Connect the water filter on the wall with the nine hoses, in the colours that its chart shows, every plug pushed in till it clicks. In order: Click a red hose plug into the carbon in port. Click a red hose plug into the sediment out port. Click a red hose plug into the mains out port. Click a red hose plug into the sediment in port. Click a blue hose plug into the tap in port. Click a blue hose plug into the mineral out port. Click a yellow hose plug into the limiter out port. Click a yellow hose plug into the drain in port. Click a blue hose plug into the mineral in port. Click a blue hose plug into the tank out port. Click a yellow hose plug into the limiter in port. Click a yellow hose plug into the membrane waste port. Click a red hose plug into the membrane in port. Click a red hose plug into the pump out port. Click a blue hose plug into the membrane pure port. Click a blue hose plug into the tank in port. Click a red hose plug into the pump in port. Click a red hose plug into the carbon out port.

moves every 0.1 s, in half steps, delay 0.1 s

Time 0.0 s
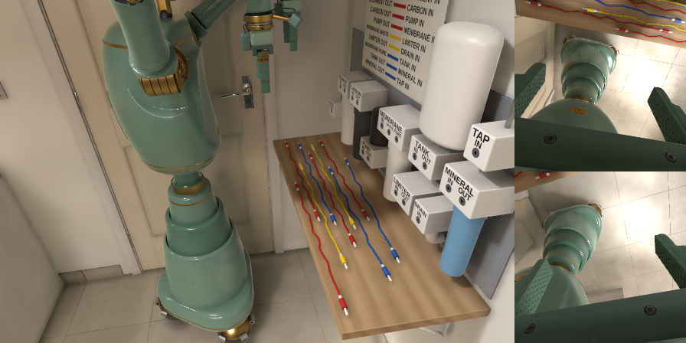C532 R498567458499600500508500400110e446499410 L521560527499600500509500400110e489511592

hold
R500504500 L500504500
R500514500e496504509 L500516500e502514501
R500530500e496522509 L500530500e505530503
R501542502e504544499 L501542502e509542504
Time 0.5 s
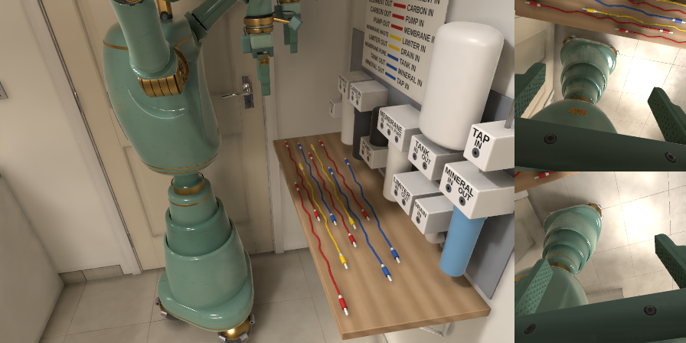C532 R498571458499600500508500400110e445501411 L521564527499600500509500400110e490514592

R502552499e515558486 L502552501e512546505
R502552499e518560483 L502552499e512546505
R500544500501500502500e516560483 L500544500e511542503
R498540501e517566481 L498540501e509540504
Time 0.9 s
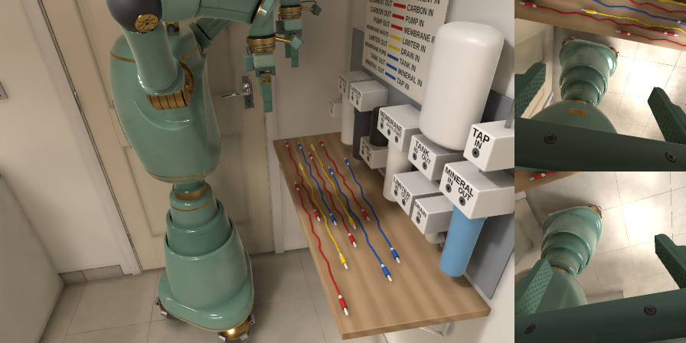C532 R499582458498600500508501400110e449513408 L522576527499600500509500400110e493524593

R498540501e517570479 L498540501e509542504
R502546499e517566485 L500542500e512544505
R508550500e519556493 L500544500501500502500e514546505
R511550501499500502500e520548499 L498542501e514542505
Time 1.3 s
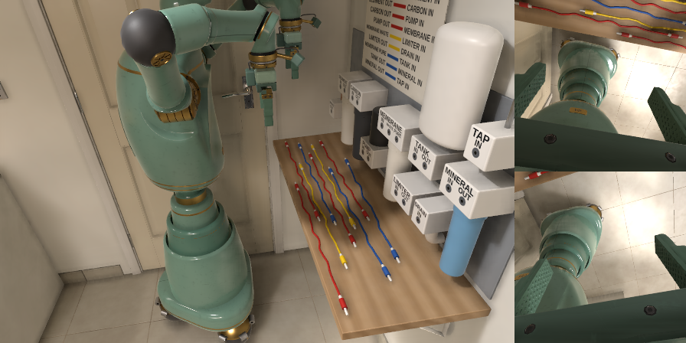C532 R500592458498600500508500400110e452527404 L522585527499600500509500400110e495533594

R511548501499500504500e521544502 L498538501e512540505
R509550502500500506500e521544502 L498538501e512540505
R508544500e518542503 L498532499e510538506
R506528500e509534504 L496520499499500498500e505528503
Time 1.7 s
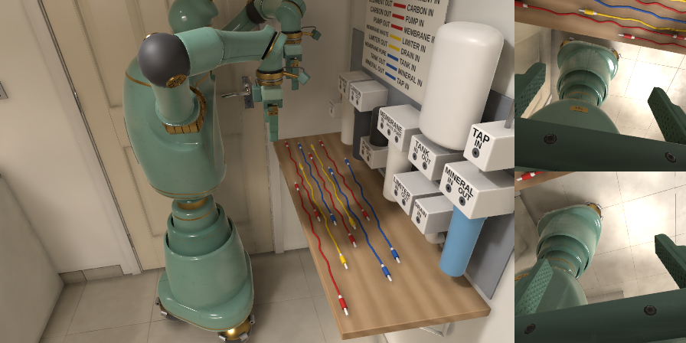C532 R502601458495600500508500400110e456536405 L522592527498600500509500400110e497542595

Re502516501
hold
hold
hold
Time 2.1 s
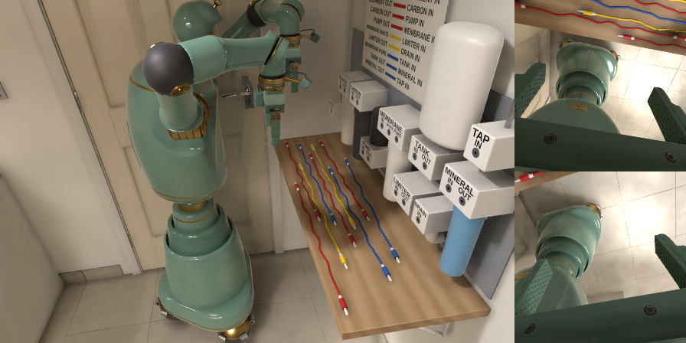C532 R502602458495600500508500400110e457538405 L521592527500600500509500400110e497543595

hold
hold
R502500499
R512500497503500495500 L498498501
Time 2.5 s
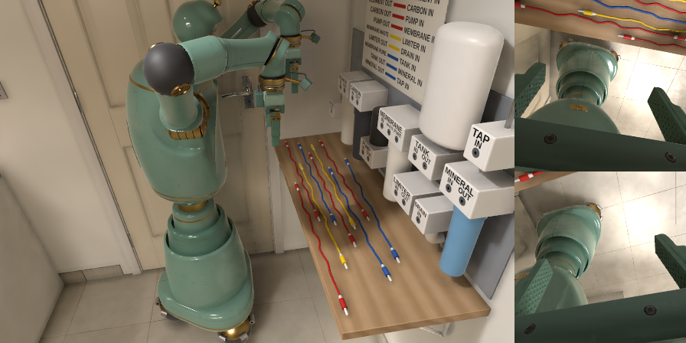C532 R502603458495600500508500400110e457538405 L521593527499600500509500400110e498543595

R523502494503500487500e488504495
R534502489505500480500e480502495
R544498486505500474500e475504492
R555496483507498467500e472508489
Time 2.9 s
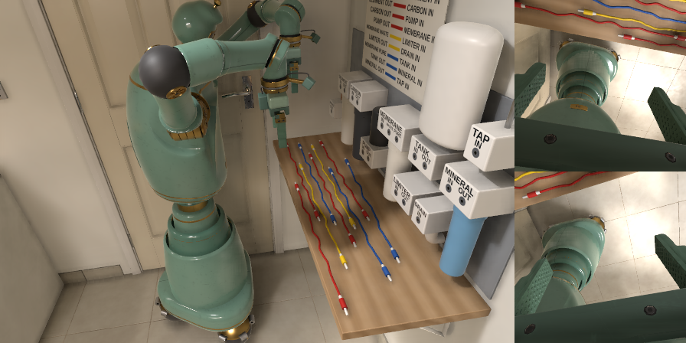C532 R509603456508600503509503400110e454540403 L521593527499600500509500400110e498543595

R564492478506494461500e470512488
R573484472506492455500e465516485
R578476468505488449500e462520482
R582468465501484442500e460522482
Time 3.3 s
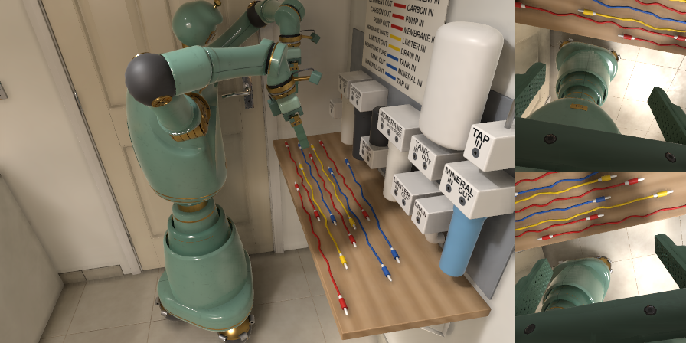C532 R524600450537592509516504401110e447543400 L521593527499600500509500400110e498543595

R581458463497480437500e457526481
R577448464492474434500e457532481
R568438467487470431500e459536480
R557434474483466430500e459540480
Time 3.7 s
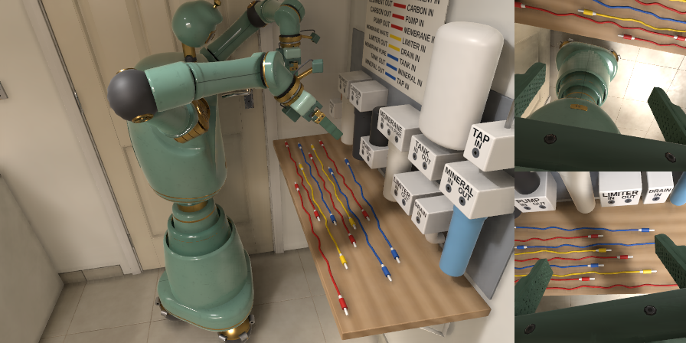C532 R542589443576563518534485407110e439549396 L521593527499600500509500400110e498543595

R541430484478464429500e464542481
R526432495474460428500e466546482
R508434508468458428500e470548481
R493444519466458429500e474552482
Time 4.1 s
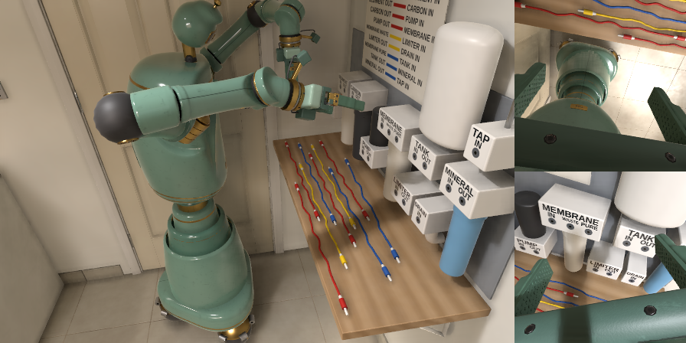C532 R547577442590529532543453423110e432558393 L521593527499600500509500400110e498543595

R477454531464456431500e481554483
R464468543462454436500e488554485
R452482551462454438500e490552486
R443494555465454441500e494550487
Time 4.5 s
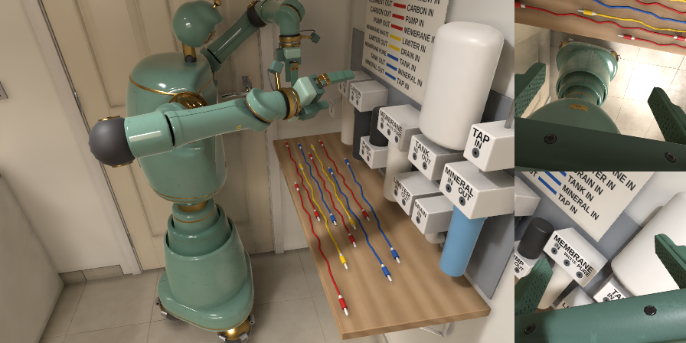C532 R540570451581499558532417454110e428568390 L521593527499600500509500400110e498543595

R436506555466456445500e499546490
R432516554468458451500e500540492
R431524552471460456500e502536493
R436530545473462462500e505528495
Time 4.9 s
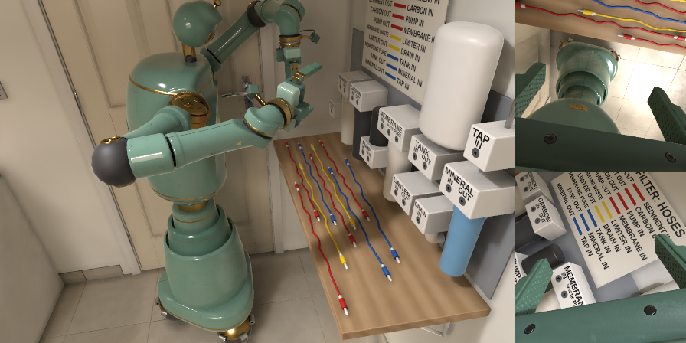C532 R525573463554489583505401484110e428577388 L521593527499600500509500400110e498543595

R440532537476464465500e509526495
R446530531481468470500e509524495
R453528525485474477500e505520496
R462524519487478483500e508514498
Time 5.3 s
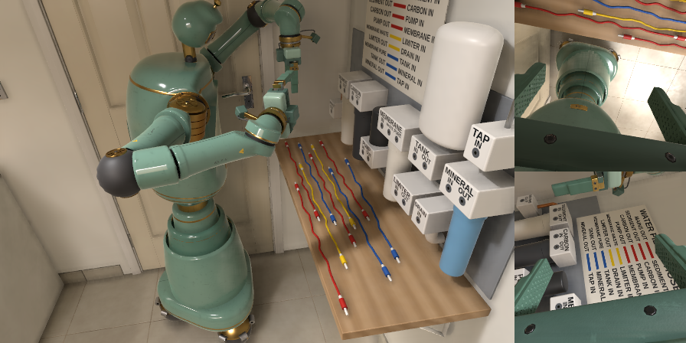C532 R515579469535491593488401495110e429582387 L521593527499600500509500400110e498543595

R472516512490484488500e506510498
R485510506494490493500
R493504504
hold
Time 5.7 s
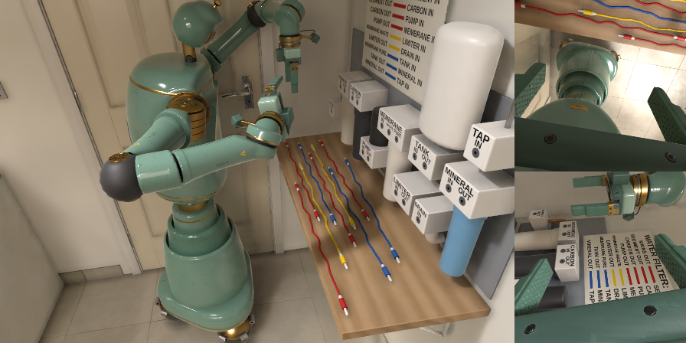C532 R511582470527494596482402499110e429583387 L521593527499600500509500400110e498543595

hold
hold
R500500500
R497502505499496496500
R494508514496488493500
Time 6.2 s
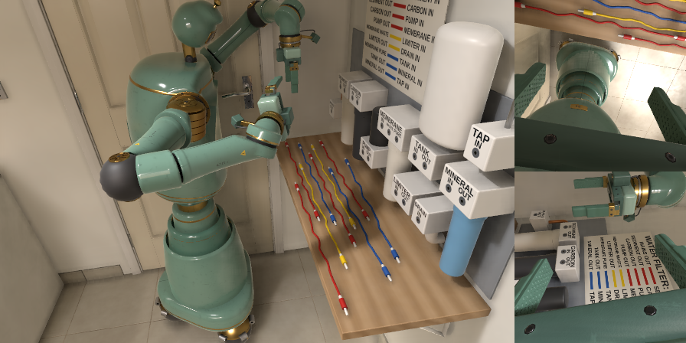C532 R511582471525494597481402499110e430583387 L521593527499600500509500400110e498543595

R488516524492480488500e538516494
R483526536488470480500e554522491
R475536544484462473500e573522494
R471548552479452470500e590516496
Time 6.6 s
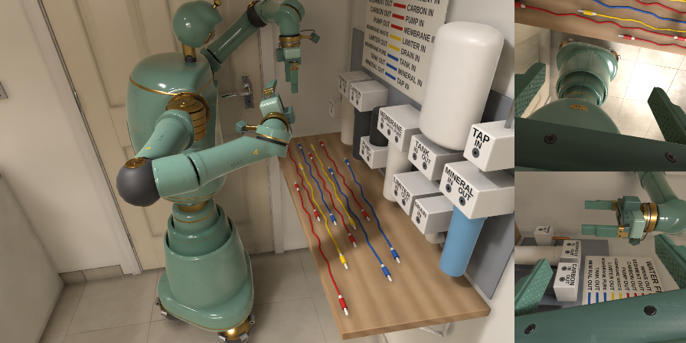C532 R506588479501501600465406502110e441587386 L521593527499600500509500400110e498543595

R465560553474444466500e605508506
R463574547469438463500e618504515
R465584539462434461500e623490524
R470590525456430460500e625468538
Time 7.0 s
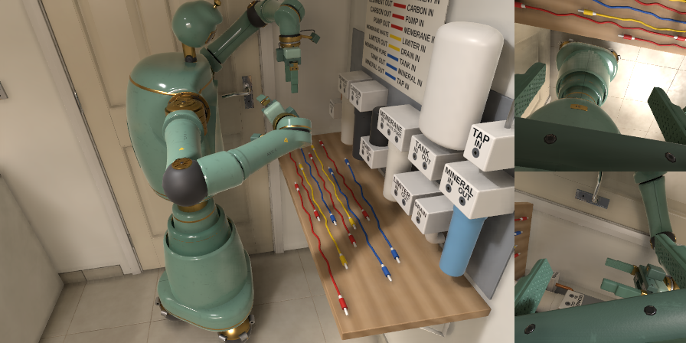C532 R499605488460529587440420500110e465588388 L521593527499600500509500400110e498543595

R479594508450428460500e622452551
R495592489444430462500e612444560
R512582470440434463500e597432567
R528564453436440464500e581422575
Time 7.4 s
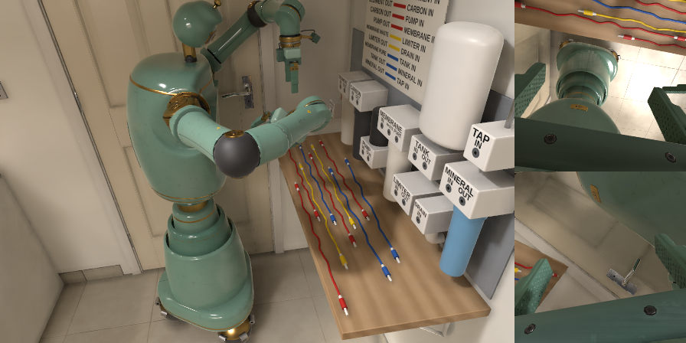C532 R499622485441565547424435494110e488577400 L521593527499600500509500400110e498543595

R540544441435446466500e565420578
R549526439438454469500e548418578
R554508441441464473500
R552494446448472477500
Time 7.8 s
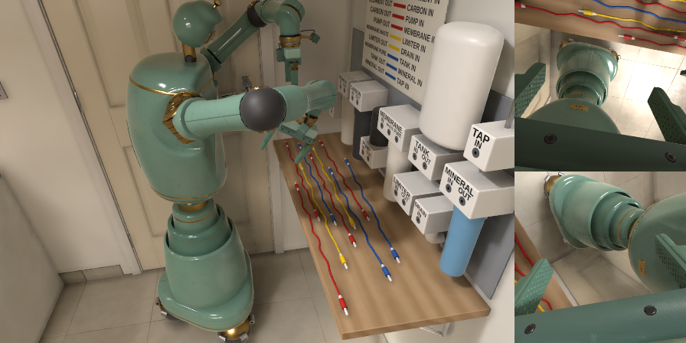C532 R510628470452587487413451492110e499560416 L521593527499600500509500400110e498543595

R542486457457478481500
R531484469469484486500
R520488482481492491500
R508494492490496494500
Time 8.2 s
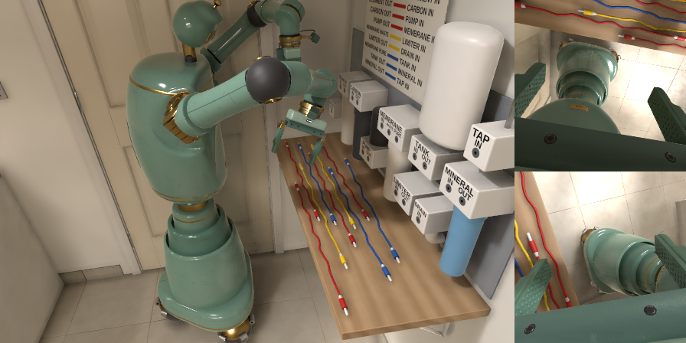C532 R517625464462586466410458493110e501552425 L521593527499600500509500400110e498543595

hold
hold
hold
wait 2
R500498500 B500498501
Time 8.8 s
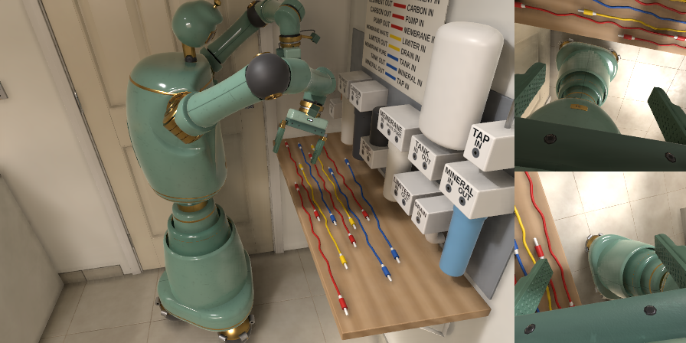C532 R516625464463586465409458493110e501551425 L521593527499600500509500400110e498543595

B499492504
B497485508
B496478512
B495472515
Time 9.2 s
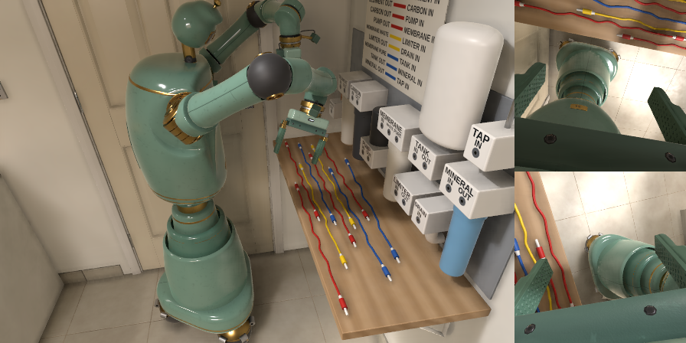C532 R517625461464586464410458491110e503551421 L521593524499600500511500401110e495543591

B494466518
B494460522
B493455524
B492451526
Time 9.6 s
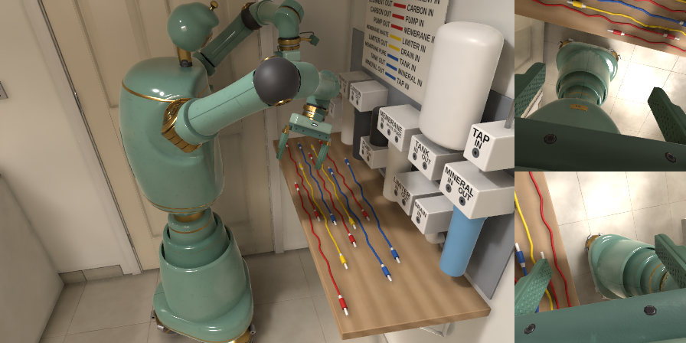C532 R520625450466586462410458485110e508551410 L519593514499600500517500401110e490543579

B492449527
B492448528
B492446529
B492446529
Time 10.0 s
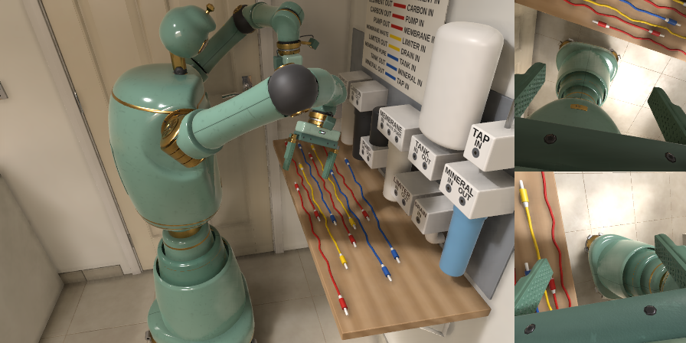C532 R523625438469586459412458479110e515551395 L518593501499600500524500403110e484543563

B492447528
B492450526
B493454525
B493458523
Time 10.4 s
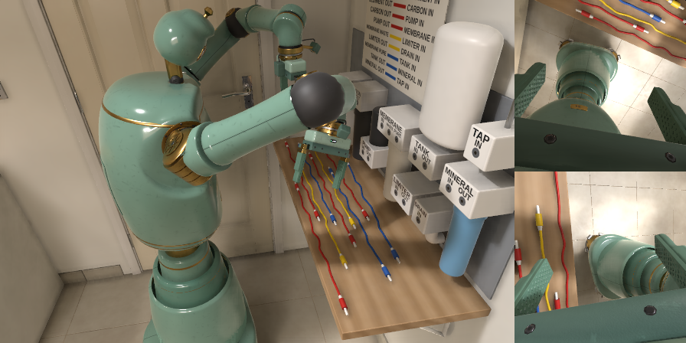C532 R529625423473586457414458471110e524551382 L519593486499600500532500405110e479543546

B494462520
B495468517
B496474513
B497481510
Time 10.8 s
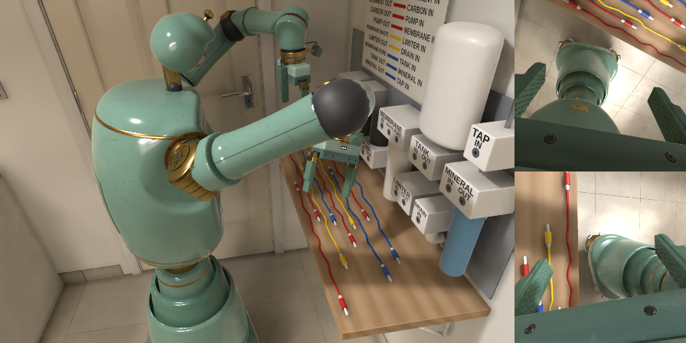C532 R533625416475586456415458467110e530551374 L519593478499600500537500407110e477543535

B498489506
hold
hold
hold
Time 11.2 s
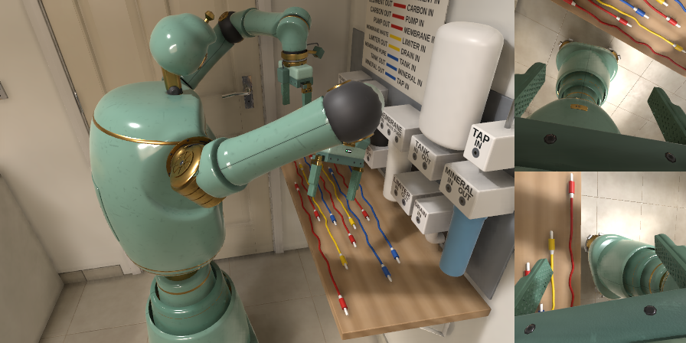C532 R534625414475586455416458466110e531551372 L520593475499600500538500408110e477543533

hold
R500502500500500500460 L501502502500498500460
R502510506499502496460 L503518518503492497460
R505522511498504494460 L506538538507482496460
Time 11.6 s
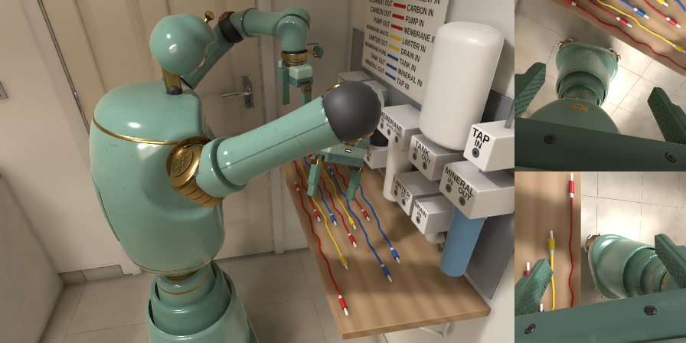C532 R534625414475586455416458466087e532552373 L520593476500600500539500408084e477544534

R509534516497506490460 L512556557509474495460
R512540520499506488460 L517568568512470492461
R512544522499506488487 L516572574514466492500
R512544522499506488500 L514572573514466492500
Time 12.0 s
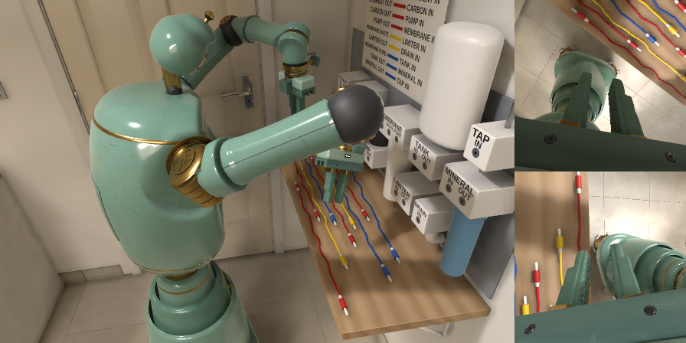C532 R536633418480587455412464470020e535556377 L523606488503600508556505417020e476549541

R512544522498506486500 L514572573512466492500
R514542521498506486500 L514574573512466492500
R512542522498508486500 L514574575514466492500
R512544522498508486500 L514572573514466492500
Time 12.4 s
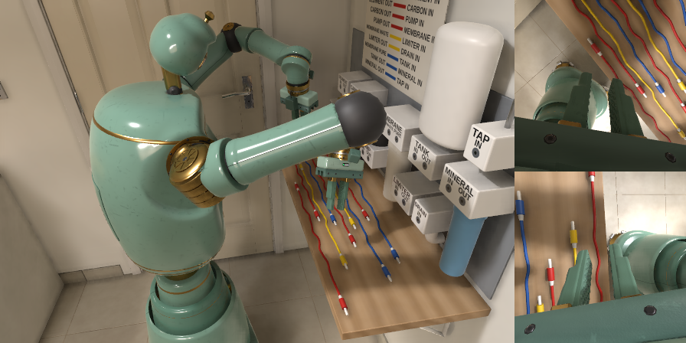C532 R539642422486588454407472475020e538561384 L526622504505598518576508435020e476555547

R512544520499506488500 L514572573514466490500
R514544519499506488500 L514572573514466490500
R514544521499506488500 L514572573514468492500
R514542521498506486500 L512572573514466492500
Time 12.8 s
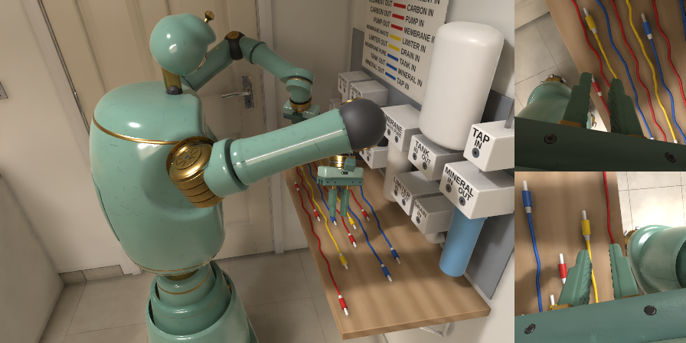C532 R542652427492588453404480480020e541567390 L529638519505595529590509457020e477563551

R512542522498506486500 L512572573514466492500
R512542522498506486500 L513570571512468490500
R512544520499506488500 L513572571512466490500
R512544520499506488500 L512572573514466492500
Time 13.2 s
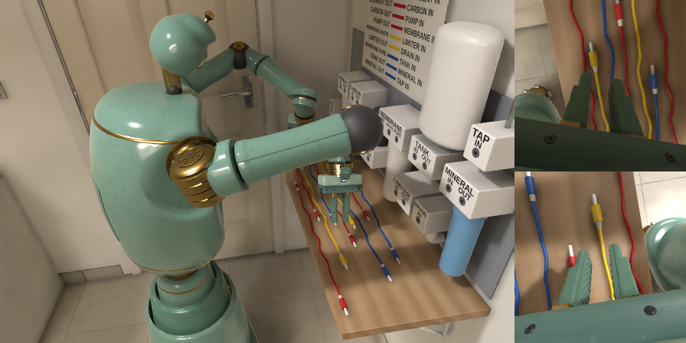C532 R545661431498588452402489484020e542573398 L532653535502592539598506481020e479573553

R512542520498506486500 L511572572514466492500
R514540519498506486500 L512568567512468492500
R509534516497506490500 L510556558511474493500
R508524512498504492500 L507540542509482493500
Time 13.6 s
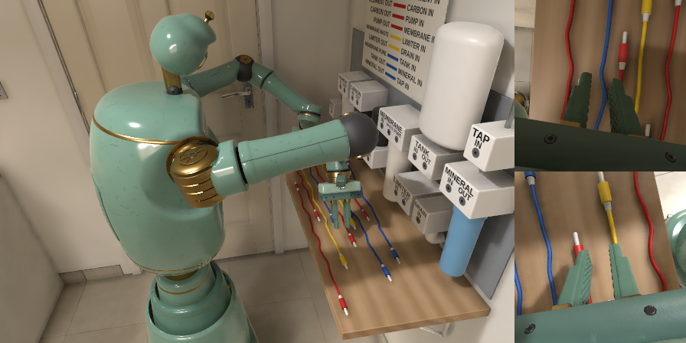C532 R548671436503587450401498490020e542580404 L535670551495588548600502507020e482584552

R504512505 L503520520505490496500
hold
L500498500
hold
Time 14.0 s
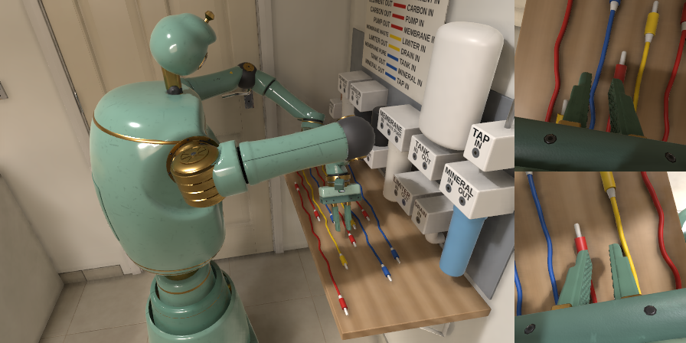C532 R548673437505586450400500491020e542581406 L535673554494587550599500512020e482586551

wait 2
L499498498
hold
L499498498
hold
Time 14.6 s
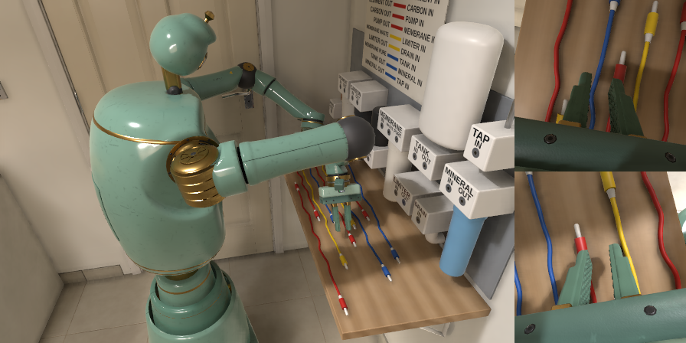C532 R548673437505586450400500490020e542581406 L535673554494587550599500512020e482586551

hold
R520504490500496500500 L518504512
R536512482500494500500 L534512524500502500500
R533524483 L529524521
R518530491500498500500e504530491 L516530512
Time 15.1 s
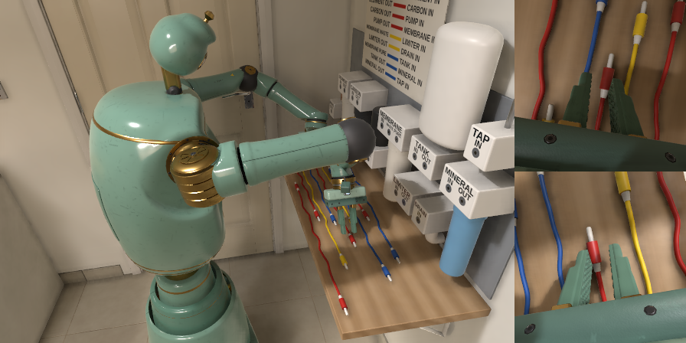C532 R554676434506586450401500488020e542582405 L541676557494587550599501511020e484590548

R507532496e503538489 L505532505499502498500
R501528498 L502528499
R499518498 L499516498
hold
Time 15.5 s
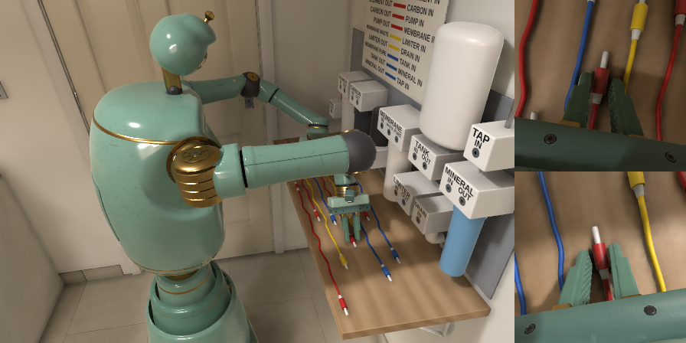C532 R555680434506586450401500488020e543588404 L541680558495587550599499510019e485594547

R500510500
R500510500502500499480 L499506498501500502480
hold
hold
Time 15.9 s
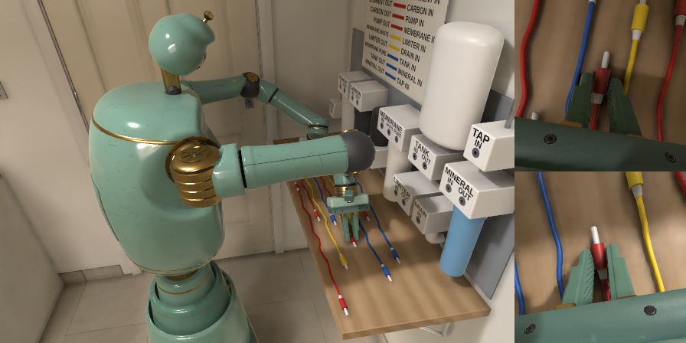C532 R554680434506586450401500487012e543588404 L541680557495586550599500510013e485594546

R502510499 L502506501498500499500
hold
hold
R502486499502498499500 L502478501
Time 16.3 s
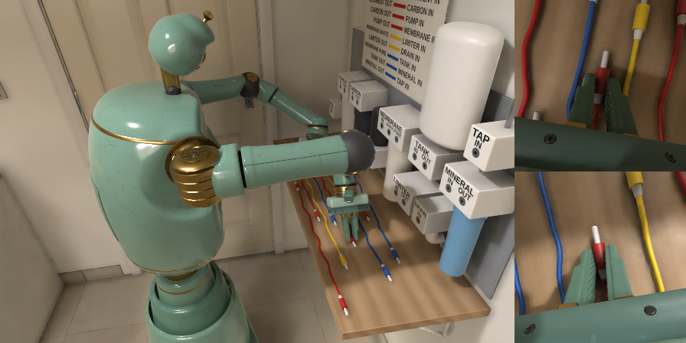C532 R554680434506587450401500487012e543588404 L541680557495587550599500510013e485594547

R502460499503496497500 L504448501500502500500
R501436502505492495500 L504414501502506501500
R499428502509488493500 L502396501503508503500
R503428510510482491500 L507390502503512503500
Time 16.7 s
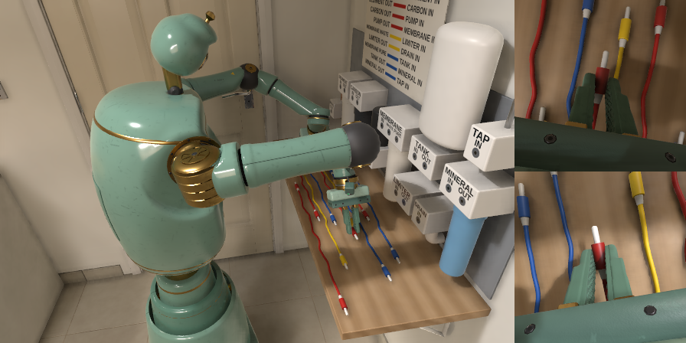C532 R555669434512588455402504482012e543579399 L542665558496586551600501506013e483583549

R505432517512478490500 L511394501504518505500e487438506
R507434531513476488500 L513400501507526509500
R507436542515474488500 L511408501508530508500
R506442550515472488500 L511424501508534508500
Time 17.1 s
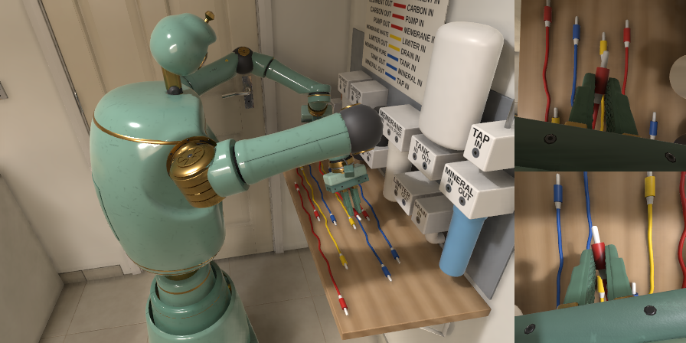C532 R557654442528591469408516464012e541568395 L545642558503583555599506485013e480570550

R505448555515472488500 L511442501509534510500
R506454559515474488500 L510452499509534510500
R506458560515474488500 L510458497507534511500
R506460560513474488500 L510462497507536509500
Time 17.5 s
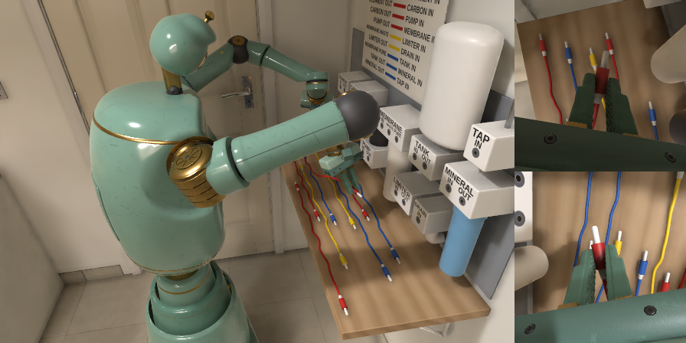C532 R558645453540590483417527451012e539563396 L547633558511581558592513464013e478562550

R505458563513474488500 L510466499507536509500
R504458567515472488500 L508468500508534508500
R502458568515472488500 L508468498509534510500
R503456570515470488500 L507468496507536511500
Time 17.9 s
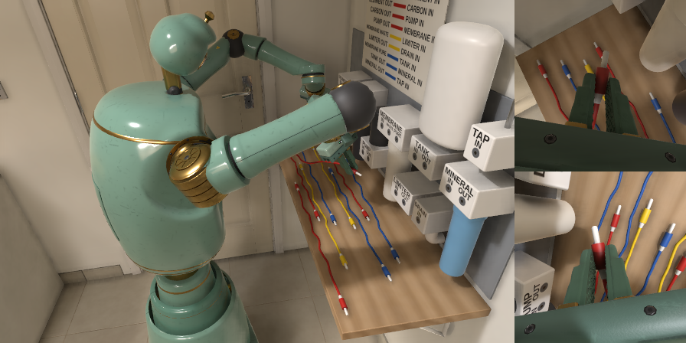C532 R559636468550587504433541437012e538560399 L550625558522579558577523440013e475557550

R501456572515468488500 L507470496507536509500
R499458573513468488500 L506470498507534509500
R498460569513470488500 L505472496507534509500
R498466561513472488500 L505472496507534509500
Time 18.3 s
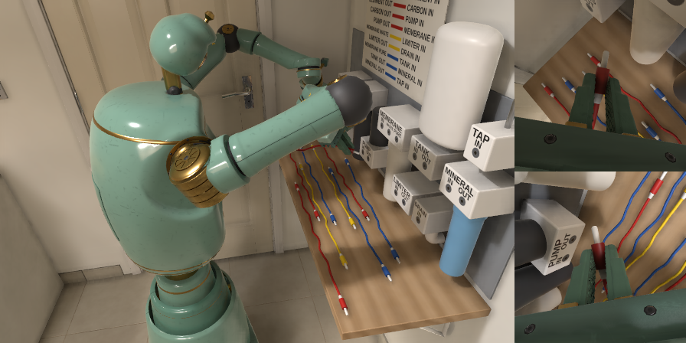C532 R559627483554581523453552429012e537558401 L551619557531578554557530424013e471553552

R498474554512474490500 L503474495507536511500
R499480550512474490500 L503476497507536511500
R499484548512476490500 L503478497507534509500
R499488550512474490500 L505478496507534509500
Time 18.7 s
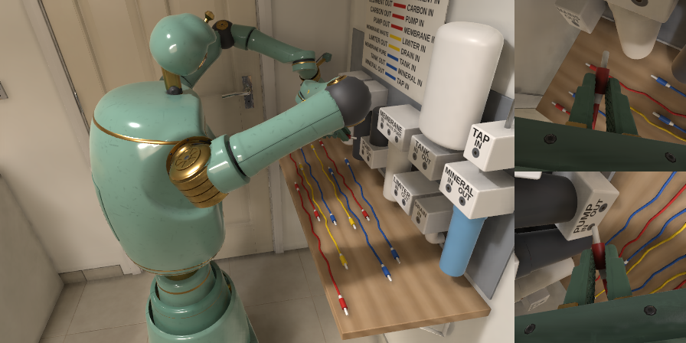C532 R559624493554575538468560426012e537560403 L552615556539578550536537414013e466551554

R497490551511474489500 L505480496505534509500
R498490554513472488500 L510486497505530509500
R499490558513468488500 L514490498504522507500
R500492560513468488500 L518496499503514503500
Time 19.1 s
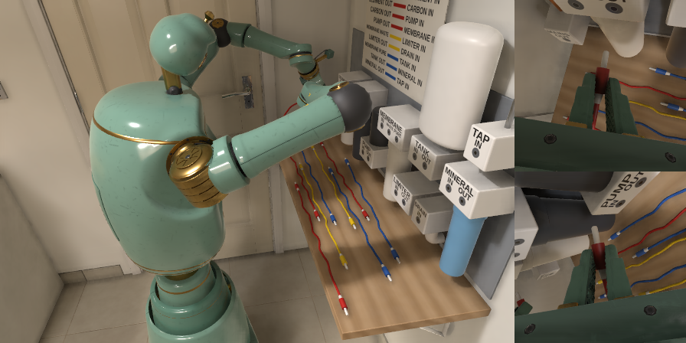C532 R559622507549566557491569428012e539564405 L555612556544579543514542410013e464550556

R499492556515468488500 L519502501502508501500
R497492549513474488500 L515504502
R497492534510480491500 L513502501
R497496518
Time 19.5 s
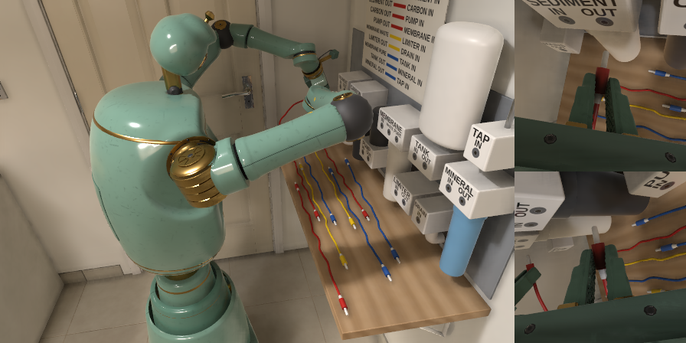C532 R559620516542558570508574433012e540570406 L558613556545578543511542410013e466552555

R499498504
hold
hold
L500500500
hold
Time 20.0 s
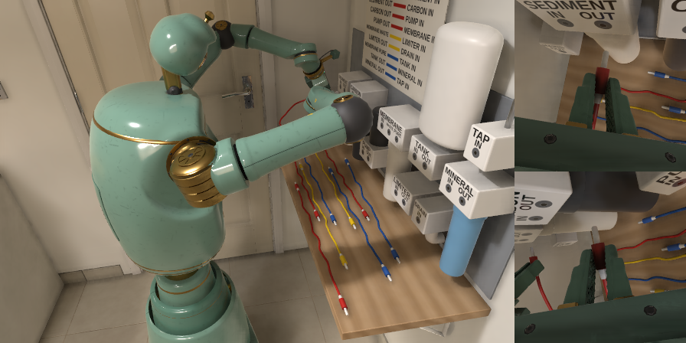C532 R559620516542558570509574434012e540570407 L558613556545578543511542410013e467552555

L508496506499500502500
L516494512499498504500
L520496513
L521498507
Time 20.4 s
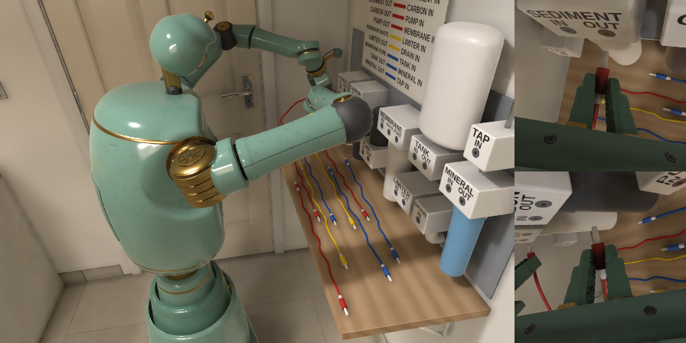C532 R559620516542558570508574434012e540570407 L562613559543580543511542410013e469553553

L518496505
L518496503
L521498502
L523500502
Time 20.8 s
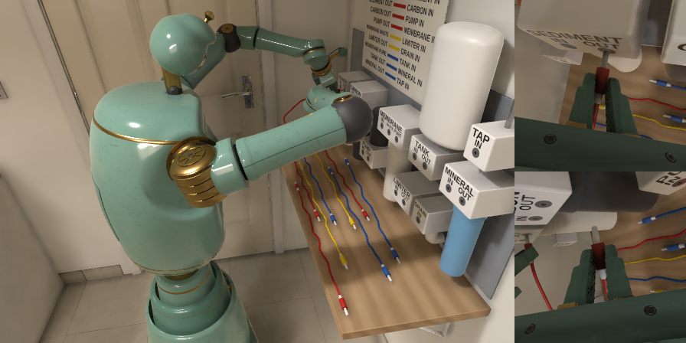C532 R559620516542558570508574434012e540570407 L565612559543580543511542410013e472555551

L525498501
L525498501
L523498502
L523498502
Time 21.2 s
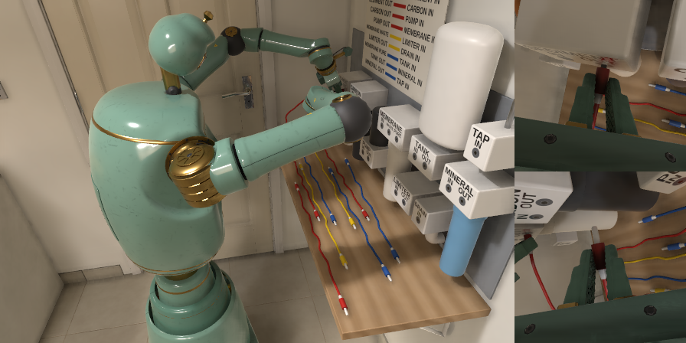C532 R558620516542558570509574434012e540570407 L569612560542580543512542410013e476557548

L519498501
hold
hold
hold
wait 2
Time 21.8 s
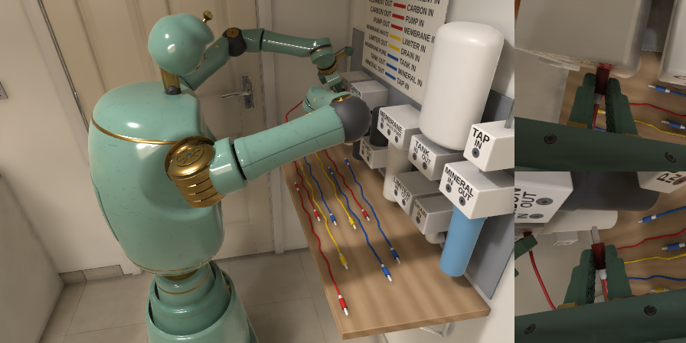C532 R558620516542558570509574434012e540570407 L569612560541580543512542410013e476557548

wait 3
L508498500
L499498498501504496514e487486506
L499498498501504496507e489488505
L498498499e495498505
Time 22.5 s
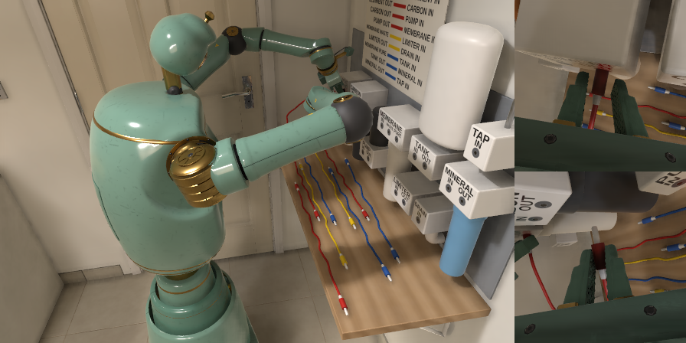C532 R559620516542558570508574434012e540570406 L570612559543579543511542410019e475555548

L496498501500500500500
R497498503 L496496499
R498494507 L489480489
R495488512 L476460480
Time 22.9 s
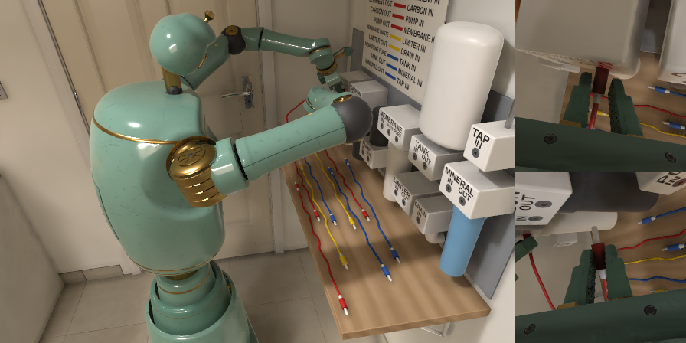C532 R559620517542558570508574434012e540570407 L568610559543579543511542410020e474554549

R489482522 L453446480498500499500
R487480528 L434444487496500499500
R485476537 L420454503491500498500
R487474545 L414468518487500497500
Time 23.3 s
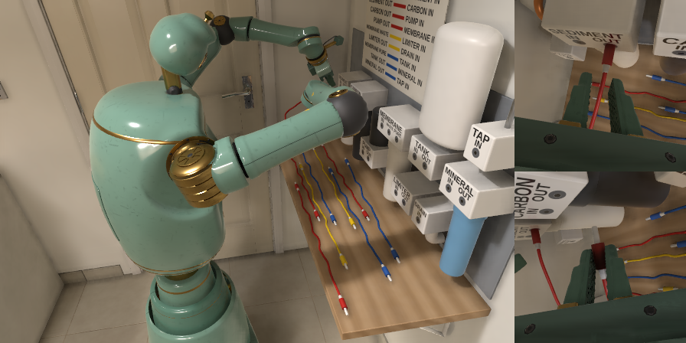C532 R556616524542558570508574434012e538568413 L554599557545580539511538408020e462546554

R489470559 L409482523481500497500
R494468568 L411492523474500497500
R501470564 L421498515470500496500
R512476553 L436500509470500496500
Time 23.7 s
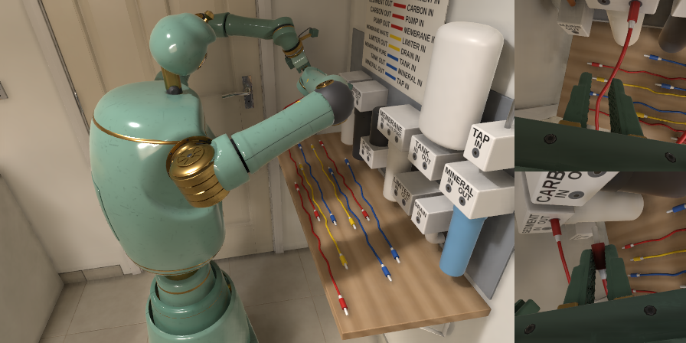C532 R556611536542558570508574433012e533567425 L538598561547584526512523403020e443547566

R521490532 L455500504474500497500
R525500514 L469500502481500497500
R517502502 L484500500489500499500
hold
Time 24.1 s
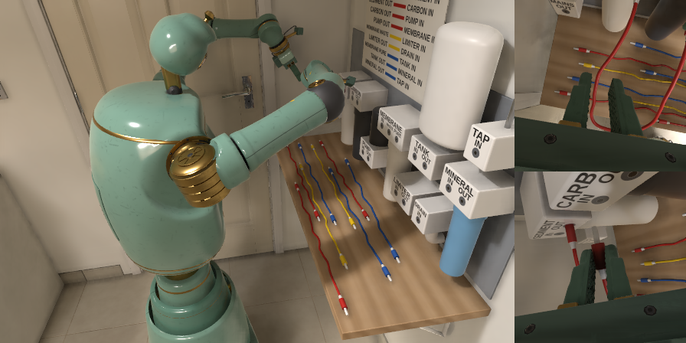C532 R560610540542558570508574433012e531569429 L531598562549586514513509401020e434552572

hold
hold
hold
hold
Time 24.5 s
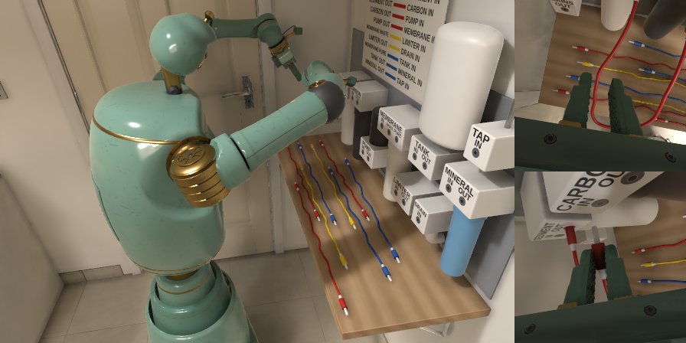C532 R560610540542558570509574434012e531569429 L531598562549586514513509401020e434552572

L498500499
L498500501
hold
hold
hold
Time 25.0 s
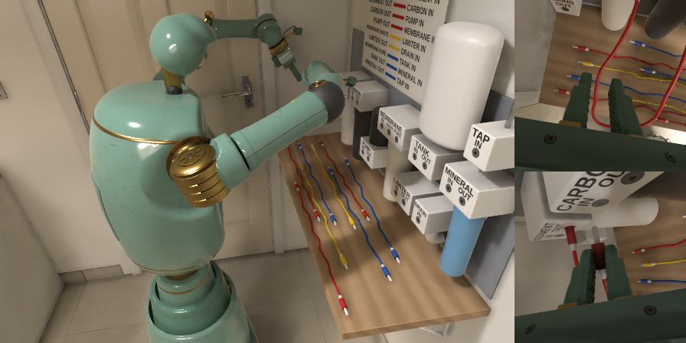C532 R560610540542558570509574434012e531569429 L531598562549586514513509401020e434552572

R500500500501498502500
R506506498500492506500
R513512496499488511500
R517510495
R520506497
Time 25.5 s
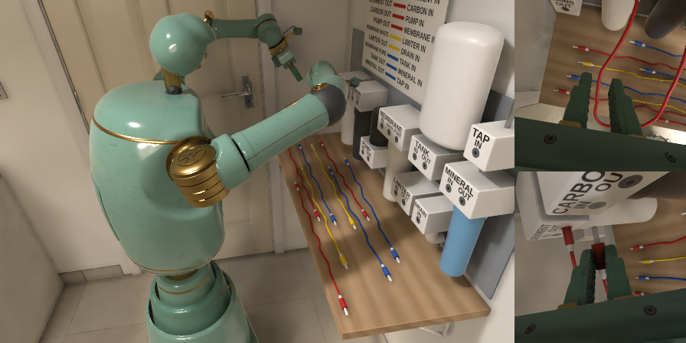C532 R563612540535560572509574433012e533572428 L531598562549586514513509401020e434552572

R518502499
R519500501
R521498502
R523498502
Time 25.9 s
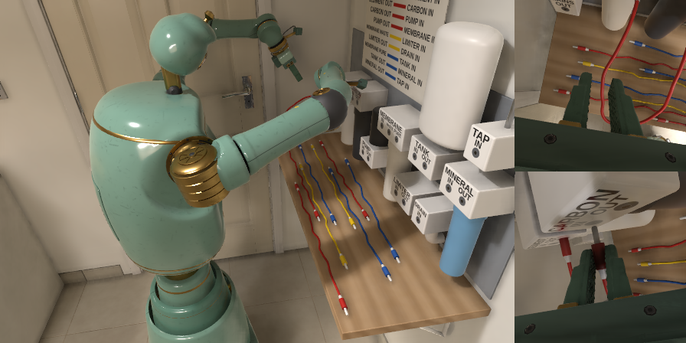C532 R567612540535560572509574433012e533574429 L531598562549586514513509401020e434552572

R525498501
R528498503
R525498501
R523496502 L500500500
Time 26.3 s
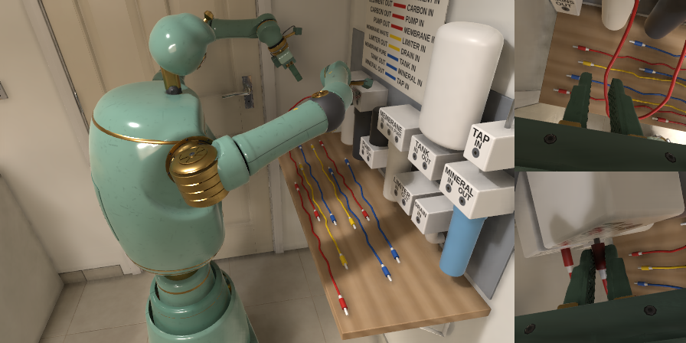C532 R570612541533561572508574433012e532576431 L531598562549586514513509401020e434552572

R519496501501502498500
hold
hold
R506496500
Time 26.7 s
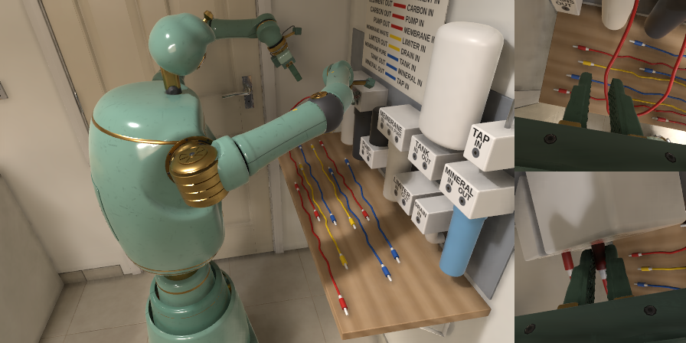C532 R571612541533561572508574433012e532577431 L531598562549586514513509401020e434552572

R500498500501502498514
R498498499501502498508
R495498497 L498502501500498500500
R493490491 L495510504499490498500
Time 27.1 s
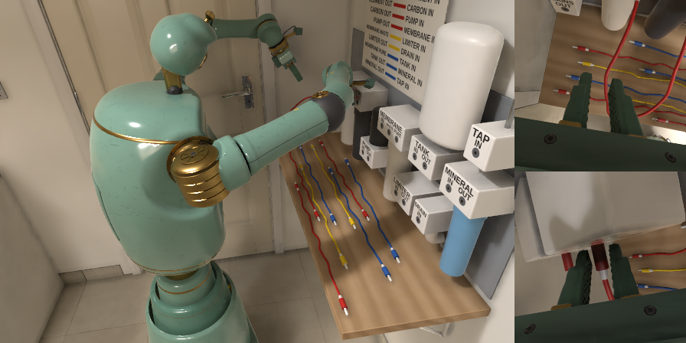C532 R570612540535560572508574434020e532576431 L531598562549586515514509401020e434552572

R491484482 L490524509498480499500
R486482473498502501500 L487536512498472499500
R484484465497506503500 L483542515498464499500e503520510
R479492462493512504500 L482546517497462497500
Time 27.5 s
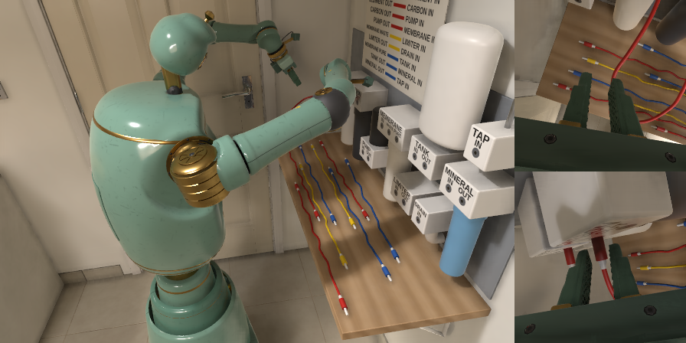C532 R568609534536562570505573432020e534571425 L528606565545586523536507407020e434555573

R481506460489518507500 L482546517497462497500
R480520458486526510500 L483542515498466499500
R482530457484532511500 L487536512498470499500
R481538460482532511500 L487532512499474498500e507514504
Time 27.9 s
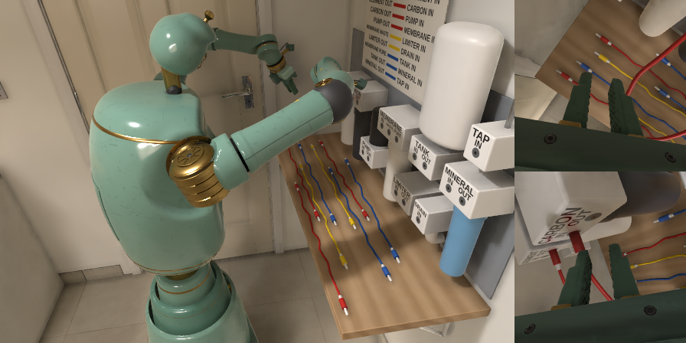C532 R564613527543569558490567427020e533565423 L526614568540586531555504417020e435558574

R479542460482532511500 L487530512499478498500e508526508
R479542460482534511500 L489528511498480499500
R478544458481534514500 L486530510498480499500
R476544457481534514500 L484532511499480498500
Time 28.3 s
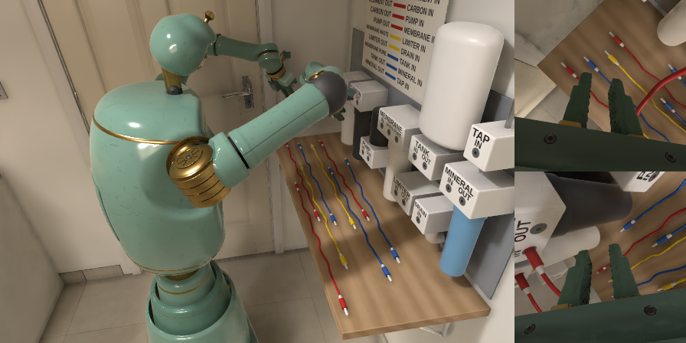C532 R560623517549580534463554424020e531562426 L522622571535586537569503428020e436562576

R473548454482534511500 L485536512499482498500
R470550450482534511500 L483542515498482499500
R465552447482532511500 L480546516498482499500
R464554444482532511500 L478550517500482500500
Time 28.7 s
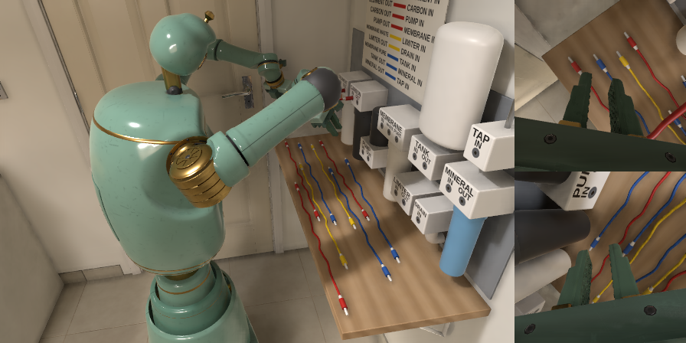C532 R553634506548587512442542430020e529562430 L519631574531586540578501438020e436565577

R461556442483534513500 L478554518500480500500
R461556442481534514500 L480558518499480498500
R459556443481532514500 L480560518499480498500
R459556443482532511500 L482558517498482499500
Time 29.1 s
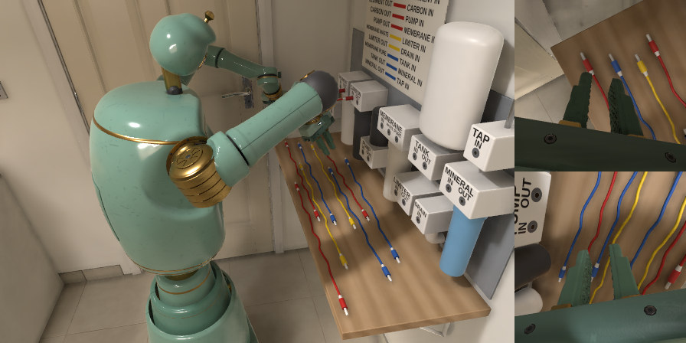C532 R546644495541591492425529440020e528565432 L515642578526586544585501448020e437571578

R459558443482534511500 L484558517498482499500
R462556444482534511500 L485558514500480500500
R460556445483532513500 L487560514500480500500
R459556443483532513500 L491560513500480500500
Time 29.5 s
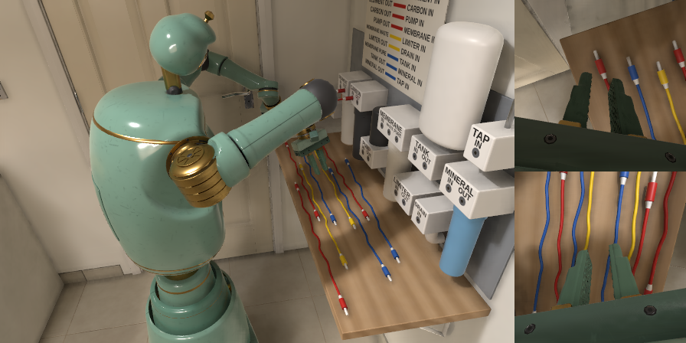C532 R537658482528591470409514460020e529571434 L512657582518587547593501463020e440576579

R459556443483534513500 L495560514499480498500
R460556445482534511500 L497560513499478498500
R460554447482532511500 L499560513500480500500
R467544455486526510500 L500548508500484500500
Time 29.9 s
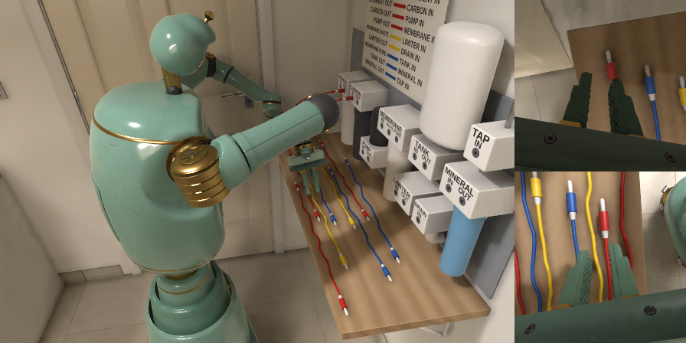C532 R528669471511588454402503482020e530580435 L511670585511586549597501477020e446583577

R474532466489520507500 L500534506499488498500
R485516483495510504500 L499518502499492498500
R494504493
hold
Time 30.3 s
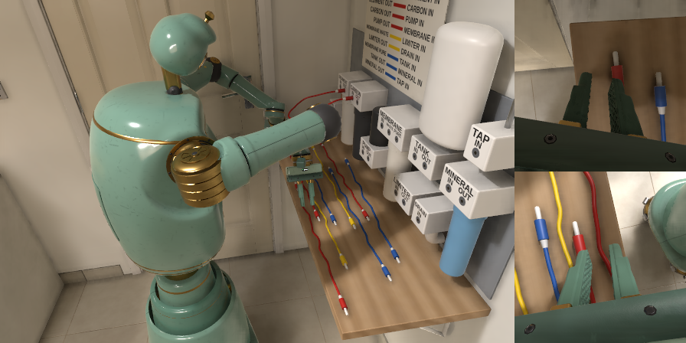C532 R526672467506587450401500488020e531584434 L511673585509587549598500482020e449586577

hold
hold
hold
R509500495500500492500 L520504505500500500507
R519502493502498483500 L536510511498498501500
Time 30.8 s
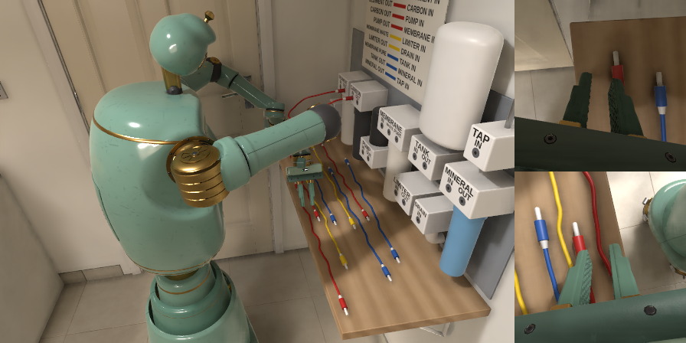C532 R527672467508587450401502488020e531584434 L513673586509587549598500482027e450586576

R528504488503496474500 L534520509
R530504488505496472500 L520526505
R520512490502498479500 L507528502
R512524492501498487500 L502526499
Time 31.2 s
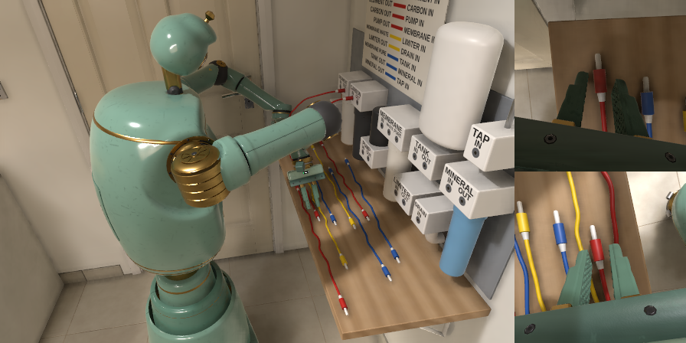C532 R532674465524585453403519486020e531582434 L518679587508587549599500483027e455590574

R505530496500500494500 L499516498
R502528499
R500516500 L500504500
L500504500500500500500
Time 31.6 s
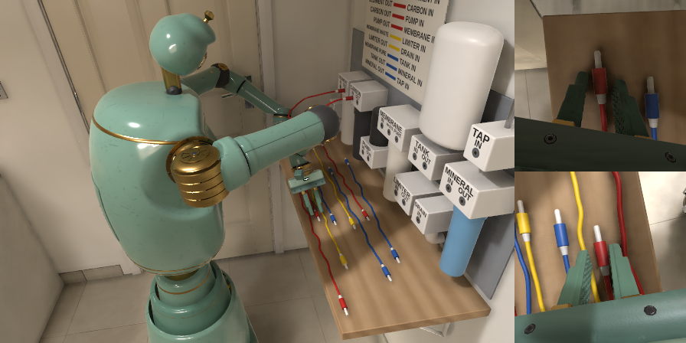C532 R533679464526584453403522486020e531586435 L518680587509587549599500483027e456591574

hold
R500504500500498500480 L500504500500500500473
hold
hold
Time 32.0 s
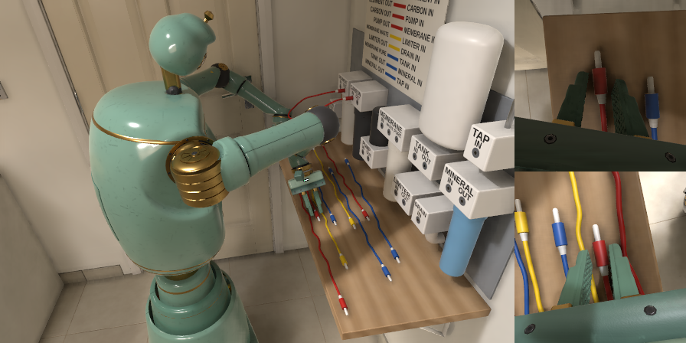C532 R533679464527584453404522486013e530586435 L518680587508587549599500483013e456591573

hold
hold
hold
R502476499 L501476502500502500500
R504444501502498499500 L499446502502506499500
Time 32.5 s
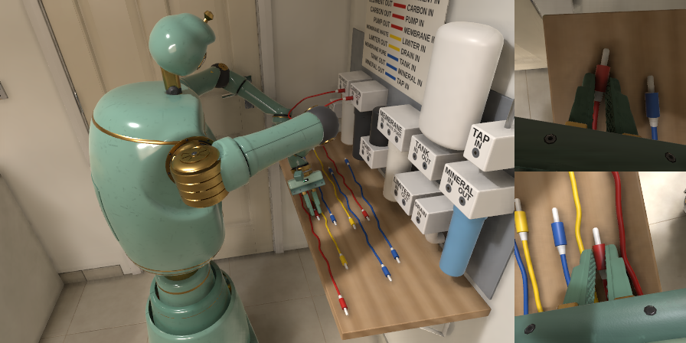C532 R533678464527584453404522485013e531585435 L518679587509587549598500482013e455590574

R509412504503496497500 L496414501502516499500
R514398505503494495500 L493398498504524501500
R517392508505492495500 L493392498507530502500
R519394509505490495500 L496392495507532504500
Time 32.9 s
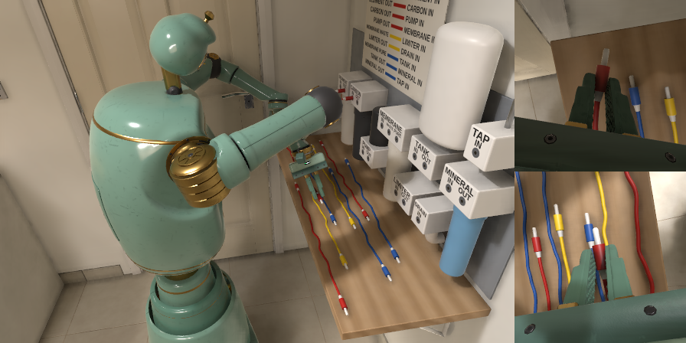C532 R536658466531585458405526482013e531569430 L517659587517585549594501467013e446579577

R517396510506488492500 L499392488507534504500
R513400509506486492500e492458486 L500394477507536502500e457448502
R508410508508482490500e481432470 L503398464507538502500
R506420507509480489500e476432473 L506402453507538504500
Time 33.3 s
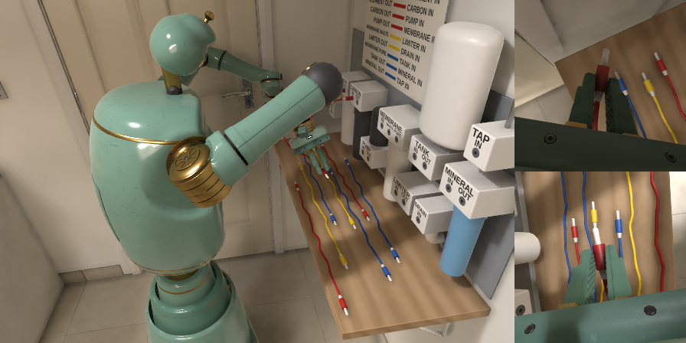C532 R539637468541585465409533473013e528554424 L518637583528583548582504443013e437568578

R500432508509476487500 L510408437507536504500
R494448510511474489500 L515420425507534502500
R490460509511472489500 L522428415507534502500
R486470508511470487500 L525436410507532502500
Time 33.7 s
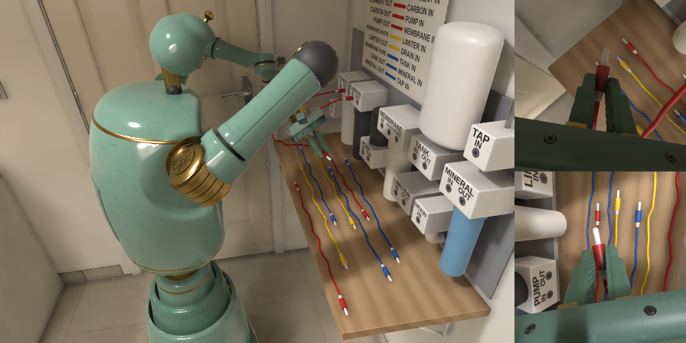C532 R539625470553583481419543460013e524544418 L521620568539581543565509424013e436560575

R482478509513470486500 L528444407507530504500
R480484510513470486500 L534450404507530504500
R482490509511468487500 L542456403507530504500
R482494511511468487500 L550462410509530504500
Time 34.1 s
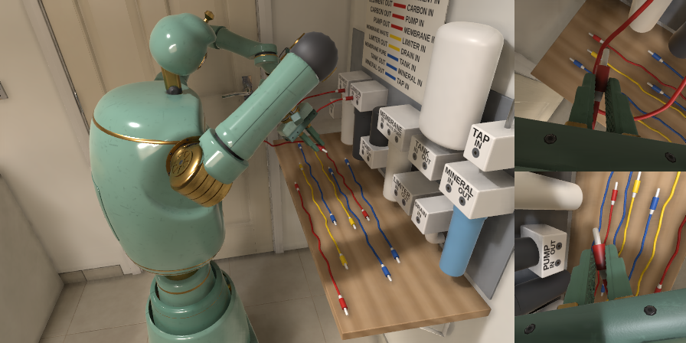C532 R534622472564577504437555445013e523540414 L529608546546580538544517412013e445551568

R483498515511466489500 L560470415510532506500
R484498519511466489500 L566480422512532507500
R489496520509466489500 L567490428514530506500
R493492521509464489500 L562496431514530506500
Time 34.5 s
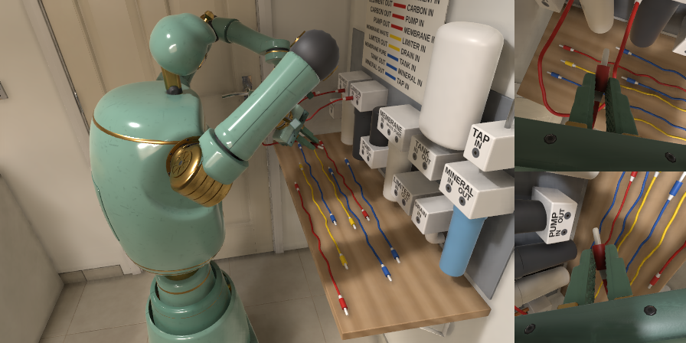C532 R532621477566570526457564436013e523539411 L543605529550579535522527406013e459546557

R495486520509464489500 L551502430515532508500
R495482520509466489500 L542506428515532508500
R493480521509466487500 L537508430514530506500
R493480521509466487500 L533508433512530507500
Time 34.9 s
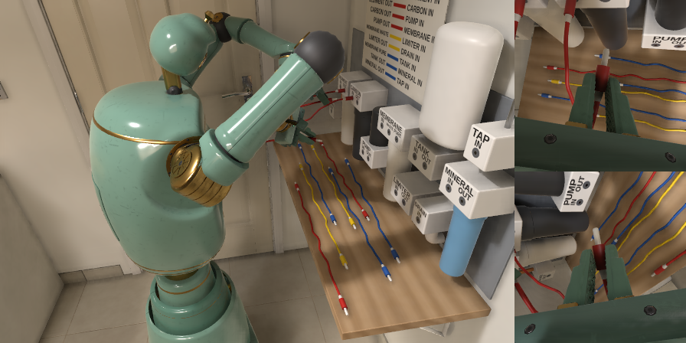C532 R531618480563564545477570433013e525539405 L551606516553579532502537407013e470545546

R497482518508472492500 L528508443510526506500
R497486513507480494500 L519506457507518504500
L510502476504510501500
R499496502501496498500
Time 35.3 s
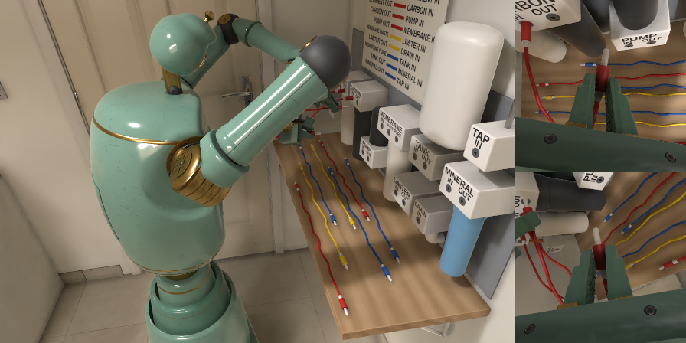C532 R530615483558558557490574434013e526540400 L555607507554579529488542410013e475545539

hold
R498500501
hold
hold
hold
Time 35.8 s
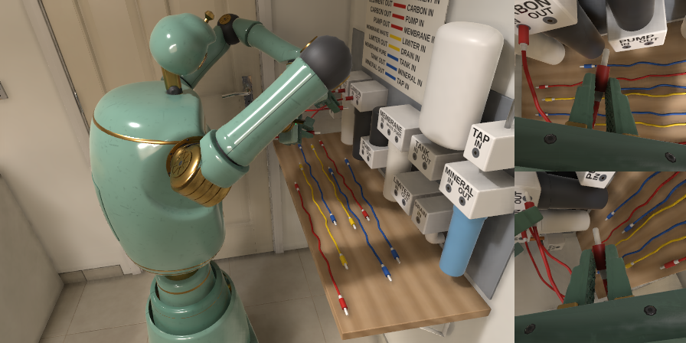C532 R530615483558558557491574434013e526540400 L555607507555578529487542410013e475545539

B501500502
B504503508
B509507516
B513510523
B517513529
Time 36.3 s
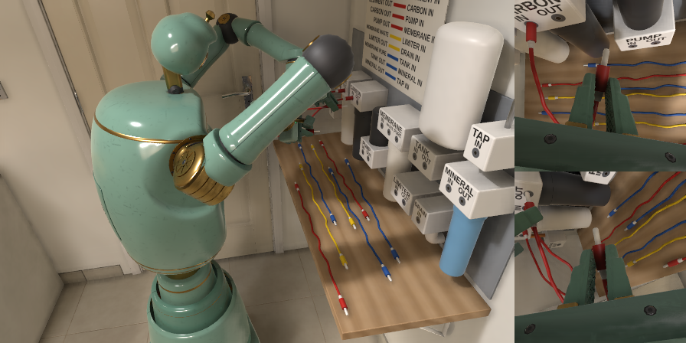C532 R530615491556558559494574433013e530540408 L554607516554578531491542410013e473545545

B519515535
B521517538
L498500501 B522517539
B522517539
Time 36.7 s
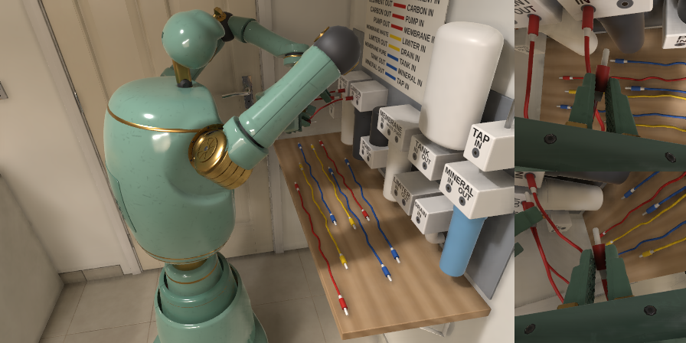C532 R530615509550558564500574433013e538540430 L551607536550578536500542409013e466545559

B520516537
B518514532
B515512526
B511508519
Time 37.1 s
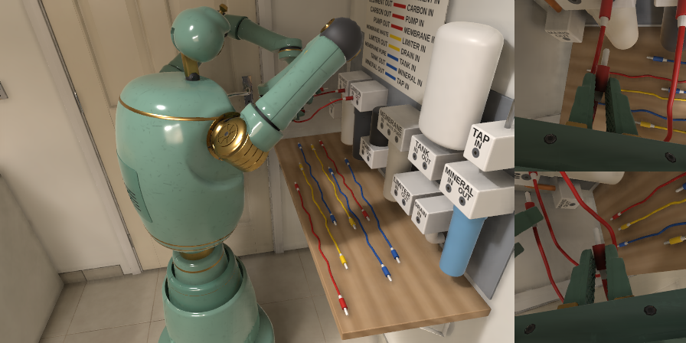C532 R527615531543558569507574433013e543540449 L545607560546578541510542410013e459545572

B506504510
hold
hold
hold
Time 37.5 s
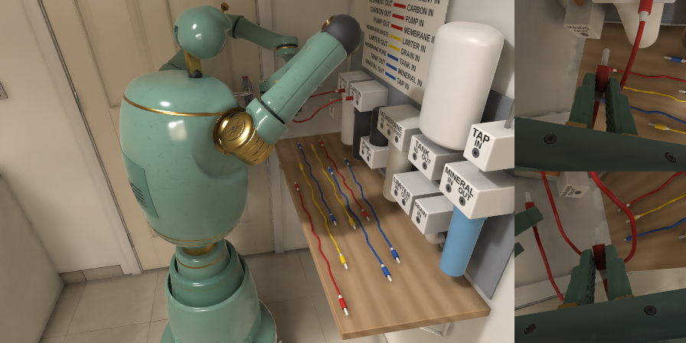C532 R526615534541558570509574434013e544540453 L544607563545578542511542410013e458545574

hold
hold
hold
hold
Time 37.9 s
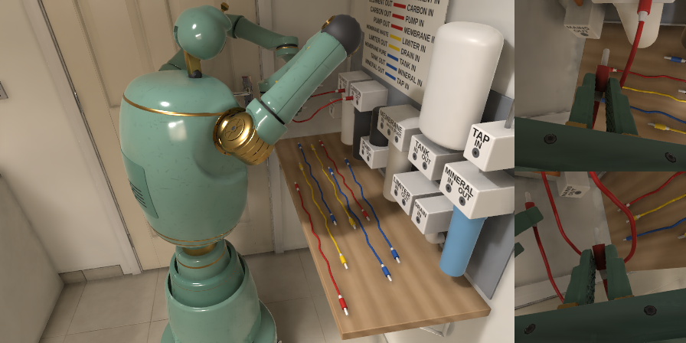C532 R526615534541558570509574434013e544540453 L544607563545578542511542410013e458545574

hold
hold
hold
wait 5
R501490510 L500508521501500502500
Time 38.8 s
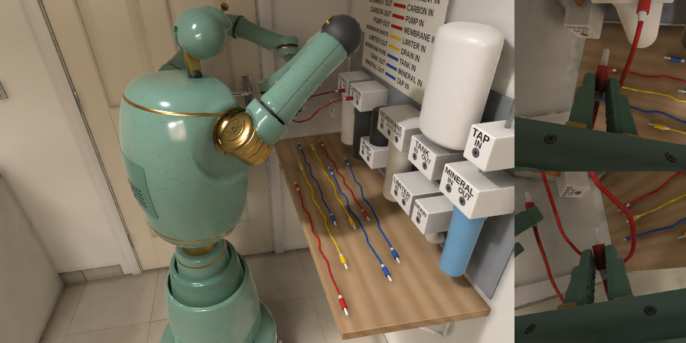C532 R526615534541558570509574434013e544540453 L544607563545578542511542410013e458545574

R504480524 L502520543500500506500
R509472541 L502536566500500508500
R512468553 L502548576502500506500
R519466561 L503556578
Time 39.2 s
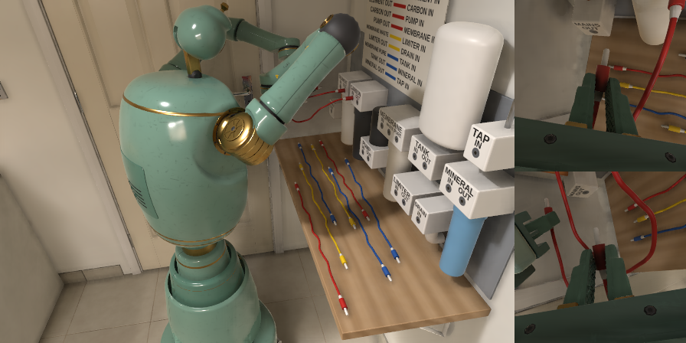C532 R528611542542558570508574433013e543539454 L545614576542580542509543410013e457550578

R522468566 L504562574
R534472571 L505568565
R544478575 L504576553499500498500
R555492572 L505578534500500494500
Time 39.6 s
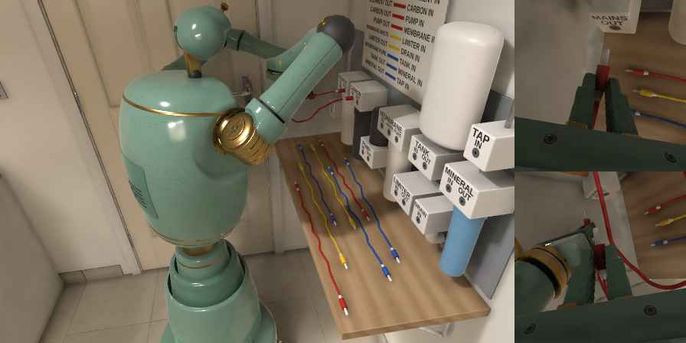C532 R537605559542558570508574433013e542542460 L546631590542580542510542410013e457560584

R566502565e508532529 L506578515500500494500
R574512556e511536526 L511570503500500494500
R577518545e516540520 L517560495
R566518529e516534512 L526544495
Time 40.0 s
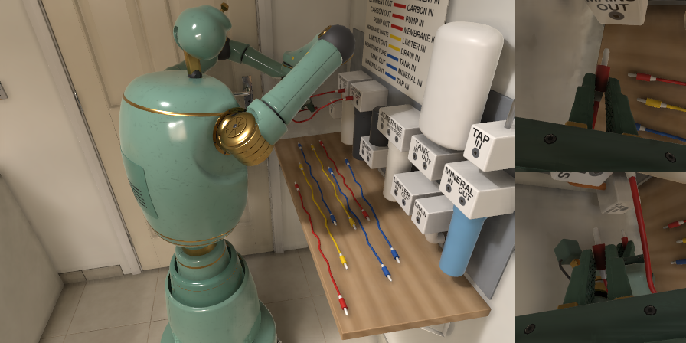C532 R552608571541558570508574433013e545549465 L549646591545579542511542410013e461570585

R549514513 L531526500
R528508503 L521508500
L506500498
L499498498499500498500
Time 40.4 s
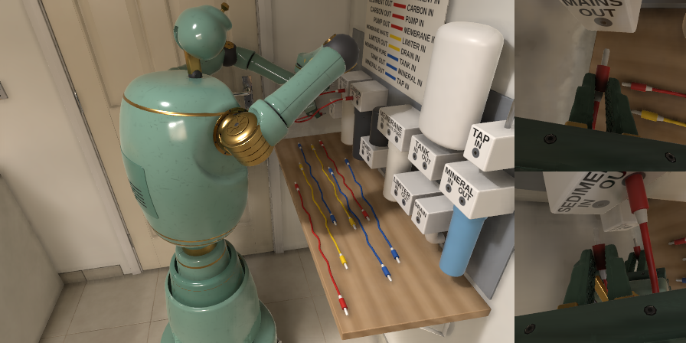C532 R557610572541558570509574434013e547553465 L553648591545579542511542410013e465574583

hold
R500498500
L499498498
R499500498 L500496500
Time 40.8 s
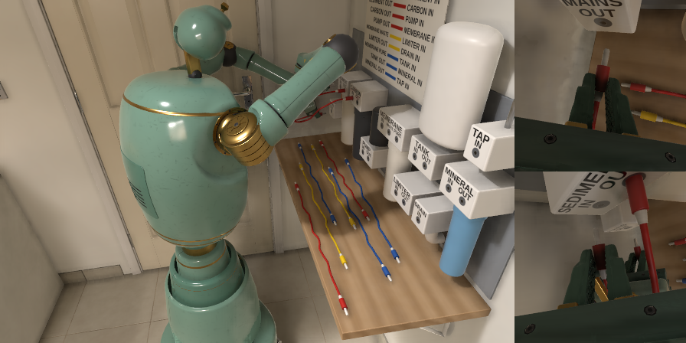C532 R557610572542558570509574434013e547553465 L553648591545579542511542410013e464574584

R507504494501498502500 L506494507501502498500
R516510491499498504500 L514492513501504496500
R523510492 L516494512
R520506497 L517496508
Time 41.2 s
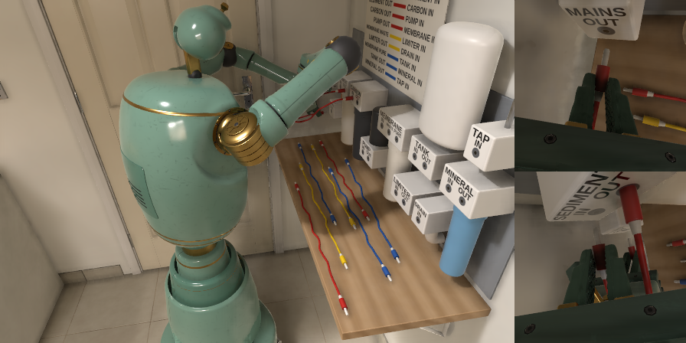C532 R560611571540559570508574433013e549554464 L555647594547578542511542410013e465575584

R518500499 L518498503
R521498500 L519498503
R523498502 L521498502
R524498504502498499500 L523498502
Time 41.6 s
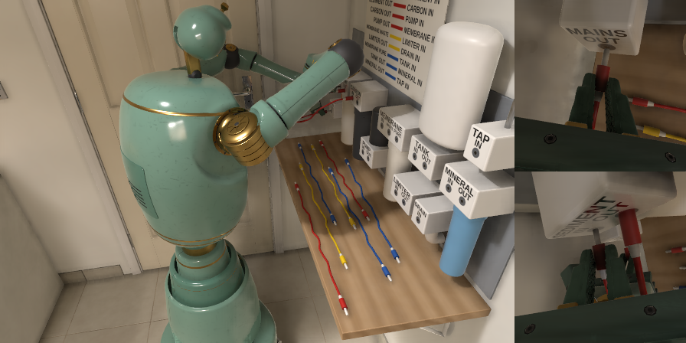C532 R564612571539559570508574433013e550556463 L560647595547578542511542410013e468577581

R528496503 L525498501
R532496502 L529496500
R530496502 L527496501
R530496504501504498500 L523496502
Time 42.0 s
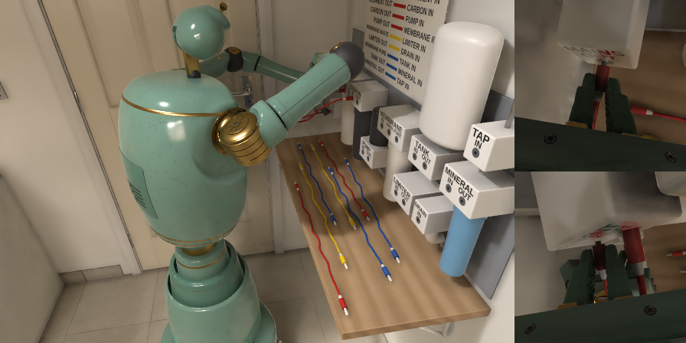C532 R567612572537560571509574433013e551557462 L563647595546578542511542410013e471579578

hold
R521496502 L515498500501502496500
hold
hold
hold
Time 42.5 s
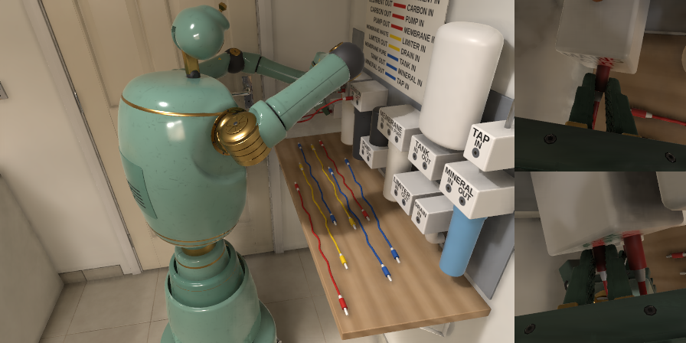C532 R567612572537560571508574433013e551558463 L564647595546578542511542410013e472579578

R511496501 L506498498
R500496500501504498515 L499498498501502496514
R499496498501502498507 L499498498501502498507
R499496498501502498500
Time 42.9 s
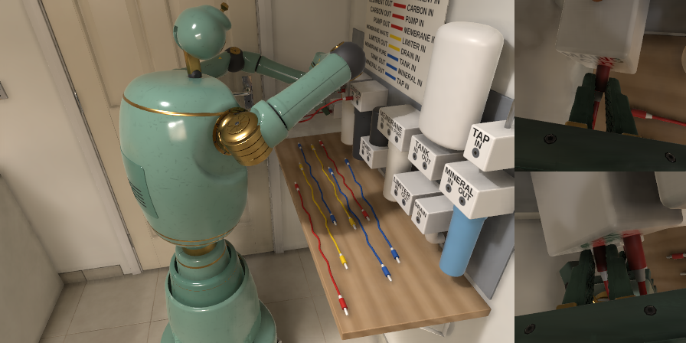C532 R568612571538559571508574433020e551557462 L564647595547577542511542410020e471578579

hold
R499496496 L497496497
R488484478 L487478489
R476468459500502500500 L472462483499496498500
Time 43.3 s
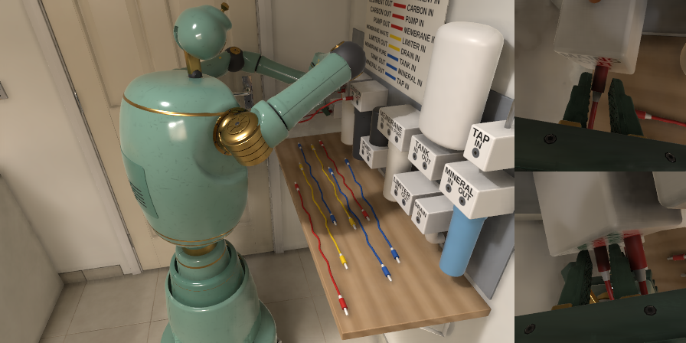C532 R566610569539559570508574433020e551556461 L563645594548577542511542410020e470577579

R468456436496506501500 L458456491497486497500
R465456425491510505500e486440448 L453466503495474495500
R469464426489512505500 L455480517495466495500
R475474432487514506500 L456490520495464495500
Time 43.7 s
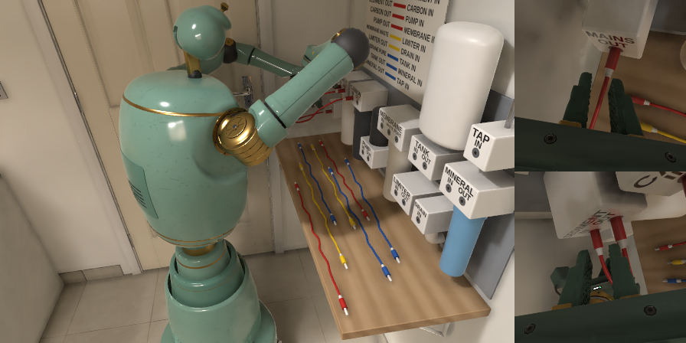C532 R560601554543563564502571429020e548545451 L553639595542577548530539413020e465570582

R479482439487516506500 L458494520493464496500
R481488445487516506500 L459492516494464493500
R482496449485516506500 L457488510494462493500
R487502452485516506500 L456486506494462493500
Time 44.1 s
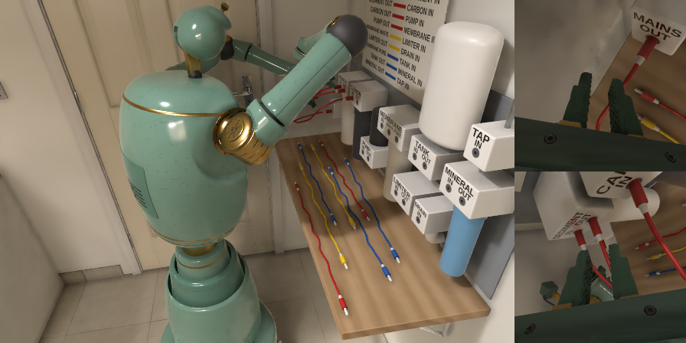C532 R557599543547571553491564423020e545538446 L544637598531578554554533422020e462567583

R490508457485518506500 L456482498494464493500
R491514461485518506500 L454478492495464495500
R492518465485518506500 L453474486495464495500
R493522467485518506500 L452472482494464493500
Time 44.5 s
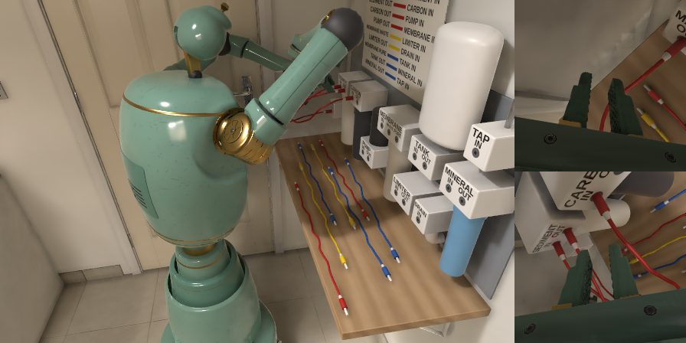C532 R555603535550577539478555419020e542535445 L535632596520579558573527438020e460562583

R496526470483520507500 L451470480494464493500
R498528469483520507500 L450468478494462493500e487476497
R498530471485518506500 L450468476496462495500e487478497
R500530471485518506500 L449468475496464495500
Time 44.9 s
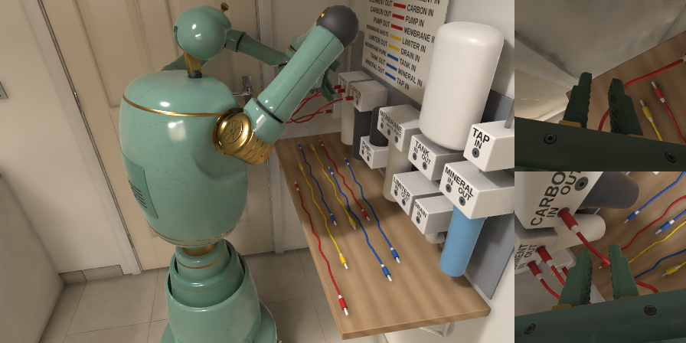C532 R555608529551582525466546418020e541535449 L525626593510580559587521456020e456556583

R500532471485520506500 L449472475496464493500
R501530473485520506500 L449472475496462493500
R501528473485518506500 L450474476496464493500
R503528472485518506500 L452476476496464493500
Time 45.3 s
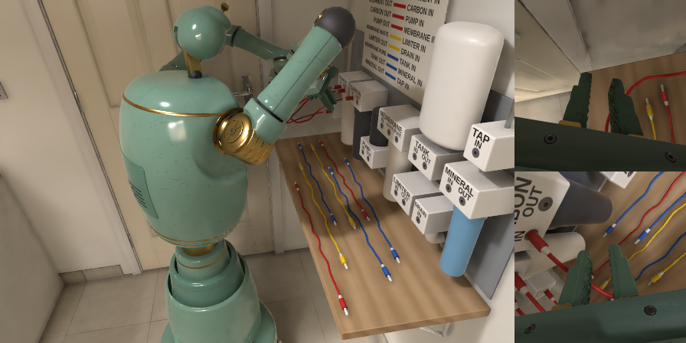C532 R556614524549587508453535419020e540536453 L515621588499581558597516480020e453552582

R502528470483518507500 L454478477496464493500
R501528473483518507500 L457480479498462494500
R497526476485518506500 L461484478498462494500
R494526477485520506500 L465488477498464492500
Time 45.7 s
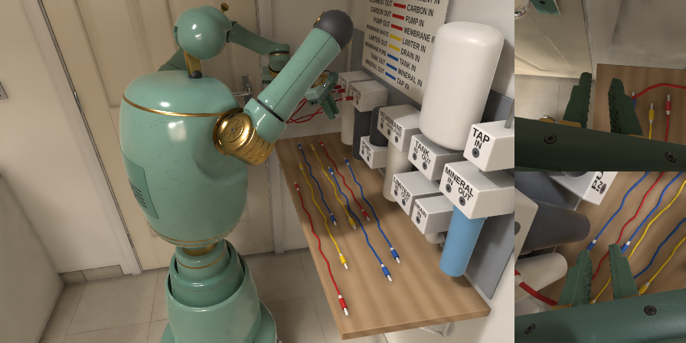C532 R556621517545589490439522424020e540538457 L505616583486583554599509510020e450548582

R488524478485520506500 L471492477498464492500
R482522480485518506500 L478494479498464492500
R481522483485518506500 L483498478498464492500
R479522483485518506500 L485500475498464492500
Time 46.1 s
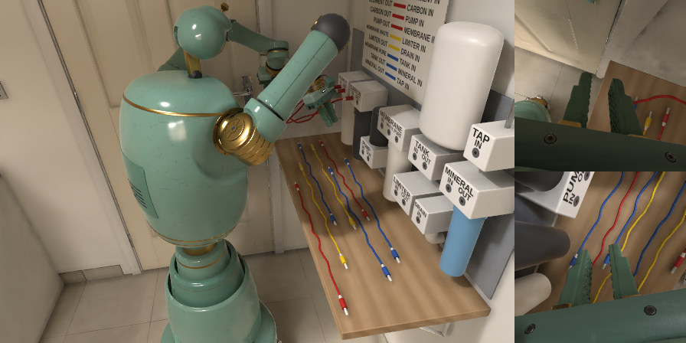C532 R552626513538589474428511431020e540541463 L500616578478585549593504536020e450548582

R477520486485518506500 L487500477498464492500
R475518486485518506500 L487500477498464492500
R480516487487516506500 L490500480498470494500
R485512490491512505500 L492500486499480496500
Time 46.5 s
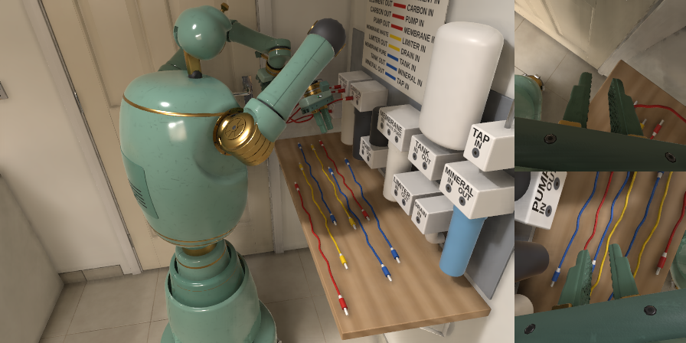C532 R548630510531587461420501440020e538544468 L498616574471586542582500557020e451550582

L496498493499490498500
R498500499498502501500
hold
L499500498
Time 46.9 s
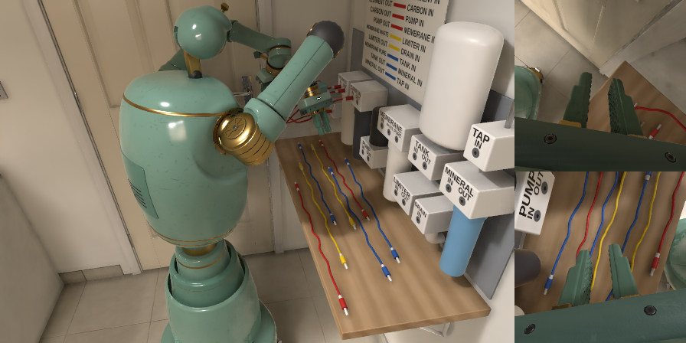C532 R547630510529587459419500442020e538545470 L498616574471586541581500559020e451550582

hold
B498497493
B494492480
B489487465
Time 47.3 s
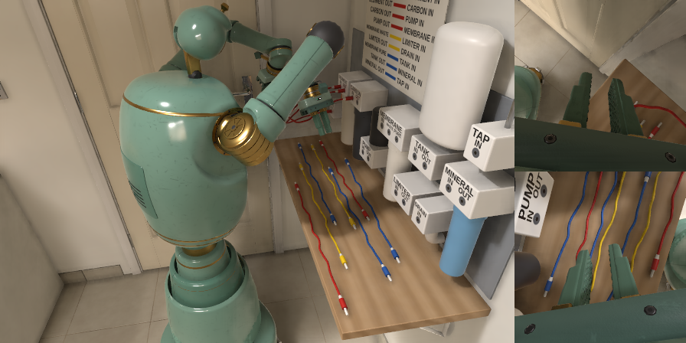C532 R549630504528586458417500445020e538545465 L502616569472587542583500556020e454550580

L500496494 B485482452
B482478441
B479476432
B477474427
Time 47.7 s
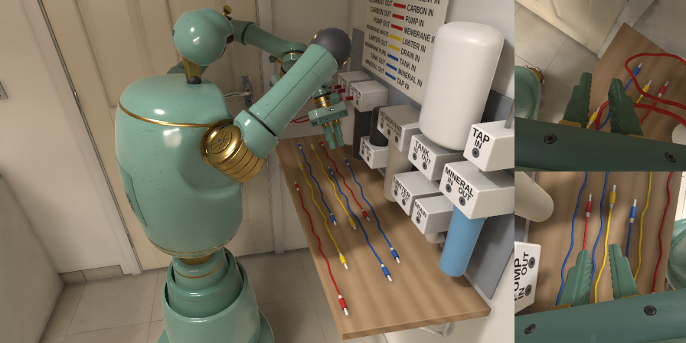C532 R553630470520586454408500461020e536545436 L519616542480586546592500540020e472550564

B476473425
B477473426
B478475431
B481477438
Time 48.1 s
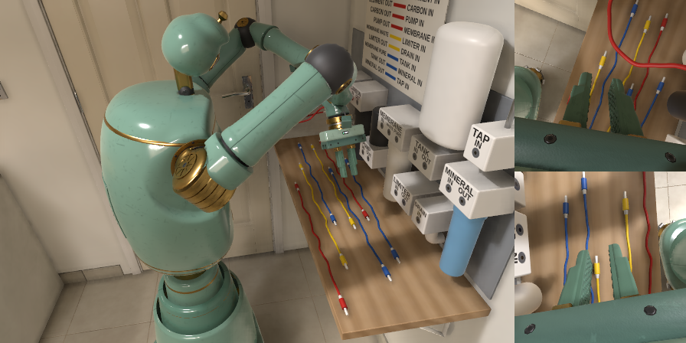C532 R551630434511587451402500478020e526545401 L530616512489586549597500522020e491550539

B484481448
B488485461
B493490476
B497496490
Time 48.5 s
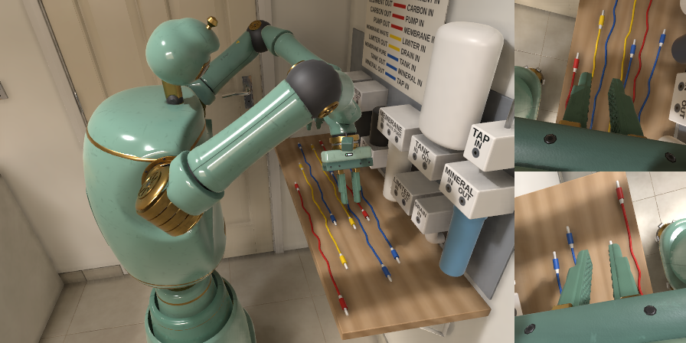C532 R545630411505587450400500491020e518545382 L535615491495586550600500510020e499550523

hold
hold
hold
hold
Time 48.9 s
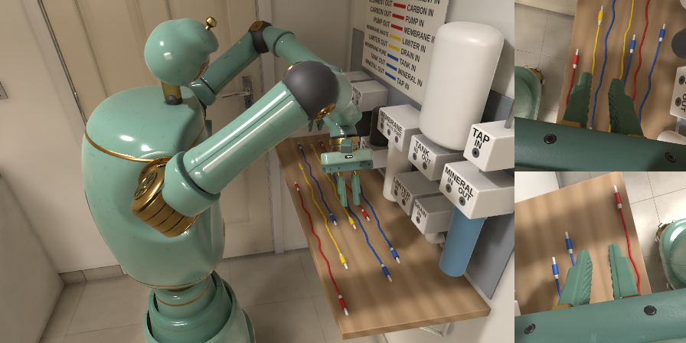C532 R545630412505587450400500491020e517545381 L535616491495586550600500510020e499550522

hold
hold
R506516498 L506522513
R513534494 L511546526
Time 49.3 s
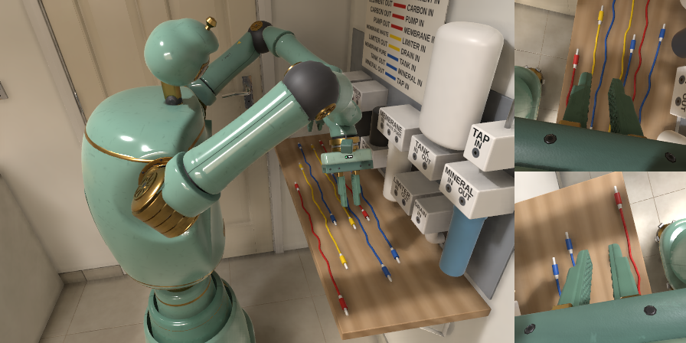C532 R546631411505587450400500491020e518546381 L535617492495586550600500510020e500551523

R521550494e528546496 L519568538
R526558495e531554491 L523578546
R525564493 L523586547
R525564491e526556503 L523586547
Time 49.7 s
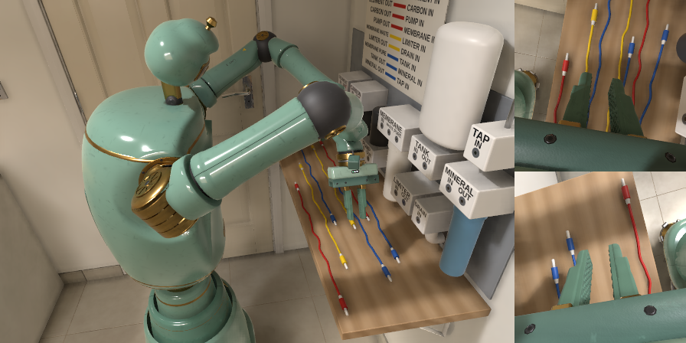C532 R552645410505587450400500490020e523556381 L541636502495586550599500510020e502561528

R525564491e524562497 L522588548e506532515
R527564493e522562498 L522588550e506558521
R526564491e520564497 L523586547e506570523
R527564493e516564498 L524588549e505570519
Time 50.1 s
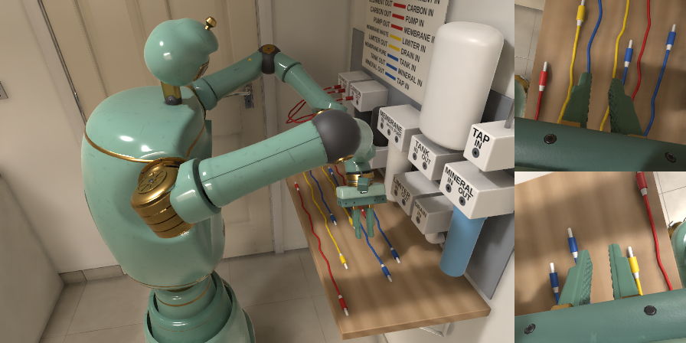C532 R556657409504587450400500490020e528569380 L545652511494586550599500510020e504573532

R525564491e514564498 L524584549499500498500
R525562491499500498500e510564499 L523580546
R519550493e507552502 L519566538
R513536496e502536501 L512550528
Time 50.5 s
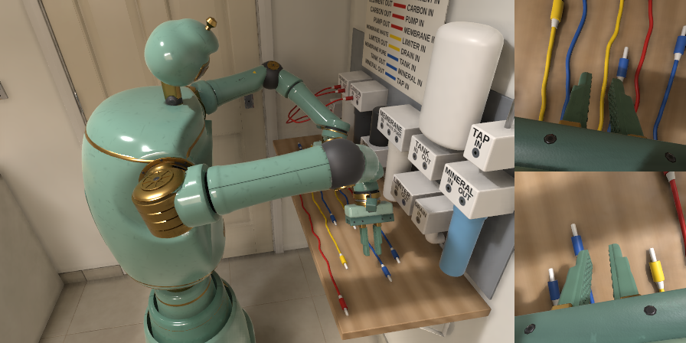C532 R562671407505587450400500491020e530582380 L550671522495587550599500511020e505585533

R508516498e501516504 L506526515
hold
R500498500 L500498500500500500500
hold
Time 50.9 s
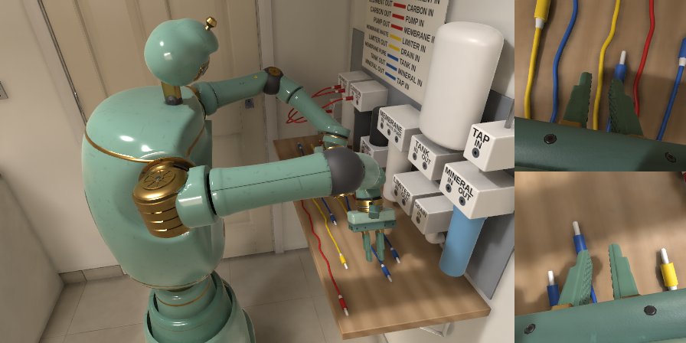C532 R562673407505587450400500490020e530584381 L551673523495587550599500511020e505587533

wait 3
L499498498
L499498496
hold
L499498498
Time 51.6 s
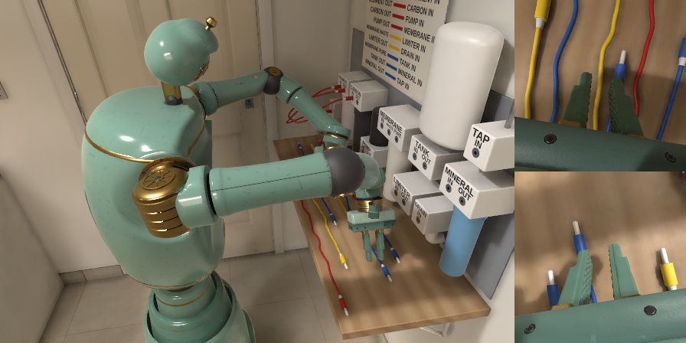C532 R563673407505587450400500490020e530584381 L551673522495587550599500511020e505587533

hold
hold
R518504491500496500500 L511500511
R536510482500494500500e503522495 L524504520
R535520482e502534493 L526512520
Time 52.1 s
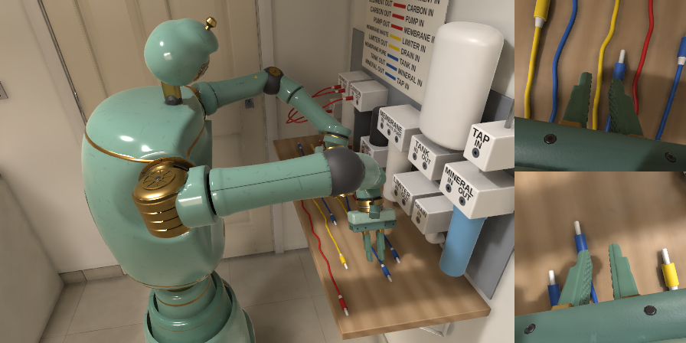C532 R565673406506587450401500489020e531586380 L552673524495587550599500511020e505588533

R520528488500498500500e502536499 L523516514
R509530495 L513518509
R502526499 L504520505
R498516501 L501512502
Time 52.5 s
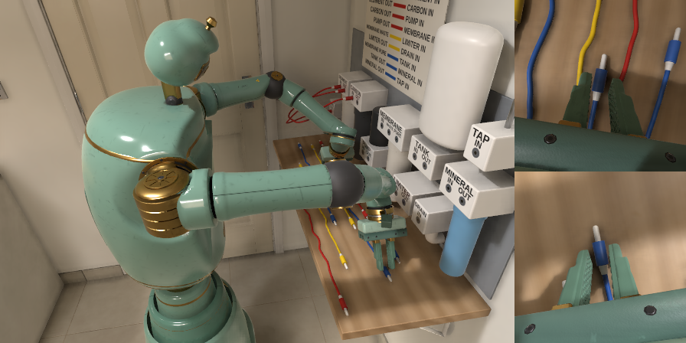C532 R569679404506587450401500487020e530592381 L556677527494587550599500511020e506592531

L502504499
hold
L500502500
L500510500
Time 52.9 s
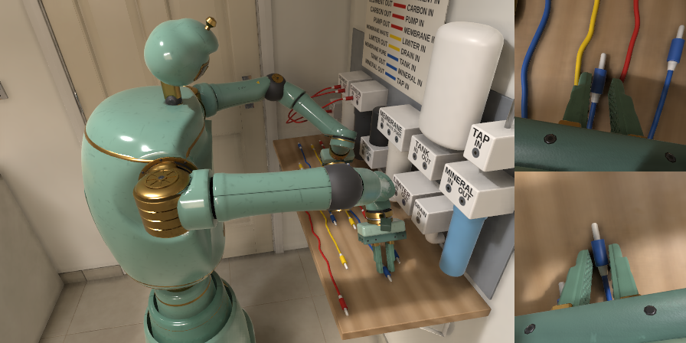C532 R569680404507587450401500487020e530593381 L557678527495587550599500511020e506592530

L500516500
L500512500
R500502500500500500480 L498508501500500500481
R500502500
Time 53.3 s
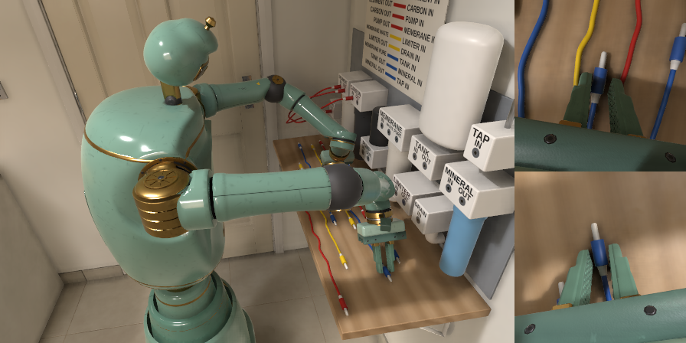C532 R569680404507587450401500487019e530593381 L557680527495586550599500511017e507594530

hold
hold
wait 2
R500474500 L498482501
R498444499501502498500 L498462501499500498500
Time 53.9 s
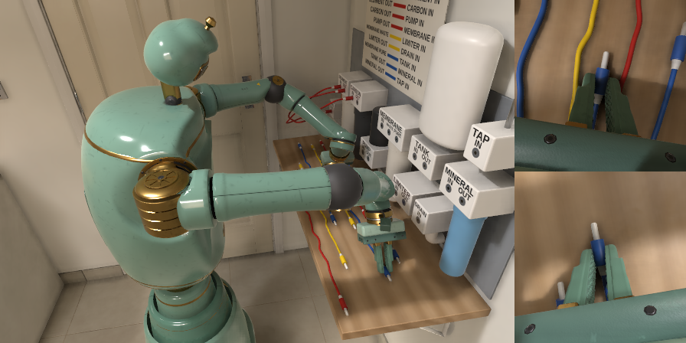C532 R569680404506587450401500487012e531591380 L557680527495586550599500511013e507593530

R495412495503504495500 L499452498498500492500
R490398494504506493500 L499460496496500487500
R492392492506504490500 L501466489496502485500
R493392489508502490500 L503470481493506483500
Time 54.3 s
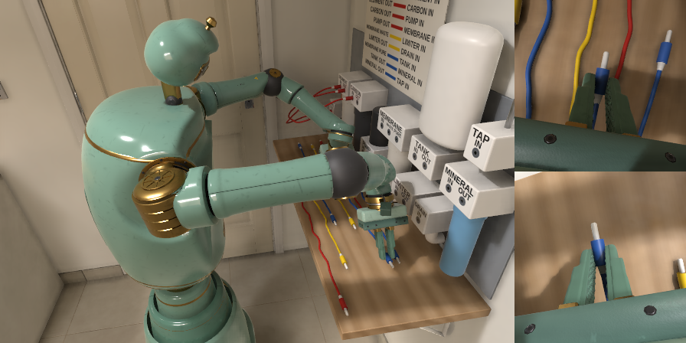C532 R568659403511588453401506490012e530576373 L557671526503588548599492510013e504587535

R496390487509496487500 L504468462493510481500
R502392483510490485500 L503464443492512477500
R507398479514484482500 L503460420490518478500
R511404478516478481500 L503458406490522478500
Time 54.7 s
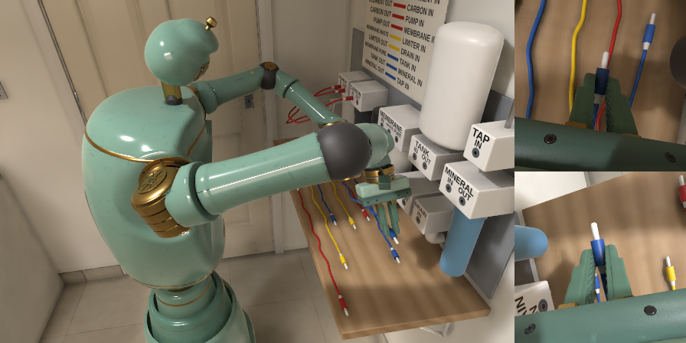C532 R568639400521589460402517485012e525560360 L558665516517589542598479503013e501582538

R511416480516474481500 L502458396490524478500
R514426482516474481500 L504456393490526478500
R514434484516472481500 L504458395490526480500
R513438486514470484500 L504460395491526482500
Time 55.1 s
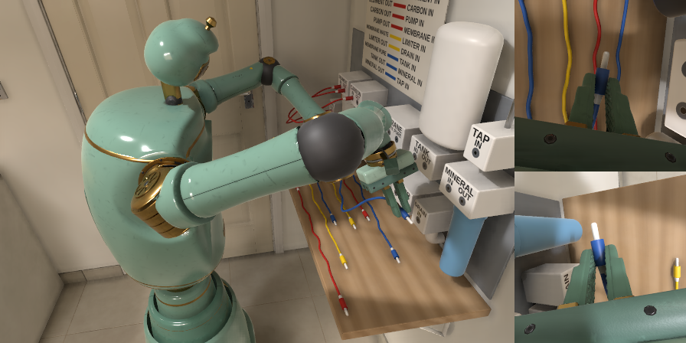C532 R572620396542588479411534469012e517553344 L559655492540587529592462486013e503579534

R511442487514470484500 L504458393491526482500
R511444487514472484500 L504458393491528484500
R509448487513470486500 L506458393492528486500
R507450488511470487500 L506458393494528485500
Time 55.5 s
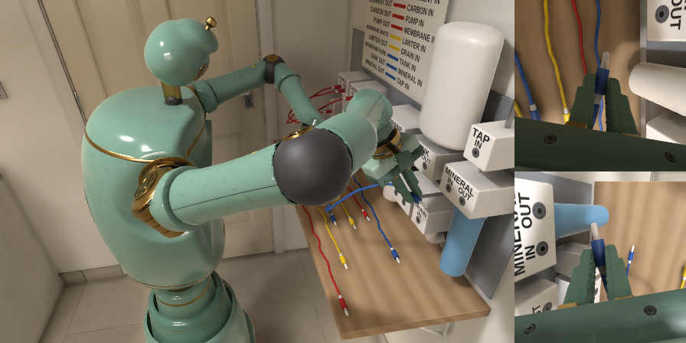C532 R574609393554584498425547454012e509553331 L559646469555583514582451472013e508576526

R506452490511468487500 L508456394494530485500
R502456493509468487500 L510456393494532487500
R500458494509468487500 L512456393494532487500
R500462494509468489500 L513456395494532487500
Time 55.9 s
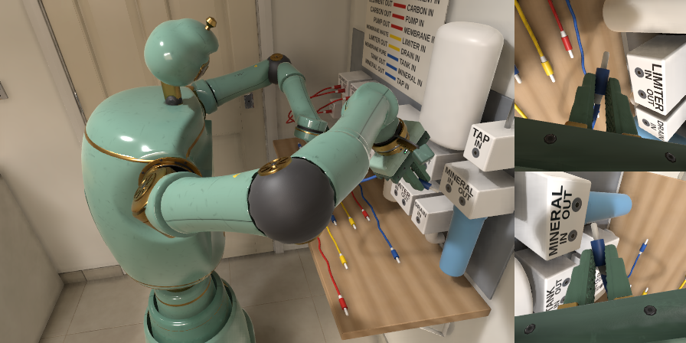C532 R575599392560578517442557442012e503557321 L562637447564577498569442457013e511573515

R499464496508466490500 L515454396495534489500
R499464496508466490500 L517454396495536489500
R497466497508466490500 L519454395495536489500
R497468497508464490500 L521454397495534489500
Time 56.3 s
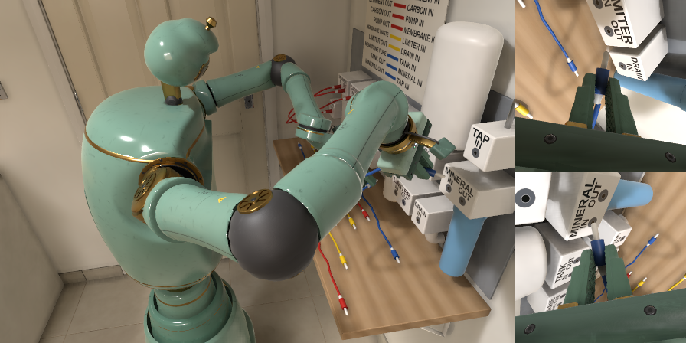C532 R575592391559573536462564433012e498562314 L565627424567571479551435444013e514573505

R497472497508464490500 L521454397495534489500
R497472497508464490500 L522454399494534487500
R497472497509466487500 L525454402494534487500
R499472496509466487500 L527454403497534488500
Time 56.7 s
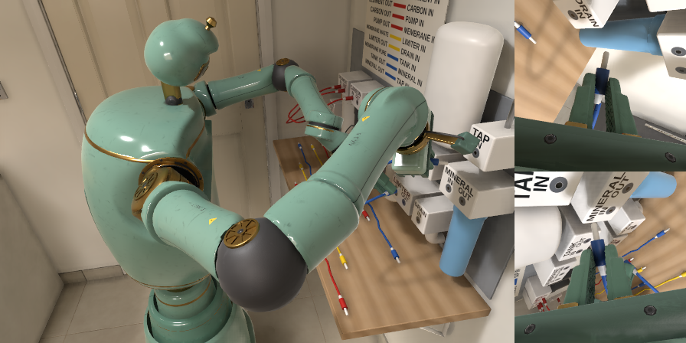C532 R574586390552566554485570430012e495567310 L570618403565565460531430436013e515574494

R503474495507466488500 L530456405497534488500
R507478496508468490500 L533460410495532489500
R519488501506476492500 L541474437495524491500
R528498505505484495500 L540490466496514493500
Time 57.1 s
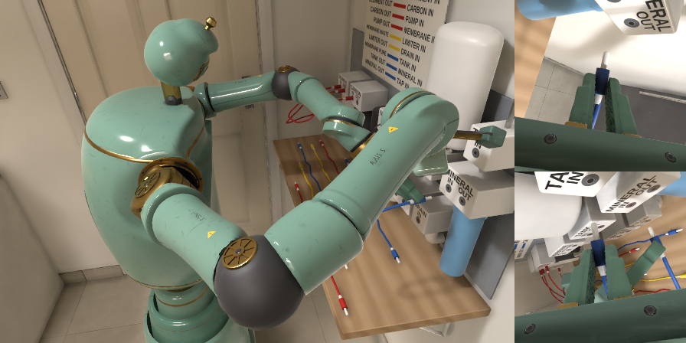C532 R576582389544560567504574432012e497570310 L576610385559560446513427433013e515576481

R520500505 L528498488497506497500
R507500502
hold
L499500502500500500500
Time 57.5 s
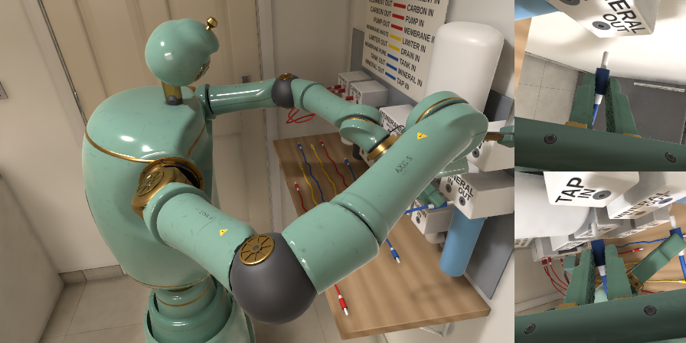C532 R579582390541558570508574434012e499570311 L580610382558558442508425434013e515578478

hold
hold
hold
R509504495499496502500 L508502508501502502500
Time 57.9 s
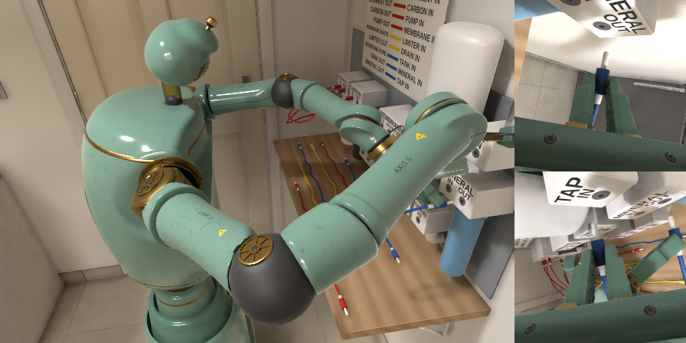C532 R579582390541558570508574434012e498570311 L581610383558558442508425434013e515578478

R522510490499494504500 L518506514499506504500
R527510493 L523508514
R522506496 L519504509
R516500500 L516500506
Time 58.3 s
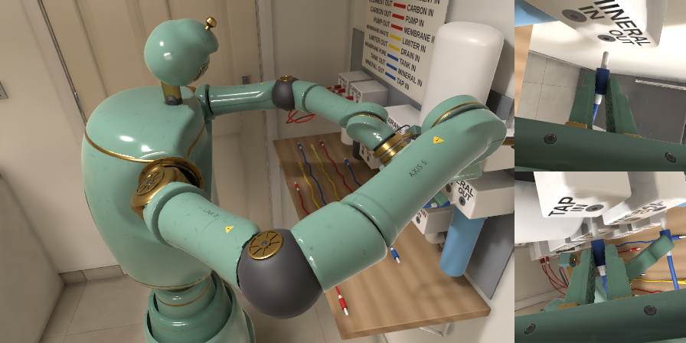C532 R584585388538559571508574434012e502571314 L585612385555559441508425434013e515581478

R517498502 L516498504
R522498504 L522498504
R524498504 L524498504
R526496505 L526498503
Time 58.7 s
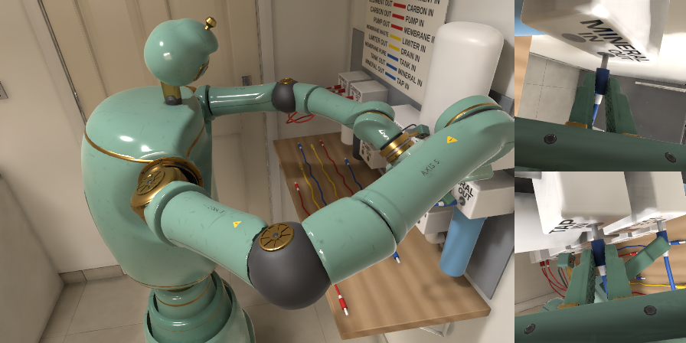C532 R588585389537560571508574433012e505570317 L589611386555559441508425434013e515582476

R528496505 L530498504
R526496505 L528498505
R528496505 L528500505
hold
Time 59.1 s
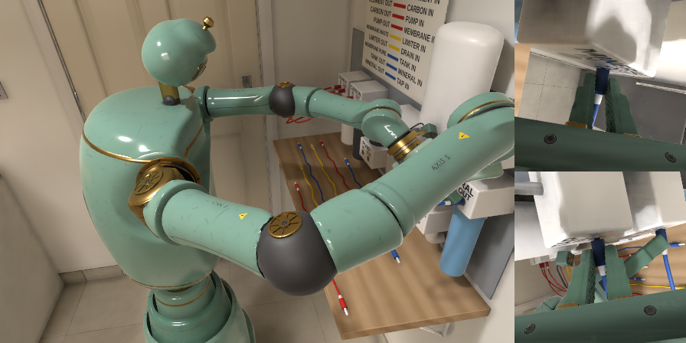C532 R591585389536560571507574433012e508570319 L591611386554560441509426434013e514583472

R521496502
hold
hold
R509496502e490494492 L511498501
R501498502503502495515 L502498499499498496514
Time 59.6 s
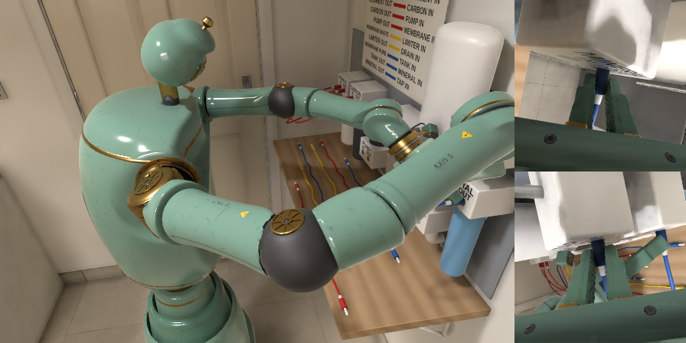C532 R591585389536560571508574433012e507569319 L591611386554560441509426434013e514583472

R498498501501502496508 L500496500499498496507
hold
R496496499
R495494497 L495496504
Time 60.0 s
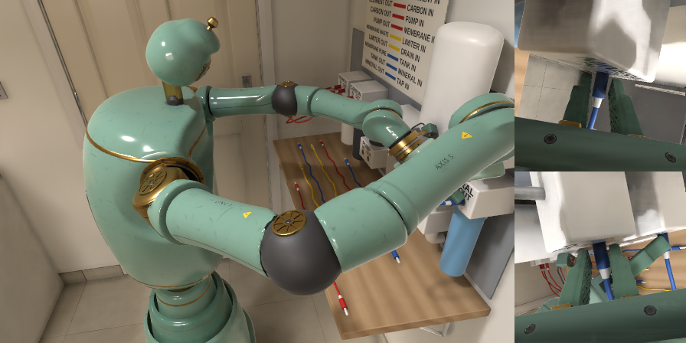C532 R591585389538560571509574433020e506569318 L592611386555559441508425434020e514582474

R488484485500502500500 L483486521
R478470473498504501500 L466474543502496501500
R469462479497510503500 L451476570504488505500
R468468496491518507500 L444492590507482509500e500466598
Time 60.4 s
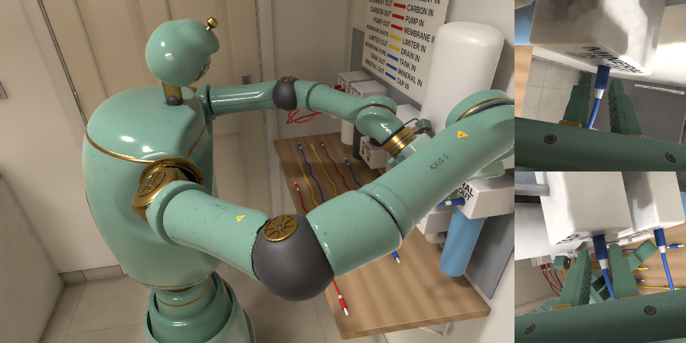C532 R587579385540560569505573432020e502567315 L585608394557560444512426433020e516577486

R471478516488522510500 L445510602510478512500e493466593
R475486530486526510500 L448522606510474514500e487468582
R474498534486528510500 L450528605511472516500
R474506534486528510500 L450532605512470515500
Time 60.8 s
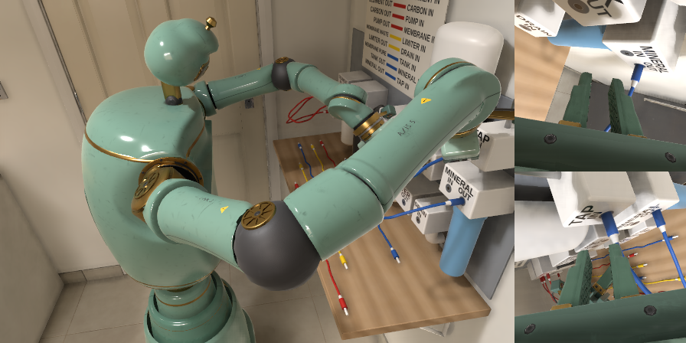C532 R582577390547569554488566426020e500560316 L575611416560568458530433432020e513571505

R472518535487528512500 L450538605513470517500
R472530533487530512500 L452542605513470517500
R471544529484530511500 L454548604513468517500
R468558527484532511500 L455552602513468517500
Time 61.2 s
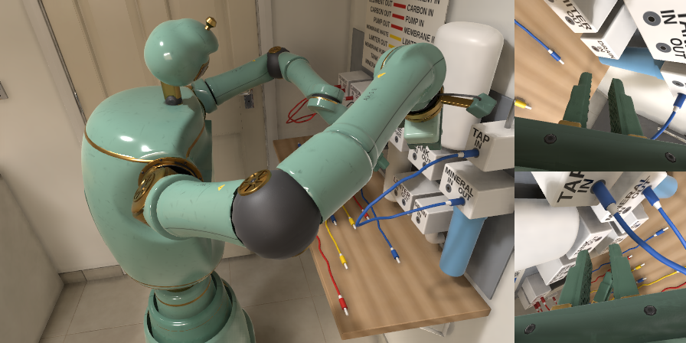C532 R576583396552578536467557425020e501553321 L565620438559578478551443436020e509567517

R465574524485532512500 L457554599513468517500
R463586523485532512500 L457558599513466517500
R462596521485532512500 L457560599512466515500
R460600519485532512500e530488550 L457560599512468515500
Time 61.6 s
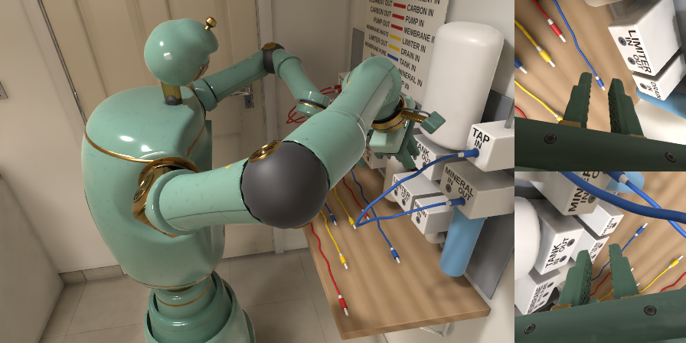C532 R569598401551584517448546429020e506550329 L557631456554584496569453444020e505567526

R460602519485532512500e535490561 L457560599513468517500
R460600519483532513500 L457558599513468517500
R460598519483530513500 L455556600513468517500
R460594521485530512500 L455554602513468517500
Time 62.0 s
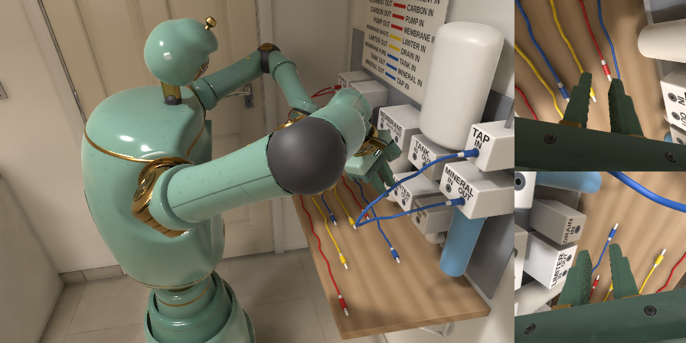C532 R560622405544590493427531440020e514550343 L548644479541590516586468460020e502569534

R460590521484530511500 L453552600513468517500
R460588521484532511500 L453552600513468517500
R460588521485532512500 L453550602514468515500
R458590522485530512500 L453550600514468515500
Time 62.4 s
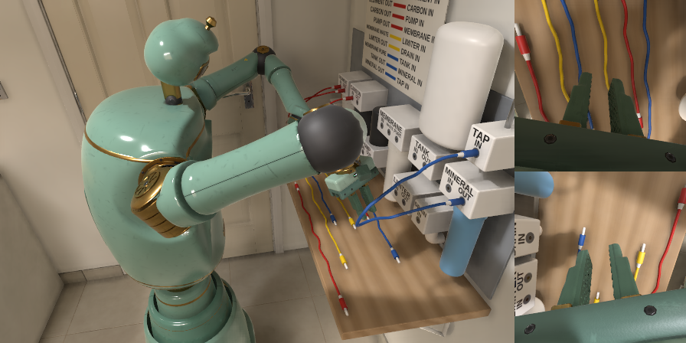C532 R552642410533591474412519456020e523556360 L538655501525591533596481479020e497573541

R458590522485530512500 L452550598512468515500
R457590524485530512500 L452550598513468517500
R457590524485530512500 L454550598512468515500
R459586524486530510500 L455548591512470515500
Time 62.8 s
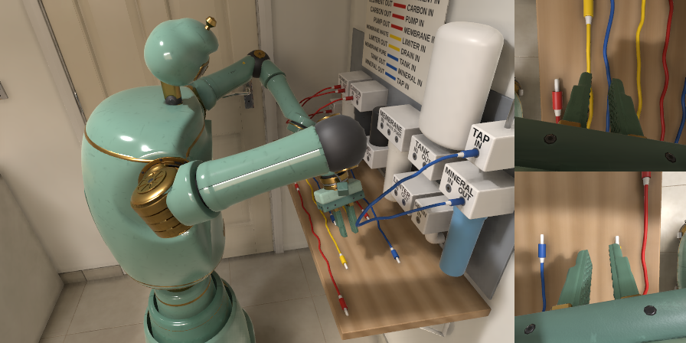C532 R543661415517589458403506475020e529570378 L529666521506589544600493500020e492578548

R464572518488524510500 L461540577510474514500
R473552514491518507500 L472528556507482509500
R485528506497510503500 L483514530505490505500
R494508502 L494502510502496501500
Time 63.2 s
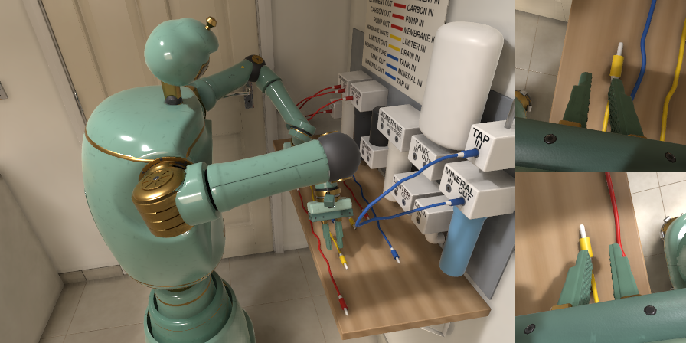C532 R537672418506586450401500489020e529581387 L523673533494587549599500514020e489581551

hold
R500498500
R504500499 L502500501
R520504490500496500500 L516504512500502500500
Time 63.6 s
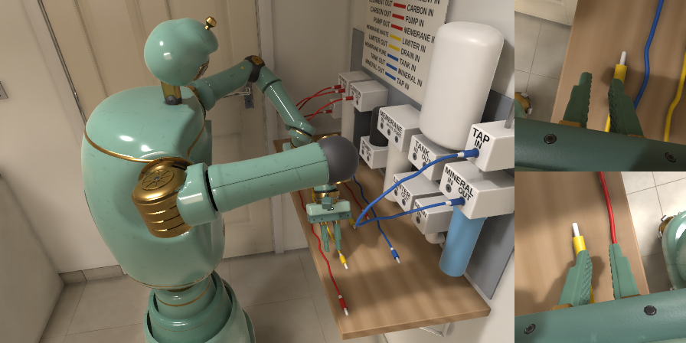C532 R537673418506586450401500489020e529581386 L523673534493587549599500515020e489581551

R537510484500494500500 L531510523500504500500
R533518485 L529520521
R522526490500498500500 L518526514500502500500
R509530495 L508528506
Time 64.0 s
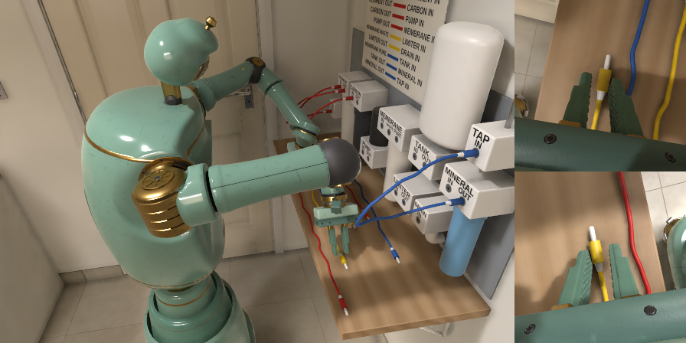C532 R544677415507586450401500486020e530584385 L528677538493587549599500513020e491584550

R502528499 L501526502
R500516500 L498516501
hold
hold
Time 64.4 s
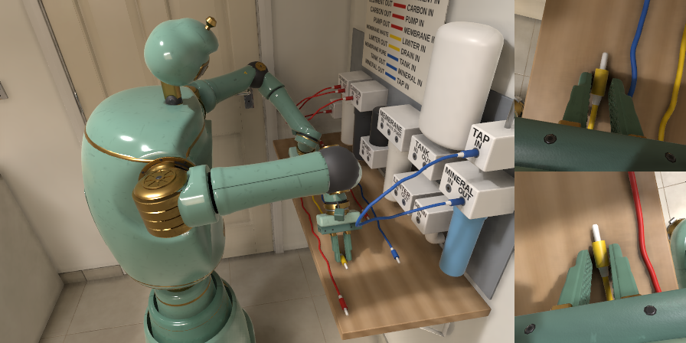C532 R544680415507586450401500486020e530586386 L529680538494587550599500512020e492586549

R499502498500500500480 L500502500500500500480
hold
R502502499
hold
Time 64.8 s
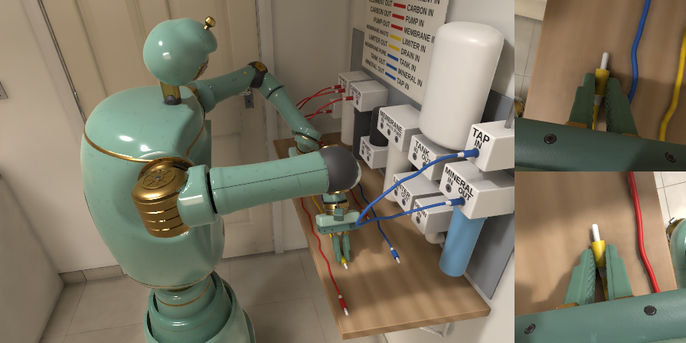C532 R544680415507586450401500486013e530586386 L528680538493587550599501513013e492586549

hold
hold
R502480499501498498500 L503476497499502498500
R502456501503494495500 L504444491499504496500
R501442502504486493500 L505416480496510495500
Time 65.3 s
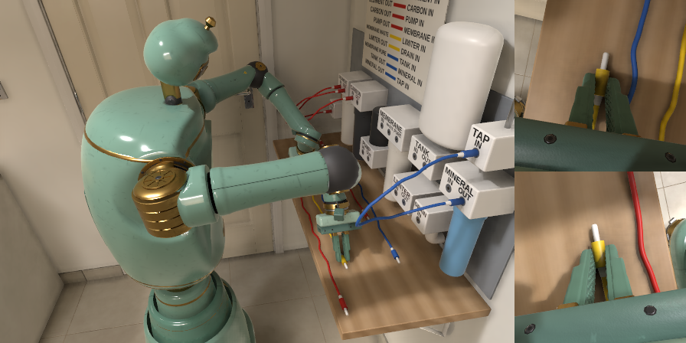C532 R544678415509587451401501485013e530583385 L529677538495587549599500511013e490583550

R501444502506480490500 L507402467494514493500
R507450504509476487500 L511400458493518491500
R512456505510474485500 L517402450493520489500
R514460506510470483500 L521408442490522488500
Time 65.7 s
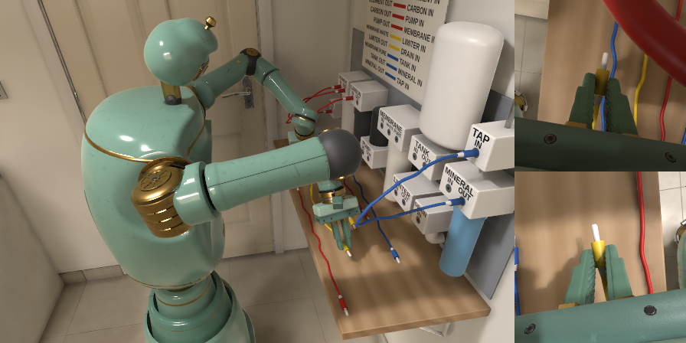C532 R546665416525588459406512468013e529572380 L532655529507589545600493498013e485571552

R519462509510468483500 L526416435490526486500
R527466513510468485500 L531428425490528486500
R531472516510468485500 L537438417488530485500
R534480518508468485500 L542452412488532485500
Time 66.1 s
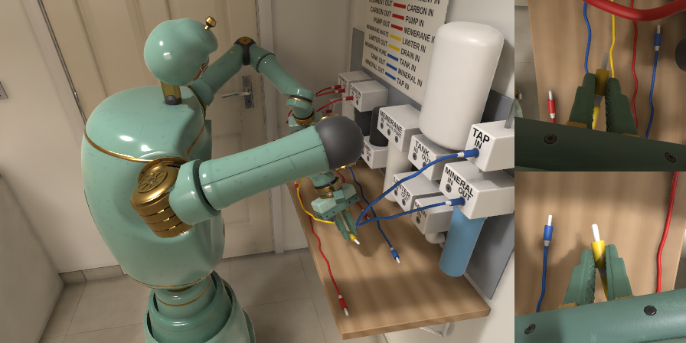C532 R550659418541587472416524450013e527565375 L537640516522591536597483482013e485564550

R534484520509470487500 L542464412487532483500
R535488523509470487500 L540474410487532483500
R532494524508468490500 L538480413487534483500
R526500526506468492500 L537486415487534483500
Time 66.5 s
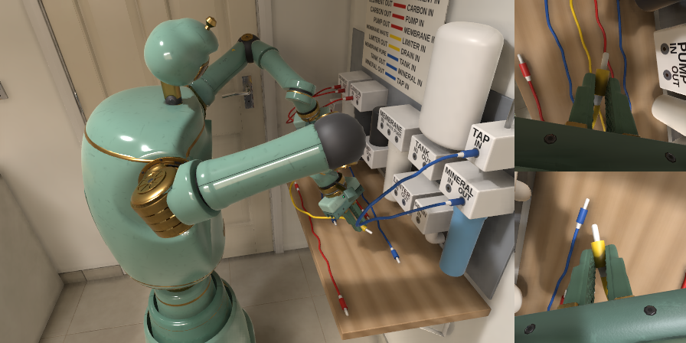C532 R558656423555583490435535433013e527564372 L547633495541589518586468460013e490563545

R522502527506468492500 L533492418487532483500
R517502524507466494500 L531498423487532483500
R512502522505466495500 L529504424487534483500
R510502514503468497500 L527508424488534485500
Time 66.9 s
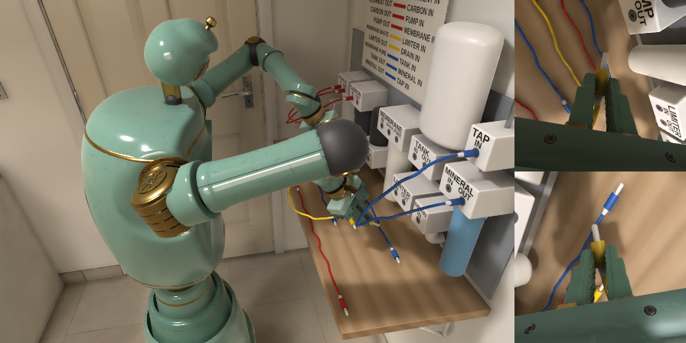C532 R562657428558581505452540422013e528566368 L553632480553585502572456446013e494567542

R510498508503468497500 L526512422488532485500
R510492499503466497500 L526518420487532483500
R510488491503468497500 L528522420487532483500
R512482482504468499500e490506432 L525524418487532483500
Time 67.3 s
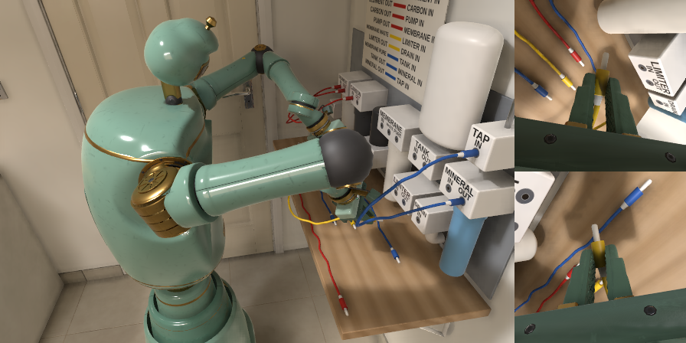C532 R565656429556579523475543413013e527566359 L559635461560577479550443435013e500574538

R513478478504468499500e487516423 L527526418487534483500
R515476471503470497500e483516422 L527528416487534483500
R516476469503470497500e478508429 L529532415487532483500
R520474467504470499500e477504440 L531532417487532483500
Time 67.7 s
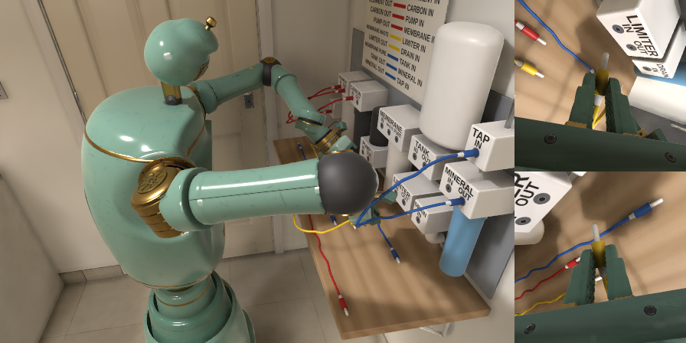C532 R567652424552578535493545411013e523569344 L564640446561568460530433432013e506584532

R524476466504472499500e478500450 L535532424488530485500e514534482
R531486477501480498500e488504470 L539530446490524488500e517540464
R537492490501486498500e497508490 L541522468496514493500
R524500497e502508499 L526514491497506497500
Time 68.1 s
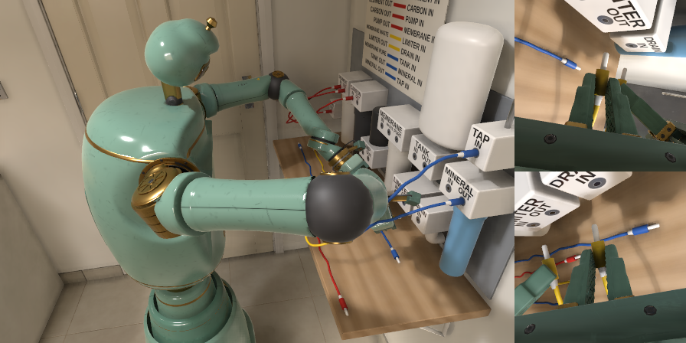C532 R573648419545577546510547412013e520570337 L572646432558559444510426433013e510592524

Re502508499
L501502502
hold
hold
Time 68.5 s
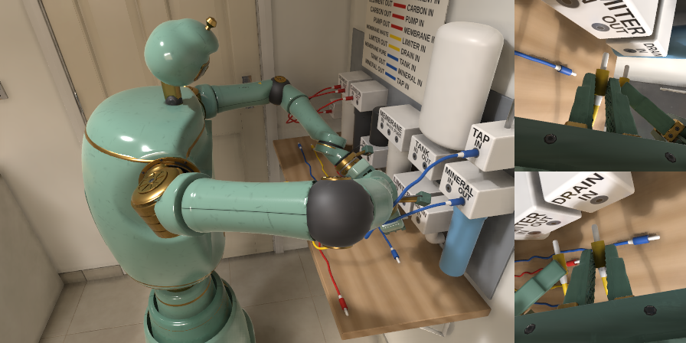C532 R575648419544576547511547412013e520571337 L574647431558558442508425434013e510593523

R509504493499498502500 L506506507501502502500
R518506489499496504500e504504505 L514512513
R521504492e503506503 L520510511499502502500
R519502495e505514503 L519506507
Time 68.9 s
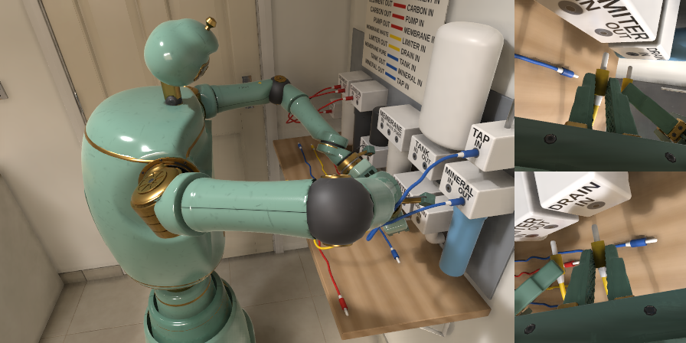C532 R579650417542578547512547412013e521571337 L577649433556558441508425434013e510592523

R518498499e504516501 L518500505
R519498501e505516503 L518500505
R521498502e506512507 L522498504
R524498504e506514507 L523498502
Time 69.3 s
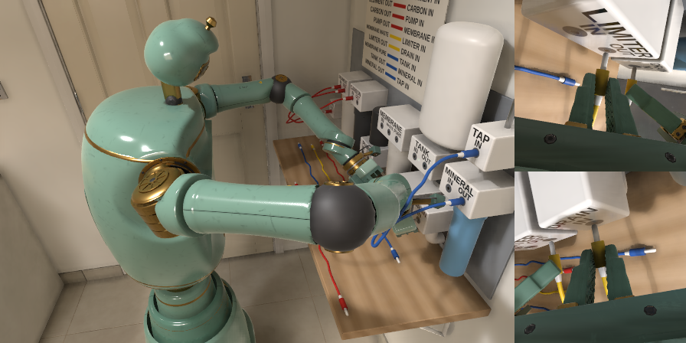C532 R583650417542578547512547412013e522574338 L581649434556558441508425434013e511590521

R526498503 L525500501
R530498504 L530500502
R528498503 L526498503
R528498503 L528498503
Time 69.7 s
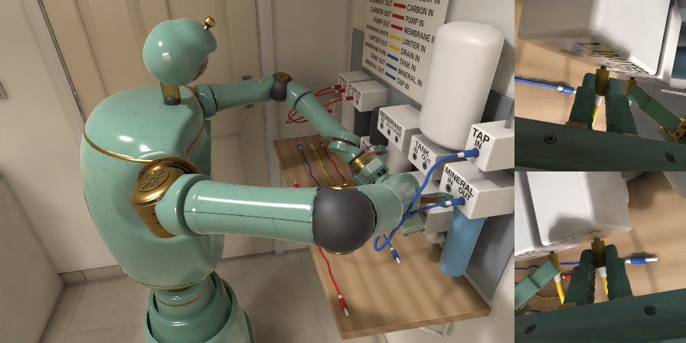C532 R586650418541578547512547412013e523576340 L584649434555559441508425434013e512587517

R521498502
hold
hold
R511498501 L508500500
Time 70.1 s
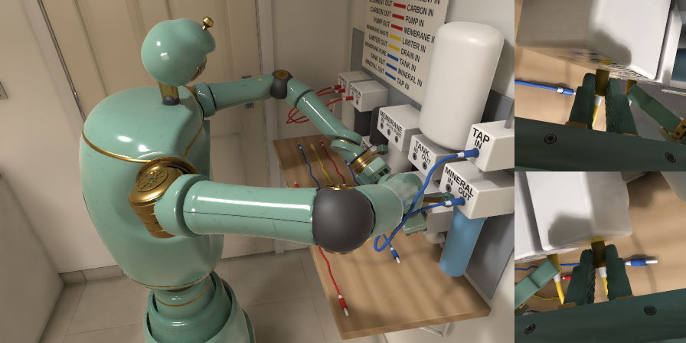C532 R586650418540579547512546412013e523577340 L585649434555559441509426434013e513586516

R500498500501502496514 L500498500499498498514
R498498501501502498507 L498498499499498498507
hold
hold
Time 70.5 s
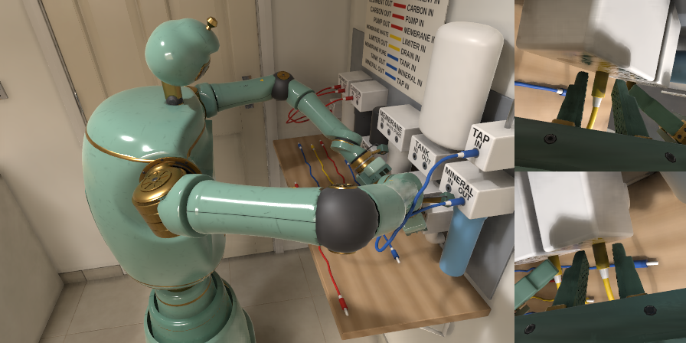C532 R586650418542578547511547412020e523576339 L585649434556559441509426434020e512588518

R496494499 L497496503
R488482493 L484486519
R479468493498504501500 L469470538502498501500
R470468521496510501500 L457464564503494503500
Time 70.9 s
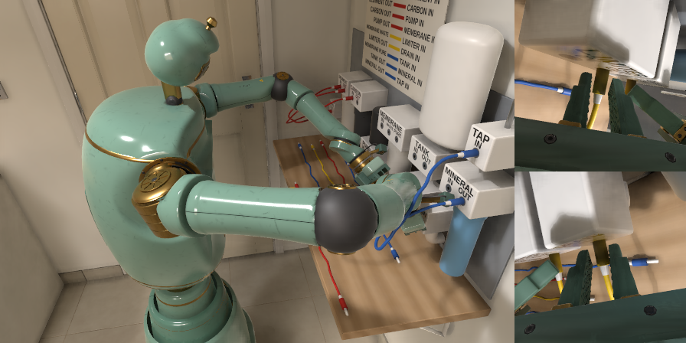C532 R584646417542578546510547412020e521573337 L582647438556559442509426434020e510586523

R467478555494516502500 L453464584504488507500
R471494583495522504500 L453474594507484509500
R475502596493526504500 L456478595507482511500e451458563
R476510600492526502500 L458482595508482512500
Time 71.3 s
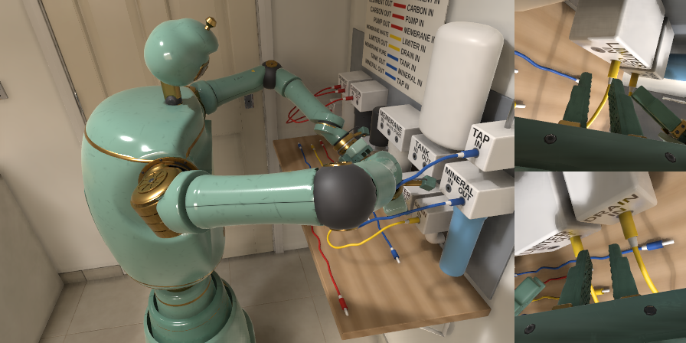C532 R578645432547581536496543410020e526568351 L572640457559564451520429432020e501579539

R476510600492526502500 L458484595508482512500
R475512598493528504500 L454486598510480512500
R472514595493530504500 L453488600510478514500
R470516587492530502500 L450492603511476516500
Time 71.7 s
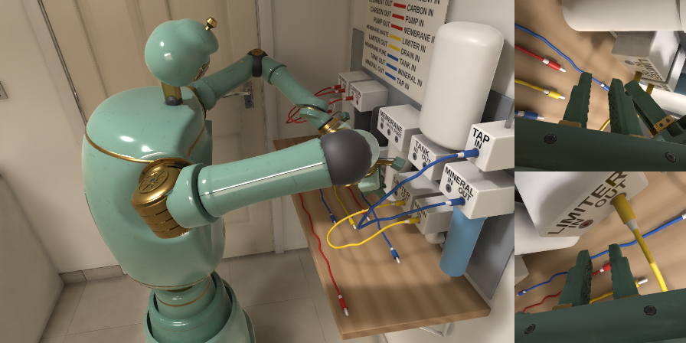C532 R574647450550583523479538410020e528569377 L565638474559571461533435432020e488573550

R470516573490530503500 L447496602512474515500e435478543
R468514550491530505500 L443502601512472515500e435484536
R466512528493530504500 L440508598513470517500e436502538
R466512497492528502500 L434518593514468519500e441520535
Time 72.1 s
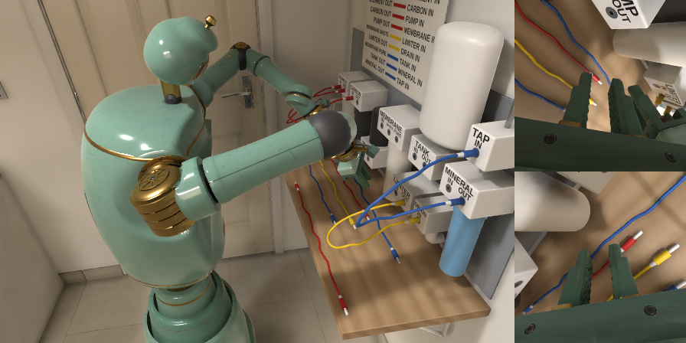C532 R567651464551586504456530416020e525571397 L552638498556580481555446436020e474571559

R466508474492528502500 L434524585514468519500e448524529
R464508454492528502500 L432528577514468519500e454520523
R464510446493528504500 L430534569515468519500
R466512453493530504500 L433538564517468516500e473520514
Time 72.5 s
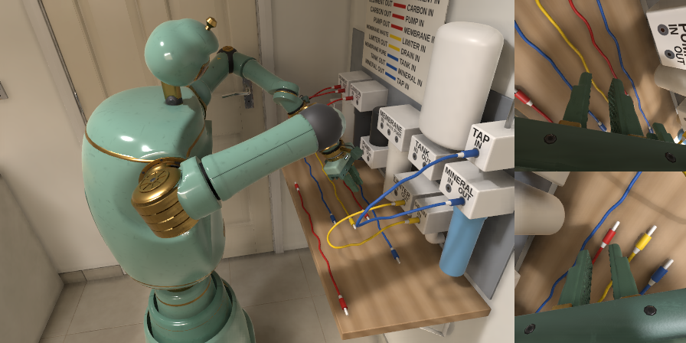C532 R560653456549587489439525425020e524569399 L538643514548588501574460446020e464576565

R466518468491532505500 L434542560517468516500e475524509
R466524489491534505500 L432542556517468518500
R465526508493534504500e489538544 L433538552517468516500
R463532516492532502500e489554544 L440534546517470516500e497516503
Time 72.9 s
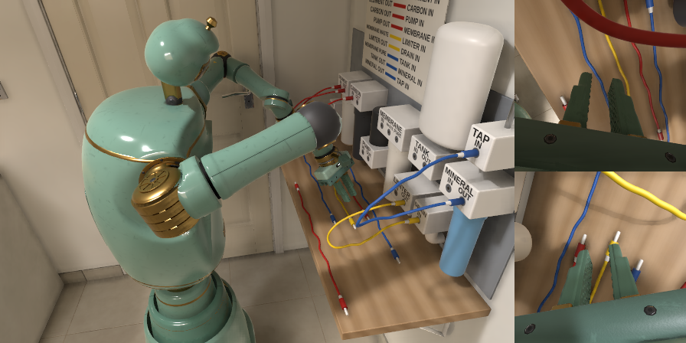C532 R553657453542587473422520441020e522573405 L525652526536591521588474461020e460580567

R464534520494528502500e487556545 L445528542517470518500
R462534521496524501500e487554537 L450518539519468516500
R459536517496520501500e487552528 L452510536519468516500
R461536515496516501500e487552527 L455506531517470516500
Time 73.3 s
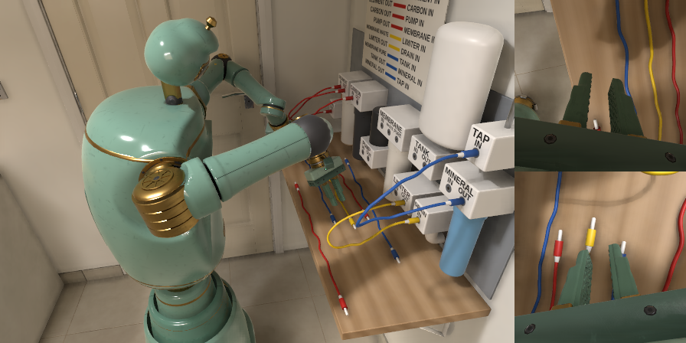C532 R545665457535586463412517455020e520584412 L514656535519590538597488479020e461581566

R464534514498514501500e487548522 L459506530517470516500
R470530510498512501500e489544513 L466504526514474513500
R477522506498508501500e492538508 L474502518511482509500
R487512504e496524501 L484500509506490507500
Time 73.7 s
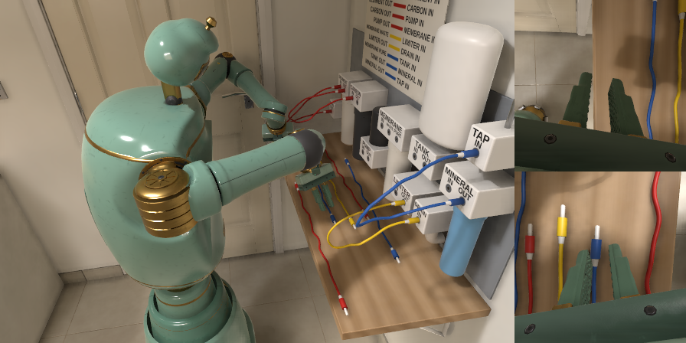C532 R538671460531586458408515463020e517594416 L507657540503587549600499496020e464580565

L495500504
hold
hold
R522506496500500500507
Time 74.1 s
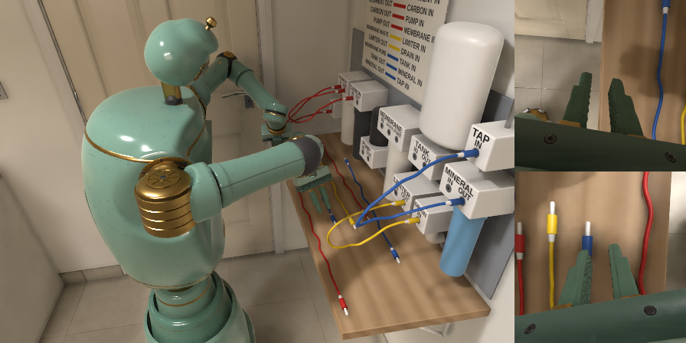C532 R538672460531585458408515463020e517595416 L507657541501587550600500497020e465579565

R540512493500498500500
R537522492
R522528496
R510530497
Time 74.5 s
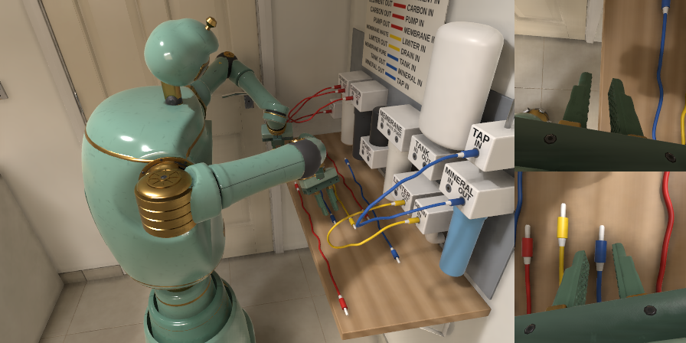C532 R545676459531586458408515463027e516599416 L507657541501587550600500497020e465579565

R502528499e495532497
R500516500
R500506500
R500506500499498498473
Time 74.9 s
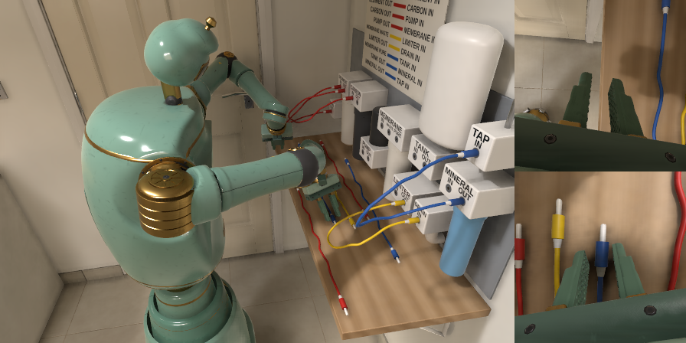C532 R545679459531586458408515463027e516603416 L507657541501587550600500497020e465579565

hold
hold
R504504499502500499500
hold
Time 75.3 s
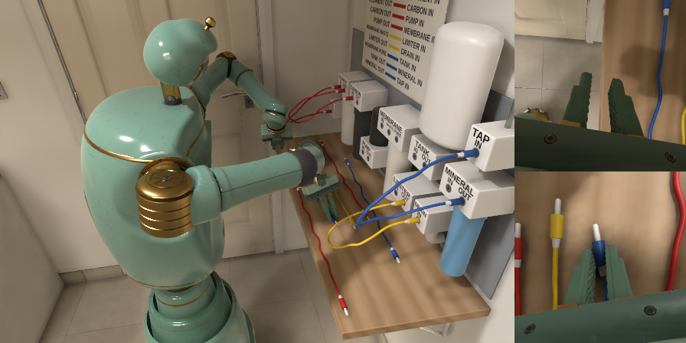C532 R545679459532585458409515462012e516603416 L507657541501587550600500497020e465580565

hold
R502476499 L508508498
R497444497 L515518496
R479418485501506504500 L523526494
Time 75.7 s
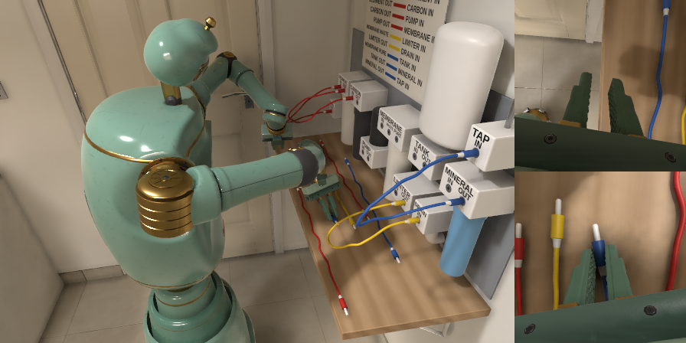C532 R545676459532585459409516462012e518598415 L508658541501587550600500497020e467580564

R460410467498512507500 L525530493
R446416448496518509500 L528528496502502499500
R442428433497522511500 L532524502
R445440420497526511500e530462429 L532522504499502498500
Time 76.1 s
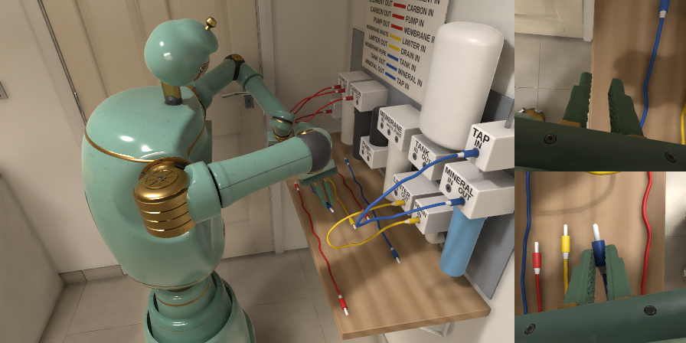C532 R537659451525586456405512470012e524584405 L513664540501586551600501497020e474582561

R451450412495528514500 L531518506
R461462419495526514500 L529514509499502498500
R472470429495522512500 L525512510
R479478446496516507500 L517508508500502500500
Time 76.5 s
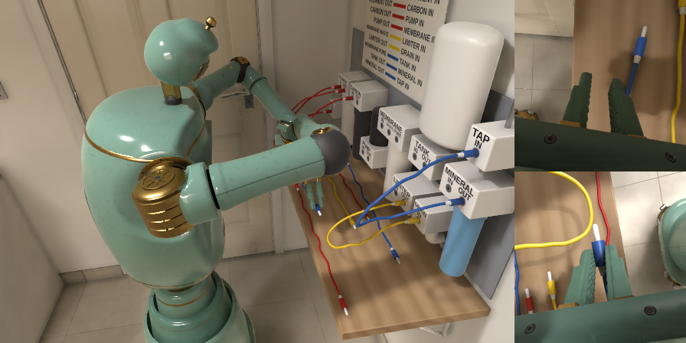C532 R528649434510587452401504487012e528580389 L520668541502586550600500496020e477584560

R486484463497512505500 L511504503
R490490480 L507502502
hold
hold
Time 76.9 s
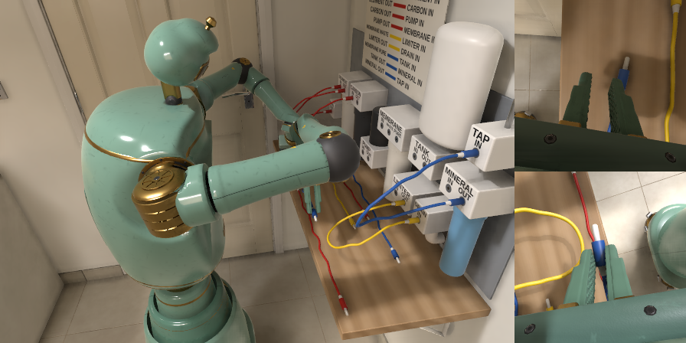C532 R525647428504587450400501494012e529579385 L523670542502586550600500495020e478585559

hold
L520510505500502500500
L542524509500506500500
L542534509
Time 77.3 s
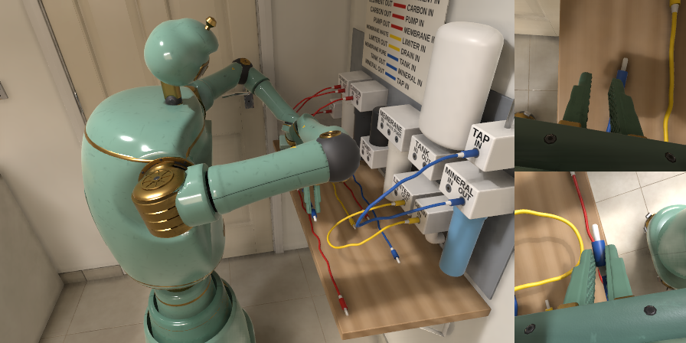C532 R525647428504587450400501494012e529578385 L525671543503586550600500494020e481586558

L526536505498504499500
L511534503
L502530501
L500518500
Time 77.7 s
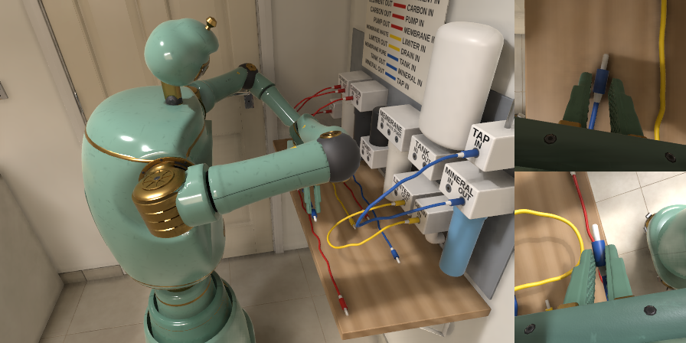C532 R525647428504587450400501494012e529578385 L530680544504587549600500492020e483590556

L501506498
L499502498
R500500500 L499502498500500500480
hold
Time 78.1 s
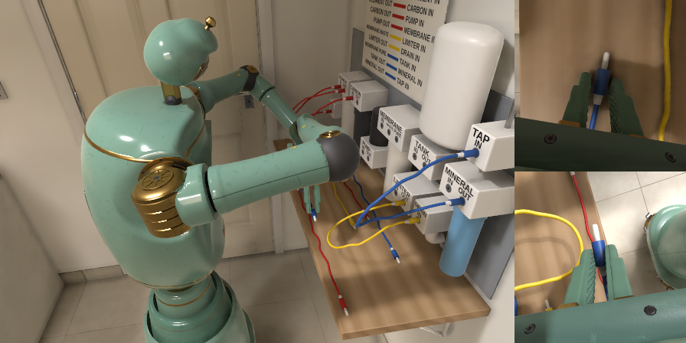C532 R525647428504587450400501494012e529579385 L530680544504587550600500492020e484590556

hold
hold
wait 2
R514486490500490500500 L499488498
R530474479501480502500 L501472496499502498500
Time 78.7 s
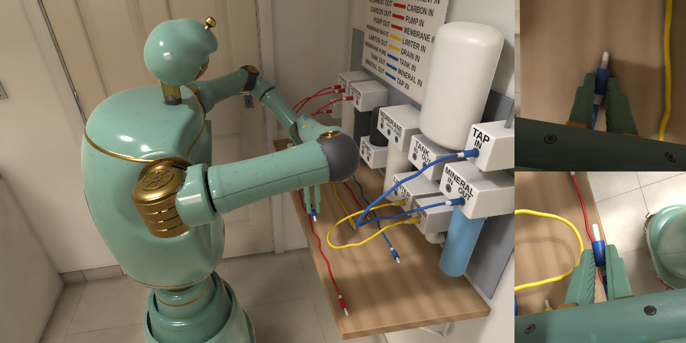C532 R526646427505586450400501491012e529577384 L530679544504587550600500492013e484590556

R539462468501470502500 L503450487497506497500
R544456465500464500500 L507434473494514493500
R545456467499464498500 L513424451491522490500
R541460470500468500500 L521422432490528486500
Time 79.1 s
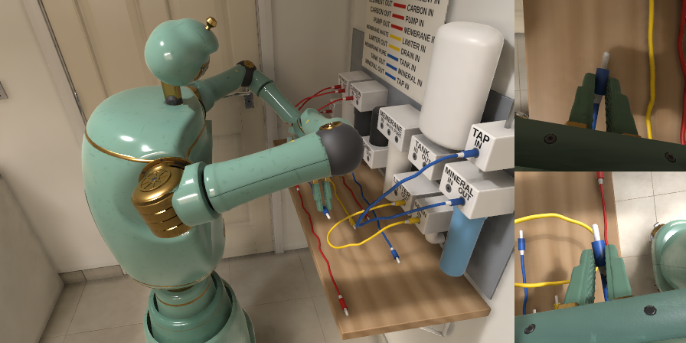C532 R534639421514587452404500471012e528568376 L532669540511588546599495485013e480584558

R536462471498470501500 L525426416488530485500
R528464474498472501500 L528432407486530485500
R525464477500472500500e490474463 L529440403486528485500
R525466477500470500500e491480459 L531448400488528485500
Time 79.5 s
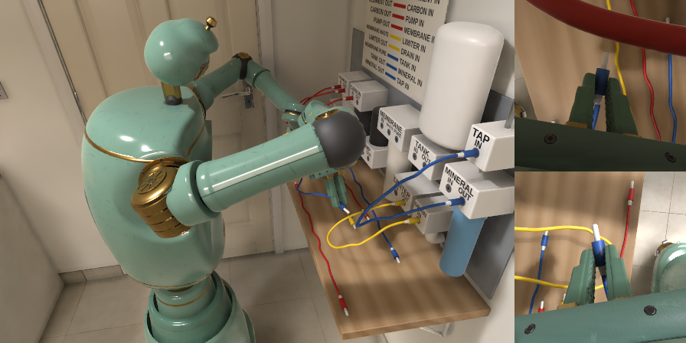C532 R542630415525587457414499448012e526561368 L538652519532590532591481463013e481578557

R522466475500470500500 L532452398488528487500
R520464476498470501500 L533452395486528487500
R517466472498470501500 L533452393486528485500
R515466471498470501500 L535454393486528485500
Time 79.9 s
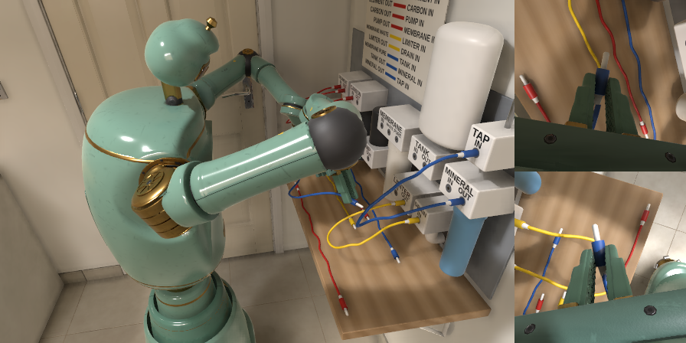C532 R547623409534586463428498430012e523556360 L545642497545588516579468448013e488575551

R514466469500468500500 L535454393486528485500
R512466468498468501500 L535454395486528485500
R509468464498468501500 L535452395486530485500
R506470463498468501500 L535452395485530483500
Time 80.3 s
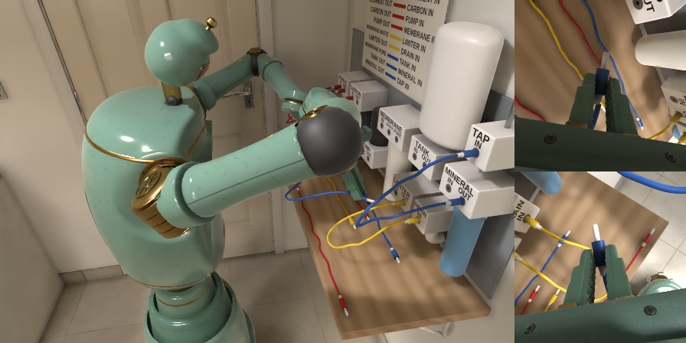C532 R550617404540586470444497417012e517552348 L551634478554584499566457438013e496574543

R507472465498470501500 L533454393485530483500
R506472467498470501500 L535454393483532484500
R504476470498472501500 L535452393483532484500
R505480474498474501500 L533452393483530484500
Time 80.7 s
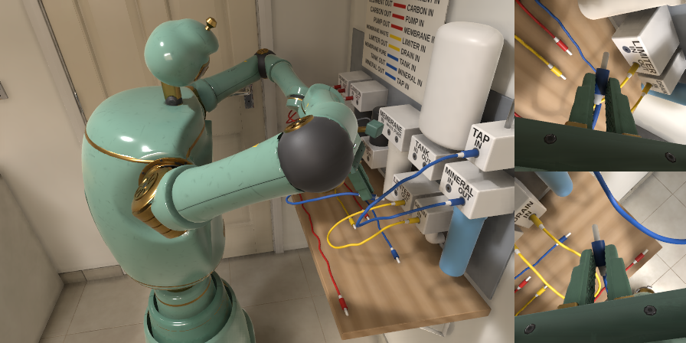C532 R551611395546586480467495406012e511551336 L559623452561575474543442431013e503575534

R507484479498476501500 L533454393485530483500
R506488486498478501500 L535456395486530485500
R508490490498476499500 L535458395486530485500
R510490491498474499500 L536460399486528485500
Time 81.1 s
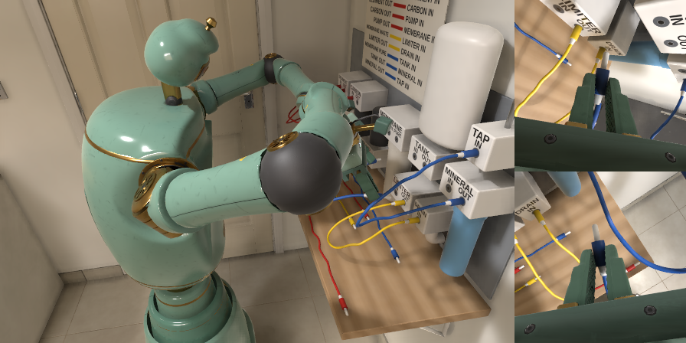C532 R553608392549586486482494402012e507552329 L565615432560567457524433430013e509577523

R512490490496468501500 L538470421486522487500
R514490490496466501500 L539482448491516490500
R512492492498470501500 L533496476495508495500
R509494495500478500500 L524502496
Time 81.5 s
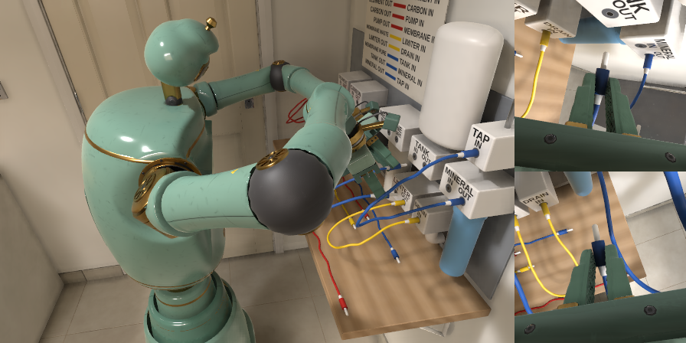C532 R556606390550586496507491401012e504554323 L574610417558558443508426433013e513580515

R504496499500488500500 L511502503
R500498500
L501500502
hold
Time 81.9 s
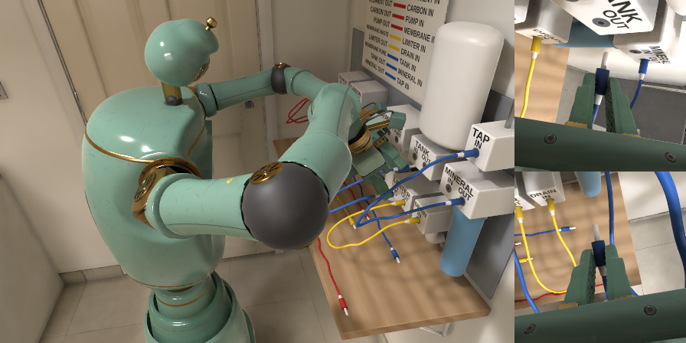C532 R556606390551586499512491401012e503555322 L575610417558558442508425434013e513581514

hold
hold
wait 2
L510504508501504502500
L522508513499506504500
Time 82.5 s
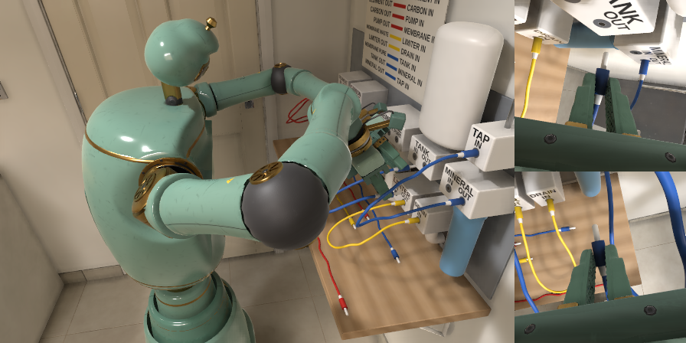C532 R556606390551586499512492401012e503555322 L577611418556558442508426433013e513581514

L524508512
L521504509501502502500
L518500505
L519498503500500500500
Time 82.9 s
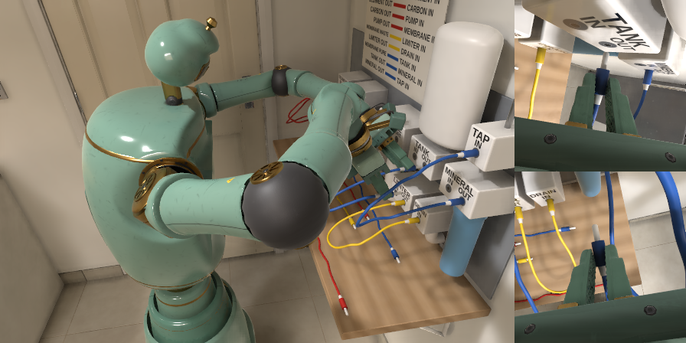C532 R556606390551586499512491401012e503555322 L582612420555559441508426433013e513582514

L521500502
L522500504
L526500503
L528500503
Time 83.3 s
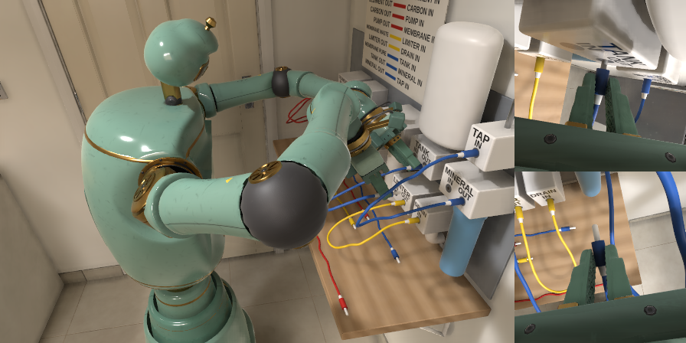C532 R556606390551586499512491401012e503555322 L586612420554559440508426434013e514583512

L524500504
L523500502
hold
hold
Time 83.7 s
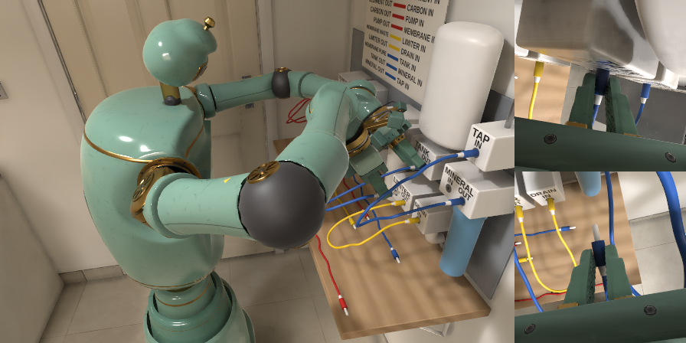C532 R556606390551586499512491401012e503555322 L587612420553560440509426433013e514583510

hold
L508498500
L498498501499498496514
L498496499499498496507
hold
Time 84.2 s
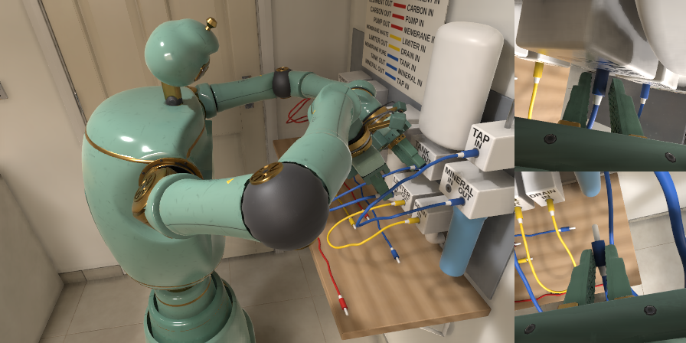C532 R557606390550586499512492401012e503555322 L587612420555559440508425434020e514583511

L496498499
L494498502
R503502503494498500500 L487488514
R508506508489500499500 L474472528
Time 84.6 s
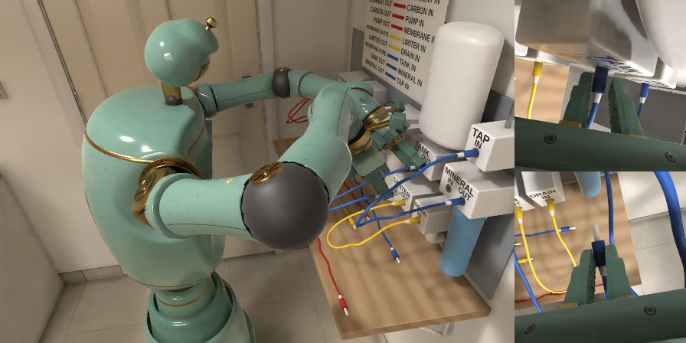C532 R557606390551586498513490401012e504555323 L585611421555559440508425434020e514582513

R516508514482500497500 L460460542
R522512519476500496500 L452458551
R534514526470500496500 L450464553500498500500
R547516528470500496500 L457470553502498499500
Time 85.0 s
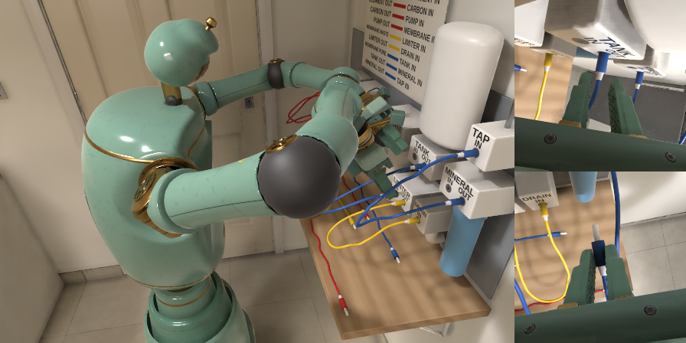C532 R563610395552583481512471405012e510550334 L575602432556558441508425434020e508578525

R560514531472500495500 L463476554501498498500
R568510529476500496500 L471478552e468486548
R562508520487500497500 L477482546500498500500e471486539
R546508510495500497500 L485484535
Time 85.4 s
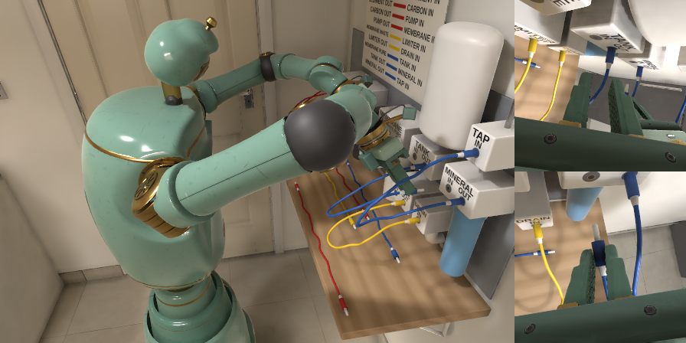C532 R575612400553579470511458410012e517549351 L570598442557558442508425434020e502575535

R525504501 L490492517502500499500
hold
L498500501500500500500
hold
hold
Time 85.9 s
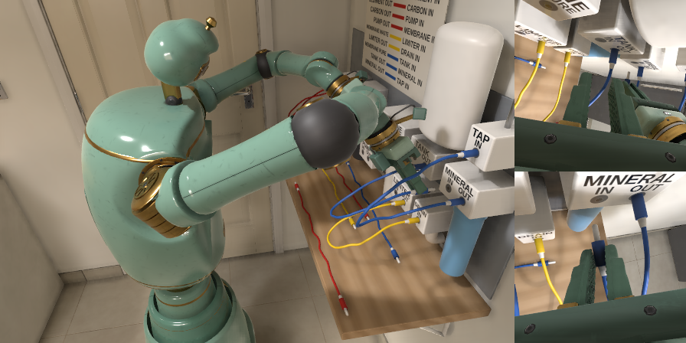C532 R578613400554578470511458410012e518550352 L569597445558558442508426434020e500574537

R511494495501498502500
R522492490499498504500
R523492492
R520494497
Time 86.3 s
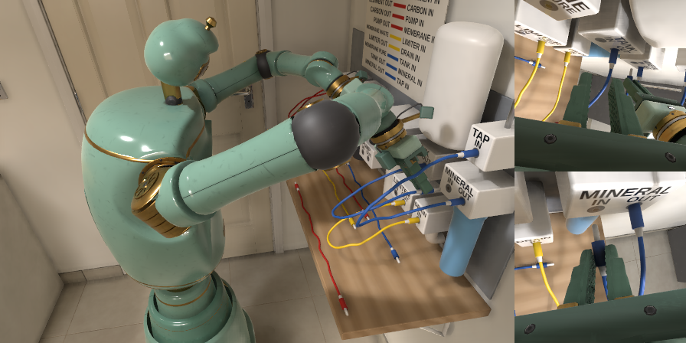C532 R582612398553579470513458410012e518551353 L569598444558558442508426434020e500574537

R518496499
R519498501
R521500502
R524498504
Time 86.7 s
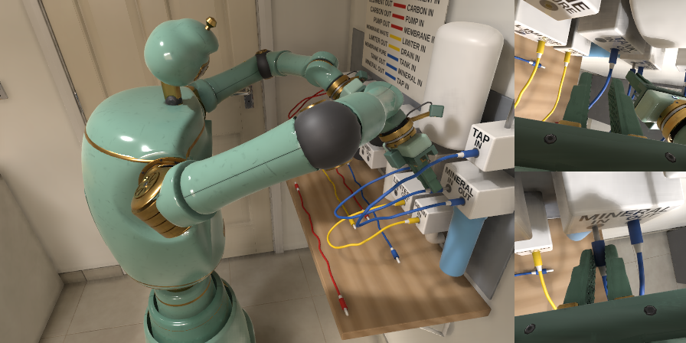C532 R586611399553579470513457410012e520552354 L569597444558558442508426434020e501574537

R526500503
R526500503
R526500503
R526500503
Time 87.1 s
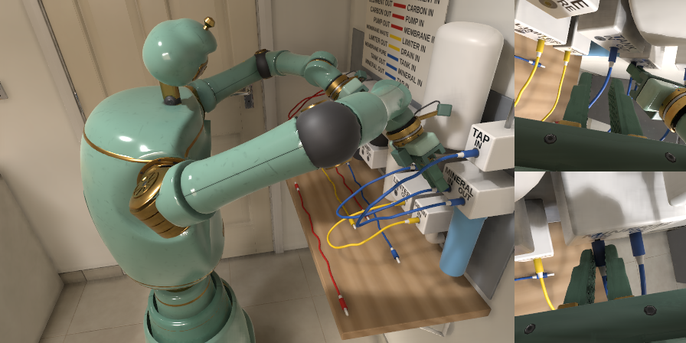C532 R589611399551580469513458410012e521553357 L569597444558558442508426434020e500574537

R521498502
hold
hold
hold
R509498502
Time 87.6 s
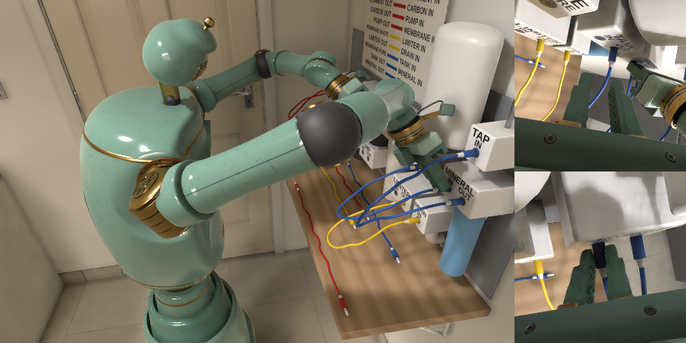C532 R590611399551580469513457410012e521553358 L569597444558558442508426434020e500574537

R500498500500496494514
R498498501501498496508
hold
hold
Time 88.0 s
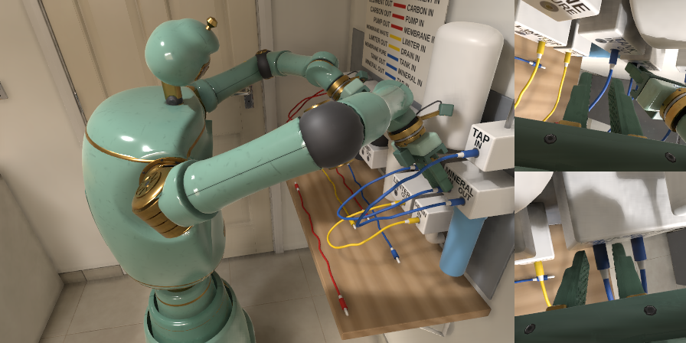C532 R590611399553580470513457410020e521552356 L570598445558558442508426434020e501574537

R496496501
R491488505 L496504507505492503500
R482476509 L494510516510484508500
R472466512501504498500 L490514524514478513500
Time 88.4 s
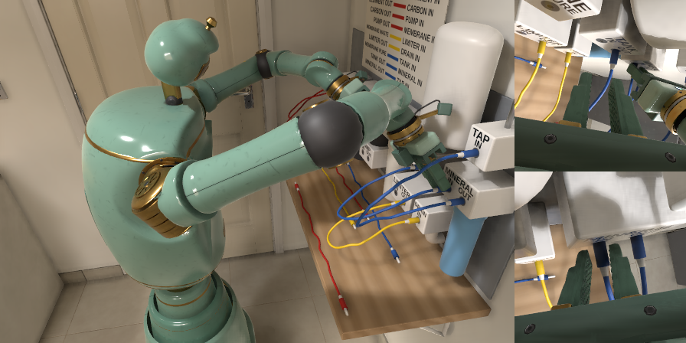C532 R589610400553579470513457410020e520551356 L569598446559560446512427432020e500572537

R468468513501510498500 L487518528516474514500
R468478513503522497500 L488518530516472514500
R470492510507530494500 L489516528516474512500
R472500506506534492500 L490514524513480511500
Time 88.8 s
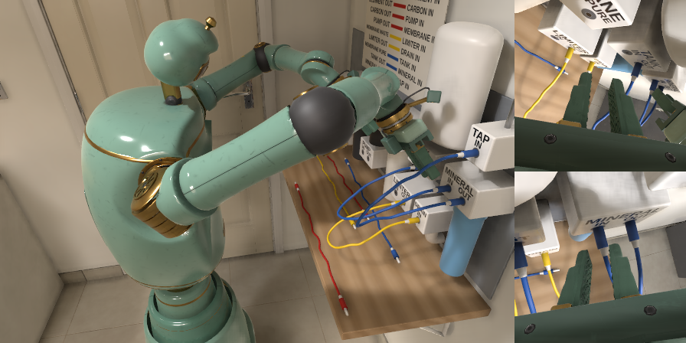C532 R583604402551579466502459409020e518547359 L567602452561571464531437429020e500566534

R476506503507536494500 L489512520511482509500
R478510502507538494500 L489512520511484509500
R479512500507536494500e507508519 L489512520511484509500
R479512498507536494500e508510514 L487512522511484509500
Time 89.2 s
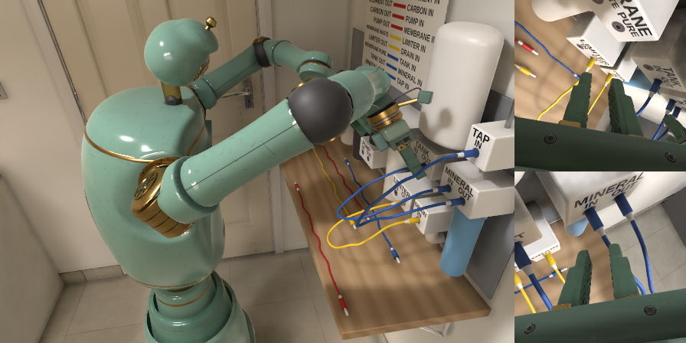C532 R577606403544578456472465411020e519547364 L565605457559578480546447429020e500562532

R478510496506536492500 L486512525511484509500
R476508496506536492500 L485514529511484509500
R476508494507536494500 L484516531511482509500
R476508494507536494500 L482518532511482509500
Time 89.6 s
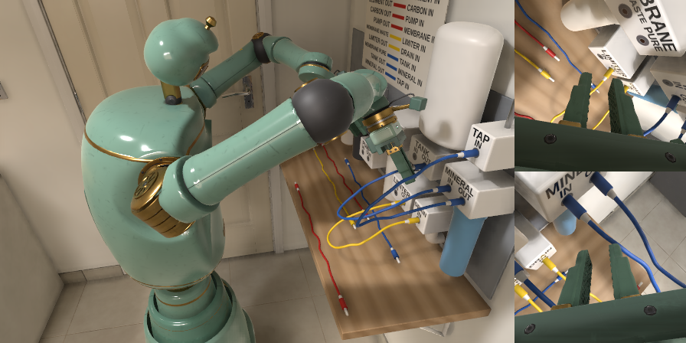C532 R573608402537578449450471418020e520548367 L562608462555583491556455431020e499559531

R476508494507536494500 L482518532511480509500
R476506496507536494500 L482520532511480509500
R479506498506536492500 L482522534513480511500
R479506500506536492500 L482524534513482511500
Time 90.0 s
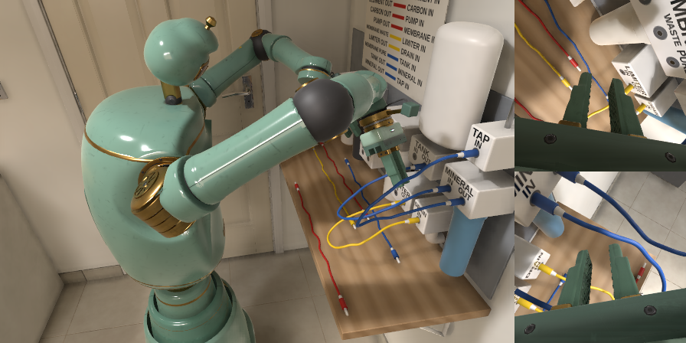C532 R568610401527579445429478433020e520549369 L559613469550586506569465436020e499557529

R480506501507536494500 L482526534513482511500
R478504504507536494500 L482526532511480511500
R478506504507536494500 L484528531511480509500
R481506505508536492500 L486528531511482509500
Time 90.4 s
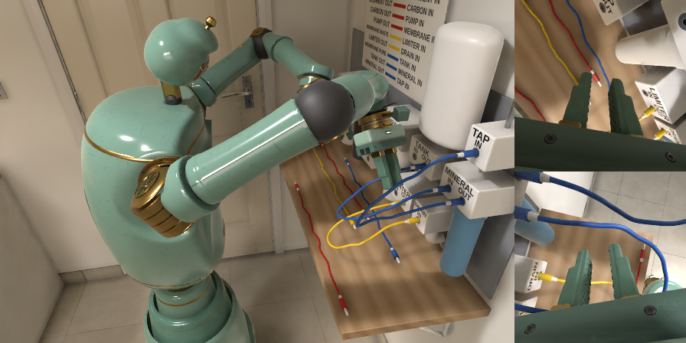C532 R564612402515580442411485456020e521550371 L555619477540589522581477445020e500556527

R481506507508536492500 L484530531513482509500
R479508508507536494500e506514500 L484528533511482509500
R477510508507536494500e510520499 L482528534511482509500
R476512511507536494500 L483526536511482509500
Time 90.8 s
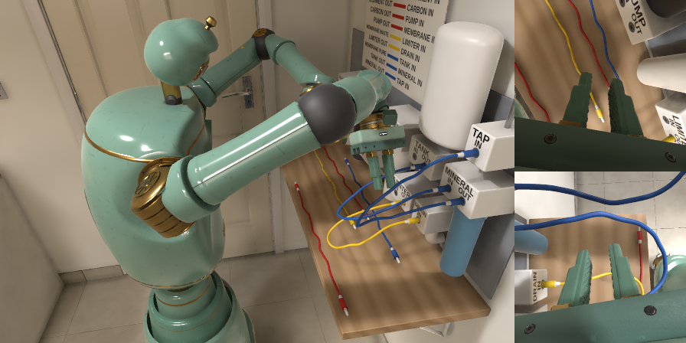C532 R560613403506583444403492478020e522553371 L553625483532589532587486453020e501557526

R474514511507536494500 L481524536511482509500
R474514511507536494500 L481524536511484509500
R474514511506534492500 L482524534511484509500
R480512510505528495500 L485518529508486508500
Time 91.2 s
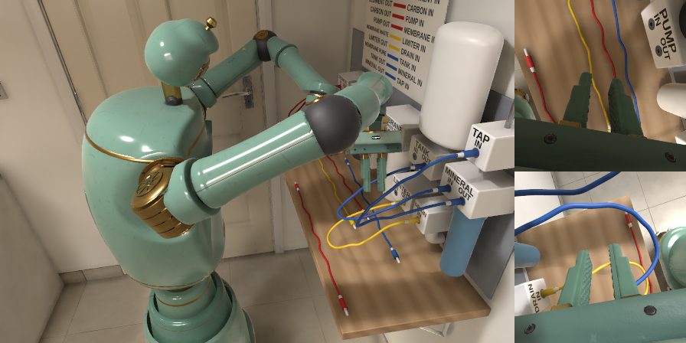C532 R555616406496585448400498504020e524557370 L549630491521588543593495464020e502558525

R485508506503520497500 L489512522505490505500
R490504503503512497500 L493506512
L497502503502498501500
R498498499500500500500
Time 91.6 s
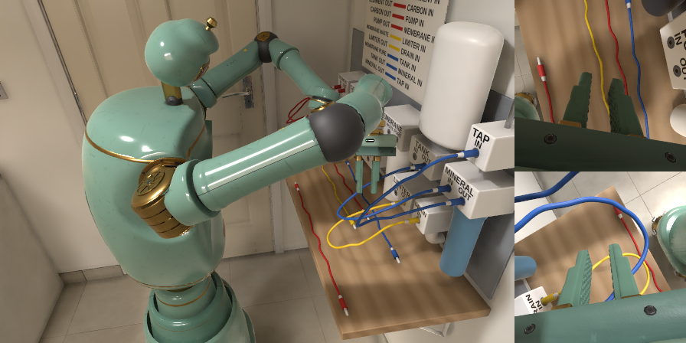C532 R552618407492587451401501517020e525558369 L547633495515587547595500470020e502558525

hold
hold
L498498501 B500500501
R500500500 B498503510
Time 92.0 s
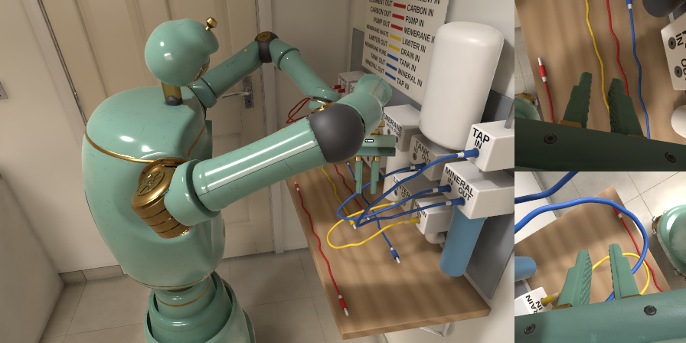C532 R552618407492587450401500516020e525558369 L547633495515587548595500470020e502558525

B494508526
B491513544
B489517556
B487519562
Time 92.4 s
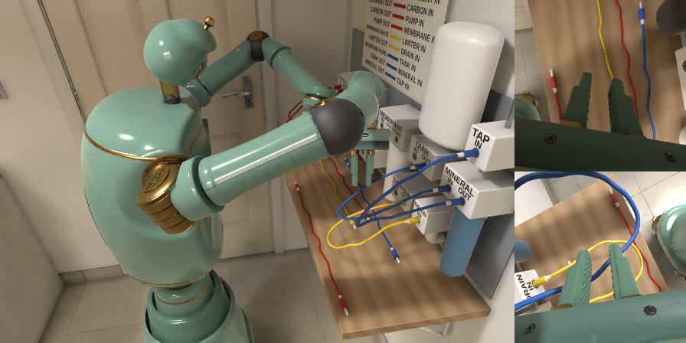C532 R550618426498587450400500505020e527558385 L535633513509587549598500481020e487558538

B487519560
B490516551
B493511536
B496505518
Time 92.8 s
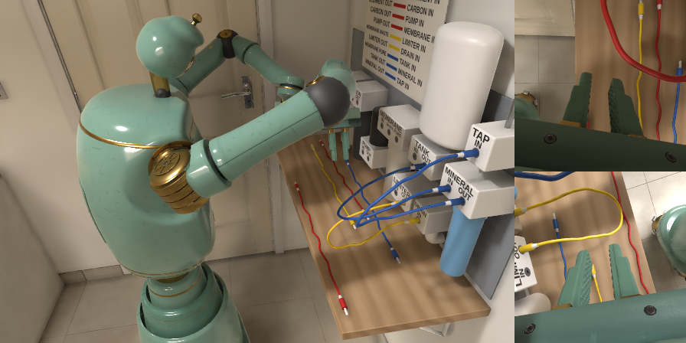C532 R543618451505586450401500490020e527558407 L516633535502587550600500496020e465558552

hold
hold
hold
hold
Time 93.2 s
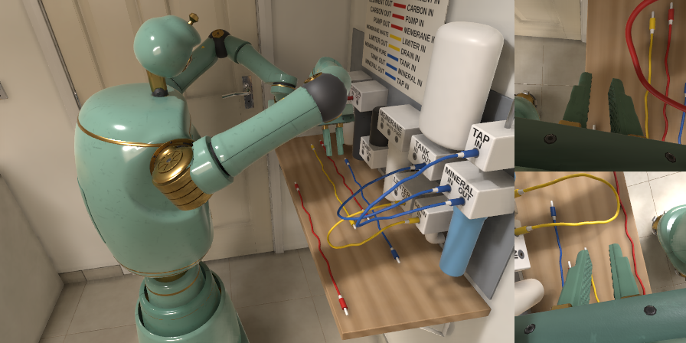C532 R543618452506587450401500489020e527558408 L515633535502587550600500497020e463558552

hold
hold
R502524499 L495504497
R504552501 L491510496
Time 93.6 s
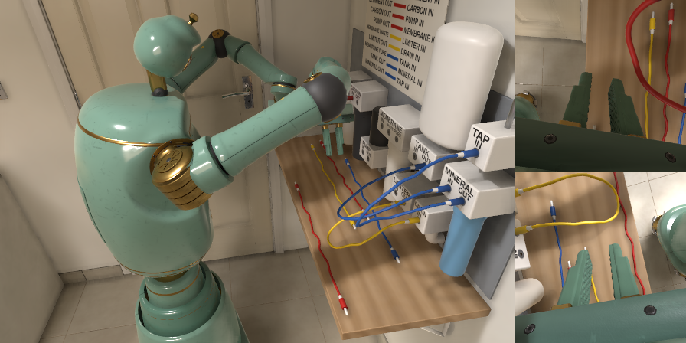C532 R543619452506587450401500489020e528560408 L514633535502587550600500496020e464558552

R509580502 L491516496
R513594503 L493518496
R513600503 L495520497
R514600505 L498522501
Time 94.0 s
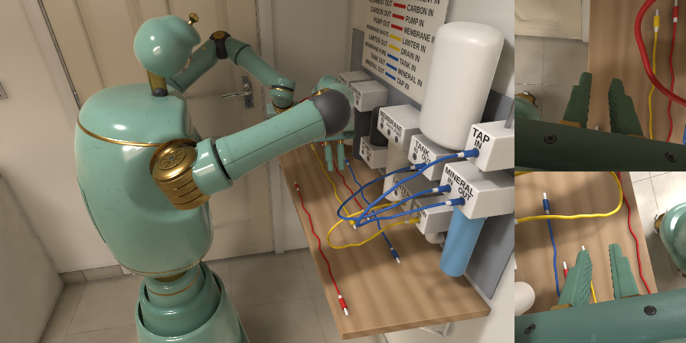C532 R546636452505586450401500489020e531572410 L513636534502587550600500496020e464560553

R517600508499500498500 L501522504
R517602510e502578522 L505520505
R518600512 L510518506
R518594512502500499500 L510518506
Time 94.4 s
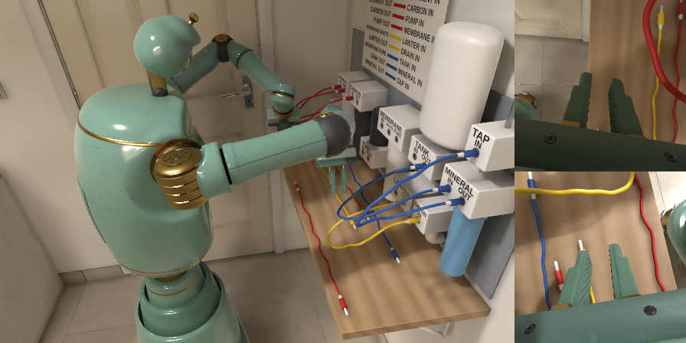C532 R549660454505586450401500489020e531588415 L514641535501587550600500497020e466563553

R515578510 L508514506
R513556509 L505510505
R507528504
hold
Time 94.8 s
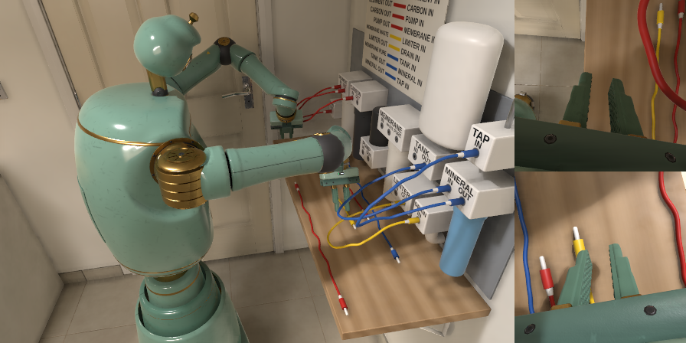C532 R552673456505586450401500490020e530597419 L516644536501587550600500497020e467565553

hold
hold
hold
hold
R498500501 L498498501
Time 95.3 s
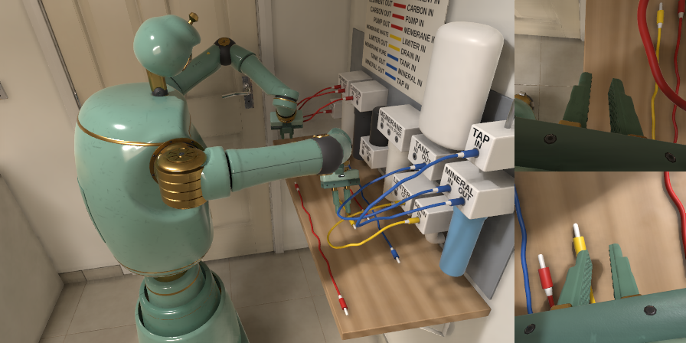C532 R552673456505587450401500489020e530597419 L516644536502587550600500496020e467565553

R499500502 L497498503
hold
L498500501
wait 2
R520502490500498500500
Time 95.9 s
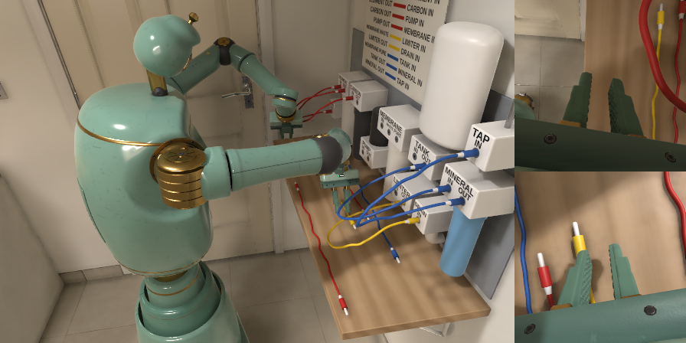C532 R552673457505587450401500489020e530597419 L515644537502587550600500496020e466565553

R537508484
R535520484500498500500
R522528490
R509530495
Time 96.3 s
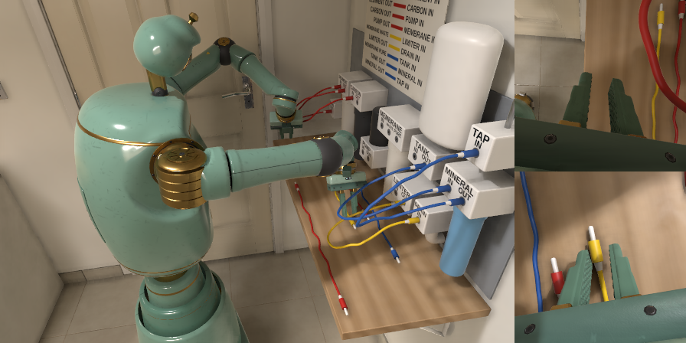C532 R558676454506587450401500488020e529600419 L515644537502587550600500496020e466565553

R502526499
R500516500
hold
hold
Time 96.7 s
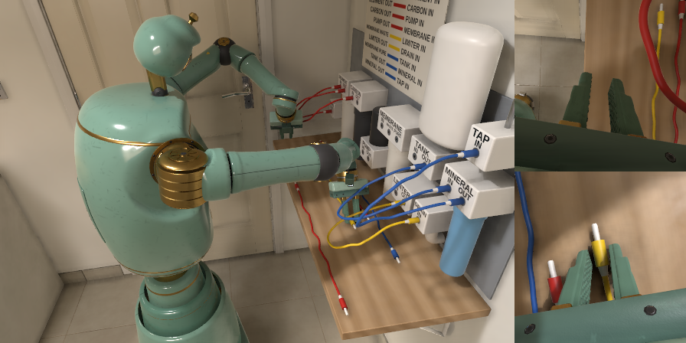C532 R559680454506587450401500488020e528602420 L515644537502587550600500496020e466565553

R500502500500500500479
hold
hold
hold
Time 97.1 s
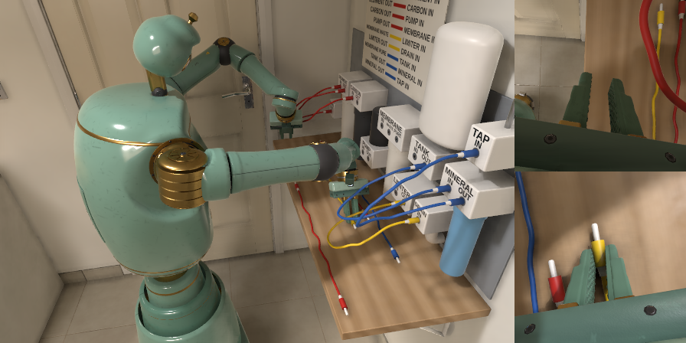C532 R559680454506587450401500488012e528602421 L515644537502587550600500496020e466565553

hold
hold
R498472501 L506510492
R494442502 L514522484
R485412506 L520530482
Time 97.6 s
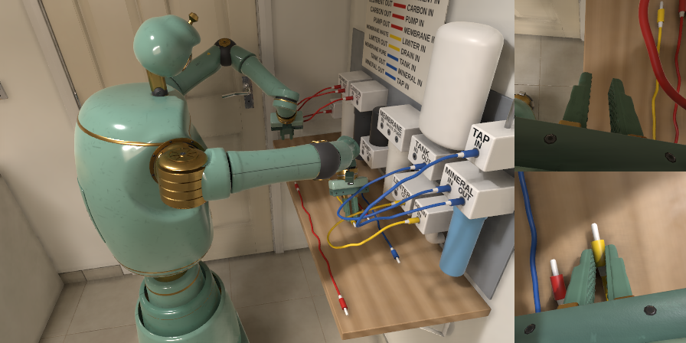C532 R558672454506587450401500488012e529598419 L517647535501587550600500497020e468566552

R471402506 L524536483
R456398500e512434470 L530544490
R446406486e512438459 L534548497
R444426455499504502500 L540548503
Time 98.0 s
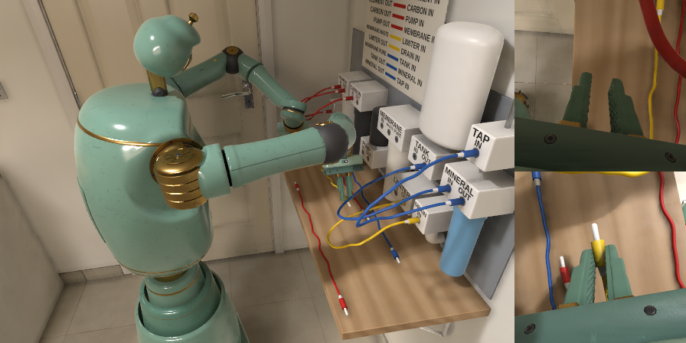C532 R551655454507587451401501487012e532584412 L523655533501587550600501497020e474574547

R448444425499506502500 L541544507
R459466405499506502500 L540542510
R471482402 L541538512499502498500
R482494412498506501500 L535534513
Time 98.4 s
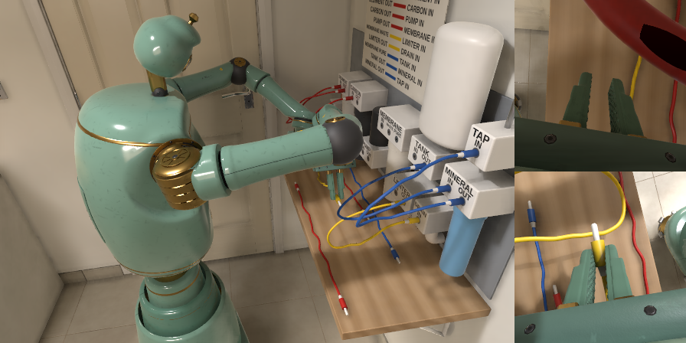C532 R543646436505587451400501490012e534577393 L532665535501587550600501497020e478582542

R492500425498506501500 L528526513
R496502441 L522518511
R497502459501504502500 L516514506
R496500478500502500500
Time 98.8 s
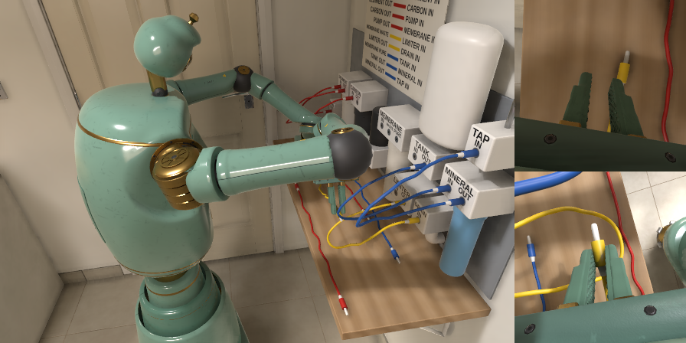C532 R541647423503587451400500494012e533576381 L537670537502587550600500496020e480587540

R498500492
hold
hold
hold
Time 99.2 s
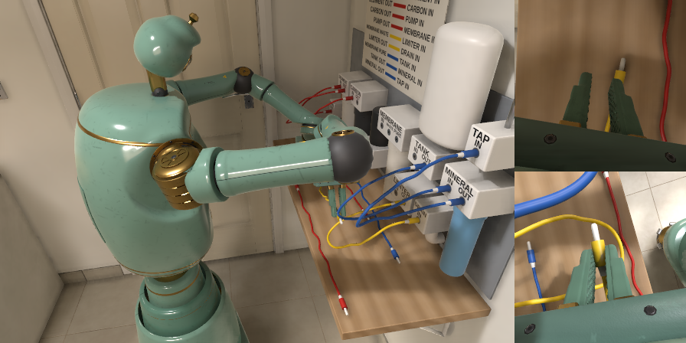C532 R541647423504587450400500493012e533576380 L537670537502587550600500496020e480587540

hold
hold
hold
hold
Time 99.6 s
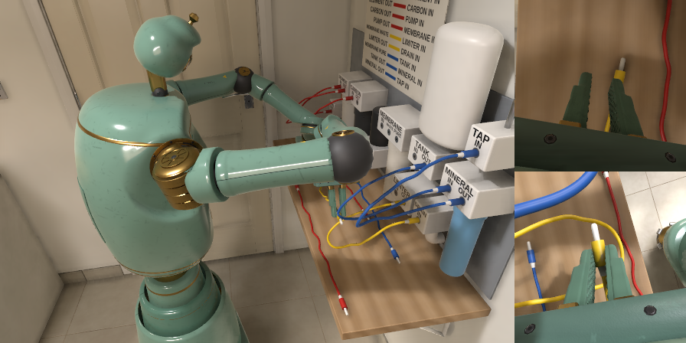C532 R541647423504587450400500493012e533576380 L537670537502587550600500496020e480587540

L520514505
L538526508500502500500
L535534507
L524536504500502500500
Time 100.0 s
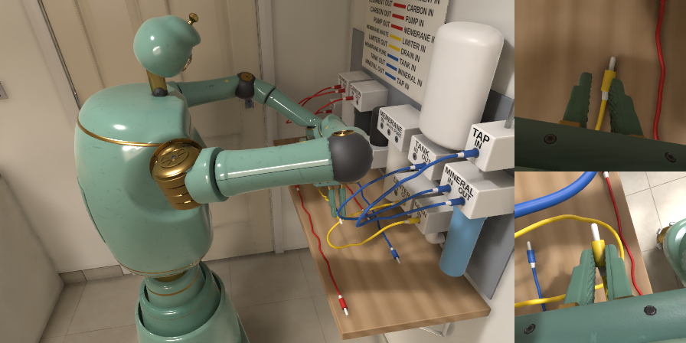C532 R541647423504587450400500493012e533576380 L544675539502587550600500495020e482593535

L511536501
L502530499
L500516500
L500506500
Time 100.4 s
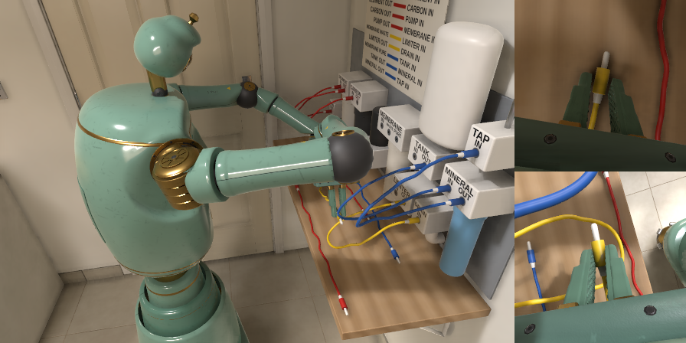C532 R541647423504587450400500493012e533576380 L544680539502587550600500495020e483598532

hold
L500502500500500500480
hold
hold
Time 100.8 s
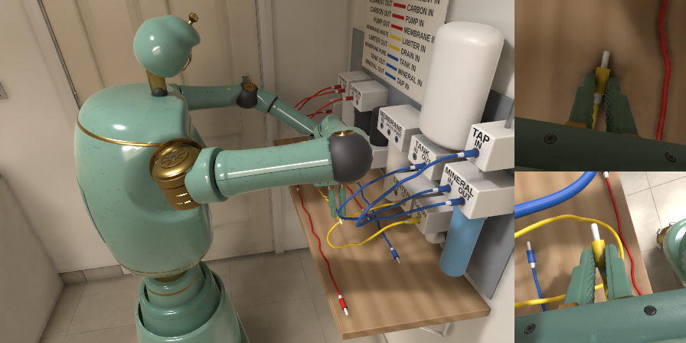C532 R541647423504587450400500493012e533576380 L544680539502587550600500495012e483598532

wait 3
R505496505500490500500 L500490500
R511492511500480500500 L500476500499502498500
R515488517500472500500 L500458500499506496500
R518486520502466499500 L499450498497512497500
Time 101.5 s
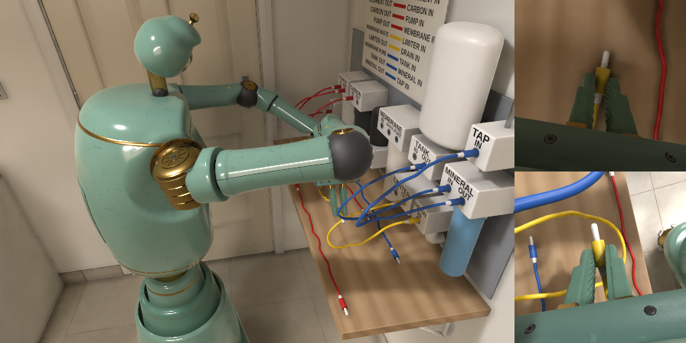C532 R543646424508587451401500484012e533574382 L545677539504587550600500494012e482594534

R520488521501462498500 L504444491495520495500
R518490520501464498500 L510444483492528492500
R517490518502464499500 L514442469489534491500
R517490518502464499500 L517440456489536491500e479466531
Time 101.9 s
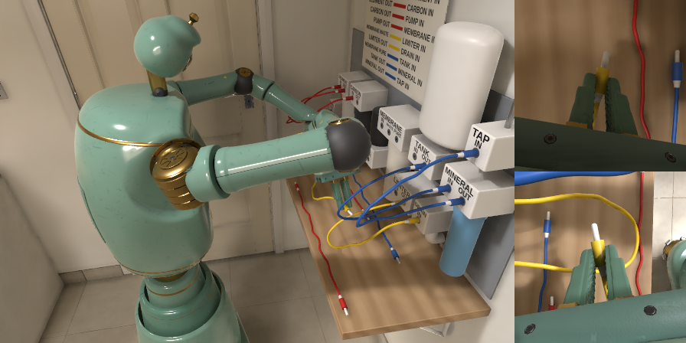C532 R547644428521587455409501459012e533571384 L546666536516588544597494477012e479584542

R517490516501464498500 L518438443491536490500
R515492517499464498500e499496496 L519438435491534490500
R513492517500462500500 L520438428491534490500
R513492517500462500500 L517436425491534490500
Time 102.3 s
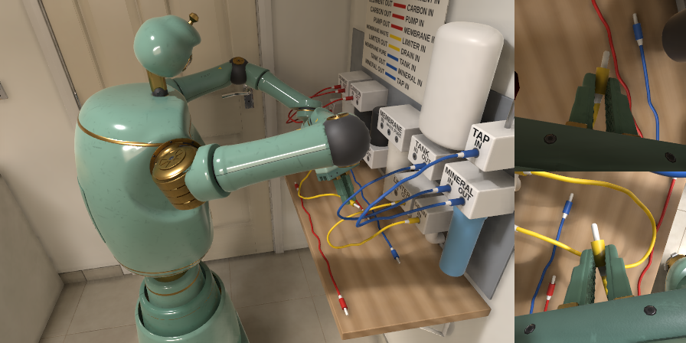C532 R551642432533587463423501436012e532570383 L550653524532589532587485454012e476578545

R511490516502462499500 L514434423491534490500
R509490516501462498500 L510434423491534490500
R507492517499462498500 L507432419491534490500
R509496516498464501500 L507434419489534491500
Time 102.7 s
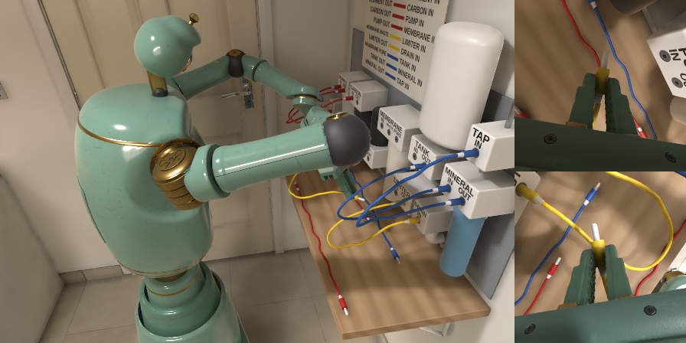C532 R553640436542587474444502417012e532568381 L553639507545588516572475435012e475572544

R511500518500462500500 L509436419490534492500
R515504519500462500500 L511440418491534490500
R518508520500464500500 L516442417491536490500
R522512521500464500500 L519446420491536490500
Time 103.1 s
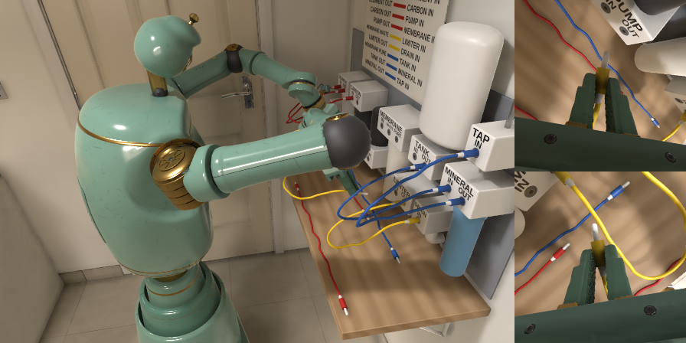C532 R556641440547587485469501405012e531569379 L555626490552585498552466421012e476568541

R527516524499462498500 L524450421491536490500
R531520523499462498500 L528452420490534488500
R535520523500464500500 L533454423490534488500
R539522522500466500500 L536458428491534490500
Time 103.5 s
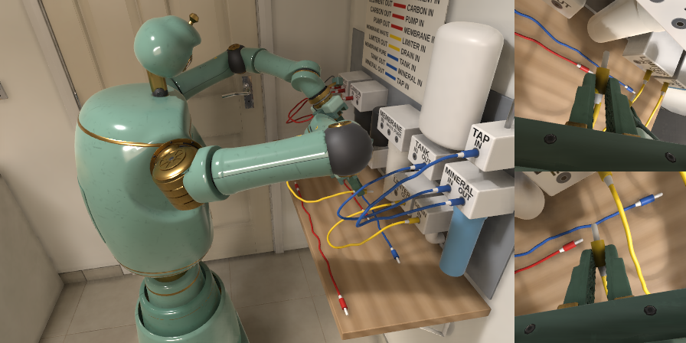C532 R562645445550587498496500400012e532572377 L560615473556580478527458414012e480569535

R543520519500476500500 L542474449492526492500
R544518515500486500500 L542492472495514495500
R527510509502494499500 L526500491497506497500
R509502502501498498500
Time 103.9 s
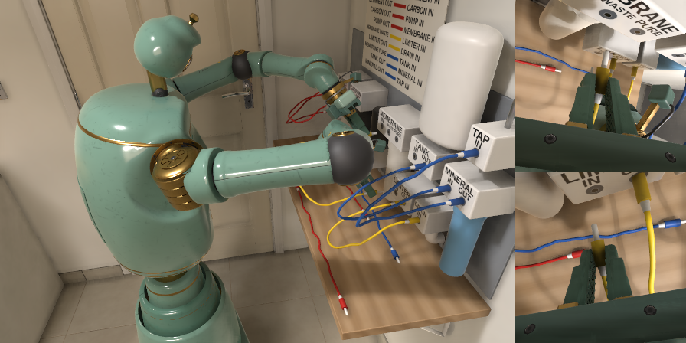C532 R571649449549587506512500401012e533576378 L569611463554577466511453412012e483573528

hold
L498498501
R500500500
hold
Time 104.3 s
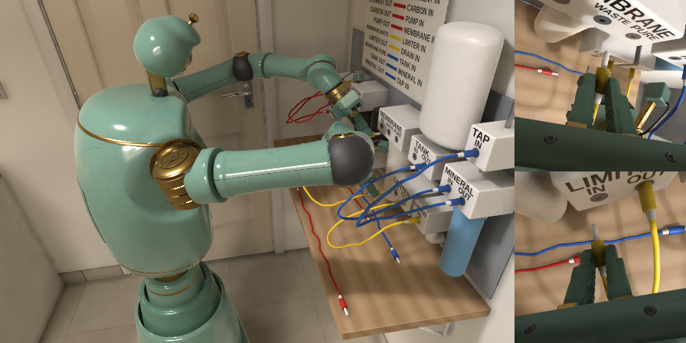C532 R571649449550586506512500401012e533576377 L569611463555576466511453413012e483573528

R499498498 L501498502
R509496493499498504500 L511500509499502504500
R519498486498496509500 L523504514500502506500
R524498489500496508500 L527506513499502504500
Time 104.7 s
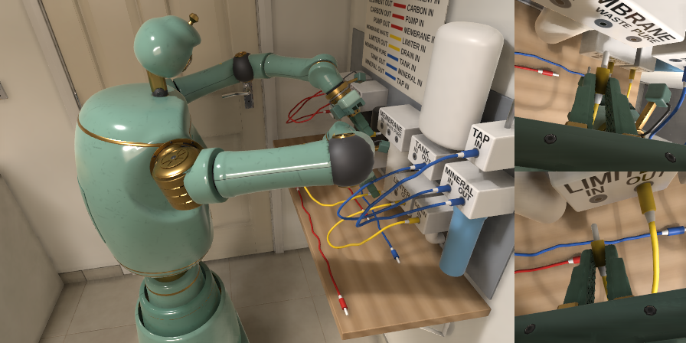C532 R573649448548588506513500401012e533576376 L571611465553577465511453413012e484574526

R521498494 L522502511
R518496499500500500500 L516498506
R519498501 L518498503
R521498502 L521498502
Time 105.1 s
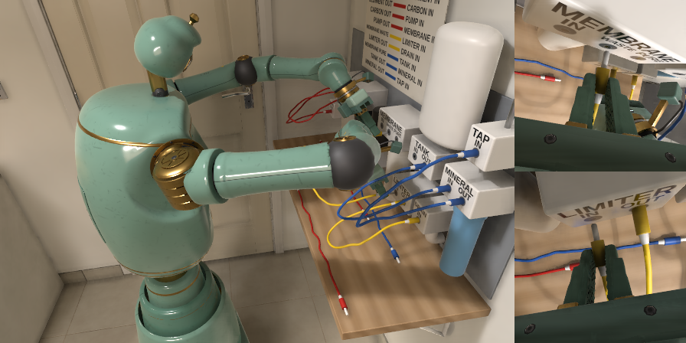C532 R578649447546589507514500401012e533577377 L576612467552578464511453413012e486575522

R524500504 L526498503
R526498503 L528498503
R528498505 L530500504
R528498505 L528500503
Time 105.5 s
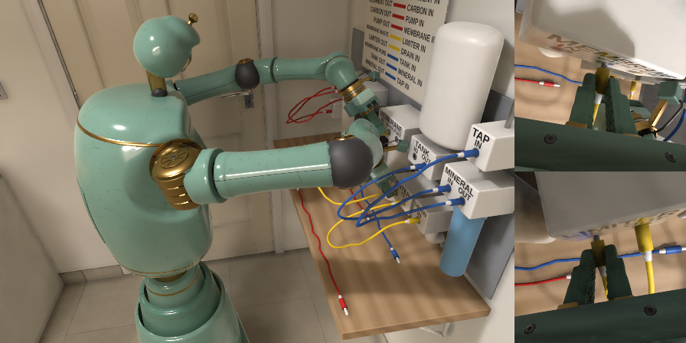C532 R581649447544590506514500401012e533578379 L580612467551578464511453413012e487576515

R530498504 L526500503
hold
hold
hold
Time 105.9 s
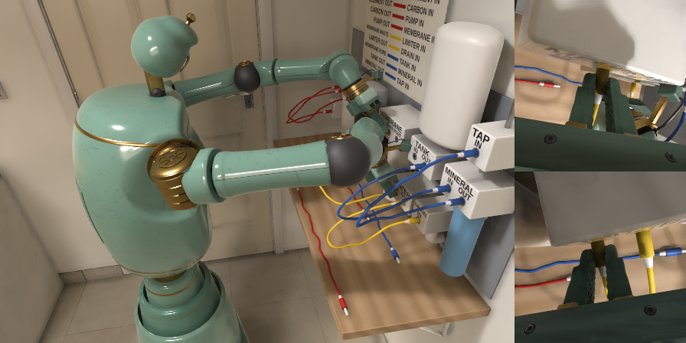C532 R582649447543590506514500401012e533578379 L581612467550579464512453413012e487577513

R511498501 L511498501
R502500499502500493514 L500498500501498496514
R500498500501500496508 L498498501501500496508
hold
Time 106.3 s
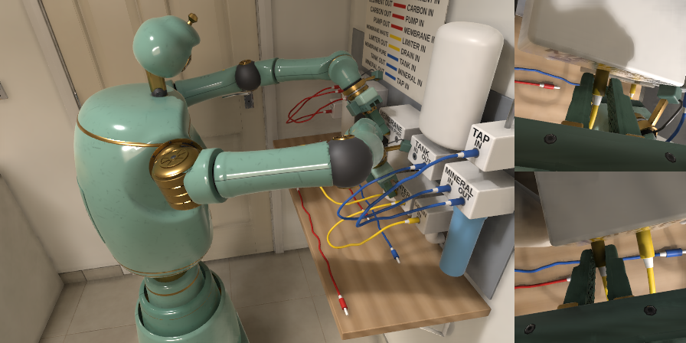C532 R583650447545589506514500401026e533578378 L581612467551578465512453412026e487576516

L496498499499500498500
L498498499
R498500499
R496496499 L496496501
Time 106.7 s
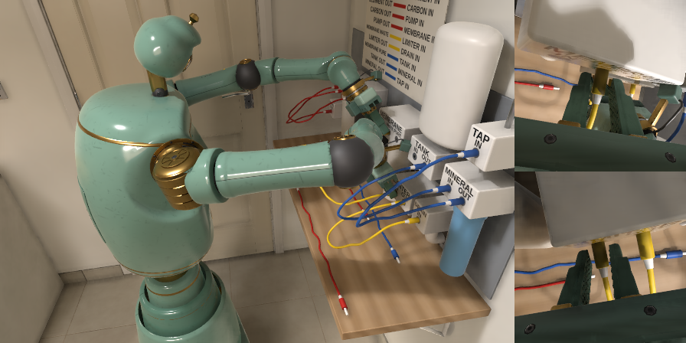C532 R583649447545589506514500401020e533578378 L581612467552578465511453412020e487576516

R485474500 L484480511
R475448499502502499480 L469464523500498500500
R467422501504508499500 L452468544502492501500
R464408506504514499500 L440484562505486503500
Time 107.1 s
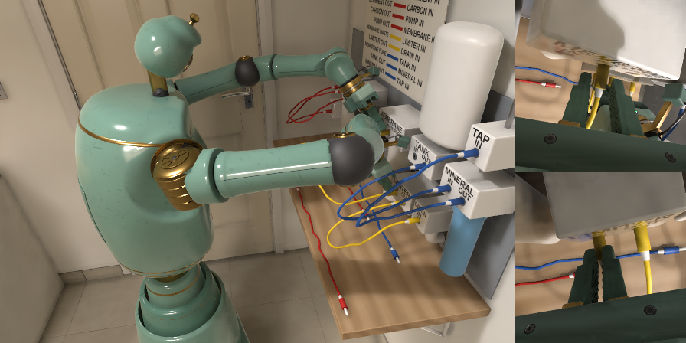C532 R579642447546589507513501401000e532572376 L577607471552578465512453412020e484572526

R465400516506520498500 L435508574507482504500
R470402525508524500500 L433528579510478506500
R476406534508528500500 L433542579510476508500
R481414543508528500500 L433550574510474508500
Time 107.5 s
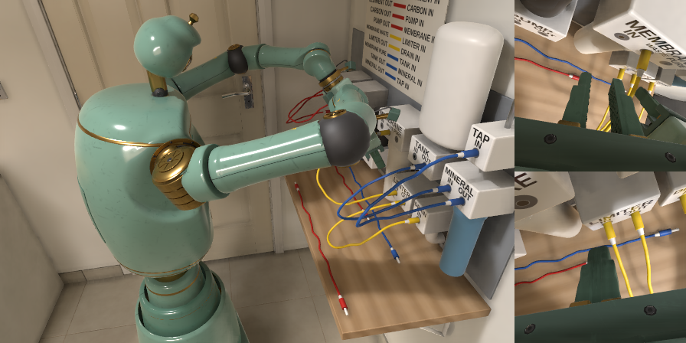C532 R573620452548588503495506400000e529561379 L562611488554582480528460413020e475568543

R484424556508528500500 L432558569510474508500e461502554
R486436564508530498500 L431564565510474508500e467510546
R488454570508530498500 L432566562510474508500e467506540
R491476571508530498500 L432568560511472509500e472506533
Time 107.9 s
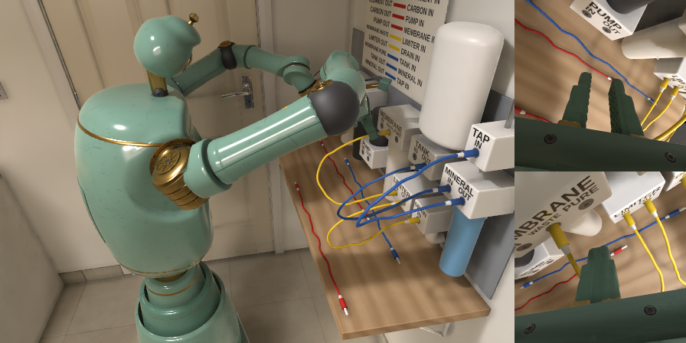C532 R570607463549587498476512404000e527554394 L549623500553585494543467416020e467569554

R491506567507532496500 L429566559511472509500e474506528
R489536559507532494500 L427564559513472509500
R488568547507532494500 L430558561513470509500
R489588534507534496500 L433552558513470509500
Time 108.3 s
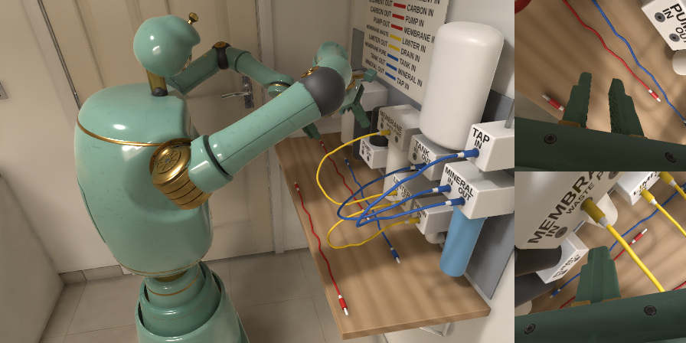C532 R568613477550586490452518414000e526558411 L533638515546588513564478426020e462570560

R490600524507532496500 L438546554511472509500
R492604517507530494500e509570541 L442540551511474509500
R496604507507528494500 L447534550510474508500
R499606502505526496500 L451532547510476508500
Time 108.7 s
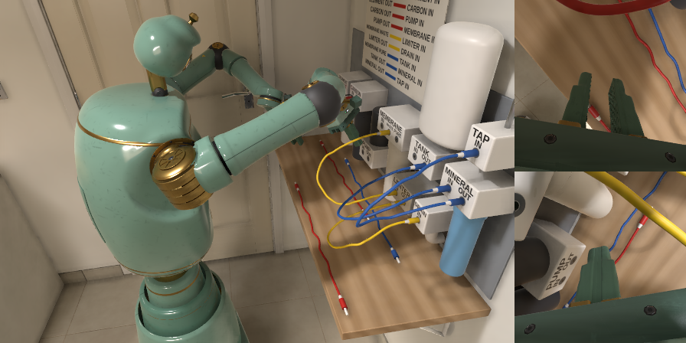C532 R566632481550585483436523426000e528572420 L522646525538588527576486437020e458571563

R501606498505526496500 L454530544510476508500
R502608493505528495500 L454528544510476508500
R506604492505526495500 L455526541508478508500
R506600490505524496500 L459524538508478508500
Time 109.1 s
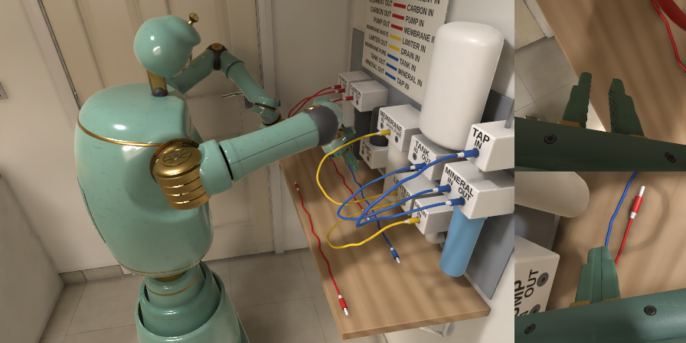C532 R567655481548584476424527442000e527587426 L512652535528588539587494450020e456572564

R504582493505520496500 L465520532508482506500
R502560493503514497500 L473514524507486504500
R501532496501508498500 L485506512
hold
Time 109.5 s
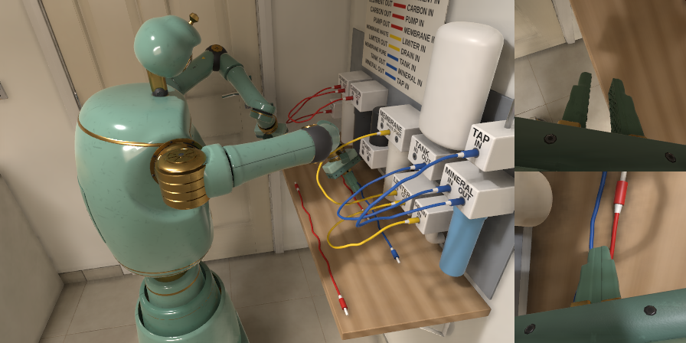C532 R568671479547584472417531453000e525597429 L506656541520586546592500461020e456573565

hold
hold
R519514503
R535528505 L498500501
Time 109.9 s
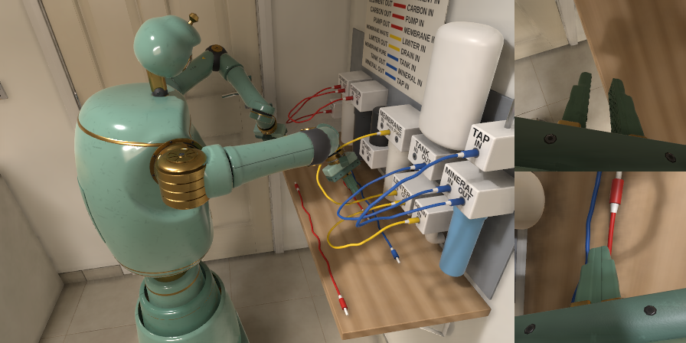C532 R569673479547584472417531454000e524598430 L506656541520586546592500461020e456572565

R528536503
R511534501
R487522497
R468506496500500500500
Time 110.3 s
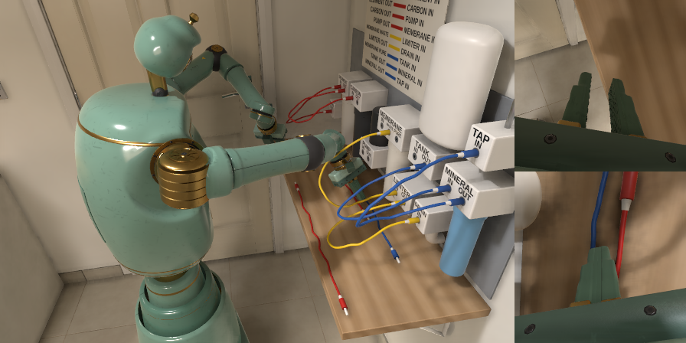C532 R572680480546584472417530454000e521604433 L506657541520586546592500461020e456573565

R457498493500506500500
R454500492498512501500
R457500493498514501500
R461496494499512502500
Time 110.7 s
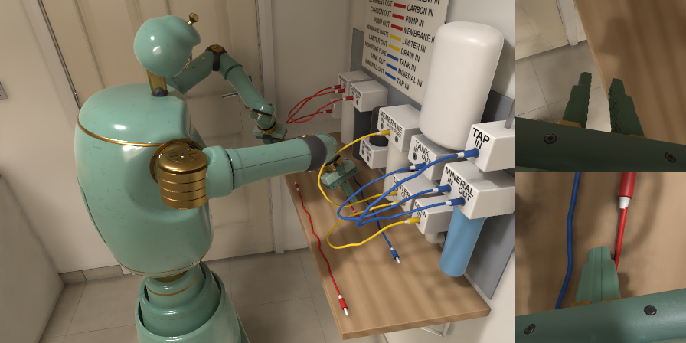C532 R563679479545584469414530459000e523602432 L506657541520586546592500461020e456573565

R478482496499508502500
R495468497499504502520
R499456498499502502500
R494450493497504505500e510472491
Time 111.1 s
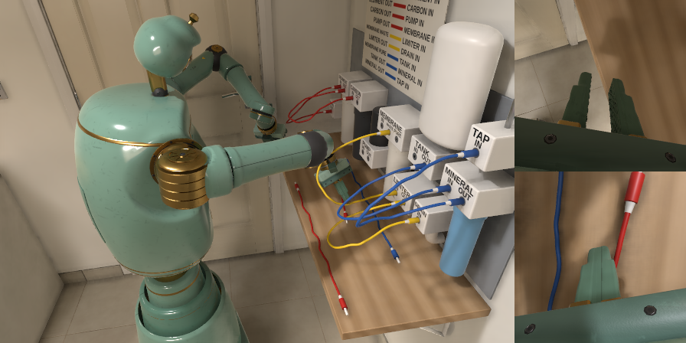C532 R560675478542584466412529462020e524597431 L506657541520586546592500461020e456573565

R485448483495512512500
R477456471495518518500
R471476464493522521500
R467500462491524521500
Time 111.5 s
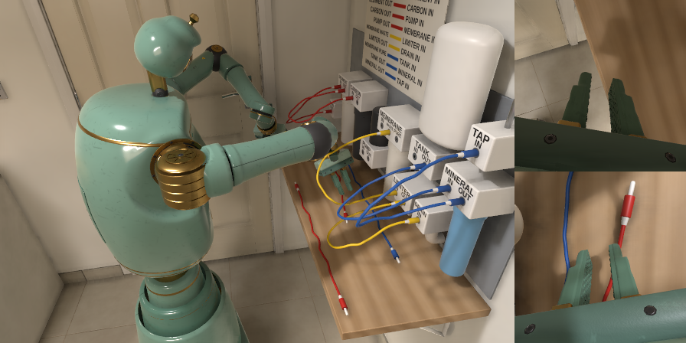C532 R557665474531586460407520470020e526591428 L506656541520586546592500461020e456573565

R466520460491522521500
R468532459493522521500
R473530464494518516500
R480524472495512512500
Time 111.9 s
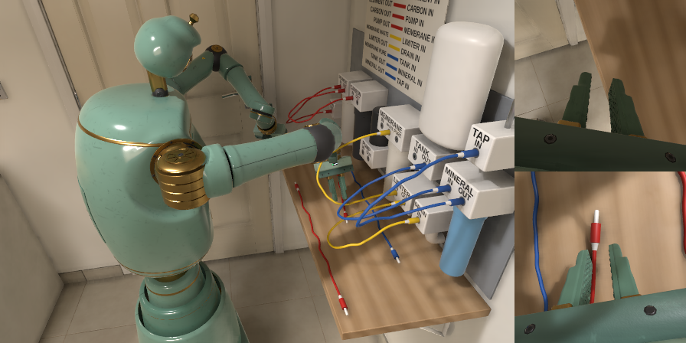C532 R550671465510587452401503486020e527595426 L506657541520586546592500461020e456573565

R490512486498506507500
R496504495
hold
hold
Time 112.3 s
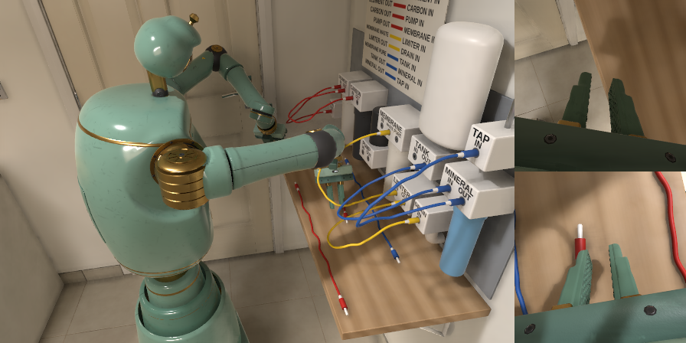C532 R548673463506587450401500488020e527596425 L506656541520586546592500461020e456573565

hold
R510502497500508500500
R521504494500516500500
R529506492500522500500
R529508492500522500500
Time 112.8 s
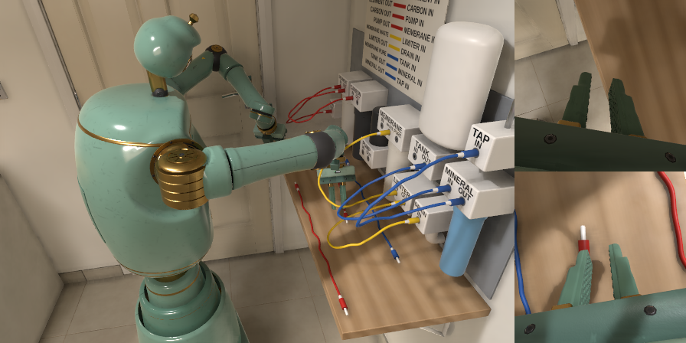C532 R552673462501587450400500498020e526598427 L506657541520586546592500461020e456573565

R521516494500516500500
R512526497499508498500
R506528498499504498500
R501526498
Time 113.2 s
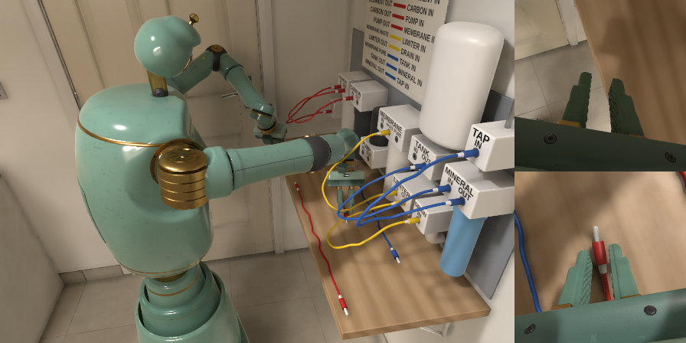C532 R555678461497586450400500506020e523603430 L506657541520586546592500461020e456573565

R499516498
hold
hold
R500502500502500499480
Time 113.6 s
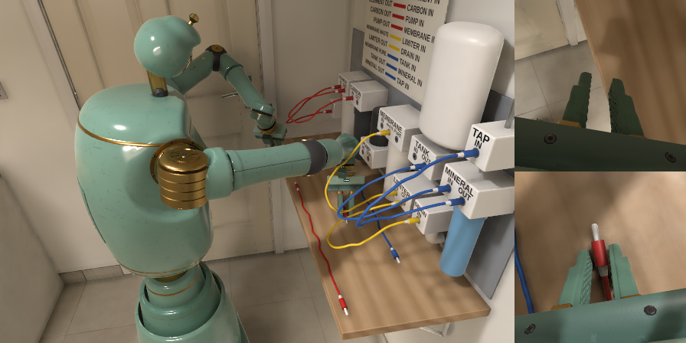C532 R555680461497586450400500507020e523605431 L506656541520586546592500461020e456573565

hold
hold
hold
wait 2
R495476505 L502500499
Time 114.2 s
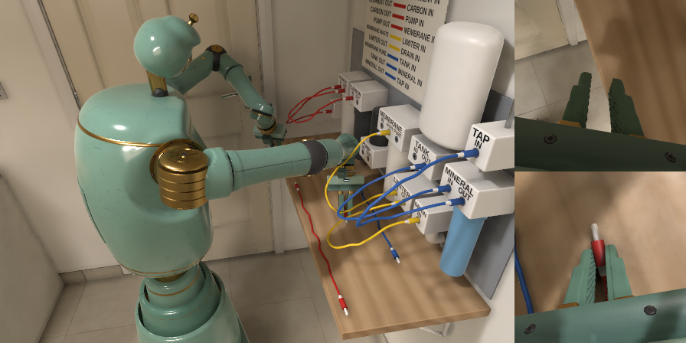C532 R555680461496587450400500507012e523605430 L505656541520586546592500461020e456573565

R487452512
R466436526498500501500 L501500498
R442436539 L501502498
R426438539 L504504499
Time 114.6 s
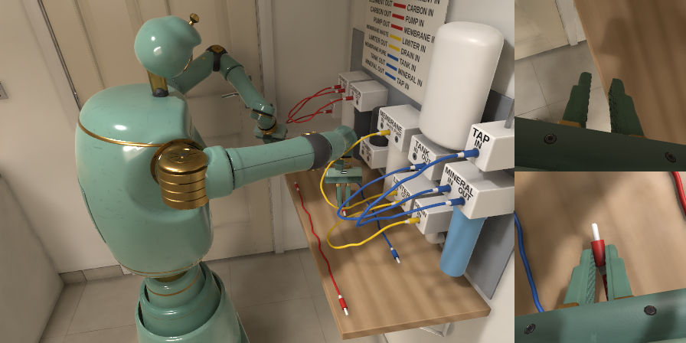C532 R549669466497586450400500506012e524596430 L506657541520586546592500461020e457573565

R418442527499500502500 L506506500
R412446504497500503500 L508508498
R408450484e518472466 L512510497
R409456465 L514512498
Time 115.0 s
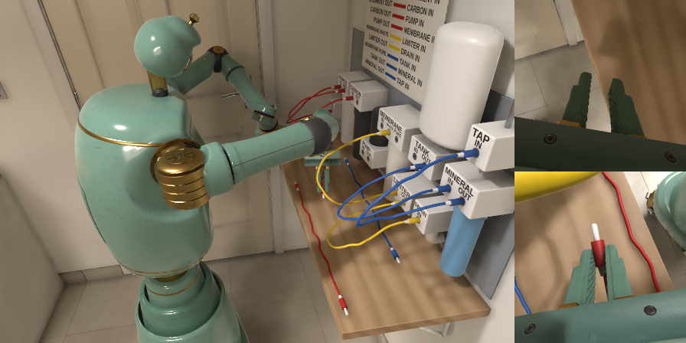C532 R531657468497586449400500506012e527588427 L508659541520586546592500461020e458574564

R414460453 L516512498
R416464444497500503500 L516514498
R419468439 L518514497
R421472433 L520514499
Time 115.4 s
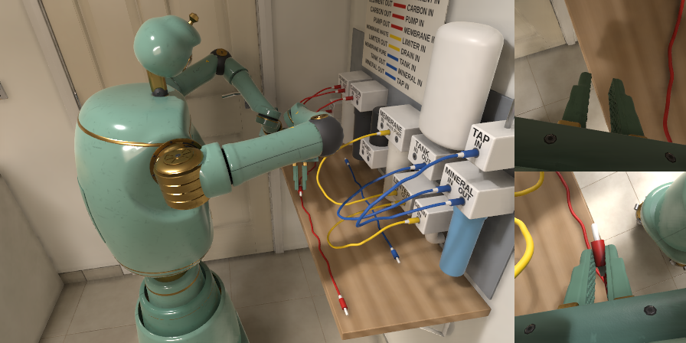C532 R516651459497586448400500505012e531584416 L511662541520586546592500461020e461577562

R426476427 L522516496
R433488421498502501500 L528516494
R440500417e514530444 L534516495
R456518415 L540516493
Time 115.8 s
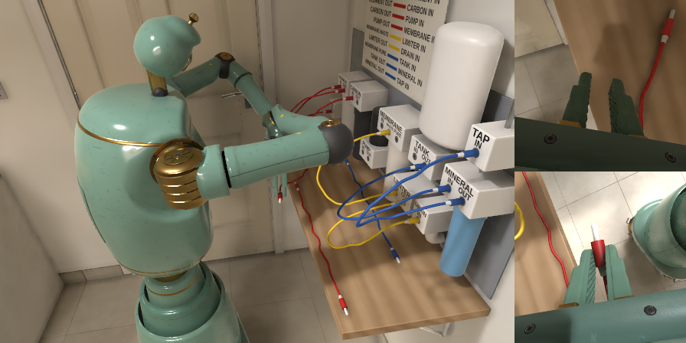C532 R501647444497586448400500506012e534587405 L517665540520586546592500461020e465580559

R471536419500502500500 L541514491
R483546432 L539514491
R491544451502502499500 L536510494
R495536466 L526508495
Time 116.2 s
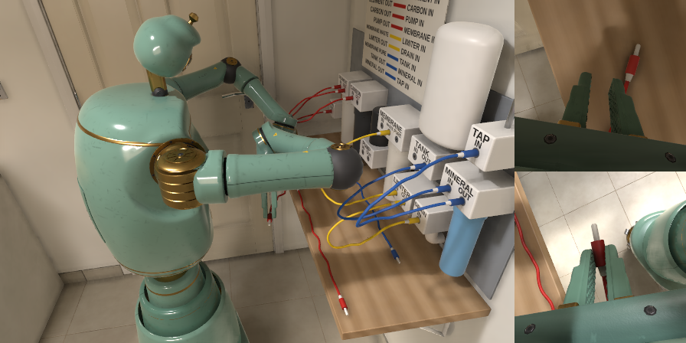C532 R495655427497586449400500507012e535594394 L526669538519586547592500461020e470583554

R496526476 L519504495
R499514488 L510502497
R499504496502500499500
hold
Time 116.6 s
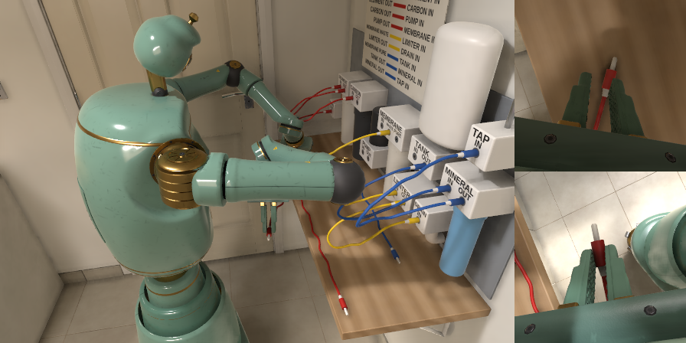C532 R495659424497586450400500507012e535597391 L529670538520586546592500461020e471584553

L498498501498500501500
hold
L500500500500500500500
hold
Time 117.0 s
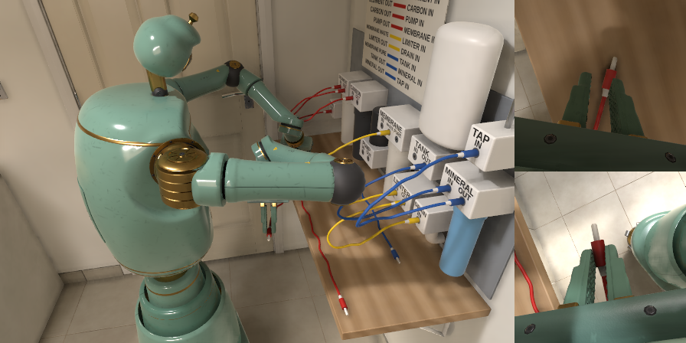C532 R495659424497587450400500507012e535597391 L529670538520587546592500461020e471585553

hold
hold
hold
hold
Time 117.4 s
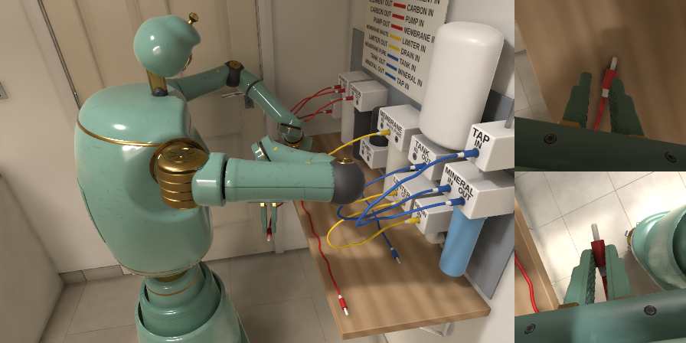C532 R495659424497587450400500507012e535597391 L529670538520587546592500461020e471585553

hold
L512514499500508500500
L523530500500514500500
L521538500500510500500
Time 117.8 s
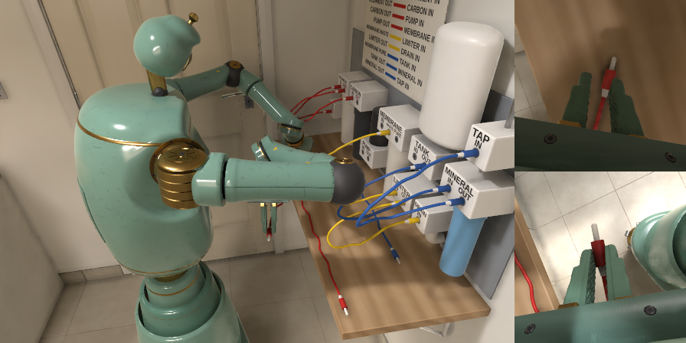C532 R495659424497587450400500507012e535597391 L531673538522587545590500456020e472587552

L513534501500506500500
L504530501
L500526500
L500516500
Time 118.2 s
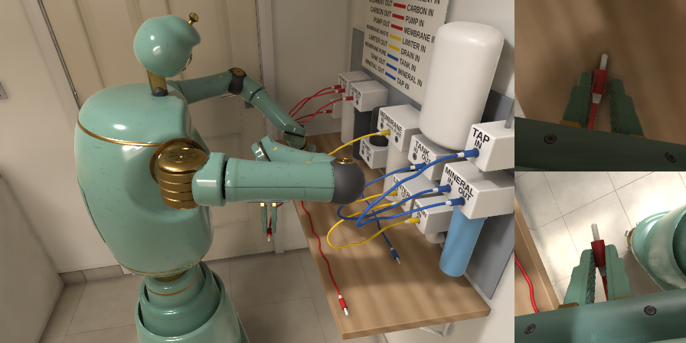C532 R495659424497587450400500507012e535597391 L533680538523587544589500454020e473592550

hold
L498502499
L498502499500500500479
R500500500
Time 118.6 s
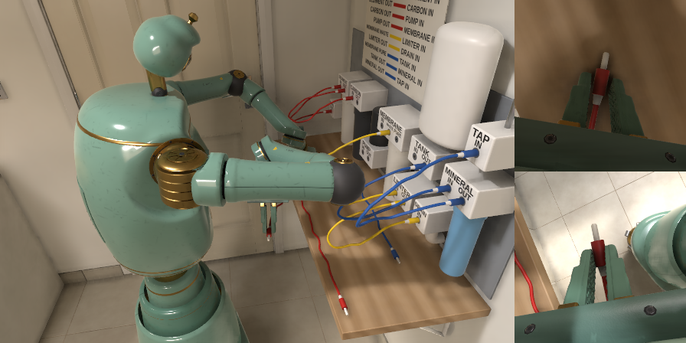C532 R495659424497587450400500507012e535597391 L533680538523587545589500454014e473592550

hold
hold
hold
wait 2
R511482503500490500500 L500494500
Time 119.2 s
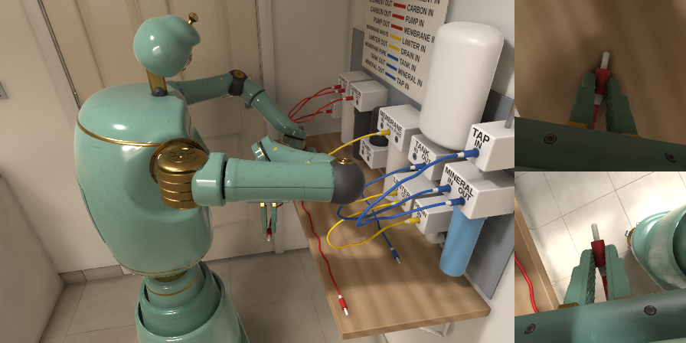C532 R495659424497587450400500507012e535597391 L533680538523586545589500454012e473592550

R525462508500480500500 L500482500
R537442513500472500500 L500470500499500498500
R541432514500466500500 L499464498499502498500
R546430516500462500500 L501462498498504499500
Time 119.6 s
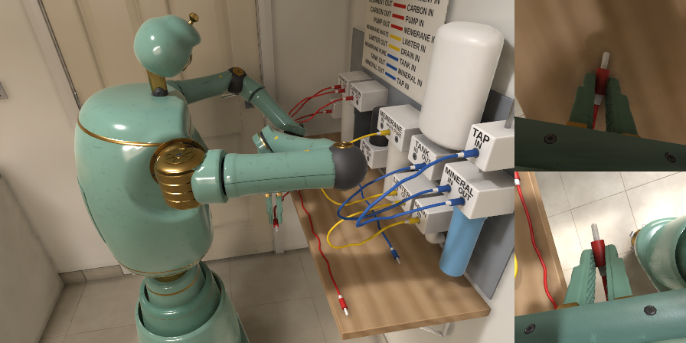C532 R503646427508587451401500484012e535584392 L533674538524587544588499453012e472589551

R546430516500462500500 L505460496495506497500
R545432521500462500500e487428499 L510460491495510495500
R545434527499462498500 L512462484494516493500
R543440536499462498500 L517464472492520492500
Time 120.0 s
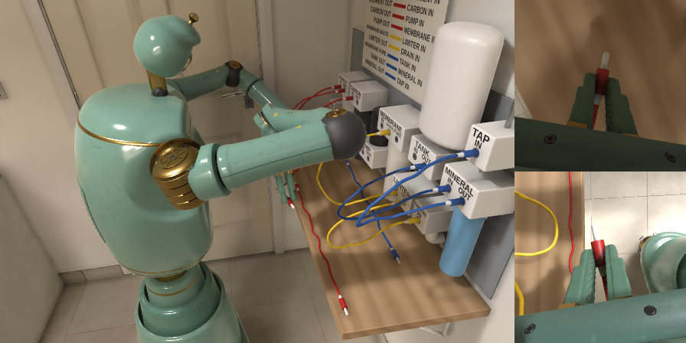C532 R512634431520587454408500461012e532568393 L535667536530587539585495447012e470584554

R541444543500462500500 L523466463490520492500
R539448550500462500500 L525472456490522492500
R538450554501462498500 L525474449489524491500
R536452556501462498500 L525476447487526491500
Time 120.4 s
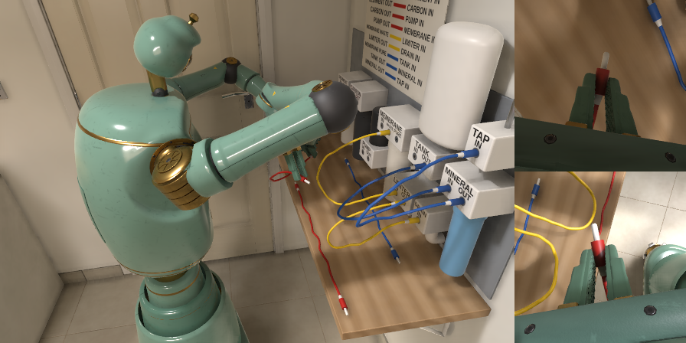C532 R522622442533586462424500435012e528556396 L541661525541588524573484433012e469582555

R535454559502462499500 L527474447487526491500
R533456561500462500500 L524476446487528491500
R533456561500462500500 L522476446489528491500
R533458561502462499500 L521474449489528491500
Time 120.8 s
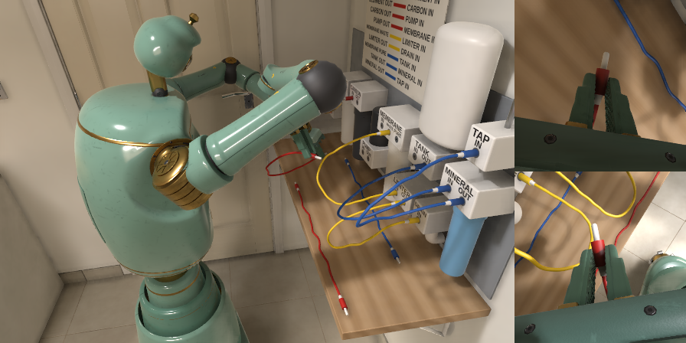C532 R529613456542586472445499416012e524549401 L546656514550586508557474422012e469583555

R533462561502462499500 L521474449487530491500
R537468558501462498500 L522476450487530491500
R543476557501462498500 L520478453490528492500
R552484552502462499500e506512507 L523480454490526492500
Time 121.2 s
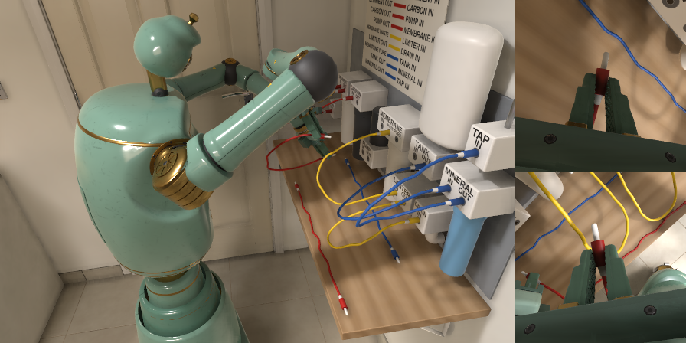C532 R537607467548586483467500406012e521546404 L550651505554584492540465415012e469584555

R558494546502462499500e513522503 L525482456490526492500
R567504542502462499500 L528486459490526492500
R575510539500464500500 L533486460490524492500
R582518535500464500500 L537490463492522494500
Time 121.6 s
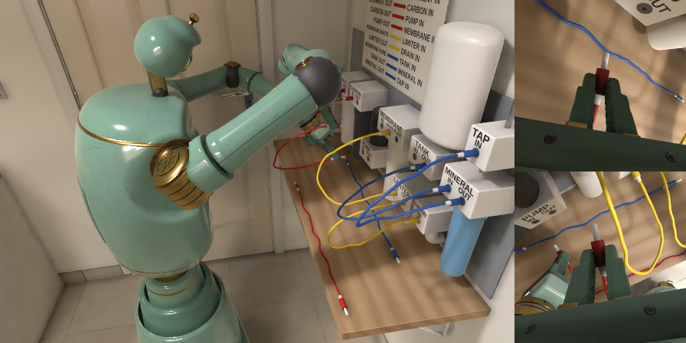C532 R553608477549587498497499400012e524551405 L557648495555579473520456412012e471587553

R588522532502466499500 L543492467492520494500
R577522522501476498500 L544502480495514495500
R559518513501488498500 L539506491497508497500
R530510504 L522504498
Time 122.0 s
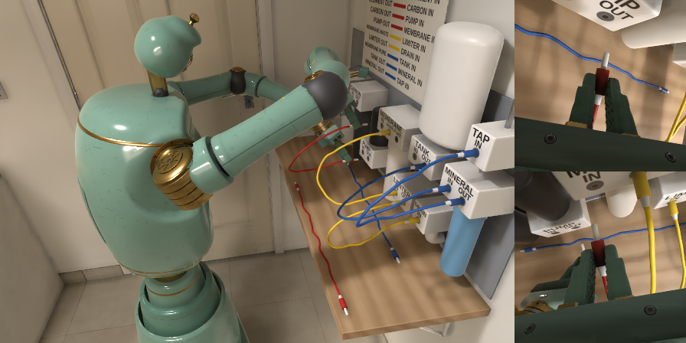C532 R567612481550587505512499401012e527558406 L566648491554577466511453412012e475591547

R508504500502498499500
L500498500
hold
hold
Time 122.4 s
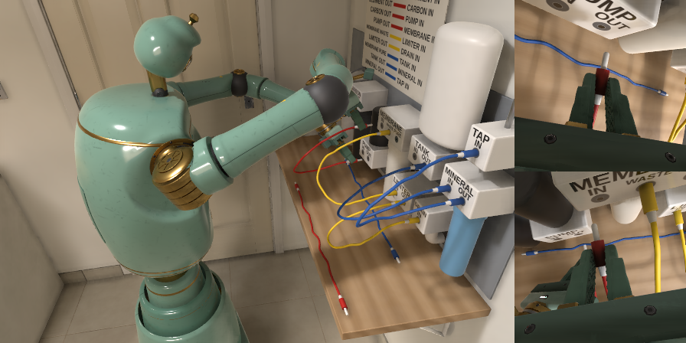C532 R568612482550587506513500401012e528559406 L567648491555576466511453412012e476591547

hold
R512498492499500502500 L506502507501500502500
R523498487499500504500 L514504515499502504500
R526500489 L518504514
R523500492 L517500510
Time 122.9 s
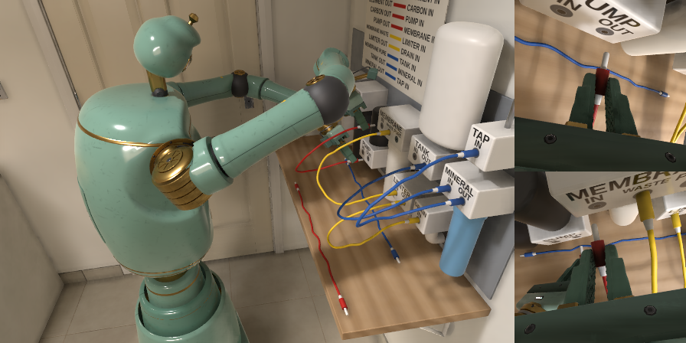C532 R571612480548588506513500401012e528560405 L569649493553577465511453413012e477593545

R520498497 L518498505
R519498501 L519498503
R521500502 L521500502
R524500504 L524498504
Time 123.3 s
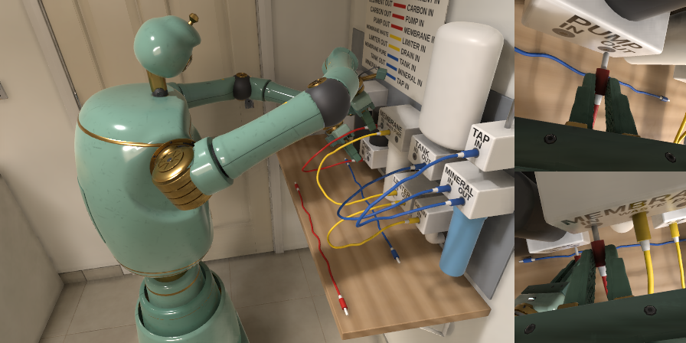C532 R576612480548588506513500401012e528561406 L574649495553577465511453412012e479594541

R528500503 L528498503
R530500504 L530498504
R532500504501498498500 L526500503
R528500503 L524500504
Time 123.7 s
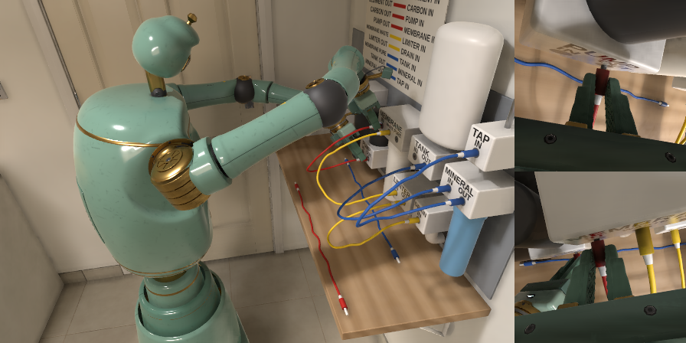C532 R579612480546589505513499401012e528562409 L577649495552578465511453412012e481595536

R528500503 L519500503
hold
hold
hold
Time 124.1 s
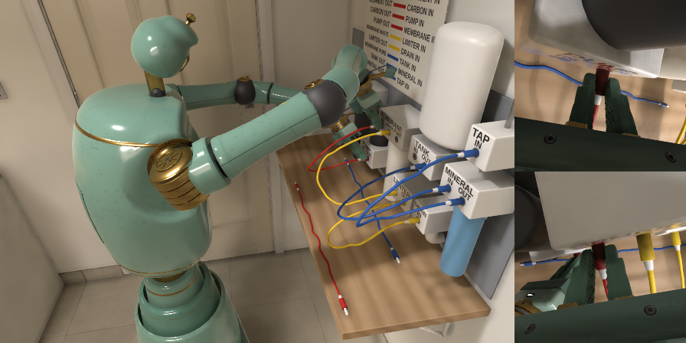C532 R579612480545589506513499401012e528563409 L577649495551578465511453412012e482596535

R511500501 L509500502501498496500
R502500499501500496514 L500500500501498496514
R500500500501500496508 L498500501501498496508
hold
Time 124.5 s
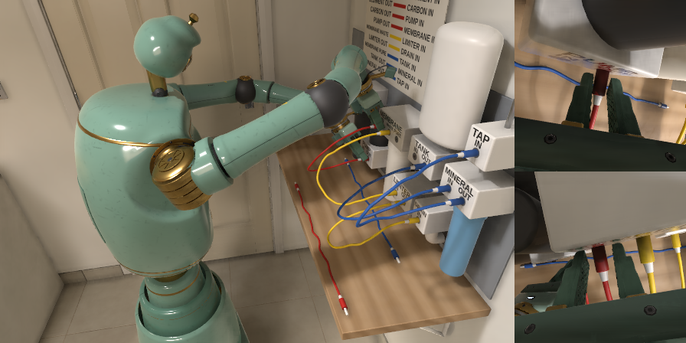C532 R580612480547588506513500401023e529562408 L578650495553578466511453412021e481595538

L498496499500500500500
R496494499 L496494501
R482476497 L486478508
R467454494500504500500 L474462518501500498500
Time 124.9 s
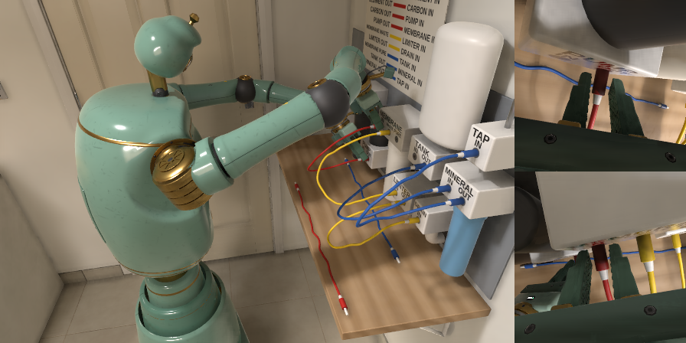C532 R578609480548588506513500401020e528560407 L576647496553578466512453412020e480594539

R444440486500516500500 L467460524503500497500
R428444478500526500500 L471472524508498498500
R426458473500532500500 L481488520510498497500
R430472472500536500500e481464497 L490502515510498497500
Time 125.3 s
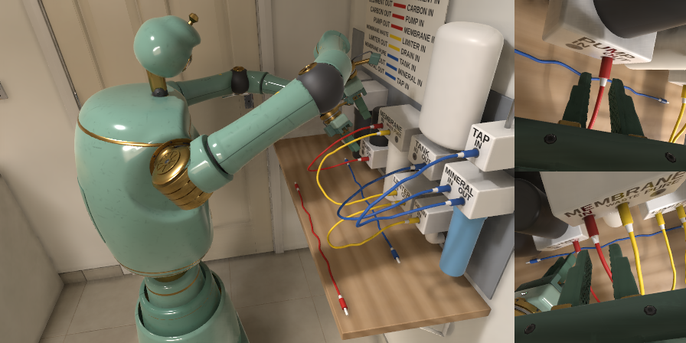C532 R564599475549587497494500400020e524551405 L571642501555578470511458410020e476588547

R432484471498538501500e484474502 L496512516511498495500
R434492471499538502500 L497520518513496494500
R436504470499540502500 L495526520515496494500
R438514469498540501500 L495530520517498493480
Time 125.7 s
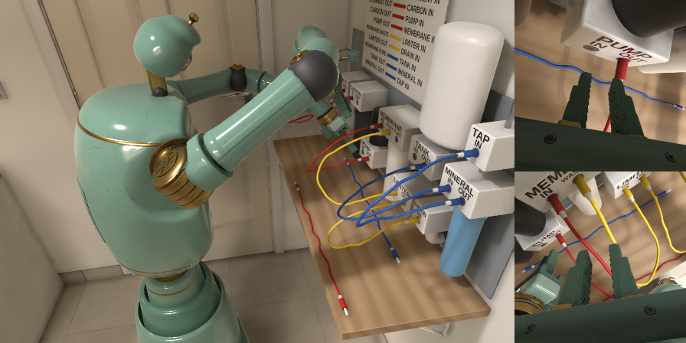C532 R552598470547587485470500405020e521546405 L570646504559578478512465407020e475587548

R440522469498538501500 L498536523519498493500
R440526469500538500500 L499540527521496492500
R440530469500538500500 L500544529523496492500
R440532471499538502500 L502546531520498490500
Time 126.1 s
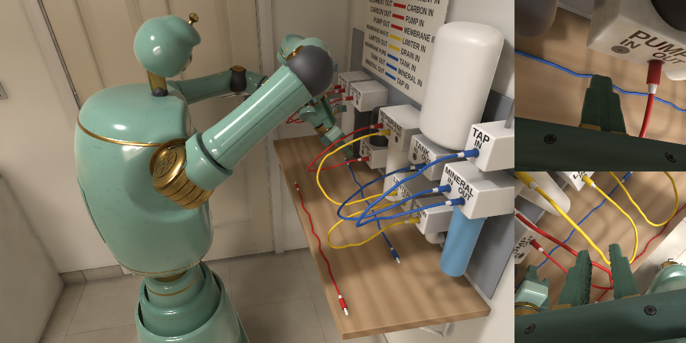C532 R538604463541587472443500418020e520545406 L570656511564577492512480403000e475589548

R440532471499538502500 L507546533520498490500
R441532473498538501500 L510548537520498490500
R441530473498538501500 L513548538520498490500
R441530475498536501500e513524509 L514546536521498492500
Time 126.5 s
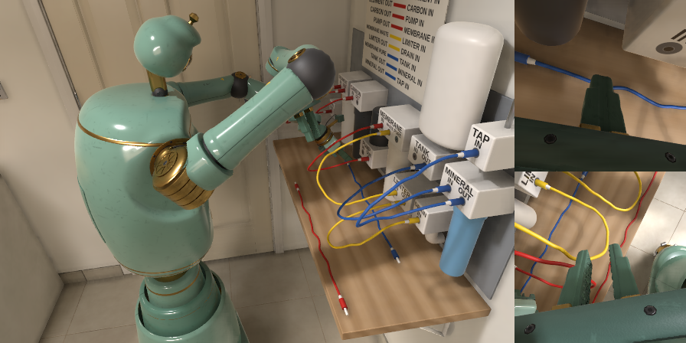C532 R526610457532587461422500437020e521547408 L572667518569572503512493401000e476595546

R453524480500530500500e514526506 L513536532517498493500
R465518485501522502500 L511526524511498495500
R479508491499512502500 L504514513505498496500
R491502496
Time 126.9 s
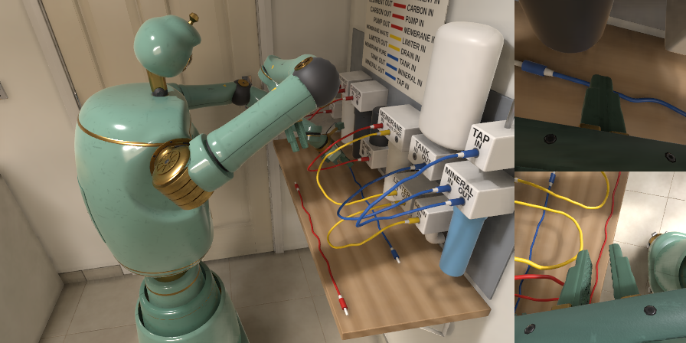C532 R520614454526587457415500448020e523551408 L574672522571570509513500401000e477600544

L498498501502500499500
hold
L504502499
L518514499
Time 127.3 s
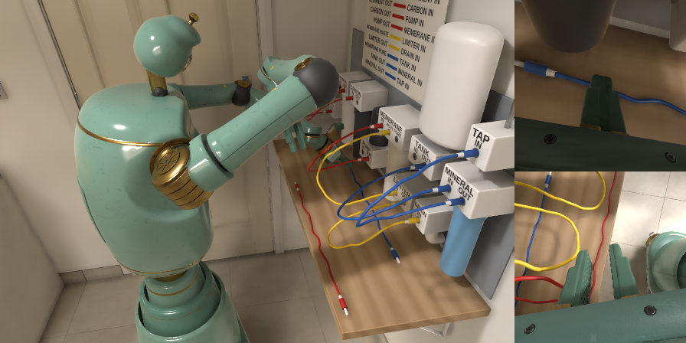C532 R519614454526586457415499448020e523551409 L575672523571570509513500401000e477600544

L533530499
L529538500
L512536499
L483520498
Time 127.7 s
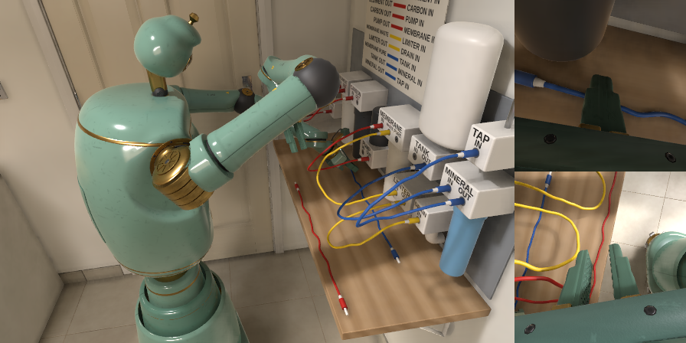C532 R520614454526586457415499448020e523551409 L580680522571570509512500401000e480607536

L460506497
L446500492500498500500
L442500487498494501500
L444500484498490501500
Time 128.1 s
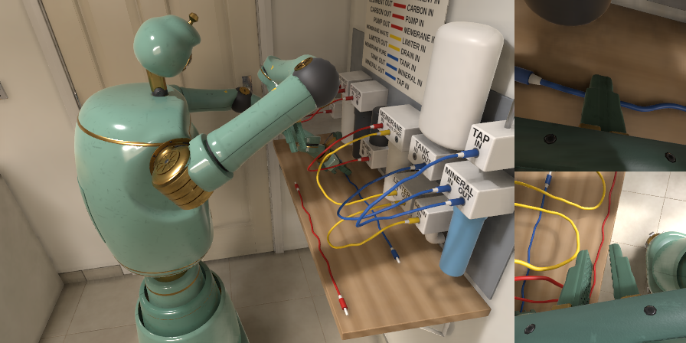C532 R520614454526586457415499448020e523551408 L568680521571570511515500401000e475605544

L447500481496484501500
L453498486495476504500
L459498488493470504500e509484493
L465500495493464504500e513484486
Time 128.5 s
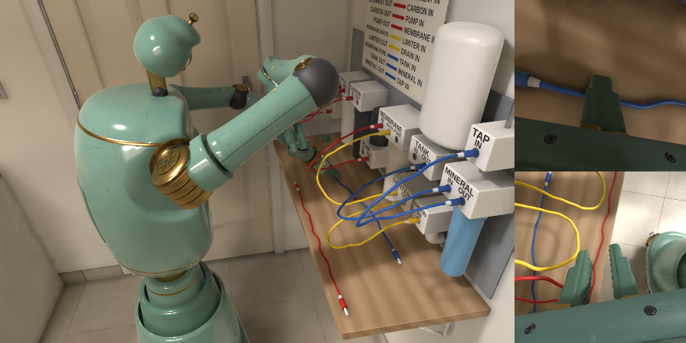C532 R520614454526586457415499448020e523551408 L559680518567572521533496406000e474603547

L471500500490462503500e514490484
L473500501490462503500e512496484
L475500501493464504500e514490482
L479498498493470504500e517482479
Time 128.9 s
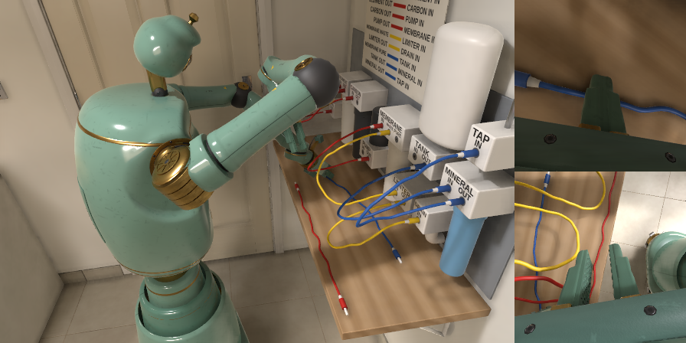C532 R520614454526586457415499448020e523551409 L553680518558575533557492418000e477601543

L483496498495478504500
L494482500498488501500
L501468502500494500520
L495456505499492502500
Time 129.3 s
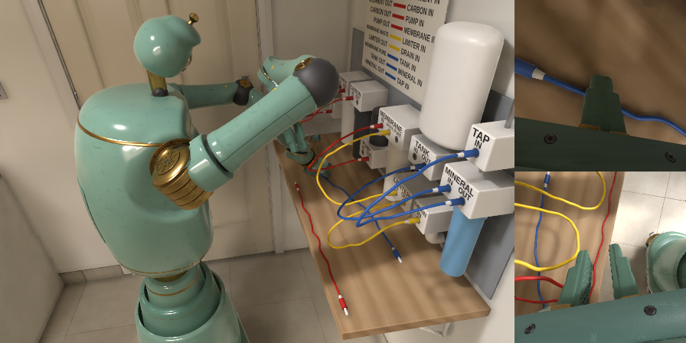C532 R520614454526586457415499448020e523551409 L552677518554576536564491423009e478597542

L487454512497486503500
L476458517495478504500
L469466523493470506500
L466474526493466506500
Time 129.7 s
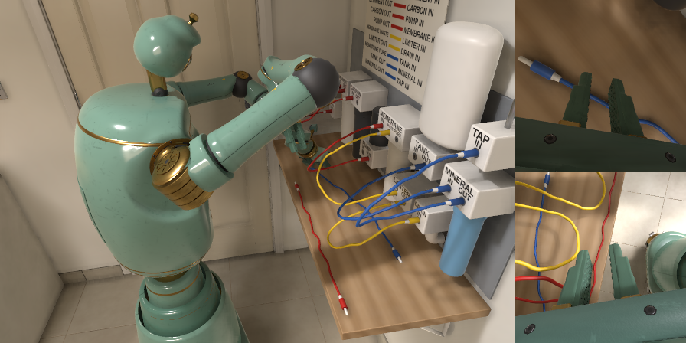C532 R519614454526586457415499448020e523551408 L548668522546579541575491434020e477590544

L466484526493464506500
L466494526494464508500
L464504527494466508500
L465514524495466505500
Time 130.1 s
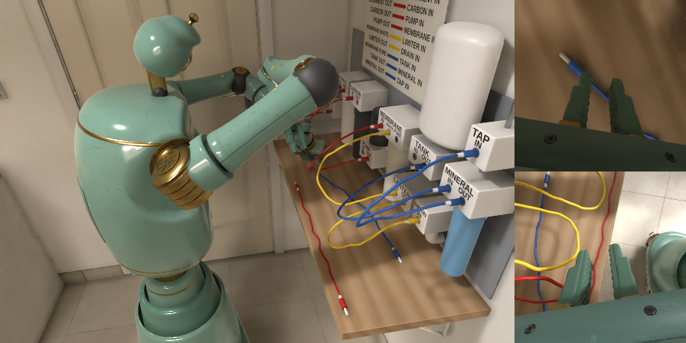C532 R520614454526586457415499448020e523551408 L540667528529583548591492459020e477588546

L467518522495464505500
L472518518496464507500
L475516515496466507500
L478516510496466507500
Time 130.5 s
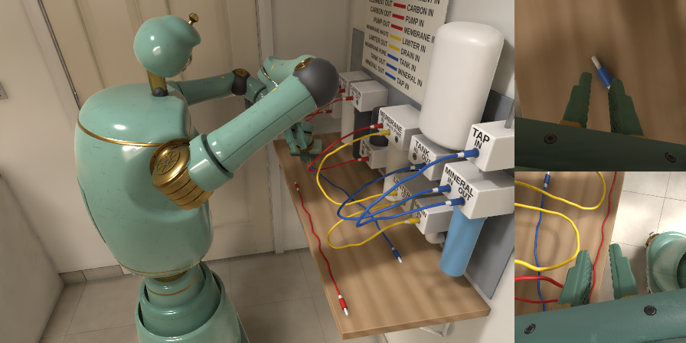C532 R520614454526586457415499448020e523551408 L535670532514585551598496480020e477591545

L481514505496468507500
L484510502497474505500
L489506499499480504500
L493502498499488502500
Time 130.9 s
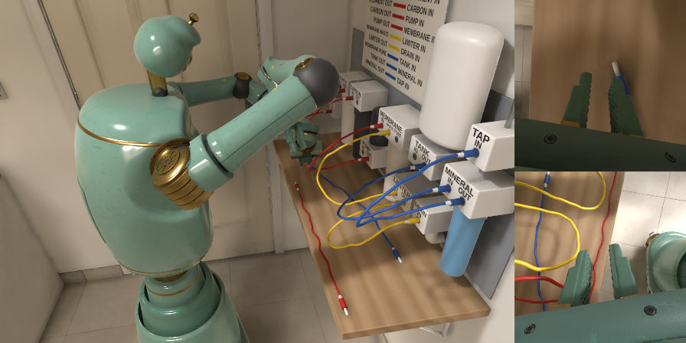C532 R520614454526586457415499448020e523551408 L532673533499586550600500501020e478593542

L498500499
hold
hold
L504500505500494500500
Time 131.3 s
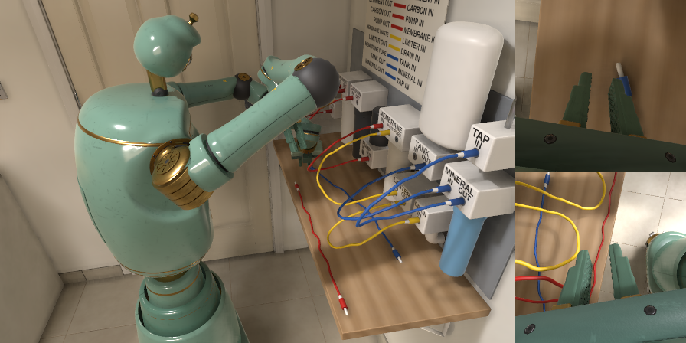C532 R520614454526586457415499448020e523551408 L531673533499587550600500502020e479593542

L510500512499484502500
L514500515499476502500
L520502513499470502500
L519502503500468500500
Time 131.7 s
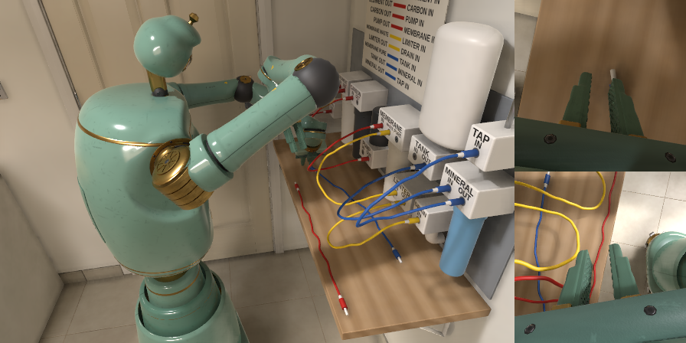C532 R520614454526586457415499448020e523551409 L535673536489587548598502518020e481596537

L518500489500468500500
L510496475501468498500
L500496463501470498500
L494496462501476498500
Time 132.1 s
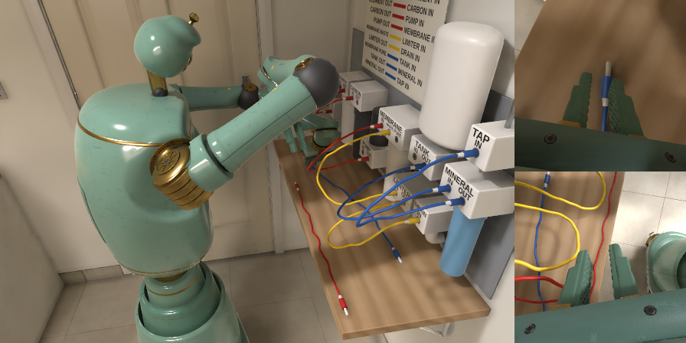C532 R520614454526586457415499448020e523551409 L537673530478587545590501543020e485599527

L491496469501482498500
L493496483
hold
L500498500
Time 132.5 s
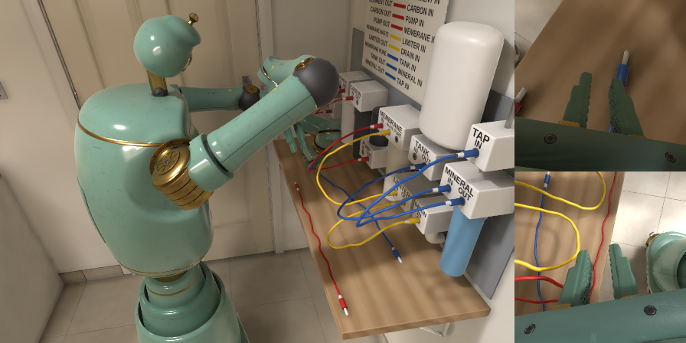C532 R520614454526586457415499448020e523551409 L536673527476587544588500548020e485599525

hold
hold
L511504518
L522510535500502500500
L522518533500504500500
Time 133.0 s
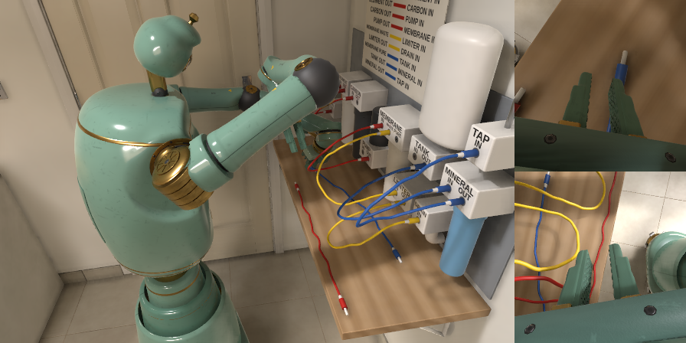C532 R519614454526586457415499448020e523551408 L538673529476587544588500548020e486601523

L512526522
L505530509
L501528502
L499516498
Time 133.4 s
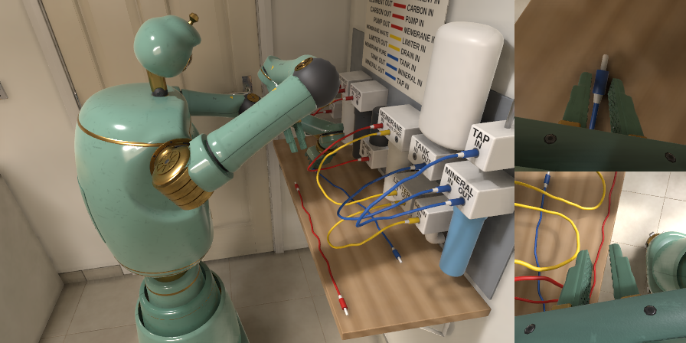C532 R520614454526586457415499448020e523551408 L540679533477587544589500546020e486606518

L500506500
hold
R500500500 L500502500500500500480
hold
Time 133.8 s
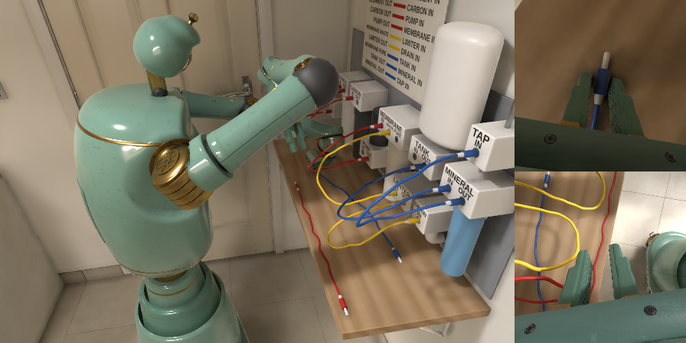C532 R519614454526586457415499448020e523551409 L540680533477587544589500546020e486607517

hold
hold
hold
hold
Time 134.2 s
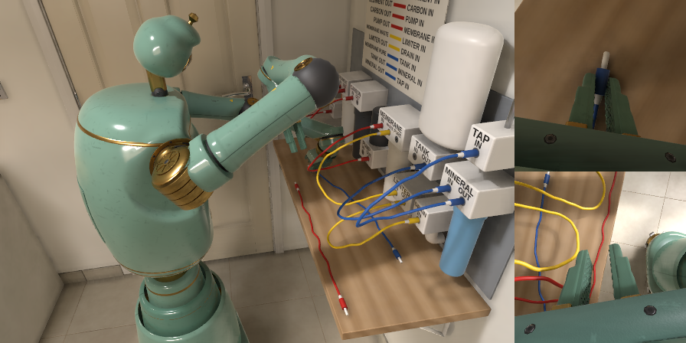C532 R519614454526586457415499448020e523551408 L540680533477587544589500546012e486607517

R498514501 L500472500500502500500
R496530499 L498444501500504500500
R495540495 L478430502500506500500
R493542491 L452436499500510500500e475436596
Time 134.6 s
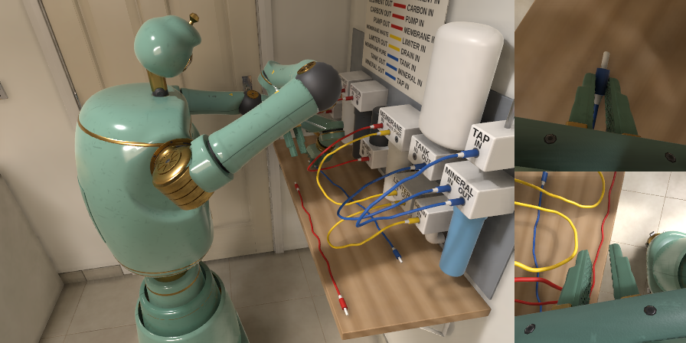C532 R519620454526587457415499448020e525555409 L538670533479586546591500542012e485598526

R495544491 L425448500498510501500
R495546491 L405466501499508502500
R497550490 L391476503499508502500
R498550494 L386478509501506502500
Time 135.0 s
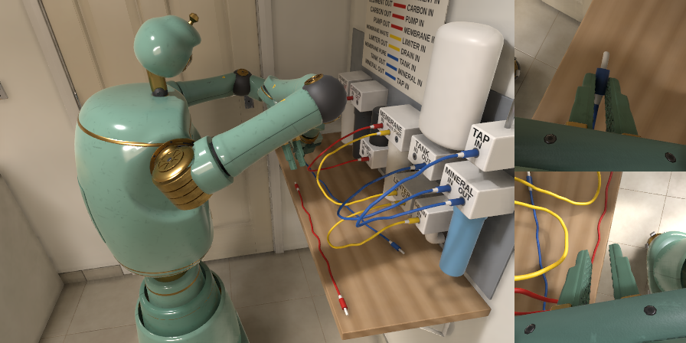C532 R518631452526587457415499448020e528562409 L518663534483587546593499535012e476588547

R501550504 L389472518501504502500
R504552513 L393466527501504502500
R504554524 L403456539
R507554531e501544533 L412446549501502502500
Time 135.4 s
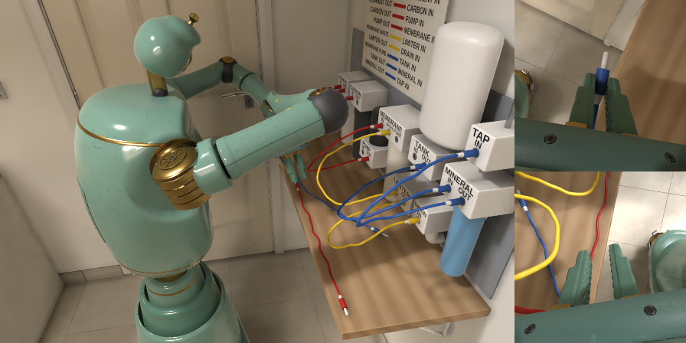C532 R519640455525587457415499448020e529569413 L499656539484587547594499533012e462580562

R509554541e497546540 L419438560
R511554547501498498500e492546546 L427436566
R510556553 L434442576501500504500
R512558557 L440450585
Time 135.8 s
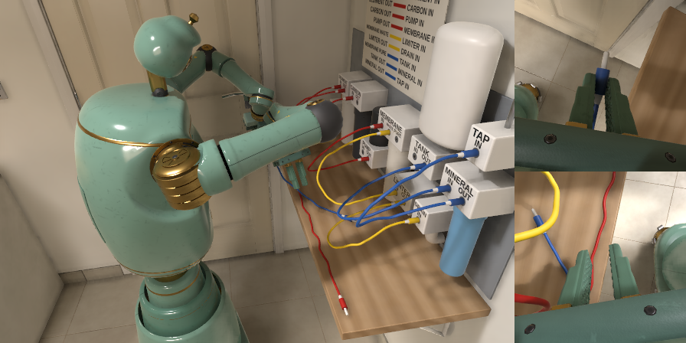C532 R521654466526586457415500447020e528579423 L483643555484587547595500531012e442571573

R513558556 L453474594502500501500
R513556555 L467502598502502499500e416518527
R511550547 L478520593e435526520
R509540541 L483524581502502501500e454520513
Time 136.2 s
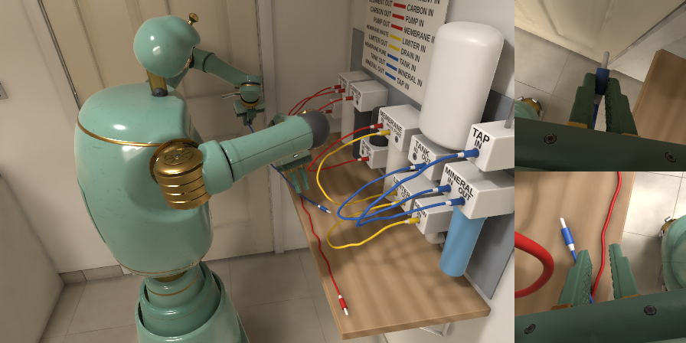C532 R524664476526586457415500447020e523588433 L477643573485587547595500531012e424573579

R508530529 L488520563e469516509
R506522521 L494514545
R504514513 L495508526
L497502511
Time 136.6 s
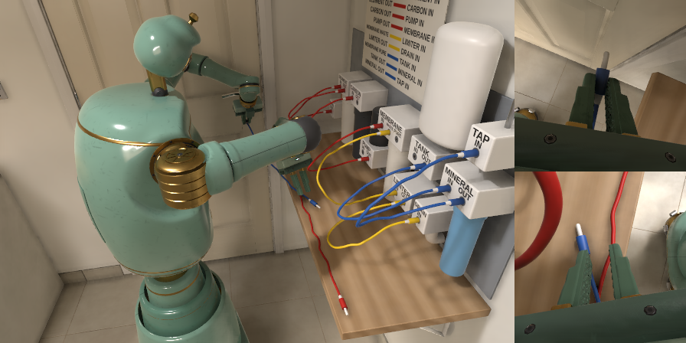C532 R525670481526587457415500447020e520593438 L475647583485587548595500530012e420575580

hold
hold
L499500498
hold
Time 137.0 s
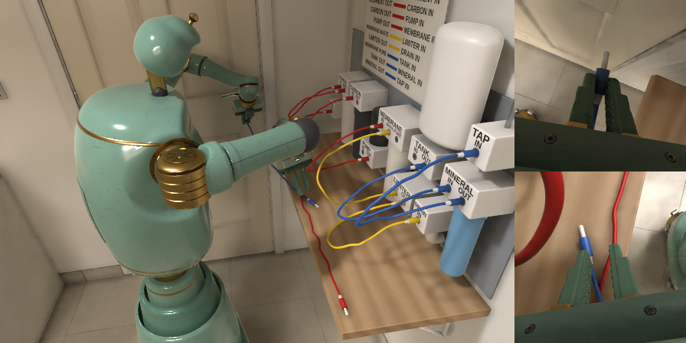C532 R525670481527587458415500447020e520593437 L475647583485586548595500530012e419575580

hold
hold
hold
R518512499500494500500
R535528499500490500500
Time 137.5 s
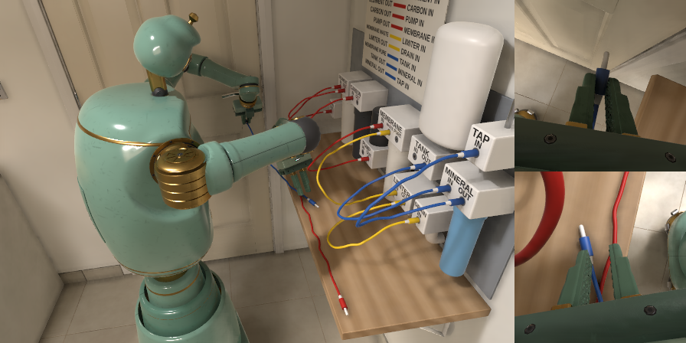C532 R525670481527587458415500447020e520593437 L475647583485586548595500530012e420575580

R532536497500492500500
R518536499500494500500
R508532500
R502528499
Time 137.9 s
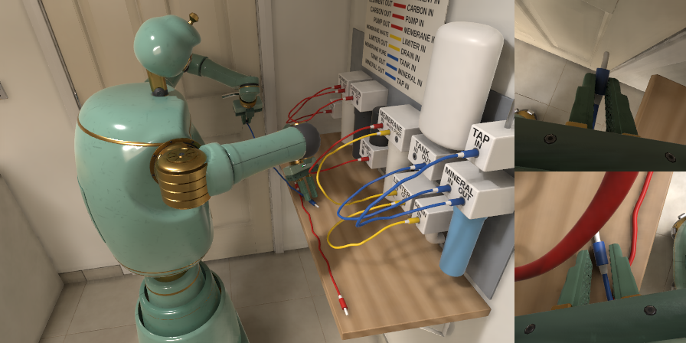C532 R531678481529587459419500442020e519598437 L475647583485586548595500530012e420575580

R499518498
hold
hold
R499502498500500500480
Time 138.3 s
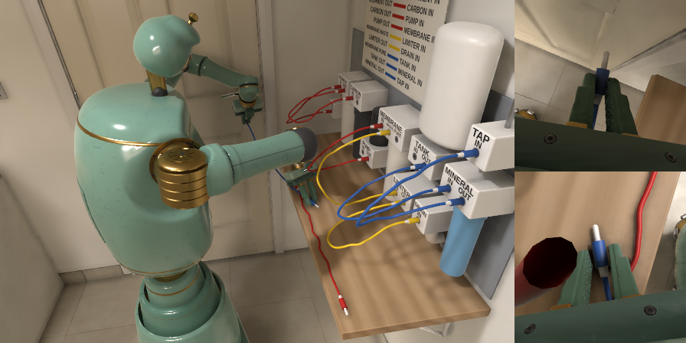C532 R531680481529587459419500442020e519599438 L475647583485586548595500530012e420575580

hold
hold
hold
hold
hold
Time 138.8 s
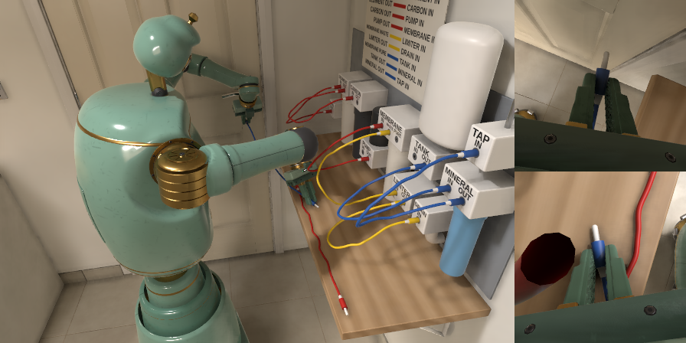C532 R531680481529587459419500442012e519599438 L475647583485586548595500530012e420575580

R500492500 L512488484499510496500
R500482500 L526476466496520493500
R495466497502498499500 L538466448495528489500
R486454494504494501500 L545460438495534489500
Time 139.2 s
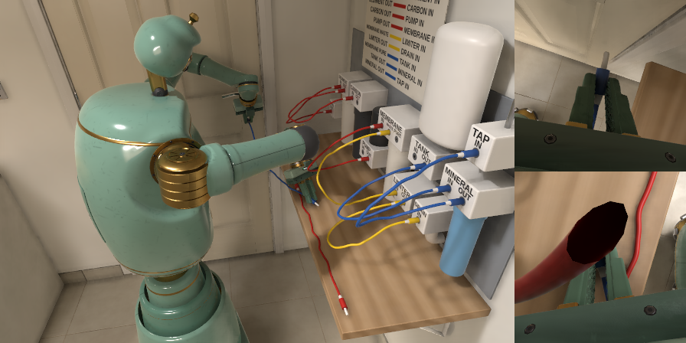C532 R531677481529587460419500441012e520597437 L480643577495588547598496518012e420574580

R473438491506488500500 L548458435495538489500
R460426484509482502500e527446462 L548460435492536488500
R450416476511474501500e528440453 L546462435492534488500
R444412472515470500500e525434447 L546462433493534489500
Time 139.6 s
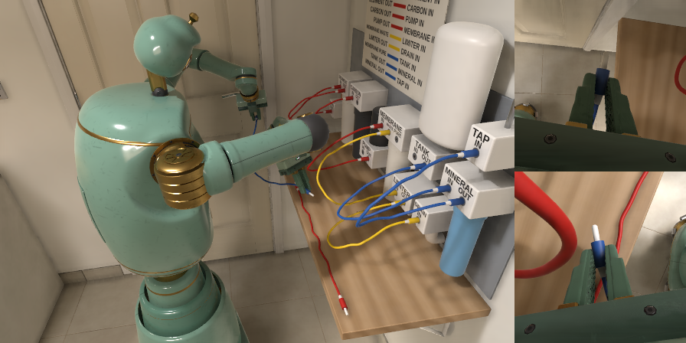C532 R522659477535590473430506429012e525585429 L492634561516590541599487489012e423571578

R445414467515468500500e522438444 L549462430493534489500
R451416464515466500500 L552462425492534488500
R460422459516466500500 L554464419494534487500
R468426459516466500500 L557464414494534487500
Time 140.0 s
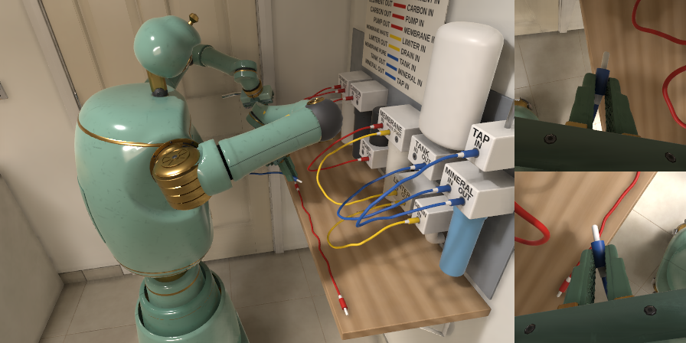C532 R513644470540591491447515416012e529573416 L501627548531589533593479469012e430567576

R481430462516466498500 L560466411492536488500
R497434468518466497500 L559468413492536488500
R514436475518466497500 L558470416494536487500
R530438481519466495500 L556472416494534487500
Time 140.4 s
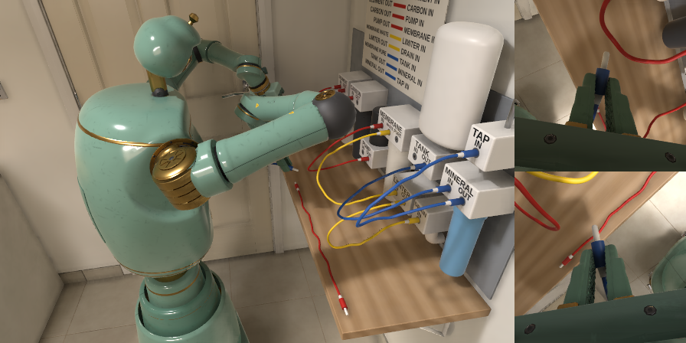C532 R512630464541590513470527409012e531565398 L513620529545587519580470448012e440565572

R544438488519468495500 L552476419495534489500
R554442493521468494500 L550480424495534489500
R561446496521468492500 L548482427494532487500
R563454497521468492500 L549484428494530487500
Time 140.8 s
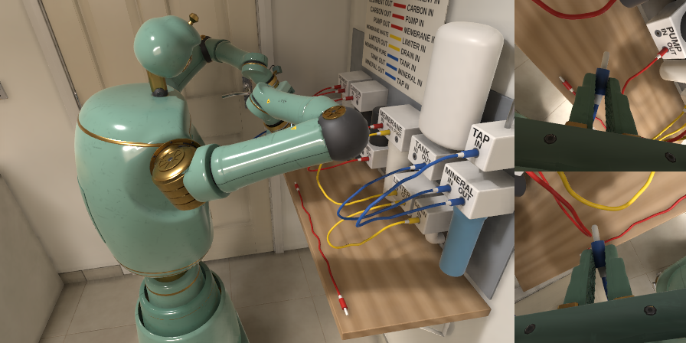C532 R523618462539585536493541409012e530566375 L524616513555584503562462432012e449565567

R560462494523468492500 L547486431495528489500
R558470490523468492500 L544490434497526490500
R555474489523468492500 L545490436497526490500
R549480489521470492500 L541492439497524490500
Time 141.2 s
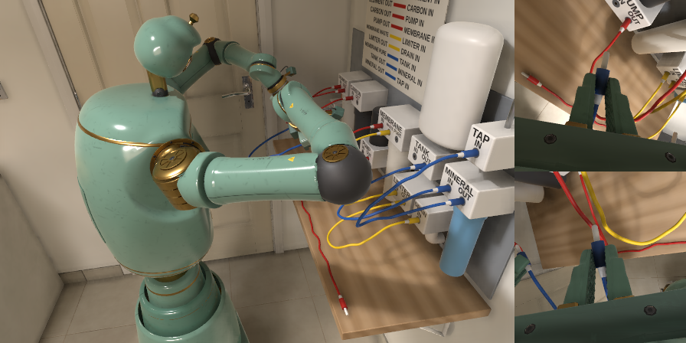C532 R537611460531574559520556420012e526574357 L535613496560579488543456421012e458567562

R540484489517476493500 L536492449495520491500
R531486491513482494500 L525496464498514494500
R515492496507490496500 L514496482499508496500
hold
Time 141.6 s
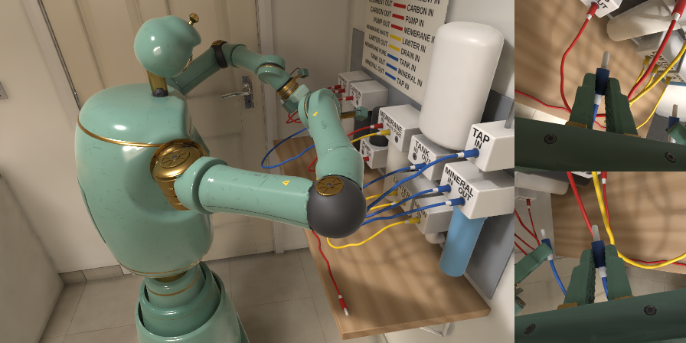C532 R542609459526568568530561427012e522579349 L539612490562577482534454418012e463568558

R498498501502500499500
hold
hold
hold
hold
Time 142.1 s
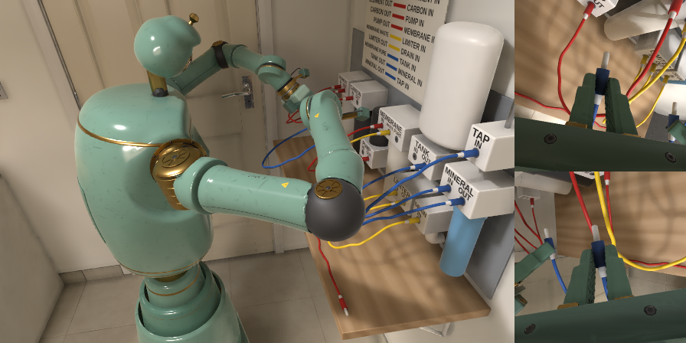C532 R542609459526568569530562427012e522580349 L539612490562576482534453418012e463569558

R498500501
R496502501
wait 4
B500502498
B501508487
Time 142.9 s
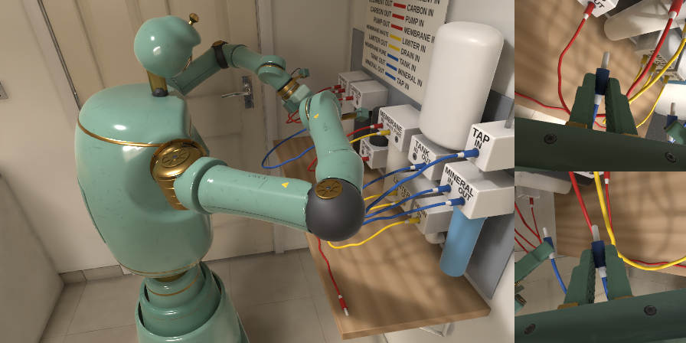C532 R542609459526568569530562427012e522580349 L539612490562576482534453418012e463569558

B503518470
R498498501498500501500 L498500501 B505527453
R499498502 B507534442
B508536439
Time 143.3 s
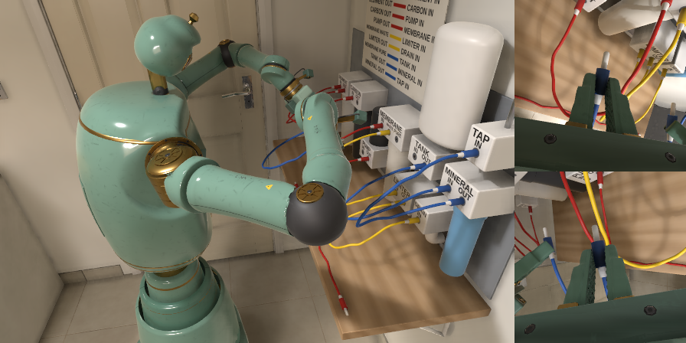C532 R541609454533568565522561424012e508580347 L542612485560576476525453415012e475569562

B507533442
B505527453
B503517471
hold
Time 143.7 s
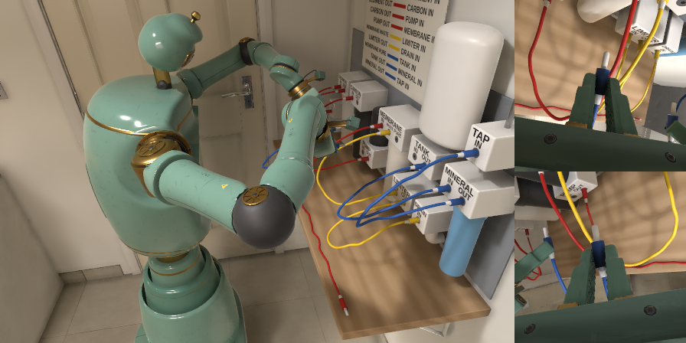C532 R540609448542569559511561422012e493580346 L545612478555576467512453412012e489569563

hold
hold
L498498501
hold
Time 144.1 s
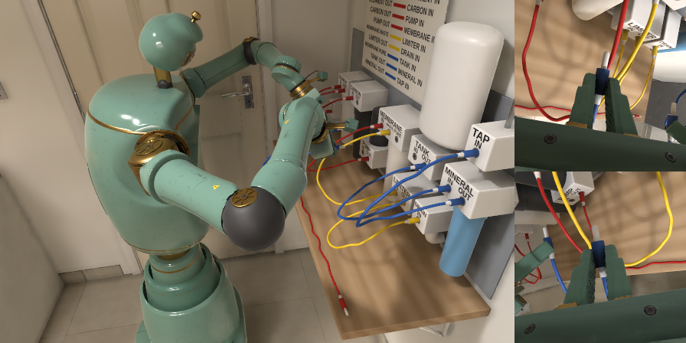C532 R540609447543568559510561422012e492580346 L546612478555576466511453412012e490569564

hold
hold
hold
hold
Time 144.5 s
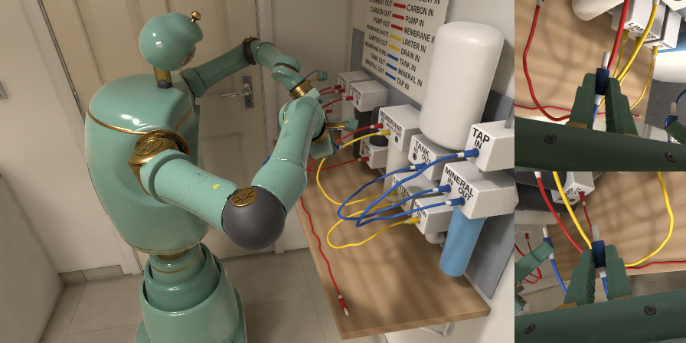C532 R540609447543568559510561422012e492580346 L546612478555576466511453412012e490569564

hold
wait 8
R522498482 L495480495
R548498462 L492462486500498500500
R569496448 L505458459
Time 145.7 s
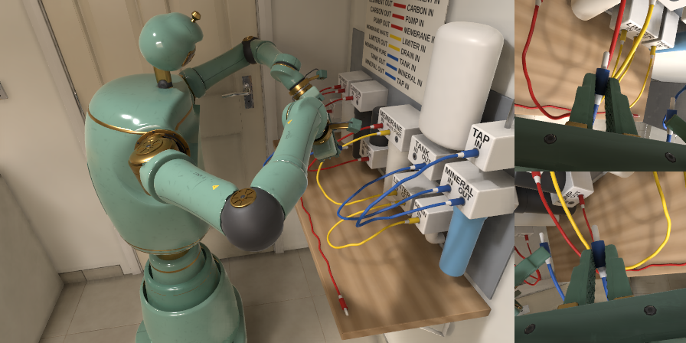C532 R547609442542569559510561422012e491580345 L545607476555576467512453413012e489566562

R578494445 L527464432
R575494456 L547482416
R565494472 L563500414
R558498490 L575520425499502498500
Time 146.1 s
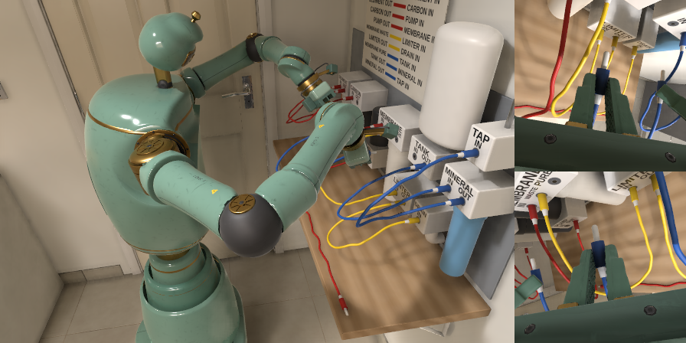C532 R561608435542569559510561422012e492581346 L554605461555577467513454412012e496564545

R558504501 L584528442
R557510505 L576528469498502499500
R549510505501502498500 L561522489
R528506505 L534512501
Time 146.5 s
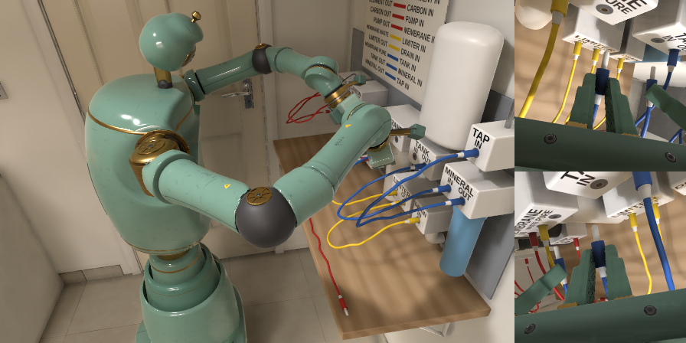C532 R573610435543568559510562422012e498582351 L571611452554577466511453412012e501570532

hold
R498498501
hold
L500500500
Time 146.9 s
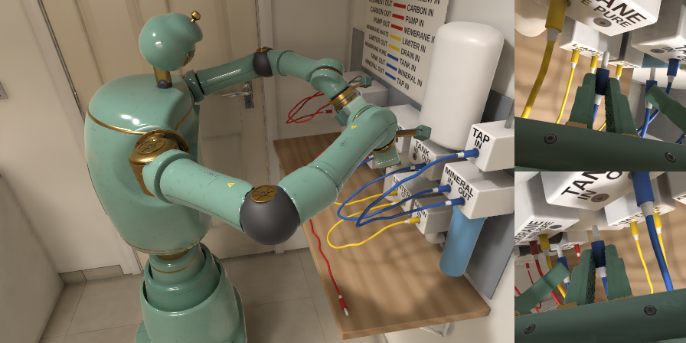C532 R574610435543568559510562422012e498583352 L571611452555576466511453413012e501571531

hold
hold
R499498498
R499498498
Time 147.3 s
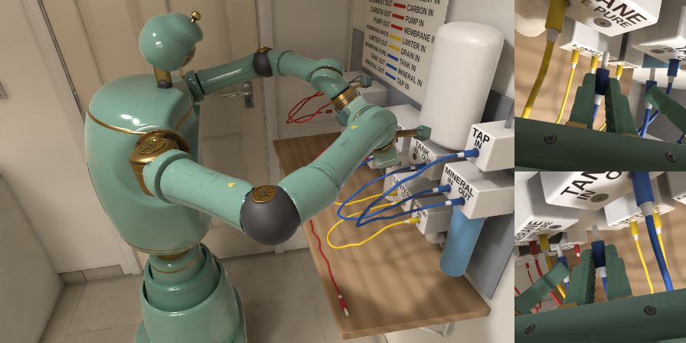C532 R574610435543568559510562422012e498583352 L571611452555576466511453413012e501571531

hold
R498498501
hold
hold
R505500496499502498500 L506500507501502502500
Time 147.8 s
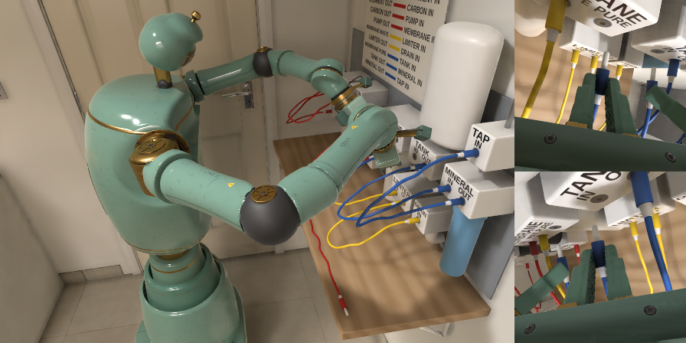C532 R574610435543568559510562422012e498583352 L571611452555576466511453412012e501571531

R514506492500504494500 L518504514500504506500
R520508490500504494500 L523504516498504509500
R521506494 L522502511
R518500499 L519500507
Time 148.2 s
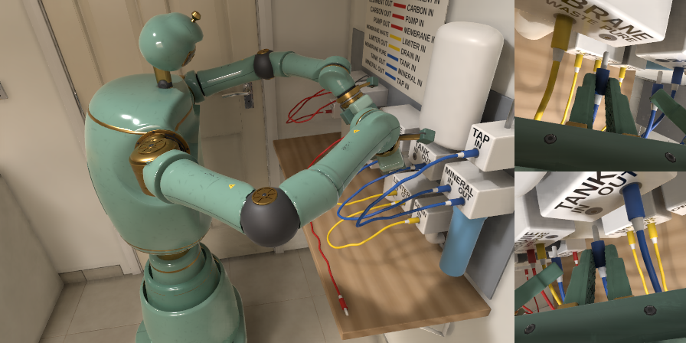C532 R578612434547567558510561422012e499584352 L575612455550579464511453412012e502573530

R518498503 L518500505
R520498505 L519498503
R523498502 L521498502
R525498501 L524498504
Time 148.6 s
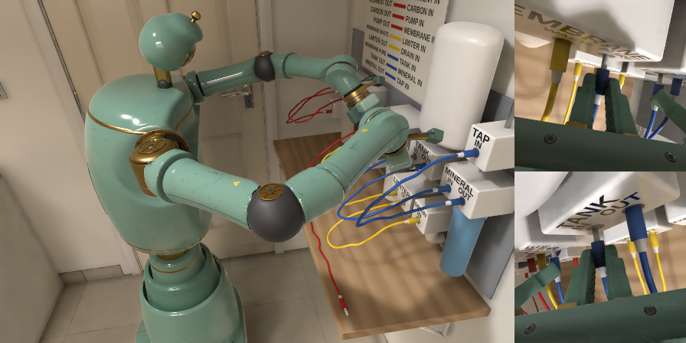C532 R582612434546567558510561422012e501584355 L580612456550579464511453412012e502574527

R528496505 L530498504
R530496504 L528498505
R528496503 L528498505
R525496501503502495500
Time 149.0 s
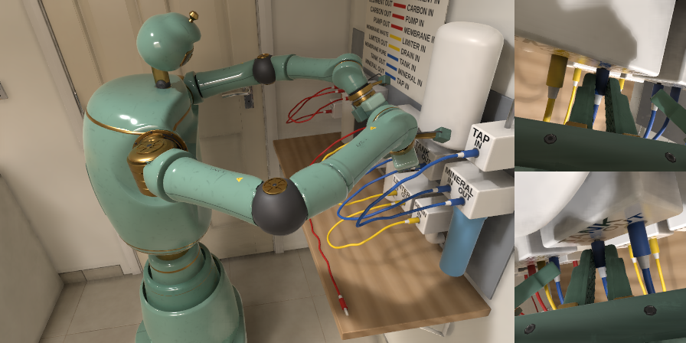C532 R585612435545568558510561421012e504584358 L583612456549579464512453412012e502575523

L519498503
hold
hold
hold
R508496500 L509498502
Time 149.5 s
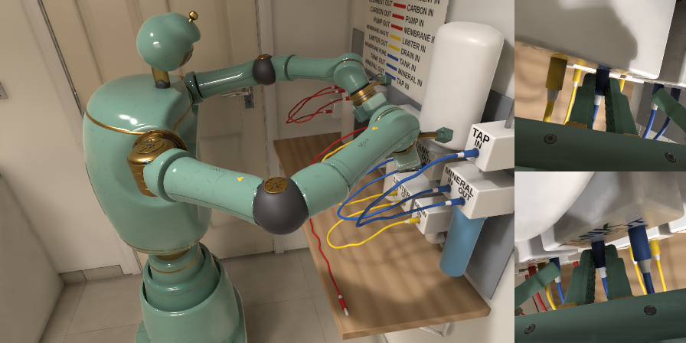C532 R585612435545568558510561422012e504584358 L583612456549579464511453412012e502575522

R500496500502502493514 L500498500498498494515
R498496501501502496508 L498498501499498496508
Re497494497
R496498499
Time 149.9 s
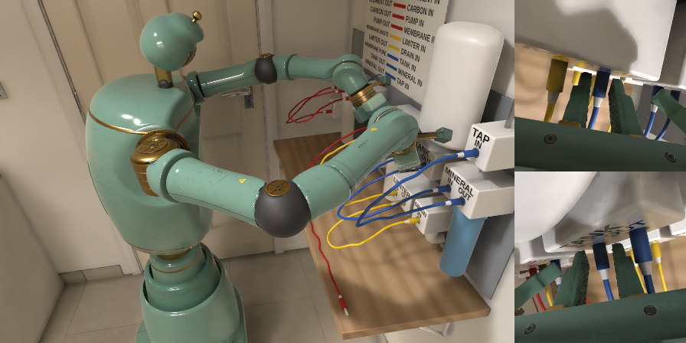C532 R585612435547567558510561422026e503584357 L583612456551578464512453413020e502575525

L498496501
hold
R497496497 L497496503
R483480484 L482478511
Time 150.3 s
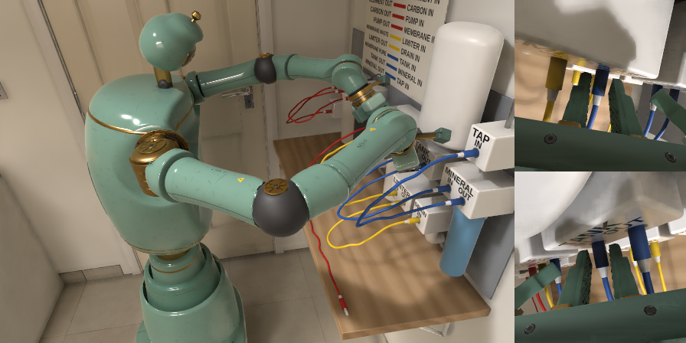C532 R585612434547566558510561422020e502583356 L582611456551578464511453413020e502574525

R465466470498502501500 L463460523502496499500
R440466465493510506500 L438458538502484501500
R422476465489518511500 L423470550503474503500
R413490472483524513500 L418486556504466505500
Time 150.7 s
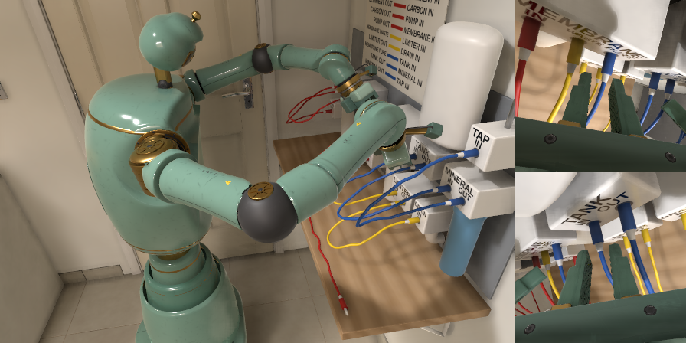C532 R574606427548570552503558419020e495579349 L571604463554579471520454414020e499566538

R415502478481526515500 L421502553506462507500
R419512479481526515500 L424514548506462507500
R419520479481526515500 L429522544506462507500e484480525
R419526479481526515500 L433530543506462507500e488484516
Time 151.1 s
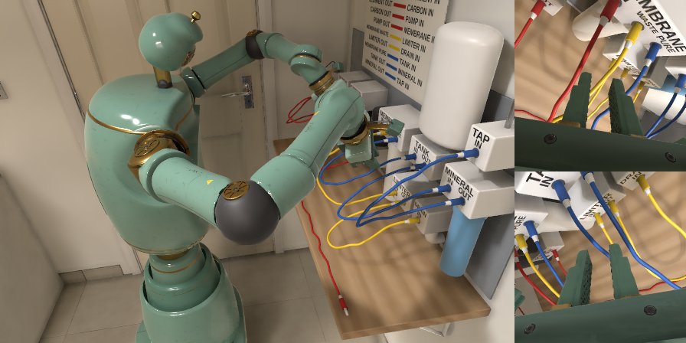C532 R555608422549582530479545413020e489575344 L554607475556582491547459422020e494559546

R421534476480528516500 L438540540504462507500
R424546471480528516500 L444552536504462507500
R427552468481528515500 L447560533506460507500
R430562465481530515500e499494502 L450566530506462507500
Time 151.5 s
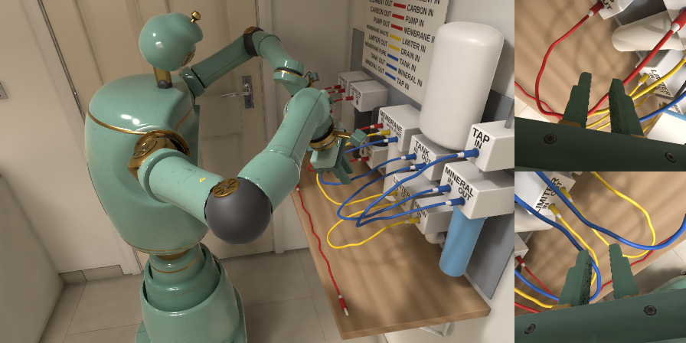C532 R541616417545588512460532414020e487574343 L544617482553584507566463435020e493558546

R436568462481530514500 L454572527506462507500
R444574462481530514500 L458578528506462507500
R451580458480530512500 L457580526506462507500
R463584456482530509500 L457578526505462505500
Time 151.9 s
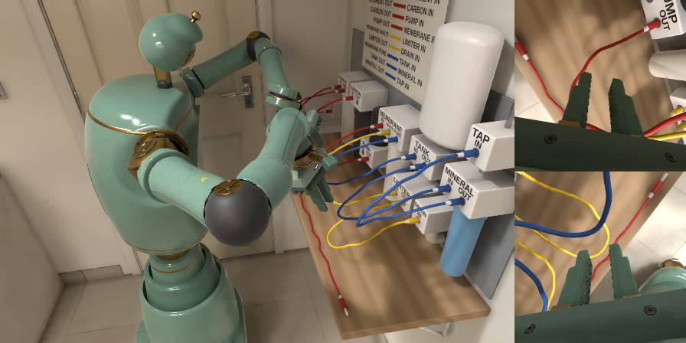C532 R529632408538592491440517422020e488575343 L534633488545586524583469455020e496562542

R473586456483530507500 L458576528505462505500
R483586453485528506500 L458576528506464507500
R493586452485528504500 L458574528506464507500
R502586448484528502500 L459576526505462505500
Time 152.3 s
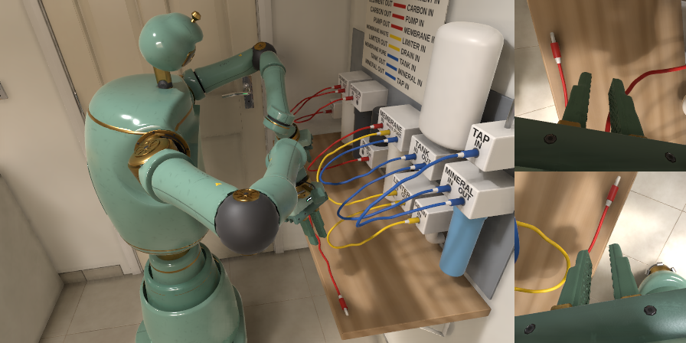C532 R525653397529591471422505437020e491581345 L525651495532586540595474481020e500571538

R510580445485528500500 L461576523504462505500e513560488
R515574442487528497500 L462578521504464507500e512568490
R519568443489526497500 L465574518506466507500e508566492
R518554453491520498500 L473562514505470505500e505554488
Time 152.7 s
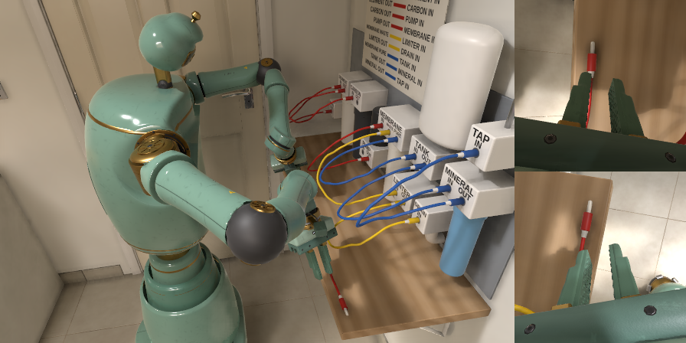C532 R529668385522588458411500454020e493588346 L517667499516585550597478506020e502584535

R513538465493516498500 L480546510503478503500
R507518481495508497500 L489524505501488502500
R502506493
hold
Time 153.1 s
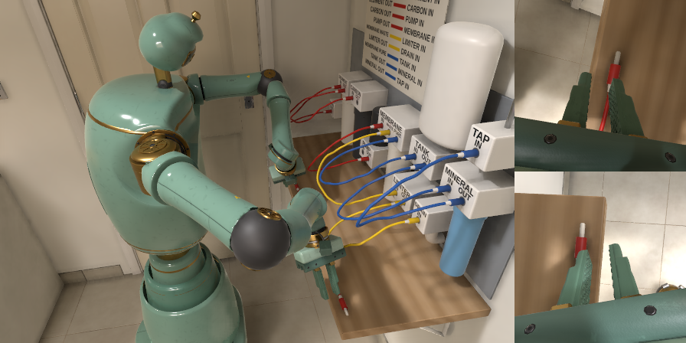C532 R530672382521586454409500458020e494590347 L515672500511585552597479513020e503590534

hold
hold
hold
L500500500
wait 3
R521502500500496500507 L518504512499502498500
R541508499500494500500 L534510524499504498500
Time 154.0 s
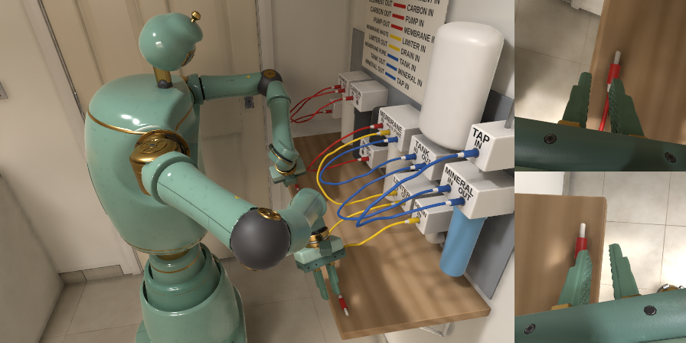C532 R532672382522586455410500457027e494591347 L517672501512585552597479512020e503590535

R539520500501494502500 L532520524
R525528501500496500500 L519526516500502500500
R510528499 L508528506
R502526499 L501526502
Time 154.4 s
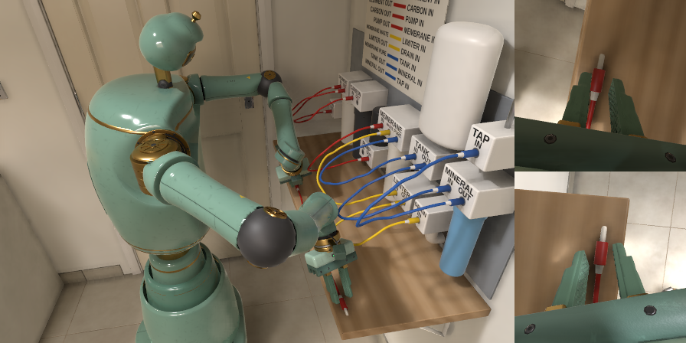C532 R538677382522586455411500455027e497593350 L522677504512585552597479511020e502593536

R498516501 L498518501
hold
hold
R500502500500500500473 L500504500500500500480
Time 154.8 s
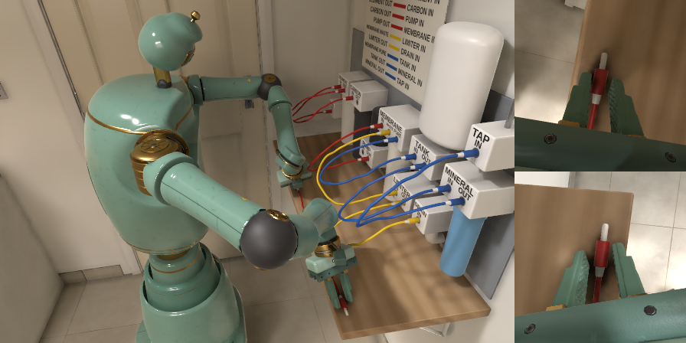C532 R538680382523586455411500455027e497594350 L521679505512585552597479511020e502594536

hold
hold
hold
hold
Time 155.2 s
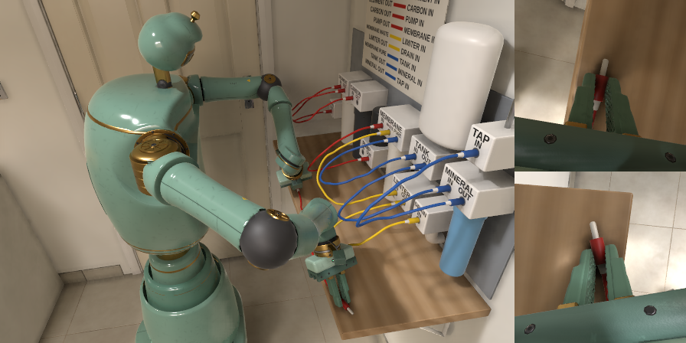C532 R537680382523586455411500455013e497594350 L521679504512585552597479511013e502594536

hold
L500500500500500500500
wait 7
L500500500500500500515
L500500500500500500511
hold
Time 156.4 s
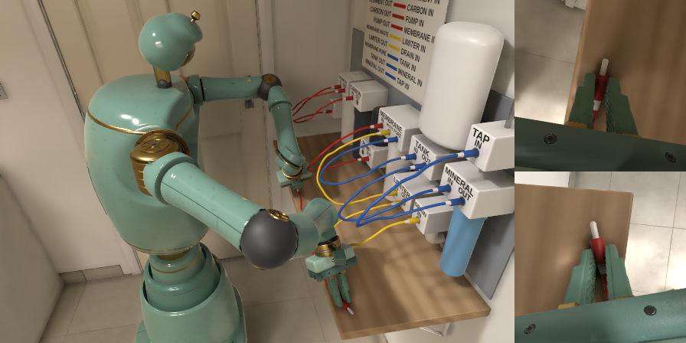C532 R538680382523586455411500455013e497594350 L522679505513585552597479511026e502594536

hold
L498496499500500500497
L493476496
L487456491
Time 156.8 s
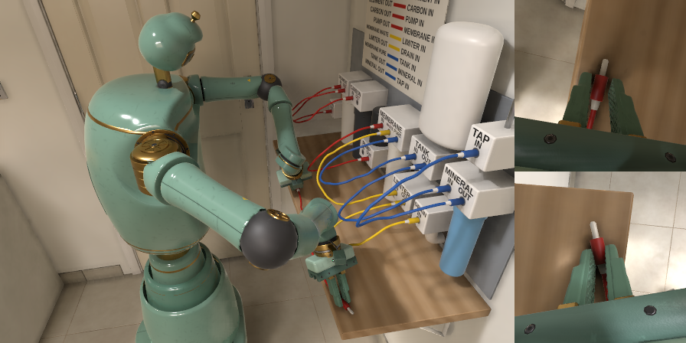C532 R538680382523586455411500455013e497594350 L521677504512585552597479511020e502592536

L474462482
L466480476
L474492482500500500500
hold
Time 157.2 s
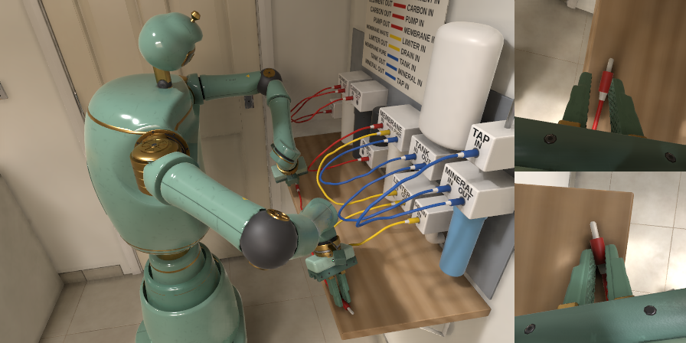C532 R538680382523586455411500455013e497594350 L515672500513585552597479511020e503589534

hold
L502502501
L519506509500504500500
L535512515500506500500
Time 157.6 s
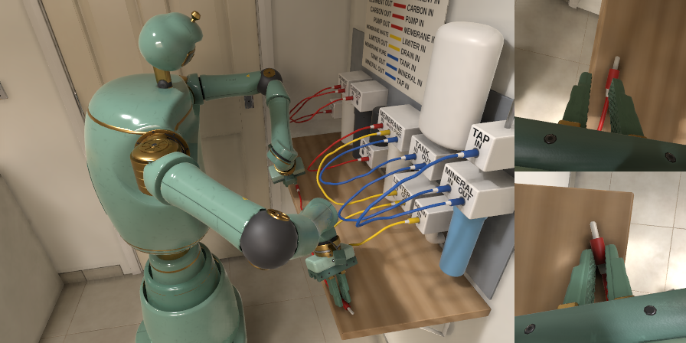C532 R538680382523586455411500455013e497594350 L517672501513585552597479510020e503589534

L533520514
L519528507500502500500
L507530504500502500500
L502526501
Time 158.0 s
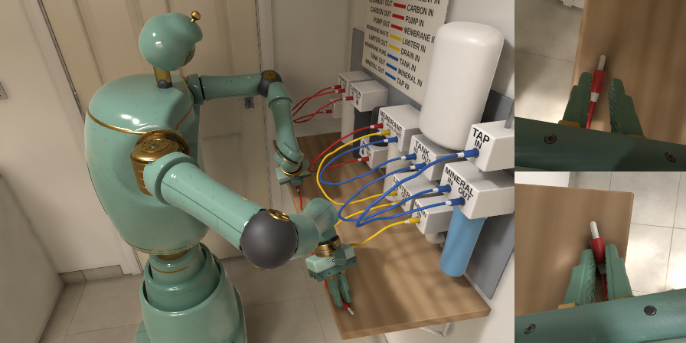C532 R538680382523586455411500455013e497594350 L522678503514585551597479508020e503592535

L500516500
hold
L500504500500500500480
hold
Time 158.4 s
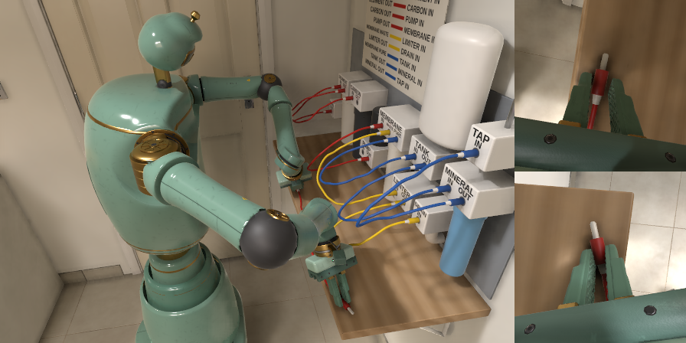C532 R538680382523586455411500455013e497594350 L522679503514585552598479508012e503593534

hold
hold
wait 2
R493476506501498502500 L501476502500504500500
R487448514501496502500 L501450504500510500500
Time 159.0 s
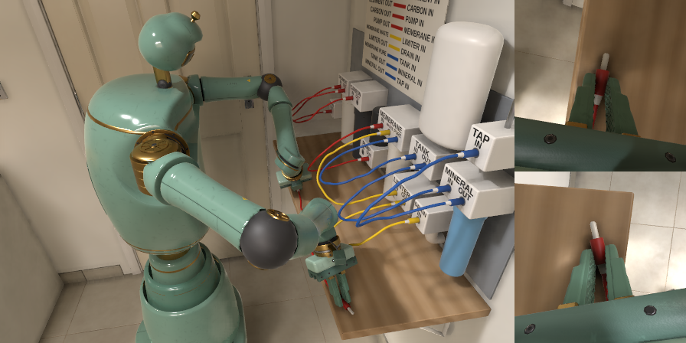C532 R537677383523587456411500454013e497593350 L522676503515585551598479505012e503592535

R472430533500494500500 L502432506501520502500
R458428551498490499500 L502430508501530504500e493444527
R455432562498488499500 L505434511503536503500
R457438568498486501500 L508438512503538503500
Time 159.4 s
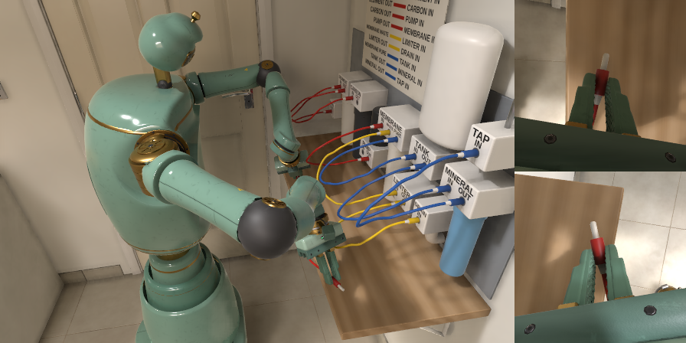C532 R530663392527586457415500448013e498586351 L523664505523585548597481486012e501580540

R456442574498486501500 L512440513503538503500
R458442582500484500500 L516440514503536503500
R463444591500484500500 L521442515503536503500
R466448596502482499500 L525444516503534503500
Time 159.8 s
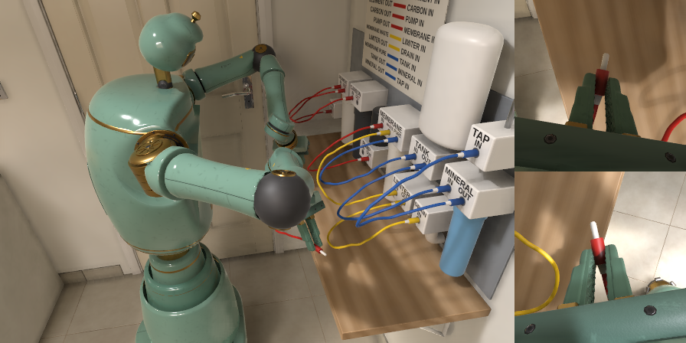C532 R521650411533586460422501437013e506579362 L527650508535585541589484457012e497568546

R469452600502480499500 L528446517503532503500
R472454601503480497500 L530446517501532504500
R475456604505480496500 L534446518501532504500
R477456606508478498500e521484585 L534446520503530503500
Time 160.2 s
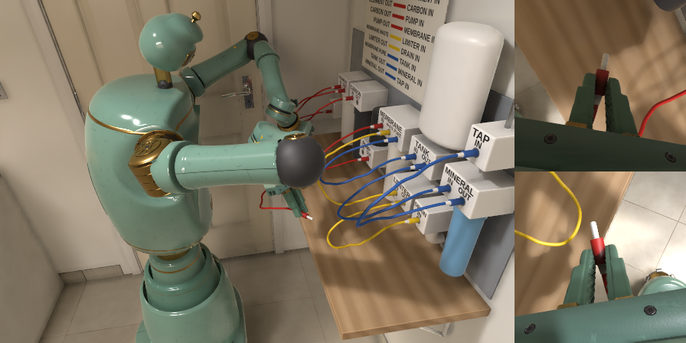C532 R516642429539586466431503428013e513572380 L533640511540585533578487439012e492560554

R479456605510474497500 L537446521504530501500
R477456606510472497500 L537446523503532503500
R479458603513468496500 L537448527503534503500
R480458601515466496500 L537450527505534503500
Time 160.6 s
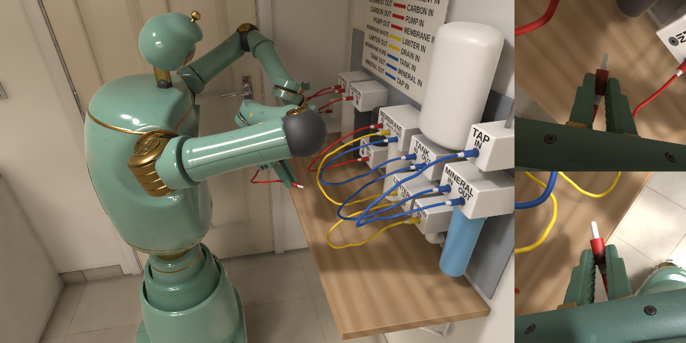C532 R512633451546587481447510416013e516568396 L541629516545586525562490422012e485555562

R486464593517466495500e501496541 L534454526505534503500
R494470585517466495500e504506524 L532456524505532503500
R510480582517466495500 L527460522505530503500
R527492582519466495500 L526464520505528503500
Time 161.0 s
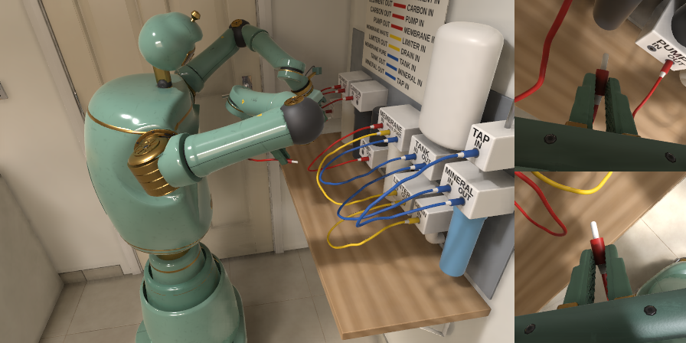C532 R512626472551586506472523407013e516568403 L549619521549586516540494408012e480553568

R547506580520466497500 L525468516505526503500
R565518579518470497500 L522472511504522501500
R578528574515474496500 L519476507502518501500
R583534568515478496500 L514482506502516501500
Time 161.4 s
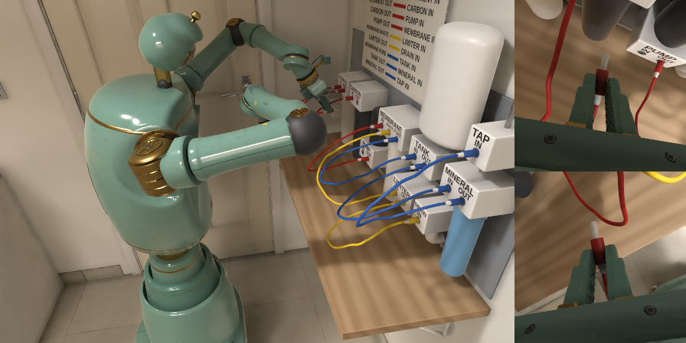C532 R524630486550583524490533406013e518577404 L553614523550586511526497404012e477553570

R585538562513480496500e506570500 L513486503502514501500
R586540557513482496500 L512488499502510501500
R588542555512484497500 L512490497502508501500
R587542553512486497500 L512490499502508499500
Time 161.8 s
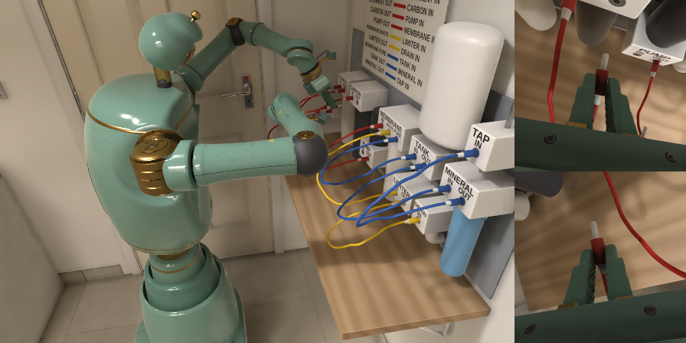C532 R541638499547580537503541409013e519590406 L556612524549587508518499402012e478553569

R589542550510488497500 L515492500502508499500
R587540544510488497500 L519496501502506501500
R575532531 L527502501501504502500
R557524518504496499500 L530504502500502500500
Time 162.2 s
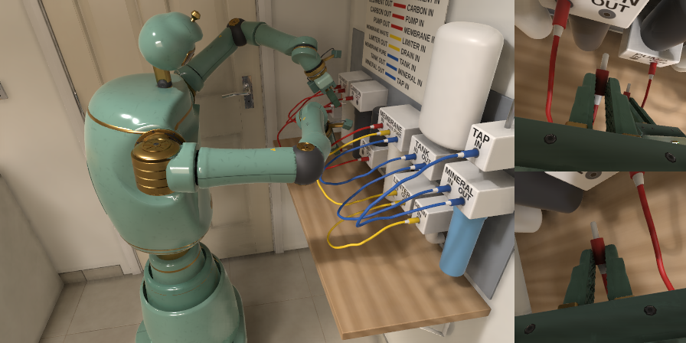C532 R560647509544577546510546412013e518599413 L561611524549587506513500401012e480553568

R531512508 L519504501
hold
hold
hold
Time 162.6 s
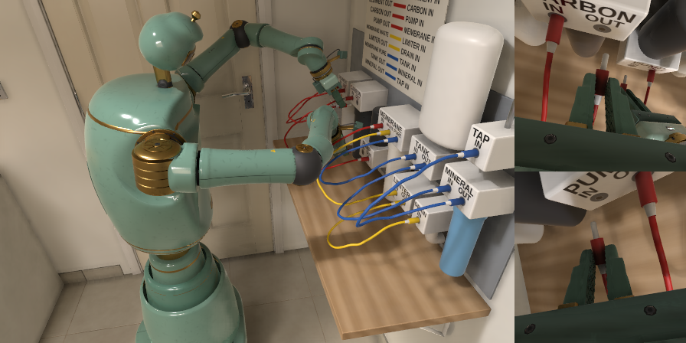C532 R563648510544577546511547412013e517600414 L563612524550587506513500401012e481554567

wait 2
R500500500
R505502496501498502500 L503498503501500502500
R514504492501496504500 L510496512499500504500
R520504490501496504500 L516496514499500504500
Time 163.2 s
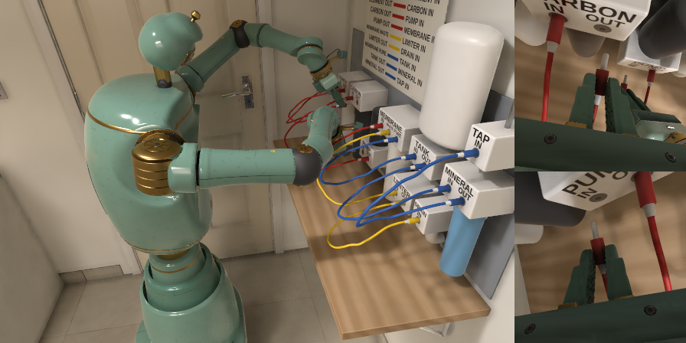C532 R565648509543577547512547412013e517600414 L564611525548587506513500401012e481555566

R521502492 L518498512
R518500497 L518498505
R519498501 L518498503
R521498502 L519498503
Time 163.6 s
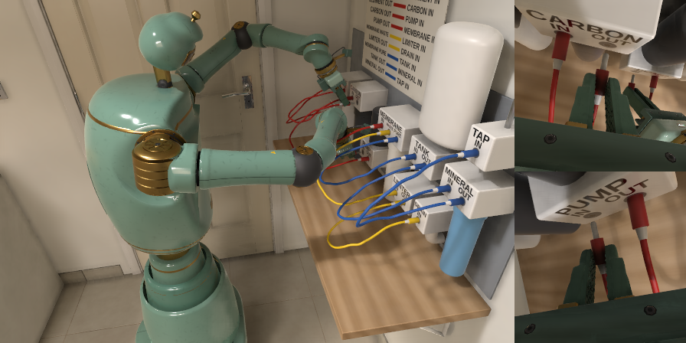C532 R569649508541578548512547413013e517601415 L568611527547588506513500401012e483556565

R523498502 L522498504
R526498503 L526498503
R530498504499500498500 L528498503
R528498505 L528500503
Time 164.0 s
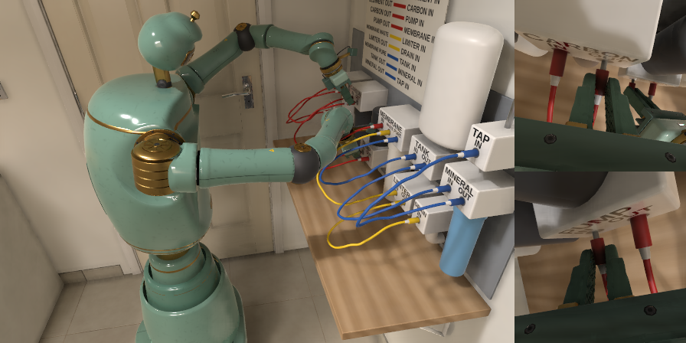C532 R573649509540578547512547412013e516601419 L572611527546588506513500401012e486557562

R528498505 L528498503
R524498504 L526498503
hold
hold
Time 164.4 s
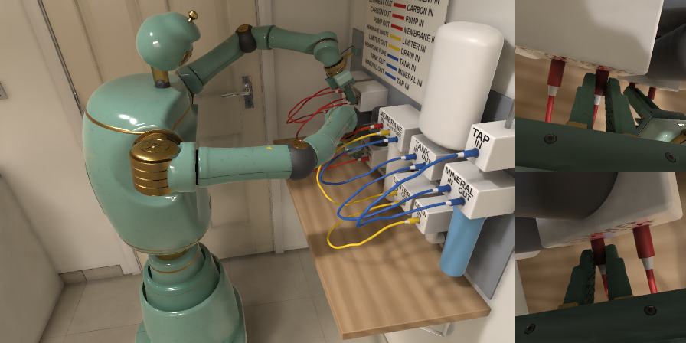C532 R574649509539579547512546412013e516601421 L573611528545589506513500401012e487558560

hold
R511498501 L509498502
R501498502503502495515 L502498499500502494515
R498498501503500495507 L500498500501502496508
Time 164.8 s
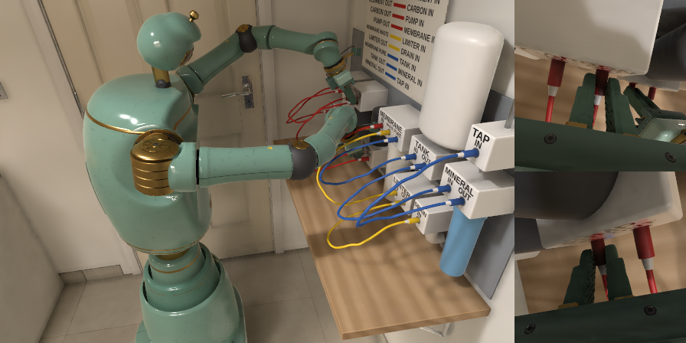C532 R574649509541578547512546412028e516600419 L574611528546588506513500401014e486557561

R496502501501500498500
hold
R495494497 L494494500
R484476488 L485474498
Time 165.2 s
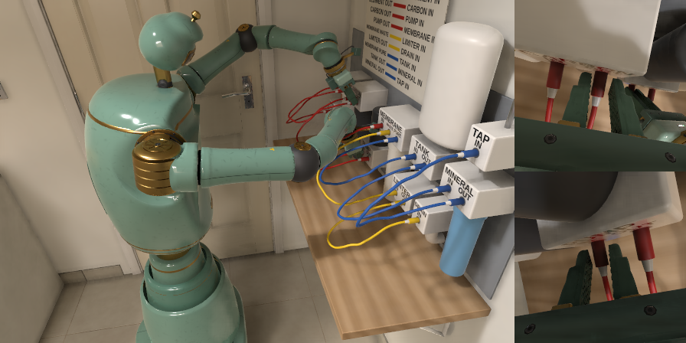C532 R574648509541578547512547412020e517601418 L573611528547588506512500401020e486557562

R473454478 L470450498
R456432483e510466462 L450434499
R441418498e507458473 L433434506
R437408505 L427444512
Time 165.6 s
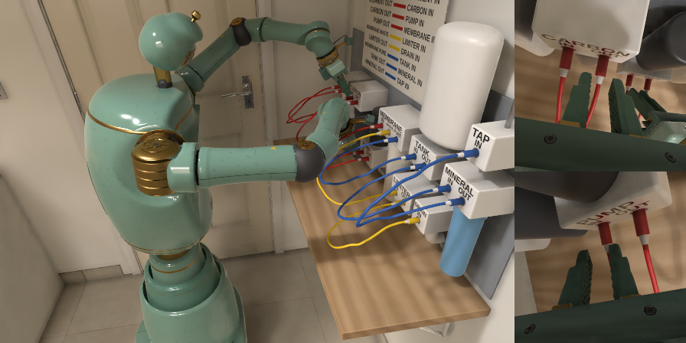C532 R566636506542577548512547413020e518594411 L564599528548588506512500401020e479550566

R442404499 L427458514
R452402484 L433470512
R461400471 L437478511
R467398463 L446486507
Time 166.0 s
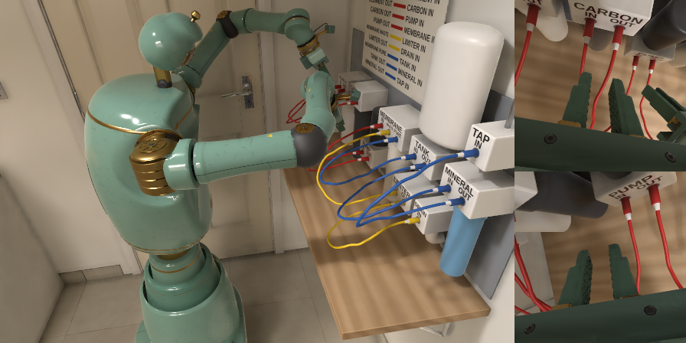C532 R555614502542577547512547413020e518581406 L549592531548588506512500401020e468546574

R471400464 L455492502
R479416470 L467494501
R486438479 L477496500
R492466488 L487498499
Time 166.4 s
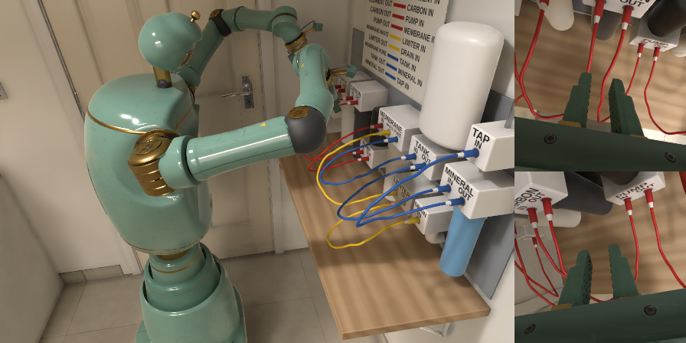C532 R551599497542578547512547412020e516570400 L543591531548588506512500401020e463545577

hold
hold
hold
R498498501
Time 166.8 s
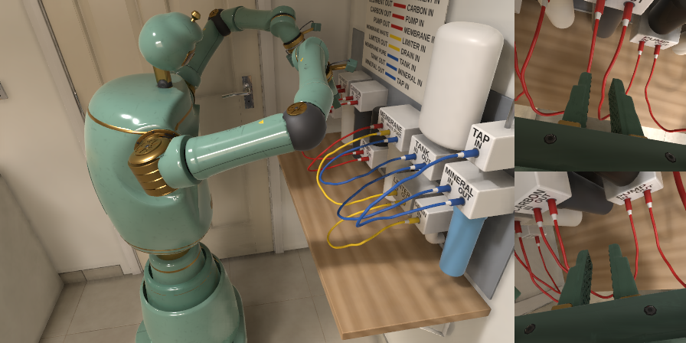C532 R551598496542578547512546412020e516569400 L542591531547588506512500401020e463545577

hold
hold
hold
hold
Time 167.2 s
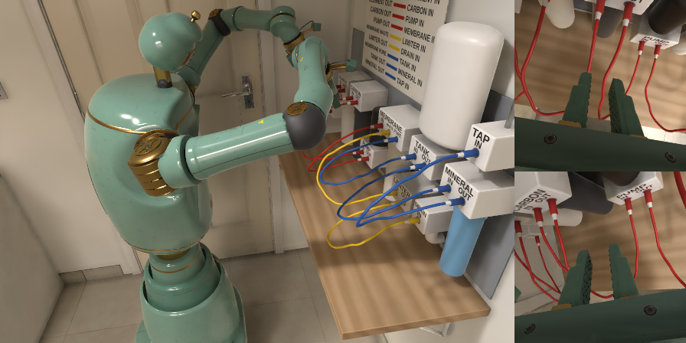C532 R551598496542578547512546412020e516569400 L542591531547588506512500401020e463545577

hold
hold
hold
hold
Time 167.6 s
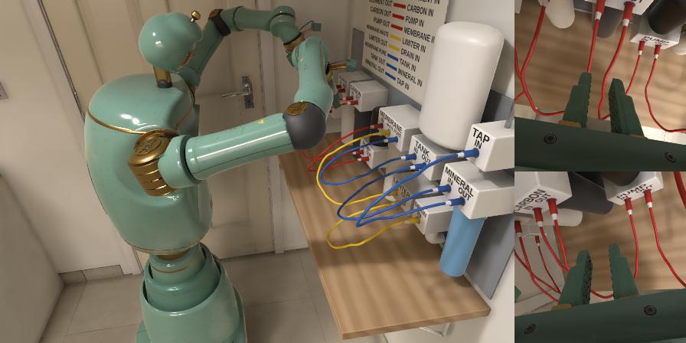C532 R551598496542578547512546412020e516569400 L542591531547588506512500401020e463545577

done
